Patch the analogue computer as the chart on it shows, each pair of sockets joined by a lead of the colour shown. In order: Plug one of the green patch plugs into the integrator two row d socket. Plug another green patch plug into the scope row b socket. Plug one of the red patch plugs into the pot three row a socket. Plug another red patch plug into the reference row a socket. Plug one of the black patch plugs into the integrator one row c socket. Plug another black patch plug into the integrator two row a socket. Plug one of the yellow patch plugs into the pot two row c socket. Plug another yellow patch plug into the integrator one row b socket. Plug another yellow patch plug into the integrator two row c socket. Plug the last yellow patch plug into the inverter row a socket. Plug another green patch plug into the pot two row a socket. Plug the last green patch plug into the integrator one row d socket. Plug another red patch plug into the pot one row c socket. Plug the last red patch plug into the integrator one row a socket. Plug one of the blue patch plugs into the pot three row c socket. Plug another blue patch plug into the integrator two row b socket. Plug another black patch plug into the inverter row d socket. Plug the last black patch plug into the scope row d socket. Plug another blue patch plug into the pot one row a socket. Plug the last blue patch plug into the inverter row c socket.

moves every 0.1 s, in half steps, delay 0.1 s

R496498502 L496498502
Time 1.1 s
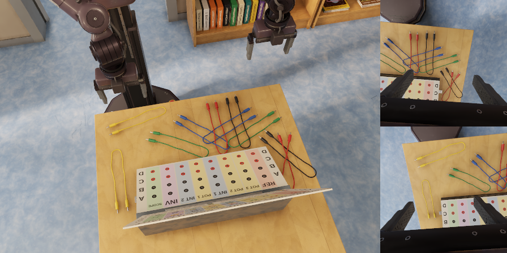C561 R444704391500600500599500517110e385588420 L555697425500600500599500517110e535593491

B499502500
B498509500
B496518500
B494526500
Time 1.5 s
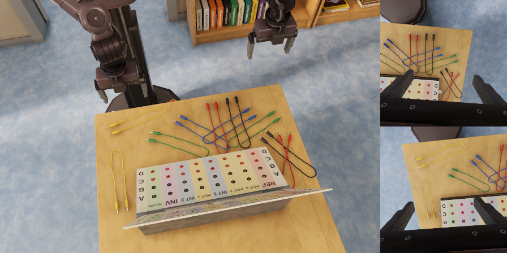C561 R445704391500600500599500517110e387588421 L556697425500600500599500517110e536593491

B493533501
B492540501
B490545500
B489548500
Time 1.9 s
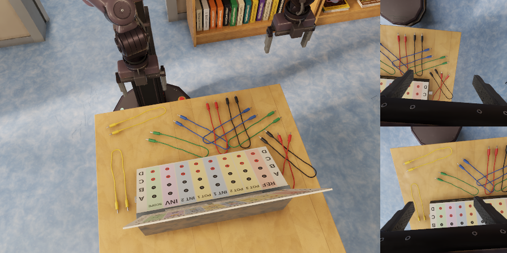C561 R461703398500600500599500517110e401588426 L572697432500600500599500517110e550593497

B489549500
B489549500
B489549501
B490546501
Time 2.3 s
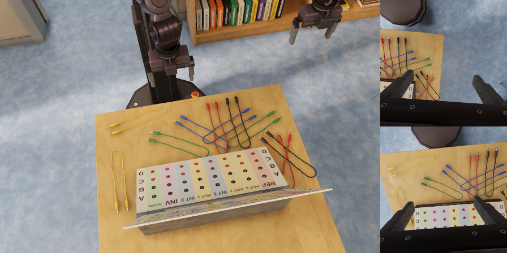C561 R482704406500600500599500517110e421588434 L593697441500600500599500517110e570593505

B491541500
B492536500
B494529500
B496521500
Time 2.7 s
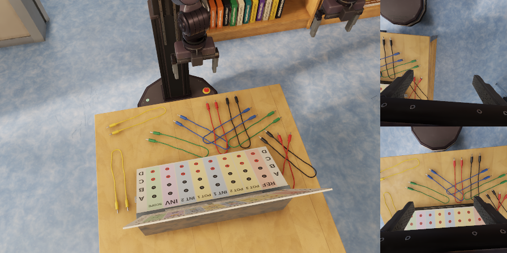C561 R499704413499600500599501517110e439588442 L610698448499600500599501517110e588593512

B497513500
hold
hold
B500500500
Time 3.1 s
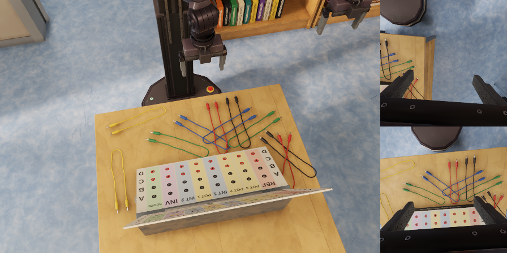C561 R503704415499600500599500517110e445588444 L615697449500600500599500517110e594592515

R498502503 L498502503
R502510504e507516500 L502512504e501514494
R504522505e505528499 L504522505e501526494
R501532503e503538499 L501530503e501536494
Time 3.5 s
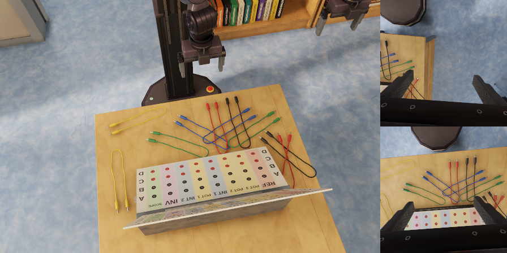C561 R503705415500600500599500517110e445589444 L614699449500600500599500517110e594594515

R496540500e504544498 L495538501e501542494
R493548500e506548497 L493548500e505548491
R495548501e506548497 L495546501e505546491
R498544503e506546497 L498542503e502544492
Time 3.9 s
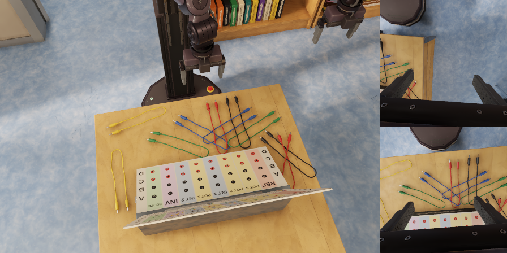C561 R503715415500600500599500517110e446598444 L614709449500600500599500517110e595603515

R498540503e505544499 L500540504e501542494
R498536503e503542499 L498536503e501542494
R497536501e503544499 L496536502e501542494
R497538501e504544498 L496538502e501542494
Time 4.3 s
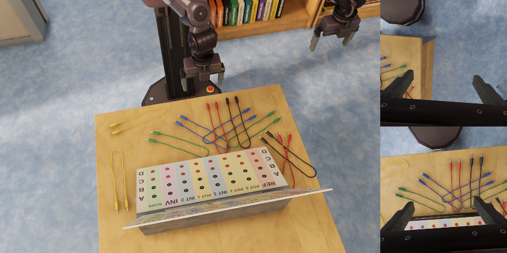C561 R503725415500600500599500517110e446607443 L615718449500600500599500517110e595612515

R497536501e504542498 L496536502e501540494
R498538503e505542499 L499536502e501540494
R498540503e505544499 L499538502e501542494
R496538502e503544499 L498538503e501542494
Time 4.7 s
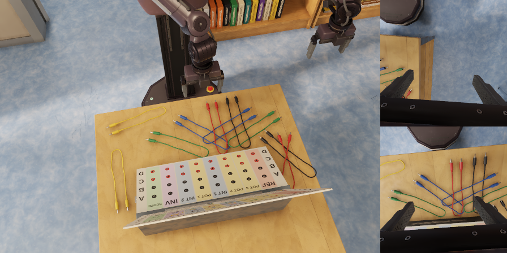C561 R503734415500600500599500517110e446616443 L615727449500600500599500517110e595621514

R497536501e503542499 L496536502e500542496
R497536501e504542500 L496536502e501542494
R497538501e504542500 L497536501e501540494
R498540503e504544498 L499538502e501542494
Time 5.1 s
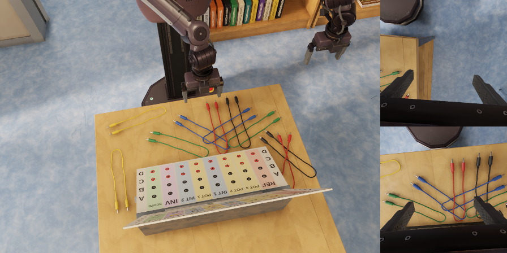C561 R503741415500600500599500517110e446625443 L614735449500600500599500517110e595630515

R498538503e504544498 L499538502e501542494
R497532501e502540501 L498532503e499538495
R497522501e500534504 L496522502e497532498
R496512502e502522501 L496510502e498520496
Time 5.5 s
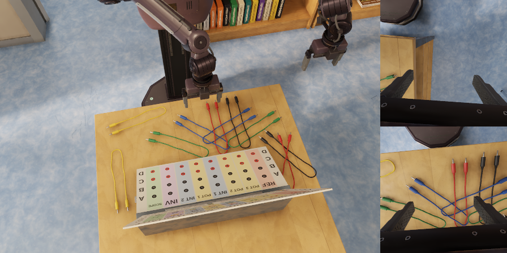C561 R503750415500600500599500517110e446634444 L615744449500600500599500517110e595638515

hold
hold
R499500502
hold
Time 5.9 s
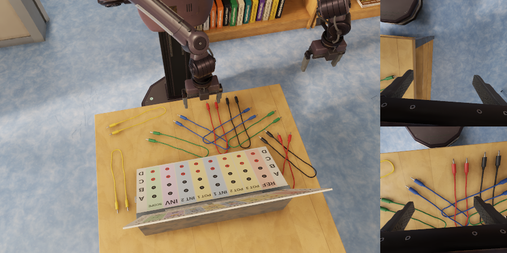C561 R503751415500600500599500517110e445636444 L614745449500600500599500517110e594640515

hold
E491495
E469481
E442465
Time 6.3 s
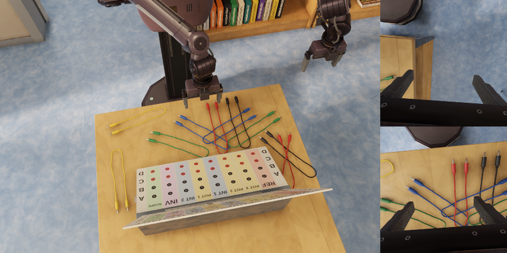C561 R503751415500600500599500517110e445636444 L614745449500600500599500517110e594640515

E425455
E430458
E454472
hold
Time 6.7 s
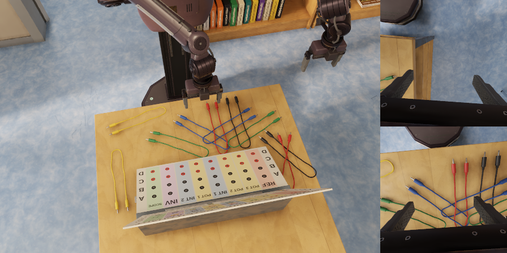C561 R503751415500600500599500517110e445636444 L614745449500600500599500517110e594640515

hold
hold
hold
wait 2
R484480473502522500460 L498498465479508506460
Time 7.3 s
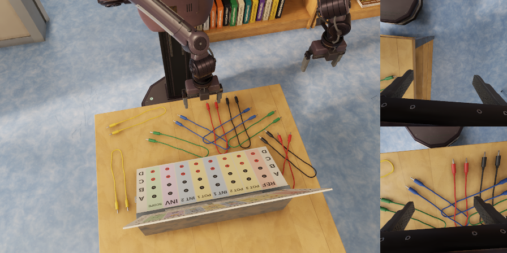C561 R503751415500600500599500517110e445636444 L614745449500600500599500517110e594640515

R467460444506544501460 L497498422457516513460
R453448431514560500460 L496488396443520514460
R445444432520570501500 L496474384435522513460e532566538
R443446441526572501460 L495460379431524510460e529568529
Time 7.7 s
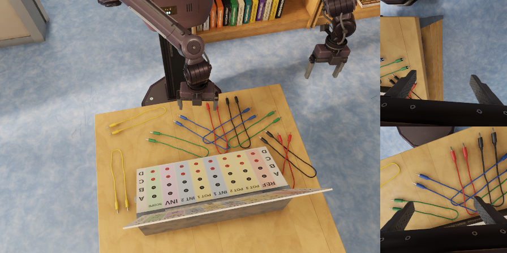C561 R499746407500600504600501495110e439636442 L614745438492598479599509508099e599649522

R445450454531572497460 L496448384430524506460e529574521
R449456469536568494460 L497436390429522500464e524572514
R455458480540566491464 L496426394428520496500e522572504
R464460488547562488500 L495414402427518489500
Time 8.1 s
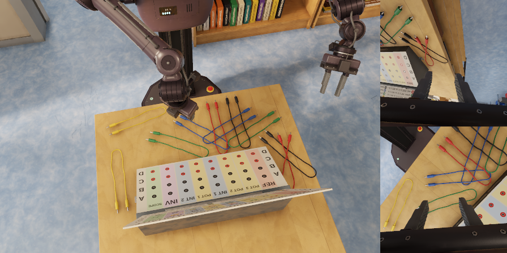C561 R487734394508597524582507443056e427640436 L614736411478574437598514483042e605663527

R471462491550558482500 L495406410425516485500
R479464494552554479500 L494402418425514479500
R483462495557550475500 L493400426426510473500
R487462494558544471500 L491400435427506465500
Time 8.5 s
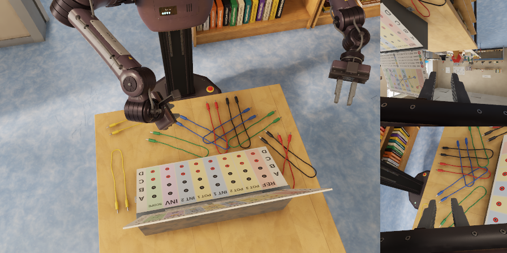C561 R480725391535581547550526417027e413650430 L613717390472533410594491467027e609679525

R488462490557540465500 L489406445430500459500
R484462485558536459500 L488414453435496454500
R477462480557532455500e455608492 L485426461440492447500
R468468476552530448500e462618499 L482444466449486440500
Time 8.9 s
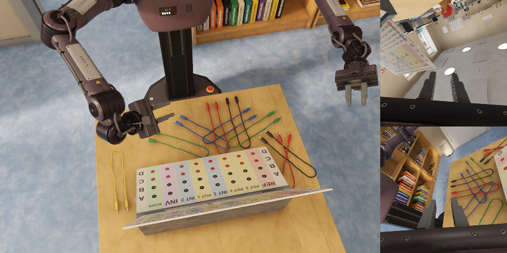C561 R477716388572538558531556424027e398669427 L612695374471486405582445483027e608700515

R456474472547528441500 L483464471458482436500
R434488470538530436500 L484484475465482431500
R414504471521534437500 L483504481474484428500
R397526474497544449500 L484524487482486426500
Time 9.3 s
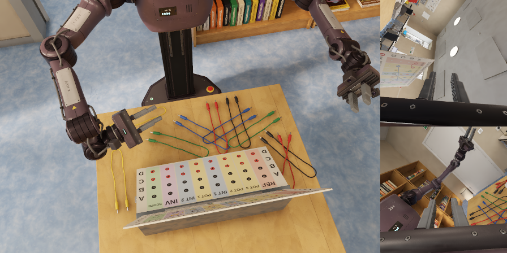C561 R469711382588491547541566437027e388695430 L609686367471470409552415511027e606707505

R390542479475550467500 L487540494487488423500
R397548476462552495500 L487554502491492421500
R408546470456552521500 L486566510496498420500
R413540463457550539500e448502556 L484576522498504420500
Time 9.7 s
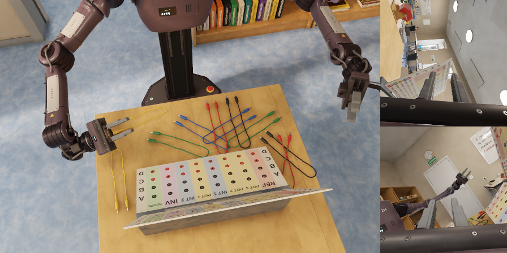C561 R443719375593466515530545416027e377709442 L605695364462480410489404526027e606704503

R415534455461548550500e450496552 L482582533499510423500
R409526450466546553500 L476582545497518424500
R408520447472542554500 L469580551495526424500
R415512455480536547500 L456574555490532427500
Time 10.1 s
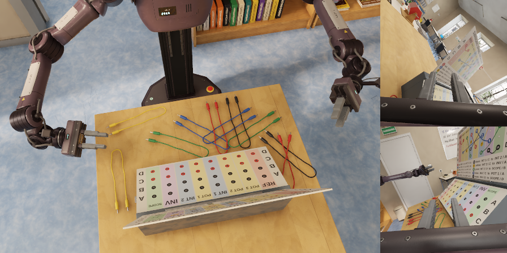C561 R423727365599501485485519403027e365709454 L601713371450504413439428532027e608698506

R431504466486528536500 L446564555483536432500
R460500483492516521500 L433548549476540441500
L424532540468540448500
L426514526466536460500
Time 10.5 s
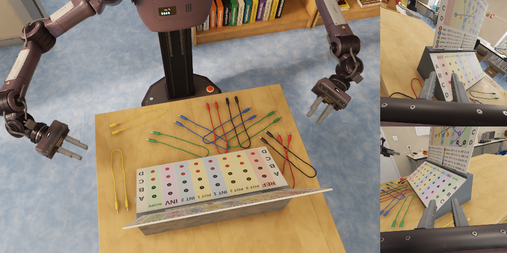C561 R408729357590524463462500407027e360704460 L589727382436523427423470557027e609694509

L438500516472528473500
L464498508484514487500
L489496504494504497500
R501498504 L499498504
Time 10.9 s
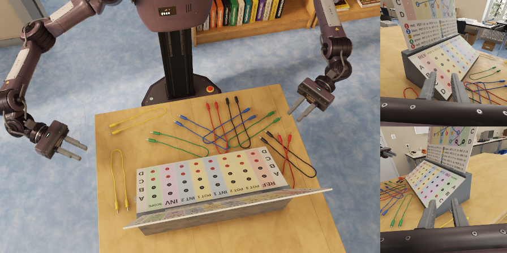C561 R408729356590525463462500408027e360704460 L576729385428525435433500574027e609693509

hold
hold
hold
R501498506
L499498504
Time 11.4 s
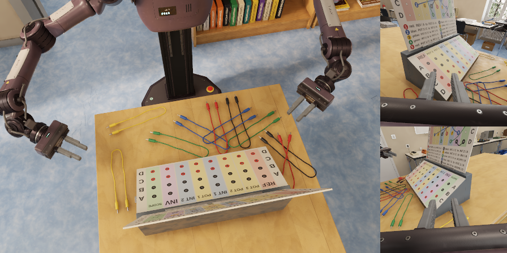C561 R408729356590524463462500408027e360704460 L576729386428525436433500575027e609693509

hold
R501498504
L500498502
hold
L495498503509500506500
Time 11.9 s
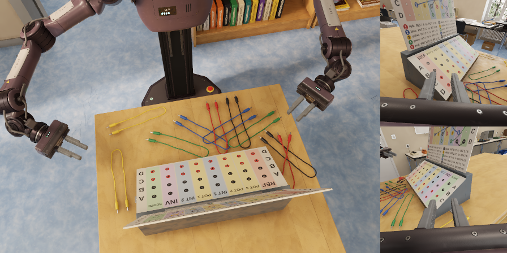C561 R409729357590524463462500408027e360704461 L576729386428525436433500575027e609693509

L487502504526500513500
L466506506543500522500
L440512508558498528500
L417518510568494528500
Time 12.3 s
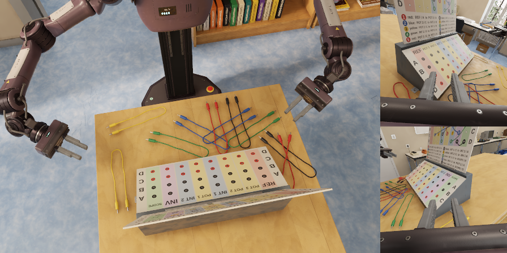C561 R409729357590524463462500408027e360704461 L573730386425529441434479573027e609693506

L400522515572492527500
L392524516573490525500
L387526517572488521500e486512451
L383530516572486519500e484508442
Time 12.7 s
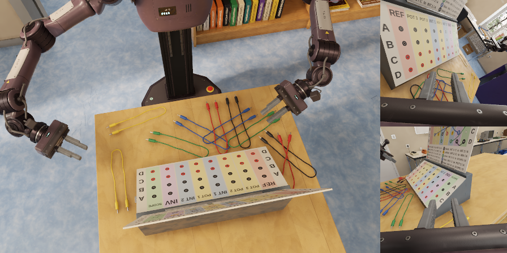C561 R408729357590524463462500408027e359704461 L552735389421541455441433544027e607696499

L382530516570484516500e479514435
L379530518571484512500e470524430
L381530518569482510500
L382530516568480506500
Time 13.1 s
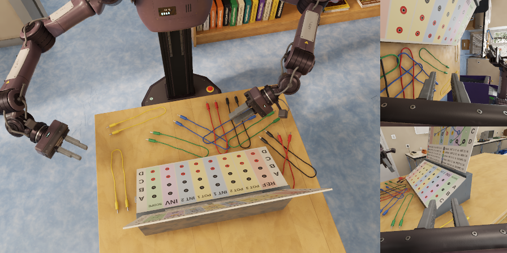C561 R408729357590524463462500408027e359704461 L525742392419552472448415494027e603699486

L383530516566480503500
L383532516567478501500
L383536516567476498500
L383536518566474495500
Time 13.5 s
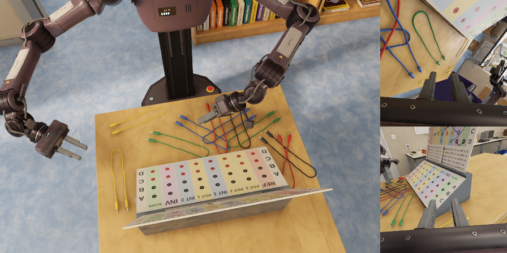C561 R408729357590524463462500408027e359704461 L498749395420559489455430445027e591705469

L385536519566474493500
L389538517567474489500
L396540514564472485500
L414540514551476487500
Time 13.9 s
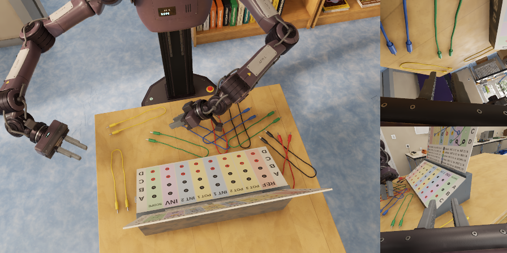C561 R408729357590524463462500408027e359704461 L472758398425565506467471410027e571710453

L441538510532484491500
L468528507517492495500
L489510504
hold
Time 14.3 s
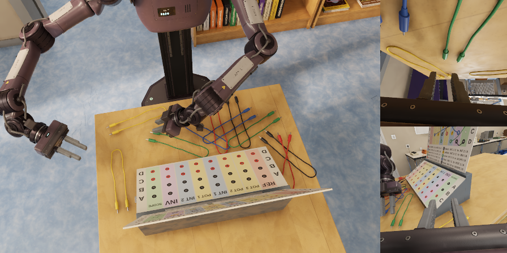C561 R408729357590524463462500408027e359704461 L458766400429568516478500402027e555712447

hold
hold
hold
hold
L504498503
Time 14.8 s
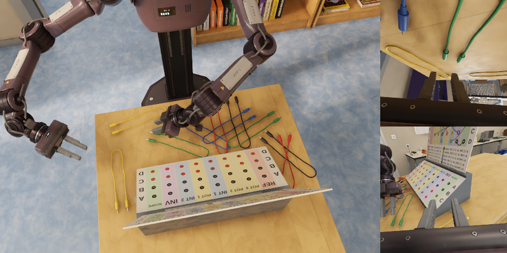C561 R408729357590524463462500408027e359704461 L458766400429568516478500402027e554712447

hold
hold
hold
L504514503
L504530503500502500500
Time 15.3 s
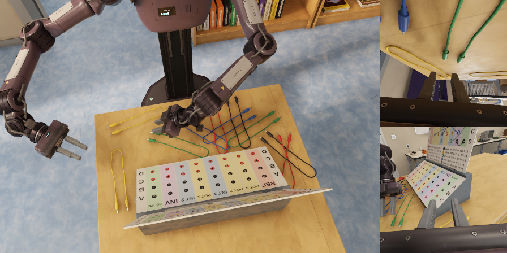C561 R408729357590524463462500408027e359704461 L458766400429568516478500402027e554712447

L504538503
L504538501
L502532502
L501522504
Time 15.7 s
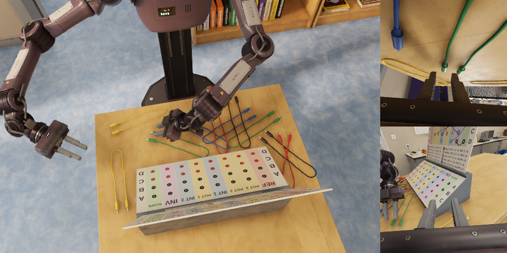C561 R408729357590524463462500408027e359704461 L458774399429568517477500403027e552715447

L502512502
L502504502
hold
L502500502500500500473
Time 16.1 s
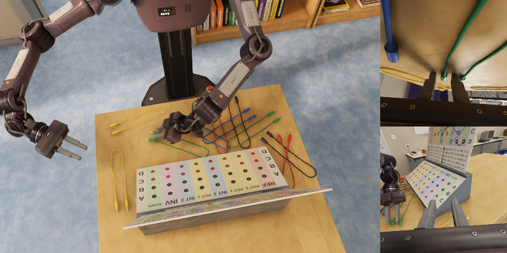C561 R408729357590524463462500408027e359704461 L458778400429568517477500403027e552716448

hold
hold
hold
hold
L502500502500502500500
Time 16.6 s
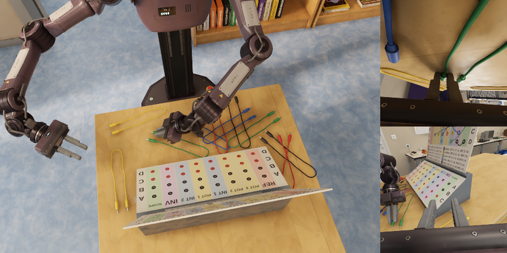C561 R408729357590524463462500408027e359704461 L458778400429568516478500403011e552716448

L502498502
L502490502
L502478502
L502464502
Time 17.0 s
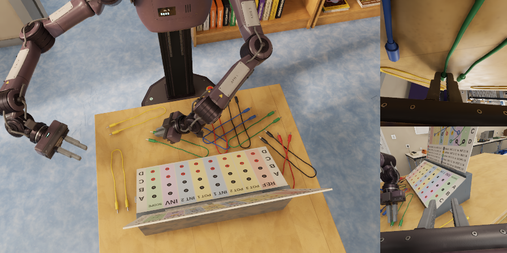C561 R408729357590524463462500408027e359705461 L458777400429568517477500403010e552716448

L501460504
L501474504
hold
L502496502
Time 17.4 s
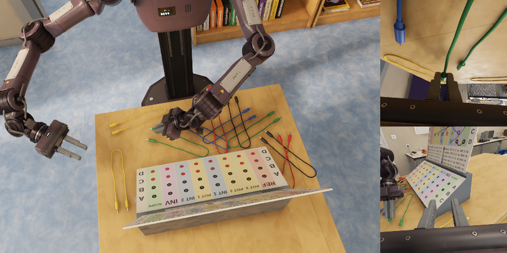C561 R408729357590524463462500408027e359704461 L458771400429568517477500403010e553713447

hold
hold
hold
L504480501480504501500e522490504
L507460495457508501500
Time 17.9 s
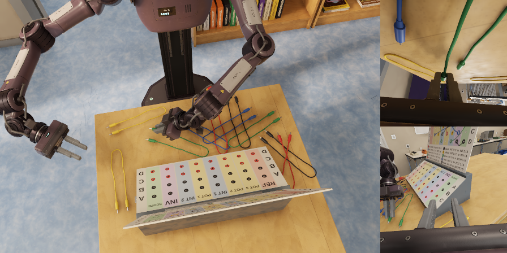C561 R408729357590524463462500408027e359704461 L458770400429568517477500403010e553713447

L514452490441512498500
L519456487432516494500
L522462481427518487500
L522466479426518483500
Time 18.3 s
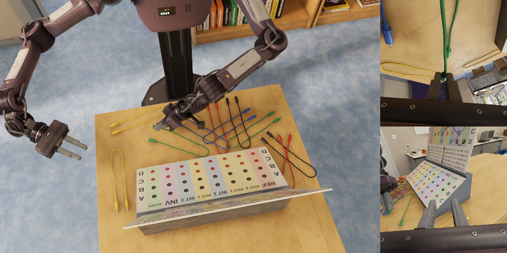C561 R408729357590524463462500408027e359704461 L461761397431572494468461414010e565710451

L522468477428518479500
L523470476431516474500
L525474474433516468500
L527478474433516464500e514470500
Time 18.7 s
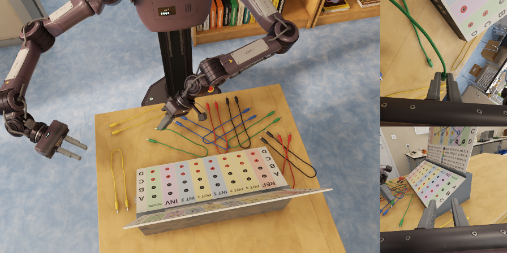C561 R408729357590524463462500408027e359704461 L466755392440571463448430451010e574706454

L527480472436514458500
L525482472439512455500
L526484470442510451500
L528488468444508448500
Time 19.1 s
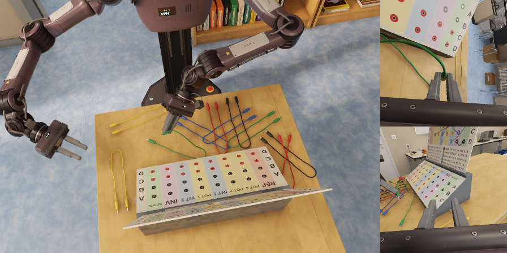C561 R408729357590524463462500408027e359704461 L470751386453563439426434488010e576699453

L528492466449506444500e471460479
L528498466451502441500e458452470
L529504462454500437500
L527512462460498438500
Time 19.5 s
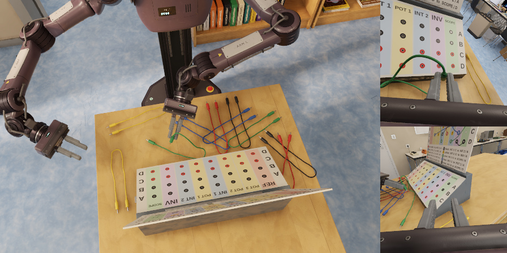C561 R408729357590524463462500408027e359704461 L476749378472549417406470514010e570691449

L523522461471496454500
L518530465484496475500
L514528476494498489500
L508518487
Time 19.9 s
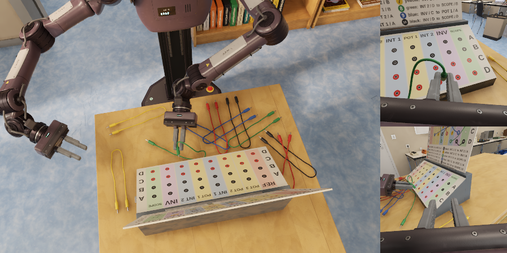C561 R408729357590524463462500408027e359704461 L481753369490533406402513515010e557684443

L505510497
L502502502
hold
hold
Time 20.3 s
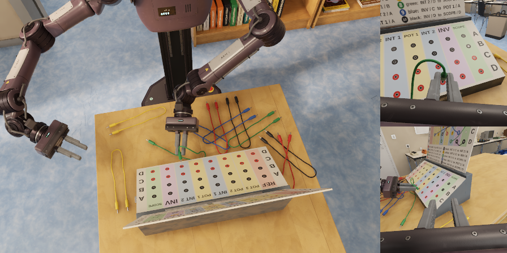C561 R408729357590524463462500408027e359704461 L483757366492532406402516514010e555685443

hold
hold
hold
L502500502
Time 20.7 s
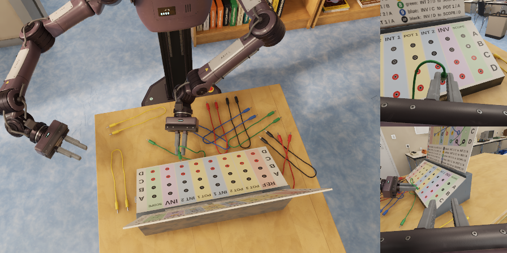C561 R408729357590524463462500408027e359704461 L483757366492532406402516514010e556685443

L503508496498502500500
L502518490
L502518490498500500500
L503516494
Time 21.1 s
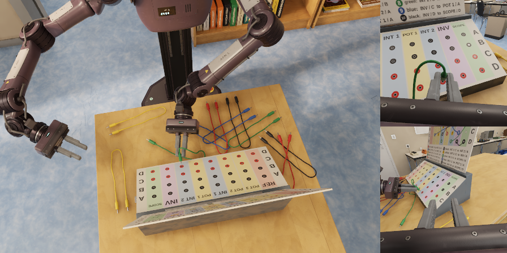C561 R408729357590524463462500408027e359704461 L483759365491531405402516515010e554685442

L505512497
L503512496
L503512496
L503514494
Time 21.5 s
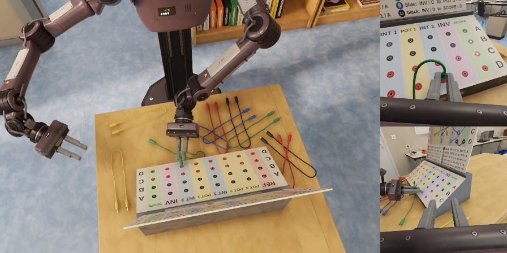C561 R408729357590524463462500408027e359704461 L483762363492531405402516514010e552686441

L503520492
L503520492
L503524492
L503524492
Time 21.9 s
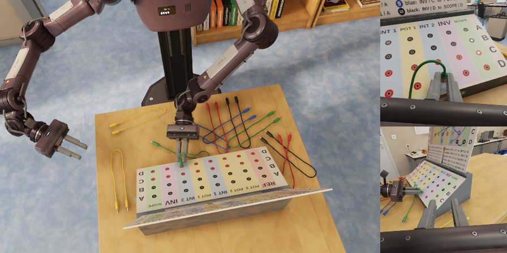C561 R408729357590524463462500408027e360704461 L483764362492529405402516514010e550687441

hold
hold
L502514498
L502506502
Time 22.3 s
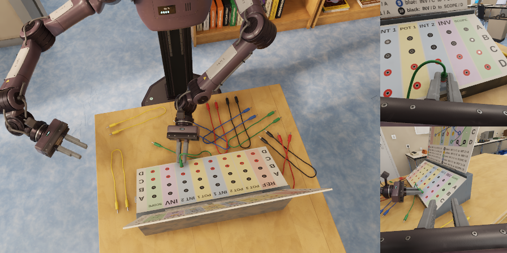C561 R408729358590524463462500408027e360704460 L483764362492528404402516513010e549688441

L501502504
L501498504
L501498504
hold
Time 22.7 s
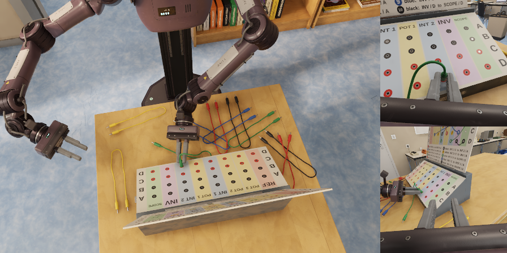C561 R408729357590524463462500408027e360704460 L483764362492530405402516514010e550687441

hold
hold
hold
L501498504500500500517
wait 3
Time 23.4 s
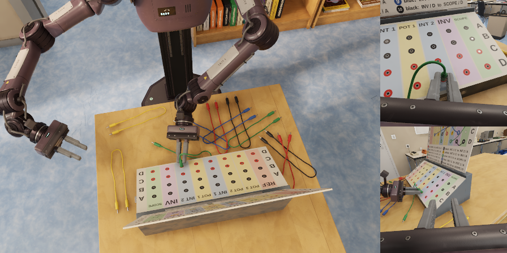C561 R408729357590524463462500408027e359704461 L483764362492531405402516514010e551687441

hold
L502498502
R505500505502500502500 L501498504
R513504508509500518500 L502494513
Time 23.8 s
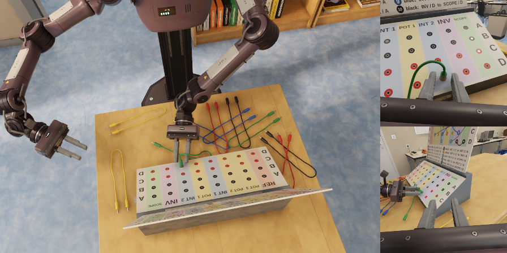C561 R408729357590525463462500408027e359704461 L483764362492531405402516514027e551687441

R526508517518500538500 L504490525
R547520531525500553500 L507484542
R567536544531500564500 L508482556
R581546551534500571500e535478441 L509478566
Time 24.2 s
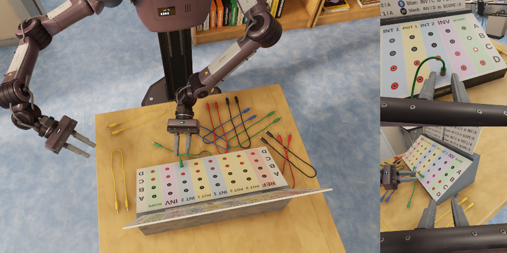C561 R416733361577556470461503408027e359700459 L484762369491531405402516514027e553686442

R584548551532500571500e550468423 L511472567
R573542545526500561500e555462426 L514456547500500502500
R560536539520502548500e554450432 L518440523501500504500
R557532536519502544500e562436434 L520432512503500505500
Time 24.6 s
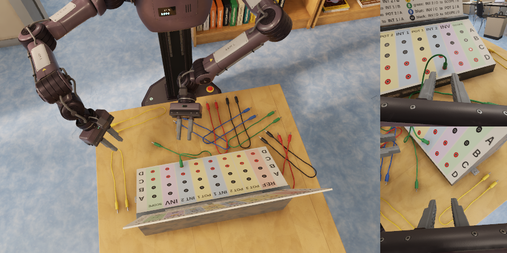C561 R431743370544588485460504409027e368693445 L486756380491531405402516514027e560681444

R560538539520500546500e587422430 L535430506507502509500
R566544542522500550500e621414426 L557430502511504516500
R566546542521502552500e652422431 L571434498513504520500
R558546539520502550500e665442448 L576444495515502521500
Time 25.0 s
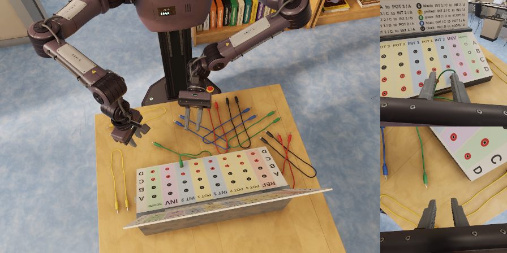C561 R446753379505600502457504410027e387677431 L496739381486536408402505517027e577677453

R551546535518502546500e677464466 L574454493515502521500
R543546530515502541500e675488484 L577458491517502521500
R536546525511500530500e649510498 L593458488520502524500
R525540519507500519500e605520504 L610458485524502526500
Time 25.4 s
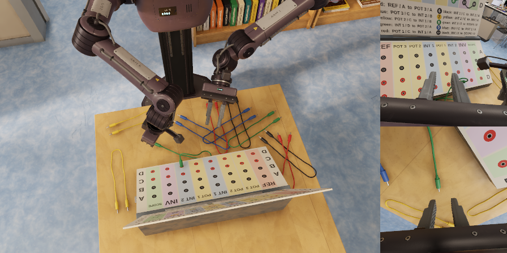C561 R457763386472595515455501411027e423668423 L514729379478545413403487518027e594674471

R510520510503500509500 L616462486526502527500
L614470487528502527500
L614476487530500528500
R497500504 L617478492532498528500
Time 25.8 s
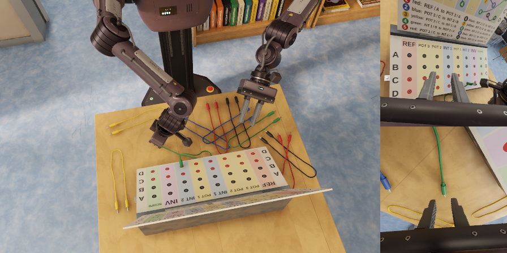C561 R460767387466593517454500411027e436670423 L540722376467555424408463513027e604674490

L620482499534498528500
L618484510536498529500
L613488528542496530500
L591490546542494526500
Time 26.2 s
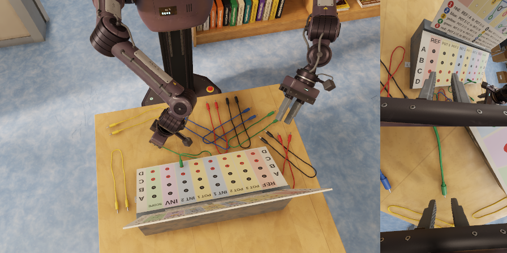C561 R460767387467593517455500411027e436670423 L564719375456564437417444501027e606675496

L551492560535496520500
L516496558524498512500
L500500533
L494500509
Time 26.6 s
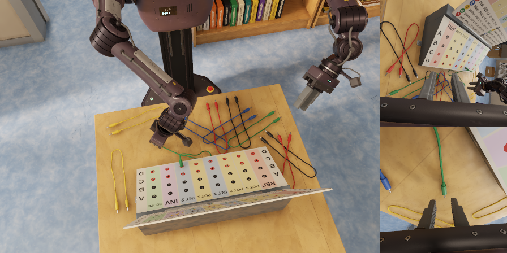C561 R460767387467593517455500411027e436670423 L578717386447570452428433482027e606673497

hold
hold
L497498504500500500500
L497498504e497492495
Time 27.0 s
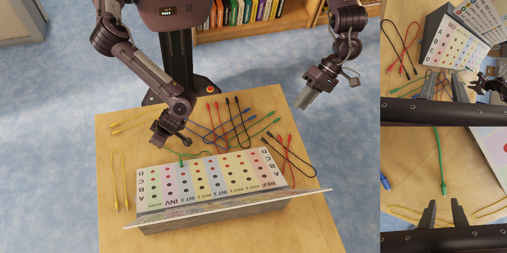C561 R460767387467593517455500411027e436670423 L578717387447571453428433482027e606673497

R495498503
R493498503
hold
hold
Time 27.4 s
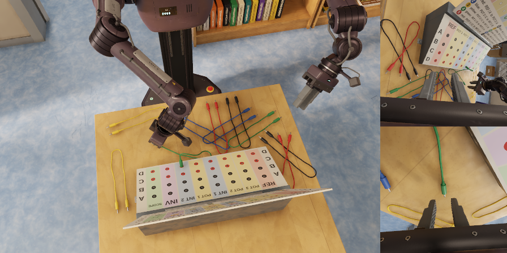C561 R460767387467593517455500411027e435670423 L578717387447571453428433482027e606672497

hold
R498514502e520506501
R498530500e526510502
R498536500500498500500e520522499
R498538502
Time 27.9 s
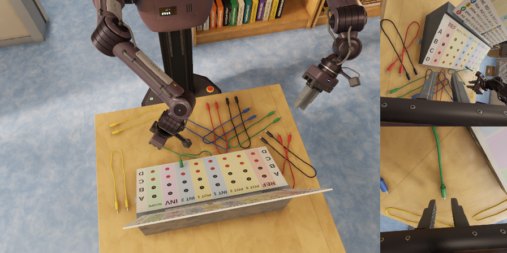C561 R460771387466593517455500411027e438670424 L578717387447570453428433482027e606672497

R496532501
R496522501
R497512504
R499506504
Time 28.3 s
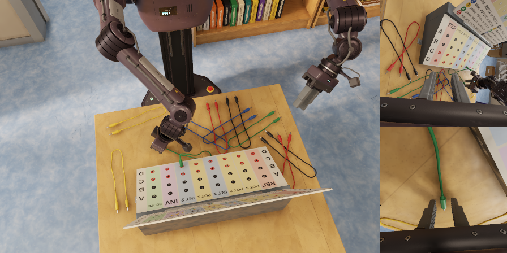C561 R459778387466593517455500411027e439675423 L578718387447571453428433482027e606672497

hold
hold
R496498501500500500473
hold
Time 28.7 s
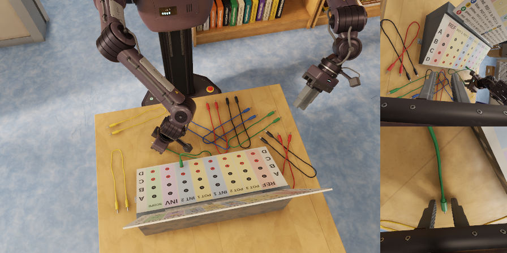C561 R460779387466593517455500411027e439675423 L578717387447570453428433482027e606672497

hold
hold
hold
hold
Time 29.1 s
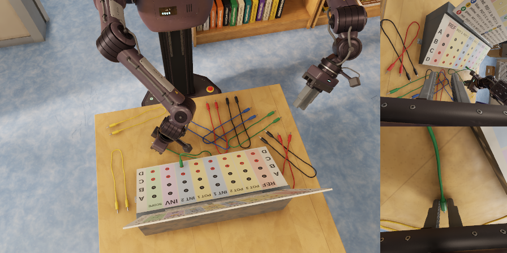C561 R459779387466593517455500411013e439675423 L578717387447571453428433482027e606672497

hold
R498490502
R498478502
R497466504
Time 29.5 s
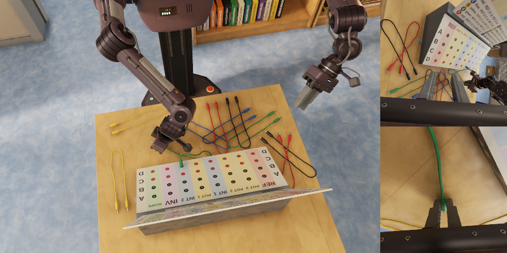C561 R460777387466593517455500411011e439675423 L578717387447571453428433482027e606672497

R497460504
R497474504
R497490504
hold
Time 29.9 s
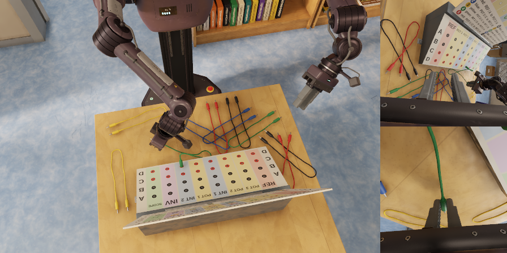C561 R460771387466593517455500411011e438670423 L578717387447570453428433482027e606672497

hold
R497476495499494482500
R496450489498486463500
R494436479495480446500
R495436469493474436500
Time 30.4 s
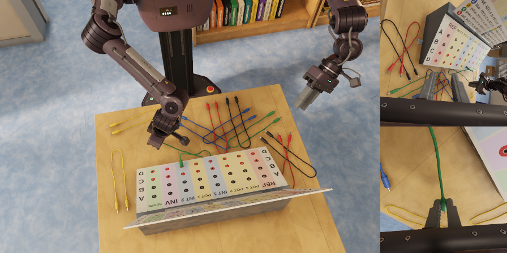C561 R460766385478596515460505408011e427665424 L578718387447570453428433482027e606672497

R497440461488472431500
R500444455484474430500
R500450451479474433500
R499454449473474434500
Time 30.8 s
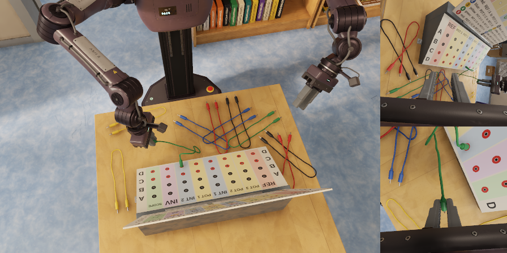C561 R459753377526596506484510402011e396662430 L578717387447571453428433482027e606672497

R499458449469478434500
R497464447467480433500
R496472442465482435500
R497478438460486436500
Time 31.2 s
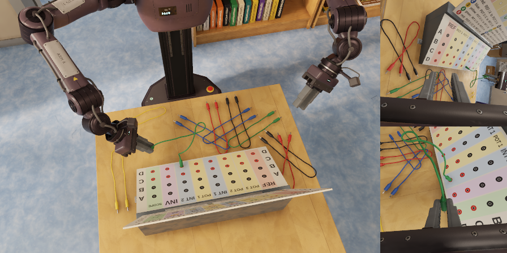C561 R460744365568573495503491401011e378672438 L578717387447571453428433482027e606672497

R501490435458490440500
R501504435459494444500
R501520445472498461500
R501532460487500481500
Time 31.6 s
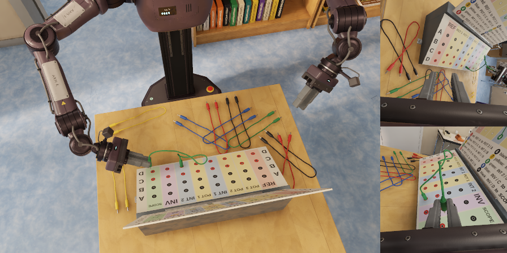C561 R460741351593533487501459409011e376690437 L578717387447571453428433482027e606672497

R504528476495500493500
R504520489
R501510496
hold
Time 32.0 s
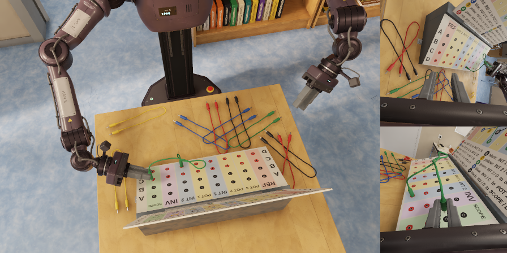C561 R460747344596524485498454411011e383700434 L578717387447571453428433482027e606672497

hold
hold
hold
hold
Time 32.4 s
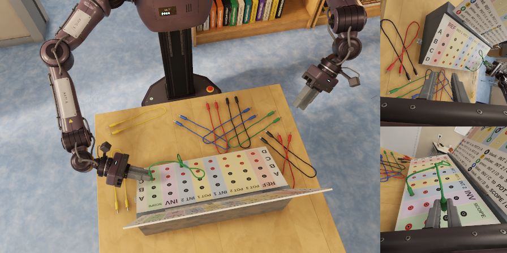C561 R460747343596524485497454411011e384700433 L578717387447571453428433482027e606672497

R502498502
hold
hold
hold
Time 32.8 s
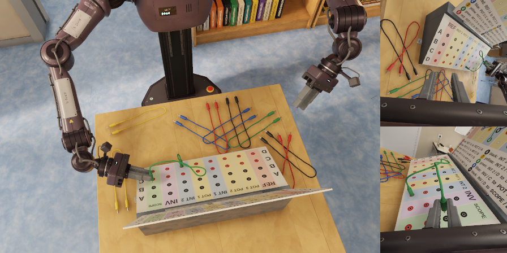C561 R460747343596524485498454411011e384700433 L578717387447571453428433482027e606672497

hold
hold
R499508496
R500518490
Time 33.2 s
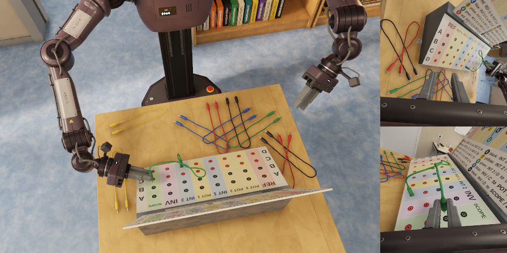C561 R460747343596524485497454411011e384700433 L578717387447571453428433482027e606672497

R502518490500500498500
R501514494
R499512496
R499512496
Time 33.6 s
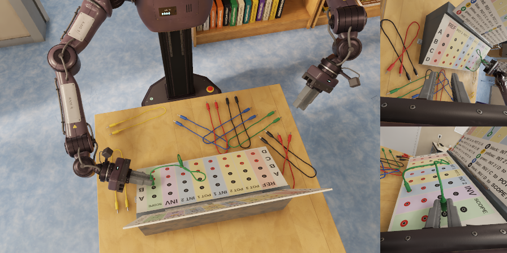C561 R461751341596523485497454411011e389703431 L578718387447571453428433482027e606672497

R501512496
R501514494
R501518492
R500520490
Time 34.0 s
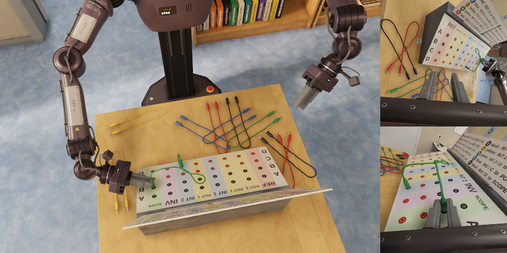C561 R461753340596523486497454411011e393706430 L578717388447570453428433482027e606672497

R500524490
R500526488
hold
hold
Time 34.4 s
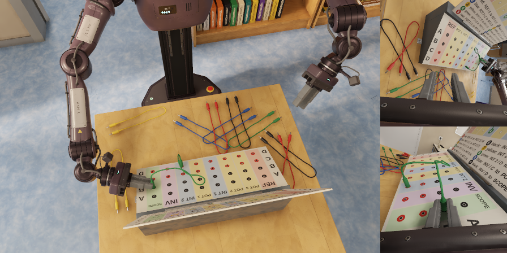C561 R461755339597521487498454411011e397708429 L578717388447570453428433482027e606672497

R499514494
R498506498
R500502500
R500498502
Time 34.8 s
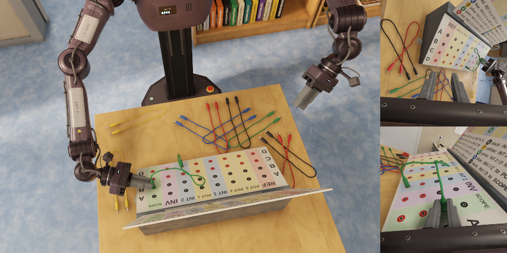C561 R461755339597522486498454411011e396708429 L578718387447571453428433482027e606672497

hold
R500498502
hold
hold
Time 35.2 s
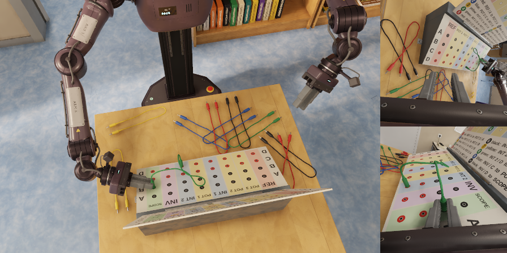C561 R461755339596523485497454411011e394706430 L578717387447571453428433482027e606672497

R500498502498500500516 L503514507503510482500
R497498504 L508536512509522463500
R487496504 L513570517513532449500
R475492506 L520602524518540444500
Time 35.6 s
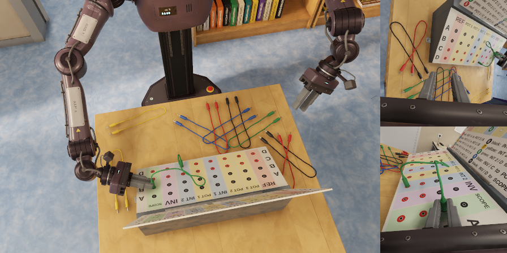C561 R461755339596523485498454411014e393706430 L580723389456581462415449488027e605669494

R458486509 L525616531522542445500
R443484512 L527618531523542449500
R432482515 L523618528524542455500
R426476516502500500500 L520612524523538463500
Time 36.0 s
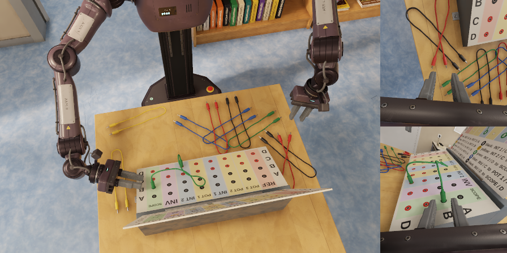C561 R450752341596523485497454411027e388705432 L585749394484598487402486514027e598666480

R426450520506504499500 L515592517517526474500
R426426526513510498500 L508566512511516486500e479536460
R419424537521516498500 L505534509
R411432545529522495500 L501510506500500498500
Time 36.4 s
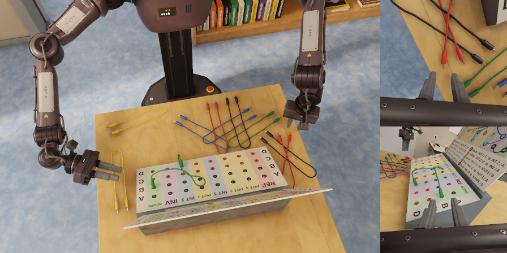C561 R433741345595523481492461409027e375697439 L588768397499600500405499531027e592671468

R406446551536526492500
R406462549541528489500
R426476538539528488500 L500498500
R453484526530524489500
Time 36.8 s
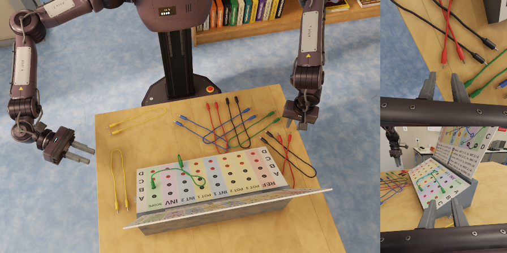C561 R413730355592524468470488405027e359690457 L588768398500600500405500530027e591672468

R479492517517512493500
hold
hold
hold
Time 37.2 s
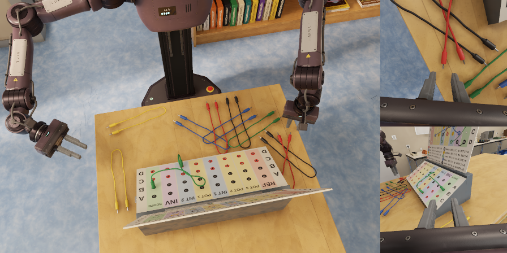C561 R408729357590524463462500408027e355689465 L588768397500600500405500530027e591672468

hold
hold
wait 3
L502516502500502500500
R501498504 L504532503
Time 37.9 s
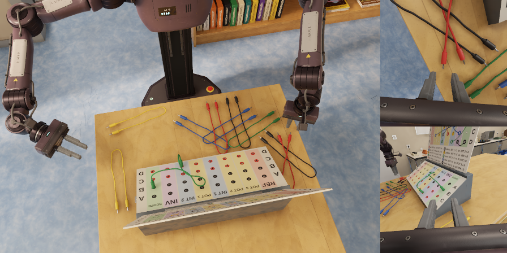C561 R408729357590524463462500407027e355689465 L588768397500600500405500530027e591672468

L504538503e498532489
L504538503e499534492
L501532504
L502522502
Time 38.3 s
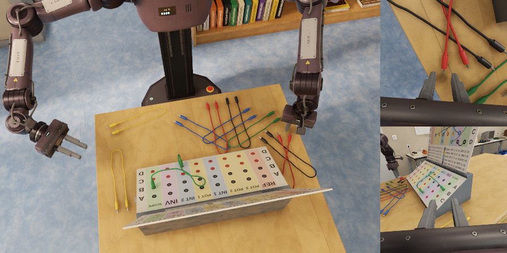C561 R408729358590524463462500407027e355689465 L588776397500600500405500531027e591677466

L500512500
L500506502
hold
hold
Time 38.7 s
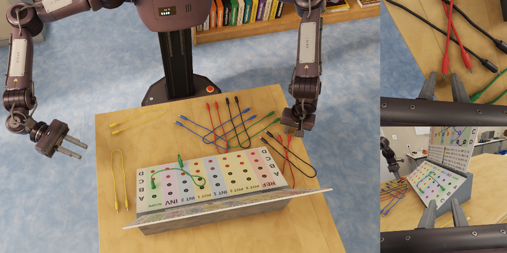C561 R408729358590524463462500407027e355689465 L588780397500600500405500531027e591679466

L501500504500500500473
hold
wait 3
L502500502
hold
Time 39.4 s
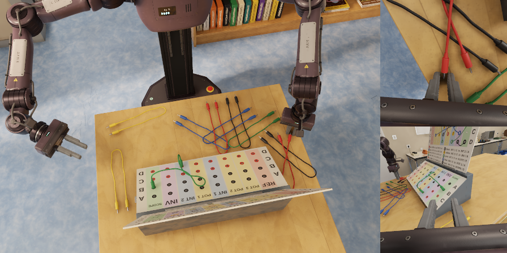C561 R408729358590524463462500407027e355689465 L588780397500600500405500531007e591679466

hold
L502494502
L502486502
L500474502
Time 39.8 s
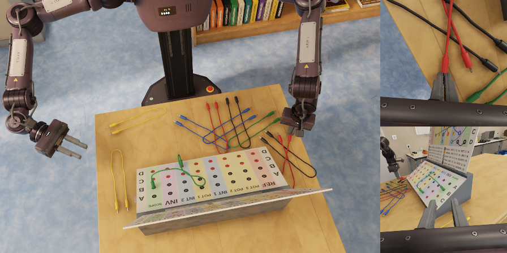C561 R408729358590524463462500407027e355689465 L588780397500600500405500531002e591679466

L500460502
L500464502
L501482504
L502496502
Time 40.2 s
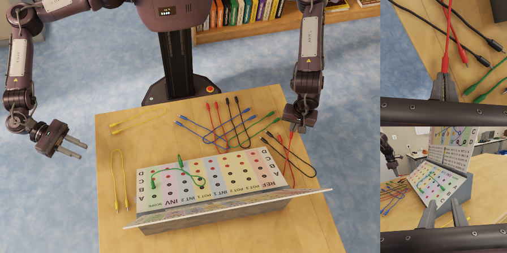C561 R408729358590524463462500407027e355689465 L588773397500600500405500531002e592676467

hold
hold
hold
hold
L499500504
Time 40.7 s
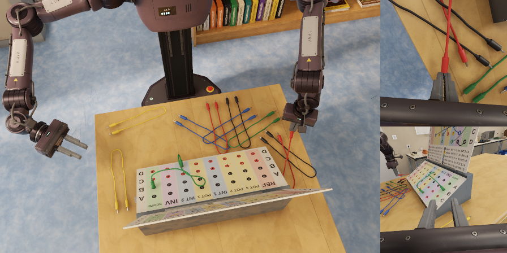C561 R408729358590524463462500407027e355689465 L588772397500600500405500531002e592676467

hold
hold
hold
R530498511501494506500 L488470500498512512500
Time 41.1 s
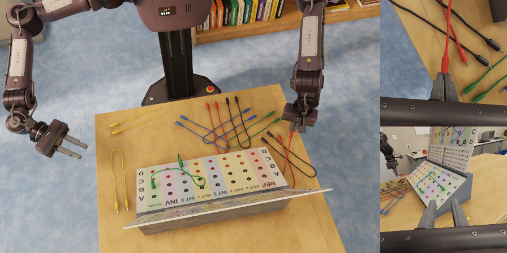C561 R408729358590524463462500407027e355689465 L588772397500600500405500531002e592676467

R565496522502488511500 L472440499496524526500
R594494531502486513500 L451434500491536539500
R609496537502484513500 L433442499487544551500
R617498539500486510500 L421450496481548553500
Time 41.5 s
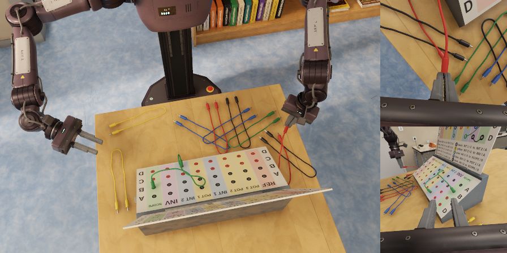C561 R424729362591531472471499404027e355687464 L580761397478597498416482551002e594673471

R619498539500486510500 L416458493474548554500
R617500539502486511500 L414464495470544556500
R617498539501488508500 L412468495466542555500
R617498539501488508500 L414472495462538554500
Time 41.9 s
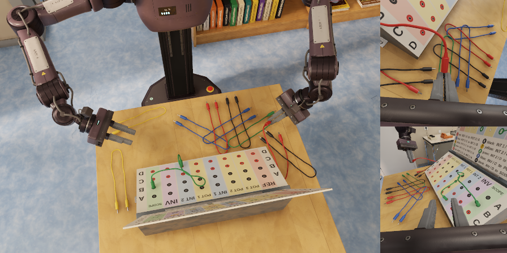C561 R450729370591538482481498402027e358686458 L561752395439579494450468581002e597675474

R617500539503488509500e538490448 L416476495458534554500
R617498539501488508500 L421480496454528553500
R617498539501488506500 L431484498455524551500
R617500539501488506500 L451488500460516542500
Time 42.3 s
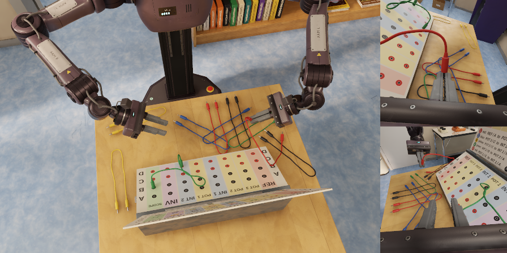C561 R477729378589544491491498400027e365685448 L543747394412547493483484597002e599685477

R615502538501488508500 L467492500468510531500
R615502538501488508500 L483496503483504517500
R615504536501488506500e583492441
R616506534501488506500
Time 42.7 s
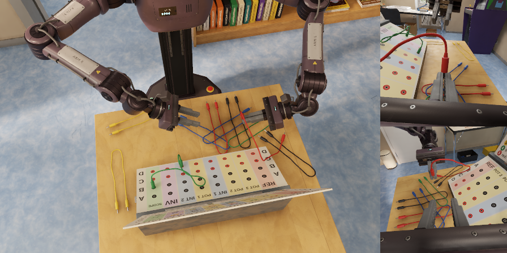C561 R503730386587549500500499400027e379684435 L538746393404528492491500600002e600694479

R608506533501490506500 L498498502500500500500
R589510528501492504500
R564510519 L498498502
R533506510
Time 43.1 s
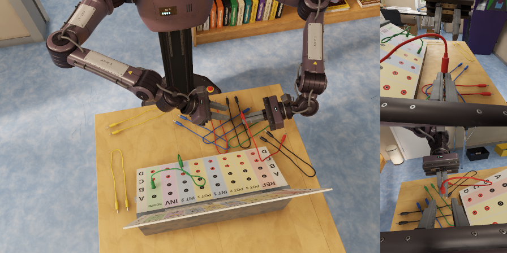C561 R526732392585553507508500400027e398683425 L538746393404528492491500600002e600694479

R508500503500500500500
hold
hold
hold
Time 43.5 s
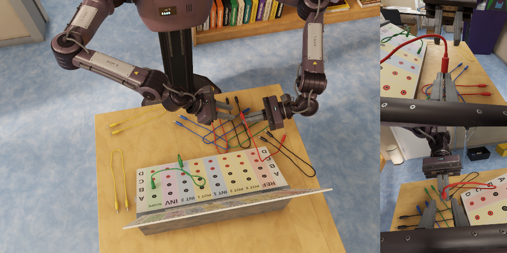C561 R528733393584553507508500400027e402684424 L538746393404528492491500600002e600694479

hold
R496498501
R494500501 L496498501
hold
L496498501
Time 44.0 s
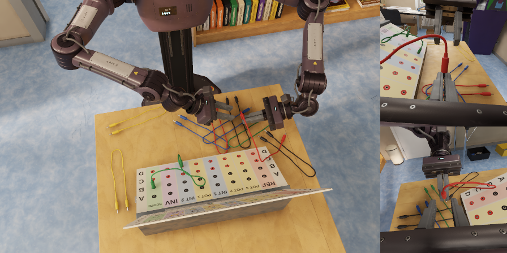C561 R528733393584553507508500400027e401684424 L538746393404528492491500600002e600694479

R498498502
hold
R504502503
R514510502499500496500
R524516502
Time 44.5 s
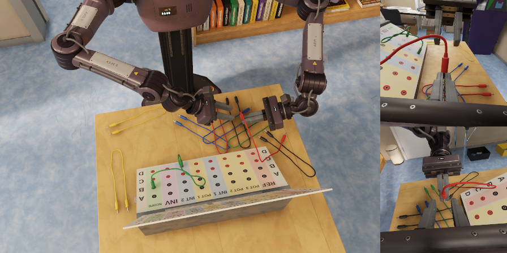C561 R528733393584553507508500400027e402684424 L537746393404528492491500600002e600694479

R528518503
R528516505500500498500
R520512503
R511506504
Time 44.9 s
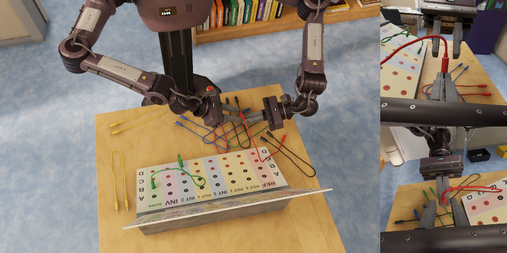C561 R535738393586551507508500400027e407687422 L538746393404528492491500600002e600694479

R504502503
R502500502
hold
hold
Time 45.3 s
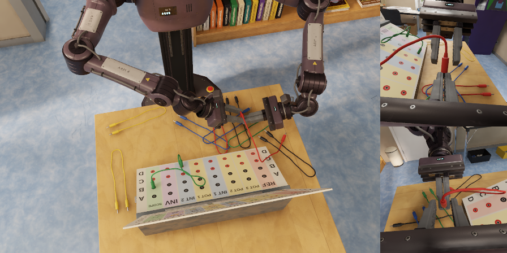C561 R537739393586551507508500400027e409688422 L537746393404528492491500600002e600694479

R498498502500500500473
hold
hold
hold
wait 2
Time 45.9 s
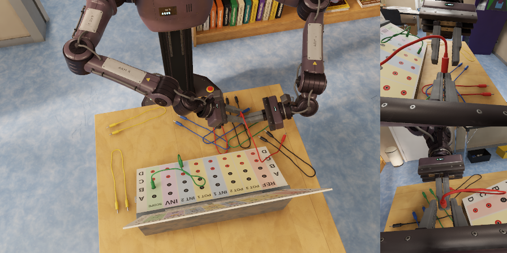C561 R537739393586551507508500400017e409688422 L538746393404528492491500600002e600694479

hold
hold
hold
hold
L498498502500500500525
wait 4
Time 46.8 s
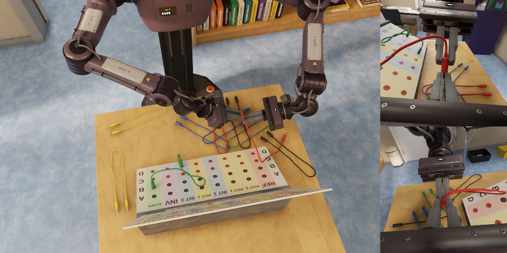C561 R537739393586551507508500400010e409688422 L538746393404528492491500600002e600694479

hold
hold
hold
L504496503
L513494504
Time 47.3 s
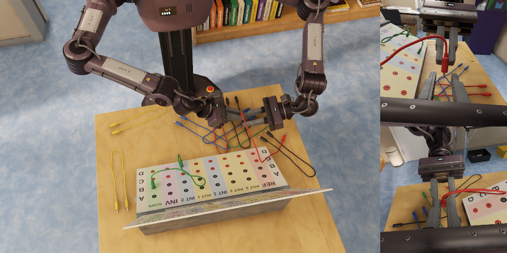C561 R537739393586551507508500400010e409688422 L538746393404528492491500600027e600694479

L530488505
L546484506
R497496491496510501500 L560480506
R497490469487528502500 L568478508
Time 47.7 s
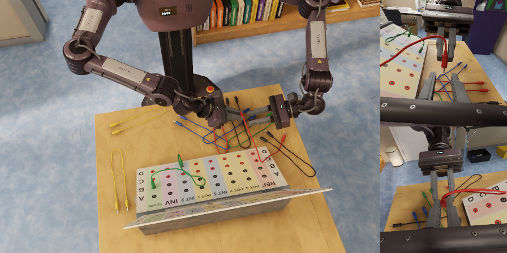C561 R537739393586551507508500400010e409688422 L544744394404528492491500600027e600692479

R498482441480546501500 L570462506500496500500
R499478413476558500500 L571440502500490500500
R500482396474564499500e532498493 L582436498500476500500
R501488389474562498500e550506492 L597450491500462500500
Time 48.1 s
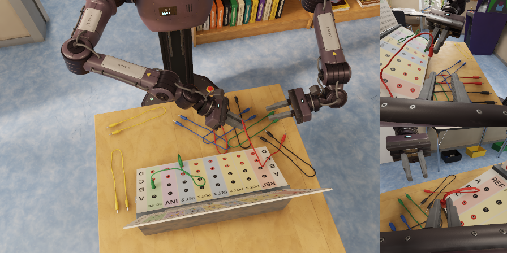C561 R537737383583551480483489402010e408687422 L558738394405528489489500599027e602686482

R502498395476556498500e558516492 L606470484500452502500
R500512407480546499500e562520495 L607488480498444502500
R499522425484532497500 L590498483497446504500
R499526445490518498500 L563500489497454504500
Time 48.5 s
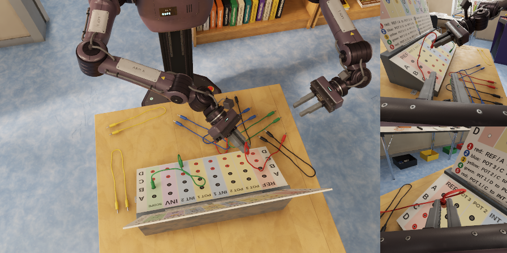C561 R538736357563542435440472425010e420690421 L584729391415527455454500589027e607690498

R498526465496508499500 L534500494497468504500
R497522481 L511498498498484502500
R497516491
hold
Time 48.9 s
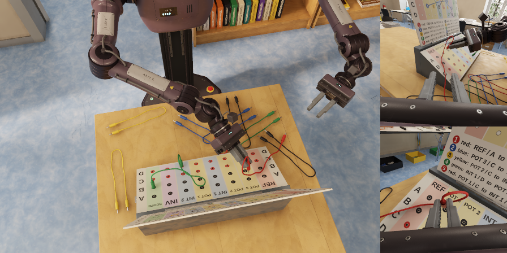C561 R538741348558538428434470431010e426693421 L593729389427524436434500575027e609693508

hold
hold
hold
hold
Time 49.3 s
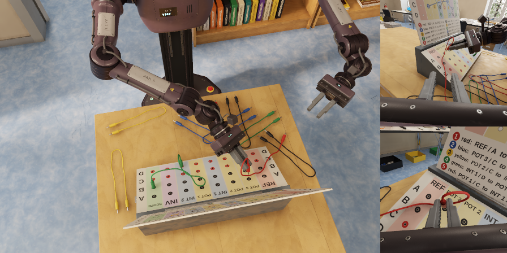C561 R538743348558538428434470431010e426694421 L594729389428524435433500574027e609693509

hold
L496496501
hold
L495498503
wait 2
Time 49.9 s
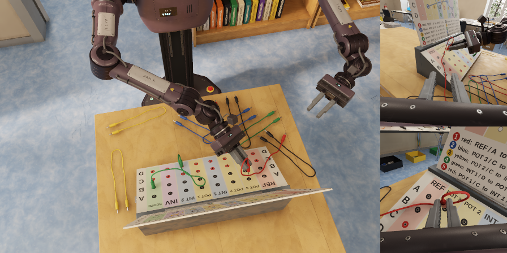C561 R538742348558538428434470431010e426694421 L593729389428524435433500575027e609693509

R499506496
R500514490498500500500
R499518492
R499516494
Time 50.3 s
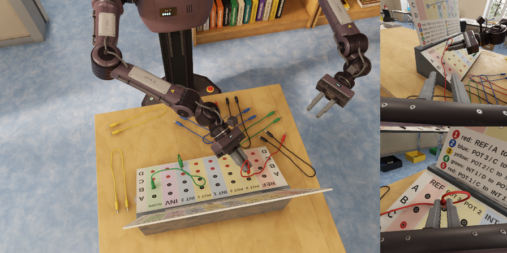C561 R539744346558538428434469431010e428695421 L593729389428524435433500575027e609693509

R499512494
R499510496
R499512496
R497516493
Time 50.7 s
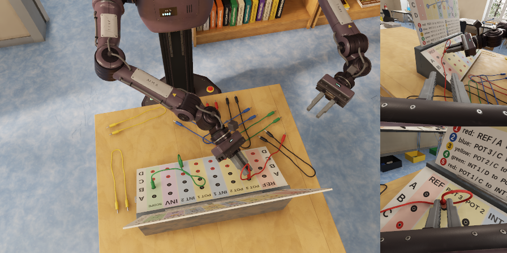C561 R539747345558538428434469431010e429697421 L593729389428524435433500575027e609693509

R497520491
R497522491
R498524489
R496528489
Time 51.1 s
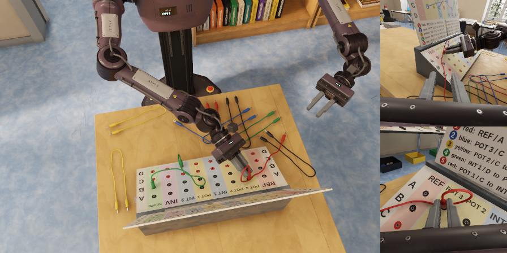C561 R539749344559536428434469431010e431698422 L593729389428524435433500575027e609693509

R496528489504502503500
hold
R497518493
R496510497
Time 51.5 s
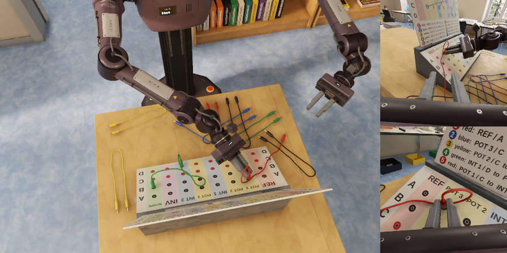C561 R539749344559535427434470432010e431699422 L593729389428524435433500575027e609693508

R496506499
R496502501
hold
L497496504
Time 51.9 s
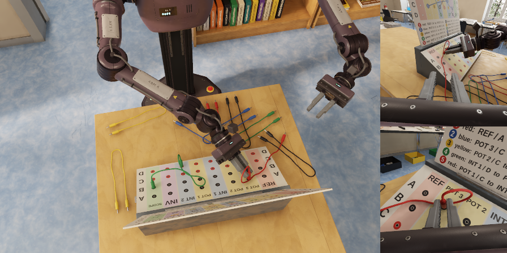C561 R539749344558537427434470431010e430698422 L593729389428524435433500575027e609693508

hold
hold
R496502501500500502510
R496502501500500502506
hold
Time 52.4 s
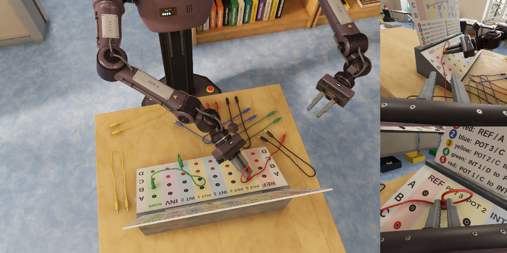C561 R539749344558537427434469431010e430698422 L593729389428524435433500575027e609693509

R496502499502500500500
hold
hold
R500498502
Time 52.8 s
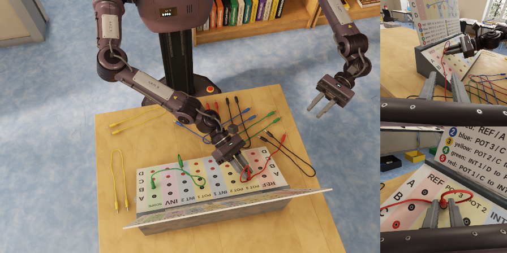C561 R539750343558538428434470431016e430698422 L593729389428524435433500575027e609693509

R499506496
R499512494
R505506493
R512496492
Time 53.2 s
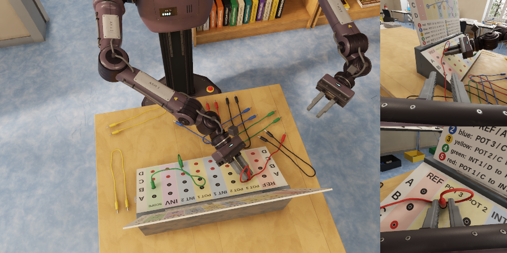C561 R539751342558538428434469431016e432699422 L593729389428524435433500575027e609693509

R514492490
R514494488
R514492488
R512494492
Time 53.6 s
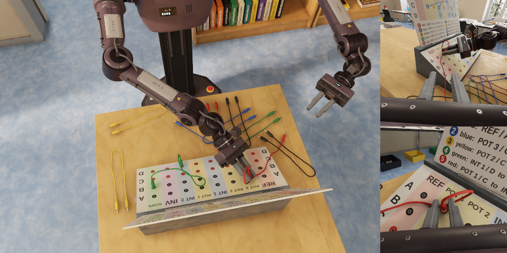C561 R542750340558538428434470431016e435699423 L593729389428524435433500575027e609693509

R498500498
R498498502
hold
hold
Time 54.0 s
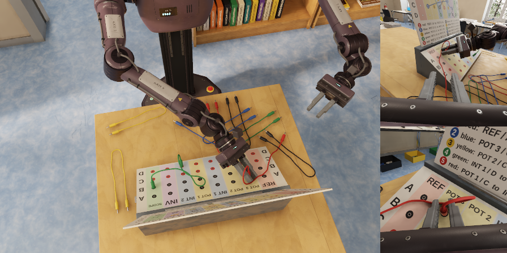C561 R542750340558538428434470431016e436699422 L593729389428524435433500575027e609693509

hold
R497492506
R494488509
R483494517
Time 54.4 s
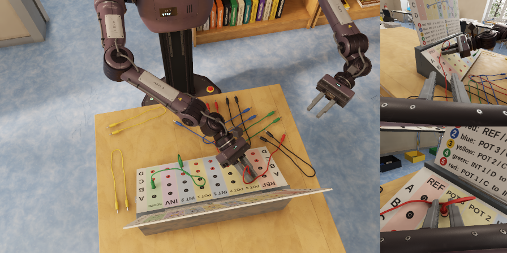C561 R542749341558538428434470431016e435699422 L593729389428524435433500575027e609693509

R472502521
R479504517
hold
R498500502
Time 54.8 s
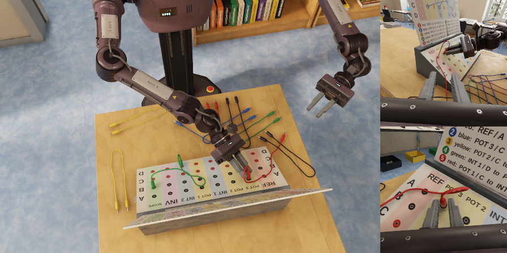C561 R539750344558538428434470431016e430698422 L593729389428524435433500575027e609693509

R500498502500500500484
hold
hold
hold
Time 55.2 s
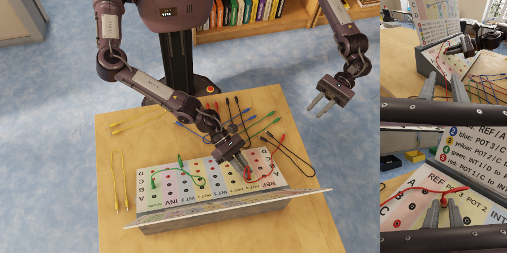C561 R539750344558538428434470431016e430698422 L593729389428524435433500575027e609693509

R496498501
hold
hold
R496506497
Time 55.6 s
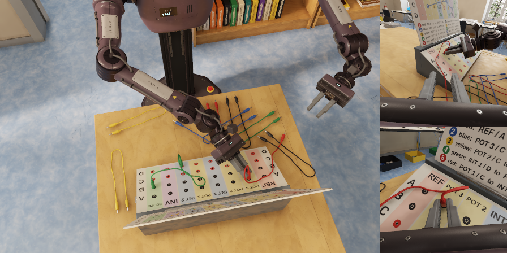C561 R539750344558538428434470431010e430698422 L593729389428524435433500575027e609693509

R497514493
R497520491
R498524489
hold
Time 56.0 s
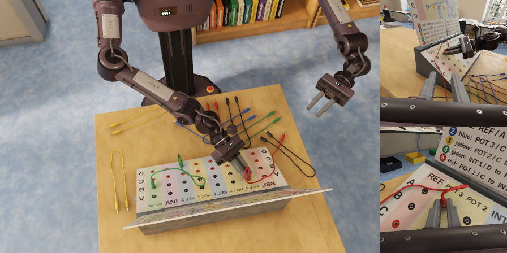C561 R539750343559536428434470431010e431699422 L593729389428524435433500575027e609693509

hold
hold
R496510497
R496500501
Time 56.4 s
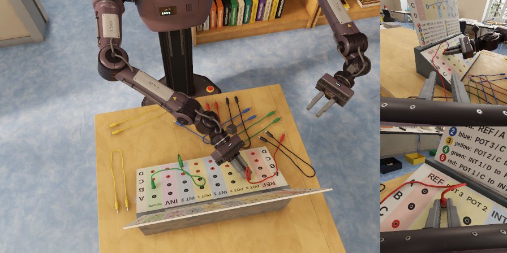C561 R539750343559535428434470431010e431699422 L593729389428524435433500575027e609693508

R496498501
hold
R496498501
hold
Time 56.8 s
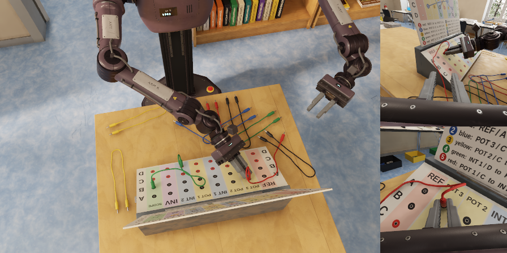C561 R539750343558537428434470431010e430698422 L593729389428524435433500575027e609693509

R496498501500500500517 L498500502502500498500
L493506503516498491500
R495498503 L491514505532496479500
R490494510 L484530509546494469500
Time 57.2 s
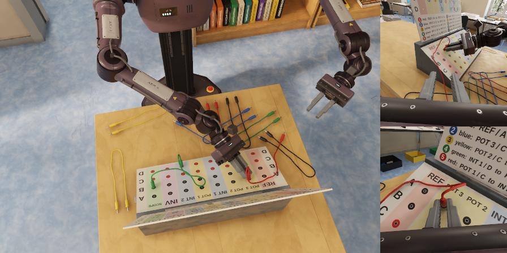C561 R539750343558538428434470431010e430698422 L593731389430533437432497574027e609692508

R482488521 L479548517555490463500
R472480534 L474560522560488458500
R464476544 L476566522560486456500
R459474552 L476572522559484453500
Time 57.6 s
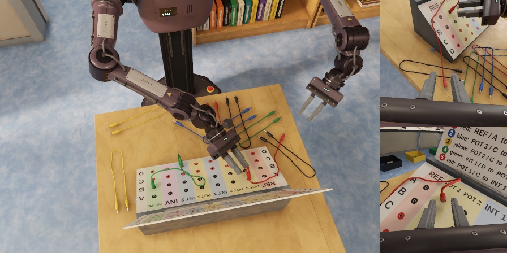C561 R534748349558538428434470431027e424697421 L589742392450574455425488565027e608687500

R454468553 L476578522557482453500
R442454543500498498500 L474580520553482452500e455476395
R426442530501496496500 L477576518546482455500e442464392
R407448518503492494500 L483562513532484465500e444474411
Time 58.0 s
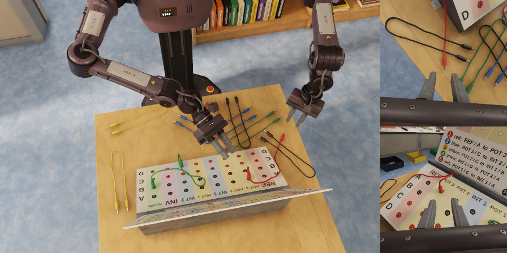C561 R523739358559537428434470431027e410692422 L584759396485598487414493550027e602683482

R394462514506488491500 L490548510521490475500e454490435
R391472509504488490500 L495528507510496488500
R389482507504488490500 L497508504
R388482505504488490500
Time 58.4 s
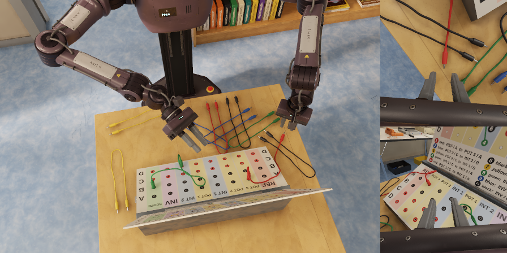C561 R500732361567535434438477425027e386687430 L583768398501600500410500544027e593679468

R386486504506488491500
R384490502506488491500e429498567
R385492498504488490500e442496567
R385496498504488490500e451500562
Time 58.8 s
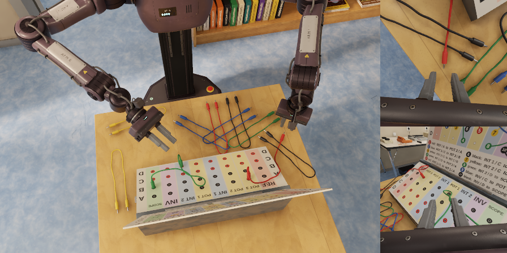C561 R475729361574533442444484419027e367687446 L582768398500600500410500544027e593679468

R385496498506488491500
R385496498506486491500
R387498498506486491500
R389500499506486491500
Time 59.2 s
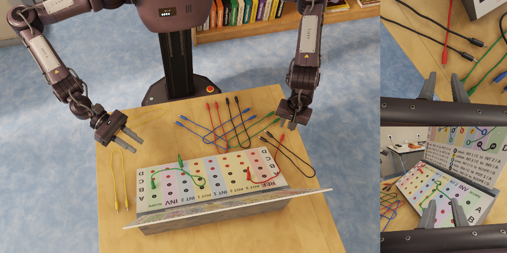C561 R452729361581530449450490414027e357687460 L582768398500600500410500544027e593679468

R397500498506486491500
R417502500508486491500
R439500500506486491500
R469500501503492494500
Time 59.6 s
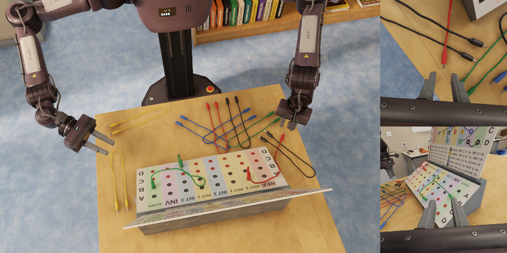C561 R428729360588525461460499408027e355688466 L582768398500600500410500544027e593679468

hold
hold
hold
hold
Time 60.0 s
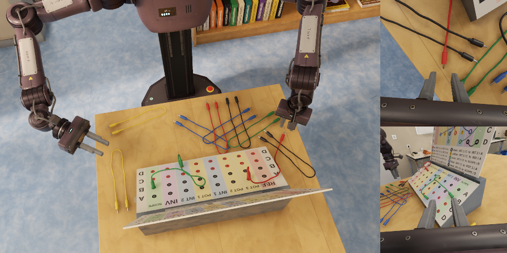C561 R426729360590524463462500408027e355688465 L582768398500600500410500544027e593679468

L502500502
R504496503 L504500503
hold
hold
hold
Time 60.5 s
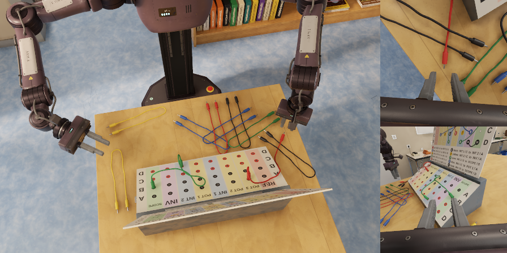C561 R426729360590524463462500408027e355688465 L583768398500600500410500544027e593679468

L500514502e492498490
L500530502e490500488
L500536502
L500538502500498502500
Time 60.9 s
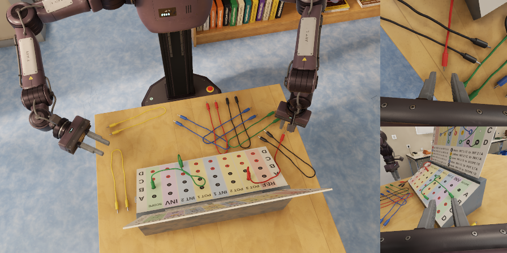C561 R426729360590524463462500408027e355689465 L583772398500600500410500544027e592679468

L502532502
L501522504
L499512504
L500506502
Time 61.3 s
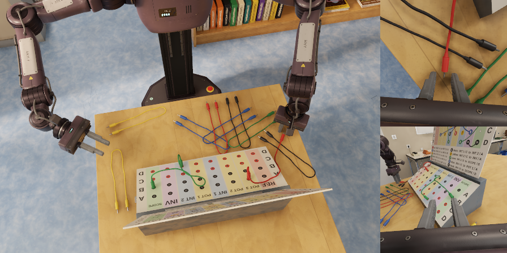C561 R426729360590524463462500408027e355689465 L583779398500600500410499543027e592682467

hold
hold
L502500502500500500473
hold
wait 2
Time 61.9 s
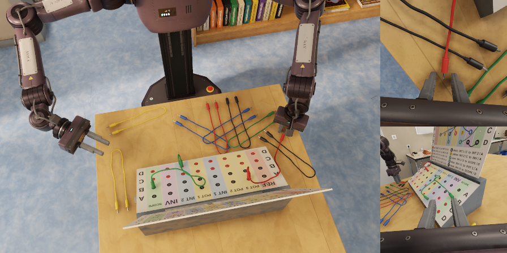C561 R426729360590524463462500408027e355689465 L582780398500600500410500543027e592682466

hold
hold
hold
hold
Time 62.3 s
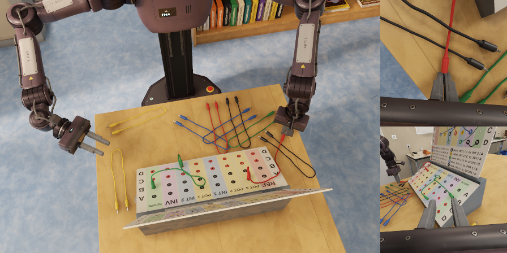C561 R426729360590524463462500408027e355689465 L583780398500600500410500543002e592682466

L499498504
L499490504
L500478502
L500466502
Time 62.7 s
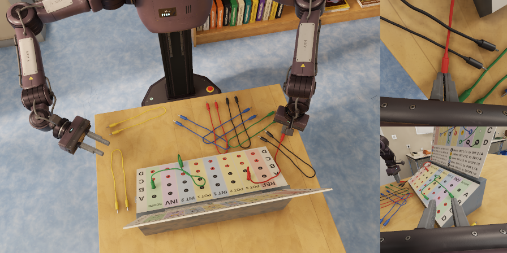C561 R426729360590524463462500408027e355689465 L583778398500600500410500543002e592682467

L500460502
L502472502
hold
hold
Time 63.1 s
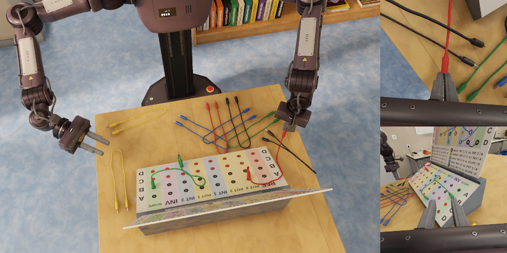C561 R426729360590524463462500408027e355689465 L582772398500600500410500543002e592679468

hold
R522500512491488507500e507490483 L480468499492512509500
R547502524480476513500 L456440496484526520500
R575500537473472514500 L428434492474538530500
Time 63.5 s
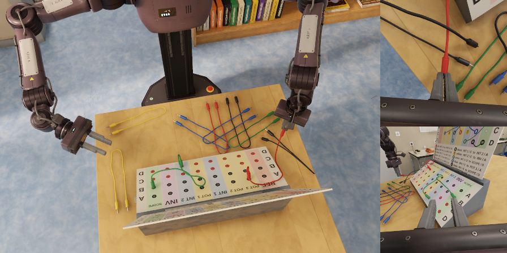C561 R429729361591525467468494406027e355688464 L579767397495600496413497549002e594678469

R595504547473472514500 L403442487467546537500
R605504549474472512500 L389450485461548536500
R607506549476472510500 L383458484456546533500
R605508549476474510500 L381466483454544531500
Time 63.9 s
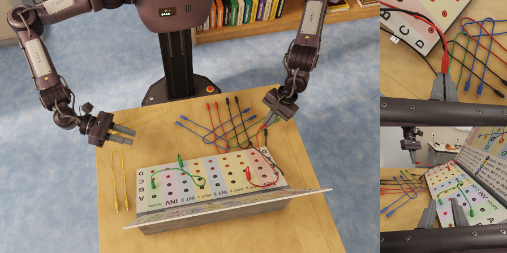C561 R450730371594529482490472404027e358686459 L558756394466592478436495577002e600678480

R606508547476474508500 L379468481450542528500e511522518
R606508547479474506500 L379472483445540527500e508522514
R606508547479476504500 L379474483441538526500
R604508545477476502500e546490447 L385478484437534526500
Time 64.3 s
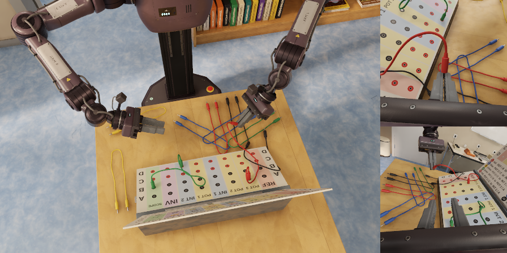C561 R474733381594532496511456411027e364685449 L531749390440570461462518591002e603683485

R599510540479476502500 L395482486437528524500
R580510530486484502500 L422488491446520519500
R559510520492492501500 L452492496457514513500
R530504511496496501500 L476496500475508506500
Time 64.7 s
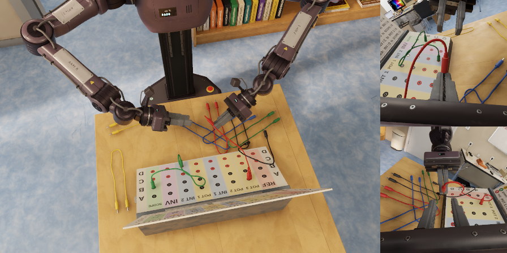C561 R494735388594534505524445420027e374684439 L511746387423540451474551582002e603691484

R510500504 L492498501491502503500
L498500502
hold
R498498502
hold
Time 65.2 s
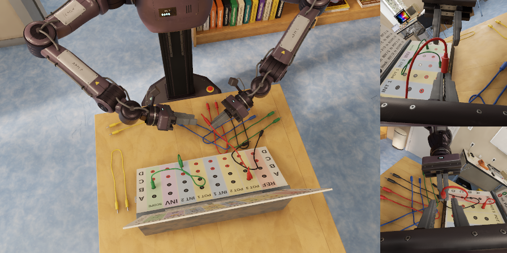C561 R497736389594535506525444421027e377684437 L509745386421535450475556579002e602694483

R497498504
R495498503 L498498502
R496500501
hold
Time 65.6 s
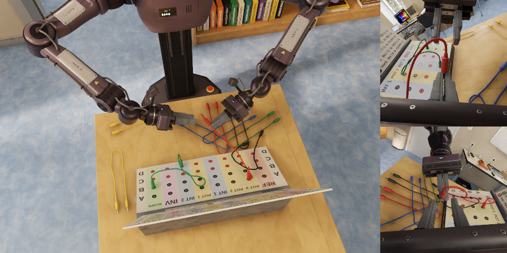C561 R496736389594535506525444421027e377684437 L509745386421535450475556579002e602694483

hold
hold
R513502504501498496500
R528508505501496492500
R536512504
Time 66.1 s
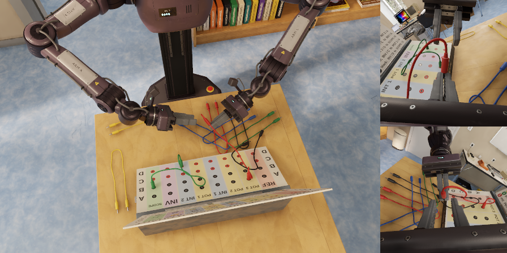C561 R497736389594533506525444421027e378685436 L509745386421535450475556579002e602694483

R536512504
R528508505
R520506503500500500500
R512502502
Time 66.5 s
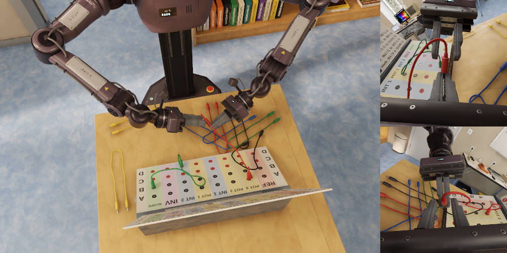C561 R505739389595531508525444421027e383687433 L509745386421535450475556579002e602694483

R506500503
hold
hold
R498498502500500500473
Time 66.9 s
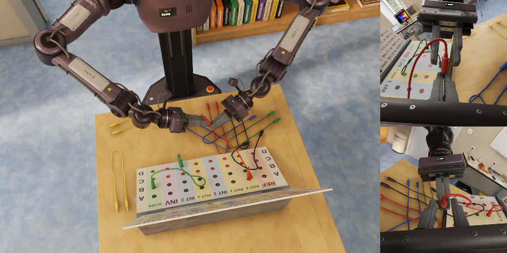C561 R507740390595531508525444421027e384688432 L509745386421535450475556579002e602694483

hold
hold
hold
hold
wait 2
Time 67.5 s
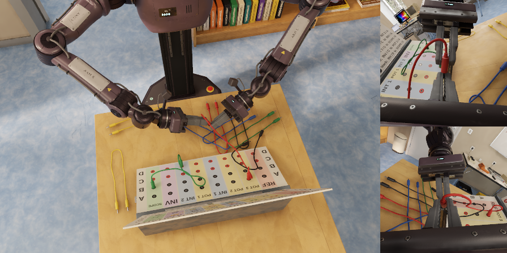C561 R506740390595531508525444421011e384688432 L509745386421535450475556579002e602694483

hold
L500500502500500500525
hold
hold
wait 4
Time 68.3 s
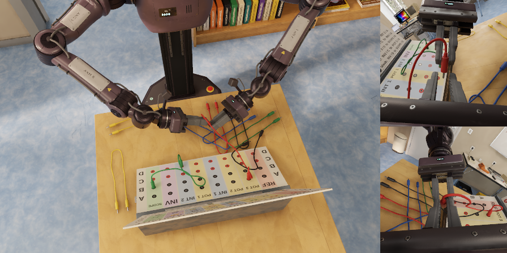C561 R506740389595531508525444421011e384688432 L509746386421535450475556579020e602694483

hold
L503496505
L512492510
L525486519
L538480529
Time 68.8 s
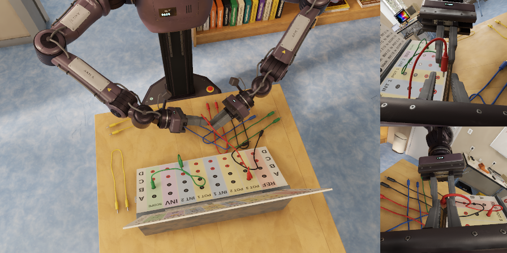C561 R506740389595531508525444421011e384688432 L511745387421535450475556579027e603693484

R509494497504510501500 L551476535
R525488486509530506500 L556472538
R546482469515550507500 L562460529502498502500
R567476451519564505500 L568444508505496505500
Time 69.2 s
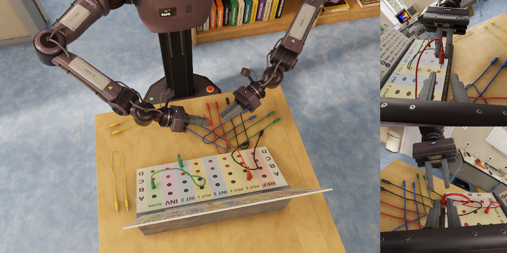C561 R509739388594533499518448417011e384688432 L521740394421535449475556579027e607691496

R580480439522572502500e571500464 L578442481510492510500
R587484430521576498500 L588458461516488515500
R590488424516574493500 L596472450519484520500
R593494423514572488500 L597484446521482522500
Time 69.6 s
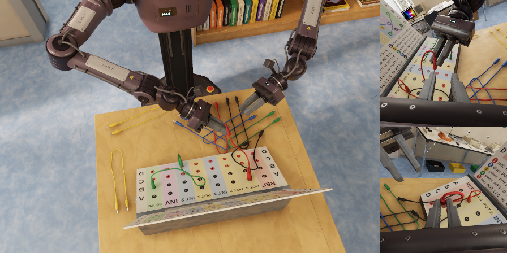C561 R526734375583538458473462412011e398688425 L539729391422533447466548581027e609688503

R586504426511568486500 L599492446521482522500e495498469
R573514431507560485500 L600496450521482522500
R553524442502544488500 L597500470522480526500
R534530457501524494500 L591508502527478531500
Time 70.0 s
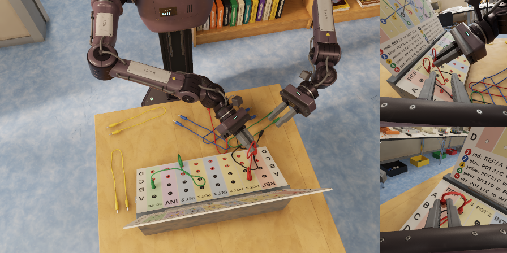C561 R546735358557536426430474434011e429696421 L562727378424529442448527581027e608688499

R517526473501510496500 L568508530523480528500
R505520483 L528502551513486519500
R499514492 L502498547507492509500
L496498522
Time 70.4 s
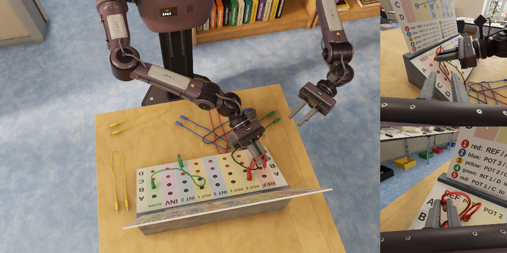C561 R551742350549535420422477442011e441700424 L577729383427524436434502575027e609690506

R498502500
L498500500
hold
hold
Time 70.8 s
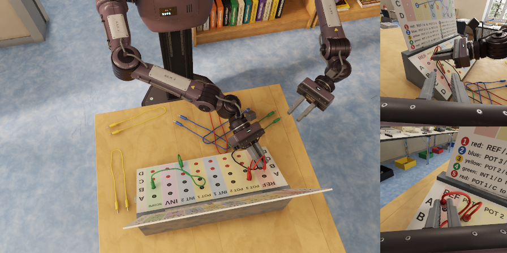C561 R551743349549535420422477442011e442700424 L577729386428524435433500574027e609690509

R496506497
R497514491
R500518490
R499514494
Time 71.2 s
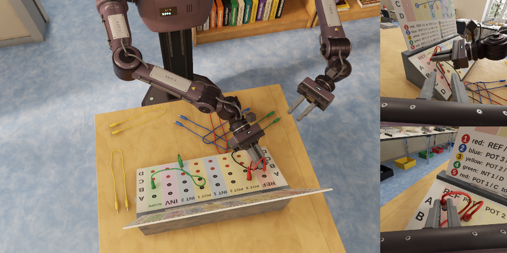C561 R551745348549535420422477442011e443701424 L577729386428524435433500574027e609690509

R499512496
R497510495
R499512494
R499516492
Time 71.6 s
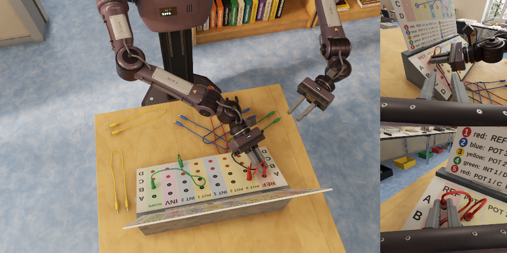C561 R552747347549534420422477442011e444703425 L577729386428524435433500574027e609690509

R500520490
R497522491 L498500500
R498526489
R498528489
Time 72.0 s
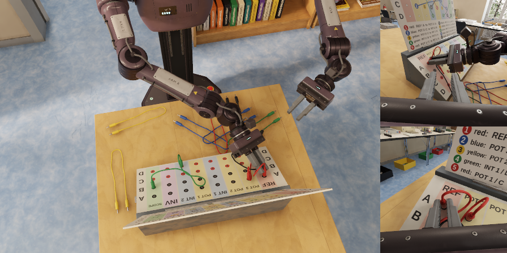C561 R552749346550533420422477442011e446704426 L576729386428524435433501574027e609690508

R497524491
R497522491
R497516495
R496508499
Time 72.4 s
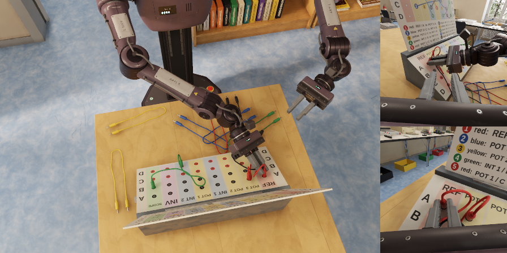C561 R552750345550532420422477442011e447705427 L576729387428524435433501574027e609690508

R496504501
R495500503
hold
hold
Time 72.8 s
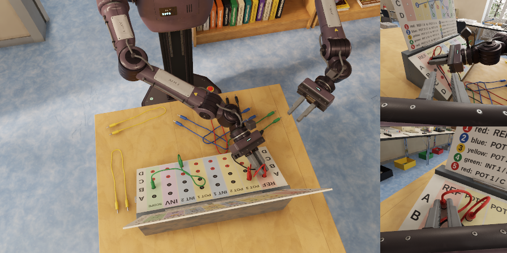C561 R552750345550534420422477442011e446704426 L577729386428524435433500574027e609690508

R495500503500500500516 L493502503518502491495
L491510507538502480500
R490496512 L482520509552500470500
R484490524 L477536516563498464500
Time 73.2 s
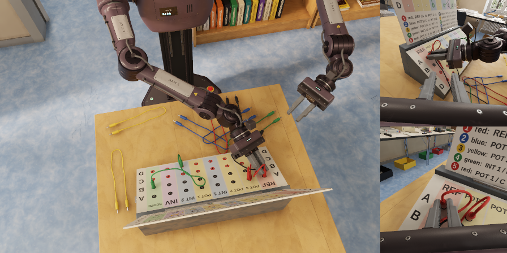C561 R552750345550533420422477442011e446704426 L576730386429537440434495575027e609688506

R475480536 L474544522568496459500
R467476547 L472548523567494455500e466450395
R464474557 L470552523565492452500e449446384
R457470558502500500500 L470556523563488452500e429444374
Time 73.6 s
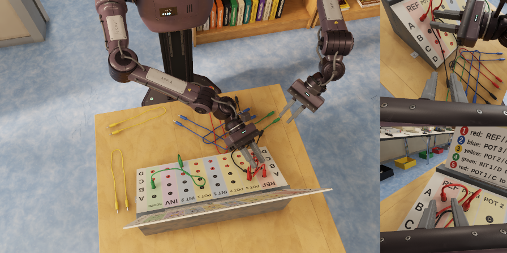C561 R548748351550534420422477442027e437702423 L572739389445574463429481568022e605680490

R441456547507500497500 L470560523560486449500e405440370
R423444531514500490500 L472562523558486447500e377454365
R406454516521500485500 L472560521552486446500e356480369
R397468508523500484500 L475558518545488449500e344512383
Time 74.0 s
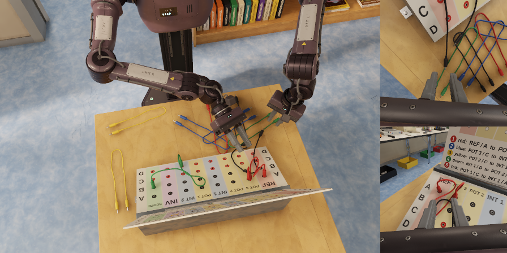C561 R535738363551537422422482441027e419700422 L565753395483598506415483549022e586668463

R389478505527502484500 L480554513534492459500e357536410
R386482504529502485500 L484548509521494471500e388544442
R384486502529502483500 L492530509511496486500e431534468
R382490502529502485500
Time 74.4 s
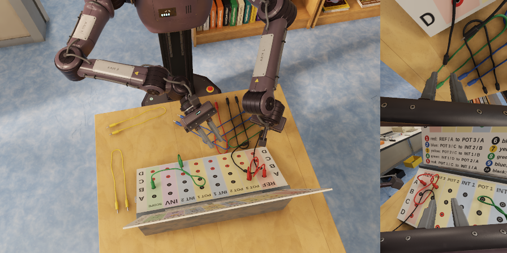C561 R511733364555545430420504440027e395700427 L561765397512594532408498540022e558672445

R382492500529502485500
R383494498531504485500e419482555
R381498497531504487500e432478555
R381498495531504487500e442482555
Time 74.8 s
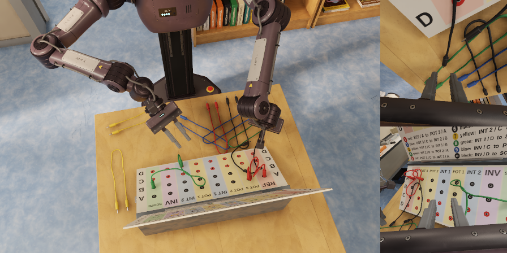C561 R485731364560552439421527445027e375697439 L561766397514593533408499539022e556673444

R381500495533506487500e453486551
R381500495535506488500e462480544
R381502495534506490500e471484538
R381502496534508490500
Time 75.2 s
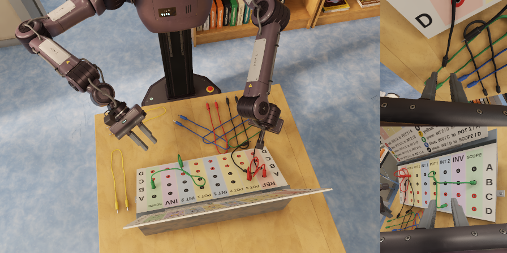C561 R458731363563560451422546457027e363693452 L560766397514593533408499539022e556673444

R385504496538510490500
R391502495540510491500
R414502495538510492500
R440502498535510496500
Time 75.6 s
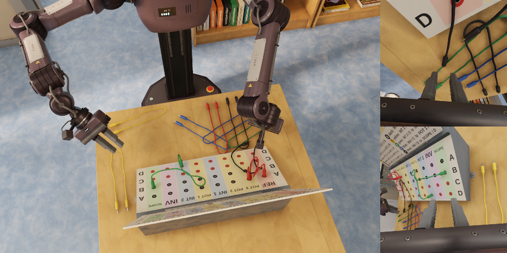C561 R432732361565567464425562479027e359691457 L560766397514593533408499539022e556673444

R469500501523506498500 L501500504
R493500503508502499500
hold
hold
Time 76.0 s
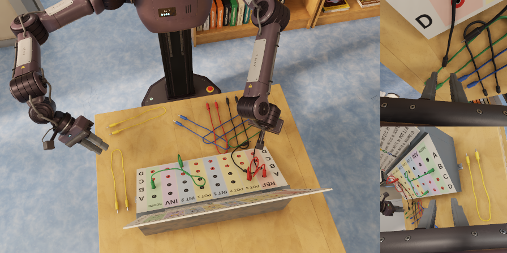C561 R423733361566570473426567494027e361690454 L560767397514593533408499539022e556673444

hold
hold
R504498501
R506496503 L503498507
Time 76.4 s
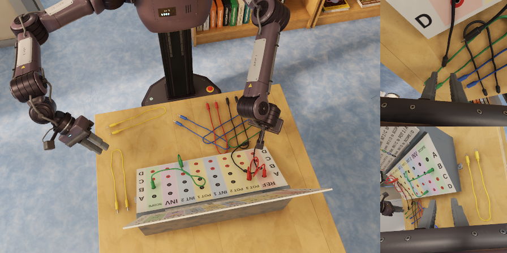C561 R423733361566571473426567494027e361690453 L560766397514593533408499539022e556673444

hold
R504498503
L501500504
hold
L501502504498502500505
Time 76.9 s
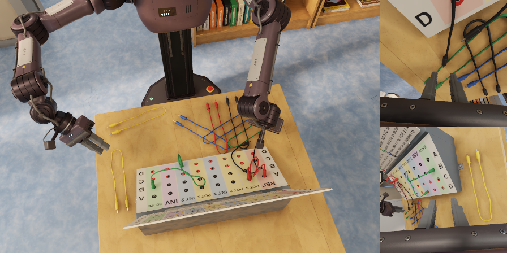C561 R424733361566571473426567493027e361690453 L561766398514593533408499539022e556673444

L503510505489508502500
L501516504483512503500
L499516506487508504500
L499518506
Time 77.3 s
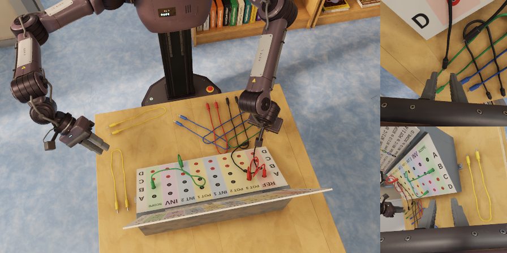C561 R424733361566571473426567494027e361690453 L561768397514595528410501543022e563671447

L498526500
L496530497
L498526498
L500518500
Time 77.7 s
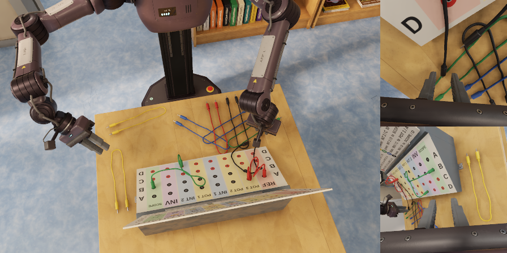C561 R424733361566571473426567494027e361690453 L560774397514596524411501545027e564674447

L502510500
L502504502
hold
hold
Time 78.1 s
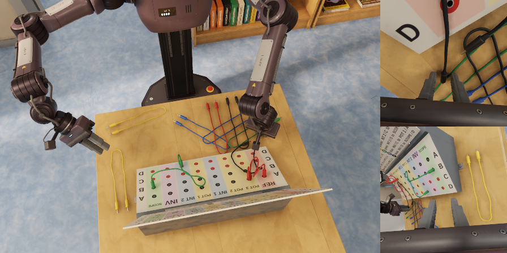C561 R424733361565571473426567494027e361690453 L560777397514596524411501545027e563676446

hold
L501500504500500500473
hold
hold
L502498502
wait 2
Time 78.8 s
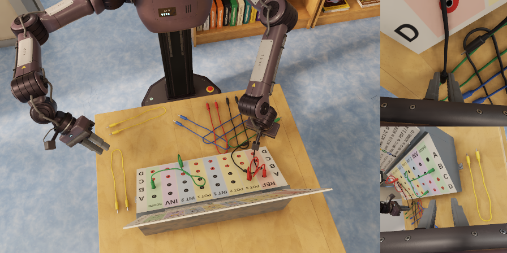C561 R424733361566571473426567494027e361690453 L560777397514596524411501545011e563676446

hold
L501492504
L501482504
L502470502
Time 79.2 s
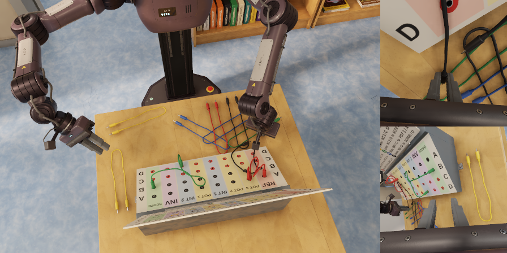C561 R424733361566571473426567494027e361690453 L560776397514596524411501545010e563675446

L500460502
L499468504
L501486504
hold
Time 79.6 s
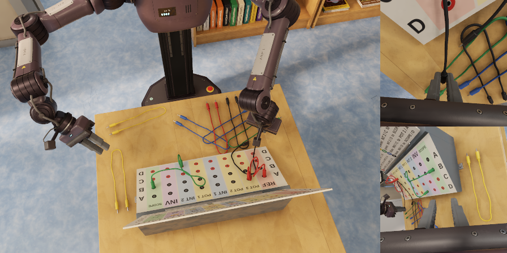C561 R424733361566571473426567494027e361690453 L560770397514596524411501545010e563671447

hold
L492474499493510515500
L479448492487522530500
L464436486478532543500
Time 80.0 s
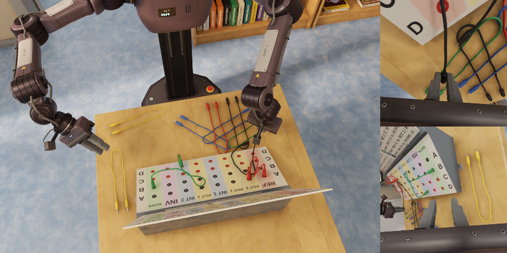C561 R424733360566571473426567494027e361690453 L558766396508598521414496550010e566669449

L447440479471538552500
L438444471464540553500
L433450466459540550500
L429456463453540547500
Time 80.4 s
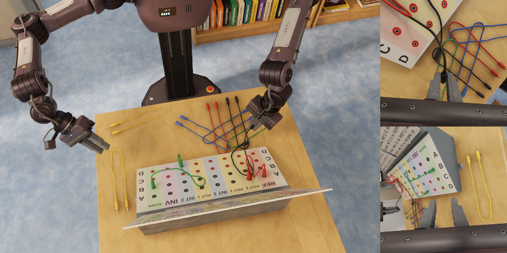C561 R424733361565571473426567494027e361690453 L546753390475597500436483575010e581664460

L427460463450538544500
L426464459446536541500
L425470454443532539500
L425480452439528536500
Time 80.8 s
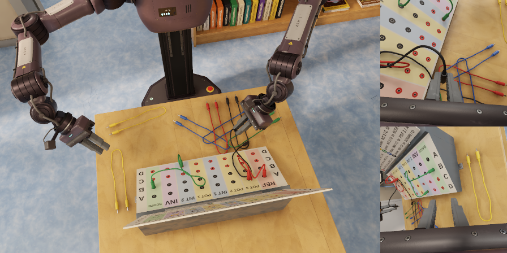C561 R424733361566571473426567494027e362690453 L530745381443579478465501594010e592671469

L425490450437526536500
L434506446436520531500
L443520445441514526500
L459530454463508516500
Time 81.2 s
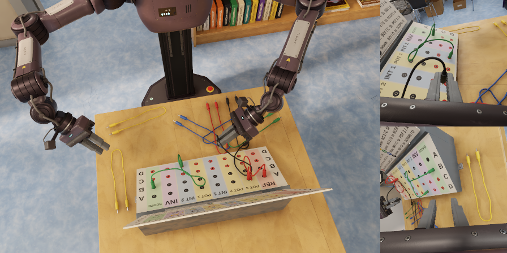C561 R424733361565571473426566494027e362690453 L514744369421547460477538590010e594684469

L478536466485502505500
L490532478
L498524489
L503512496
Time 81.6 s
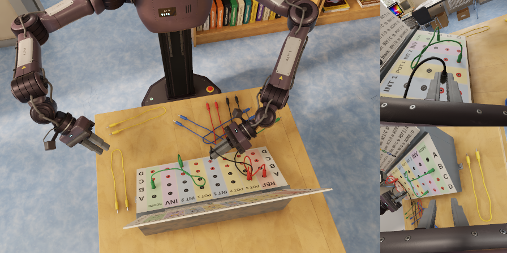C561 R424733361565571473426567494027e361690453 L509751362418539457477547585010e588694463

hold
hold
hold
hold
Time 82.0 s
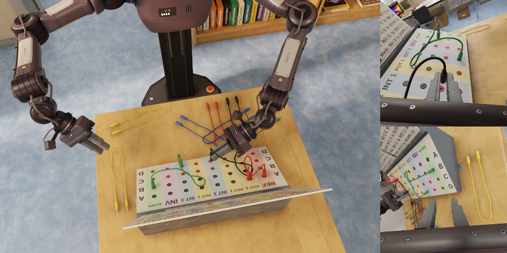C561 R424733361565571473426567494027e361690453 L510752361419539457477547585010e587694462

hold
L502498500
hold
hold
hold
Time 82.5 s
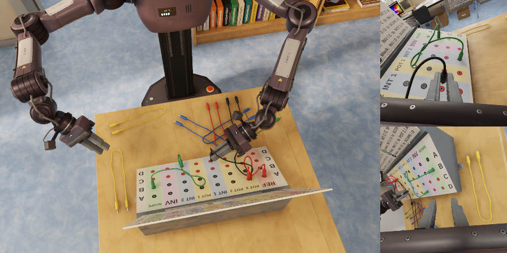C561 R424733361565571473426567494027e361690453 L510752361419539457477547585010e587694462

L503508496499500504500
L504518490
L503520492
L503514494
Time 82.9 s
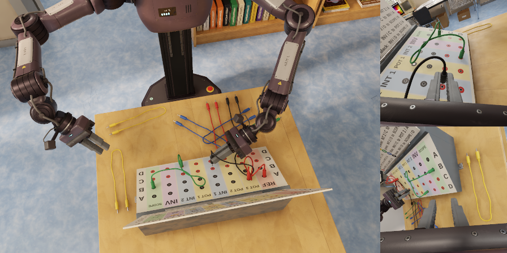C561 R424733361565571473426567494027e361690453 L510755359418537457477547585010e586697461

L503512496500500502500
L503512496
L503512494
L503514494
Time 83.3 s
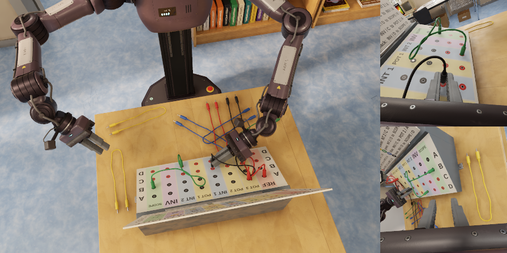C561 R424733361566571473426567493027e361690453 L510758358417536457476547585010e584699460

L503518492
L503520492
L506522491
L508524489
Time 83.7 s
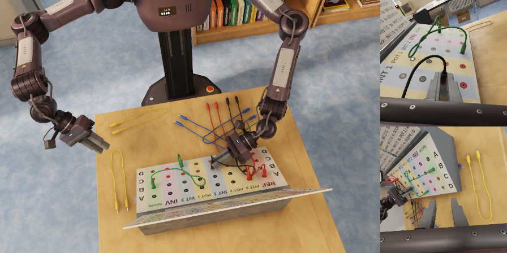C561 R424732361566571473426567493027e362690453 L510759357417535457476547585010e582701458

L507518493
hold
L505510497
L504504501
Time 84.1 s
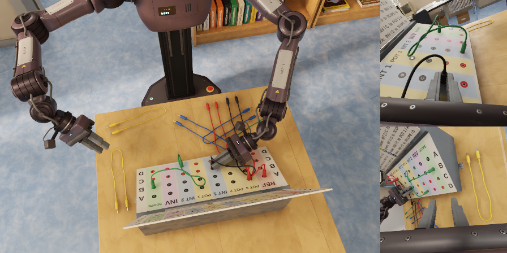C561 R424732361566571473426567493027e362690453 L510760357416535458477547585010e581702458

L504500503
L503496505
hold
L503494505
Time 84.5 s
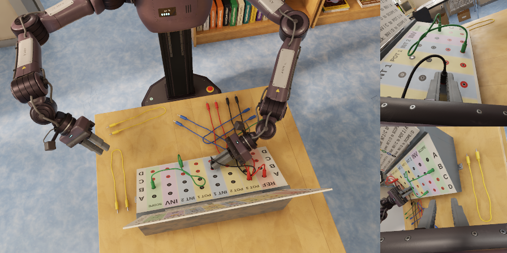C561 R424733360565571473426567494027e362690453 L510760357417537457476546585010e582701458

hold
hold
L503494505498500500517
hold
hold
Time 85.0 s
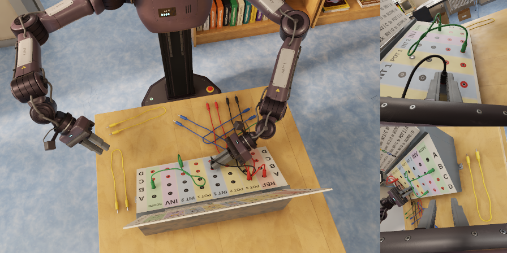C561 R424733361566571473426567494027e361690453 L510760357418537457476547585010e583700459

hold
R501498504
hold
L505498505
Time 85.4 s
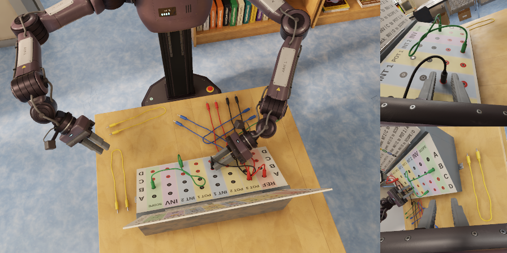C561 R424732361566571473426567493027e361690453 L511759357418537457476547585027e583700459

L512494510
L527486517
L545480524
L556474530
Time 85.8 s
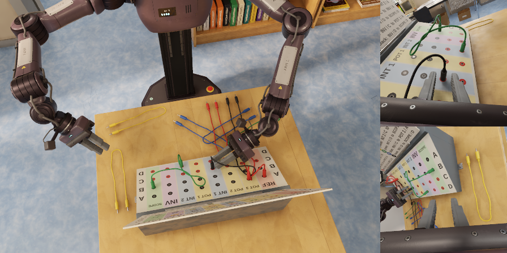C561 R424733361566571473426567494027e361690453 L513758359418537457476547585027e585699461

L563472535
L565474544507492505500
L566476552522478512500
L568492565531468518500e549488578
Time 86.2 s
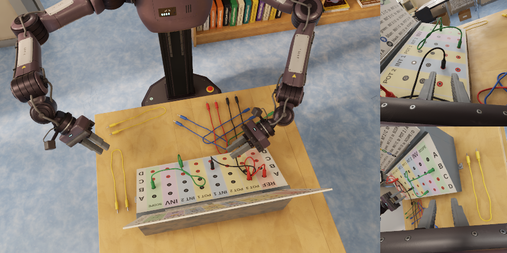C561 R424733361566571473426567494027e361690453 L525753365418537456475546585027e595694471

L567514572533462520500
L562534574533462522500
L555546568530466524500
L541548554523472520500
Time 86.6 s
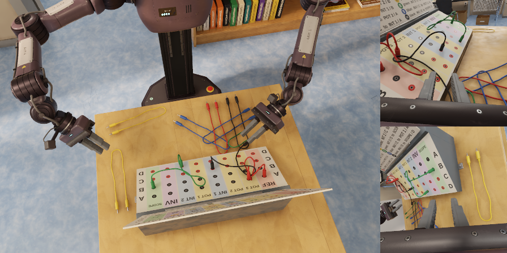C561 R424732361566571473426567493027e361690453 L541755381427538443445518582027e605693490

L525546533514480513500
L511534516509488508500
L503516507
hold
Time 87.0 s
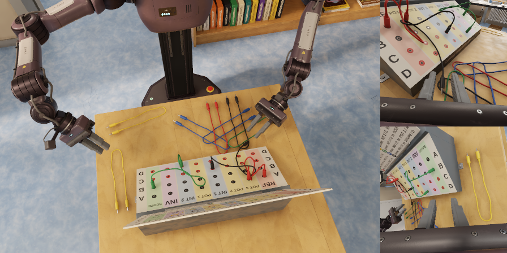C561 R424733361565571473426566494027e362690453 L548765389433538436431500573027e607696498

hold
hold
hold
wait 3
L494512497
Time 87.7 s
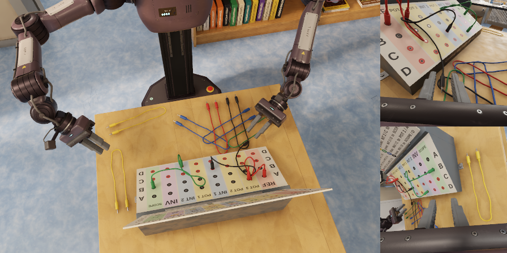C561 R424733361565571473426566494027e362690453 L548765389433538436431500573027e607696498

L489528492
L489536492500502498500
L489534492
L491528494
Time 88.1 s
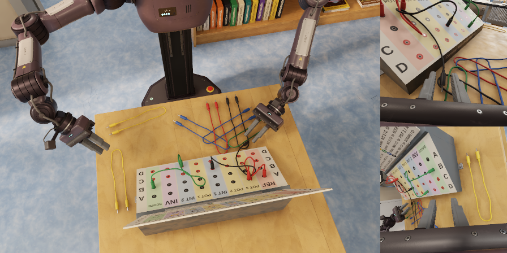C561 R424733361565571473426566494027e362690453 L546772387433539437432500573027e606699494

L495520495
L496510497
L498504502
hold
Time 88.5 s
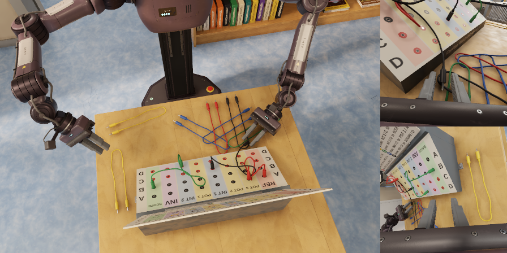C561 R424733361565571473426566494027e362690453 L544776386433539437432500573027e604702491

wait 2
L500498500500500500473
hold
L500498502
hold
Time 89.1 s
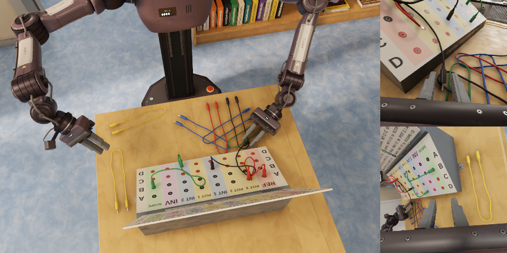C561 R424733361565571473426566494027e362690453 L544776386433539437432500573024e604702491

hold
hold
L500494502
L500484502
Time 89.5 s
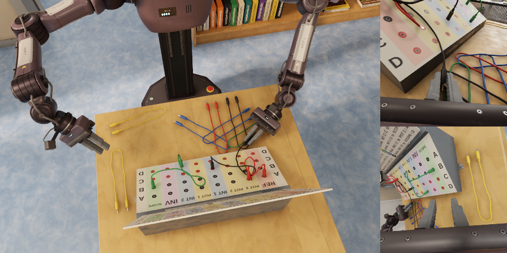C561 R424733361565571473426566494027e362690453 L544776386433539437432500573011e604702491

L502472502
L502460502
L500466502
L498482502
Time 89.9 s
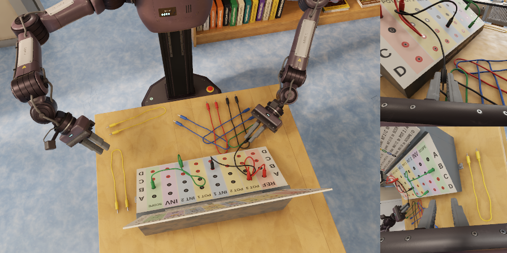C561 R424733361565571473426567494027e362690453 L544769386433539437432501573011e605699493

hold
hold
hold
R509498508490484496500 L485464504497508506500
R520500512479468492500 L463430504494518511500
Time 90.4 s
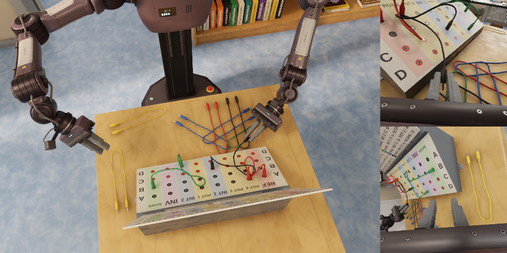C561 R424733361565571473426566494027e362690453 L544768386433539437432500573011e605699494

R539502521468458488500 L433420502493528517500e493490472
R560504531460450485500 L406426502490536523500e484502453
R575506537454448482500 L392434501488540524500e474514439
R584506541451450479500 L388446503490542525500
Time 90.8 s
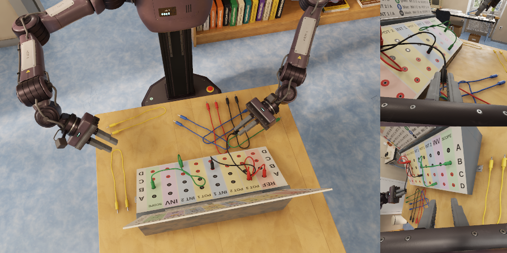C561 R433733365578559481439566457027e361692454 L530753386417526450448497585011e604697489

R590506544449452477500 L386452504487542526500
R596508545448456475500 L388460505487540528500
R600508546446460474500 L406470504489536527500
R602508546444464472500 L432478504490530523500
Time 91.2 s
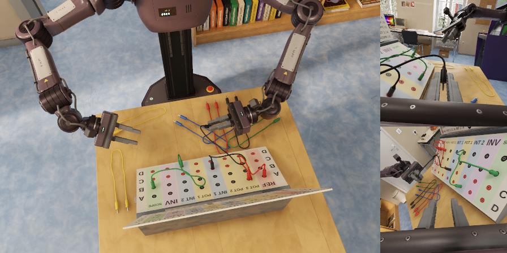C561 R453735374592540493473548417027e362697453 L505742386403505478478498598011e595704474

R602508546444468470500 L467488504494518513500
R598508542448472471500 L491496505
R586504533461482477500e533528471
R565504522476490486500
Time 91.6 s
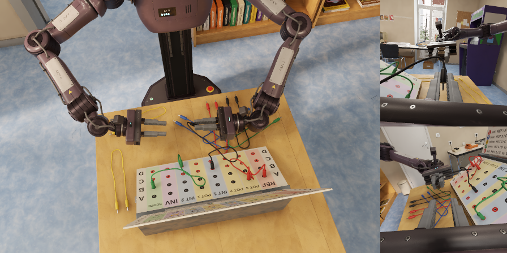C561 R475737383598518506503511401027e368705449 L496740386400494493493501600011e587709466

R534502512489496494500
R510500504496500497500
hold
hold
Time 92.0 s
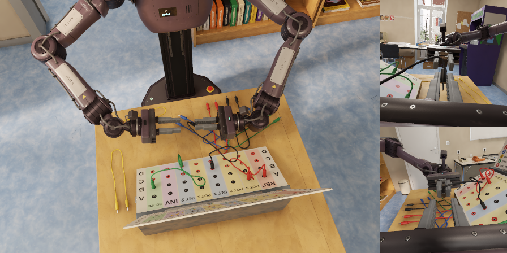C561 R484738386599512508508499400027e371707446 L496740387400494493493501600011e587709466

hold
L502498502
hold
R498500502 L502498502
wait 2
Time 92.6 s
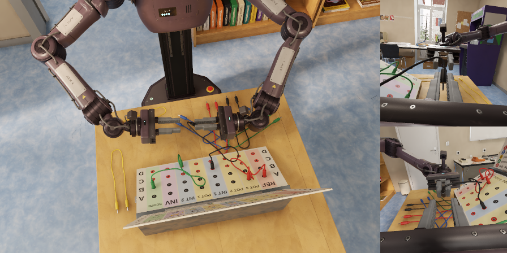C561 R484738385599512508508500400027e371708446 L496740386400494493493501600011e587709467

hold
R515498505500500498500
R532500505
R539502507500500498500
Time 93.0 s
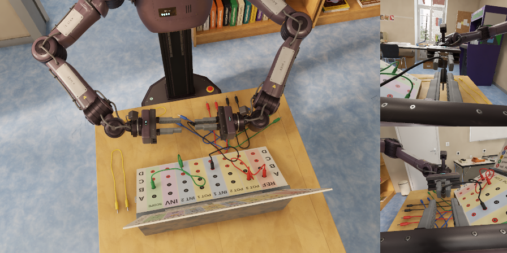C561 R486739386599511508508500400027e371708446 L496740386400494493493501600011e588709467

R540502505
R532500504
R524500504
R513500504500500500500
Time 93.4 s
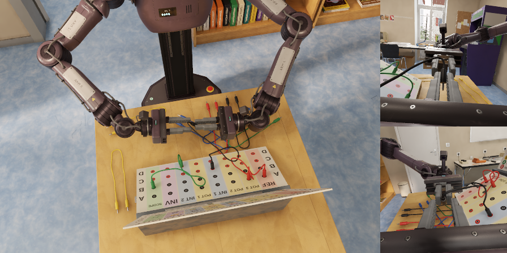C561 R493739386599511508508500400027e375710443 L496740386400494493493501600011e588709467

hold
R502498502
R502498502500500500473
hold
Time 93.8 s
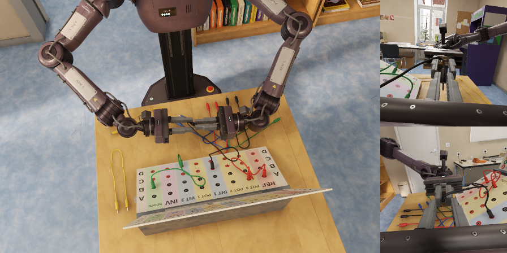C561 R495739386599511508508500400027e377711442 L496740386400494493493501600011e588709467

hold
hold
hold
hold
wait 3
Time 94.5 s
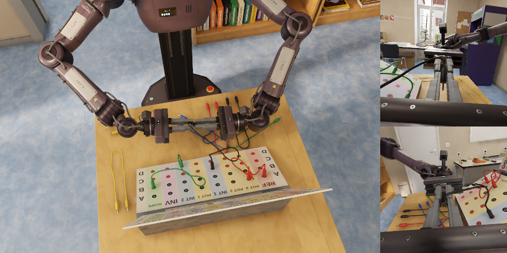C561 R495739386599511508508500400011e377711442 L496740386400494493493501600011e588709467

hold
hold
hold
L500498502500500500516
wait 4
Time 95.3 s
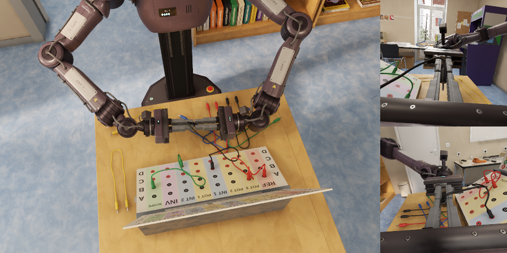C561 R495739386599511508508500400011e377711442 L496740386400494493493501600019e587709466

hold
L508498503
L517498505
L533500506
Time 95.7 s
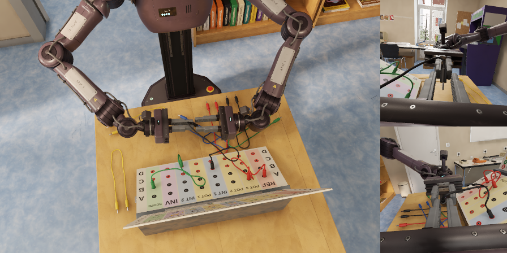C561 R495739386599511508508500400011e377711442 L497740387400494493493501600027e588709467

L550502507
R499494496499510504500 L564504507
R495484483500530510500 L574504507
R488476463502550514500 L578488507500498500500
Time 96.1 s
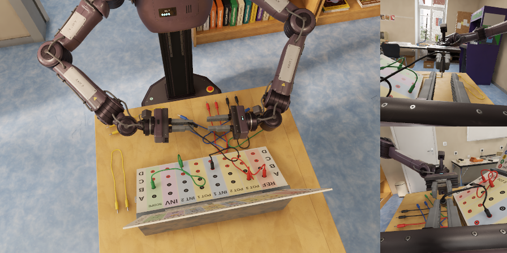C561 R495739386599512505505500400011e376711443 L507740387400494493493501600027e591709470

R483472444501564516500 L578462507501492496500
R482474430499572516500 L584452505501484492500
R482478420499574516500 L597460501504478489500
R481486411499574516500 L606472498506474487500
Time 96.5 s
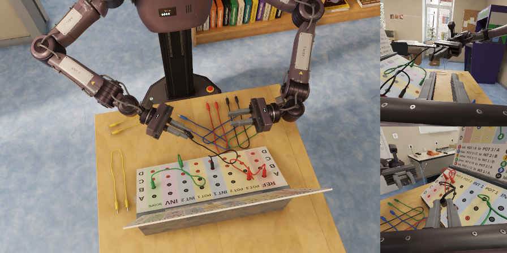C561 R491733372586525456455498411011e370709448 L528733388401498484484500599027e598703479

R482496405500574514500 L608478497506472487500
R484508406498572512500 L608484497506470487500
R485522410496564511500 L606488498506470487500
R490532427496546510500e570518459 L604492498507468485500
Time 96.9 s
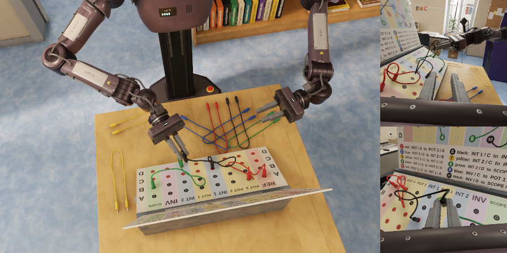C561 R488734351548531418416491447011e379713441 L552729387408509462462498592027e606695492

R495536448499524504500 L602496497507466485500
R496532467500508502500 L585494499507466485500
R497526481 L561496500507468485500
R499514492 L535498500504478489500
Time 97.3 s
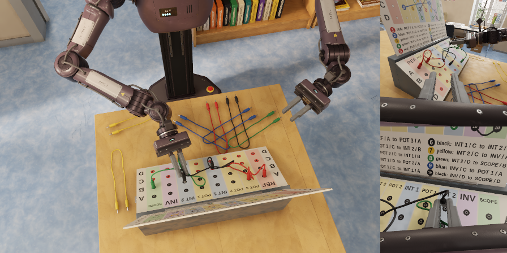C561 R487741340533532411409488461011e390716435 L573729386422521441439499580027e609690504

L514500500501490494500
hold
R498500502
hold
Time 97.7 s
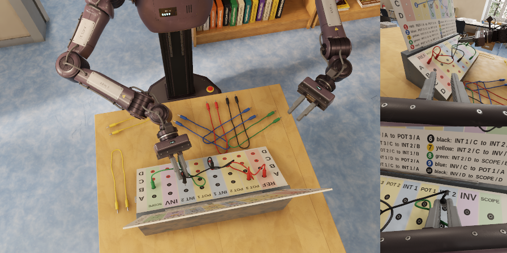C561 R487742339533532411409487461011e391716435 L577729386428525436434500575027e609689509

L495496503
hold
R496498501
hold
hold
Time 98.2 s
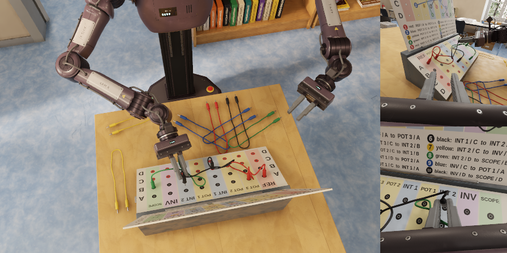C561 R487743339534532411409487461011e391716435 L577729386427525436434500575027e609689509

L498498502
hold
R498500502
R499508496498500500500
R500516490
R499518492
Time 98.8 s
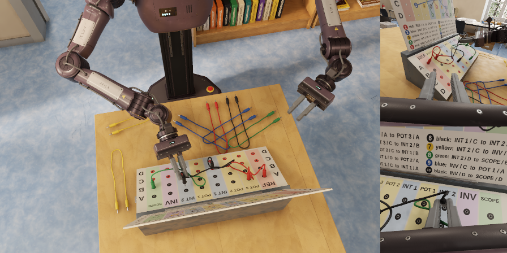C561 R487743339534532411409487461011e391716435 L577729386427525436434500575027e609689509

R499514494
R499512496
R499512496
R499512494
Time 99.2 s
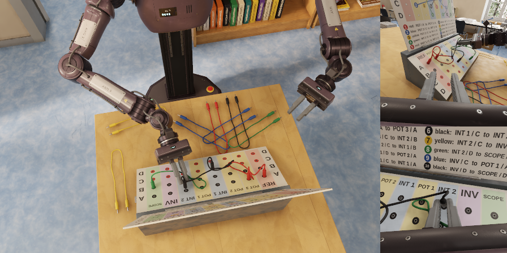C561 R487747337534531411409487461011e393717434 L577729386427525436434500575027e609689509

R499516492500502500500
R497520491
R497522491
R498526489
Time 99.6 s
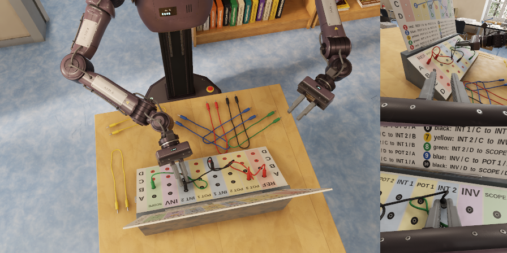C561 R487749336533530411408487462011e394718434 L577728386427525436434501575027e609689508

R498528489
R497522491
hold
R496514497
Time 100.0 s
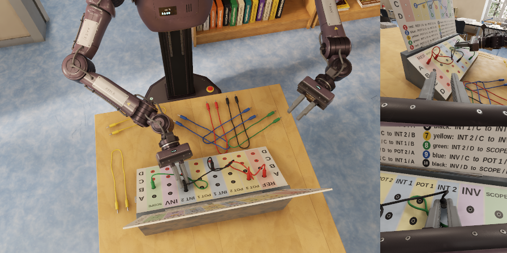C561 R488750335534529410408488462011e395719434 L577728387427525436434501575027e609689508

R496506501
R495502503
R495498503
hold
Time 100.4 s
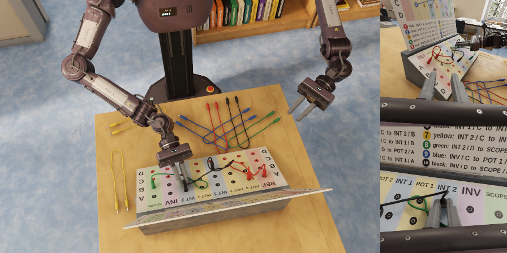C561 R488750335533530411408488462011e395718434 L577729386427525436434500575027e609689508

hold
R497498504500500500500
hold
R495498503500500500516
hold
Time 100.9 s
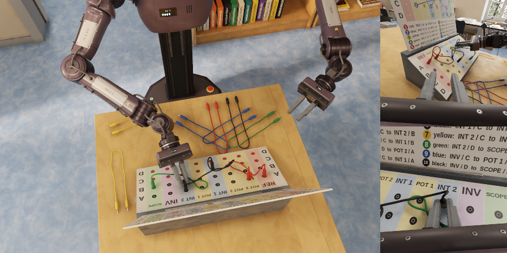C561 R488750335533531411409487461011e394718434 L577729386427525436434500575027e609689509

hold
R497498504
R499498504
R496496511
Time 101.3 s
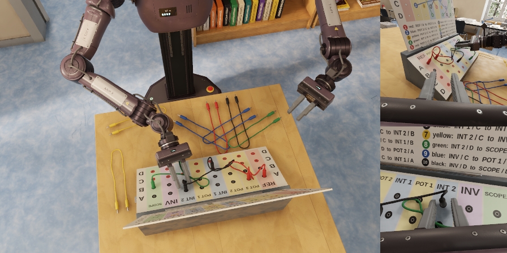C561 R487750335533531411409487462027e394718434 L577729386427525436434500575027e609689509

R490490525
R485484540
R479480553
R475478565
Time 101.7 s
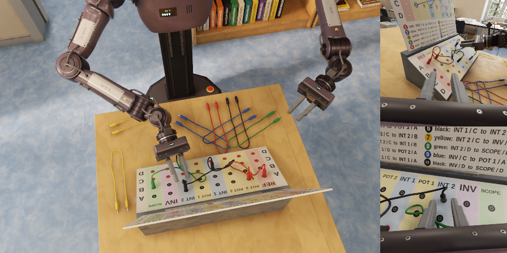C561 R485747342533531411409487461027e390717436 L577729386427525436434500575027e609689509

R472478566501500504500
R469478560505500527500
R462478552509498552500
R458484545510496559500e495498503
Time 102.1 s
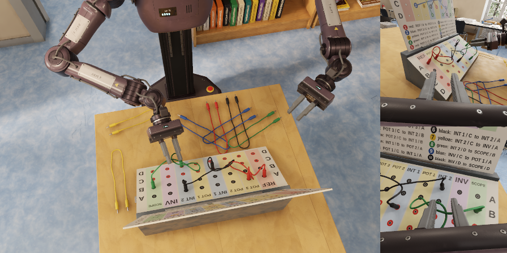C561 R479743355529538412411476461027e381714440 L577729386427525436434500575027e609689509

R452494540513494555500
R450502540515494551500
R446506539516492547500
R448508540516490546500e540520483
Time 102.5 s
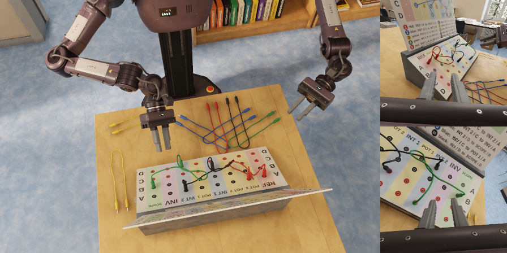C561 R469742365514555417430447453027e381716441 L577729386427525436434500575027e609689508

R457506537515490541500e536482466
R469504527511494530500e514420456
R471506515508498522500e496394463
R469506513509498518500e496412477
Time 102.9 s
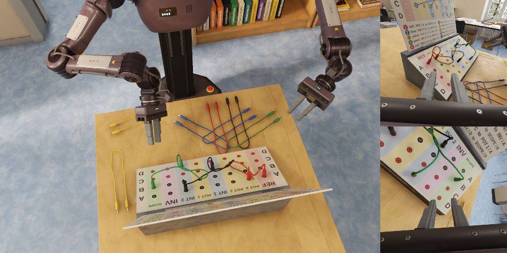C561 R462743371505563423448436444027e385710435 L577729386427525436434500575027e609689508

R475506516509496516500e499430484
R479504515510496514500e504440489
R481502515508496514500e504444490
R481504515508496514500e505452493
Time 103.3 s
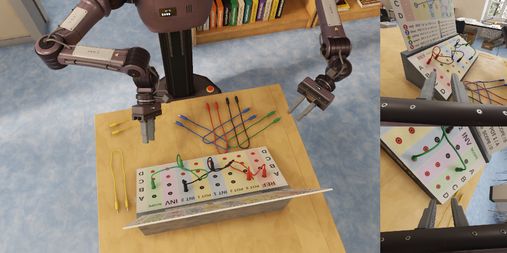C561 R456745374498569427459433438027e384693432 L577729386427525436434500575027e609689508

R481504517507496516500e512456492
R465510528516490527500e511434498
R439522546529480544500e514412502
R421526555535474553500e515410509
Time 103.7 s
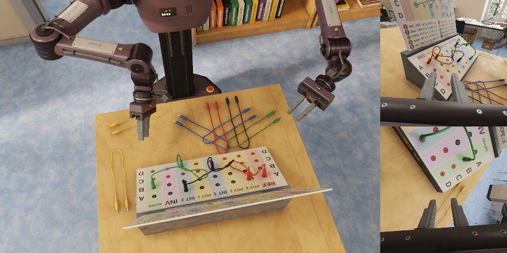C561 R449748379490575434476434429027e386680431 L577729386427525436434500575027e609689508

R417530559539472554500e519420509
R419536559546472551500e525430508
R421538557549470547500e537434507
R426540552550470541500e540448503
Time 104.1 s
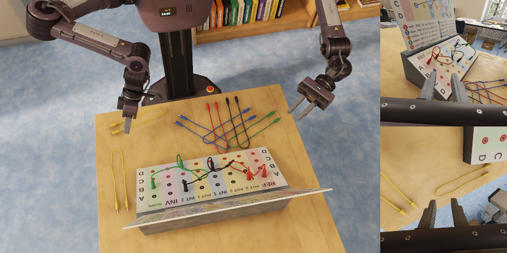C561 R434754390473584452511454412027e389662433 L577729386427525436434500575027e609689508

R433542547550470537500e532480493
R447542537542476528500e519506487
R463540528526486515500
R477528516513494508500
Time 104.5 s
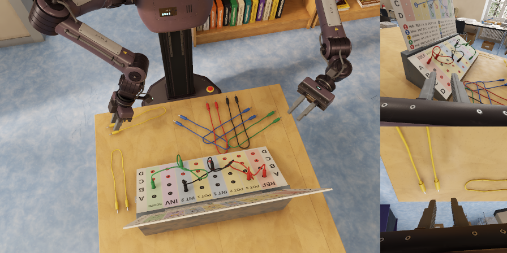C561 R420763400457587475539493408027e395657433 L577729386427525436434500575027e609689508

hold
hold
hold
hold
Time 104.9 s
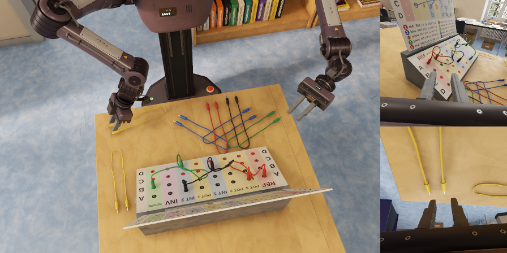C561 R417767402454586479542500409027e396658432 L577729386427525436434500575027e609689508

hold
R500502500
hold
hold
R498502502
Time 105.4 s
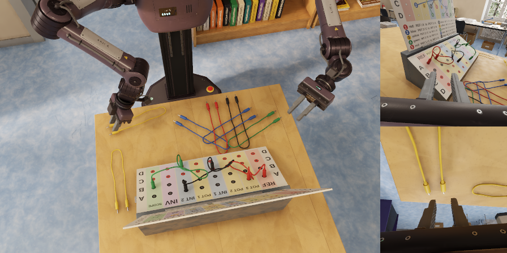C561 R417767402454586479542500409027e396659431 L577729386427525436434500575027e609689508

R498514502500500498500
R498528500
R498536500
R500540502
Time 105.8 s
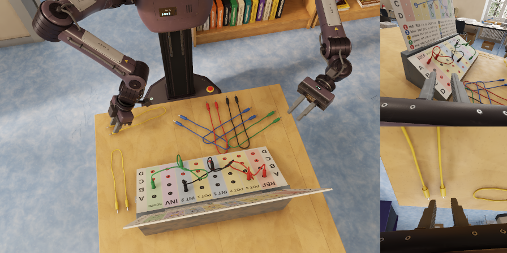C561 R417771402455587479541500409027e397661430 L577729386427525436434500575027e609689508

R498532502
R498522502
R498512502
R498506502
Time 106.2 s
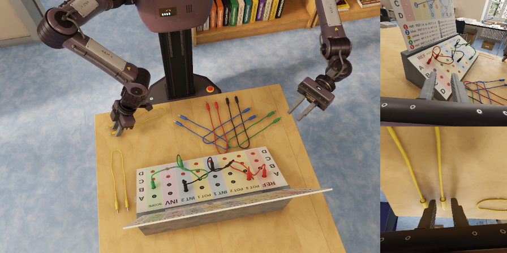C561 R417778402455587479542500409027e399665428 L577729386427525436434500575027e609689508

hold
hold
R498498502500502500473
hold
hold
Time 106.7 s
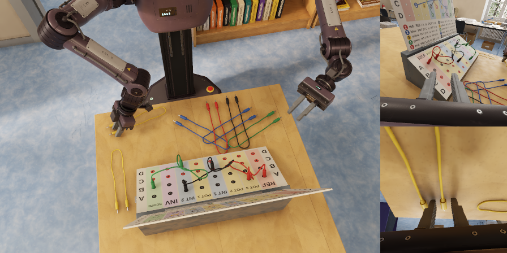C561 R417778402455587479541500409027e399666428 L577729386427525436434500575027e609689508

hold
hold
hold
hold
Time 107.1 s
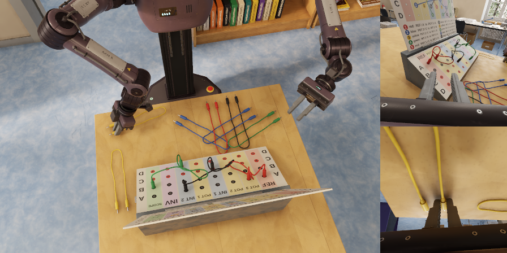C561 R417778402454587480541500409010e399666428 L577729386427525436434500575027e609689508

R500490502
R498478502
R498466502
R498462502
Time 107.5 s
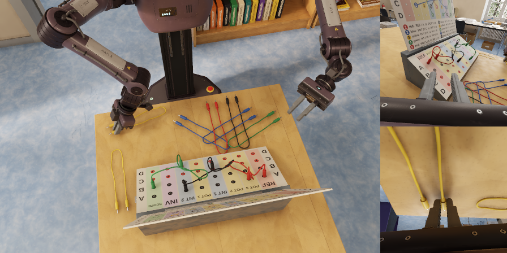C561 R417776402454587480541500409010e398664428 L577729386427525436434500575027e609689508

R498474502
hold
hold
hold
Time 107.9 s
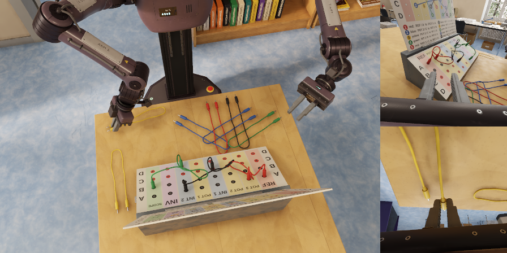C561 R417771402454587480541500409010e397661430 L577729386427525436434500575027e609689508

R516476499486504485500
R538450492471508471500
R563442487461512459500
R587444479456516450500e460484530
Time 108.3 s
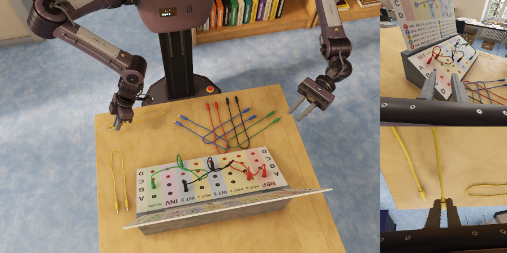C561 R420767401460588474538490408010e391658434 L577729386427525436434500575027e609689508

R604448473457516444500e464506518
R611452471462514441500e466528508
R609458470466512439500
R611462469470510440500
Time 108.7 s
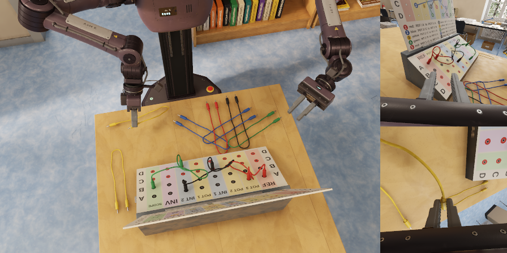C561 R444754395494584446512447416010e383659438 L577729386427525436434500575027e609689508

R613466469474508439500
R615470467476506437500e498536487
R615474467481502436500e503542484
R616478465485500436500e507550481
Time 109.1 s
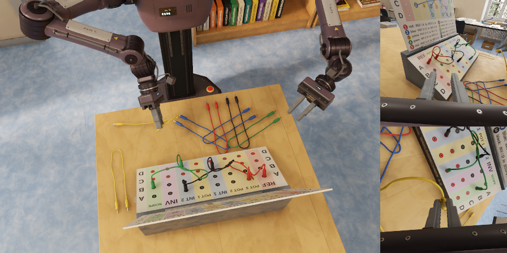C561 R469746387525566430477433429010e382665436 L577729386427525436434500575027e609689508

R616482463487498437500e510578475
R614486461489496435500e524590470
R609494456491492435500e553578465
R607502456491488437500
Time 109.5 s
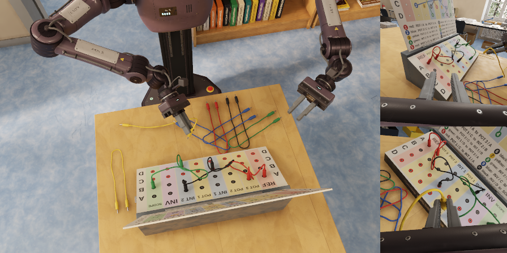C561 R495742379551541425447446435010e386680431 L577729386428525436434500575027e609689508

R597512456493488446500
R582524460495490457500
R557532465498492475500
R535536474497496491500
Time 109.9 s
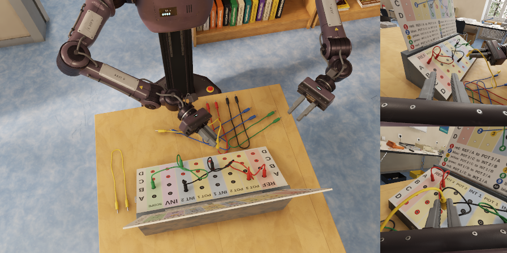C561 R515744370567516427435466432010e403695424 L577729386427525436434500575027e609689508

R517530483
R506522491
R501512496
hold
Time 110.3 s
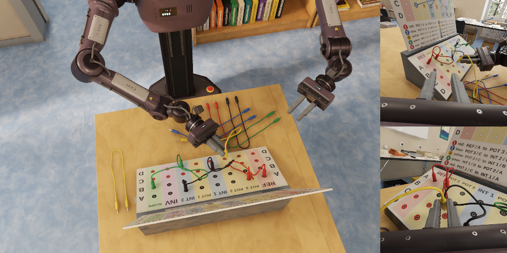C561 R522751364570510429434470431010e410702423 L577729386427525436434500575027e609689509

hold
hold
R499510496502500500500
R500520490
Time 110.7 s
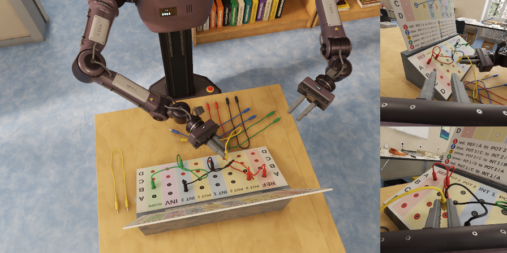C561 R522752363570510429434470431010e410702423 L577729386427525436434500575027e609689509

R500520490
R499514494
R499512496
R499512496
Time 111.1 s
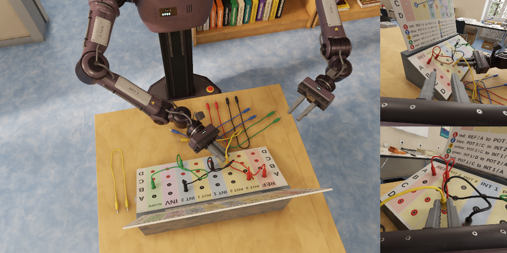C561 R523756361570511429434470431010e412705424 L577729386427525436434500575027e609689508

R499512496
R499516494
R499520492
R499522492
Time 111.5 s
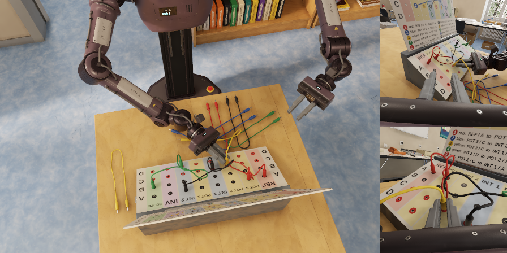C561 R523758360570510429434470431010e414707424 L577729386427525436434501575027e609689508

R497526491
R498528489
R497522493
hold
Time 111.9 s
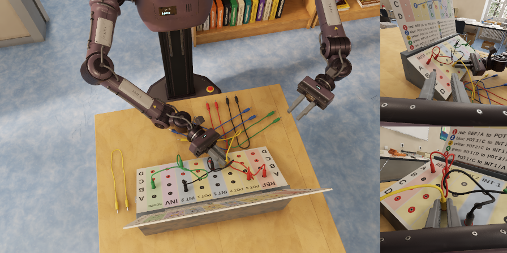C561 R523760359570508429434470431010e416709424 L576728387427525436434501575027e609689508

R496516497
R496508499
R495504503
R497500504
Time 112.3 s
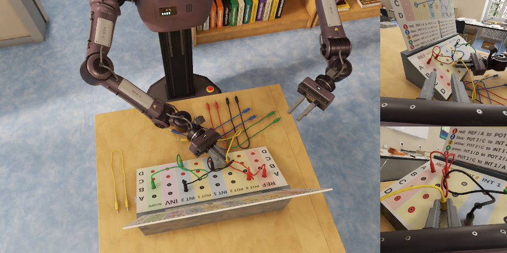C561 R523760359570509429434470431010e415708424 L577729386427525436434500575027e609689508

R497498504
hold
hold
hold
hold
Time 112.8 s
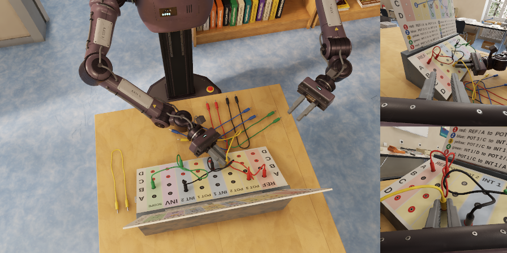C561 R523760359570511429434470431010e414707424 L577729386427525436434500575027e609689508

R497498504500500500517 L491500503517498509500
R495498505 L481502503535498520500
R488498512 L463508504550496527500
R478496523e486492500 L444514505562494529500
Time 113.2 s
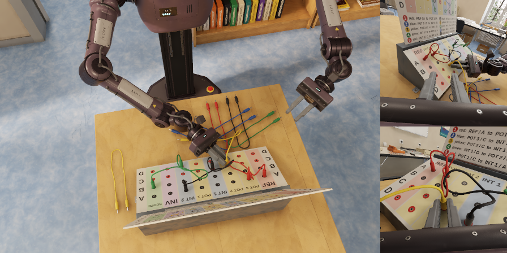C561 R523760360570511429434470431018e414707424 L574730386426528440434480572027e609689507

R466492533e476488500 L428518506568490530500
R458492541e458498507 L422520507568488528500
R451490548e445508515 L415524508569488524500e491496456
R444486551 L412526507571486523500e491496448
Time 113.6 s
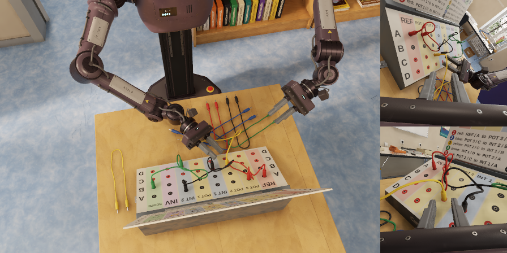C561 R515759367569511429434470431027e407705425 L559734387422540452439434544027e608689501

R435464537502496498500e425484523 L407528508572482521500e489502449
R426444520505494497500e407470533 L407530508570480518500e483506444
R412440505505492497500 L403532508570480516500
R401448497507488497500 L401532507571478514500
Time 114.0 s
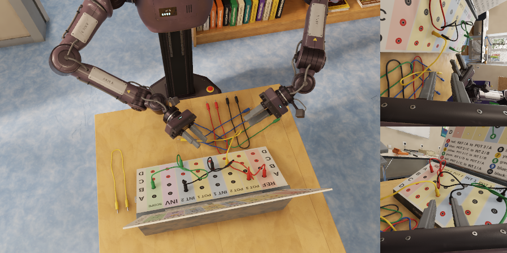C561 R500750374572512431436473428027e390702430 L538741388421550466449414494027e606688491

R396456490511488498500 L401534507571476510500
R395462486511488498500 L403534509570474508500
R393466483511488498500e428478575 L403534507570472506500
R392468481511488498500 L403536507571472502500
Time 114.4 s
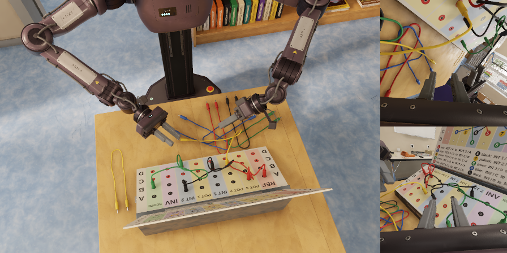C561 R477741371577515439442479421027e369691444 L517749390421558481462429441027e599692477

R392470481511488498500 L405538508569472500500
R392472479510488500500 L409540509567470498500
R394474478510486500500 L417540508566468493500
R394474478513486498500 L426540507560470492500e429514443
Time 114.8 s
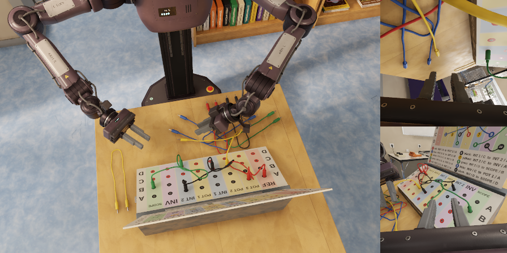C561 R453734367583519447449486415027e357688460 L496758391424565497479471406027e587697462

R398476478513488498500 L444538506542478493500
R404478479512488500500 L465532504523488496500
R424482485512486500500 L485520504511494498500
R447486489512488500500
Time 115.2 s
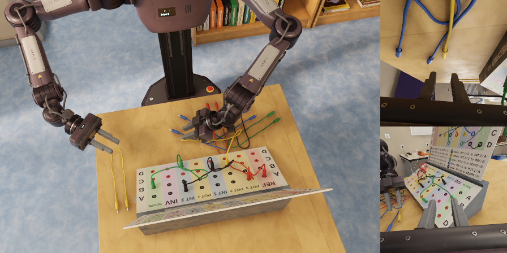C561 R430730362588523458458496410027e354687466 L484766392427568506492500400027e574701453

R474492496508492501500
R494496501
R502498502500500500500
hold
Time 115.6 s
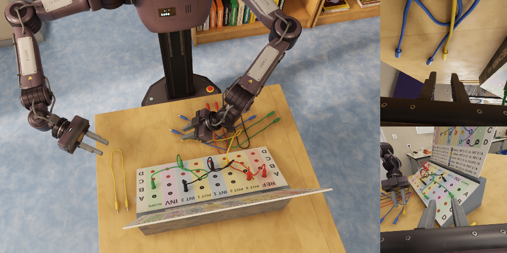C561 R425729360590525463462500407027e355686465 L484766392427569505493500400027e574701452

hold
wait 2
R504498503
R506498503
hold
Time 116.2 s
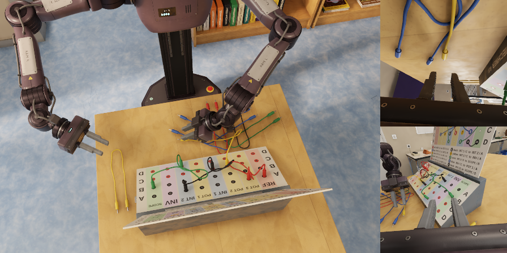C561 R425729360590524463462500408027e355686465 L484766392427569505493500400027e574701452

R503496505
hold
hold
R502498502 L503514505
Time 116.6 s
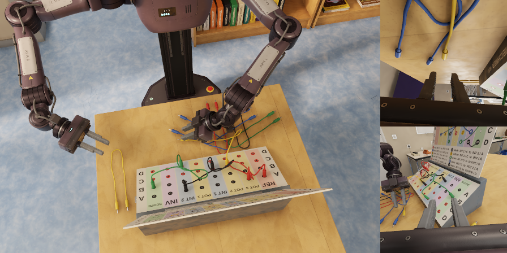C561 R426729361590524463462500408027e355686465 L484766392427569505493500400027e574701452

L505530505
L506540503500502502500
L504538503
L502532502500500500500
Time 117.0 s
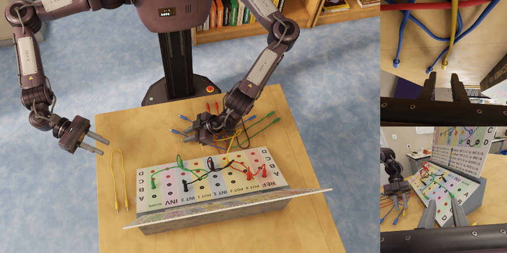C561 R426729360590524463462500408027e355686465 L485772392427568506492500400027e573703452

L501522504
L502510502
L502506502
hold
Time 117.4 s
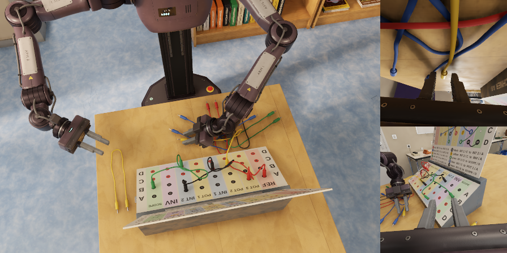C561 R426729361590524463462500408027e355686465 L485777392427568506492500400027e572706452

hold
L502494502
L502480502
L502464502
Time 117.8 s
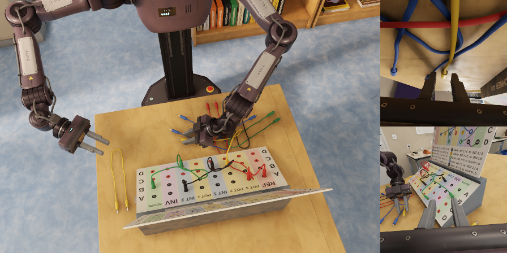C561 R426729360590524463462500408027e355687465 L485776392427568506492500400027e572705452

L501454504
L501458504
L502470502
L502484502
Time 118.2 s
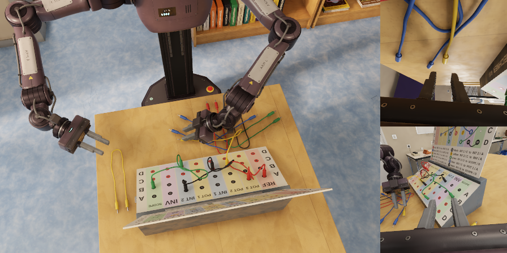C561 R426729361590524463462500408027e355686465 L485768392427568506492500400027e574702453

hold
L502498502
hold
L500498502500500498500
L493492503499500480500
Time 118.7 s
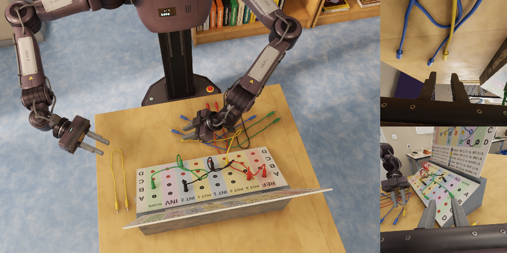C561 R426729360590524463462500408027e355686465 L485767392427568506492500400027e574701453

L485488504497500459500
L475492504494500442500
L469502505494500432500
L473508503494500440500
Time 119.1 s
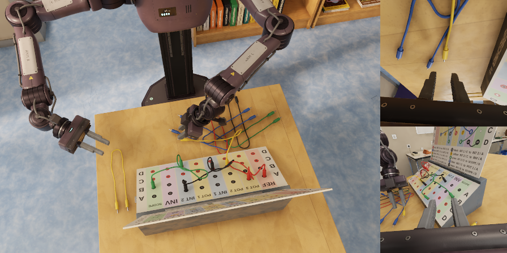C561 R426729360590524463462500408027e355686465 L481766392454589504492500400027e565693446

L481512503497500457500e397462472
L493508503498500477500
hold
hold
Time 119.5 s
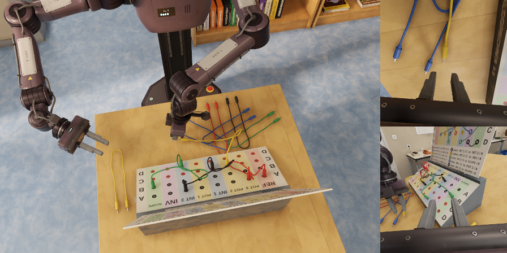C561 R425729360590524463462500408027e355686465 L477768392479598502492500400027e546684440

hold
hold
hold
L499500504
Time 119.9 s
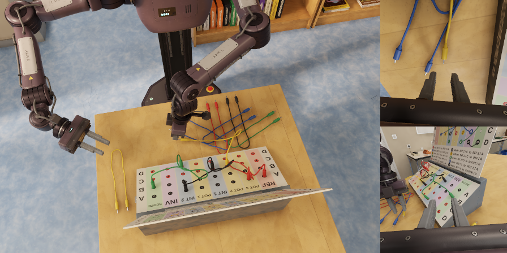C561 R426729360590524463462500407027e355686465 L477768392480598501492500400027e545684440

L499500506
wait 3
L502498502500500500497
hold
L504506503
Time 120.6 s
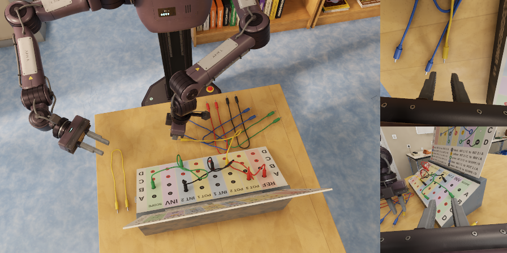C561 R426729360590524463462500408027e355686465 L477768392480598502492500400027e545685440

L506520503500502500500
L508534501
L506538501500502502500
L502534502
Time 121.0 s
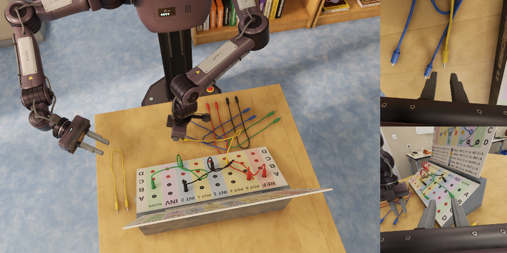C561 R426729360590524463462500408027e355686465 L478772392480598502491500400024e545687440

L502526502500500500500
L502516502
L501508504
L502504502
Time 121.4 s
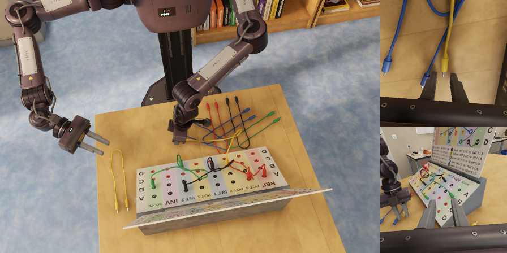C561 R426729360590524463462500408027e355686465 L478779392479598502491500400024e544690440

hold
hold
L502498502500500500476
hold
hold
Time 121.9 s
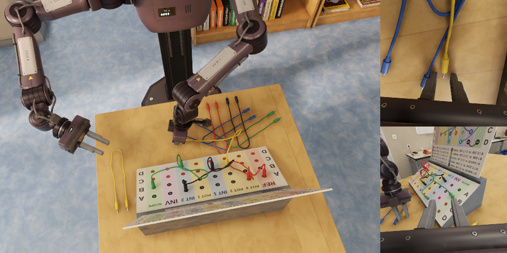C561 R426729360590524463462500408027e355686465 L478779392479598502491501400024e544691440

hold
hold
hold
hold
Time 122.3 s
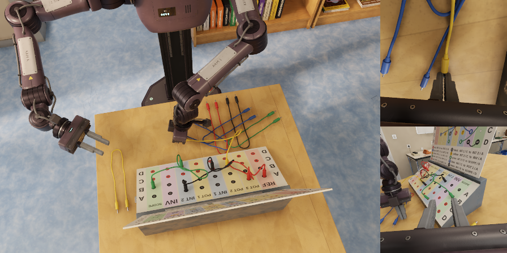C561 R426729360590524463462500408027e355686465 L478779392479598502491500400003e544691440

L502490502
L502478502
L502466502
L503460505
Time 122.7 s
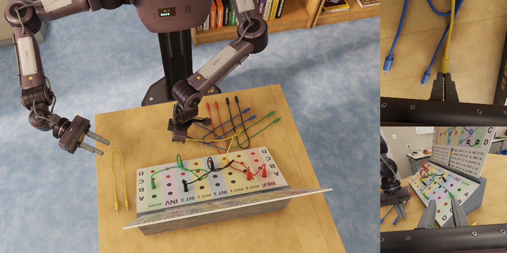C561 R426729360590524463462500408027e355686465 L478776392479598502491500400002e545689440

L503472505
hold
hold
hold
hold
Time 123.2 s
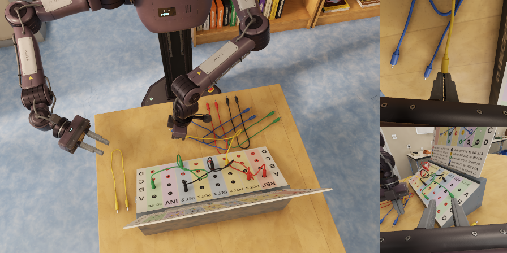C561 R426729360590524463462500408027e355686465 L478772392479598502491500400002e545687440

hold
L504498503
hold
L504498503
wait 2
L502474502495482503500
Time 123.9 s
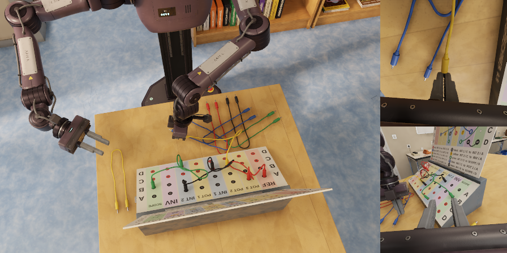C561 R426729360590524463462500408027e355686465 L478772392479598502491500400002e546687440

L502454500493462507500
L505450497491444515500
L503458494490432521500e560512517
L503464492492428525500e556518518
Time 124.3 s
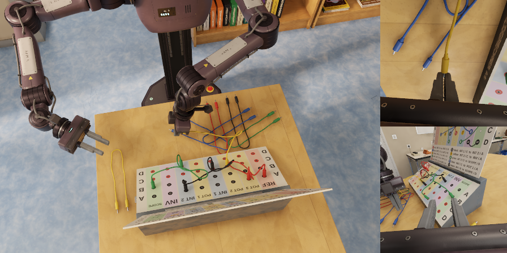C561 R426729360590524463462500407027e355686465 L478764392475596492517496402002e555687442

Re504496490 L503468492493428527500e555526522
L503472494495428532500e547530522
L503472492494430535500
L503476492495432540500
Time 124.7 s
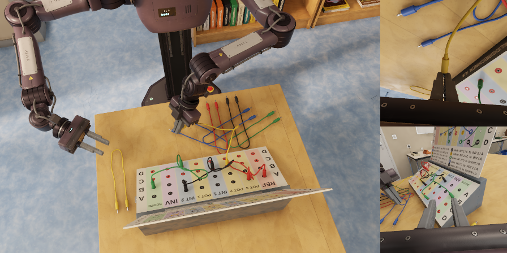C561 R426729360590524463462500408027e355686464 L479758390467590472562499421002e567692447

L504476490496436544500
L504480490498438548500
L504480490499440553500
L503480492501444555500e532546538
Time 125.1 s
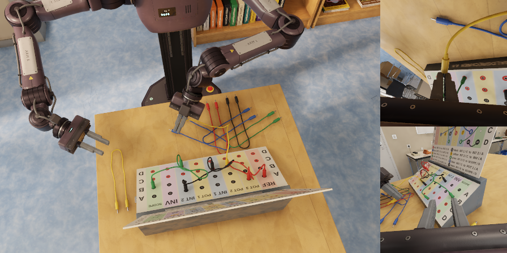C561 R426729360590524463462500408027e355686465 L480752387460575448591526467002e576701454

R503498505498498500500 L503482492500448557500e528544539
R512502512484488501500 L503484492500452561500e525550543
R525508521467478502500 L503486492501454563500e519554544
R548516539453470502500 L504486490501458565500e513552543
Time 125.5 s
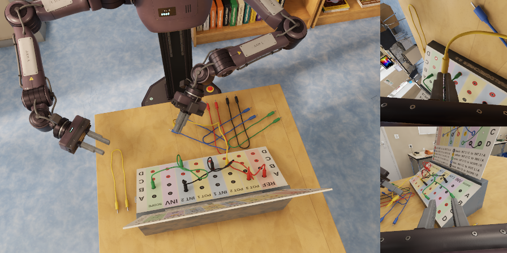C561 R426729361590523464464498407027e355686464 L480749385456560433580559500002e583712463

R572522555443464500500 L504486490500462567500e505552541
R586528566438464497500 L505486493502466571500e497554538
R595528569436466493500 L503486494501470573500e490554535
R598526566439470491500 L501490494499474573500e481554529
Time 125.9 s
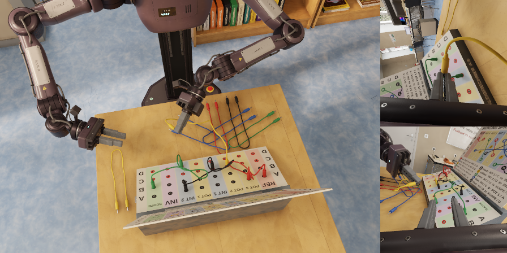C561 R441734372598512482489456411027e359689458 L481746382454536418530592523002e585723472

R595524559445474490500 L501490494498478569500e473552526
R582518545461482491500 L503492496498484559500e474544522
R564510527477488494500 L500496500498490546500e477534516
R536502514489494496500 L500496502499496526500
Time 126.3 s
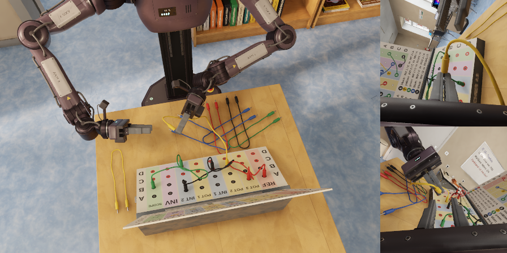C561 R461740384600501499500425434027e366693448 L481744381457513411477594525002e580734479

hold
hold
hold
hold
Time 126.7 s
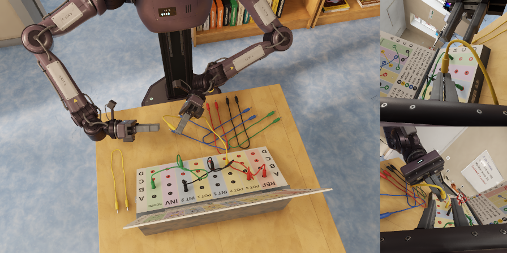C561 R465740385600500502501421438027e368694446 L481744381457508410466591524002e579736480

hold
hold
L500498500
hold
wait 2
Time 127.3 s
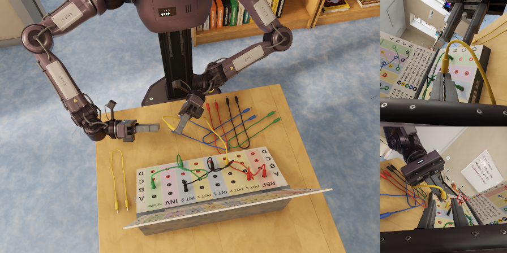C561 R465740385600500502501421438027e368694446 L481744380457508410466591524002e579736479

R516500503498504502500
R530500503498506502500
R536498502
R536498502
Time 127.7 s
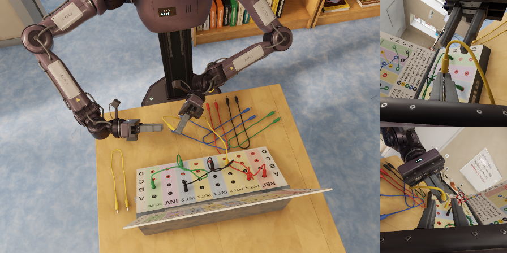C561 R469741385600500499500421439027e368694445 L481744380457508410466591524002e579736480

R532498504
R524498502
R516498503
R508498503
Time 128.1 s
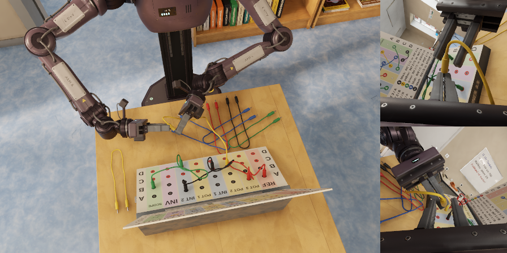C561 R475741385600500499500421439027e371694443 L481744380457508410466591525002e579736480

R504498503
R502498502498500500473
hold
hold
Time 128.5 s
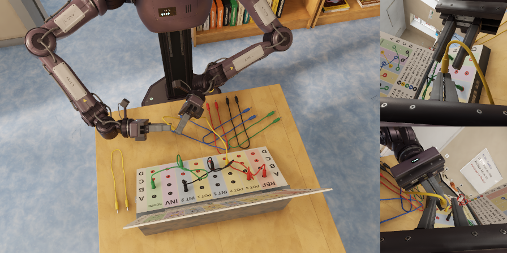C561 R476741385600500499499420439027e371694442 L481744380457508410466591524002e579736480

hold
hold
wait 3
L502498502500498500525
hold
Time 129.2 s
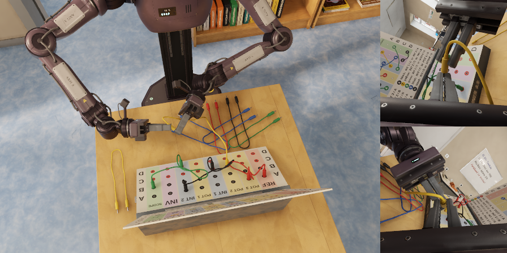C561 R476741385600500499499420439011e371694442 L481744380457508410466591525002e579736480

hold
hold
hold
hold
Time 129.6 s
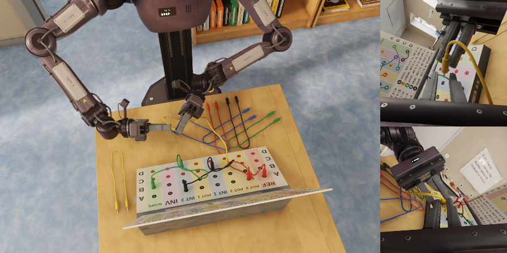C561 R476741385600500499499420439011e371694442 L481744380458508410466591524027e578736479

L505498509
L509498520
L515496533
L522494548
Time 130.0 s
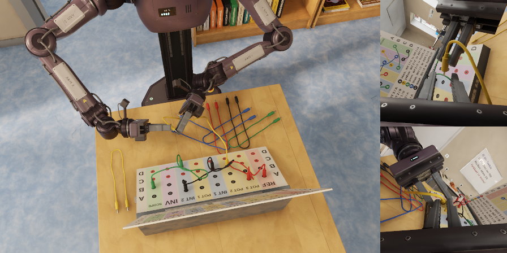C561 R476741385600500499499420439011e371694442 L482744382458508410466591524027e579736481

R513490494507508507500 L528494560
R532474481521520518500 L533492567e540484539
R557466465532532528500 L539482558495502491500e545470534
R578472449539544533500 L545468532488506474500e548452525
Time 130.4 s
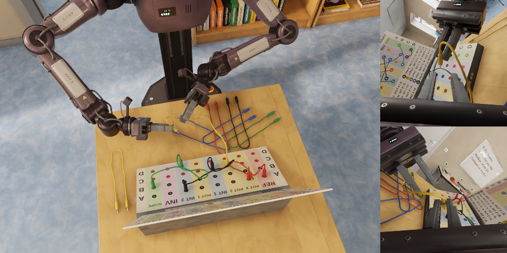C561 R479738383599506492499425433011e370691443 L487742394458508410466591524027e587734489

R593484433543550534500 L550462507483508456500e550438517
R597498423539552531500 L554470493478512441500e546432514
R587514422532550524500 L555480487473514434500e544432516
R571530429525544519500 L555484487471516432500
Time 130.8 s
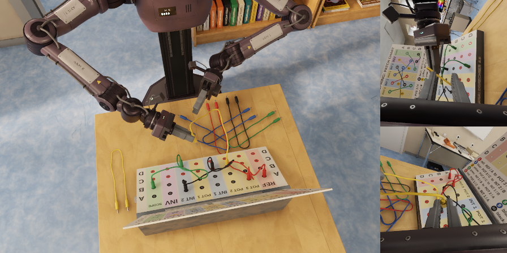C561 R498735368587536465488447416011e381680434 L498736397455511411498599514027e598722494

R553538442518532511500 L553486485471516432500
R532540457509516506500 L554486483471516434500
R515538472e546520482 L554490483471518434500
R505528483e530512489 L554492481471520434500
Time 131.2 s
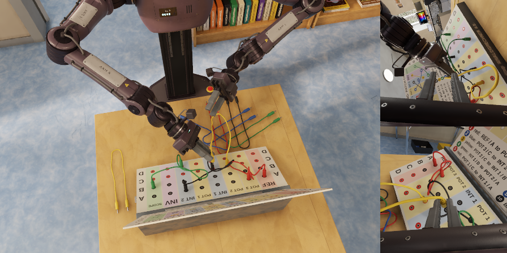C561 R510743355573549452473458414011e399680425 L511733393452516414548587489027e604709499

R501516492e515512495 L556492481471520436500
Re507512497 L558492482469520436500
R498500502 L556494481467522435500
L554494481468522438500
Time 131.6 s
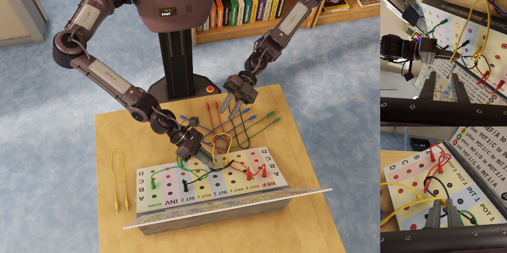C561 R511747352573549452472458414011e402682424 L522732389448521417577554466027e607700504

L554494481468524438500
L556496481466524437500
L554496481464524439500
L552496483464526439500
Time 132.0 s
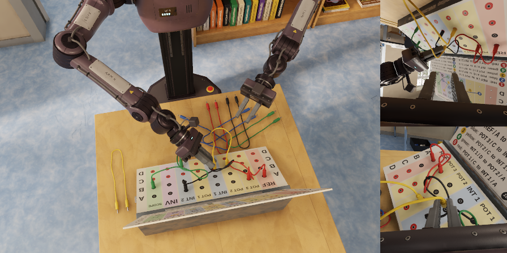C561 R511747352573549452472458414011e402683424 L537731384445527421581496442027e608696506

L551496485464528439500
L551496487464528441500
L551498487463528443500
L551498489463530443500
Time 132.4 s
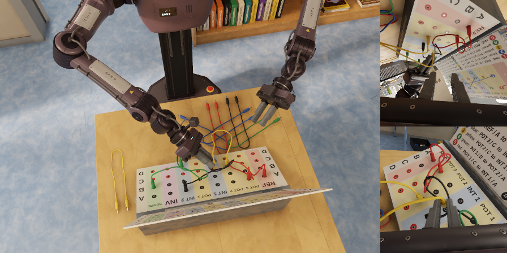C561 R511747352573549452472458414011e402683424 L547730381442531425558451435027e609695506

L548498490461530442500
L546498492461532442500e499486480
R498498502 L544498493461532444500
L543496495461532444500
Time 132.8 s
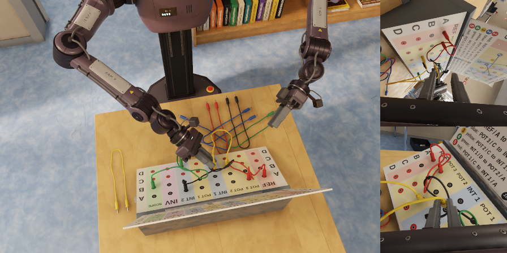C561 R511747352573549452472458414011e402683424 L560731378439536429508414449027e609692504

L540502501461534446500
L538500505459536446500
L535498508458536448500
L530498513458536448500
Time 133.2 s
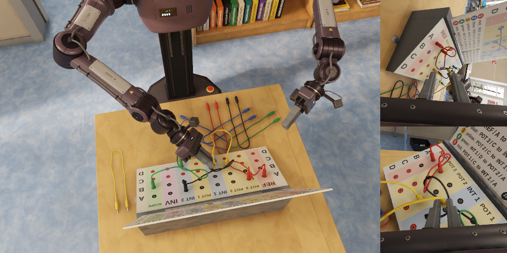C561 R511747352573549452472458414011e402683424 L570731377437541434461410481027e608690502

L525500521460538450500
L520498528460538452500
L511498532463534457500
L502498535469528466500
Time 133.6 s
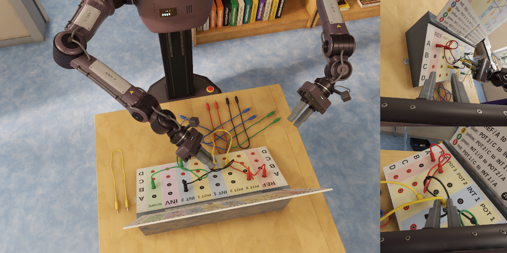C561 R511747352573549452472458414011e402683424 L576731381435545439431431523027e608688502

L497498528479518478500
L498500514492508490500
L497498504
hold
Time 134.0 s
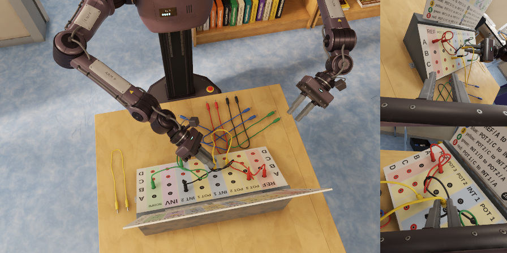C561 R511747352573549452472458414011e402683424 L577731387434547441425449543027e609687506

hold
hold
hold
R494496501 L496496501
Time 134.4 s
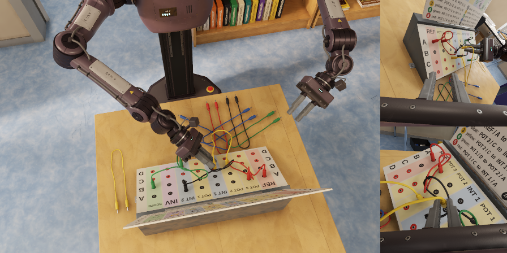C561 R511747352573549452472458414011e402683424 L577731386434547441425449543027e609687506

L494496501
hold
hold
hold
R498510498
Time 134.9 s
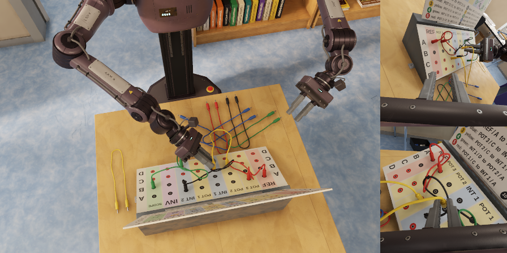C561 R511747352573549452472458414011e401683424 L576731386434547441425449543027e609687506

R499520492500502498500
R500520490
R499514492
R501512496
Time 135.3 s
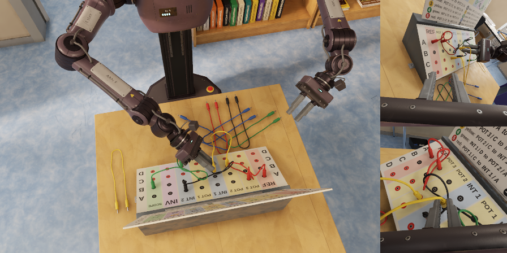C561 R511750350573549452471458414011e403685423 L576731386434547441425449543027e609687506

R501512496
R499514494
R499516494
R499520492
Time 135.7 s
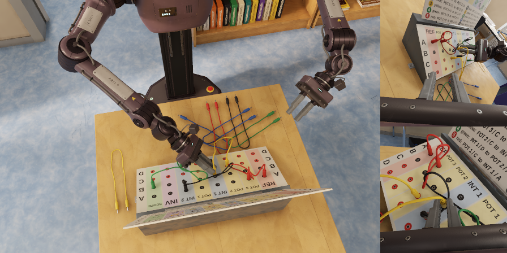C561 R511753349573549452471458414011e404687423 L576730387434547441425449543027e609687506

R499522492
R498524489
R498528489
R498526489
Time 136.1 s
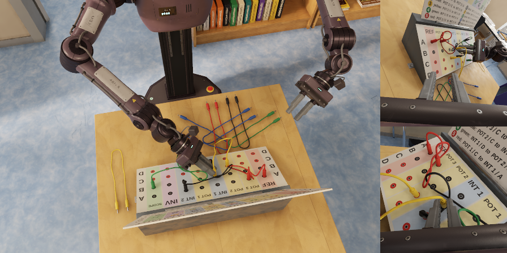C561 R512754348574548452471458414011e406689423 L576730387434546441425449543027e609687506

hold
R495518495
R496510499
R496506501
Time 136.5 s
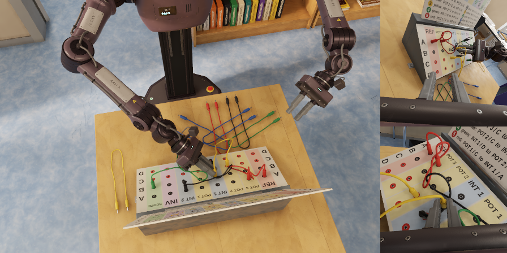C561 R512754348574547452471458414011e406689423 L576730387434547441425449543027e609687505

R495502503
hold
hold
hold
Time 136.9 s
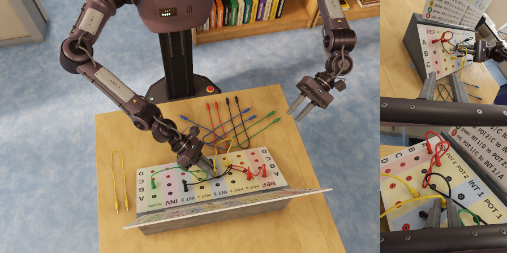C561 R512754348573548452471458414011e405688423 L576731386434547441425449543027e609687506

hold
R495492507
R494482513
R493468519e491476503
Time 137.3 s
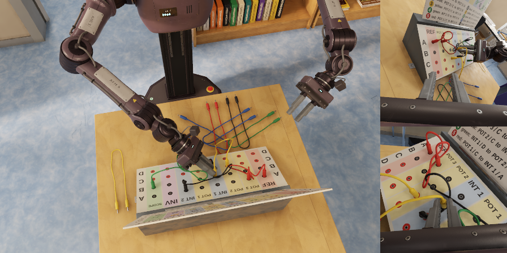C561 R512754348573549452471458414011e405688423 L576731386434547441425449543027e609687506

R492458525
R491452527
R492454525
R484460520
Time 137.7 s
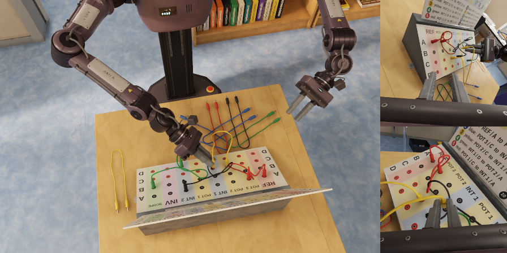C561 R510745354573549452471458414011e401682424 L576730386434547441425449543027e609686506

R476472512
R467488504
R466498498
R477514492
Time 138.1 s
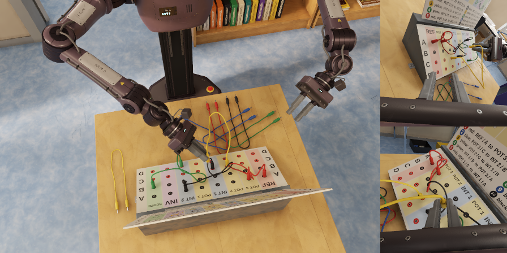C561 R505740355573549452471458414011e395678427 L576731386434547441425449543027e609686506

R494526487
R501534482
R503534484
R499520492
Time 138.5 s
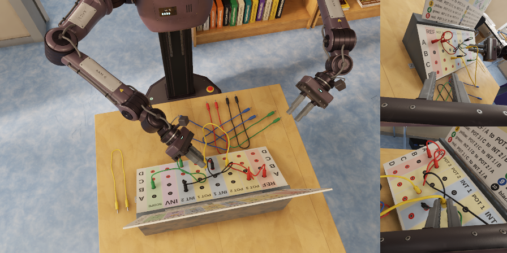C561 R504745352573549452471458414011e395681426 L576731386434547441425449543027e609686506

hold
L497496504
hold
hold
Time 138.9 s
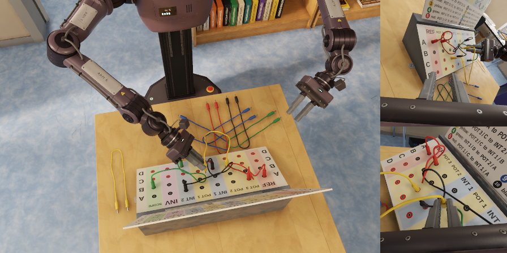C561 R504748351573549452471458414011e396683426 L576730386434547441425449543027e609686506

hold
hold
hold
hold
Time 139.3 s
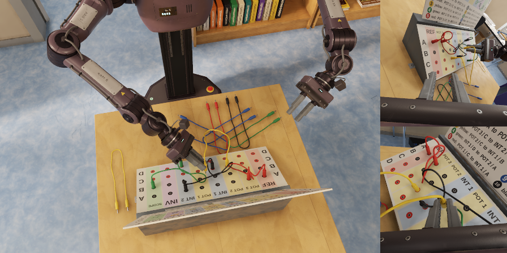C561 R504748351573549452471458414011e397683426 L576731386434547441425449543027e609686506

hold
R499506496499496496500
R499512492497494491500
R499514494497496493500
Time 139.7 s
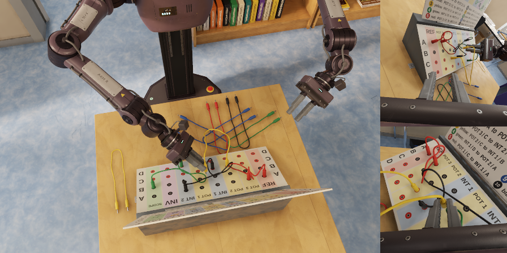C561 R504749350575547453472458414011e397684425 L576730386434547441425449543027e609686506

R503510496
R514506500
R528502505
R537498507
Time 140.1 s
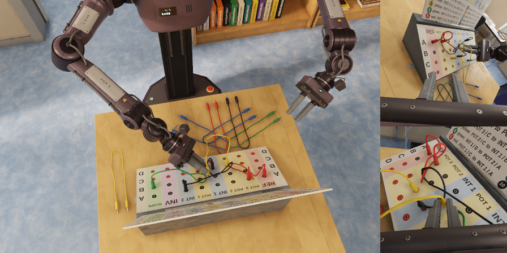C561 R506751349576545453472458414011e399687425 L576731386434547441425449543027e609686506

R538498505
R530498505
R517496505
R497498504
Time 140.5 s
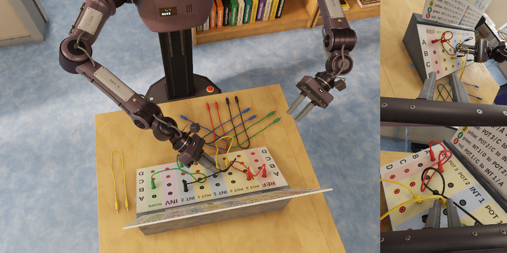C561 R514751350576545453472458414011e404688423 L576731386434547441425449543027e609686506

R484498501
R482498501e498496500
R486498502
R492500501
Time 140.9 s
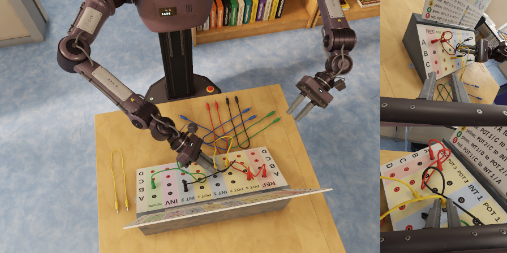C561 R512751350576545453472458414011e403687423 L576731386434547441425449543027e609686506

R496502499
R498506498
R499508496
R497512495
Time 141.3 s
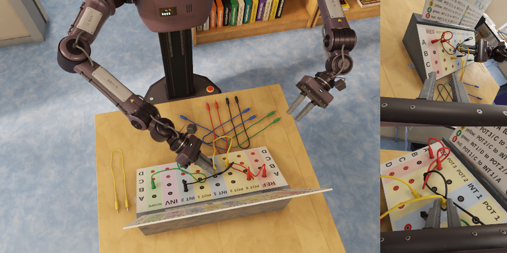C561 R512752349576545453472458414011e403687423 L576731386434547441425449543027e609687506

R499516494
R500520490
R500522490
R498524489
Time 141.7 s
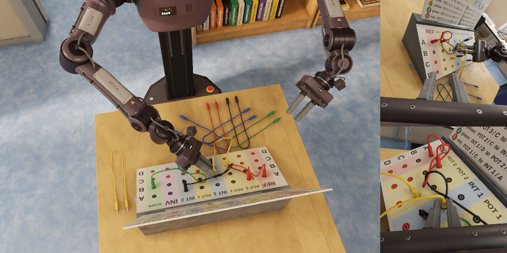C561 R512754348577544454472458414011e405689423 L576730387434547441425449543027e609687506

R498528487
R498526489502502502500
hold
R497518493
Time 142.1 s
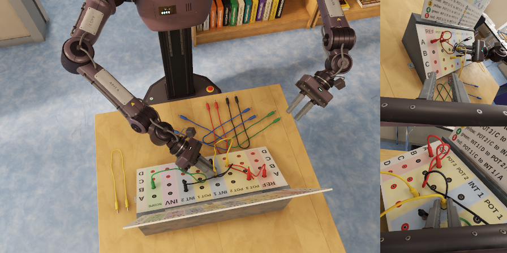C561 R512754348578543454472458414011e405691423 L576730387434546441425449543027e609687505

R496510497
R496506499
R498502502
hold
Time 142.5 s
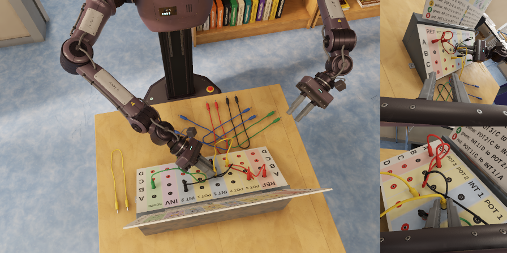C561 R512754348577544454472458414011e405690423 L576731386434547441425449543027e609687505

hold
hold
hold
R496502501500500500510
R496502501500500500506
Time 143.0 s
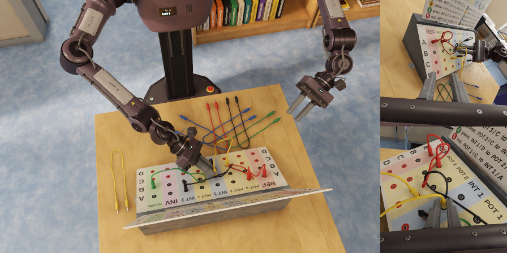C561 R512754348576544453472458414011e405689423 L576730386434547441425449543027e609687506

hold
hold
R498502502
hold
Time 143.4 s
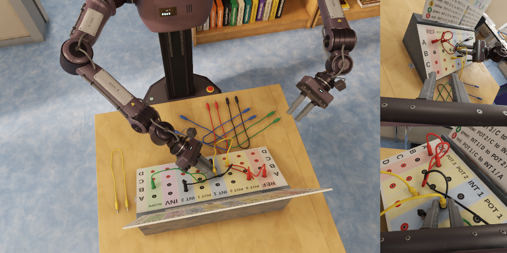C561 R512755348576544453472458414016e405690423 L576731386434547441425449543027e609687506

hold
hold
R498498502500498502500
R497496504499484508500
R497496504497470516500
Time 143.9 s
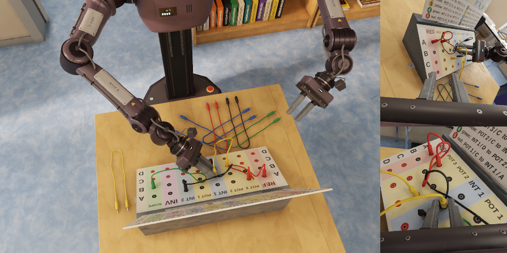C561 R512755348576545454473458414016e405689423 L576731386434547441425449543027e609687506

R497496504496458522500
R497498504496452526500
R495498503496456524500
R496498501497466518500
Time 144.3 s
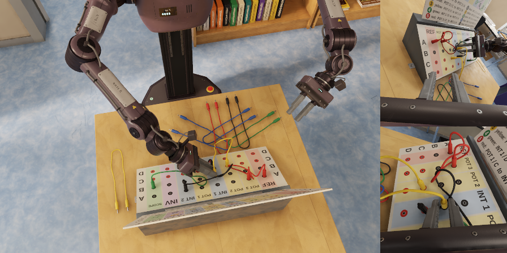C561 R512754348579558479511453412016e412684421 L576731386434547441425449543027e609687506

R490498500498482510500
R486498500
R489506496
R495514495
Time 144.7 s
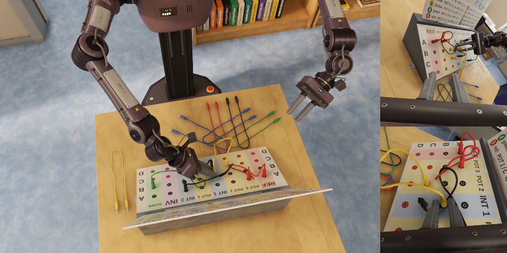C561 R511755348577562487524453415016e417683421 L576731386434547441425449543027e609687506

R504512499
R512508502
R520508503500500500497
R526506504500500500509
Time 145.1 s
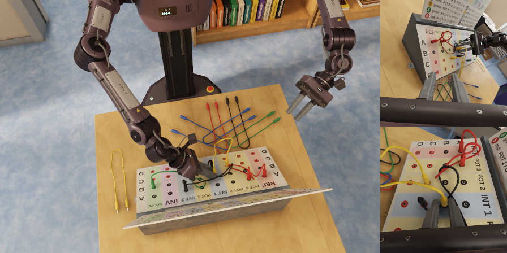C561 R512756348577563488524454415017e419684421 L576730387434547441425449543027e609686506

R526506504
R526508504
R518506503
hold
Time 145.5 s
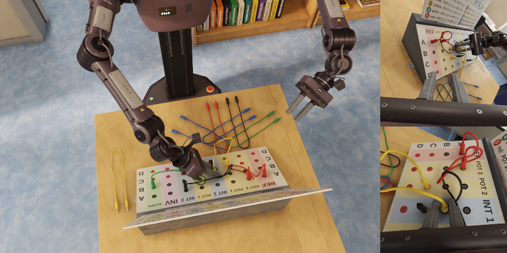C561 R514756348576563488524454414017e422684421 L576730386434547441425449543027e609687505

hold
hold
hold
R514506502498500498490
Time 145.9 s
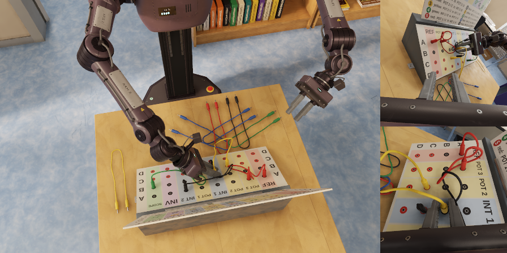C561 R515756348576563488524454415016e422684421 L576730386434547441425449543027e609687505

R508508501500502500510
R504508503500502500500
R502506500498502498504
hold
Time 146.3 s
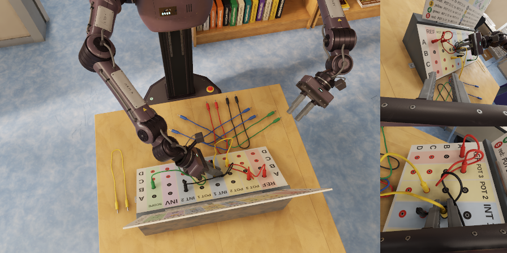C561 R517756348577563488524454415018e423684420 L576730387434547441425449543027e609687506

hold
R499500504
R496494501
R478492498
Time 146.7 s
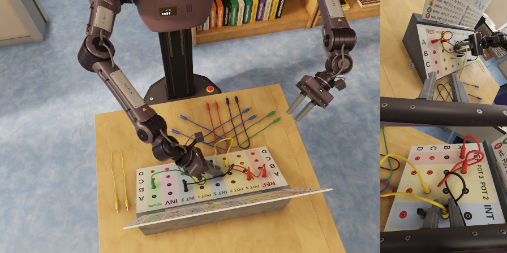C561 R517756349577563488524454415016e422684421 L576731386434547441425449543027e609687506

R462490497500500500500
R470492499
hold
hold
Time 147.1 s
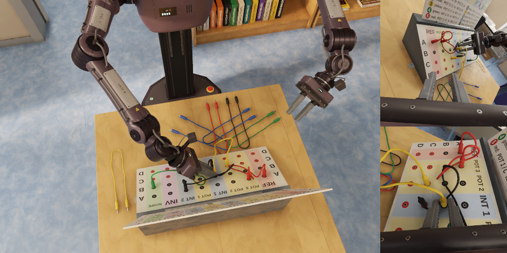C561 R511754348577563488524454415016e418683421 L576730386434547441425449543027e609687506

R500498502500500500484
hold
hold
hold
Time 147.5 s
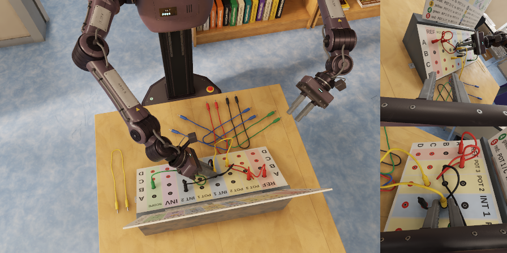C561 R511755348577563488524454415016e418683421 L576731386434547441425449543027e609687506

hold
hold
hold
R498506498
R499514494
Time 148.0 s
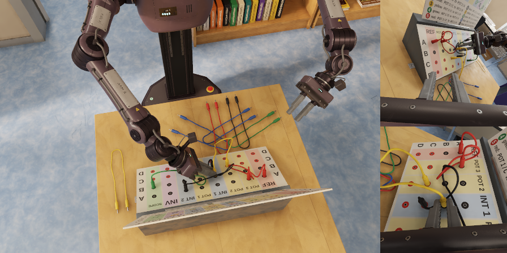C561 R511755348577563488524454415010e418683421 L576730386434547441425449543027e609687506

R497520491
R497522491
R497520491
hold
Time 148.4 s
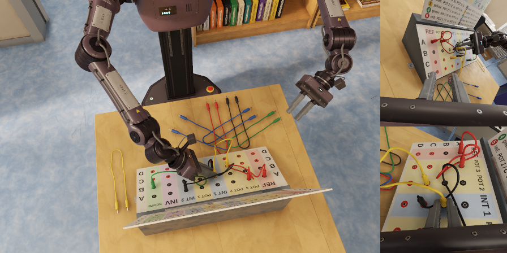C561 R511755347578561489524453415011e420685421 L576730387434546441425449543027e609686506

hold
R496508499
R495498505
R497496506
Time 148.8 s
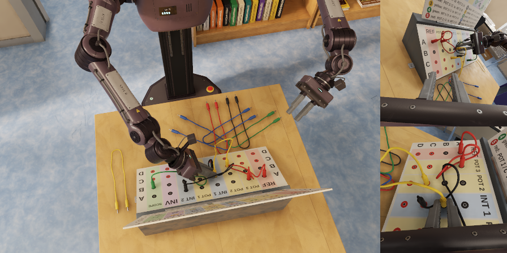C561 R511755347578562488524453415011e420685421 L576731387434547441425449543027e609687505

R497494506
hold
hold
R497494506500500500516
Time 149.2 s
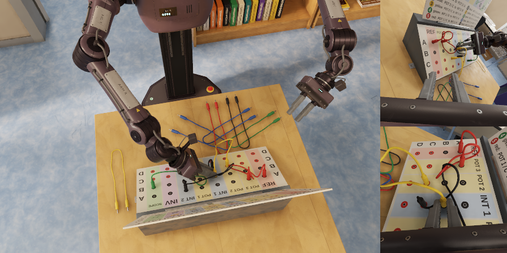C561 R512755347577563487524454415011e418683421 L577731386434547441425449543027e609687506

hold
hold
hold
hold
R495496503
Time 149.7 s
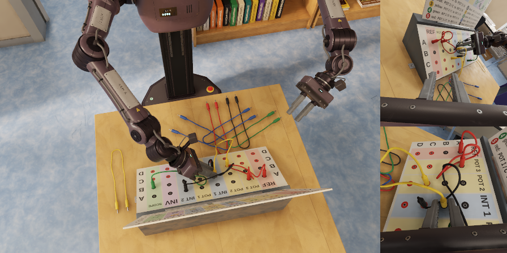C561 R512755348577563487524454415024e418683421 L576730386434547441425449543027e609687506

R495498503
R489494504
R479484504
R464472506
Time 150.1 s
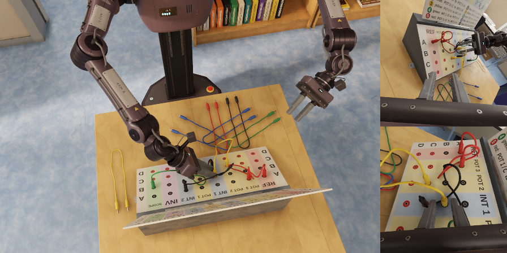C561 R511754348577563488524454415027e417682421 L576731386434547441425449543027e609687506

R452460510
R443454510
R443448510502504498500
R454434508520522499500
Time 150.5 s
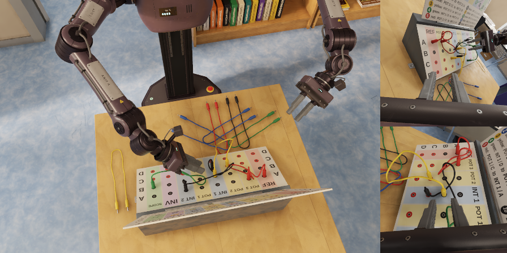C561 R500745350577563487523454414027e408676423 L576730386434547441425449543027e609687506

R467422504541542499500
R474426499549554496500
R470440497551558497500
R465452494552558495500
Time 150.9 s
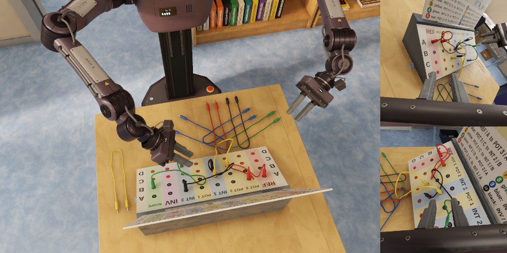C561 R492730350573566481491482402027e399668427 L576731386434547441425449543027e609687506

R465458494550558492500
R463468493548560492500
R463474491546562492500e493492507
R461480491544562489500
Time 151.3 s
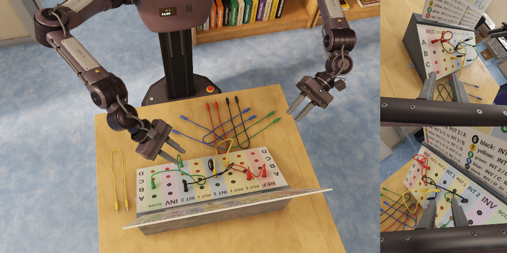C561 R485722348566570475448519417027e394666430 L576731386434547441425449543027e609687506

R461486491542562489500
R461492491543564487500
R461496491541564485500
R461498489539564485500
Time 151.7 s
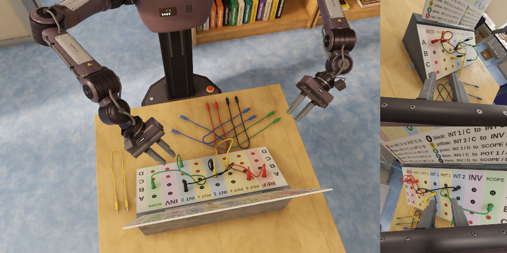C561 R476719345559574468421547461027e391666431 L576731386434547441425449543027e609687506

R459500489538566482500
R459504489538566482500
R459508489536566482500
R459510489534566480500
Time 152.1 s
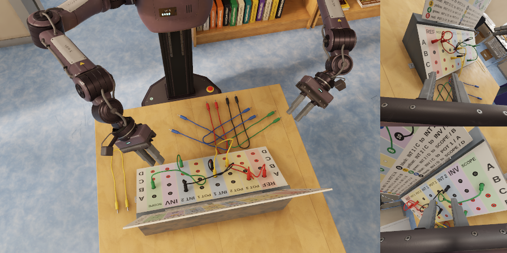C561 R468720343552577462423561518027e389669432 L576730386434547441425449543027e609687506

R459514491532568477500e494516499
R459516489530568477500e494514501
R459520489528568477500e496514499
R461522489526568476500
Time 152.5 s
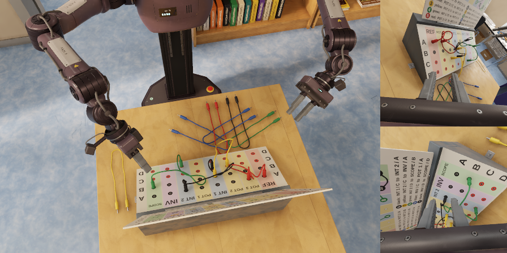C561 R460723340545578457451562561027e386672432 L576731386434547441425449543027e609687506

R461526489525568474500
R461530489523568472500
R461532489523568472500
R461536489521568471500
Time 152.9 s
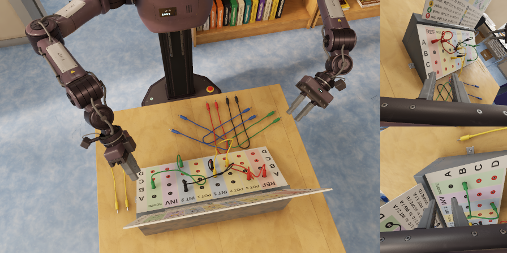C561 R452729337536579451503552585027e383677433 L576731386434547441425449543027e609687506

R461540489519570471500
R463544490516570468500
R467544490513564470500
R481528495507538481500e503514496
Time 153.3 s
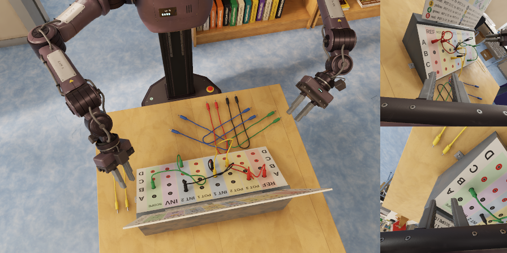C561 R444738334527580446557532575027e382684433 L576731386434547441425449543027e609687506

R492508501503512494500
R497498504
R500498502500500500500
R498502502501504496500
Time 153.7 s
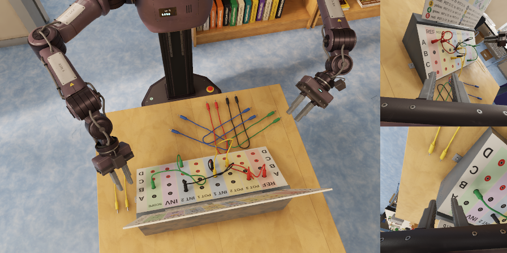C561 R441742333524580444572524565027e381686433 L576730386434547441425449543027e609687506

R486528498505530485500
R473556493509554473500
R469576491507560471500
R475582494507552473500
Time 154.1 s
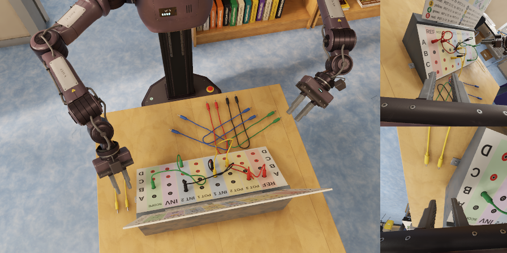C561 R438750332519579442590510543027e381690434 L576731386434547441425449543027e609687506

R484578497503530484500
R492562499e509520497
R495536503e509508495
hold
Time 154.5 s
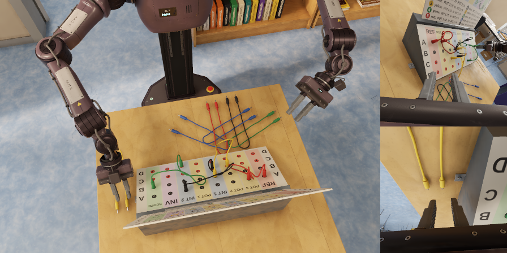C561 R435765331515579440597500525027e382698434 L576731386434547441425449543027e609687506

hold
hold
R498514500500504498500
R498530498500508498500
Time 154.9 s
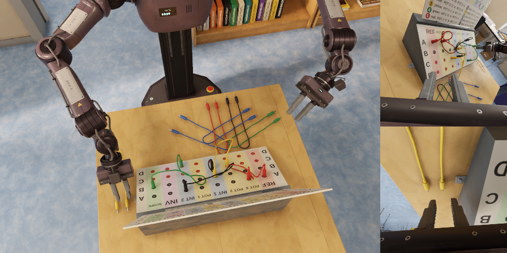C561 R435766331515579440597501526027e382698434 L576731386434547441425449543027e609687506

R500540500500508500500
R500538502500506500500
R497532504
R498520502
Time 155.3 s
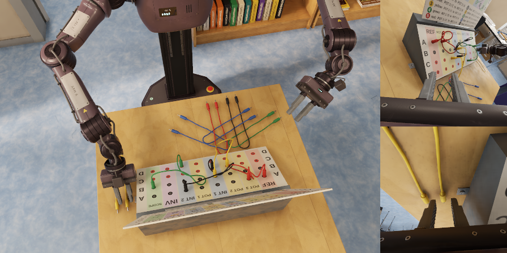C561 R435775330513579440598500520027e384702433 L576731386434547441425449543027e609687506

R500512502
R500504502
R498502502
R498500502500500500473
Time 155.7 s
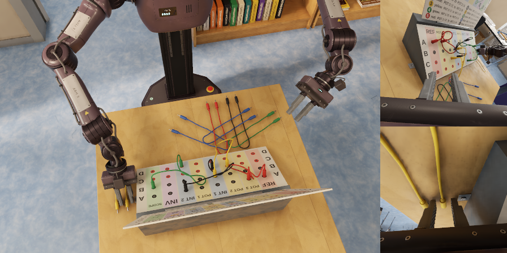C561 R435778330513579440598500520027e385703433 L576731386434547441425449543027e609687506

hold
hold
hold
hold
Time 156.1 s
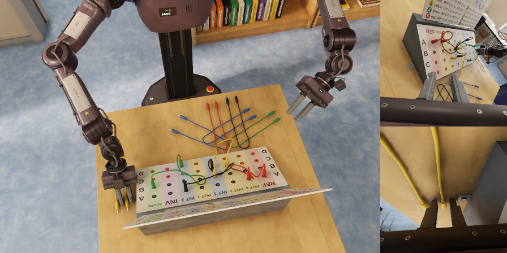C561 R435778330513579440598500520014e385703433 L576731386434547441425449543027e609687506

hold
R498496502
R498488502
R497478504
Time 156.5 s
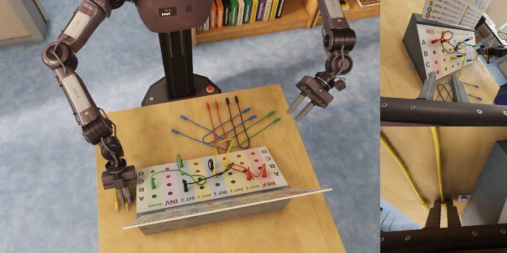C561 R435778330513579440598500520010e385703433 L576731386434547441425449543027e609687506

R499466504
R500460502
R500472502
hold
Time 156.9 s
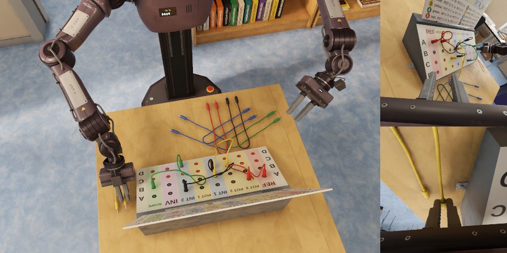C561 R435771330512579440598500520010e383701434 L576730386434547441425449543027e609687506

hold
hold
hold
R501474504497484508500
R505448509493466515500
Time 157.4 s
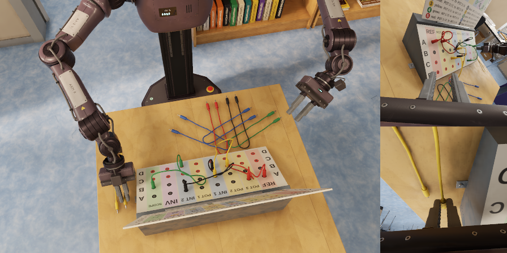C561 R435770330512579440598500520010e383701434 L576731386434547441425449543027e609687506

R508440514490450525500e483464505
R513446519485438530500e483466507
R517450521480434533500e480468511
R518456523478434533500
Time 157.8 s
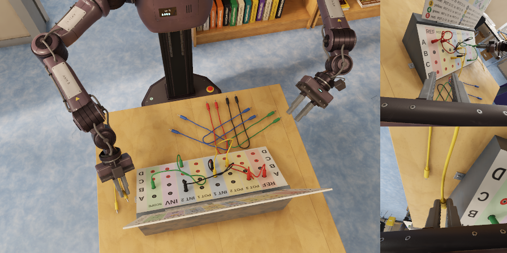C561 R437759333521577439583519553010e379694436 L576730386434547441425449543027e609687506

R520460524478434533500
R522460524476436532500
R522466526472436534500
R522468526470436533500
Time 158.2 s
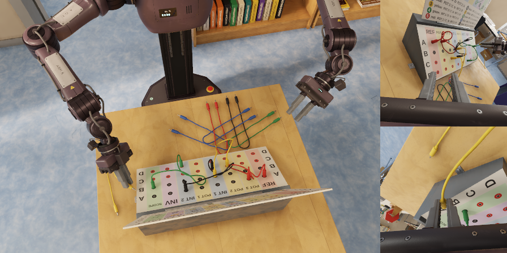C561 R442750338532573440540547579010e374688439 L576730386434547441425449543027e609687506

R524470526468438533500
R524470526466438533500e488482512
R526474527466440533500
R526474525462442532500
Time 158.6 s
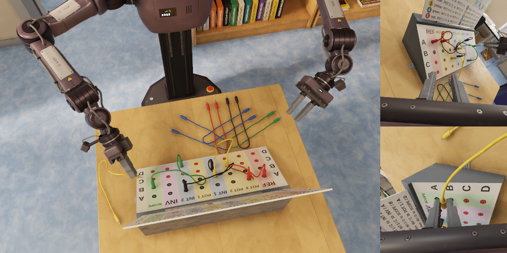C561 R447744343543568441486570570010e370685443 L576730386434547441425449543027e609687506

R526478527460442532500
R526478527458442531500
R526482527456444531500
R526482525454444531500
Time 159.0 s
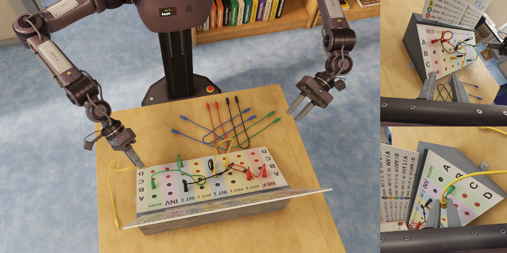C561 R453739348552563442448577538010e367683446 L576731386434547441425449543027e609687506

R526484525454446531500e497490504
R526488525452448530500e500490502
R526490523449450528500
R528492523449450528500
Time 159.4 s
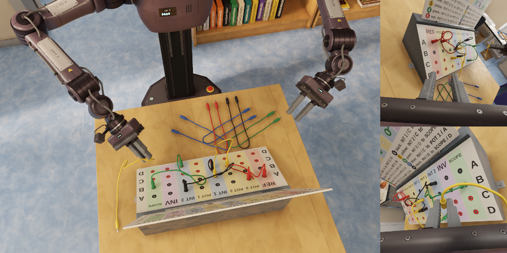C561 R460735354562556446425562478010e366682447 L576731386434547441425449543027e609687506

R527494521447452527500
R527498521445452527500
R527504519443454527500
R529508517441456524500
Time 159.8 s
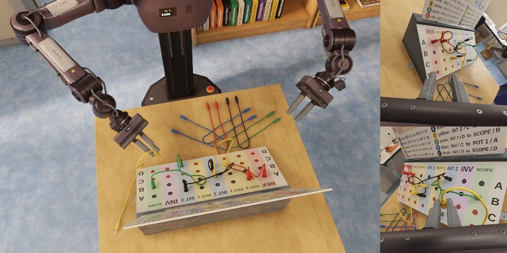C561 R466734358571549449432527431010e366682448 L576730386434547441425449543027e609687506

R528514513439458524500e515500482
R527520509439460524500
R528534501446466521500
R528548493455474514500
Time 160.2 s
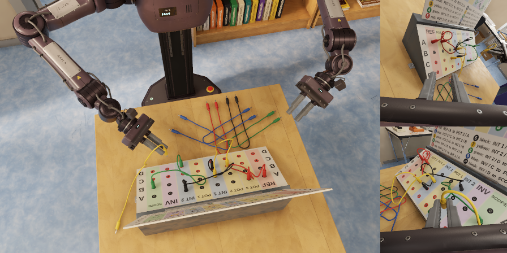C561 R473738361579540453458479412010e368682445 L576730386434547441425449543027e609687506

R520550487474484508500
R513546484
R506534487498500500500
R501522492
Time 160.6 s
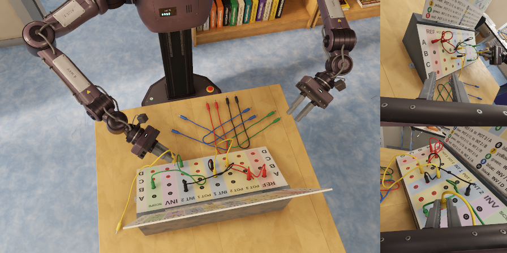C561 R478749358582537456472458414010e374687439 L576731386434547441425449543027e609687506

R499510496
R498502500
hold
hold
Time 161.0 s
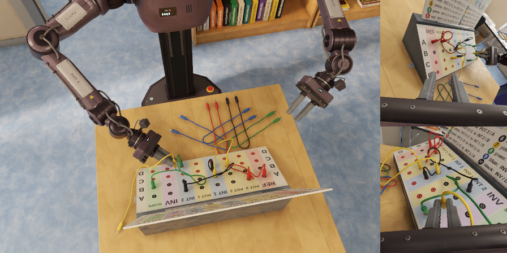C561 R478752356582536455472457414010e376689437 L576730386434547441425449543027e609687506

R499508496500500502500
R500518490
R499518492
R501510496
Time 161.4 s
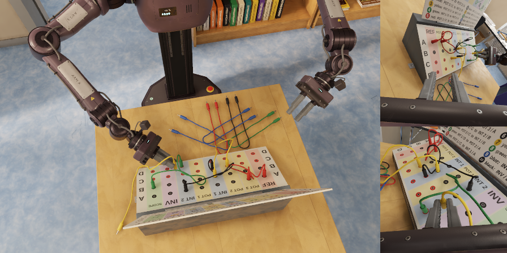C561 R478753355581537455472457414010e378690436 L576730386434547441425449543027e609687506

R512504500
R522500502
R524498502
R520500503
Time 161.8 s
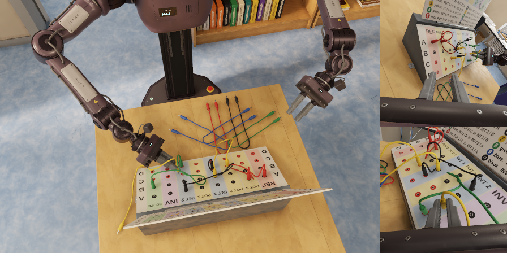C561 R481756354581537455472457414010e380691435 L576730386434547441425449543027e609687506

R510500502
R500502500
R498506500
R498510498
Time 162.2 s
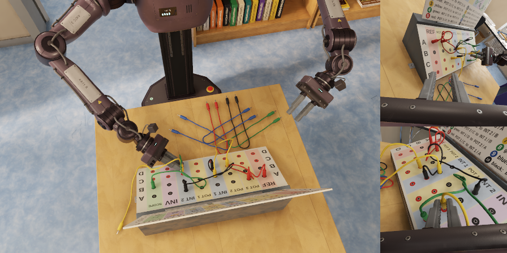C561 R484756354581537455472457414010e382692433 L576731386434547441425449543027e609687506

R499512496
R499516494
R500520490
R498522489
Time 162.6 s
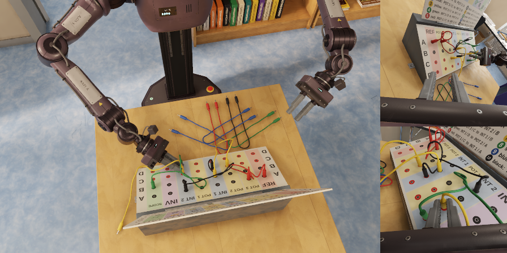C561 R484758354582536455472457414010e383693433 L576730387434547441425449543027e609687506

R498524489
R498526489
R495522491
R495520491
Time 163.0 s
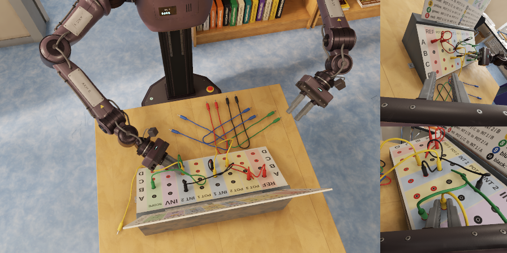C561 R485760353583535456472457414010e384695432 L576730387434547441425449543027e609687505

R495514495
R496506499
R496502501
R495498503
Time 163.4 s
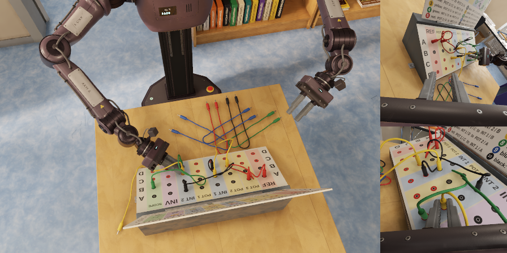C561 R485760353582536456472457414010e384695432 L576731386434547441425449543027e609687505

hold
hold
R498498502500500500517
hold
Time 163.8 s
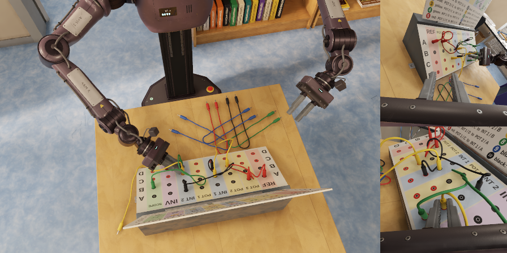C561 R485760353582537455472457414010e383694432 L577731386434547441425449543027e609687506

hold
hold
R497498504
R491494507
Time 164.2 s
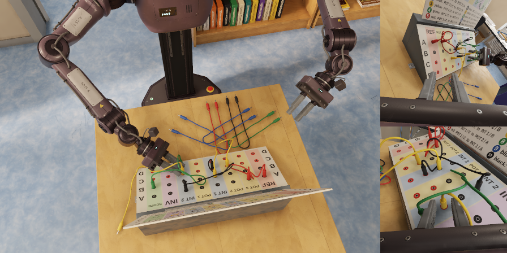C561 R484760353582537455472457414027e383694432 L576730386434547441425449543027e609687506

R482490511e491488505
R466484518
R455478525
R444474531
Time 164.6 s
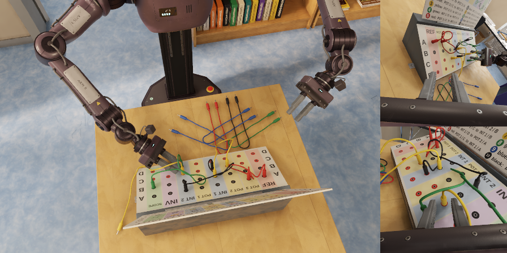C561 R481758355581537455472457414027e380691434 L576731386434547441425449543027e609687506

R437472536
R436456529502500498500
R439434522505500495500
R431428512510502490500
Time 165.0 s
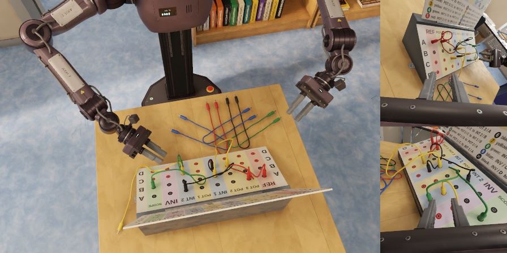C561 R468751361581537455472458414027e368687445 L576730386434547441425449543027e609687506

R418434506515502486500
R407444500519502483500
R401452497520502481500
R402460493522502479500
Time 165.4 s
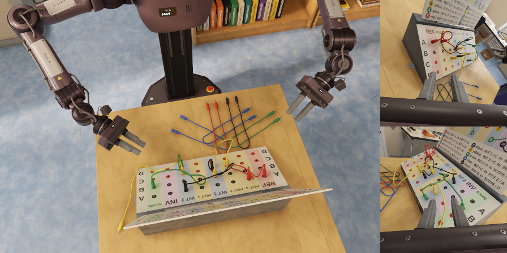C561 R450736363584533457467470411027e358685458 L576730386434547441425449543027e609687506

R404466491524500478500
R418478492524500480500
R440486494521500483500
R466492498514500488500
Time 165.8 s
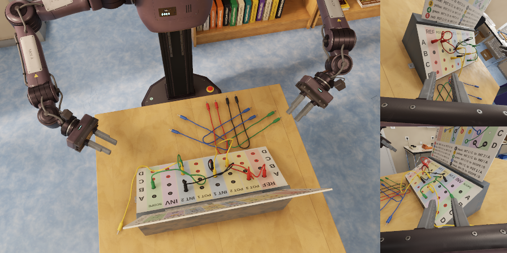C561 R430729361588527462463492408027e355686465 L576730386434547441425449543027e609687506

hold
hold
R502498502500500500500
hold
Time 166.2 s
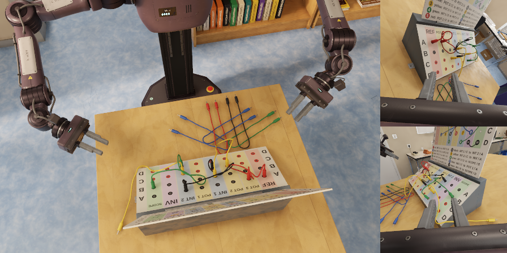C561 R425729361590524463462500407027e355686465 L576730386434547441425449543027e609687506

R500500502504504499500
R500500500521512496500
R501502496540520491500
R502504488553528487500
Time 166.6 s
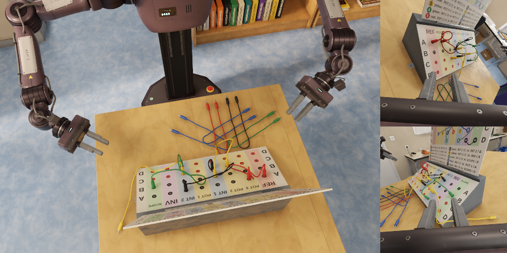C561 R425729360589526461458507409027e355687465 L576730386434547441425449543027e609687506

R503510480562536484500e505492493
R504512476564540483500e506490487
R502514474562542480500
R503518470559544478500
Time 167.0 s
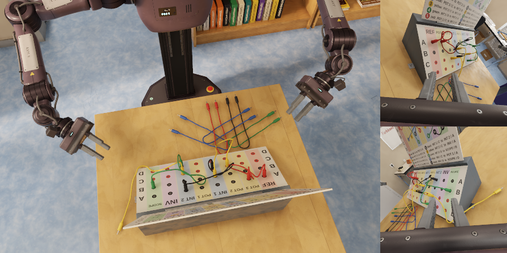C561 R426731356581535453442549435027e355685465 L576730386434547441425449543027e609687506

R504518468557546475500
R504520466557548473500
R504520466555548473500
R504522466551550472500
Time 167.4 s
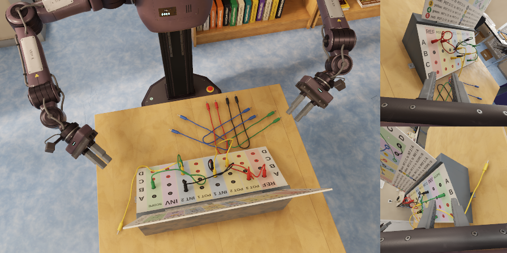C561 R427736348571544444440579487027e357686460 L576730386434547441425449543027e609687506

R504520464550552470500
R505522462548554470500e525498462
R507522463544556467500
R505524462542556467500
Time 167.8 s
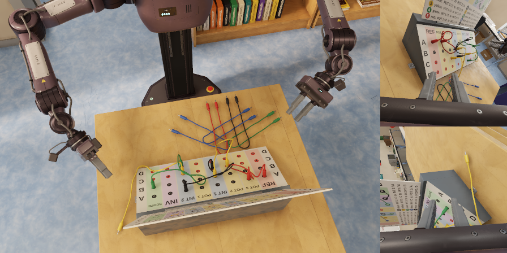C561 R428741340558552438465585539027e361686453 L576730386434547441425449543027e609687506

R504526464540558466500
R505524462536560466500
R505526462533560463500
R505526462531560463500
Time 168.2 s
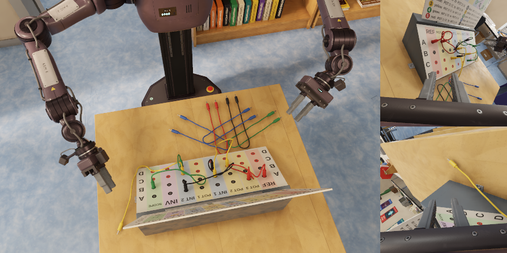C561 R429747331544559432511571569027e367688446 L576730386434547441425449543027e609687506

R503526462529562462500e546514457
R505526462527562462500e550516458
R504528464523564461500e551526462
R504530466519566461500e553526465
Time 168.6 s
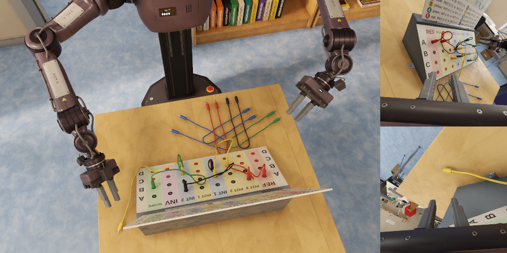C561 R430753322529564429561544565027e376692437 L576731386434547441425449543027e609687506

R504530466515564460500
R504530468513562460500
R502532474510558465500
R501534482506542477500
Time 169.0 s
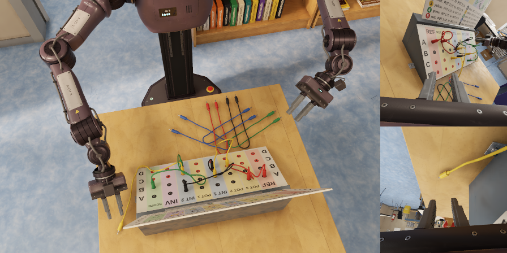C561 R431759315515567427592517535027e387698431 L576731386434547441425449543027e609687506

R500530488502524486500
R499514494501510492500
R498502502500502498500
hold
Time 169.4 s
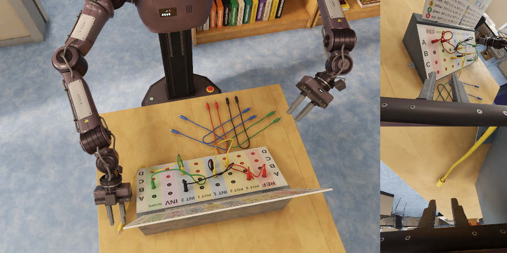C561 R432766310506569427600500509027e394703428 L576731386434547441425449543027e609687506

hold
R498512500
R498528500498502500500
R498538502
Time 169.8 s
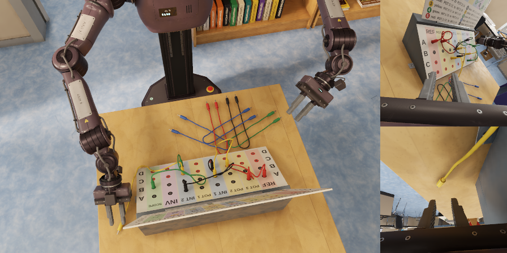C561 R432767310506568427600500509027e395703428 L576730386434547441425449543027e609687506

R498538502
R498530502
R499522504
R497512504
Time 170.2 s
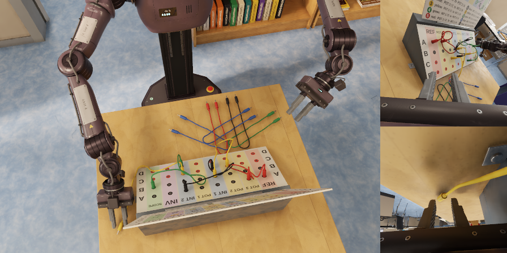C561 R432776310506568427600500508027e397707428 L576731386434547441425449543027e609687506

hold
hold
R499500504500500500473
hold
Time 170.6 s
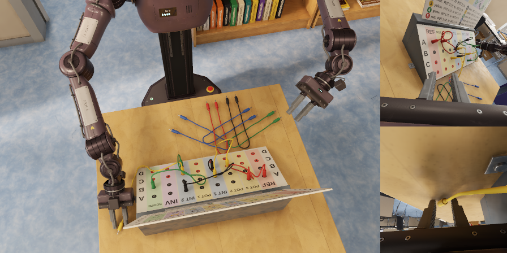C561 R432778310506568427600500508027e398708428 L576731386434547441425449543027e609687506

hold
R498498502
hold
hold
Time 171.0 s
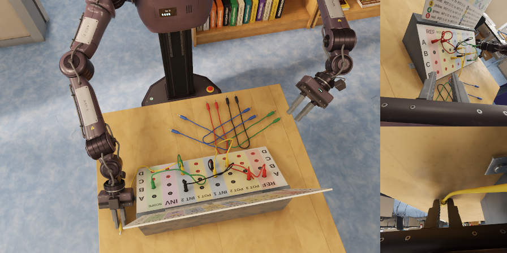C561 R432778310506568427600500508011e398708428 L576731386434547441425449543027e609687506

R497496504
R497488504
R498476502
R500464502e501480494
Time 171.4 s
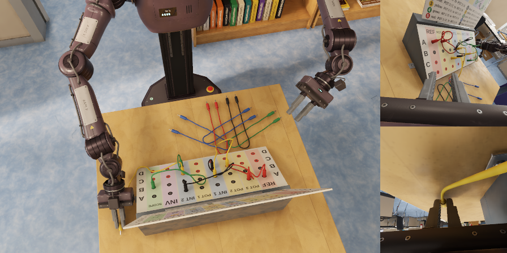C561 R431776310506568427600500508011e398708428 L576731386434547441425449543027e609687506

R499460504
R497474504
hold
R498498502
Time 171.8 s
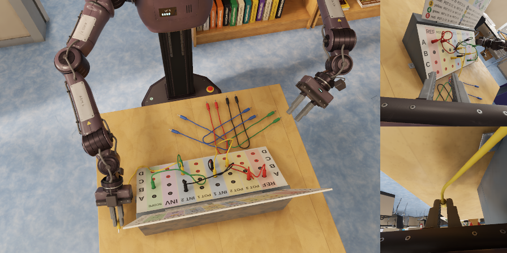C561 R431770310506568427600500508011e396704428 L576731386434547441425449543027e609687506

hold
R497494504500498502500
R487470504498488512500
R479446506494474523500
R480434511490460535500
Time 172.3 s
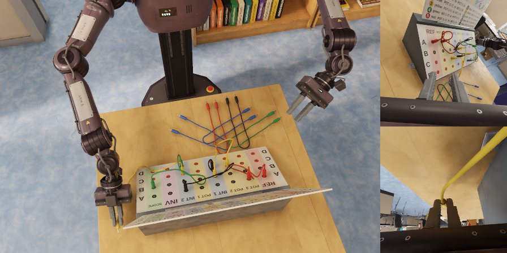C561 R431768310506568427599504512011e394703428 L576731386434547441425449543027e609687506

R489436518488450545500
R498440522487446551500
R506444525485444552500
R514448527483446552500e473460514
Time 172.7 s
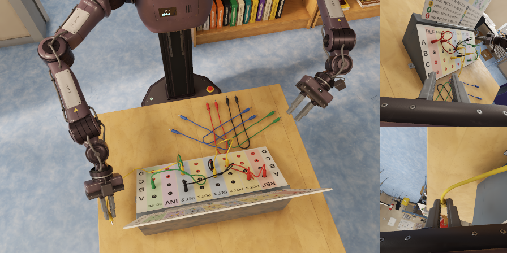C561 R428754313511564424582537543011e384694432 L576730386434547441425449543027e609687506

R515452529483448554500e480458511
R519456530481448553500
R521458530479448553500
R523460530479450553500
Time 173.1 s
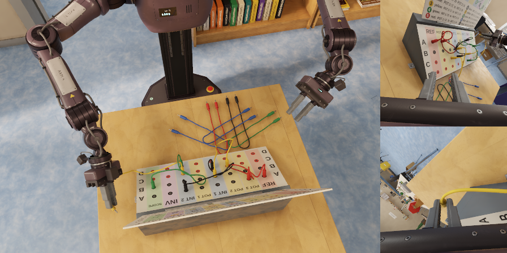C561 R432743319518559422537570561011e378685436 L576731386434547441425449543027e609687506

R525464531478452555500
R529466531476452555500
R531468532474452554500e495474507
R533472530472454554500e497474508
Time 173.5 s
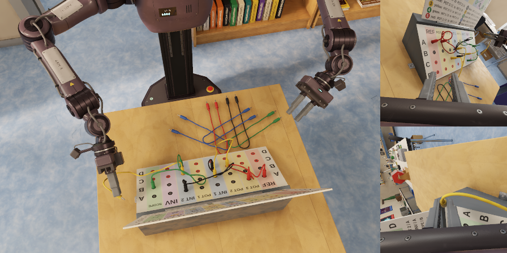C561 R438735325524554420482584551011e374680439 L576730386434547441425449543027e609687506

R533474530472456556500e499478504
R535478531470456556500e502484500
R538480529470456556500e504482501
R538484527468458555500e506482499
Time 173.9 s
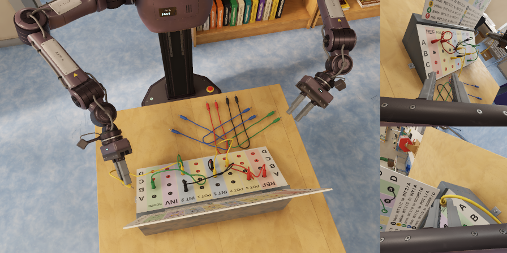C561 R446730332530549418435573519011e373675442 L576730386434547441425449543027e609687506

R542486528466458555500e507492495
R542492526466460557500e505502495
R543498522466462557500e510506490
R548506518464462557500e517508483
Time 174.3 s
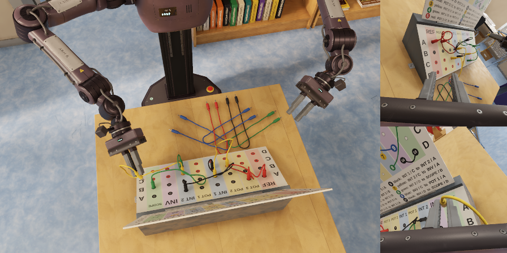C561 R455727337537543417410538479011e373673442 L576730386434547441425449543027e609687506

R550516515462464554500e522514477
R552532507467472547500e532522469
R551544497475478536500
R540548491486488520500
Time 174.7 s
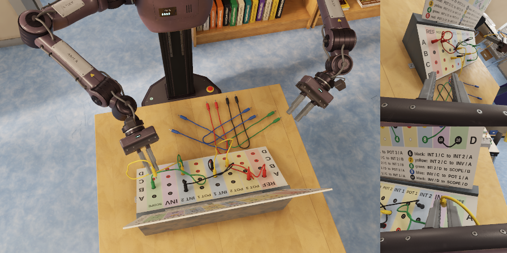C561 R466731340542537417413491452011e377675437 L576730386434547441425449543027e609687506

R526544488495496505500
R516532491
R507520493
R500510498
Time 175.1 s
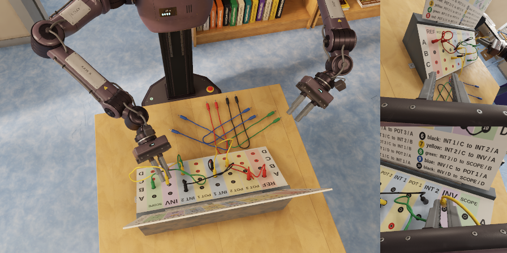C561 R473740337543536417417480448011e385679431 L576731386434547441425449543027e609687506

hold
R498498502
hold
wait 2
R497510495500500502500e507512495
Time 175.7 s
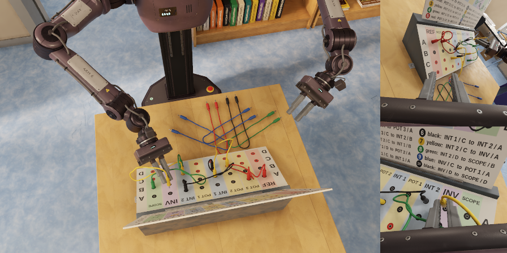C561 R474743337544535417417481448011e386680431 L576731386434547441425449543027e609687506

R496520489e505530495
R497520491
R497514493
R499510496
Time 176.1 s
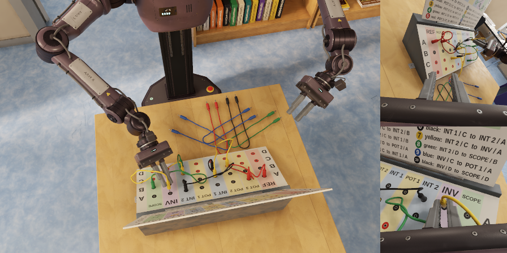C561 R474746335543536417417480448011e387684430 L576730386434547441425449543027e609686506

R499512496
R499512494
R499514494
R497518491
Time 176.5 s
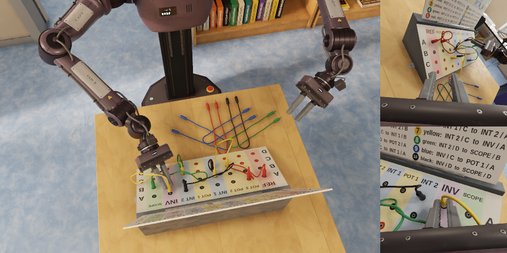C561 R475748333543535417417480448011e388686429 L576730387434547441425449543027e609686506

R498522489
R498524489
R498526489
R498526489
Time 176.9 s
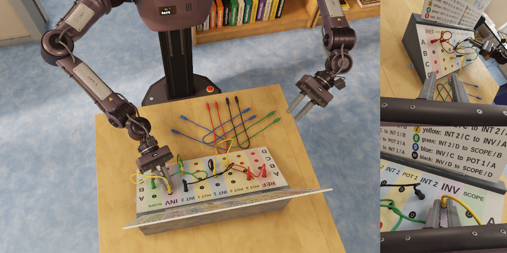C561 R475750333544534417417480448011e390687429 L576730387434546441425449543027e609686505

R497518493
R496512497
R496504501
R495500503
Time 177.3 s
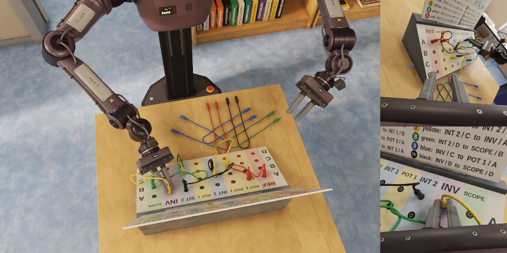C561 R475750332544534417417480448011e390688428 L576730387434546441425449543027e609686505

R495496505
hold
hold
hold
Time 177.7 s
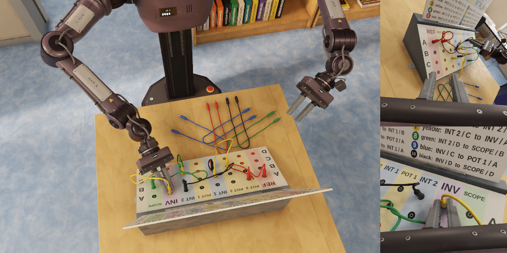C561 R475750332543536417417480448011e389687429 L577731386434547441425449543027e609686506

hold
R497496506500500500516 L497502506505504481500
R495496507 L496510511513508460500
R491492515 L492520521520514443500
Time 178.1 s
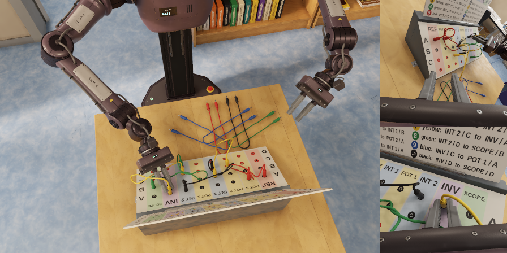C561 R475750332543536417417480448011e389687429 L577731386436551442423453543027e609686505

R483486526 L494534533526520433500
R474480544 L497540542528524430500
R473476552 L498548544532528431500
R470474558 L499554542538530434500e457448407
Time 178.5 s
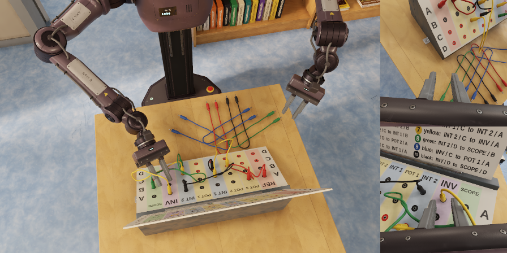C561 R472748337543536417417480448027e384685432 L576738393462584462414484549027e606679495

R464470557500498498500 L499556542542530436500e440432400
R450450542501492496500 L500556545543530438500e421430393
R434432519501486494500e434490566 L500558547546532443500e402444386
R415438497503476492500 L500560545550530448500e381468380
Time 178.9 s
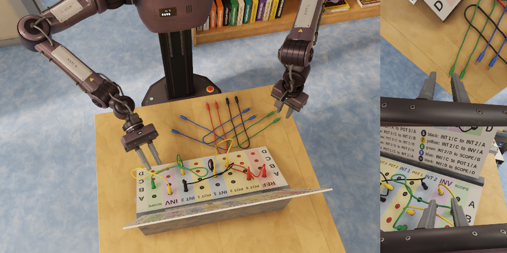C561 R462738349547535419419482445027e371682442 L576752403508600499429506570027e595666475

R400456483504470490500 L499558540549526454500e370496384
R390472477504468489500 L499554528538520466500e390516412
R388482478504466487500 L499544520524514478500e423528442
R388486489504466487500 L502526513512506490500
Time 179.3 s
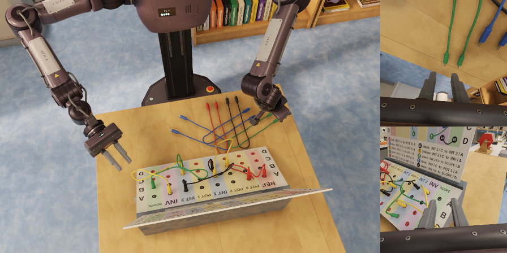C561 R439730345566533433432490428027e360682456 L576765410539588526444501583027e571663453

R390490503502464488500 L503508507
R398494527502464488500
R410500551504466489500
R436500562504474490500
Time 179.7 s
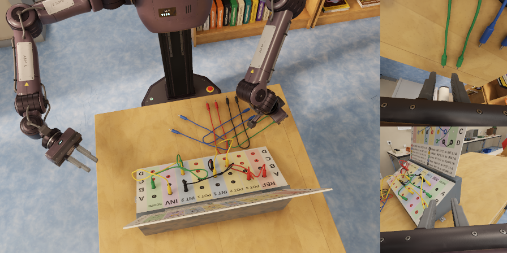C561 R418729346583528451450496414027e358685459 L576767411542586528445500584027e566665450

R469498562501484494500
R493496541501492496500
hold
hold
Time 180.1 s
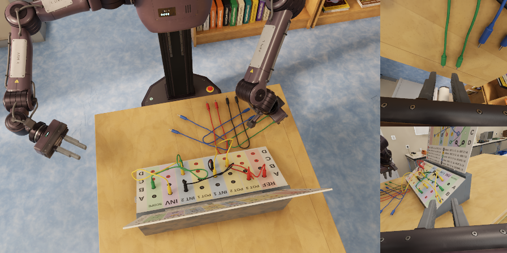C561 R408729357590524463461500408027e355686464 L576767411542586528445500584027e566665450

hold
hold
R501498504
L503500505
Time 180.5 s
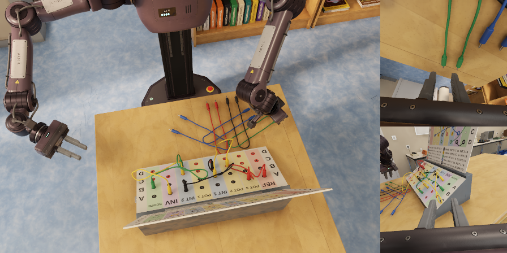C561 R408729357590524463462501408027e355686464 L576767411542586528445500584027e566665450

L505502505
hold
L504500503
hold
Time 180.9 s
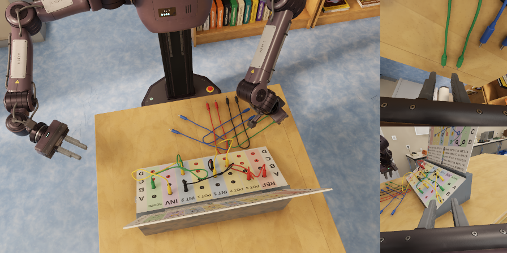C561 R408729357590524463462501408027e355686464 L576767411542586528445500584027e567665450

hold
L502512502
L502528502
L502538502
L502538500
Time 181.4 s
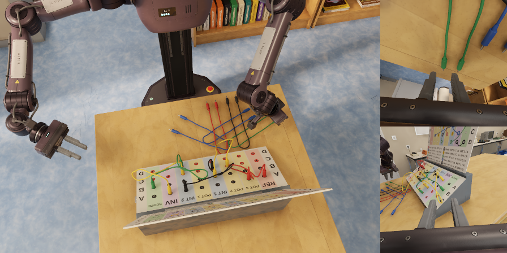C561 R408729357590524463462500408027e355686464 L576770411542586528445500584027e566667449

L502532502
R501496504 L501522504
L502512502
L502506502
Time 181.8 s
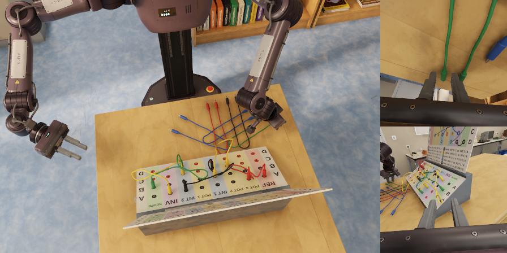C561 R408729357590524463462501408027e355686464 L577777411542586528445500584027e566672448

hold
hold
L502500502500500500473
hold
hold
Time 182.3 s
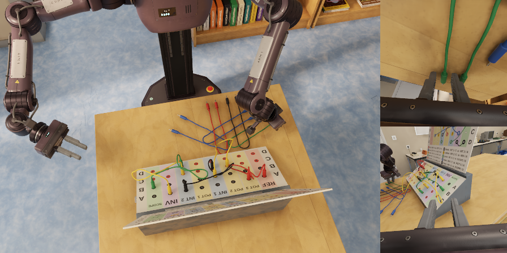C561 R408729357590524463462501408027e355686464 L577778411542586528445500584027e565673448

hold
hold
hold
L501498504
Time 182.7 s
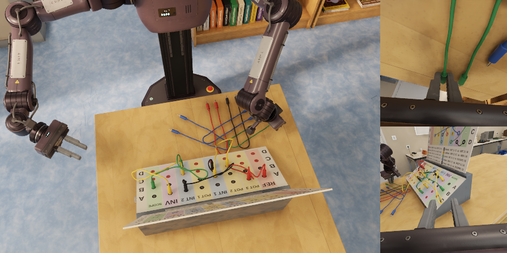C561 R408729357590524463462501408027e355686464 L577778411542586528445500584011e565673448

L501490504
L502478502
L500466502
L502460502
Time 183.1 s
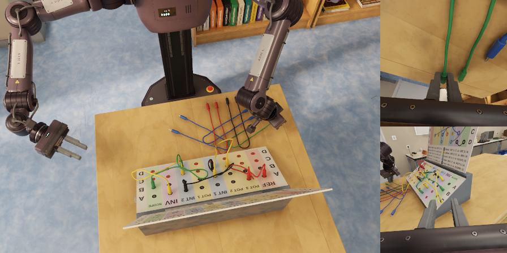C561 R408729357590524463462501408027e355686464 L577776411542586528445500584011e566671448

L502474502
hold
L502498502
hold
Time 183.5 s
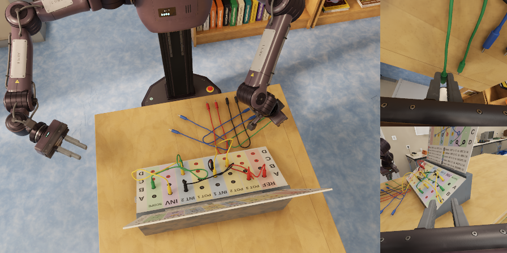C561 R408729357590524463462500408027e355686464 L577771411542586528445500584011e566668449

hold
hold
L493474495483500507500
L483450483465502514500
L467436468450500522500
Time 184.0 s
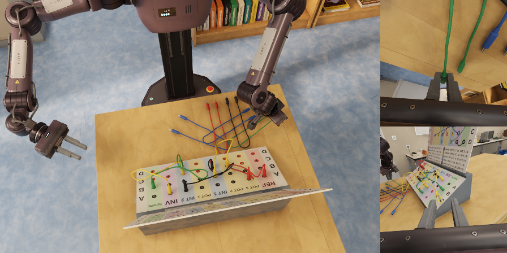C561 R408729357590524463462501408027e355686464 L576769410541588523445503584011e569665452

L453434455440500528500
L441434443436500531500e583498583
L436438436435500535500e580536575
L437442430439500538500e566544564
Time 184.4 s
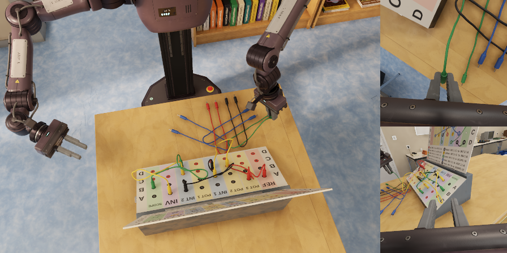C561 R408729357590524463462500408027e355686464 L566754400522596482442528577011e587658470

L436446426439500538500
L432450425438502540500
L430454425442504543500
L431460419443506545500
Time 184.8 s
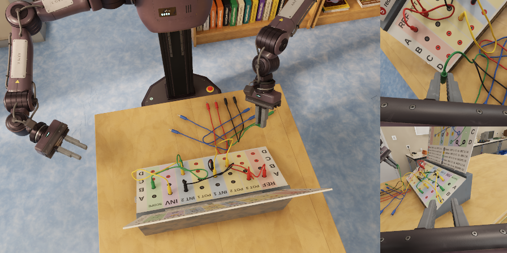C561 R408729357590524463462501408027e355686464 L553744386499583445433541562011e599667482

L432468415443508547500
L434478411443510549500e493556468
L436488412445512547500
L447506420455510539500
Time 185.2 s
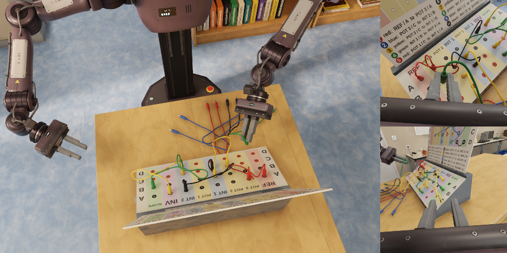C561 R408729357590524463462500408027e355686464 L535735365470543415420538547011e601679481

L459520432465508528500
L474530451479506517500
L485534467
L493528481
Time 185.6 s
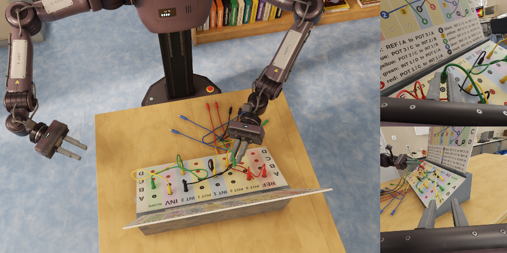C561 R408729357590524463462501408027e355687464 L527738349459512409415531542011e593692467

L498520489
L501512496
hold
hold
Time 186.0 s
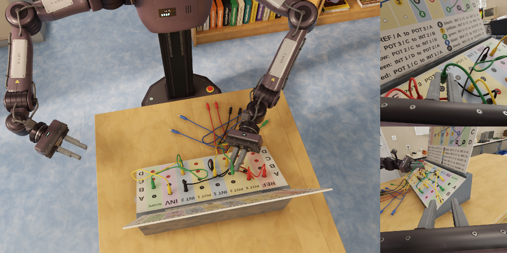C561 R408729357590524463462500408027e355687464 L526742345459511410415531543011e589696464

hold
L501510496500502500500
L502518490500502502500
L503520492
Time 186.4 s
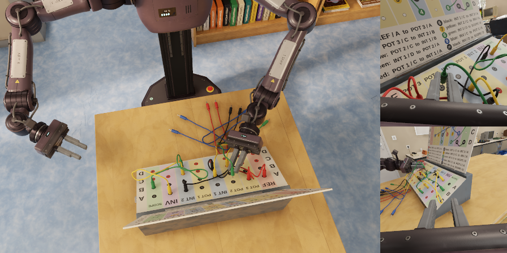C561 R408729357590524463462500408027e355687464 L526743345458511410415531543011e589696463

L503516494
L503512496498500500500
L501512496
L501514494
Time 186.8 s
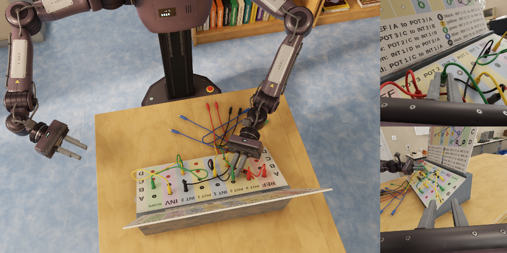C561 R408729357590524463462500408027e355687464 L526747342458510410415530543011e587699462

L501516494
L503520492
L503522492
L504526490
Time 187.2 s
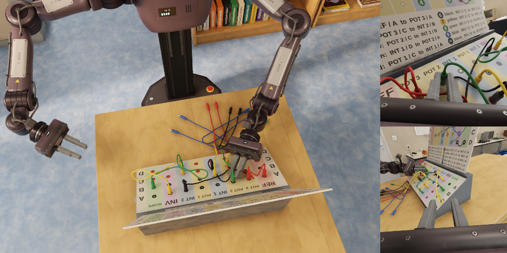C561 R408729358590524463462500408027e355687464 L526749342457509410415530543011e585701461

L504530489
hold
hold
L502516498
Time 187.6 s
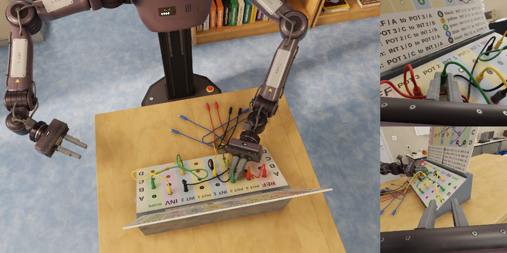C561 R408729358590524463462500408027e356687463 L526750341457508410415530543011e583703460

L502508500
L501504504
L501500504
hold
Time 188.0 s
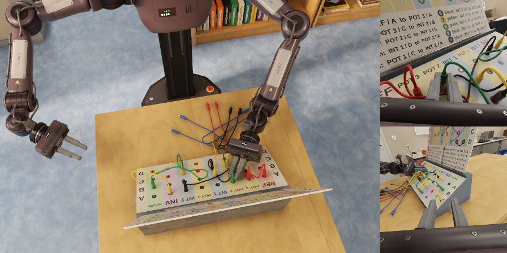C561 R408729357590524463462501408027e356687463 L526750341457509410415530543011e584702460

hold
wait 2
L501500504502500500516
hold
hold
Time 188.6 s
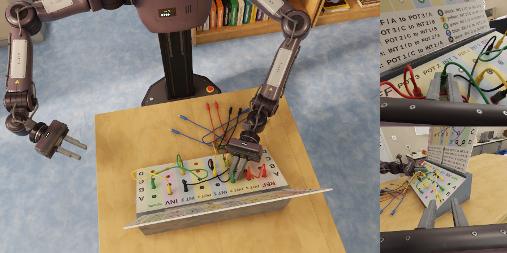C561 R408729357590524463462500408027e355687464 L526750341457510410415530543011e585702461

hold
L501498504500500500500
hold
L501498504
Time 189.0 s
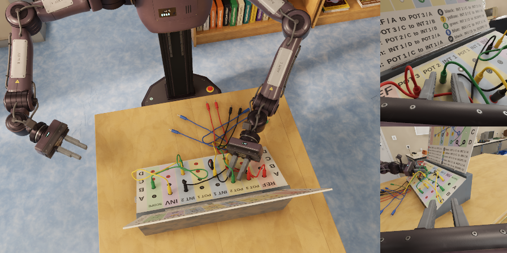C561 R408729357590524463462500408027e355687464 L526750341458510410415530543027e585701461

L504498513
L512496524
L521494540e521486518
L527492553
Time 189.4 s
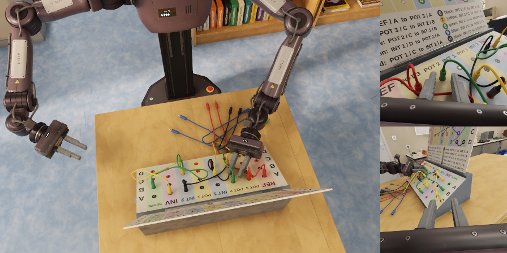C561 R408729357590524463462501408027e355687464 L527750344458510410415530544027e587701463

L531492564
L533490569505500497500
L533488567525498484500
L534482563544494471500
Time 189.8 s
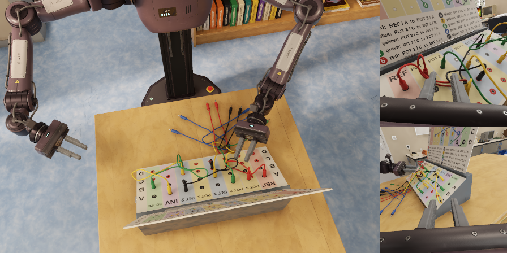C561 R408729357590524463462501408027e355686464 L534748359458515410416530544027e596696472

L537488567555494463500
L542502574562496458500
L548512575566496459500
L551520578568494459500e473426471
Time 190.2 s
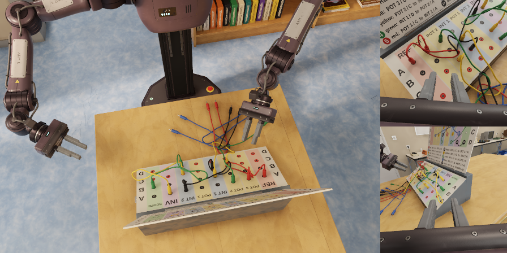C561 R408729357590524463462500408027e355686464 L543747374472560425423533555027e603679484

L551524578568496457500
L553526578570496457500
L551532578570496459500
L550536576570498461500
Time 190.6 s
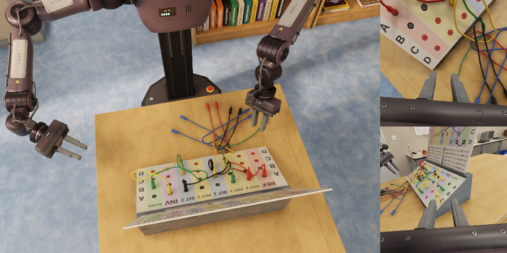C561 R408729357590524463462501408027e355686464 L554753391498594465430524568027e595666476

L548540571571498464500
L542544564569498467500
L528542548551498474500
L517540531533498483500e428524445
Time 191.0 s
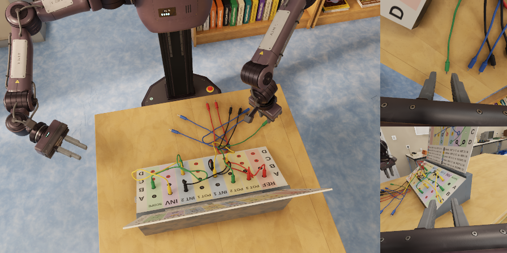C561 R408729357590524463462501408027e355686464 L563763405523596515434504575027e577663458

L511526520e457514468
L505508509505500497500
hold
hold
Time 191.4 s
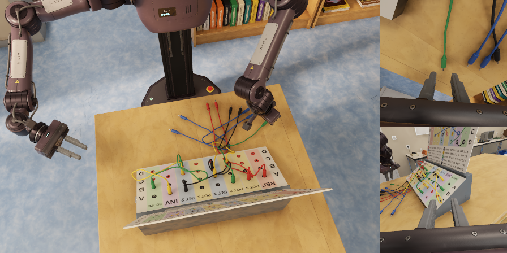C561 R408729357590524463462500408027e355686464 L565767408528593525433500575027e569666451

hold
hold
L502500502
L502500500
hold
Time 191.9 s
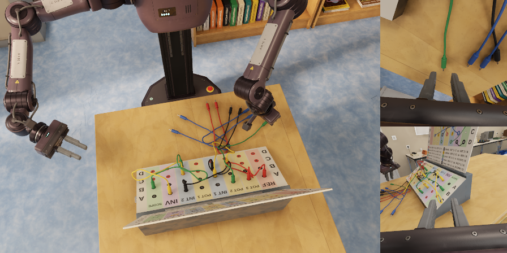C561 R408729357590524463462501408027e355686464 L565767408528593525433500575027e568666451

L502500502
hold
hold
L501512504500498500500
L501528504500496502500
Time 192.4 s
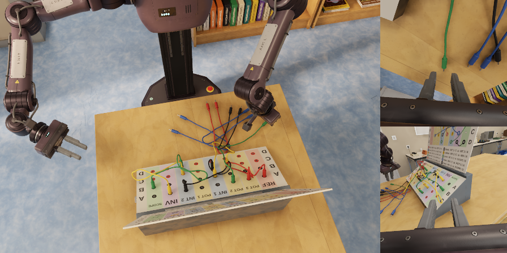C561 R408729357590524463462501408027e355686464 L565768408528593525433500575027e568666451

L502536502
L502538502
L502532502
L501522504498500500500
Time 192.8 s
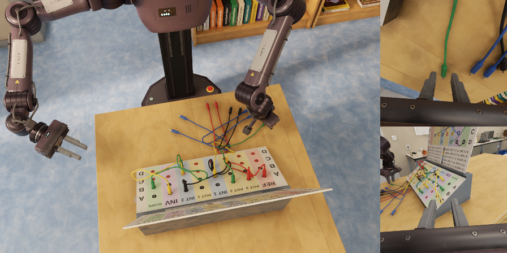C561 R408729357590524463462501408027e355686464 L565774408527593526432499573027e568671449

L501512504
L502506502
hold
hold
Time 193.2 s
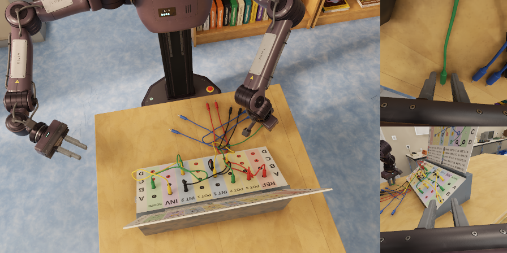C561 R408729357590524463462500408027e355686464 L565779408527593525432500573027e568673449

L502498502500500500473
hold
hold
hold
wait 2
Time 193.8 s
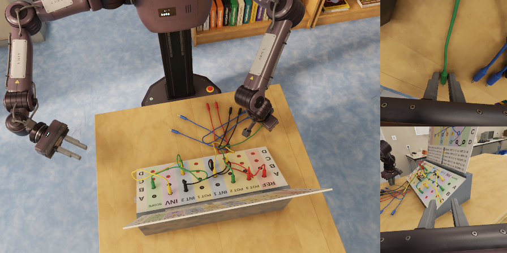C561 R408729357590524463462501408027e355686464 L565779408527593526432500573017e568673449

hold
L502490502
L502478502
L499466504
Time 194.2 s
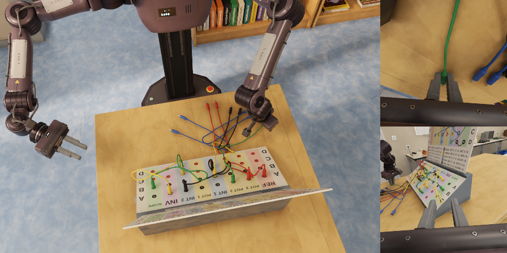C561 R408729357590524463462501408027e355686464 L565778408527593525432500573011e568672449

L499462504
L502474502
hold
hold
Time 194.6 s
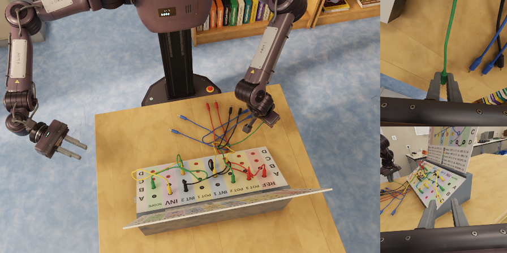C561 R408729357590524463462500408027e355686464 L565771408527593525432500573011e569668450

hold
L490474498484502511500
L475448492467504525500
L456438484453506536500
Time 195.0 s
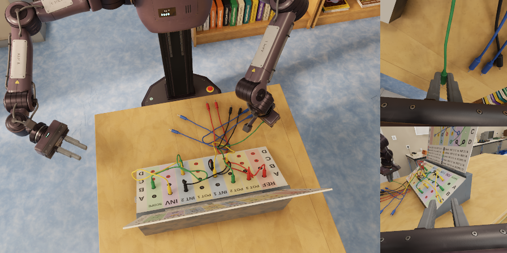C561 R408729357590524463462501408027e355686464 L564769407525595521432501574011e572666453

L439442475441510545500
L427446467437510546500
L419452462437510546500
L416458457437510546500e557546579
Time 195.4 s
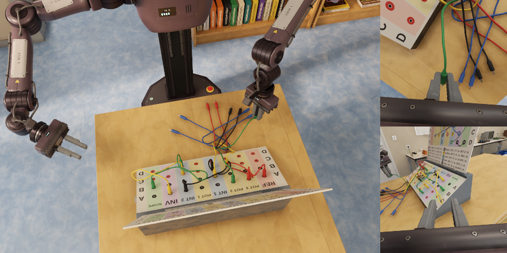C561 R408729357590524463462500408027e355686464 L551756402495598479435512575011e594664475

L415464455435510546500e544554564
L413470454435510546500e531562544
L415476453435508546500e516564515
L419486449438508544500
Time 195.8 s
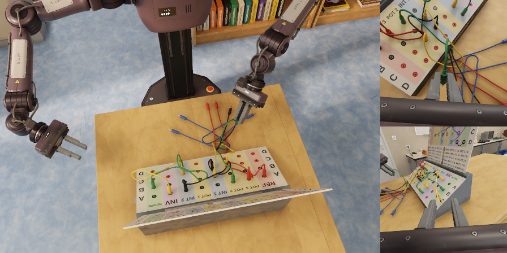C561 R408729357590524463462501408027e355686463 L532748392462570440434526571011e604675489

L426496448440506540500
L434512446443506537500
L439528445445506535500
L453538453461504526500
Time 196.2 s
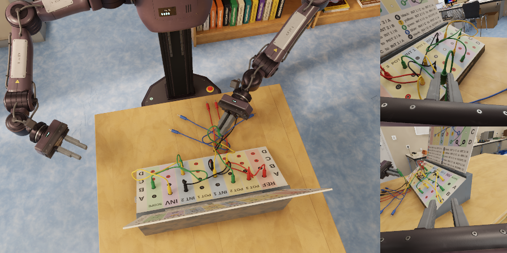C561 R408729357590524463462500408027e355686463 L515747380444524421428534561011e601690480

L472542465482500511500
L486538477
L494528489
L501518496
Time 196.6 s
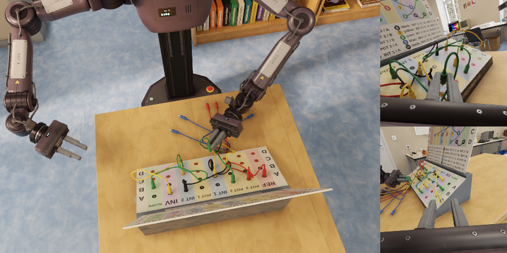C561 R408729357590524463462501408027e355686464 L508755370441503419425536555011e591705468

hold
hold
hold
hold
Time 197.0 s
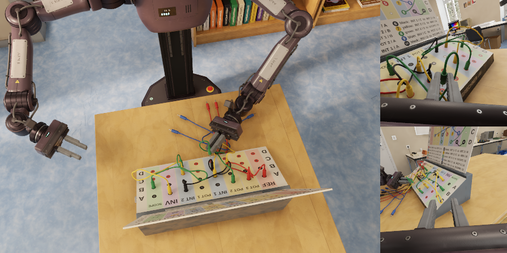C561 R408729357590524463462501408027e355686464 L508757370441503419425536556011e589707468

hold
L501508496498500500500
L502516490496502499500
L503518492
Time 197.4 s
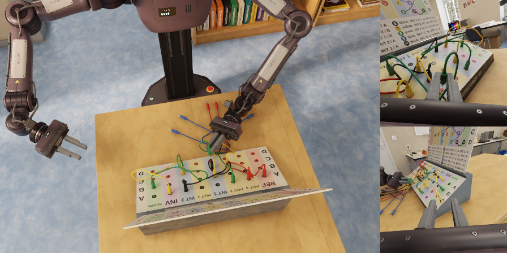C561 R408729357590524463462500408027e355686464 L508758369441503419425537555011e589707467

L503514494
L503512496
L505512495e488508490
L503512494e488506490
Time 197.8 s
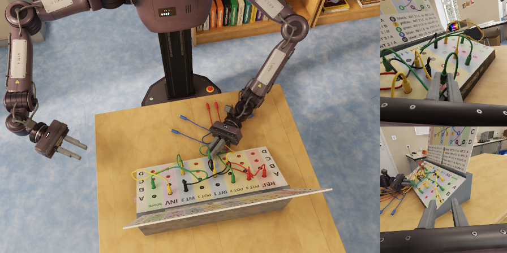C561 R408729357590524463462501408027e355686464 L508762367441502420426537556011e586710466

L503516492e487510492
L504520490e485514491
L504522490
L504524489
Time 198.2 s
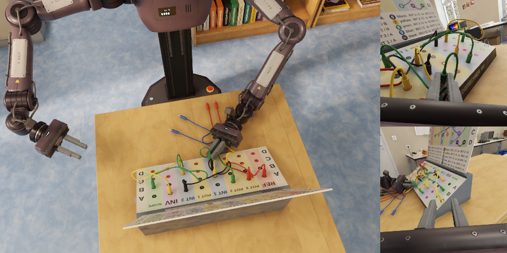C561 R408729358590524463462500408027e356686463 L509763366440501420426537556011e585712465

L504528489
hold
L505520493
L505514497
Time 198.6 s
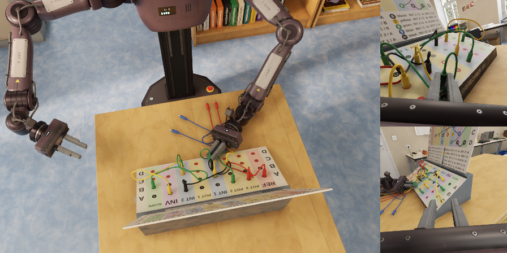C561 R408729358590524463462500408027e356686463 L509764366440499420426537555011e583714464

L502506498
L502502500
L502498502502498498500
hold
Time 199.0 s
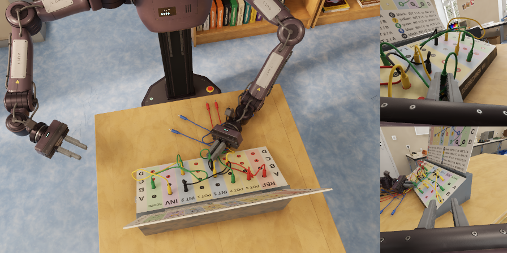C561 R408729357590524463462501408027e356686463 L509764366440501420426537556011e584712464

hold
L502498502500500500516
hold
hold
hold
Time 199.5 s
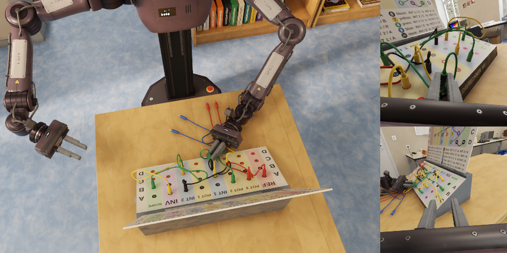C561 R408729357590524463462500408027e355686464 L509764365441502420426537556011e585712465

hold
hold
L503498505
L508498512
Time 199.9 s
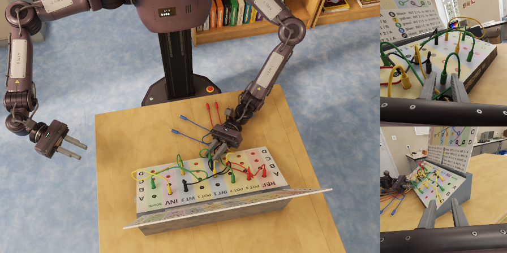C561 R408729357590524463462500408027e355686464 L509764366441502419426537556027e585712465

L516498523
L526498537
L534498549
L543498558e537496545
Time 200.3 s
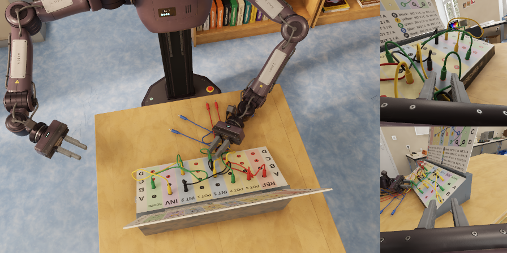C561 R408729357590524463462501408027e355686464 L511764369441502419426537556027e588710468

L544496561504502501500e540492552
L532490550528510505500
L513482541553516509500
L503484541568516508500
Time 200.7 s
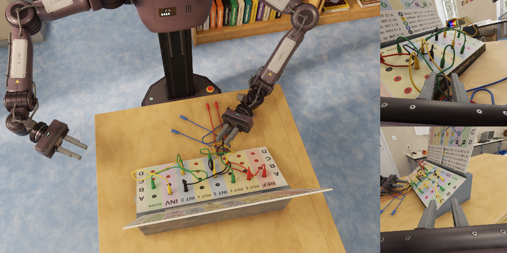C561 R408729357590524463462500408027e355686464 L520763382438508422427531561027e598705479

L498490546574514507500
L495492550577512503500
Re505500495 L493492550577508499500e501442496
L491494549576502495500e492446478
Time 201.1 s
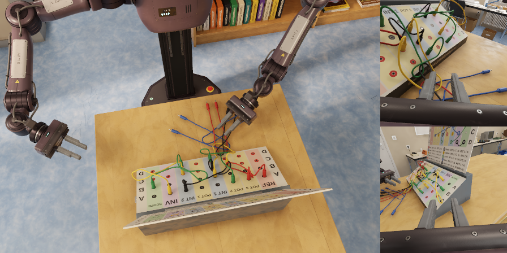C561 R408729357590524463462501408027e355686464 L520761392430542443433489574027e604690486

L489496551577498491500e480454462
L487498553577494487500e472454449
L487498551576492483500e462456437
L487500551573488478500e453460431
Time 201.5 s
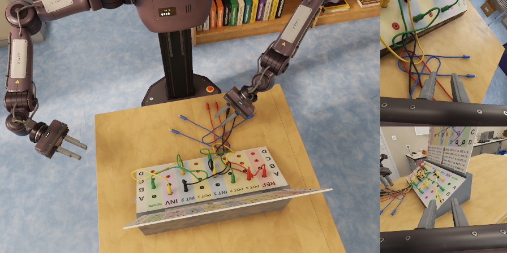C561 R408729357590524463462500408027e355686463 L518760403434570475431454556027e601680481

L487502551572486474500e442464425
L485504550569486467500
L483504550565484463500
L483506550562484458500
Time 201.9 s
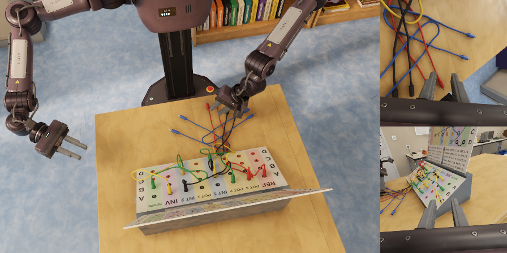C561 R408729357590524463462500408027e355686464 L515761414449585512417448520027e590672466

L484508548561484456500
L484512546555484453500
L487516542547486451500e369496437
L491518531533490461500e388500456
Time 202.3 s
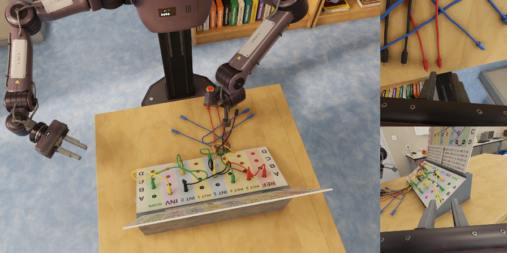C561 R408729357590524463462501408027e355686464 L511763424475585547403477490027e568670450

L492518521521494475500
L498514514510498488500
hold
hold
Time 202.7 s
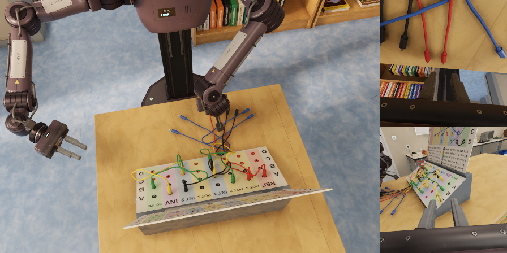C561 R408729357590524463462501408027e355686464 L509767429489579561402500483027e551671443

hold
L501514504
L501530504500498502500
L503538505
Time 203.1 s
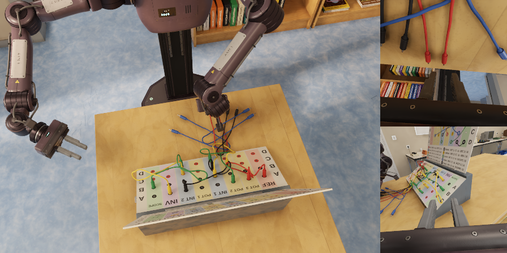C561 R408729357590524463462500408027e355686464 L509768429489579561401500483027e551671443

L504538503
L502532502
L499522504
L501512504
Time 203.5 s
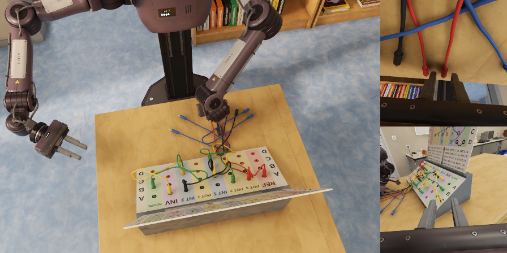C561 R408729357590524463462501408027e355686464 L509776429488578561402499482027e551677442

L502506502
hold
hold
L502500502498500500473
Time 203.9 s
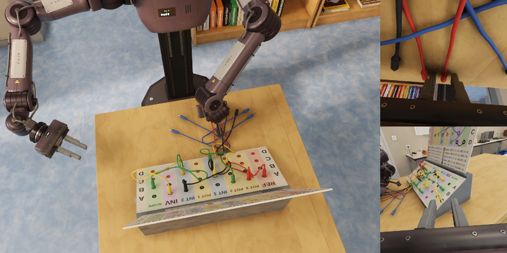C561 R408729357590524463462500408027e355686464 L509778429488578561402499482027e550678442

hold
hold
hold
hold
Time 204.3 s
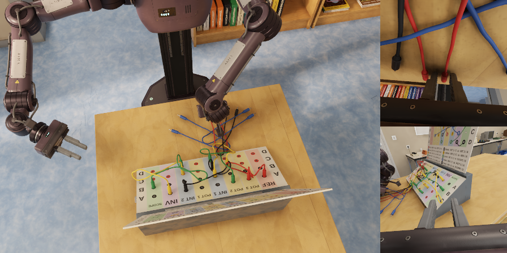C561 R408729357590524463462500408027e355686464 L510778429489579560402500482014e551678442

hold
L499498504
L499490504
L502480502
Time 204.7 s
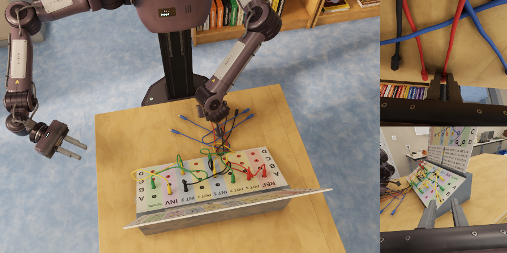C561 R408729357590524463462501408027e355686464 L509778429489579560402500482010e551678442

L502466502
L502460502
L501474504
L501490504
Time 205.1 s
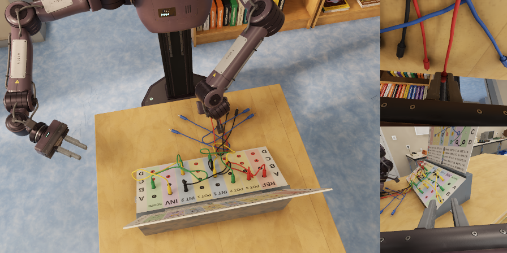C561 R408729357590524463462500408027e355686464 L509771429488579560402499482010e552674443

hold
hold
hold
L499476494482500499500
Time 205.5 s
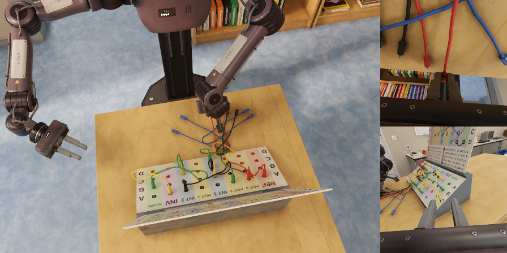C561 R408729357590524463462501408027e355686464 L509771429489579560402500482010e552673443

L497452481462502497500
L494442464442502496500
L488442451430502496500
L484444440426502495500
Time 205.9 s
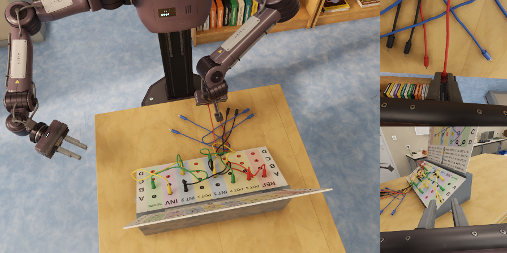C561 R408729357590524463462500408027e355686464 L508761423491595531401496484010e563665448

L483448432426502493500e515452529
L484454426426502491500
L485458424426502491500
L483464420424502491500
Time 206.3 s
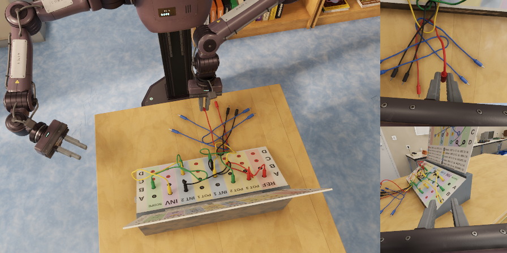C561 R408729357590524463462500408027e355686464 L505751409496598482401494488010e568655455

L484468418425502489500
L485472414425502487500e435492475
L485480410425500485500
L486488408425500485500
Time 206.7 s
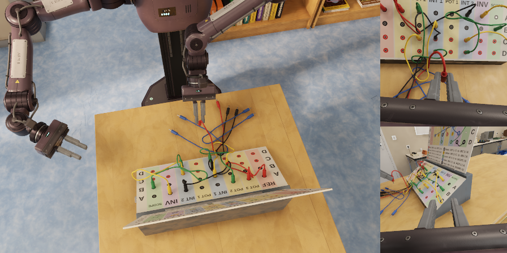C561 R408729357590524463462500408027e355686464 L500743388504568427400497492010e559652453

L488500407427498485500
L491514411435498487500
L493526422447500489500
L498534441469500493500e453566480
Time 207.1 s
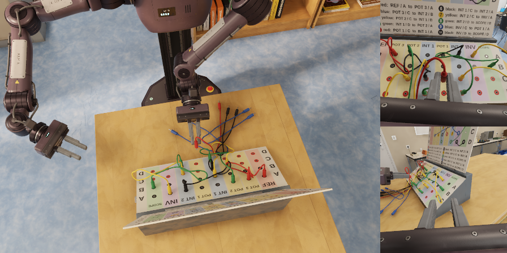C561 R408729357590524463462501408027e355686463 L497744370509529405400502491010e541663444

L503534460e480546486
L506530477e489524494
L504522489e493518495
L503510496
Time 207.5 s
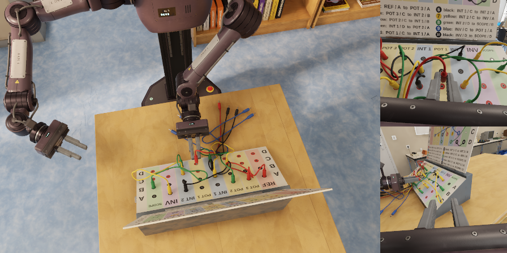C561 R408729357590524463462500408027e355686464 L497751359510515402401504491010e535673441

L504504501500500500500
hold
L502500502
L502500502
L503508496496500499500
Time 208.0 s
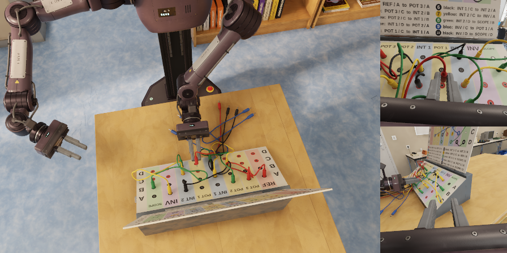C561 R408729357590524463462500408027e355686464 L497752359510515402400504491010e535674441

L505518493494500499500
L503518494e495524495
L505514495498500500500e503520496
L505512495e500516498
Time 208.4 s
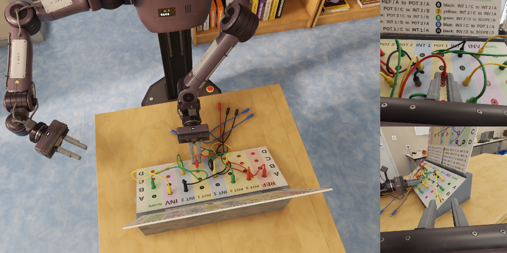C561 R408729357590524463462501408027e355686464 L497755357510512401401505491010e534677440

L503510496e498514498
L503512496e496514497
L503516494e494516497
L503520492e498518500
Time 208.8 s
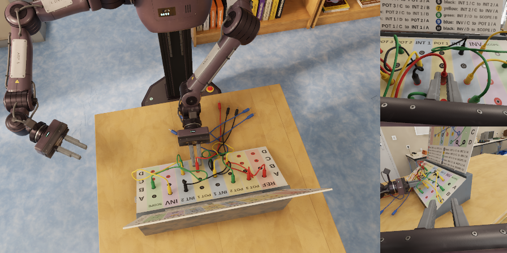C561 R408729357590524463462500408027e355686464 L497758356510511401401505491010e534680440

L505522493
L506524491
L503524492
Le502514498
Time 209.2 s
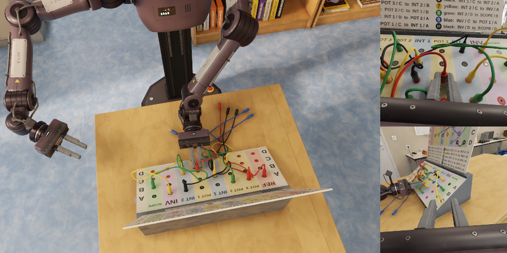C561 R408729358590524463462500408027e356686463 L498760355510509401401504491010e534682440

L505522495
L504516499
L504508501
L502504502
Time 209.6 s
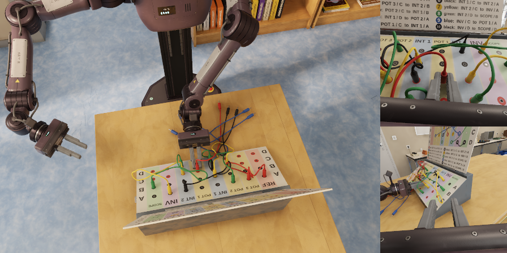C561 R408729358590524463462500408027e356686463 L498760355510508401401504491010e535683440

L501500504
hold
hold
R510498510518496503500 L503498505502500500517
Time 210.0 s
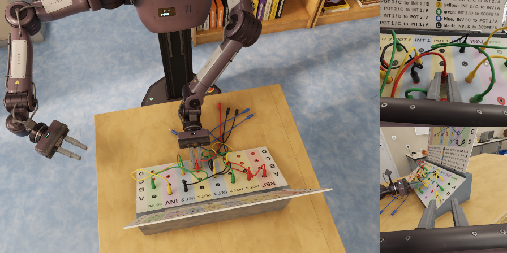C561 R408729357590524463462501408027e356686463 L498760355510511401401505491010e536682440

R525502519540492505500 L503498507
R553508534556492508500 L501498516
R576516552567492510500 L499496530
R593516563569494514500 L497492550
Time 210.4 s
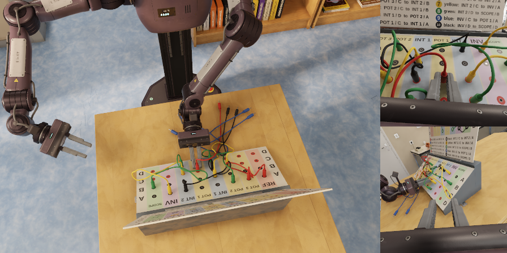C561 R414731360590535475466524409027e357682461 L498760355510512401401505491011e537681440

R600520568566496518500 L497490562
R600524568563498521500 L494492570
R600526566561500523500 L497486573
R600526566557502524500 L522458561505504507500
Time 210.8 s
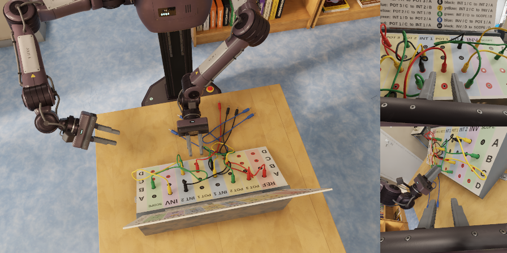C561 R435736374585552500462562431027e362676454 L496758368510512401401505491027e543682440

R598524566550502525500 L545434546510508514500
R580516553539502523500 L551440531511508516500
R558514541527502519500 L550460519511508516500e528402535
R547512533522502514500 L547468512512508514500e519406540
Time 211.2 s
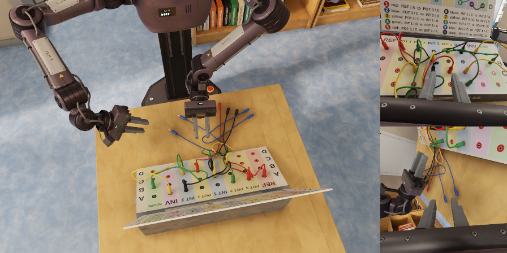C561 R454741386576562520450575456027e370674444 L502749378505518402400498495027e556669445

R545512530522504514500 L547472512514508515500e544430548
R544510530520504514500 L545478512514506515500e602488556
R542508528516502513500 L545478510510506512500e616522559
R540508527516502513500 L545478508508506512500e591518559
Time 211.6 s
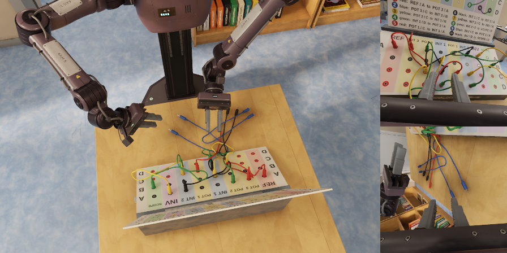C561 R464744393569566530440575472027e377673438 L512742381496528404401487500027e570656456

R536510527516502513500 L540478505508506512500e569508557
R534510526514502513500 L537480507510506510500e561508557
R545512530520504516500 L549474509514506513500e568510577
R567520546528506525500 L575468511519508520500e584518614
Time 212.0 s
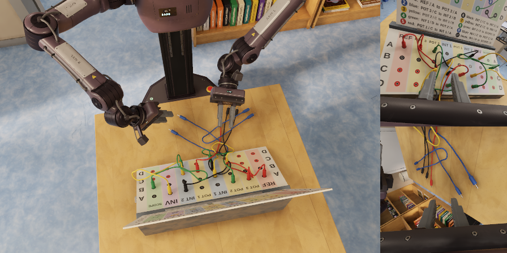C561 R474746399562569538432571483027e383673434 L523737382489535407403477503027e587659469

R587524558533508534500 L595462513524510526500e587544639
R597526564534508538500 L607460515530512528500e572568636
R597530564533508542500 L611460513534510528500e548572612
R595534563533510544500 L612462511538510529500e524556571
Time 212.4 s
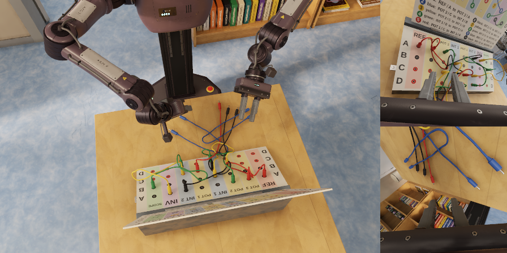C561 R492752411548571552416554502027e401675425 L542729384475548416408460505027e605668498

R591534561531510546500 L610464509542508528500e509528528
R585536558528510550500 L606464508544508526500
R576536554524508547500 L596468509546508526500
R558536542515504531500 L570474506543506524500
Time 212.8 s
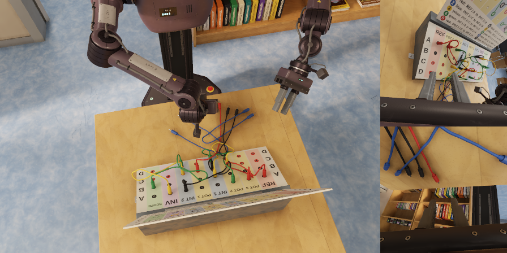C561 R512760423526570566403518519027e434680422 L567722386458563435419441495027e608676507

R536528529507502516500 L540480503534504516500
R512514514503502507500 L512490500519502507500
R499504506
hold
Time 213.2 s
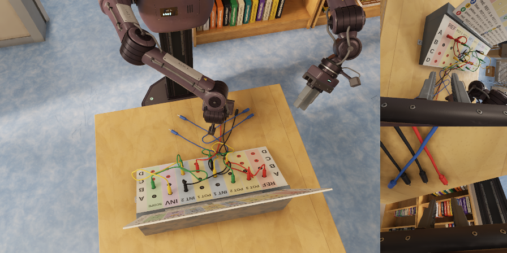C561 R522766430516568572402500522027e453684427 L578718387447570453428433482027e606669498

hold
L500498502
R498498502
R496500501
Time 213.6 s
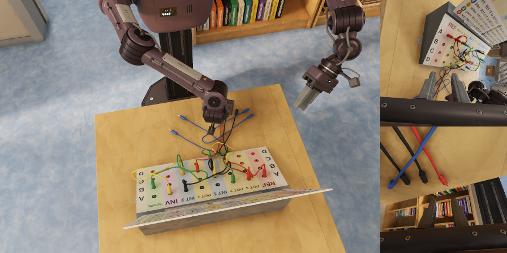C561 R522766430516568571402500522027e453684427 L578718387447571453428433482027e605669498

hold
hold
hold
R498514502
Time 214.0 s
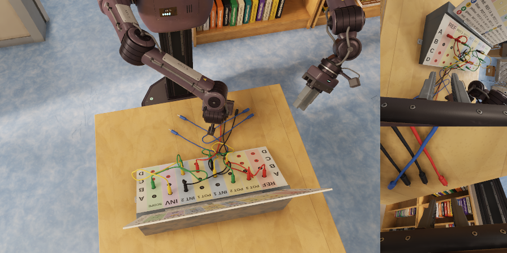C561 R522766430516568571402500522027e453684427 L578718387447571453428433482027e605669498

R496530501
R495538503
R496538501
R497530504
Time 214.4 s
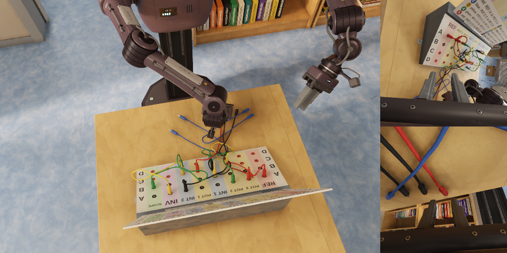C561 R522773429516568572402500522027e454688427 L578718387447571453428434482027e605669498

R495522503
R497512504
R498504502
hold
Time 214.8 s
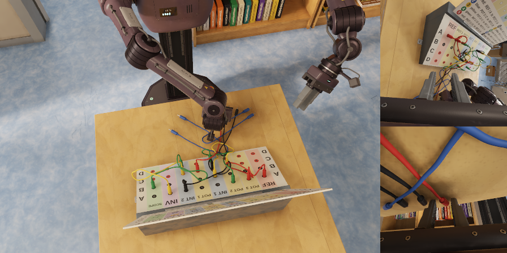C561 R522777429516568572402500522027e456691428 L578718387447571453428434482027e605669498

R497500504
R497500504498500500473
hold
hold
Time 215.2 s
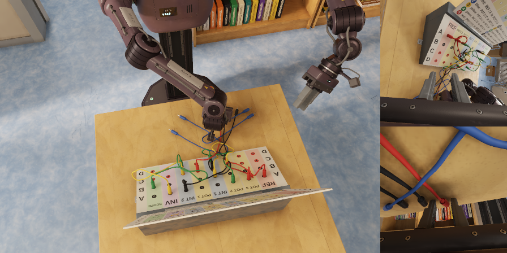C561 R522778429516569571402500522027e456691428 L578718387447571453428433482027e605669498

hold
hold
hold
R495496503
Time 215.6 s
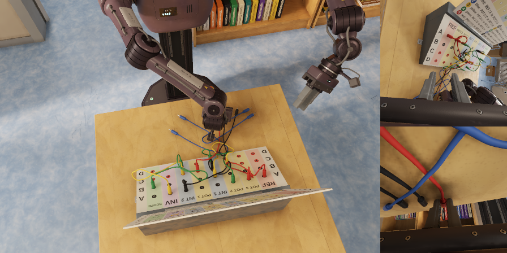C561 R522778429516569571402500522011e456691428 L578718387447571453428433482027e605669498

R495488503
R498478502
R498466502
R497460504
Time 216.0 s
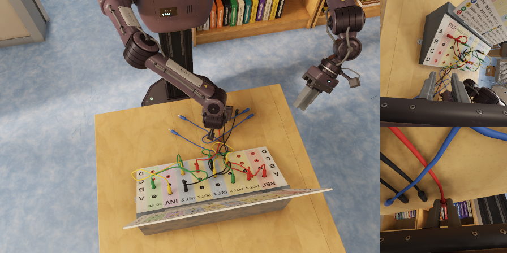C561 R522775429516569571402501522011e455690427 L578718387447571453428433482027e605669498

R495474503
R495490503502500500500
R497498504
hold
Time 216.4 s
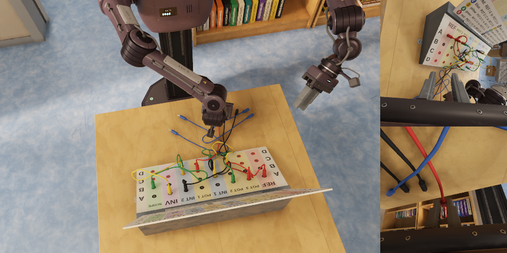C561 R521770429516568571402500522011e453687427 L578718387447571453428433482027e605669498

hold
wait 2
R495498505
hold
hold
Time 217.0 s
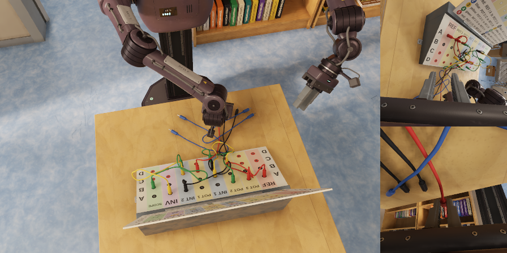C561 R522770429516568571402500522011e453687427 L578718387447571453428434482027e605669498

hold
R495478493491492482500
R493454481480484464500
R490444466470478452500
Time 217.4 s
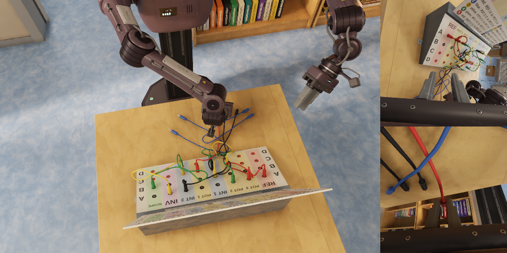C561 R521769429518569570402506519011e451685426 L578718387447571453428433482027e605669498

R489444456465474445500
R489446445459470442500
R490450439455468445500
R491452434452468449500e443460502
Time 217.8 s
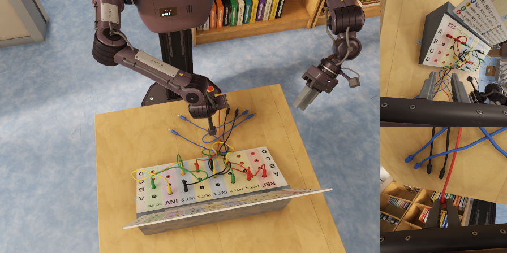C561 R519757419535575556411546493011e432677422 L578718387447571453428434482027e605669498

R490452431449468453500
R488456429447468456500
R486458427444468460500
R487460423441468463500
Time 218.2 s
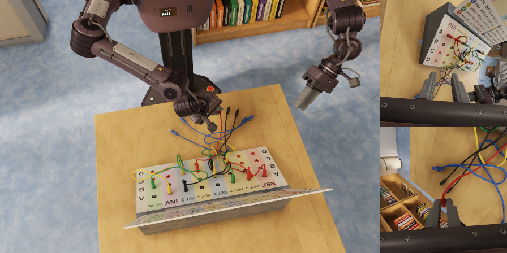C561 R518747403551578536439563451011e419669423 L578718387447571453428433482027e605669498

R487462421439468465500
R487468421436470471500
R488470419433470474500
R488472417431470478500
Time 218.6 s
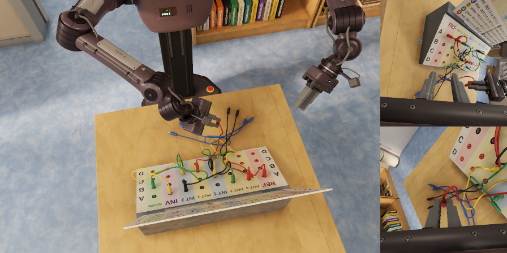C561 R515739385565575515471542414010e411664425 L578718387447571453428433482027e605669498

R488476415430472482500
R488484415429474486500
R489492411429476490500
R491504411432480494500e508538487
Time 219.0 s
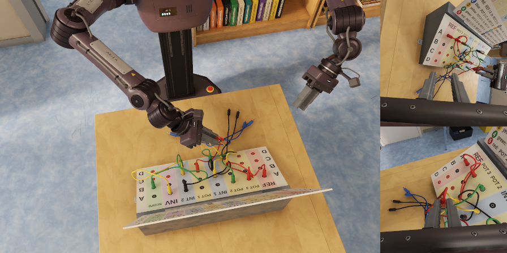C561 R513734366574567492495494400011e409663426 L578718387447571453428433482027e605669498

R494514418440484496500e513550484
R495526434464490498500e527546484
R498530453e533546485
R499526471e528536491
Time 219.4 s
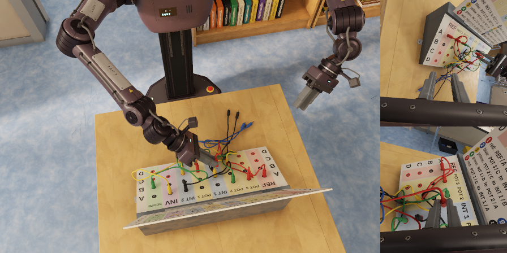C561 R512737348578558476507454412011e412671423 L578718387447571453428434482027e605669498

R498518486
R499508496
R498500502498502500500
hold
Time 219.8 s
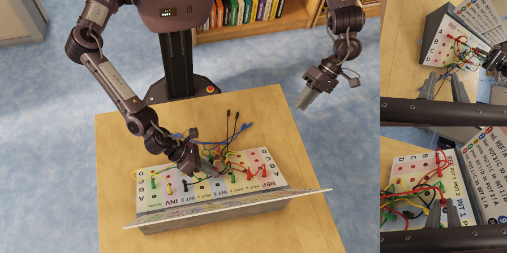C561 R513742343578558476507453412011e415676422 L578718387447571453428433482027e605669498

R496498501500500500500
hold
hold
hold
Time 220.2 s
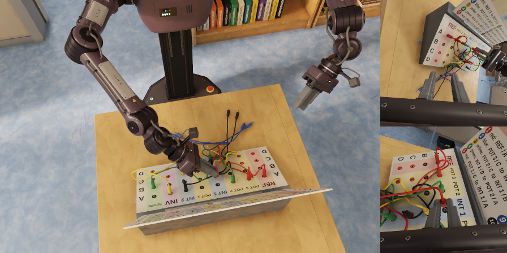C561 R512742343578558475507453412011e415676422 L578718387447571453428433482027e605669498

hold
hold
R498496502
hold
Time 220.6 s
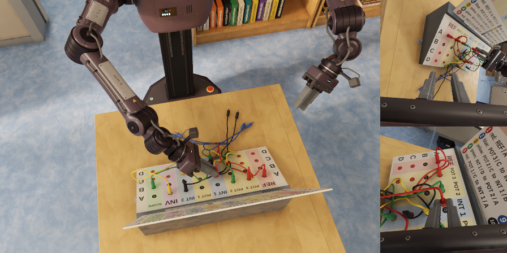C561 R513742343578558475507453412011e415676422 L578718387447571453428433482027e605669498

hold
R498498502
hold
R496504499
R495514493498500498500
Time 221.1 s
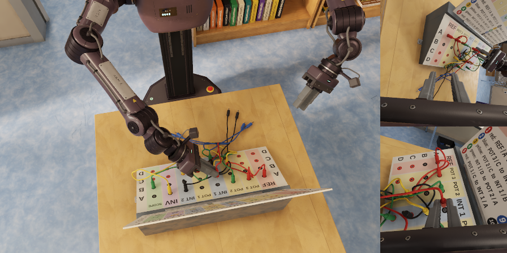C561 R513742343578558475507453412011e415676422 L578718387447571453428433482027e605669498

R495518491
R497514491498502500500
R499512494
R499512496
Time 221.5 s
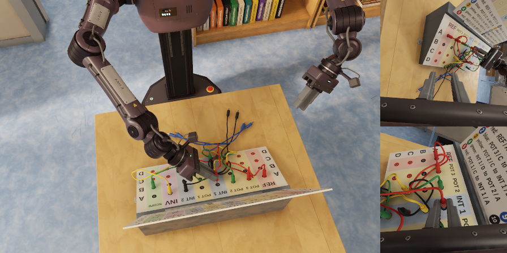C561 R512746341578557474506452412011e417679421 L578718387447571453428434482027e605669498

R499512496
R499512496
R497514493
R497520491
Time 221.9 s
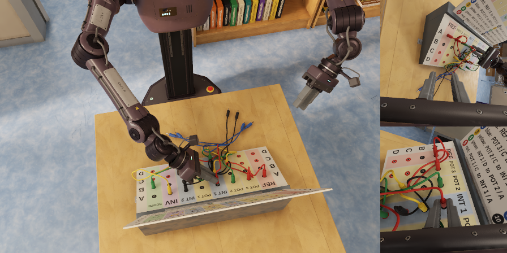C561 R513748340578557474506452413010e419681421 L578718387447571453428433482027e605669498

R498520489
R496524489
R496524487
hold
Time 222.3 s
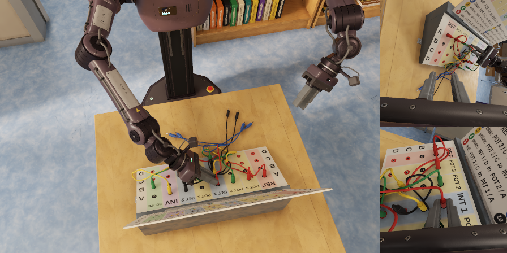C561 R513750339579556474506452413011e421684421 L578717388447570453428433482027e605669498

R495512495
R494506499
R494500501
R493496503
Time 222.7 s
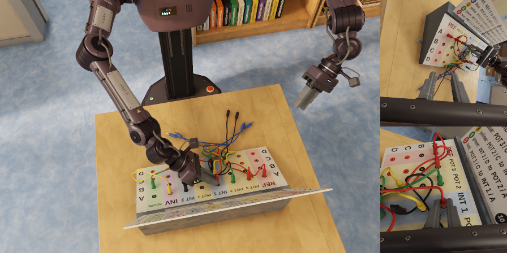C561 R513750339579556474506452413010e421684421 L578718387447571453428433482027e605669498

R493494503
hold
R493492503
hold
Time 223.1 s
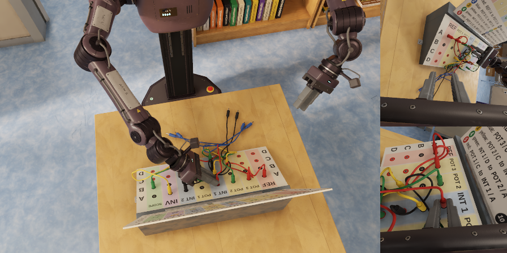C561 R513750339578557474506452412011e420683421 L578718387447571453428433482027e605669498

hold
R493494503500500500516 L485512514501510482491
R493492505 L471532525504522466500
R484486507 L453554538506530456500e490486474
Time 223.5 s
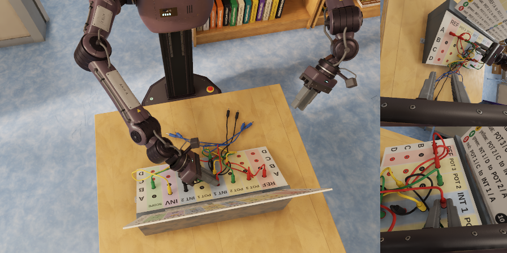C561 R513750339578557474506452412011e420683421 L577720389451576456421440486027e605668498

R474480510 L440576552508534453500e493498472
R463474514 L435586560510534455500e490502466
R455468516 L435590558511534457500e485494459
R446460519e443482512 L436590556513536462500e475486445
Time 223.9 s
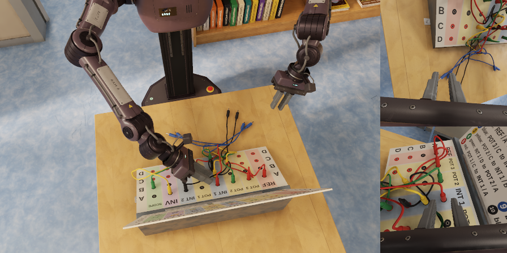C561 R507745341578557474506452413027e414679422 L564737400471591472404471506018e604667493

R437454522500500498500e436480517 L438590554514536466500e467486433
R427442514503502494500e437476522 L441590549516534468500
R416432504505506493500 L446590543515532470500
R401444495510510488500 L460576532512524480500
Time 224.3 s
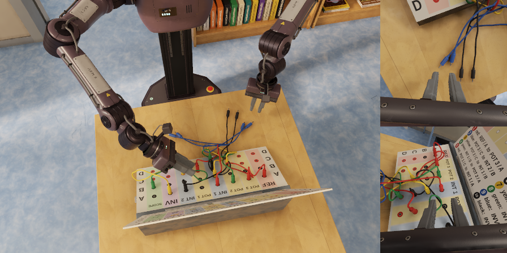C561 R492734344579555473503453412027e399672426 L551758411491599488405495530018e597664480

R388462491513512484500 L476556520508514489500
R382476492513512482500 L488528508
R382484492513512482500 L497508504
R381492494514512480500
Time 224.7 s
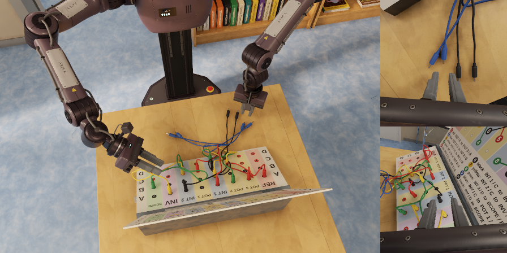C561 R467727341582548470489462408027e383672434 L546769414498600494408500539018e591666470

R381496495514512480500
R380502501516512480500
R379502507516512480500
R382504516516510480500
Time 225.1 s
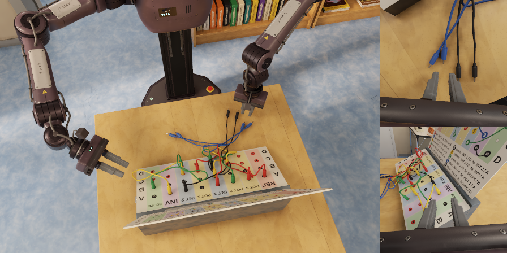C561 R444726341586540468477473406027e371679442 L546769414498600494408500539018e591666470

R386506525516510478500
R395506543516510478500
R408506559516510480500
R438502564511506484500
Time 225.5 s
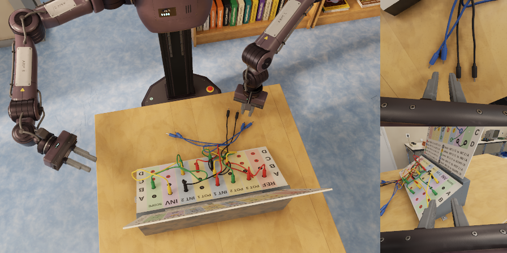C561 R415728348589529464465492407027e362685453 L546769414497600494408500539018e591666470

R467500559508504487500
R490498537
hold
hold
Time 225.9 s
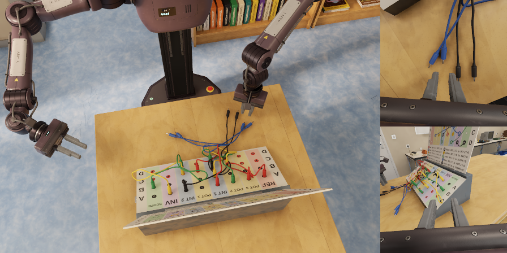C561 R408728358590524463462499408027e355687465 L546768414498600494408500538018e591666470

hold
hold
hold
R503496505
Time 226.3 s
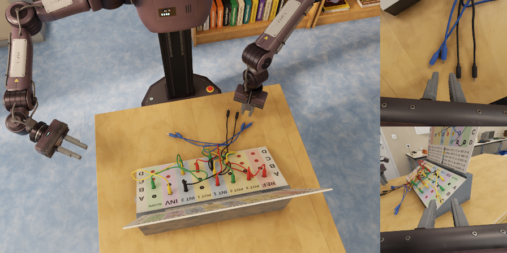C561 R408729357590524463462499407027e355687464 L546769414498600494408500539018e591666470

R505496505 L501498504
hold
hold
hold
L498512498
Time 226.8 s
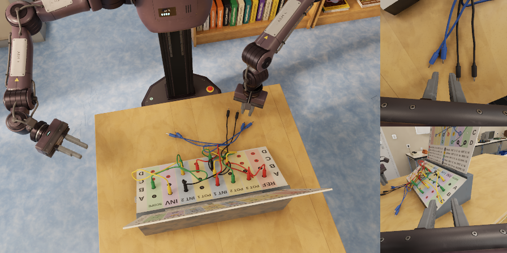C561 R409728358590524463462499407027e355687465 L546768414498600494408500538018e591666470

L497528495500502500500e495528483
L497538493e495534481
L497538491
L497530493
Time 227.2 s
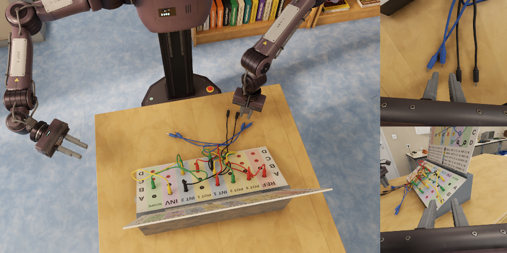C561 R409729358590524463462499407027e355687465 L545773413498600494408500539018e591671467

L498520498
L500510500
L500506500
hold
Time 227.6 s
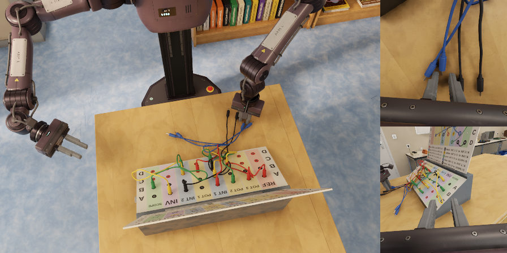C561 R409729358590524463462499407027e355687465 L545779412498600494408500539018e589673465

L502500502
L502498502500500500482
hold
hold
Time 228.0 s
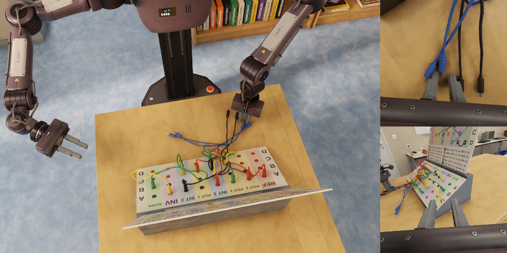C561 R409728358590524463462499407027e355687465 L545779411498600494408500539018e589673465

hold
hold
hold
L502498502
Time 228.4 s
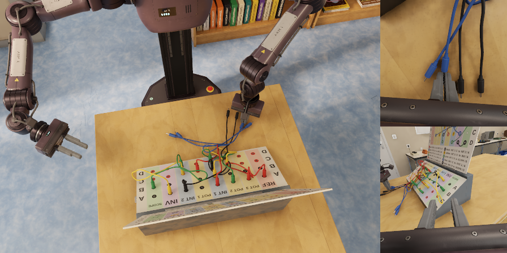C561 R409729358590524463462499407027e355687465 L544779411498600494408500539002e589673465

L502490502
L502478502
L502466502
L501462504
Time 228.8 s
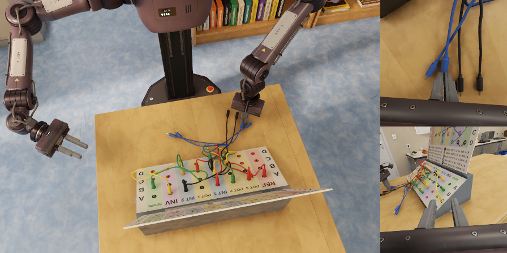C561 R409729358590524463462499407027e355687465 L545777411498600494408500539002e589672466

L500474502
hold
hold
L502500502
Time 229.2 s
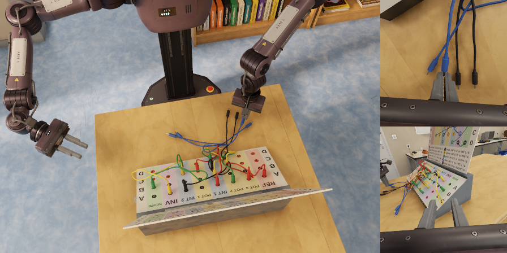C561 R409728358590524463462499407027e355687465 L544772412498600494408500539002e590670467

hold
hold
R530496515499496506500 L492468497498512510500
R562496529498492514500 L482440489499528520500
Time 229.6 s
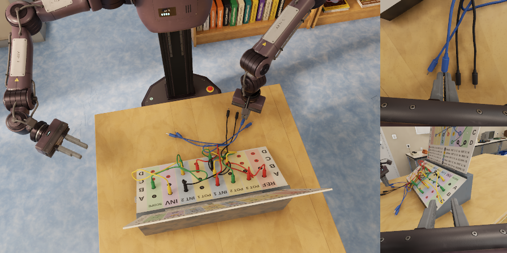C561 R409729358590525463462499407027e355687465 L544771411497600494409499540002e590670467

R590494540497490516500 L467436480496542532500
R606496547499490516500 L454442472493552541500
R611498548499492516500e503486494 L447450464488556545500
R613498548500492514500e509482485 L442458461482556546500
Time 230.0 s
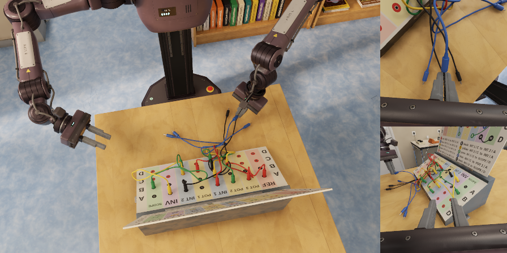C561 R430728366589535470470494405027e354685466 L536757406469595496430481569002e593668471

R613498550498490514500 L440464461476554547500
R613498550498490514500 L440468461474552546500
R613500548500492512500 L441472463469548547500
R616500547500492510500 L441474463465544549500
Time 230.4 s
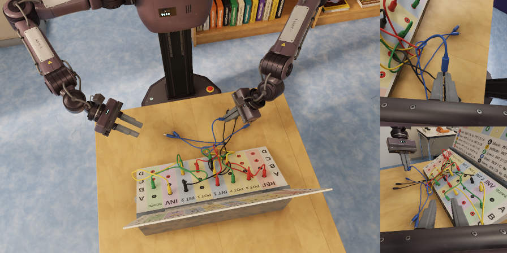C561 R452728375587543474476490403027e356682462 L524751398441581499467477592002e592672469

R616502547498490512500 L447478466461540548500
R614502546498490512500e550470436 L454484472460534546500
R612506544500492510500 L467488480465526539500
R607508539498492510500 L479492490473518528500
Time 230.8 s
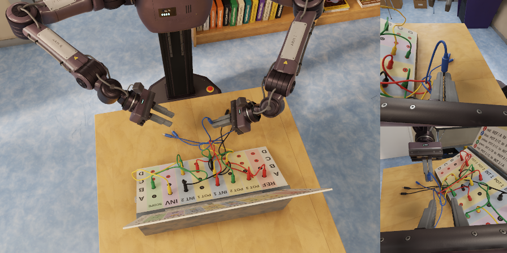C561 R481729386584551481485488402027e364677451 L511746389415552503505503600002e590681464

R590510530499494508500 L490496496485508516500
R566510518499496504500
R535506510500498502500
L497498504500500500500
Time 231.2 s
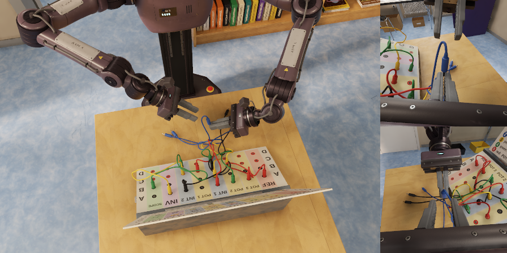C561 R499732391582555484490487401027e376674439 L509745388410543503510513599002e589686463

R498498502
hold
hold
hold
R498500500
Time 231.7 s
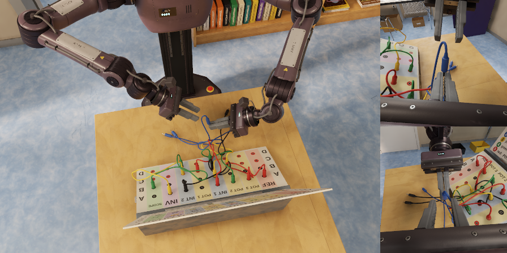C561 R499732391582556484490487401027e377674438 L509745388410543503510513599002e589686463

L498498502
R498500500
hold
hold
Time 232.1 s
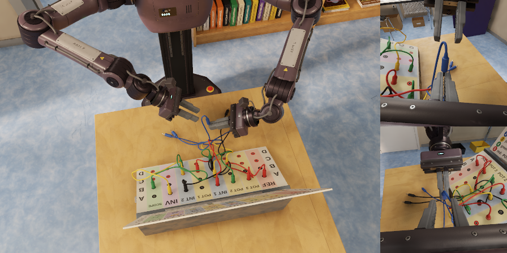C561 R499732391582556484490487401027e377674438 L509745388410543503510513599002e589686463

hold
R510506502502500500500
R521514498504500503500
R527518497
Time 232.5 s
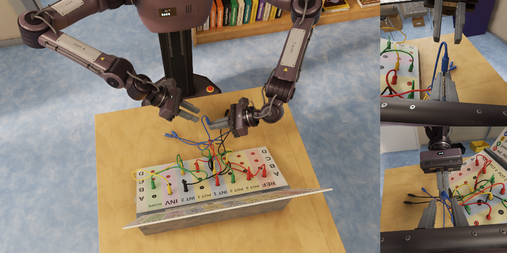C561 R500733391582556484490487401027e378674437 L509745388410544503510513599002e589686463

R529518497
R523514498
R516510499
R510506502
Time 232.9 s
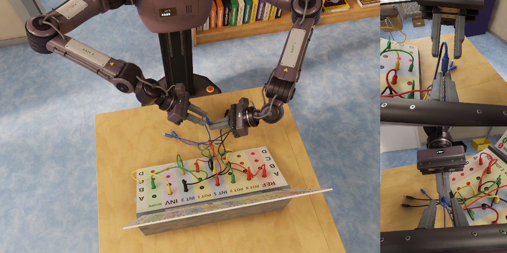C561 R506737389581557485490488401027e384675433 L509746388410543503510513599002e589686463

R504502501e511496494
hold
hold
hold
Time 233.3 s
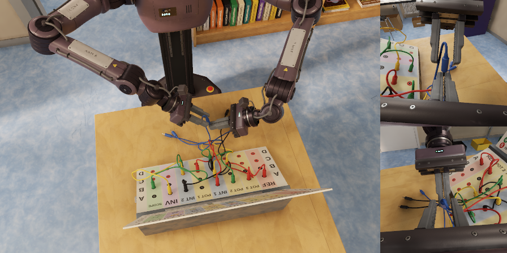C561 R507738389581557485490488401027e386675432 L509745388410543503510513599002e589686463

R500500502500500500473
hold
hold
hold
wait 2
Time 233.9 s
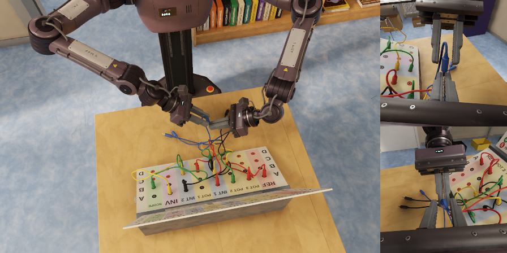C561 R507738389581557485490488401016e386675432 L509745388410543503510513599002e589686463

hold
hold
hold
hold
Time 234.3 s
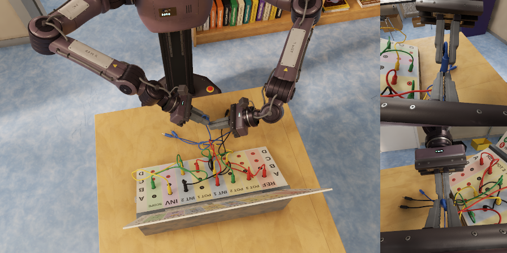C561 R507738389581557485490488401011e386675432 L509745388410543503510513599002e589686463

L500500502500500500525
hold
hold
hold
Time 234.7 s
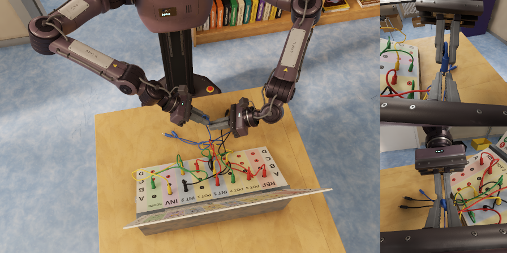C561 R507738389581557485490488401011e386675432 L509746388410543504510513599006e589686463

hold
hold
L504494503
L514490502
L530484501
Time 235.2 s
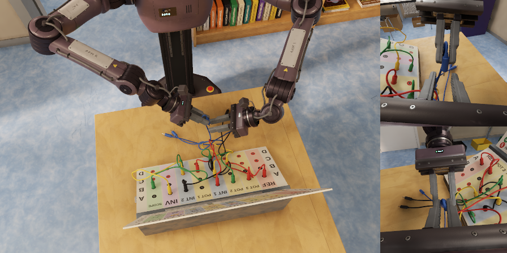C561 R507738389581557485490488401011e386675432 L509746388410543504510513599027e589686463

L545476500
R507496497498510500500 L557470500
R522494490494530499500 L565466499
R542494481490548496500 L569456500500496500500
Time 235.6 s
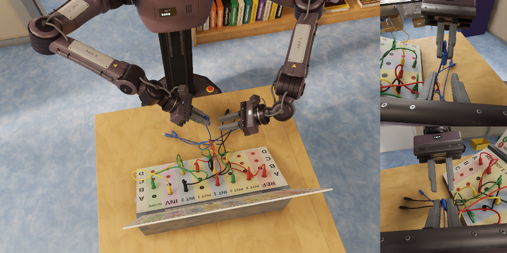C561 R508738389580557482487488402011e386675432 L519741387410543503510513599027e591682466

R560496468487562494500 L573440501502488502500
R573504456483570491500 L583438500501476504500
R580512447480570486500 L600454499503462507500
R574522446480562484500e644550468 L611474501505454509500
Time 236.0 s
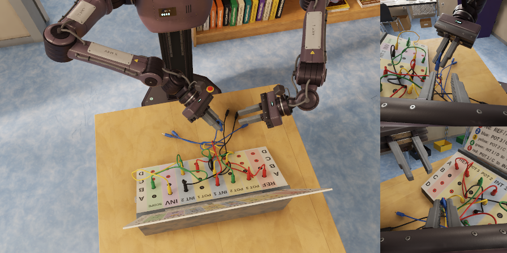C561 R518738383570552450452482414011e401678424 L533731387409542497503513599027e597678474

R560536449484550487500 L614490500502450513500
R540540458488534490500 L610500499502448514500
R522540467493516495500 L604508500503446519500
R508534475 L585510501503448519500
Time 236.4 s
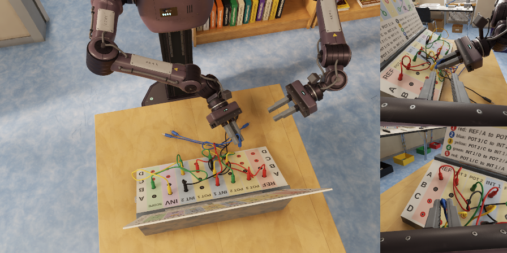C561 R534746370545537418418480446011e427689421 L561727386414534462462508592027e607684495

R501524484 L559508502501456518500
R499514494 L530502501498472512500
R498506500 L510500502499488506500
hold
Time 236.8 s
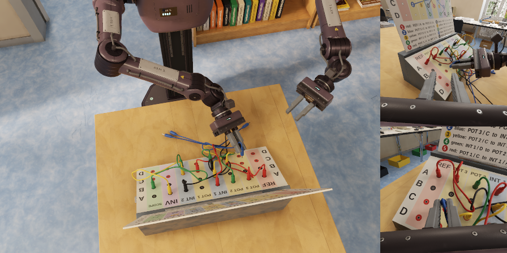C561 R536752366543536417417479448011e432691421 L576729386427525436434501575027e609689508

hold
hold
hold
hold
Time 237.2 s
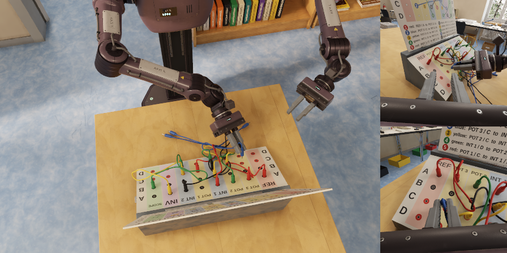C561 R536752366543536417417479448011e432691421 L576729386428524435433500574027e609690509

L494498501
R496498501
hold
hold
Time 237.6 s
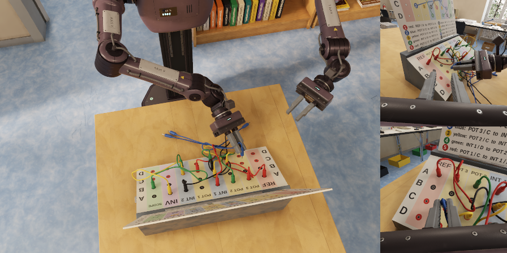C561 R536752366543536417417479448011e432691421 L576729386428524435433500575027e609690509

L497498504
hold
hold
hold
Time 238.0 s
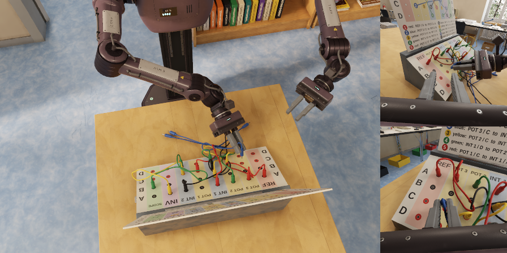C561 R536752366543536417417479448011e432691421 L576729386428524435433500575027e609690509

hold
R497508495499500496500
R498518489497500493500
R498518489
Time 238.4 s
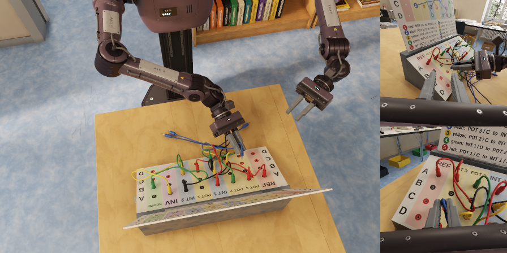C561 R536753365544535417417480448011e432691421 L576729386428524435433500575027e609690509

R499514494
R499512496500498500500
R499512496
R499512494
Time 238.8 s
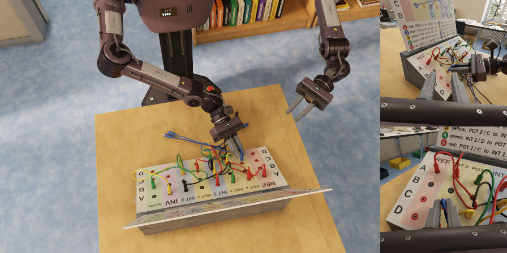C561 R536757363545534417417481447011e434692421 L576729386428524435433500575027e609690509

R499514492
R499518492
R499520492
R500524490
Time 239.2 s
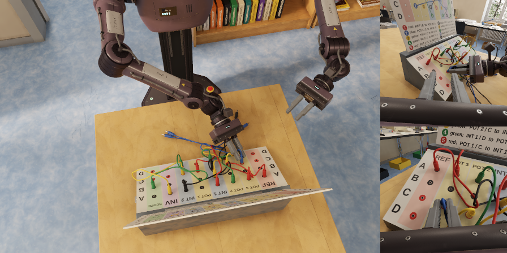C561 R536758362545533417417481447011e435693422 L575729386428524435433500575027e609690509

R500526488
hold
R497520493
R496514497
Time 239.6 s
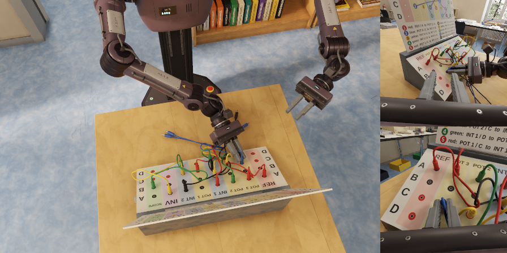C561 R536760361545531417417481448011e436694422 L575728387428524435433500575027e609690508

R496506499
R498500502
R497498504
hold
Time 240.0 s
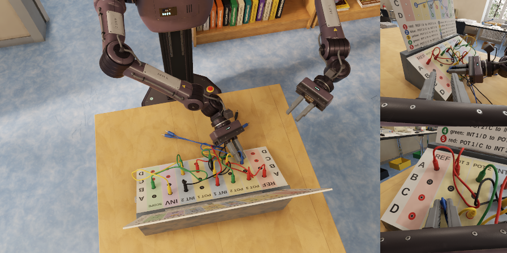C561 R536760361545533417417481447011e435694422 L576729386428524435433500575027e609690508

hold
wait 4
R497498504500500500516
hold
hold
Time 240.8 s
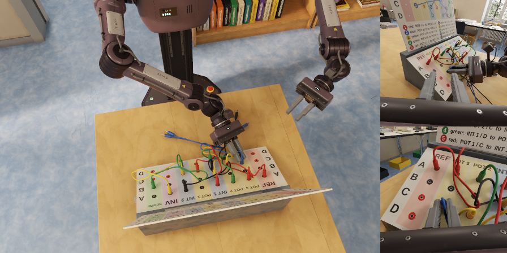C561 R536759361545533417417481447011e435693422 L576729386428524435433500575027e609690509

hold
hold
hold
R493496505
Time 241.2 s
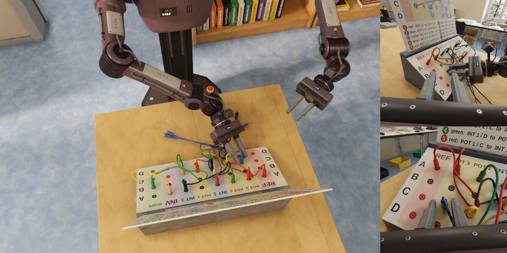C561 R536759362545533417417481447026e435693422 L576729386428524435433500575027e609690509

R487492514
R481486529
R474480542
R470474554
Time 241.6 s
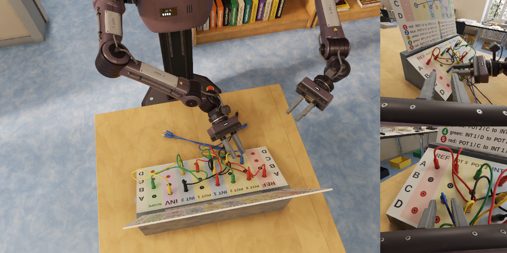C561 R533758366545534417417481447026e432692421 L576729386428524435433500575027e609690509

R467474563
R472476556512500490500
R485482538533500471500
R498490526552502458500
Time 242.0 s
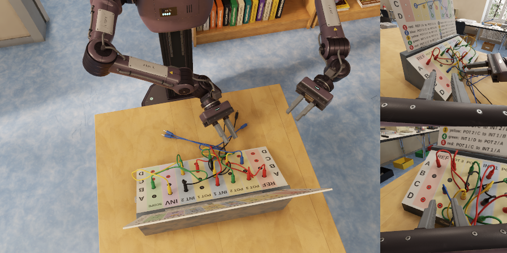C561 R528752378547537420416490446027e423689421 L576729386428524435433500575027e609690509

R506496523561502456500e443550510
R510500526562504458500e461546512
R513502531564508460500e476546512
R515504531567510465500e490542510
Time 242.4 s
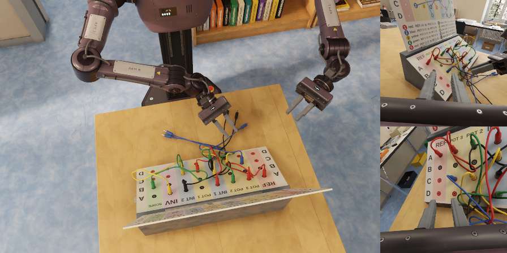C561 R529752383558550436419535453027e411699423 L575729386428524435433500575027e609690509

R517506529568510469500e501534508
R517510529570512474500e511530506
R517510531571516478500e520526503
R517512529572518482500
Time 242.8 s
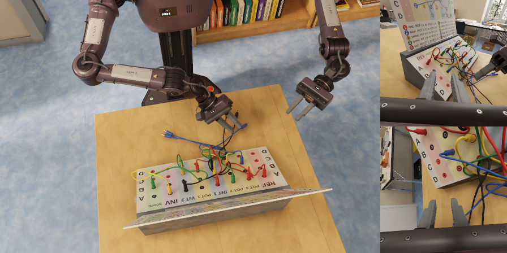C561 R534754390568563464431572495027e410707425 L576729386428524435433500575027e609690509

R519512530573518486500
R521514530573518490500
R521516530572518496500
R519518530573520503500
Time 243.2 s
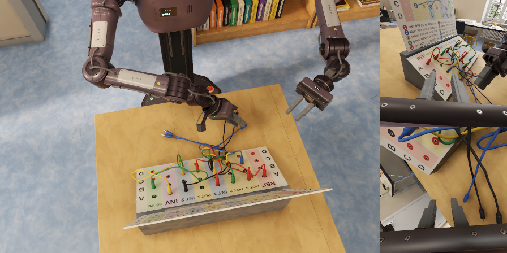C561 R538758396571569492440567545027e416713425 L576729386428524435433500575027e609690509

R519516530572520506500
R518518527569520510500
R516520525569520514500
R512520522558516514500
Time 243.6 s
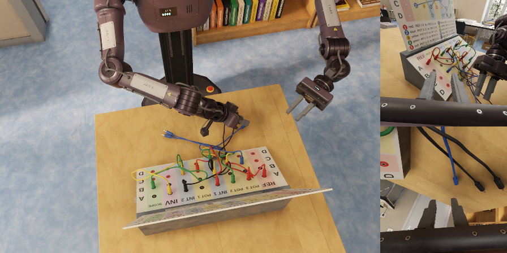C561 R543761401569571516447534578027e429715426 L576729386428524435433500575027e609690509

R509520518541512511500
R504514511523508508500
hold
hold
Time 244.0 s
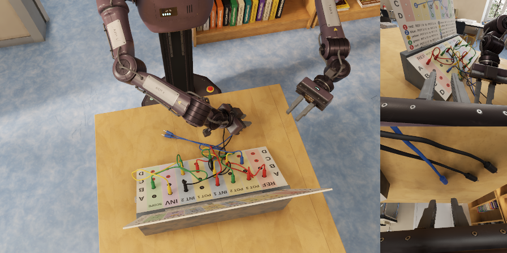C561 R545766405565568533454501589027e441713427 L576729386428524435433500575027e609690509

hold
hold
R496510499500516500500
R494520499500530500500
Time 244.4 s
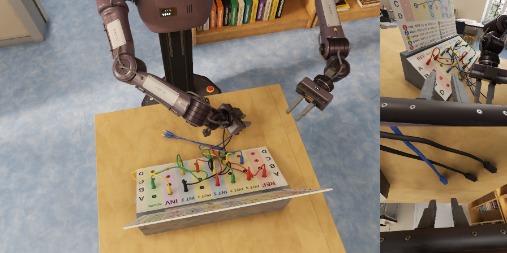C561 R545766405565568533454500589027e442713427 L576729386428524435433500575027e609690509

R487522502500522500500
R489520502
R495526503
R498532502
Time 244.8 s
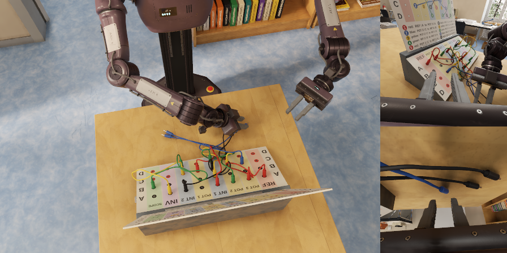C561 R544772404569568524468500595027e434721429 L575729386428524435433500575027e609690509

R497528504
R497518504
R498510502
R498504502500500500473
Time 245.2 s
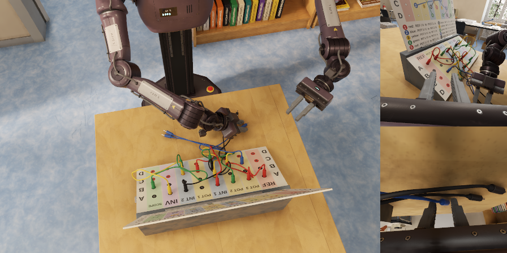C561 R544777405569568524467500594027e435722430 L576729386428524435433500575027e609690509

hold
hold
hold
hold
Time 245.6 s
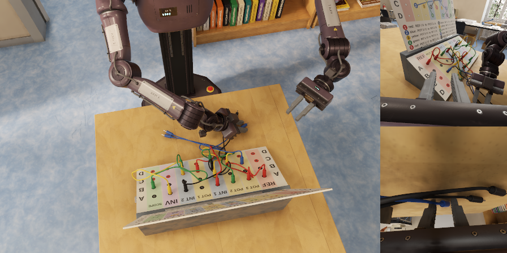C561 R544778404569568524467500594027e435723431 L576729386428524435433500575027e609690509

hold
hold
hold
hold
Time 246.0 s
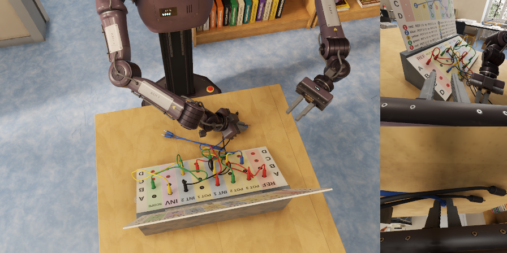C561 R544778404569568524467500594011e435722431 L576729386428524435433500575027e609690509

R498490502
R498478502
R498466502
R497460504
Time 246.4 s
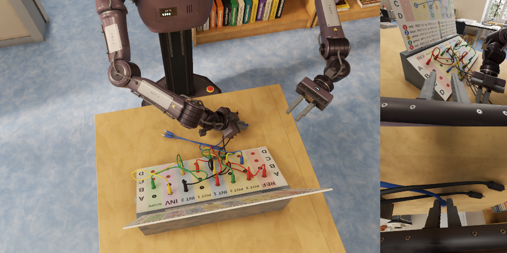C561 R544775404569569524467500595011e435722430 L576729386428524435433500575027e609690509

R497472504
hold
R498498502
hold
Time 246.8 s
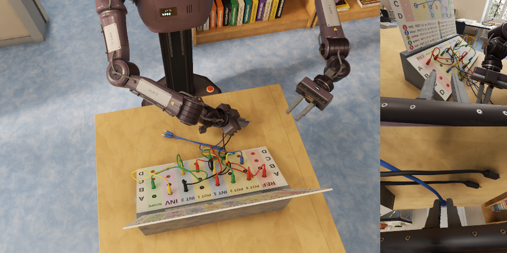C561 R544770404569568524467500595011e434720429 L576729386428524435433500575027e609690509

R496494501496498497500
R490480498483490495500
R483464493469480493500
R474456485455468490500
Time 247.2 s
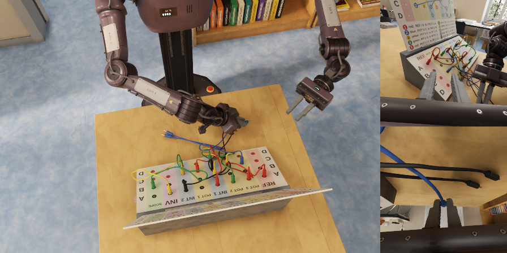C561 R543768404569569521462509592011e432720429 L576729386428524435433500575027e609690509

R465456480445460488500
R459458477441456488500e454462484
R456460474439456489500
R455460470439458491500
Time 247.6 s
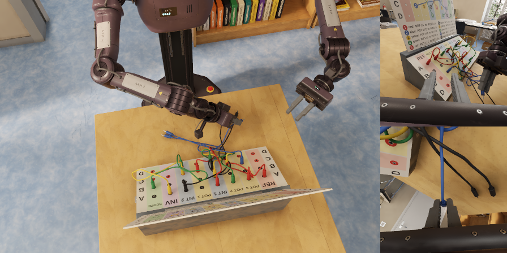C561 R536760400570570515442543570011e423714426 L576729386428524435433500575027e609690509

R453462469440458494500
R449466467440456496500
R447468464440456498500
R447468464439456500500
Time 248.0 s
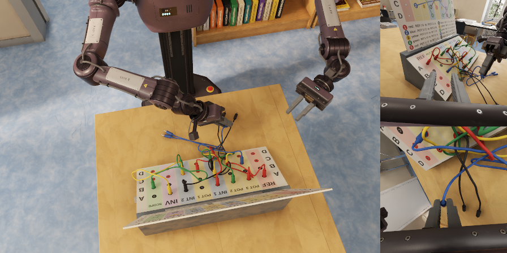C561 R525751391570571503429569514011e411706424 L576729386428524435433500575027e609689509

R447470464439456502500
R447472464438456503500
R446474462440456504500
R444474460440456506500
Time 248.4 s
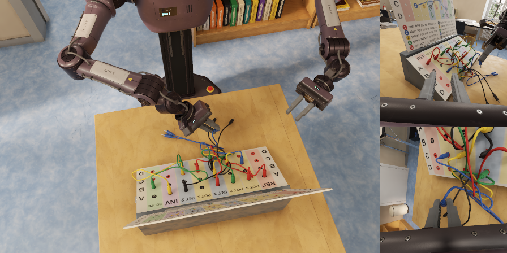C561 R513745383569572493433561458011e401698425 L576729386428524435433500575027e609690509

R444476458440456508500
R444480458439456510500
R444482458439456512500
R445486456441456514500
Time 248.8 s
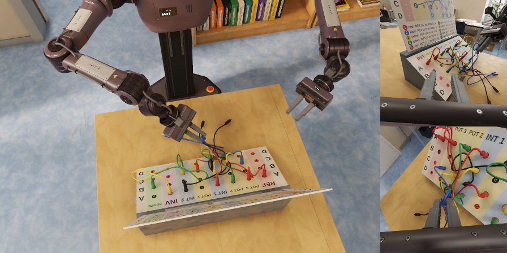C561 R503741374569571485449532420011e393692427 L576729386428524435433500575027e609690509

R447488454440456516500
R447494452440458518500
R448500450442458518500
R450510449446460519500
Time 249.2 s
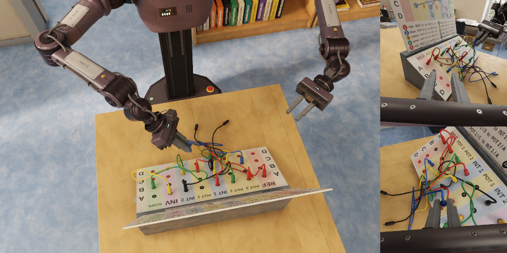C561 R490739362566570474483480403011e387686430 L576729386428524435433500575027e609690509

R456518448452464518500
R467528454470478511500
R480532464
R490528478
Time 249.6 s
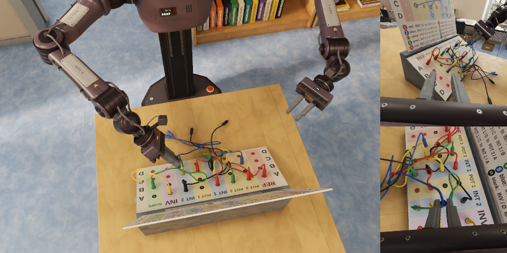C561 R482744351565569468507453412011e386685430 L576729386428524435433500575027e609690509

R496518487
R497510495
hold
hold
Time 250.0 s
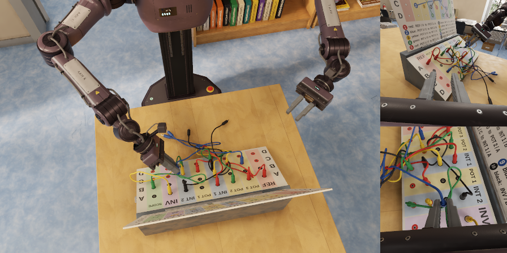C561 R481747349565569468506453412011e388687429 L576729386428524435433500575027e609690509

hold
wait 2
R500500500
R512510500498500502500
R525522498
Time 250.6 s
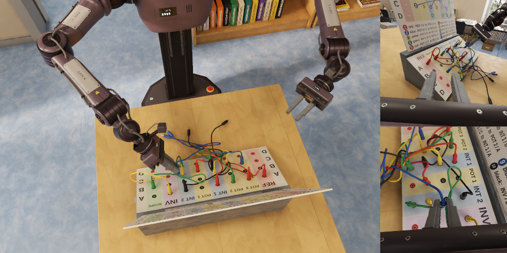C561 R481748349565569468506453412011e388687429 L576729386428524435433500575027e609690509

R519520497
R507512497
R501504494
R499498492
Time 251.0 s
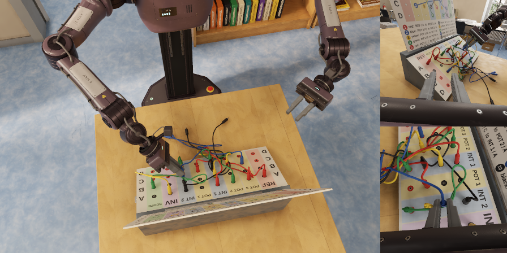C561 R485752347564569467507452412011e392689428 L576729386428524435433500575027e609690509

R502494490
R502492488
R500494488
R499494494
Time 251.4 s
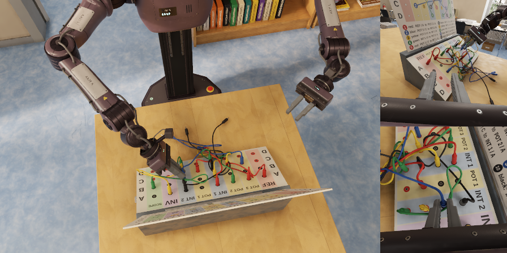C561 R486751345564569468507453412011e394689426 L576729386428524435433500575027e609690509

R498496502
R497500506
R497502508
R497502508
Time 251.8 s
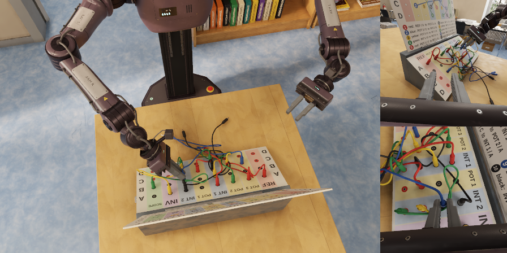C561 R486751344564569467507452412011e394689426 L576729386428524435433500575027e609690509

hold
R498502502
R498506498
R499510496
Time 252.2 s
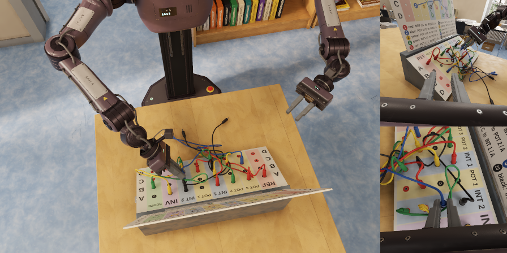C561 R486751345564569467507452412011e394689427 L576729386428524435433500575027e609690509

R499512494
R499516492
R500520490
R500522490
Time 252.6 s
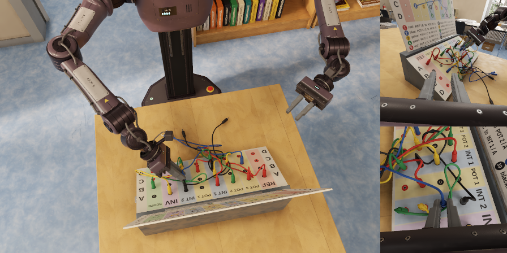C561 R486753344565569468507453412011e395690426 L576729386428524435433500575027e609690509

R498526487
R498526487
R498522489
hold
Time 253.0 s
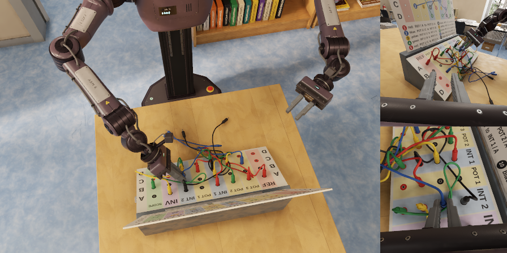C561 R486755344566568468507452412011e397691426 L575729387428524435433500575027e609690508

R497514493
R496508497
R496502499
R498500502
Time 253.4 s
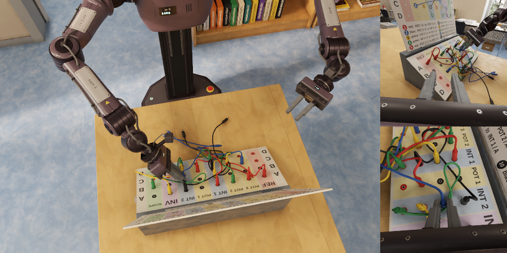C561 R486755344565569468507453412011e396691426 L576729386428524435433500575027e609690508

R498498502
hold
hold
hold
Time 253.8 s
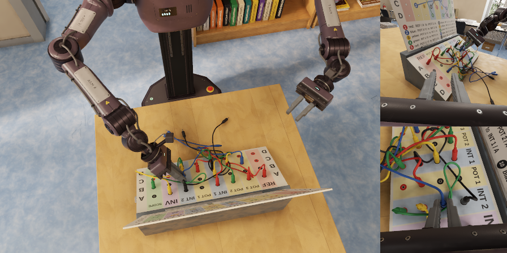C561 R486755344565569468507453412011e396690426 L576729386428524435433500575027e609690509

hold
R498498502500500500516
hold
hold
hold
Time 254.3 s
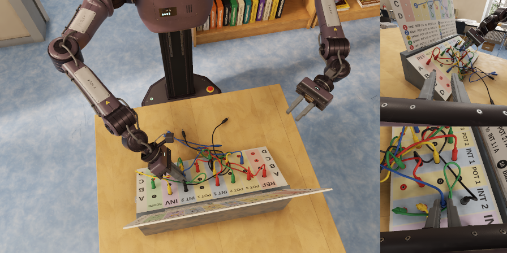C561 R486755344565569468507453412011e396690426 L576729386428524435433500575027e609690509

R498500502
hold
R495496505
R488488508
R476474512
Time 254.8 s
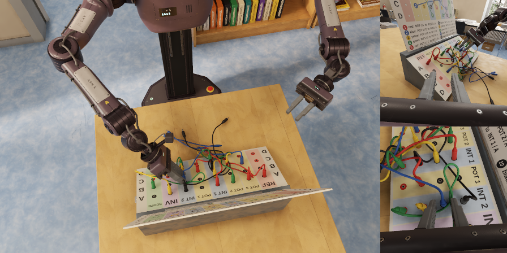C561 R486754344564569468507453412026e395690426 L576729386428524435433500575027e609689509

R464462518
R455454523
R451450526
R456450531512508502500e473468518
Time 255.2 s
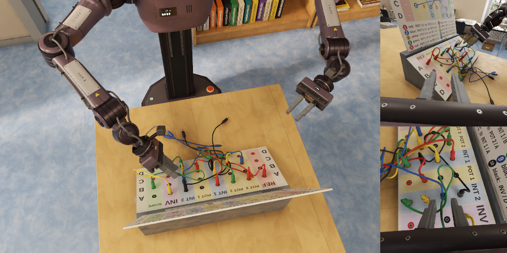C561 R480748346564569467507452412027e388687430 L576729386428524435433500575027e609689509

R471458536535522506500
R488472545551534511500
R501490555554540514500
R507504564554544517500
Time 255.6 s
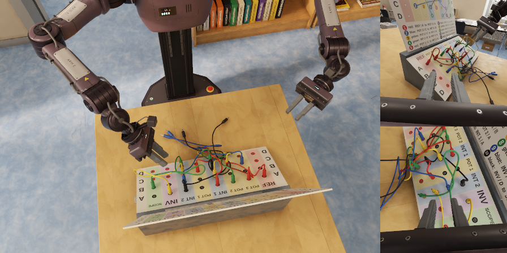C561 R472738355557578475494473404027e385680431 L575729386428524435433500575027e609689509

R510518571553546519500
R514524573549548523500
R517530576547550524500e563478478
R517534576542552528500e568462483
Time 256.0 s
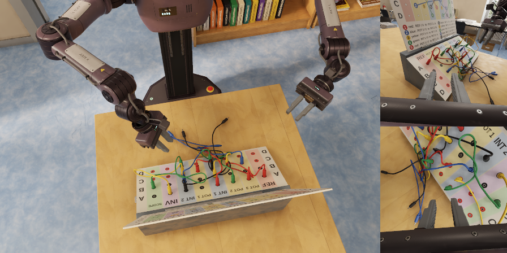C561 R475741369539592492461508408027e394677427 L576729386428524435433500575027e609689509

R518538574539552531500e576462485
R520542574535552532500e584470486
R520548572531554534500e589478489
R517550568528554537500e597486493
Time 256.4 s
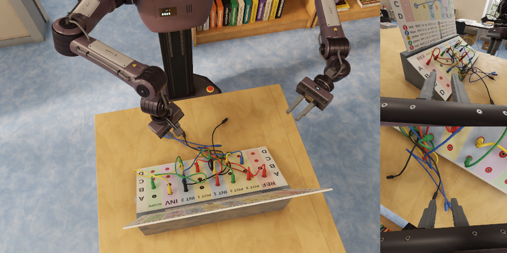C561 R479750385517598509426519436027e409669424 L576729386428524435433500575027e609689509

R516552560524550537500e604496496
R514550547517540531500e591502502
R509544532510526522500e567514501
R503530519504514511500e539518499
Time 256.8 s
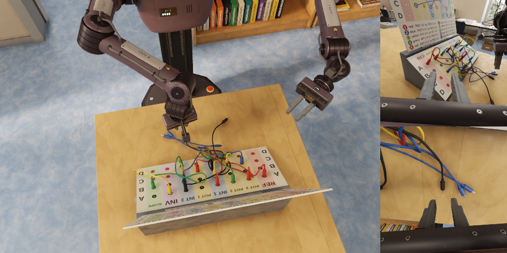C561 R483760397498597523406506467027e428667423 L576729386428524435433500575027e609690509

R500514510
hold
R498498502500500500500
hold
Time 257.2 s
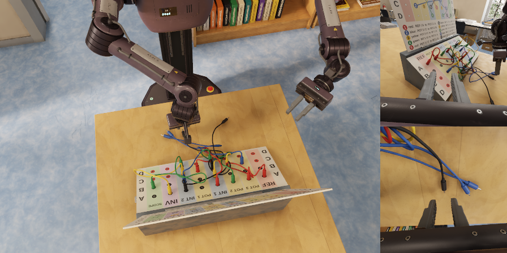C561 R484766400493596527403500476027e432669423 L576729386428524435433500575027e609689509

hold
R496516497
R495532493500500498500
R497540491
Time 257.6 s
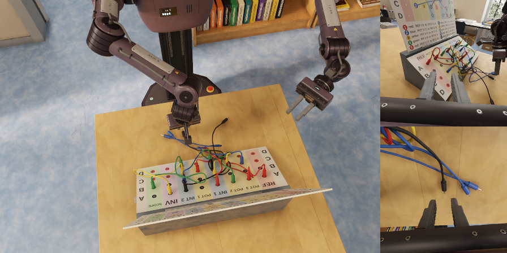C561 R484767400493596527403500476027e433670423 L576729386428524435433500575027e609689509

R500538490
R499530494500502500500
R498520498
R498512500
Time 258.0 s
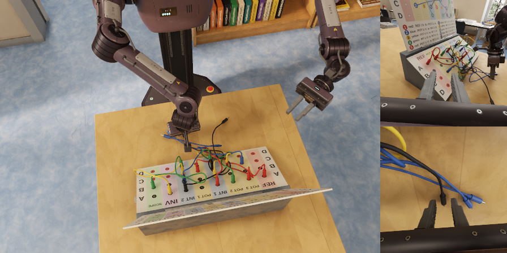C561 R484775397494596528403500477027e436675422 L576729386428524435433500575027e609689509

R498506500
hold
hold
R497498504500500500473
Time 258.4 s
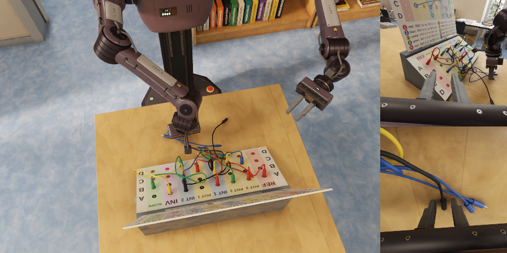C561 R485777397494596528403500477027e436677422 L576729386428524435433500575027e609689509

hold
hold
hold
hold
hold
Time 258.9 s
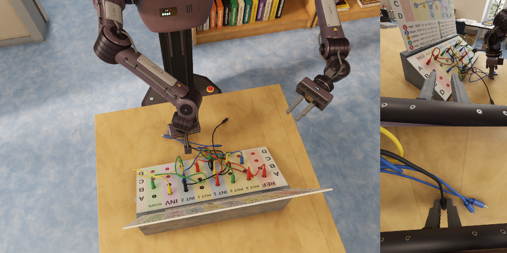C561 R485777397494596528403500477010e436677422 L576729386428524435433500575027e609689509

R498498502
R498490502
R498478502
R498466502
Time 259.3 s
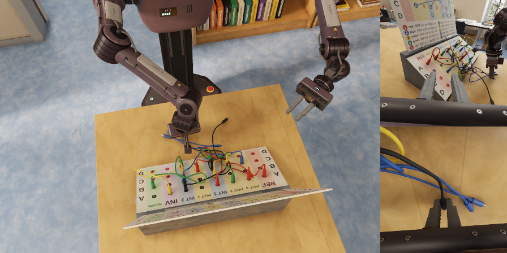C561 R485776397494596528403500477010e436676422 L576729386428524435433500575027e609689509

R497460504
R497474504
hold
hold
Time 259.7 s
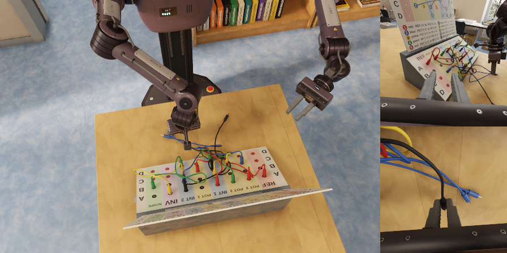C561 R485770397494596528403500477010e435672423 L576729386428524435433500575027e609689509

hold
R497498504
R496486501497492491500
R492464497496480477500
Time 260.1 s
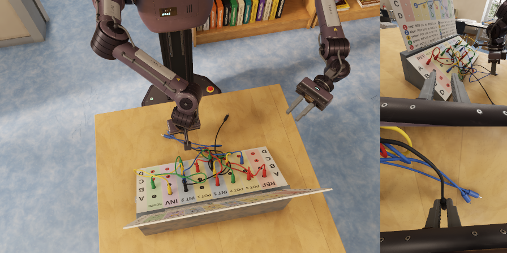C561 R485770397494596528403501476010e435672423 L576729386428524435433500575027e609689509

R487450492492466462500
R484446487486456451500
R483448481481450446500
R482454477475450447500
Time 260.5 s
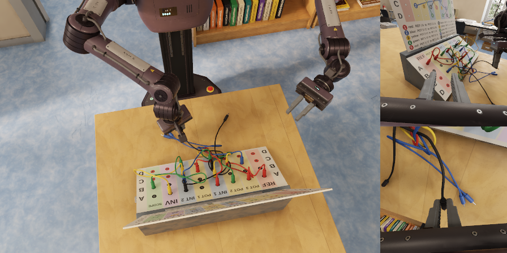C561 R483761395513597522414522454011e416666424 L576729386428524435433500575027e609689509

R480458476468452448500
R480462474464452449500e407504534
R479466472460454452500
R479470470455456454500
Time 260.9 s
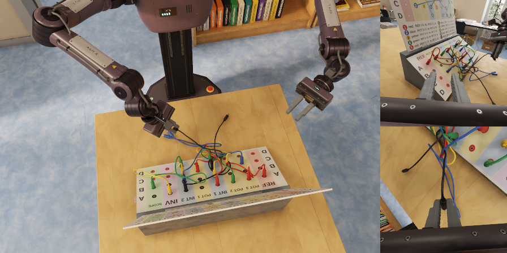C561 R478751388548587510456533416010e393665431 L576729386428524435433500575027e609690509

R477476468451458455500
R476482465449462457500
R478488464444466460500
R479492460440470461500
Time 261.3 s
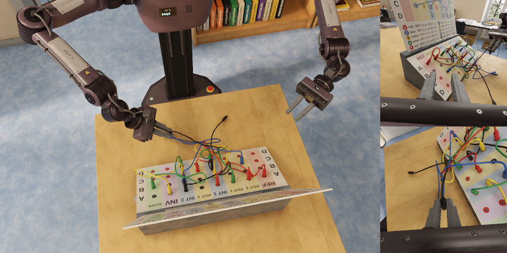C561 R474746380573568498492506400010e377671439 L576729386428524435433500575027e609690509

R481504456437474463500
R482520450435478464500
R486532451448484473500
R491542458474494487500
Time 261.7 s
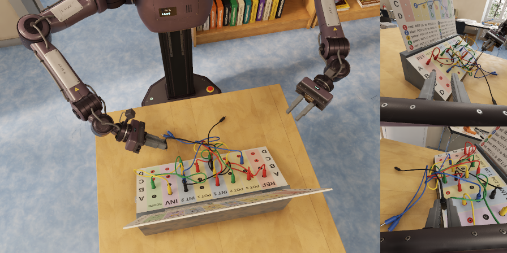C561 R470749370589543487507459409010e371682442 L576729386428524435433500575027e609690509

R499538471
R501528484
R499516492500500500500
hold
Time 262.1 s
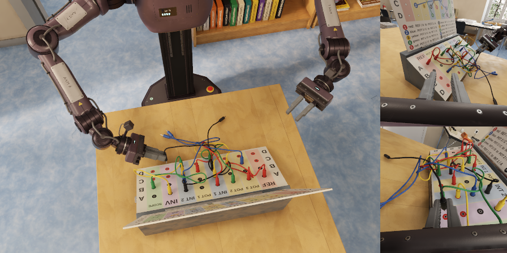C561 R470756364591539486507453412010e376689438 L576729386428524435433500575027e609690509

hold
hold
R497512495
R498522489500500498500
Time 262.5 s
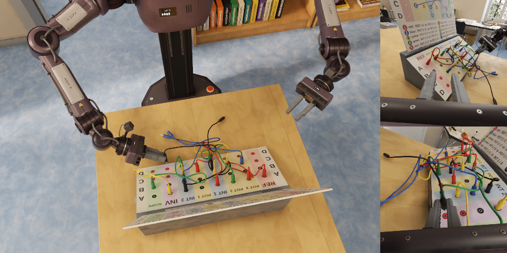C561 R470756364591539486507453412010e376689437 L575729386428524435433500575027e609690509

R498522489
R499516492
R499512496498502500500
R498512498
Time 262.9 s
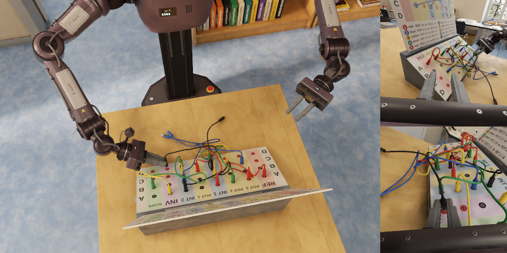C561 R470761361591539486506453412010e379693435 L576729386428524435433500575027e609690509

R499512496
R499516494
R499520492
R500522490
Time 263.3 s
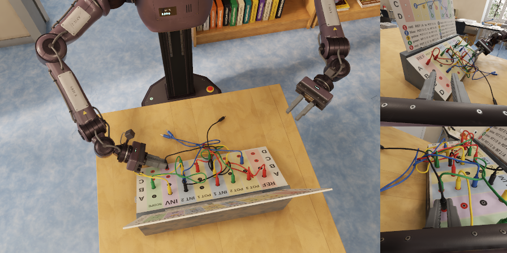C561 R470763360591538485506452412010e381695434 L575729386428524435433500575027e609690509

R500524490
R498524489
R498522489
R497522491
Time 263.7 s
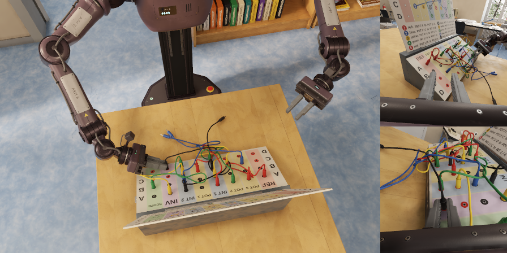C561 R470764359592537487506452413010e382697434 L575728387428524435433500575027e609690508

R497514495
R496508499
R498502502
R498500502
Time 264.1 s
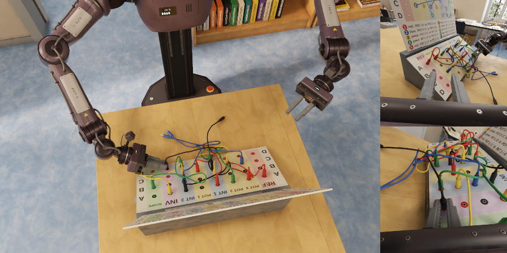C561 R470764359592537486506452412010e382696434 L576729386428524435433500575027e609690508

R498498502
hold
hold
hold
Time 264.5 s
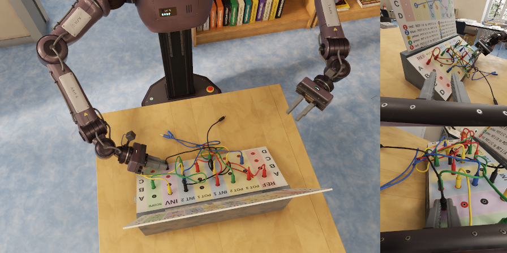C561 R470764359591538485506453412010e381695434 L576729386428524435433500575027e609690509

hold
hold
hold
hold
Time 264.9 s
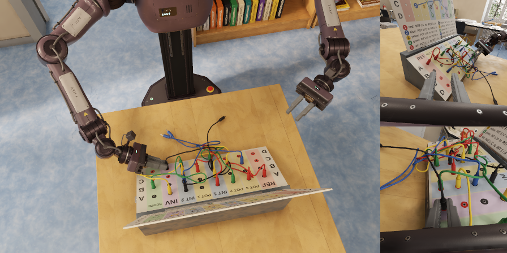C561 R470764359591538485506453412010e381695434 L576729386428524435433500575027e609690509

hold
hold
hold
hold
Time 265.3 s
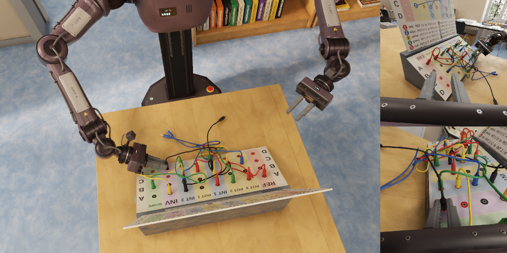C561 R470764359591538485506453412010e381695434 L576729386428524435433500575027e609690509

hold
hold
hold
hold
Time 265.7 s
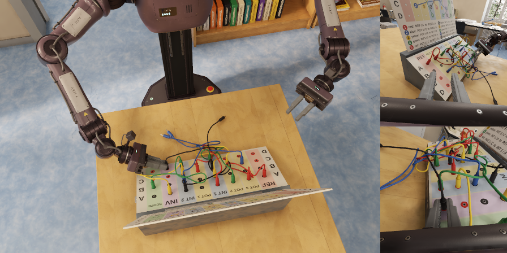C561 R470764359591538485506453412010e381695434 L576729386428524435433500575027e609690509

hold
hold
hold
hold
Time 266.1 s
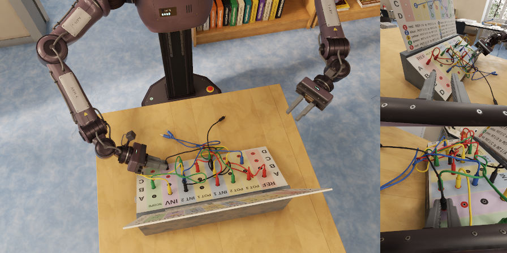C561 R470764359591538485506453412010e381695434 L576729386428524435433500575027e609690509

hold
hold
hold
hold
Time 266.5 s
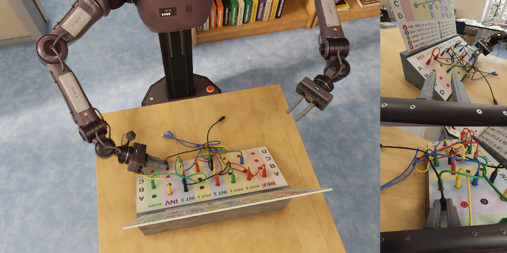C561 R470764359591538485506453412010e381695434 L576729386428524435433500575027e609690509

hold
hold
hold
hold
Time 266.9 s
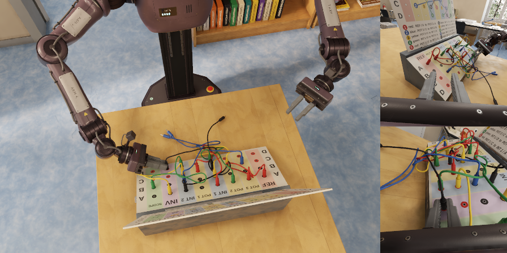C561 R470764359591538485506453412010e381695434 L576729386428524435433500575027e609690509

hold
hold
hold
hold
hold
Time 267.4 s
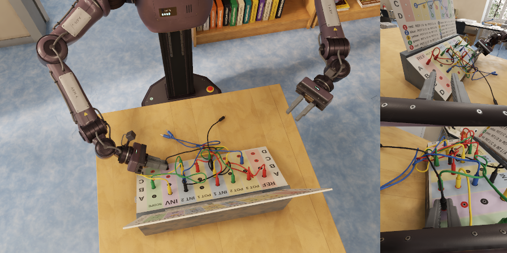C561 R470764359591538485506453412010e381695434 L576729386428524435433500575027e609690509

hold
hold
hold
hold
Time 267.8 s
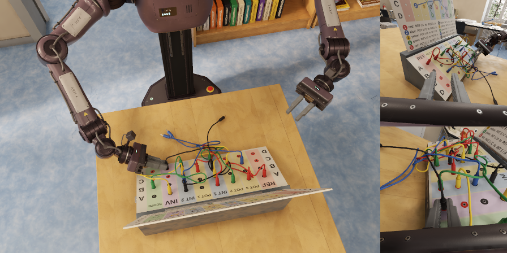C561 R470764359591538485506453412010e381695434 L576729386428524435433500575027e609690509

hold
hold
hold
hold
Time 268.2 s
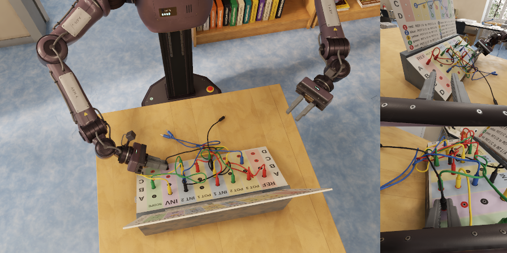C561 R470764359591538485506453412010e381695434 L576729386428524435433500575027e609690509

hold
hold
hold
hold
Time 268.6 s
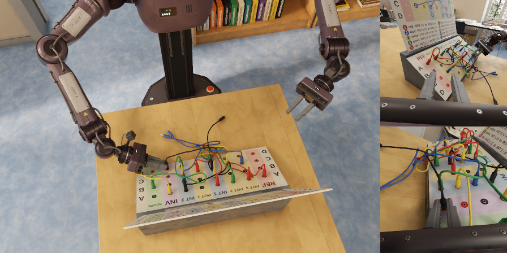C561 R470764359591538485506453412010e381695434 L576729386428524435433500575027e609690509

hold
hold
hold
hold
hold
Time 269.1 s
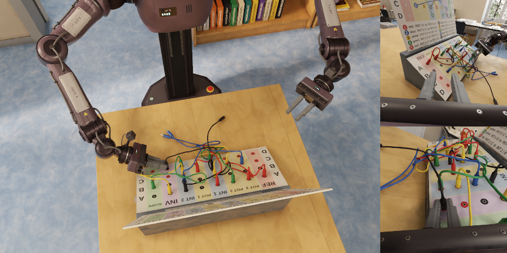C561 R470764359591538485506453412010e381695434 L576729386428524435433500575027e609690509

hold
hold
hold
hold
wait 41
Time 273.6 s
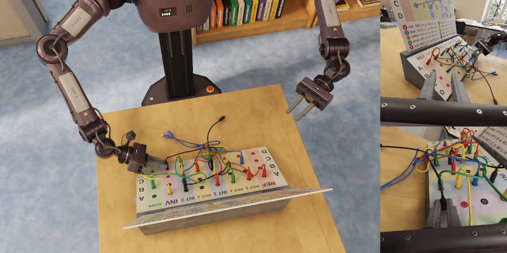C561 R470764359591538485506453412010e381695434 L576729386428524435433500575027e609690509

hold
hold
hold
hold
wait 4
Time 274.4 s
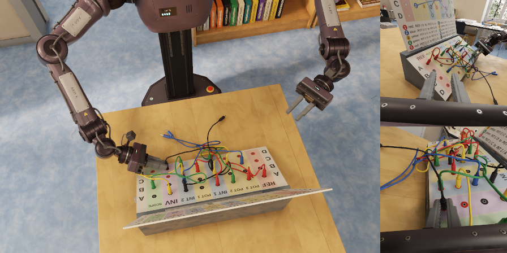C561 R470764359591538485506453412010e381695434 L576729386428524435433500575027e609690509

hold
hold
hold
hold
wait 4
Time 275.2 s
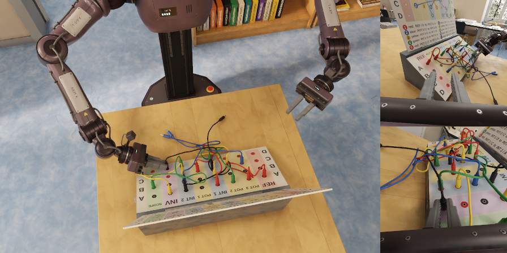C561 R470764359591538485506453412010e381695434 L576729386428524435433500575027e609690509

hold
hold
hold
hold
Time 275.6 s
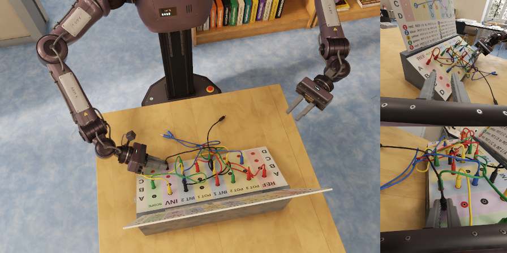C561 R470764359591538485506453412010e381695434 L576729386428524435433500575027e609690509

hold
hold
hold
hold
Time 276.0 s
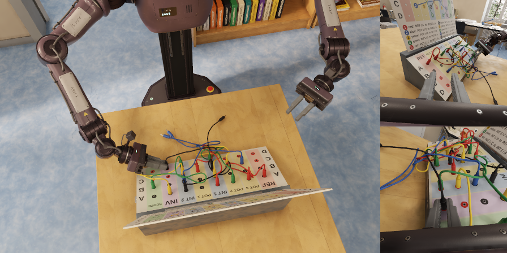C561 R470764359591538485506453412010e381695434 L576729386428524435433500575027e609690509

hold
hold
hold
hold
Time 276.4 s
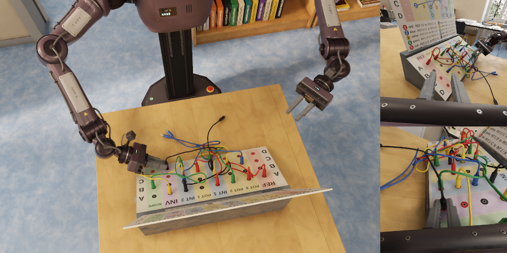C561 R470764359591538485506453412010e381695434 L576729386428524435433500575027e609690509

hold
R495498503500500500517
hold
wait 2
R500498502
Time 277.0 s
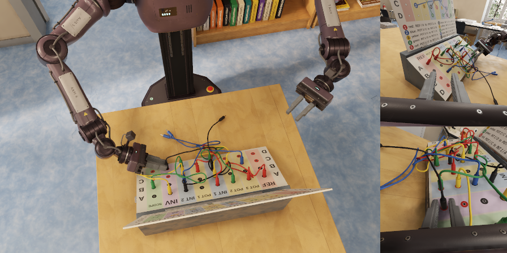C561 R470764359591539485506453412025e381695434 L576729386428524435433500575027e609690509

hold
R495498503
R485492505
R468486507
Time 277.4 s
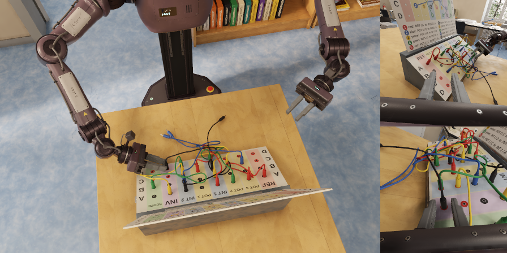C561 R470764359591539485506453412027e381695434 L576729386428524435433500575027e609690509

R452480508
R441474512
R433470513
R443470514514502502500
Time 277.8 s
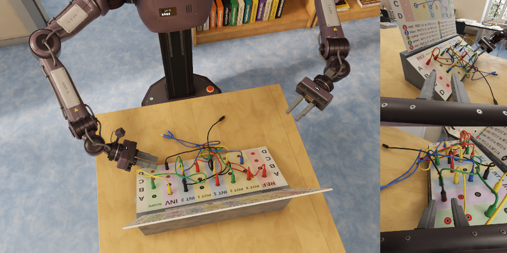C561 R460760361591538485506453412027e375692438 L575729386428524435433500575027e609690509

R473470518542508505500
R502474525563512509500e505468495
R525480533573516513500e515470486
R540486539575520515500e519474483
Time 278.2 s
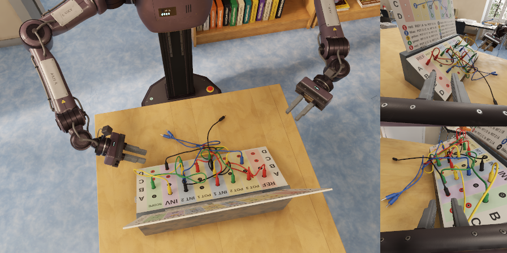C561 R453755364590543490503472404027e371686442 L575729386428524435433500575027e609690509

R549490543572522517500
R555494546572524521500
R560498549569526524500
R566500550567528526500
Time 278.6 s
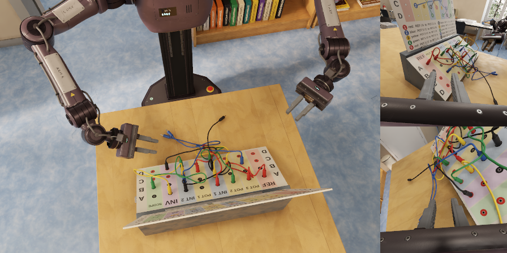C561 R462752372583555504487528405027e375681438 L575729386428524435433500575027e609690509

R568502552566530528500
R570506553564532529500
R572506553561534533500
R574508553561536537500
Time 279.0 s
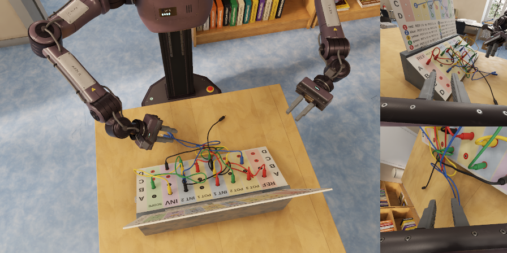C561 R477753383573566519459565436027e384680432 L576729386428524435433500575027e609690509

R574510553556536538500
R574512553554538540500
R574514553552540541500e592504473
R574516553549540545500e602508475
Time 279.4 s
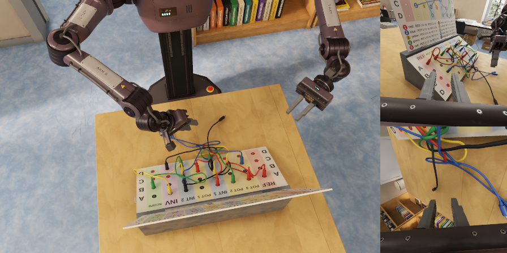C561 R494755395560573532428567483027e400682424 L576729386428524435433500575027e609690509

R572516551547540547500e609514480
R571520549544540548500
R565524546540540550500
R554526540531536544500
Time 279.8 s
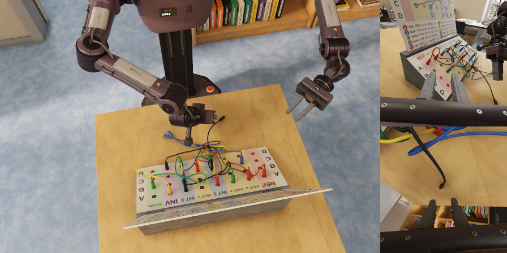C561 R511759406545577544411536529027e423684421 L576729386428524435433500575027e609690509

R538528529519524530500
R523522520509512516500
R507510509
R497502504500502500500
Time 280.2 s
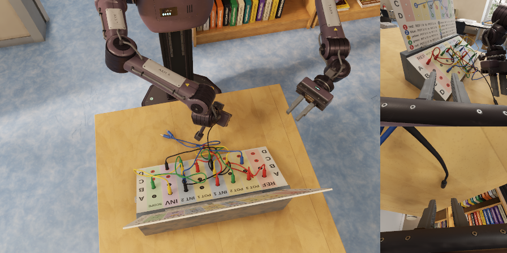C561 R523766413534579552415501553027e440688422 L576729386428524435433500575027e609690509

hold
hold
R501506506486506510500
R502516511474514520500
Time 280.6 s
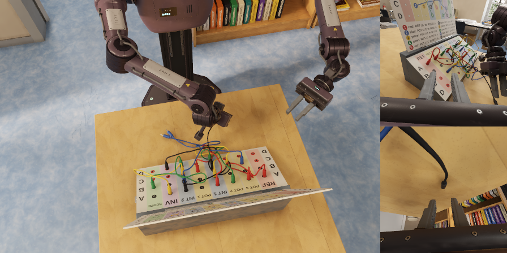C561 R523766413534579552416500554027e440688422 L575729386428524435433500575027e609690509

R502518513467520525500
R500518510467520525500
R495522503479512515500
R492528497
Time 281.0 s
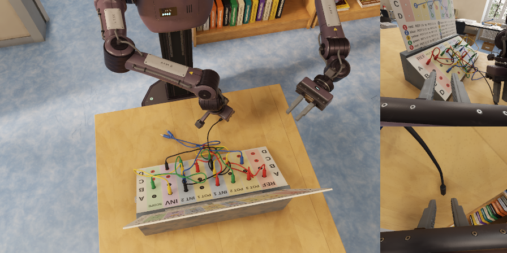C561 R524770415524593529424499565027e439687422 L576729386428524435433500575027e609690509

R491528494
R492520497
R494510499498500500500
R496504501498500500473
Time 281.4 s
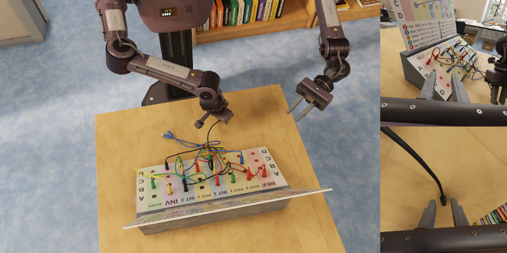C561 R523776414522594526425500566027e440689422 L576729386428524435433500575027e609690509

hold
hold
hold
hold
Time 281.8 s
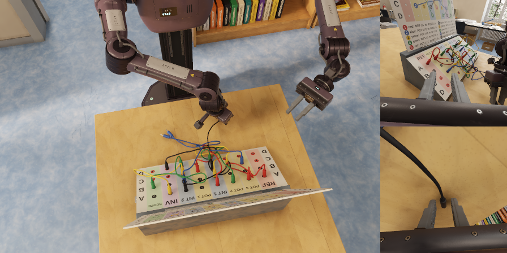C561 R523777414522594525425500566022e440690422 L576729386428524435433500575027e609690509

hold
hold
R498488502
R498478502
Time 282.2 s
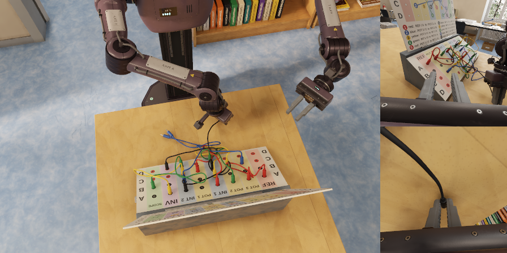C561 R523777414522594525425500566010e439690422 L576729386428524435433500575027e609690509

R498466502
R498460502
R498474502
R497490504
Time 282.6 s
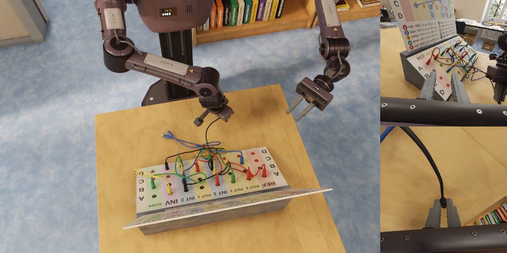C561 R523771414523594525425501566010e438686422 L576729386428524435433500575027e609690509

hold
hold
R489478496488488490500
R476456488475474479500
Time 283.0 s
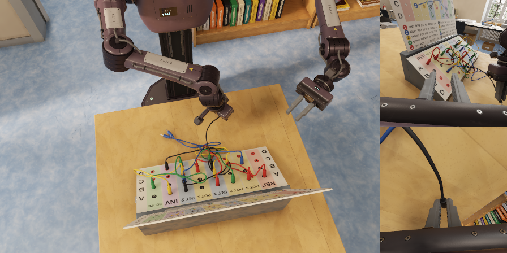C561 R523769414522594525425500566010e438686422 L576729386428524435433500575027e609690509

R457450478462462471500e404466493
R446452472453456469500e388468501
R437456465446454470500e384474512
R434460462444454474500e382478524
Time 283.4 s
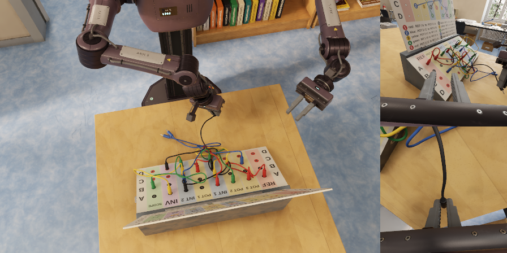C561 R515760409536593507414531540010e418679421 L575729386428524435433500575027e609689509

R430464459441456480500
R428466457438456483500
R427470453437458487500
R423474452435462491500
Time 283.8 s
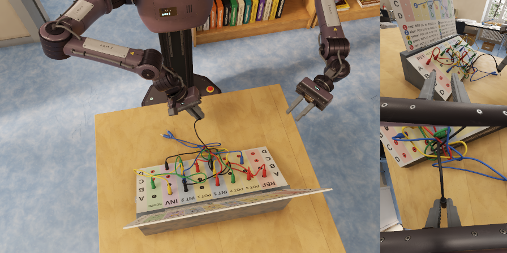C561 R502753401551584485414551496010e391676429 L576729386428524435433500575027e609690509

R423478450430466494500
R422480448429468498500
R422486446428472504500e432524565
R422490444426474505500
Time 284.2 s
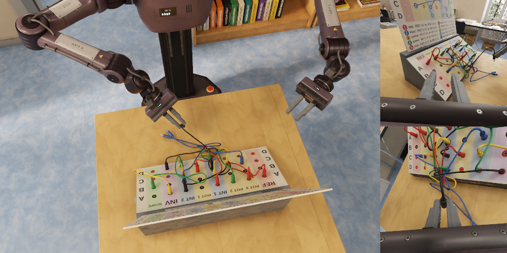C561 R483747388565565459427537443010e370680443 L576729386428524435433500575027e609690509

R423496442423478509500
R425506438425484511500
R432516435429488512500
R440526439437492511500
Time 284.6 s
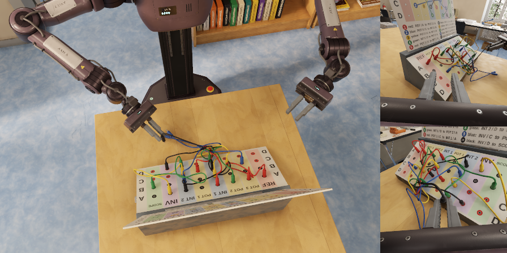C561 R468746377569544442436499423010e360686455 L575729386428524435433500575027e609689509

R458534450460496507500
R478536462
R490530476
R496520487
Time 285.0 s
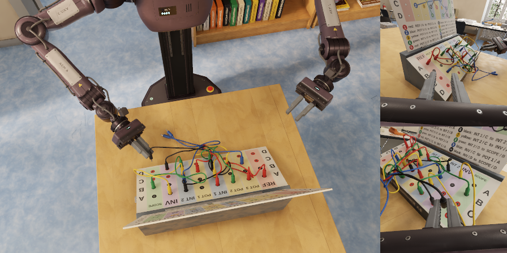C561 R457754363570525433442466426010e363692452 L575729386428524435433500575027e609689508

R499508496
hold
hold
R499510496
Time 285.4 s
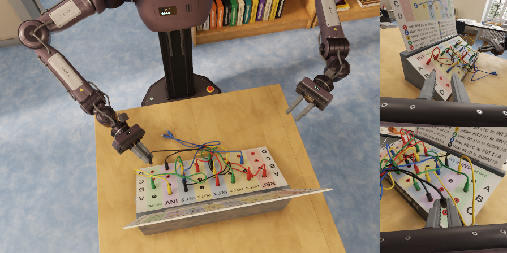C561 R457757361570526433441466426010e364693450 L576729386428524435433500575027e609689509

R498522489498500498500
R498522489
R499516494500502498500
R499510496
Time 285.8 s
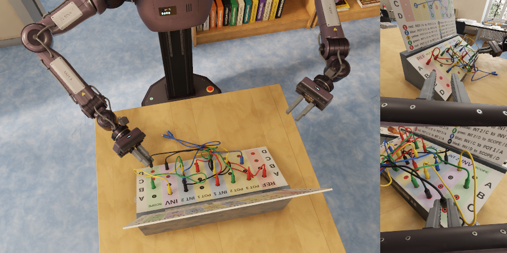C561 R457760359570524433441466426010e366695448 L576729386428524435433500575027e609689509

R499510496
R499512494
R499514494
R499518492
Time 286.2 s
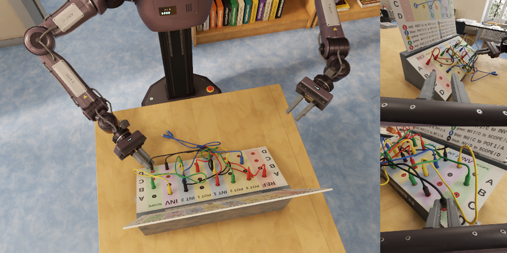C561 R457763358570524432440467427010e368697446 L575729386428524435433500575027e609689509

R499520492
R500522490
R498526489
R497524491
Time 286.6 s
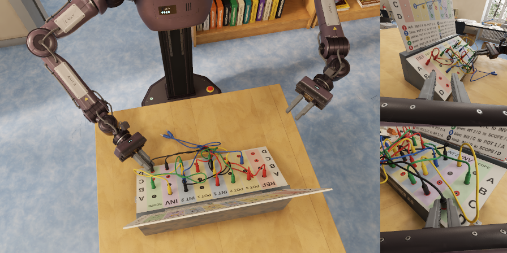C561 R457764357570522433440467427010e370699445 L575728387428524435433500575027e609689508

R497518493
R496512497
R496506501
R495500503
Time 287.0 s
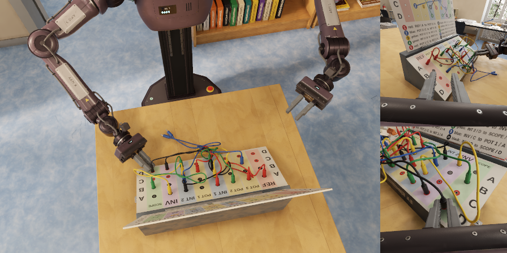C561 R457765357570523433440467427010e370699445 L576729386428524435433500575027e609689508

R497498506
R497496504
hold
hold
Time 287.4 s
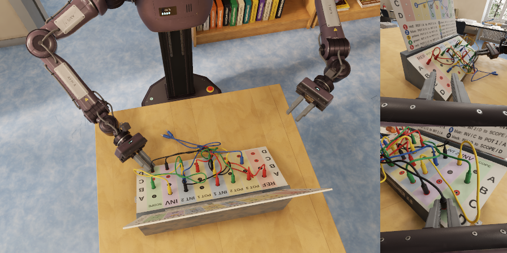C561 R457765357570524432440467427010e369698445 L576729386428524435433500574027e609689508

hold
R497496504500500500517
hold
hold
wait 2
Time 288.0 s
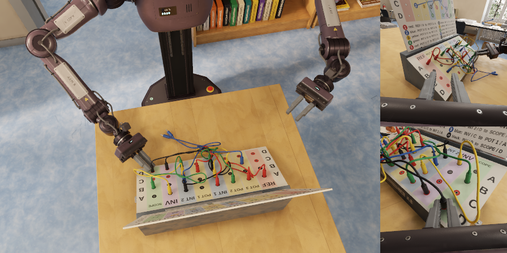C561 R457765357570525432441467427010e369698445 L576729386428524435433500575027e609689509

hold
hold
R500500502
R495498507
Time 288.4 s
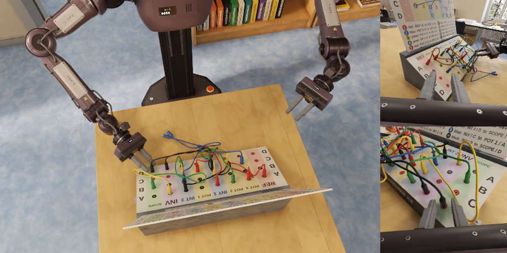C561 R457764357569525432440467427027e369698446 L575729386428524435433500575027e609689509

R487494514
R475490524
R461486536
R454484545
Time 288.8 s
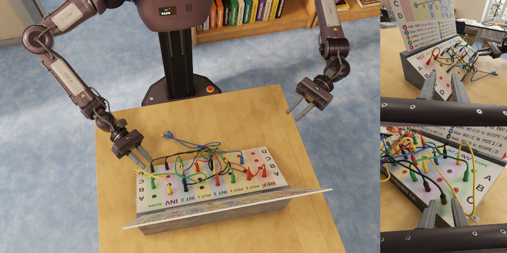C561 R453763361569525432440467427027e366697449 L576729386428524435433500575027e609689509

R449482550e459496560
R459478552511500506500
R481474550536504516500
R508474550552508525500
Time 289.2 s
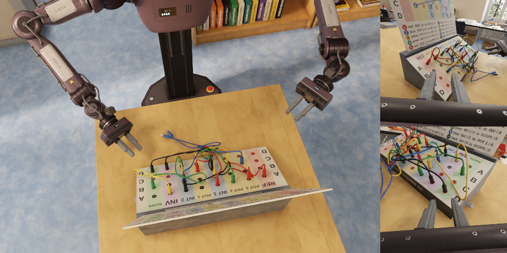C561 R444759372568532434441470425027e356694462 L575729386428524435433500575027e609690509

R526488559560510531500
R540500564561514535500
R546506563561518537500
R548510561560520539500e581452376
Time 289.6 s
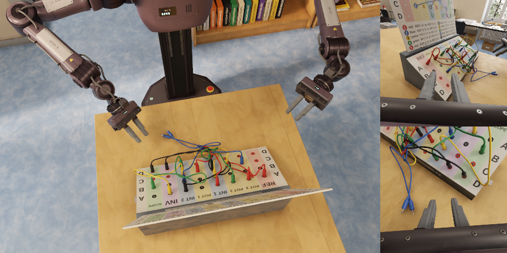C561 R451757385551572452438491422027e355687464 L575729386428524435433500575027e609690509

R550516562558522543500e616442362
R551520560553524544500e640446370
R551524556549524543500e657458389
R544528548540520537500e648474418
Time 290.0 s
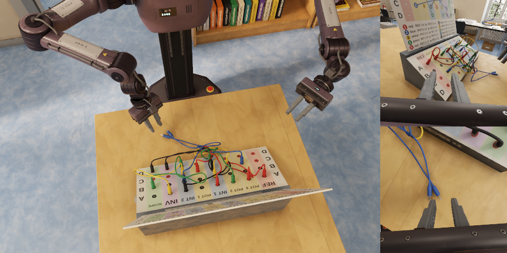C561 R461762398519597483427502432027e377677437 L576729386428524435433500575027e609690509

R530530536528514527500e614482451
R515526521515508517500e574488474
R503512509e534496490
hold
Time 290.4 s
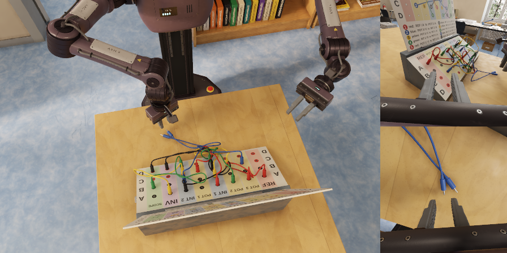C561 R467768404500600500420500439027e401672425 L576729386428524435433500575027e609689509

hold
hold
hold
hold
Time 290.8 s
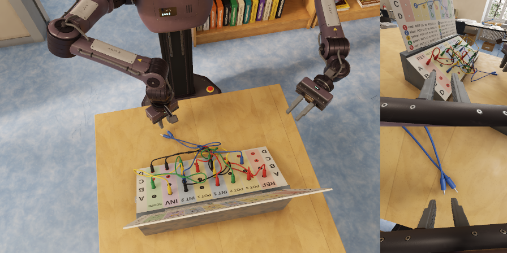C561 R467768404500600500420500439027e401672425 L576729386428524435433500575027e609690509

R500500500
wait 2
R498500502
hold
R498502502
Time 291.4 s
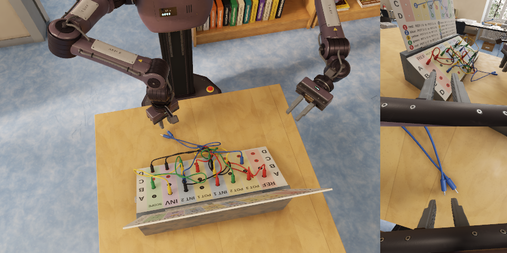C561 R468768404500600500421500439027e402672425 L576729386428524435433500575027e609690509

R496512501
R494528501502498500500
R494538499502496500500
R496540499
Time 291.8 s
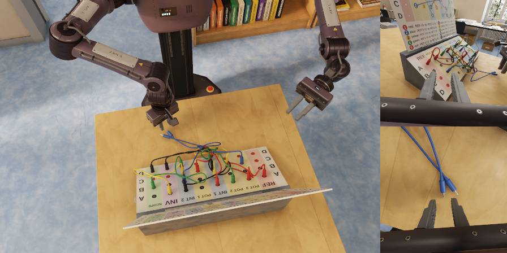C561 R467771404500600500421500439027e402674425 L576729386428524435433500575027e609690509

R498532502
R497522504
R500512502
R498506502
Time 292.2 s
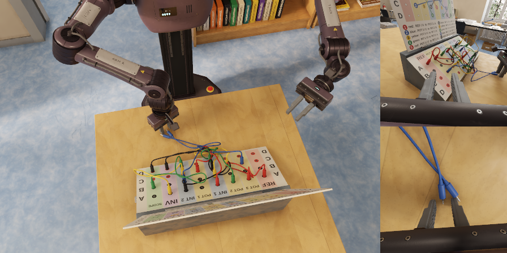C561 R467779403500600501422500438027e403678424 L576729386428524435433500575027e609690509

R498502502
hold
R498498502498500498473
hold
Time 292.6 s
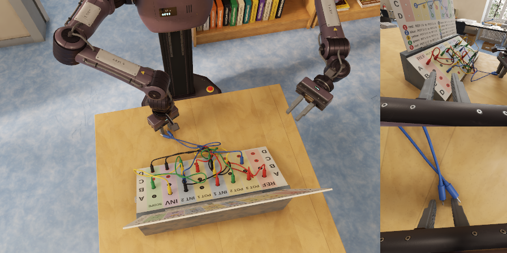C561 R467780403500600500422500438027e403678424 L576729386428524435433500575027e609690509

R498498502500500500500
hold
hold
hold
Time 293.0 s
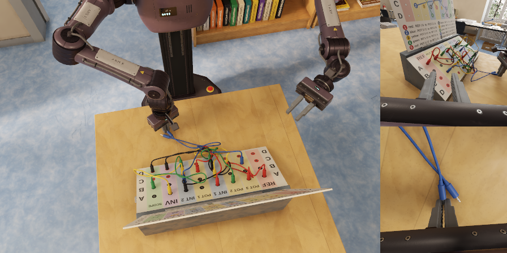C561 R467779403500600500422500438003e403678424 L576729386428524435433500575027e609690509

hold
R498490502
R498480502
R498468502
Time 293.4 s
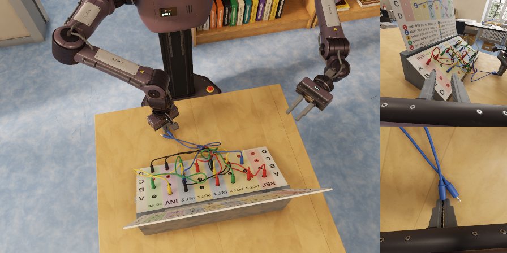C561 R467778403500600500422500438002e403678424 L576729386428524435433500575027e609690509

R498460502
R500472502
R498490502
hold
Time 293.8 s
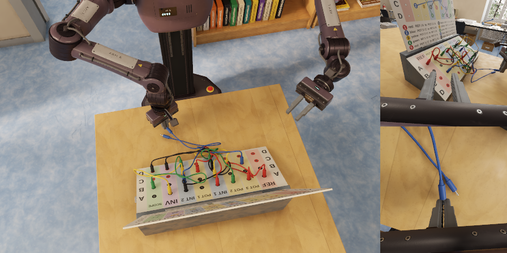C561 R467772404500600500422500438002e402675425 L576729386428524435433500575027e609690509

hold
R507470497502488488500
R516442493504476476500 L493498503500502498500
R527434486505466462500e452484522 L467496504503510492500
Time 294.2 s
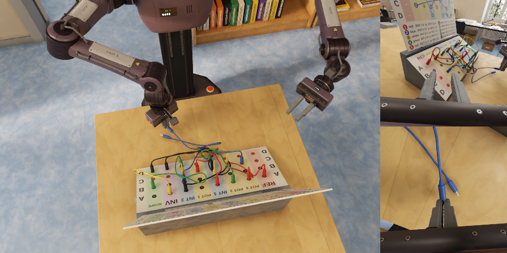C561 R468768402506600501426505433002e400674425 L576729386428524435433500575027e609690509

R540440481505456450500 L436496507506518487500
R547450474499452445500 L408496506507522483500
R550458472496454442500 L387498509509524483500e491480456
R552464472492456442500 L379500509509524483500
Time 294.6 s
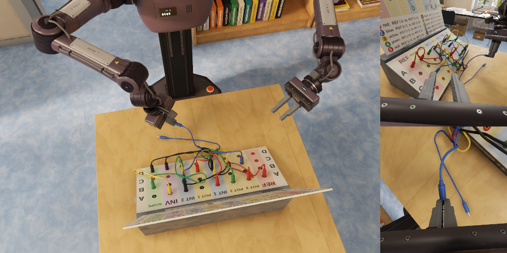C561 R478756398540591510458528414002e389673430 L560729387422534447445502583027e609688505

R551466472486460439500 L379500509507524485500
R549472474482464438500 L376502511506522487500
R549476476478466437500 L377502509506522487500
R545478477476470439500 L379506507508522487500
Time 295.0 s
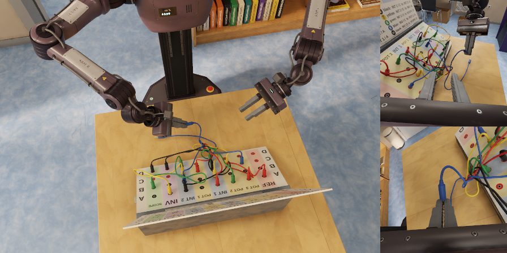C561 R488750392568571518495529404002e385680432 L536729389419544462459503591027e606685493

R540482481474476441500 L386510504508520489500e463486419
R529488485478482450500 L406512502503514492500e467488435
R517494493482488462500 L431512500501510496500
R510494500489496480500 L465508502
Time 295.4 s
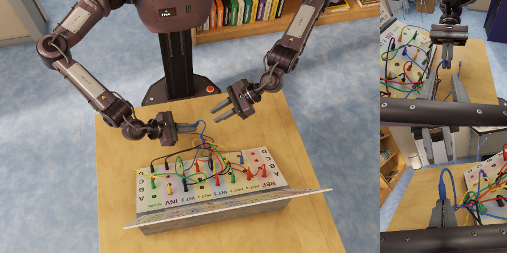C561 R497746387589538524524505403002e385692431 L510732389418553477473501596027e600682478

R504496503497500493500 L489500502
hold
hold
hold
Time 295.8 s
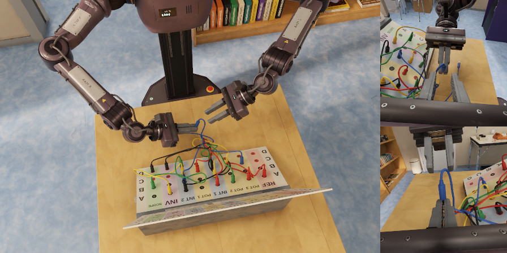C561 R498745387591533524525500403002e385695431 L507733389418553478475501597027e598682475

hold
L502498502
L504498501
hold
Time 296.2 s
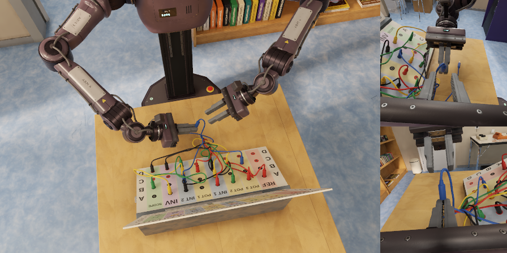C561 R498746386591533524525501403002e385695431 L507733389418553478475501597027e598682475

hold
hold
L486508502502500498500
L474516499504502499500
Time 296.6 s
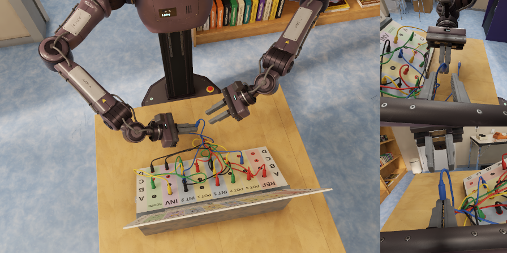C561 R498746387591533524525501403002e385695431 L507733389418553478475501597027e598682475

L468518495
L468518495
L472516497
L480512501
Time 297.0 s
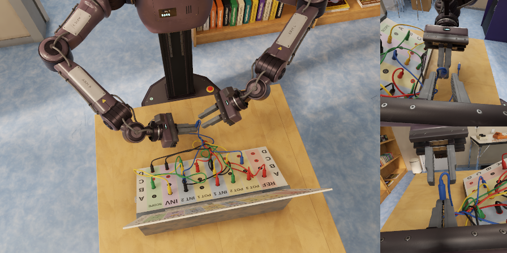C561 R497746387591533524525501403002e385695431 L501737387418554480475499597027e595683470

L488504500
L494502501
hold
hold
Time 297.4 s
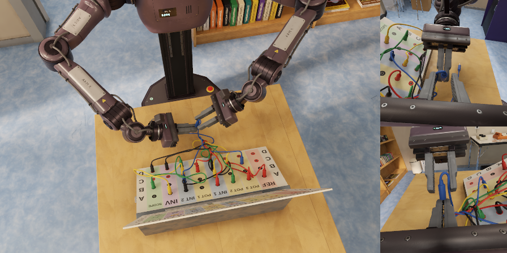C561 R497746387591533524525500403002e385695431 L498739387418554480475499597027e593684468

L500498502500500500473
hold
hold
hold
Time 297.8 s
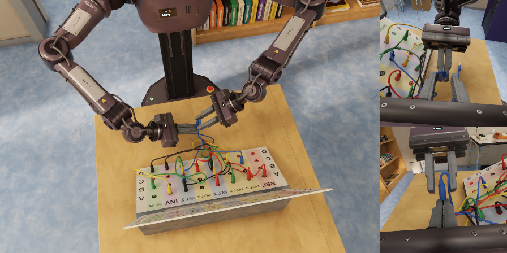C561 R498746387591533524525500403002e385695431 L498739387418554480475499597027e593684468

hold
hold
hold
hold
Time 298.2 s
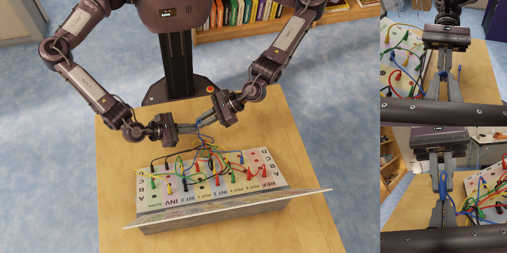C561 R498745387591533524525501403002e385695431 L499739387418554480475499597013e593684468

hold
hold
hold
hold
hold
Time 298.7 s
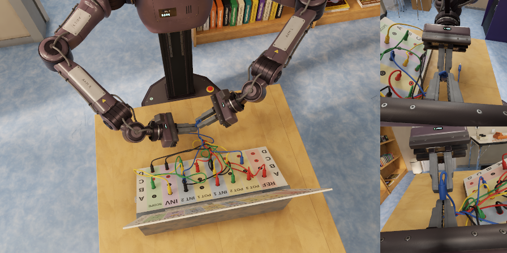C561 R497745387591533524525501403002e385695431 L498739387418554480475499597013e593684468

hold
hold
hold
hold
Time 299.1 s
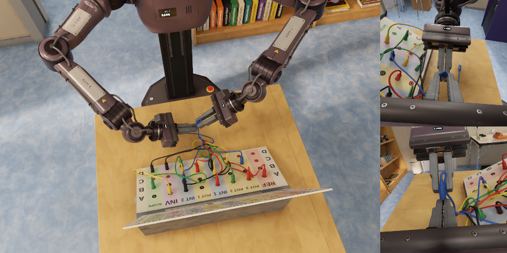C561 R497745387591533524525501403002e385695431 L498739387418554479475499597013e593684468

hold
hold
hold
hold
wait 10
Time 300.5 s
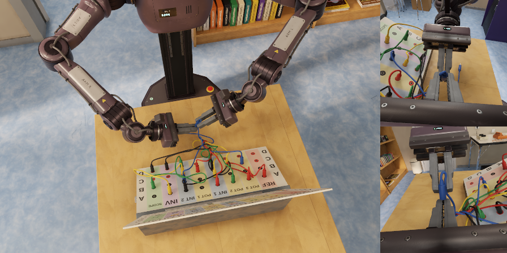C561 R497745387591533524525501403002e385695431 L498739387418554479475499597013e593684468

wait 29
R500500502500500500525
hold
hold
L499498504
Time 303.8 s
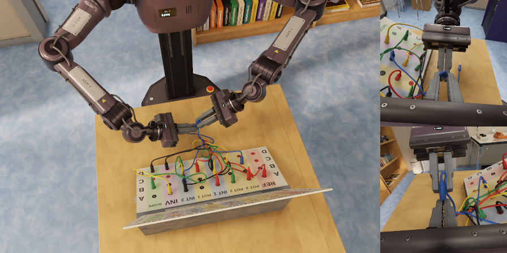C561 R497746387591533524525501403002e386695431 L498739387418554480475499597013e593684468

hold
hold
R500498502
R492494501
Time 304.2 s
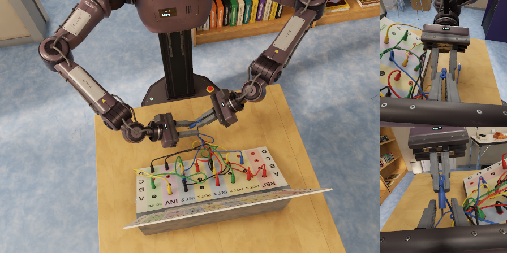C561 R497746387591533524525501403027e386695431 L498739387418554480475499597006e593684468

R478490496
R461484493
R447480489 L498498500500498500500
R438476485 L499492484494480497500
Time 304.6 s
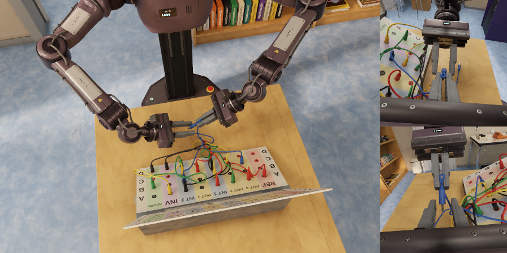C561 R493744385591533524525501403027e383694433 L498739387418554480475499597006e593684468

R432472484 L500484464487460494500
R430456484504506503500 L501476435479444492500
R428442479509514506500 L501472411475434494500
R418448471517524509500 L502478395472430495500
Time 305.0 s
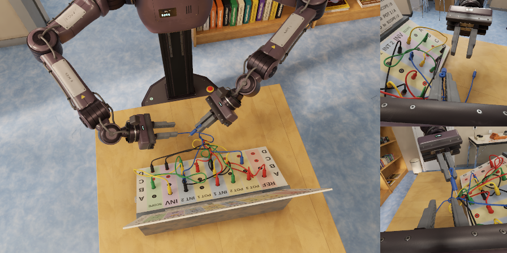C561 R478737381592534522523502403027e376689437 L498736378429554454451509587006e594685469

R407464465522532512500 L506490385472430495500e448514438
R401480462524538512500 L507508392474440498500e436520436
R399488462527542511500 L506522406478452498500
R399496462529544509500 L508534430486470500500
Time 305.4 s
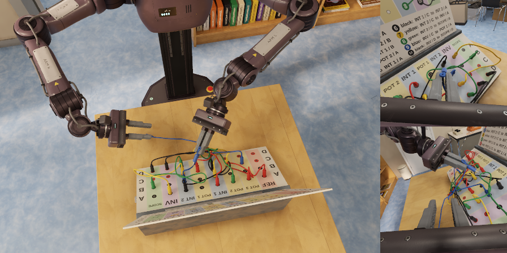C561 R461729375592538509503516401027e367685447 L499734357459545420419523554006e584688458

R401500460527546507500 L508532455492488501500
R407506463528550503500 L508528475496496499500
R414508467528550501500 L504522487
R437508477524544500500e485502528 L503510494
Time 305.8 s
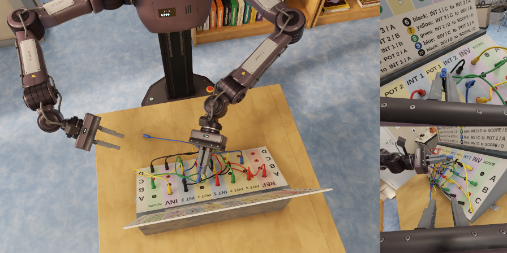C561 R435729364588544482464539415027e359686457 L500742342475537411411527536006e576693452

R462504485518536499500e488496522
R485500493511520498500e495502507
Re501502496
hold
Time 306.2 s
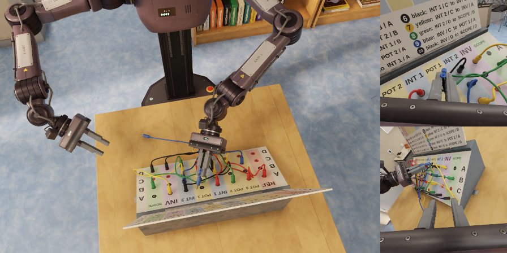C561 R425730360582547467444550434027e356686462 L500743341475537410411528536006e575694452

hold
hold
hold
R501498504
R503498507
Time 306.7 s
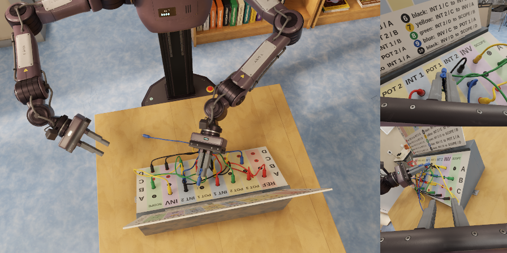C561 R425731360582547467444551434027e356686462 L500743341475537411411528536006e575694452

hold
hold
hold
L501490508502500500500
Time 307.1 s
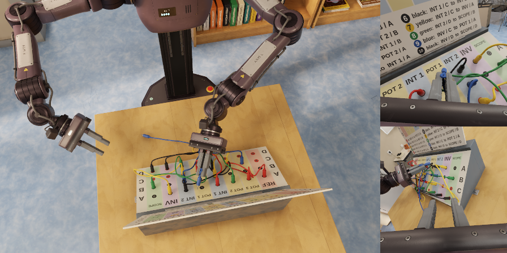C561 R425731361582547467444550434027e356686463 L500743341475537410411528536006e575694452

L500480512504498499500
R504496503 L500474512511496494500
L498472514520494491500
L498474514526492490500
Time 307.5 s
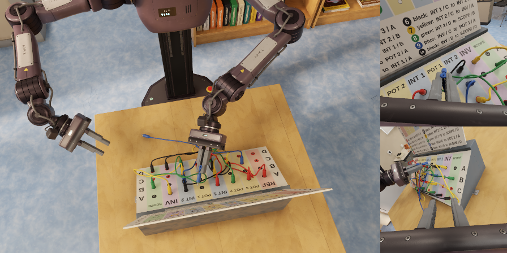C561 R426730361582547467444550434027e356686463 L500739343478543413411528536006e575692452

L500478510528492489500
L499482508528492489500
L501484506528490489500
L501488506528490489500
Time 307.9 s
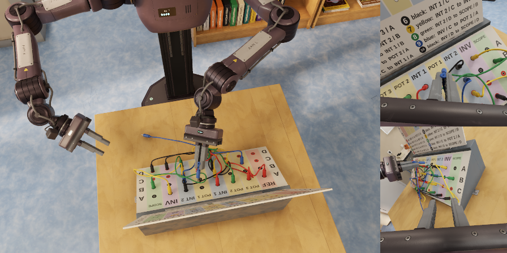C561 R426730361582547467444550434027e356686463 L499735345487562423411527537006e568686448

L501490506528492489500
L501496504528492489500
L503500505526490488500
L506512503517494493500
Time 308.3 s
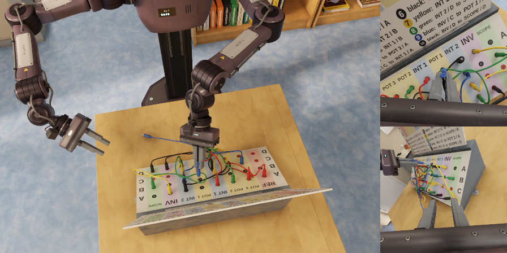C561 R426730361582547467444550434027e356686463 L499734345498578438411527536006e555680443

L508522501509498497500
L511526498504498499500
L507518497
L502508498
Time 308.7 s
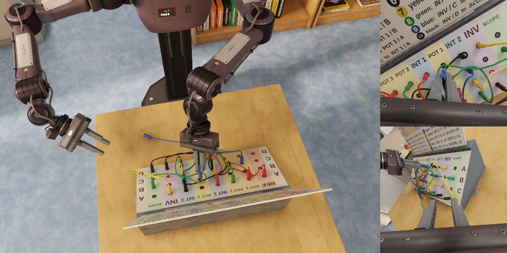C561 R426730361582547467444550434027e356686463 L500739344502582443411527536006e547680441

hold
hold
hold
hold
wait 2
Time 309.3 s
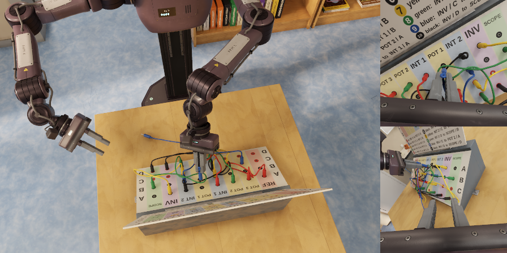C561 R426730361582547467444550434027e356686463 L500739344502582443411527536006e547681441

L503500505
hold
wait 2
L500502502496502499500
L500508500492502499500
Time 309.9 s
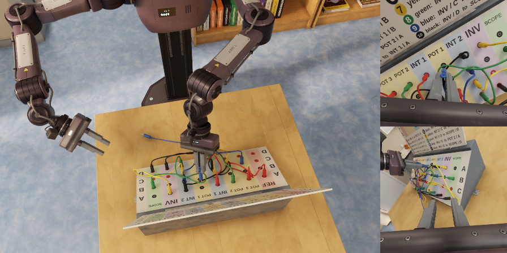C561 R426730361582547467444550434027e356686463 L500740344502582443411527536006e547681441

L502508498
L502506498
L503502496
L505500495
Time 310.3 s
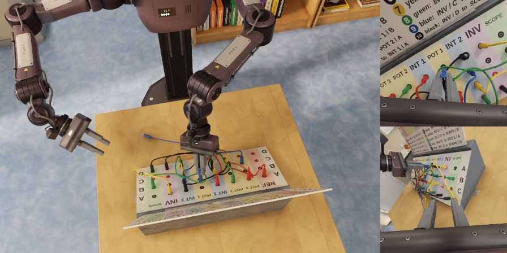C561 R426730361582547467444550434027e356686463 L500741343502580441411529536006e548682441

L505500495
L503502496
L502504500
L502504502
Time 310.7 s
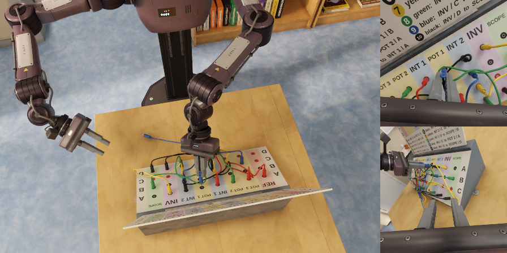C561 R426730361582547467444550434027e356686463 L501742341502580441411529536006e547683441

L502504502
L501502504
hold
hold
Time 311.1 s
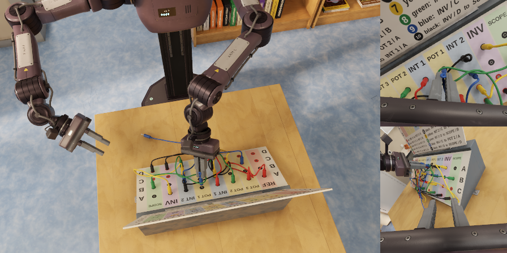C561 R426730361582547467444550434027e356686463 L501743341502580441411529536006e547683441

hold
hold
hold
hold
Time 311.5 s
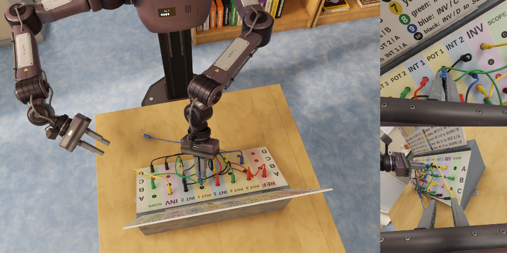C561 R426730361582547467444550434027e356686463 L501743341502580441411529536006e547683441

L502502502
L502506500
L502508500
L502508500
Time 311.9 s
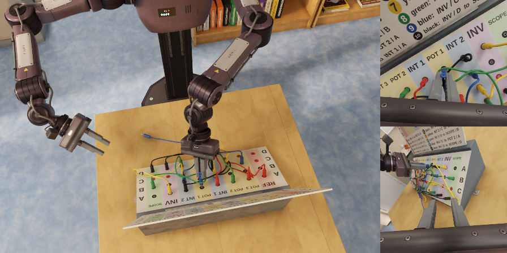C561 R426730361582547467444550434027e356686463 L501744341502580441411529536006e547684440

L502510498
L503514494
L505518493
L505518495
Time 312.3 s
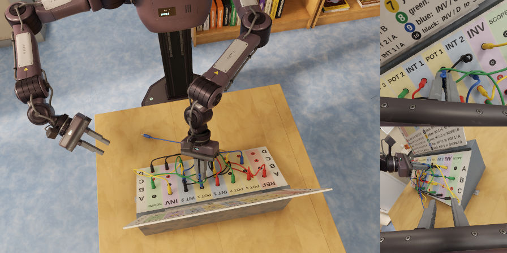C561 R426730361582547467444550434027e356686463 L500745340502580440411529536006e545685440

R502500500 L507520495
L507522493
L507522493
hold
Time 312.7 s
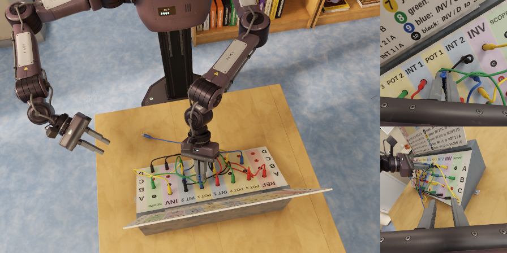C561 R426730361582547467445550434027e356686462 L500746339501580440411529536006e545685440

L507516497
L506512501
L506508503
L506504503
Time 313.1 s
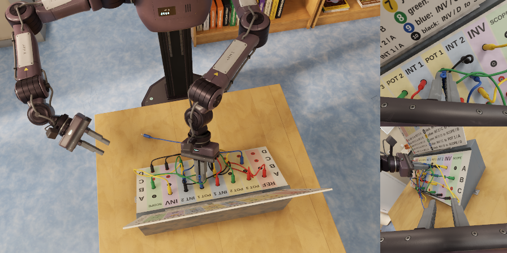C561 R426730361582547467445550434027e356686462 L500746339501580440411529536006e545685440

hold
L504504503
hold
hold
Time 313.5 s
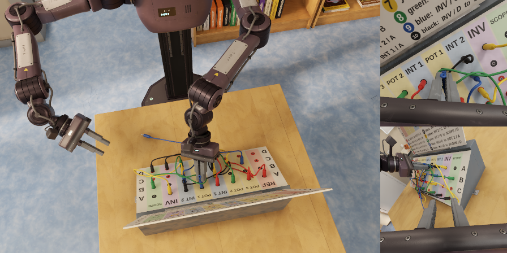C561 R426730361582547467444550434027e356686462 L500746339502580440411529536006e545685440

L505504505
hold
L506504503
L506506501
L506508501
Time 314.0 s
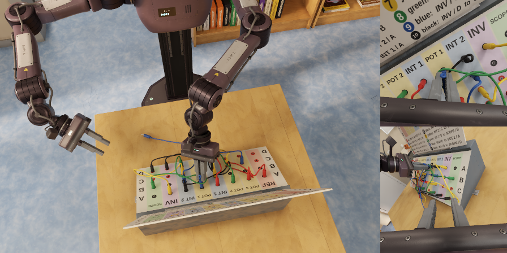C561 R426730361582547467444550434027e356686462 L501746340502580440411529536006e546685440

L506510501
L506512501
L508516501
hold
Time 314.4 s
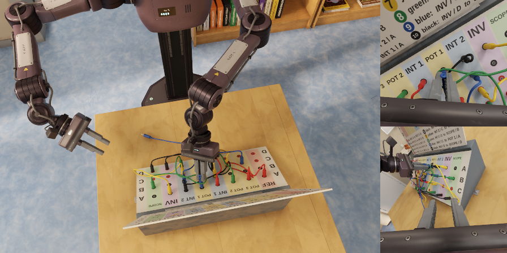C561 R426730361582547467444550434027e356686462 L501746340502580440411529536006e546685440

hold
L506514499502498498500
hold
hold
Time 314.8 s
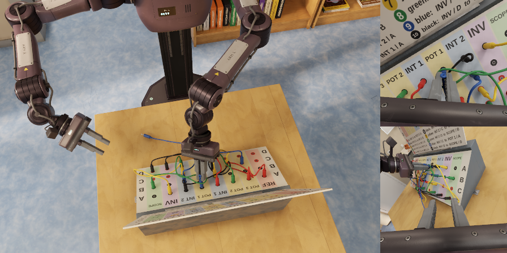C561 R426730361582547467444550434027e356686462 L501747340501580439411529536006e546685440

L506506501
L504500501502500498521
L504498501
hold
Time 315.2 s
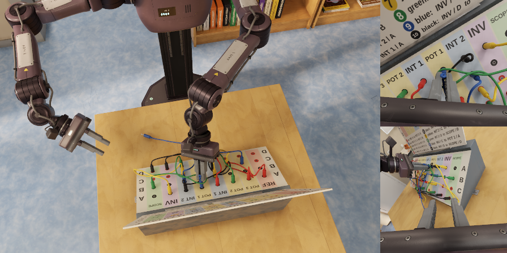C561 R426731361582547467444551434027e356686462 L501746340502580440411529536006e545685440

hold
hold
hold
L501496504
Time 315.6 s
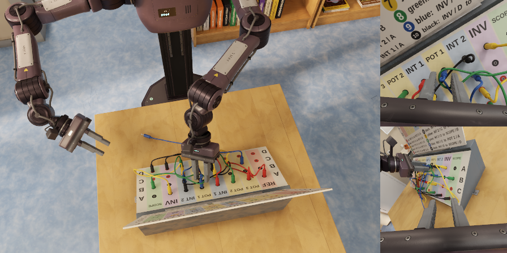C561 R426730361582547467444550434027e356686463 L501747339503580440411529536027e545685440

L502490511
L501480518
L502468525
L500462533498502502500
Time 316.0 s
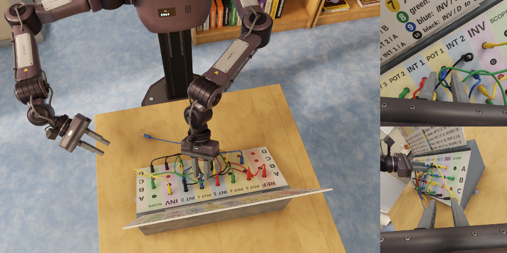C561 R426730361582547467444550434027e356686463 L501744341503580440411529535027e547684441

L504466533484510507500e570506518
L511476532471518513500e608526531
L518496525460526519500e627554555
L519512520452530522500e621584572
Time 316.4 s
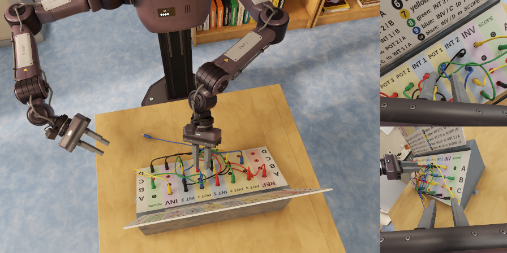C561 R425730361582547467445551434027e356686463 L501738347497575434412529538027e563684445

L517528509454526518500e586594568
L510534490463520514500e539574543
L503530482474512510500e511546520
L502518490
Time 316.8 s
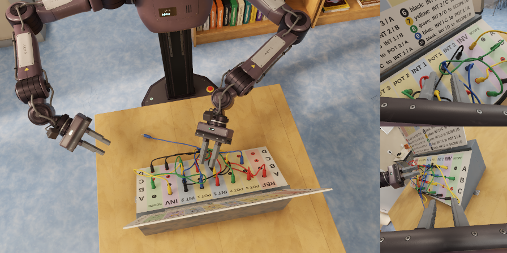C561 R426730361582547467444550434027e356686463 L505742349471546416416531545027e582701458

L502504498
hold
hold
L499490504499490504500
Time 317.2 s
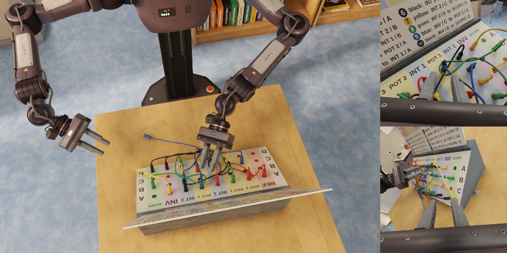C561 R425730361582547467444550434027e356686463 L505745347469541414417532545027e582703459

L497480506500478510500
L490476500501464518500
L487476494498452524500
L484482489495448528500
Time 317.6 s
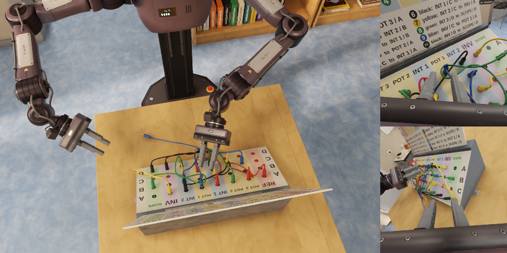C561 R426730361582547467444550434027e356686463 L504741347480539410408525531027e580705458

L486488485493450527500
L490496486492460521500
L495500491494472513500
L501500496495486507500
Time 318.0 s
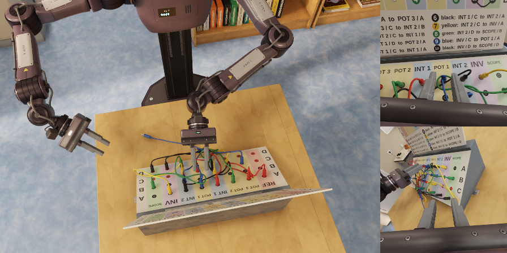C561 R425731361582547467444550434027e356686463 L500739344506534406400507496027e568711452

hold
hold
hold
L500502502500500498489
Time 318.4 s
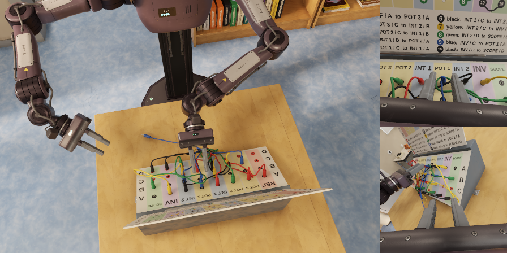C561 R426730361582547467444550434027e356686463 L500739343511532406401503490027e565711450

L498504500
L498508498
L501512494
L503518492
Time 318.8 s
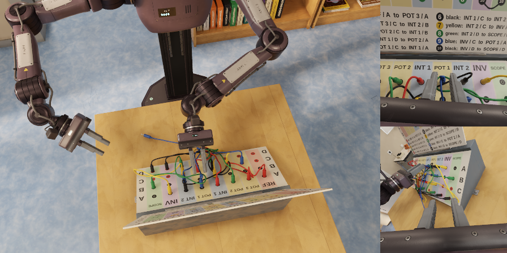C561 R426730361582547467444550434027e356686463 L500741342511532406401504489016e564711450

L503520492
L504524490502500500500
L504526489
L504520490
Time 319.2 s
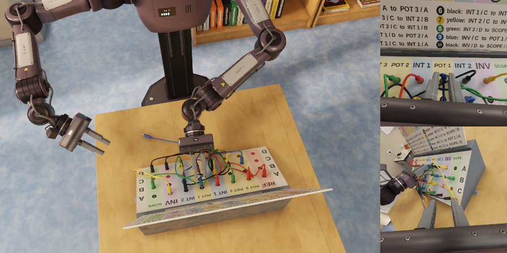C561 R426730361582547467444550434027e356686463 L500744340512532406401504489016e562711449

L503514496
L502508498
L502504498
hold
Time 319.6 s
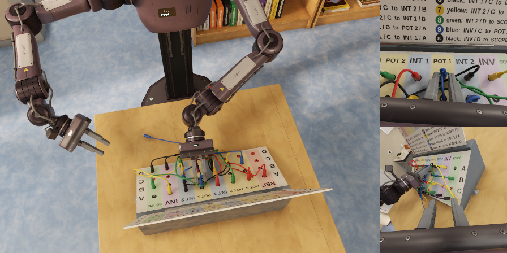C561 R426730361582547467444550434027e356686463 L500749338511533406401504490016e561712449

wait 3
L502498502500500500492
L502498502500500500492
L502498502500500500492
hold
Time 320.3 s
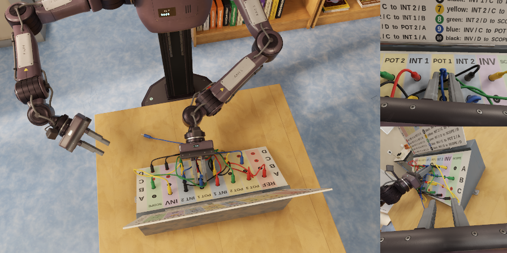C561 R426730361582547467444550434027e356686463 L500749338511533406401504490016e561712449

hold
L502498502498500500494
L502498502498500500495
L502498502500500500495
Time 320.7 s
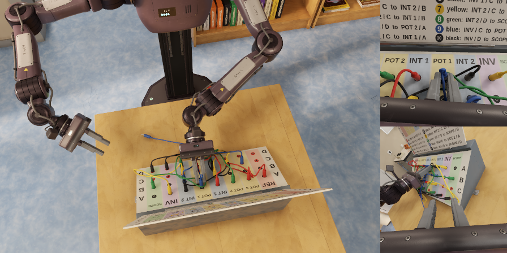C561 R426730361582547467444550434027e356686463 L500749338511533406401504490010e561712449

L502504500
L503512496
L505520493
L506524491502500500500
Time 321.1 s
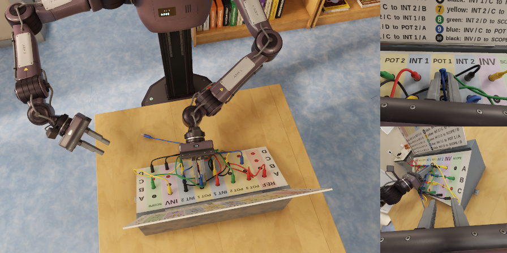C561 R426730361582547467444550434027e356686463 L500749338511532406401504489010e560712449

L506526489
hold
hold
hold
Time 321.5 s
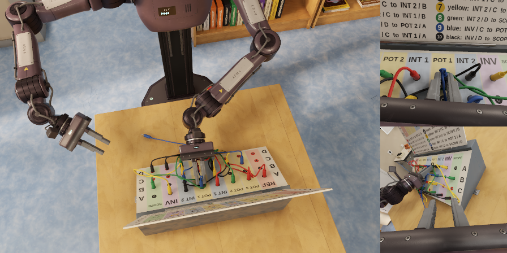C561 R426730361582547467445550434027e356686462 L500751337511531406401503489010e559713448

L504508499
L504500503
L503498505
hold
hold
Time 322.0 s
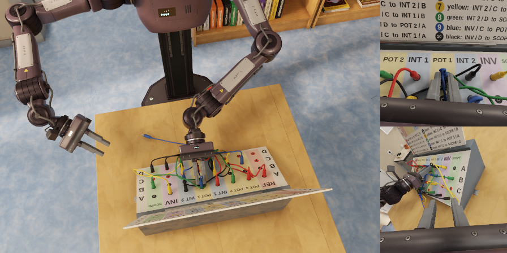C561 R426731360582547467444551434027e356686462 L500751337511533406401504490010e560713449

hold
R507502509494498521500 L501498504500500500517
R512506514489494543500
R520514526486488558500 L502494514
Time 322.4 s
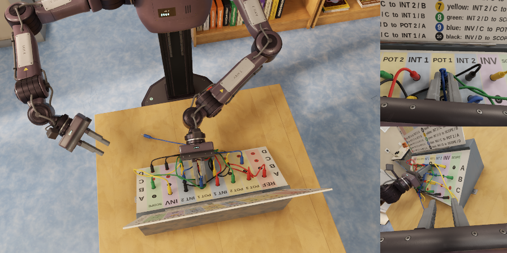C561 R426731361579551466442546433027e356686462 L500751337511533406401504490010e560712449

R524526537486484571500 L499490528
R529530546489480575500 L496484544
R532534550495476576500 L494478556
R533540553499474577500e564454422 L493476566
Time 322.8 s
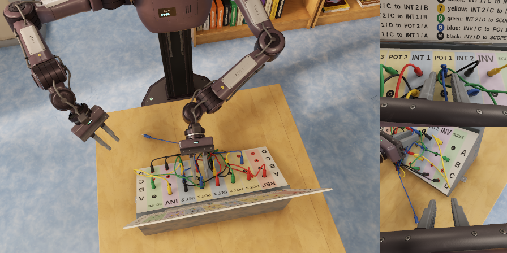C561 R430735367554577467436512424027e359680457 L500749341511533406401504490027e563712450

R535542553503470576500e586444414 L498472569
R539544556510468573500e615428410 L525454557503506505500
R539546556516470572500e645424414 L554440542505512509500
R533544553519472566500e657450424 L578446528506516513500
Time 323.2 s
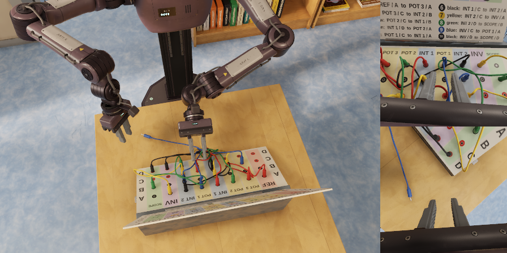C561 R438746379504597476461479410027e377668440 L501742356509534406400503492027e573711455

R532544550522474561500e663476439 L588464519507520516500
R528546548525476555500e676484458 L593476514509520516500
R527548543529476554500e693492479 L595482513509520516500
R524546537528480548500e681512497 L599486513509522516500
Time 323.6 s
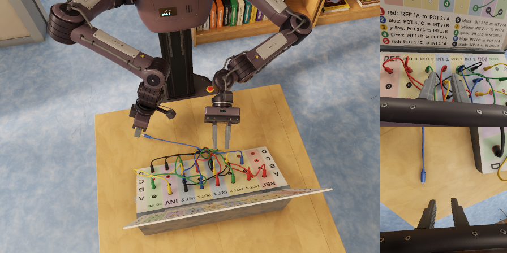C561 R444755389467593486488481403027e412659427 L517734360494538408400493504027e590713472

R519544530520486534500e635532505 L607488517511522516500
R511538520513492520500e583538504 L610490519511524518500
R502520511e538522503 L608492521513524519500
L605494524513524517500
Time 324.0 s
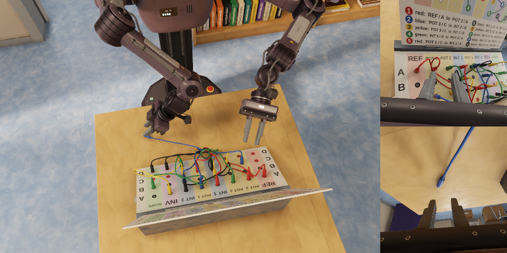C561 R449766396439579497504499400027e442664427 L543731364471544415405478521027e602706488

L604494532513526517500
L602498546515528519500
L591500562517528519500
L569502573515526517500
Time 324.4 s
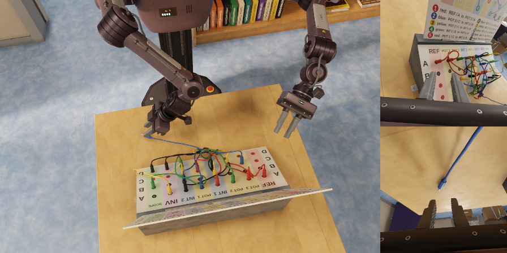C561 R449766396439579497505500400027e443664427 L567730371450547428414462535027e606700498

L534500573512520514500
L508500560508512510500
L496500532504506503500
hold
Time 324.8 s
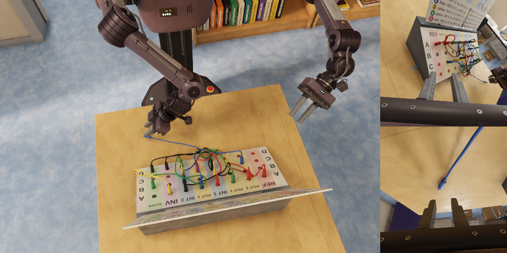C561 R450766396439579497505500400027e443664427 L578731386435547440425450543027e608697504

hold
hold
hold
hold
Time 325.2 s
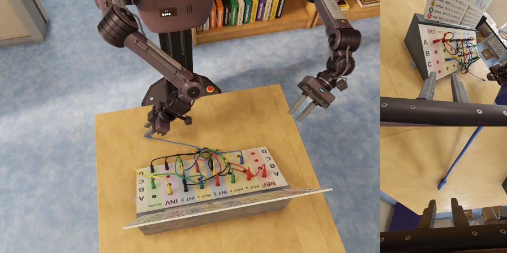C561 R449766396439579497505500400027e443664427 L578731386434547441425450543027e608696504

R496498501 L493496503
R494500501 L491498503
L494498501
hold
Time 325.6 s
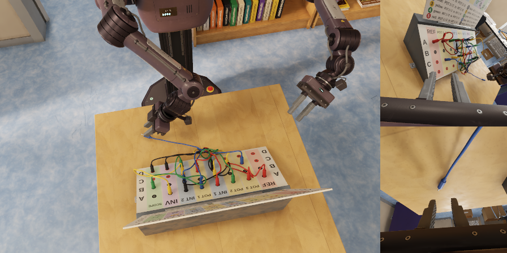C561 R449766396439579497505500400027e443664427 L577731386434547441425450543027e608696504

R498498502
hold
R498506502
R498520502e520512501
R498534502502500500500e528516503
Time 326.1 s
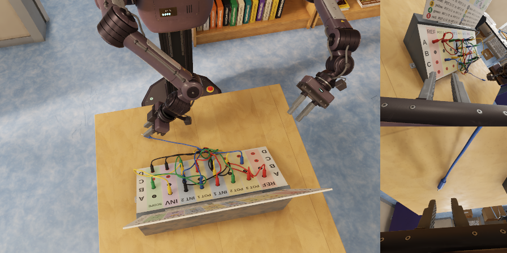C561 R449767396439579497504500400027e443664427 L577731386434547441425450543027e608696504

R498538502
R498536502
R498528502
R498518500
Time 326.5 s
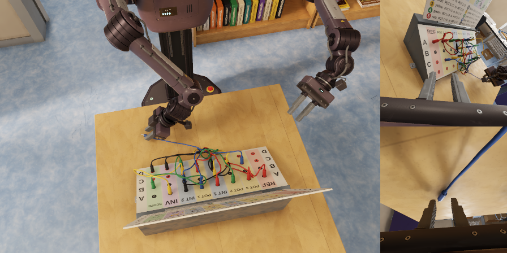C561 R449775396438579498504501400027e446669426 L577731386434547441425450543027e608696504

R498510502
hold
R498500502
R498500502500500500473
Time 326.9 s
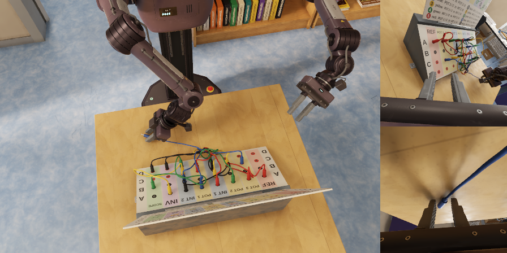C561 R449778396438579498505501400027e447671426 L577731386434547441425450543027e608696504

hold
hold
hold
hold
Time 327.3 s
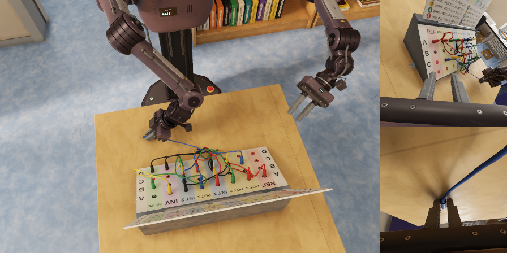C561 R449778396438579498504501400012e447671426 L577731386434547441425450543027e608696504

hold
R498498502
R498490502
R497480504
R497468504
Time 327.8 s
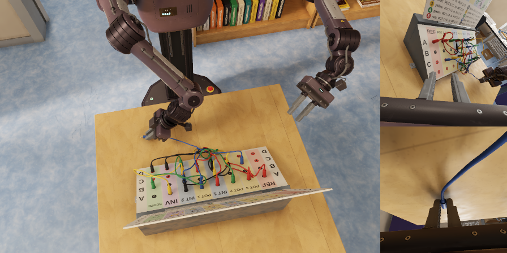C561 R449777396438579498505501400011e447670426 L577731386434547441425450543027e608696504

R498460502
R498470502
hold
hold
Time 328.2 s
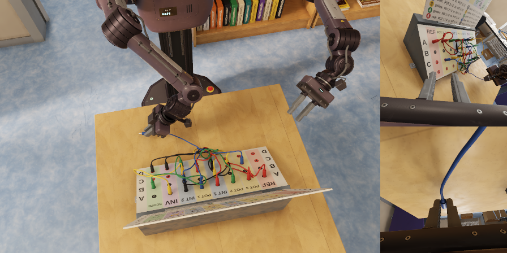C561 R449770396438579498505501400011e445665427 L577730386434547441425450543027e608696504

hold
hold
R501470494498496479500
R507440485495492457500
R512428476493486438500
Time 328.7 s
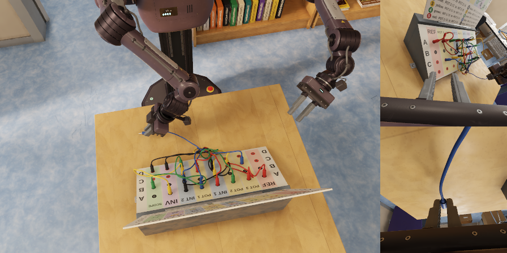C561 R450766394447585495507499400011e441662427 L577731386434547441425450543027e608696504

R520430467490482427500
R528434458489482423500
R533442453489482423500
R535450449489480423500e349564539
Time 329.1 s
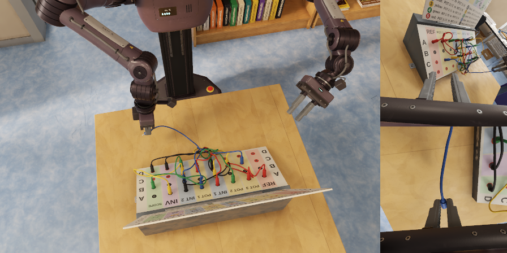C561 R454753388492599486515487402011e403649434 L577730386434547441425450543027e608696504

R534458445487480423500e368594536
R529470436485482422500e403598530
R532480433483484422500e440586520
R531500428484484426500e472588499
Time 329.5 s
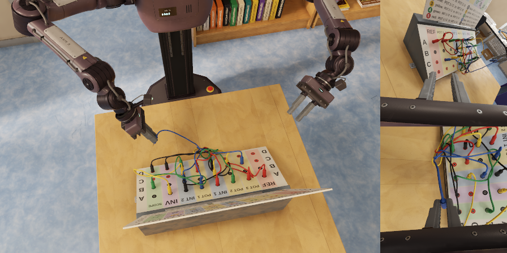C561 R463743373556580480515466407011e375665442 L577730386434547441425450543027e608696504

R529518428485486434500e499588480
R519536440489492458500e522566469
R511544459495498483500
R508536477
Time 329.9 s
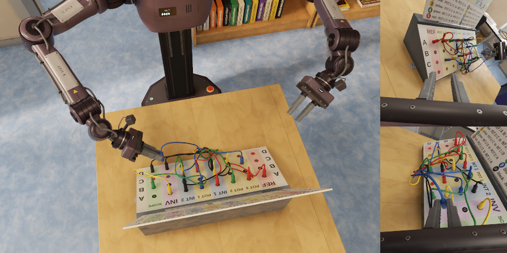C561 R468748359584551479507453412011e374682439 L577731386435547441425450543027e608696504

R506524489
R503512496
hold
hold
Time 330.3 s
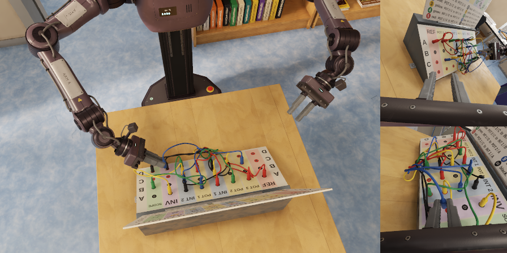C561 R469752356584550479506453412011e377685436 L577730386434547441425450543027e608696504

hold
hold
hold
R498500502
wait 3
R501508496500498498500
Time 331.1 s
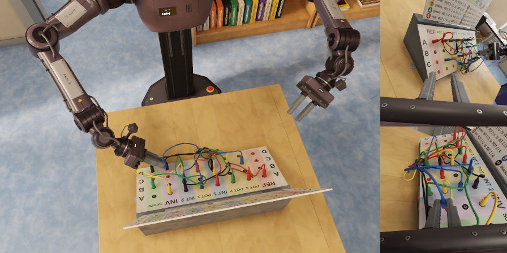C561 R469753356584550479506453412011e378685436 L577731386434547441425450543027e608696504

R500516490503498496500
R499516492
R499510494
R503502494
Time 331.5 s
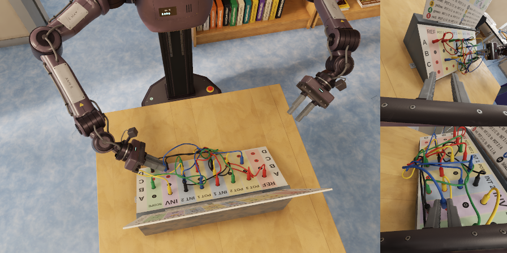C561 R470756354585549481506454411011e380688434 L577731386434547441425450543027e608696504

R505496495
R505496495
R503496494
R502500498
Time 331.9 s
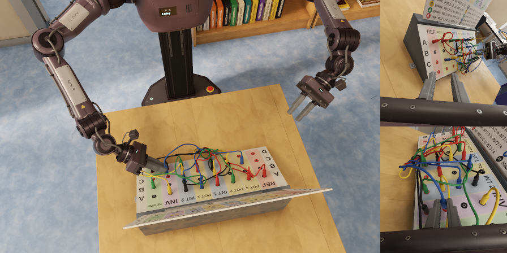C561 R471756353585549480506454411011e382688433 L577730386434547441425450543027e608696504

R500502500
R498506498
R499508496
R501510496
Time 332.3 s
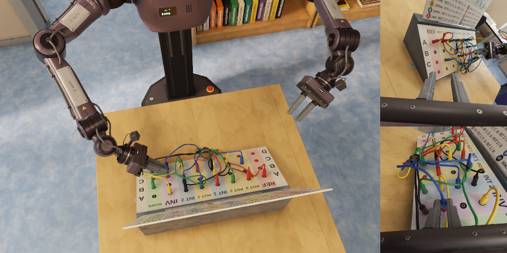C561 R471757352585549481506454411011e383689433 L577731386434547441425450543027e608696504

R501514494
R501518492
R500520490
R500524490
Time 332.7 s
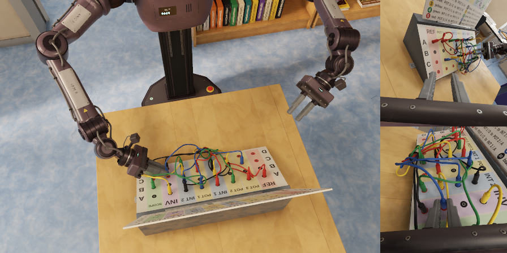C561 R471758351585549481507454411011e384690432 L577730387434547441425450543027e608696504

R498526487
hold
hold
R497512495
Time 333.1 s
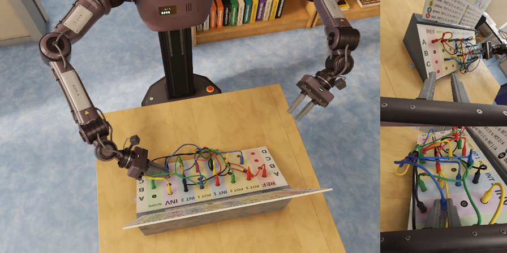C561 R472759350586548482507454412011e386692431 L577730387434547441425450543027e608696504

R496506499
R496502501
R497498504
hold
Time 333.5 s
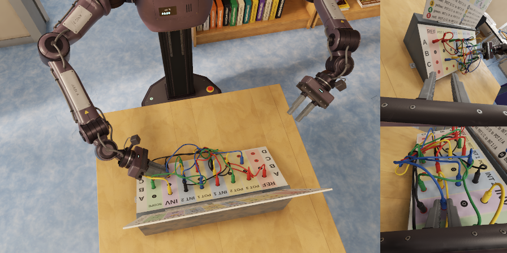C561 R472759350585549481507454411011e385691431 L577731386434547441425450543027e608696504

hold
R498496502500500500516
hold
hold
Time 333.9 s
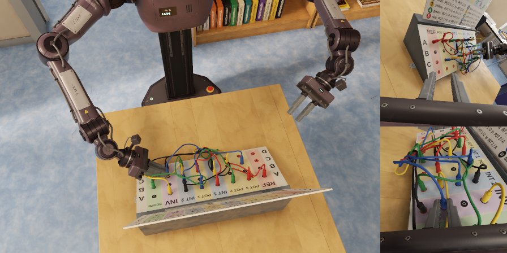C561 R472759350585549481507454411011e384691431 L577731386434547441425450543027e608696504

hold
hold
R497500504
R495500503
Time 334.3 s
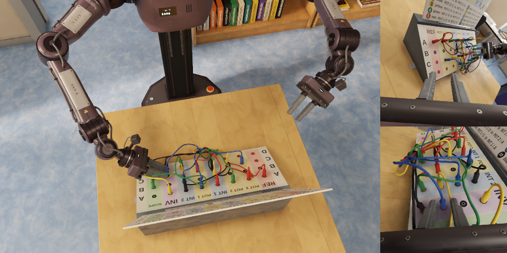C561 R472759350585549481506454411027e384690432 L577730386434547441425450543027e608696504

R487494504
R479486506
R463478512
R449470513 L497498504
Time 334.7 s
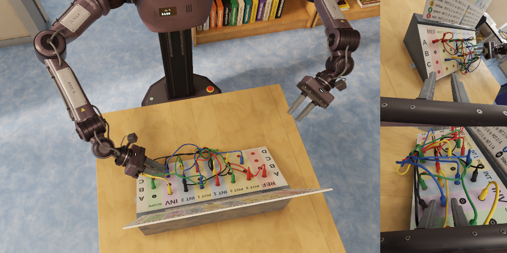C561 R468757351585549481506454411027e382689433 L577731386434547441425450543027e608696504

R440464516500500500500
R434458517
R433440513505504497500
R433428511507508493500
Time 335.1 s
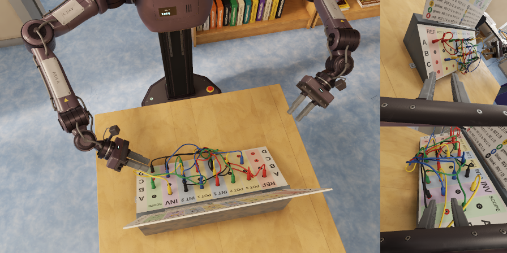C561 R455748354585549480505455411027e374685439 L577731386434547441425450543027e608696504

R421430511512514488500
R405440510520518481500
R395452508522522477500
R391464507525522476500
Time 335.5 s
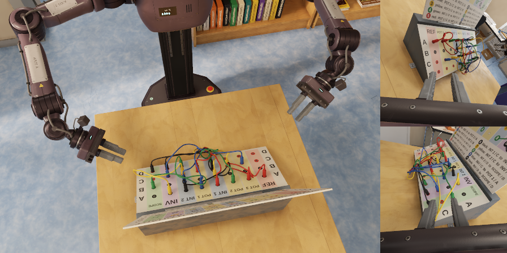C561 R439735356587543476492463407027e363682451 L577731386434547441425450543027e608696504

R393474508527522472500
R399482507528524470500
R422490505525522472500
R447494503521516475500
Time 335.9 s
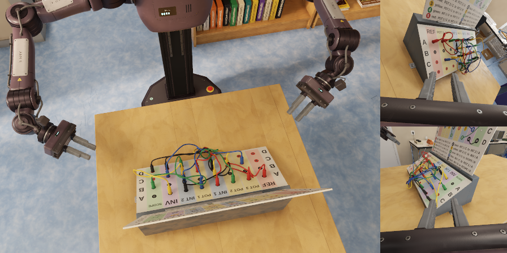C561 R413729357589530466467489406027e356686462 L577731386435547441425450543027e608696504

R475496504513508486500
R493498503
hold
hold
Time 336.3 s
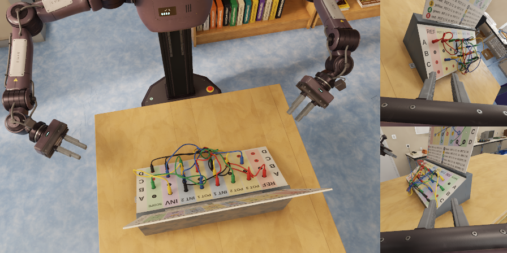C561 R408729357590524463462500407027e355688464 L577731386435547441425450543027e608696504

hold
hold
R502498502
hold
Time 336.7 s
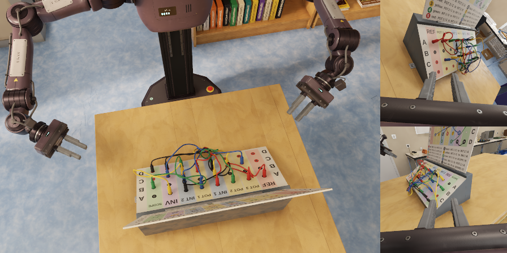C561 R408729357590525463462500407027e355688464 L577730386434547441425450543027e608696504

hold
hold
hold
hold
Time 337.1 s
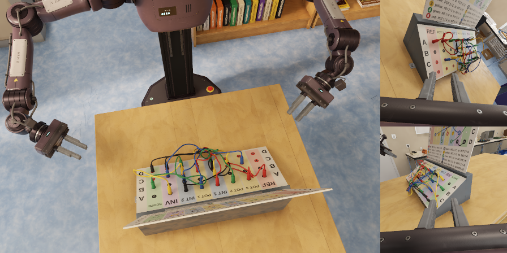C561 R408729357590525463462500407027e355688464 L577731386434547441425450543027e608696504

done
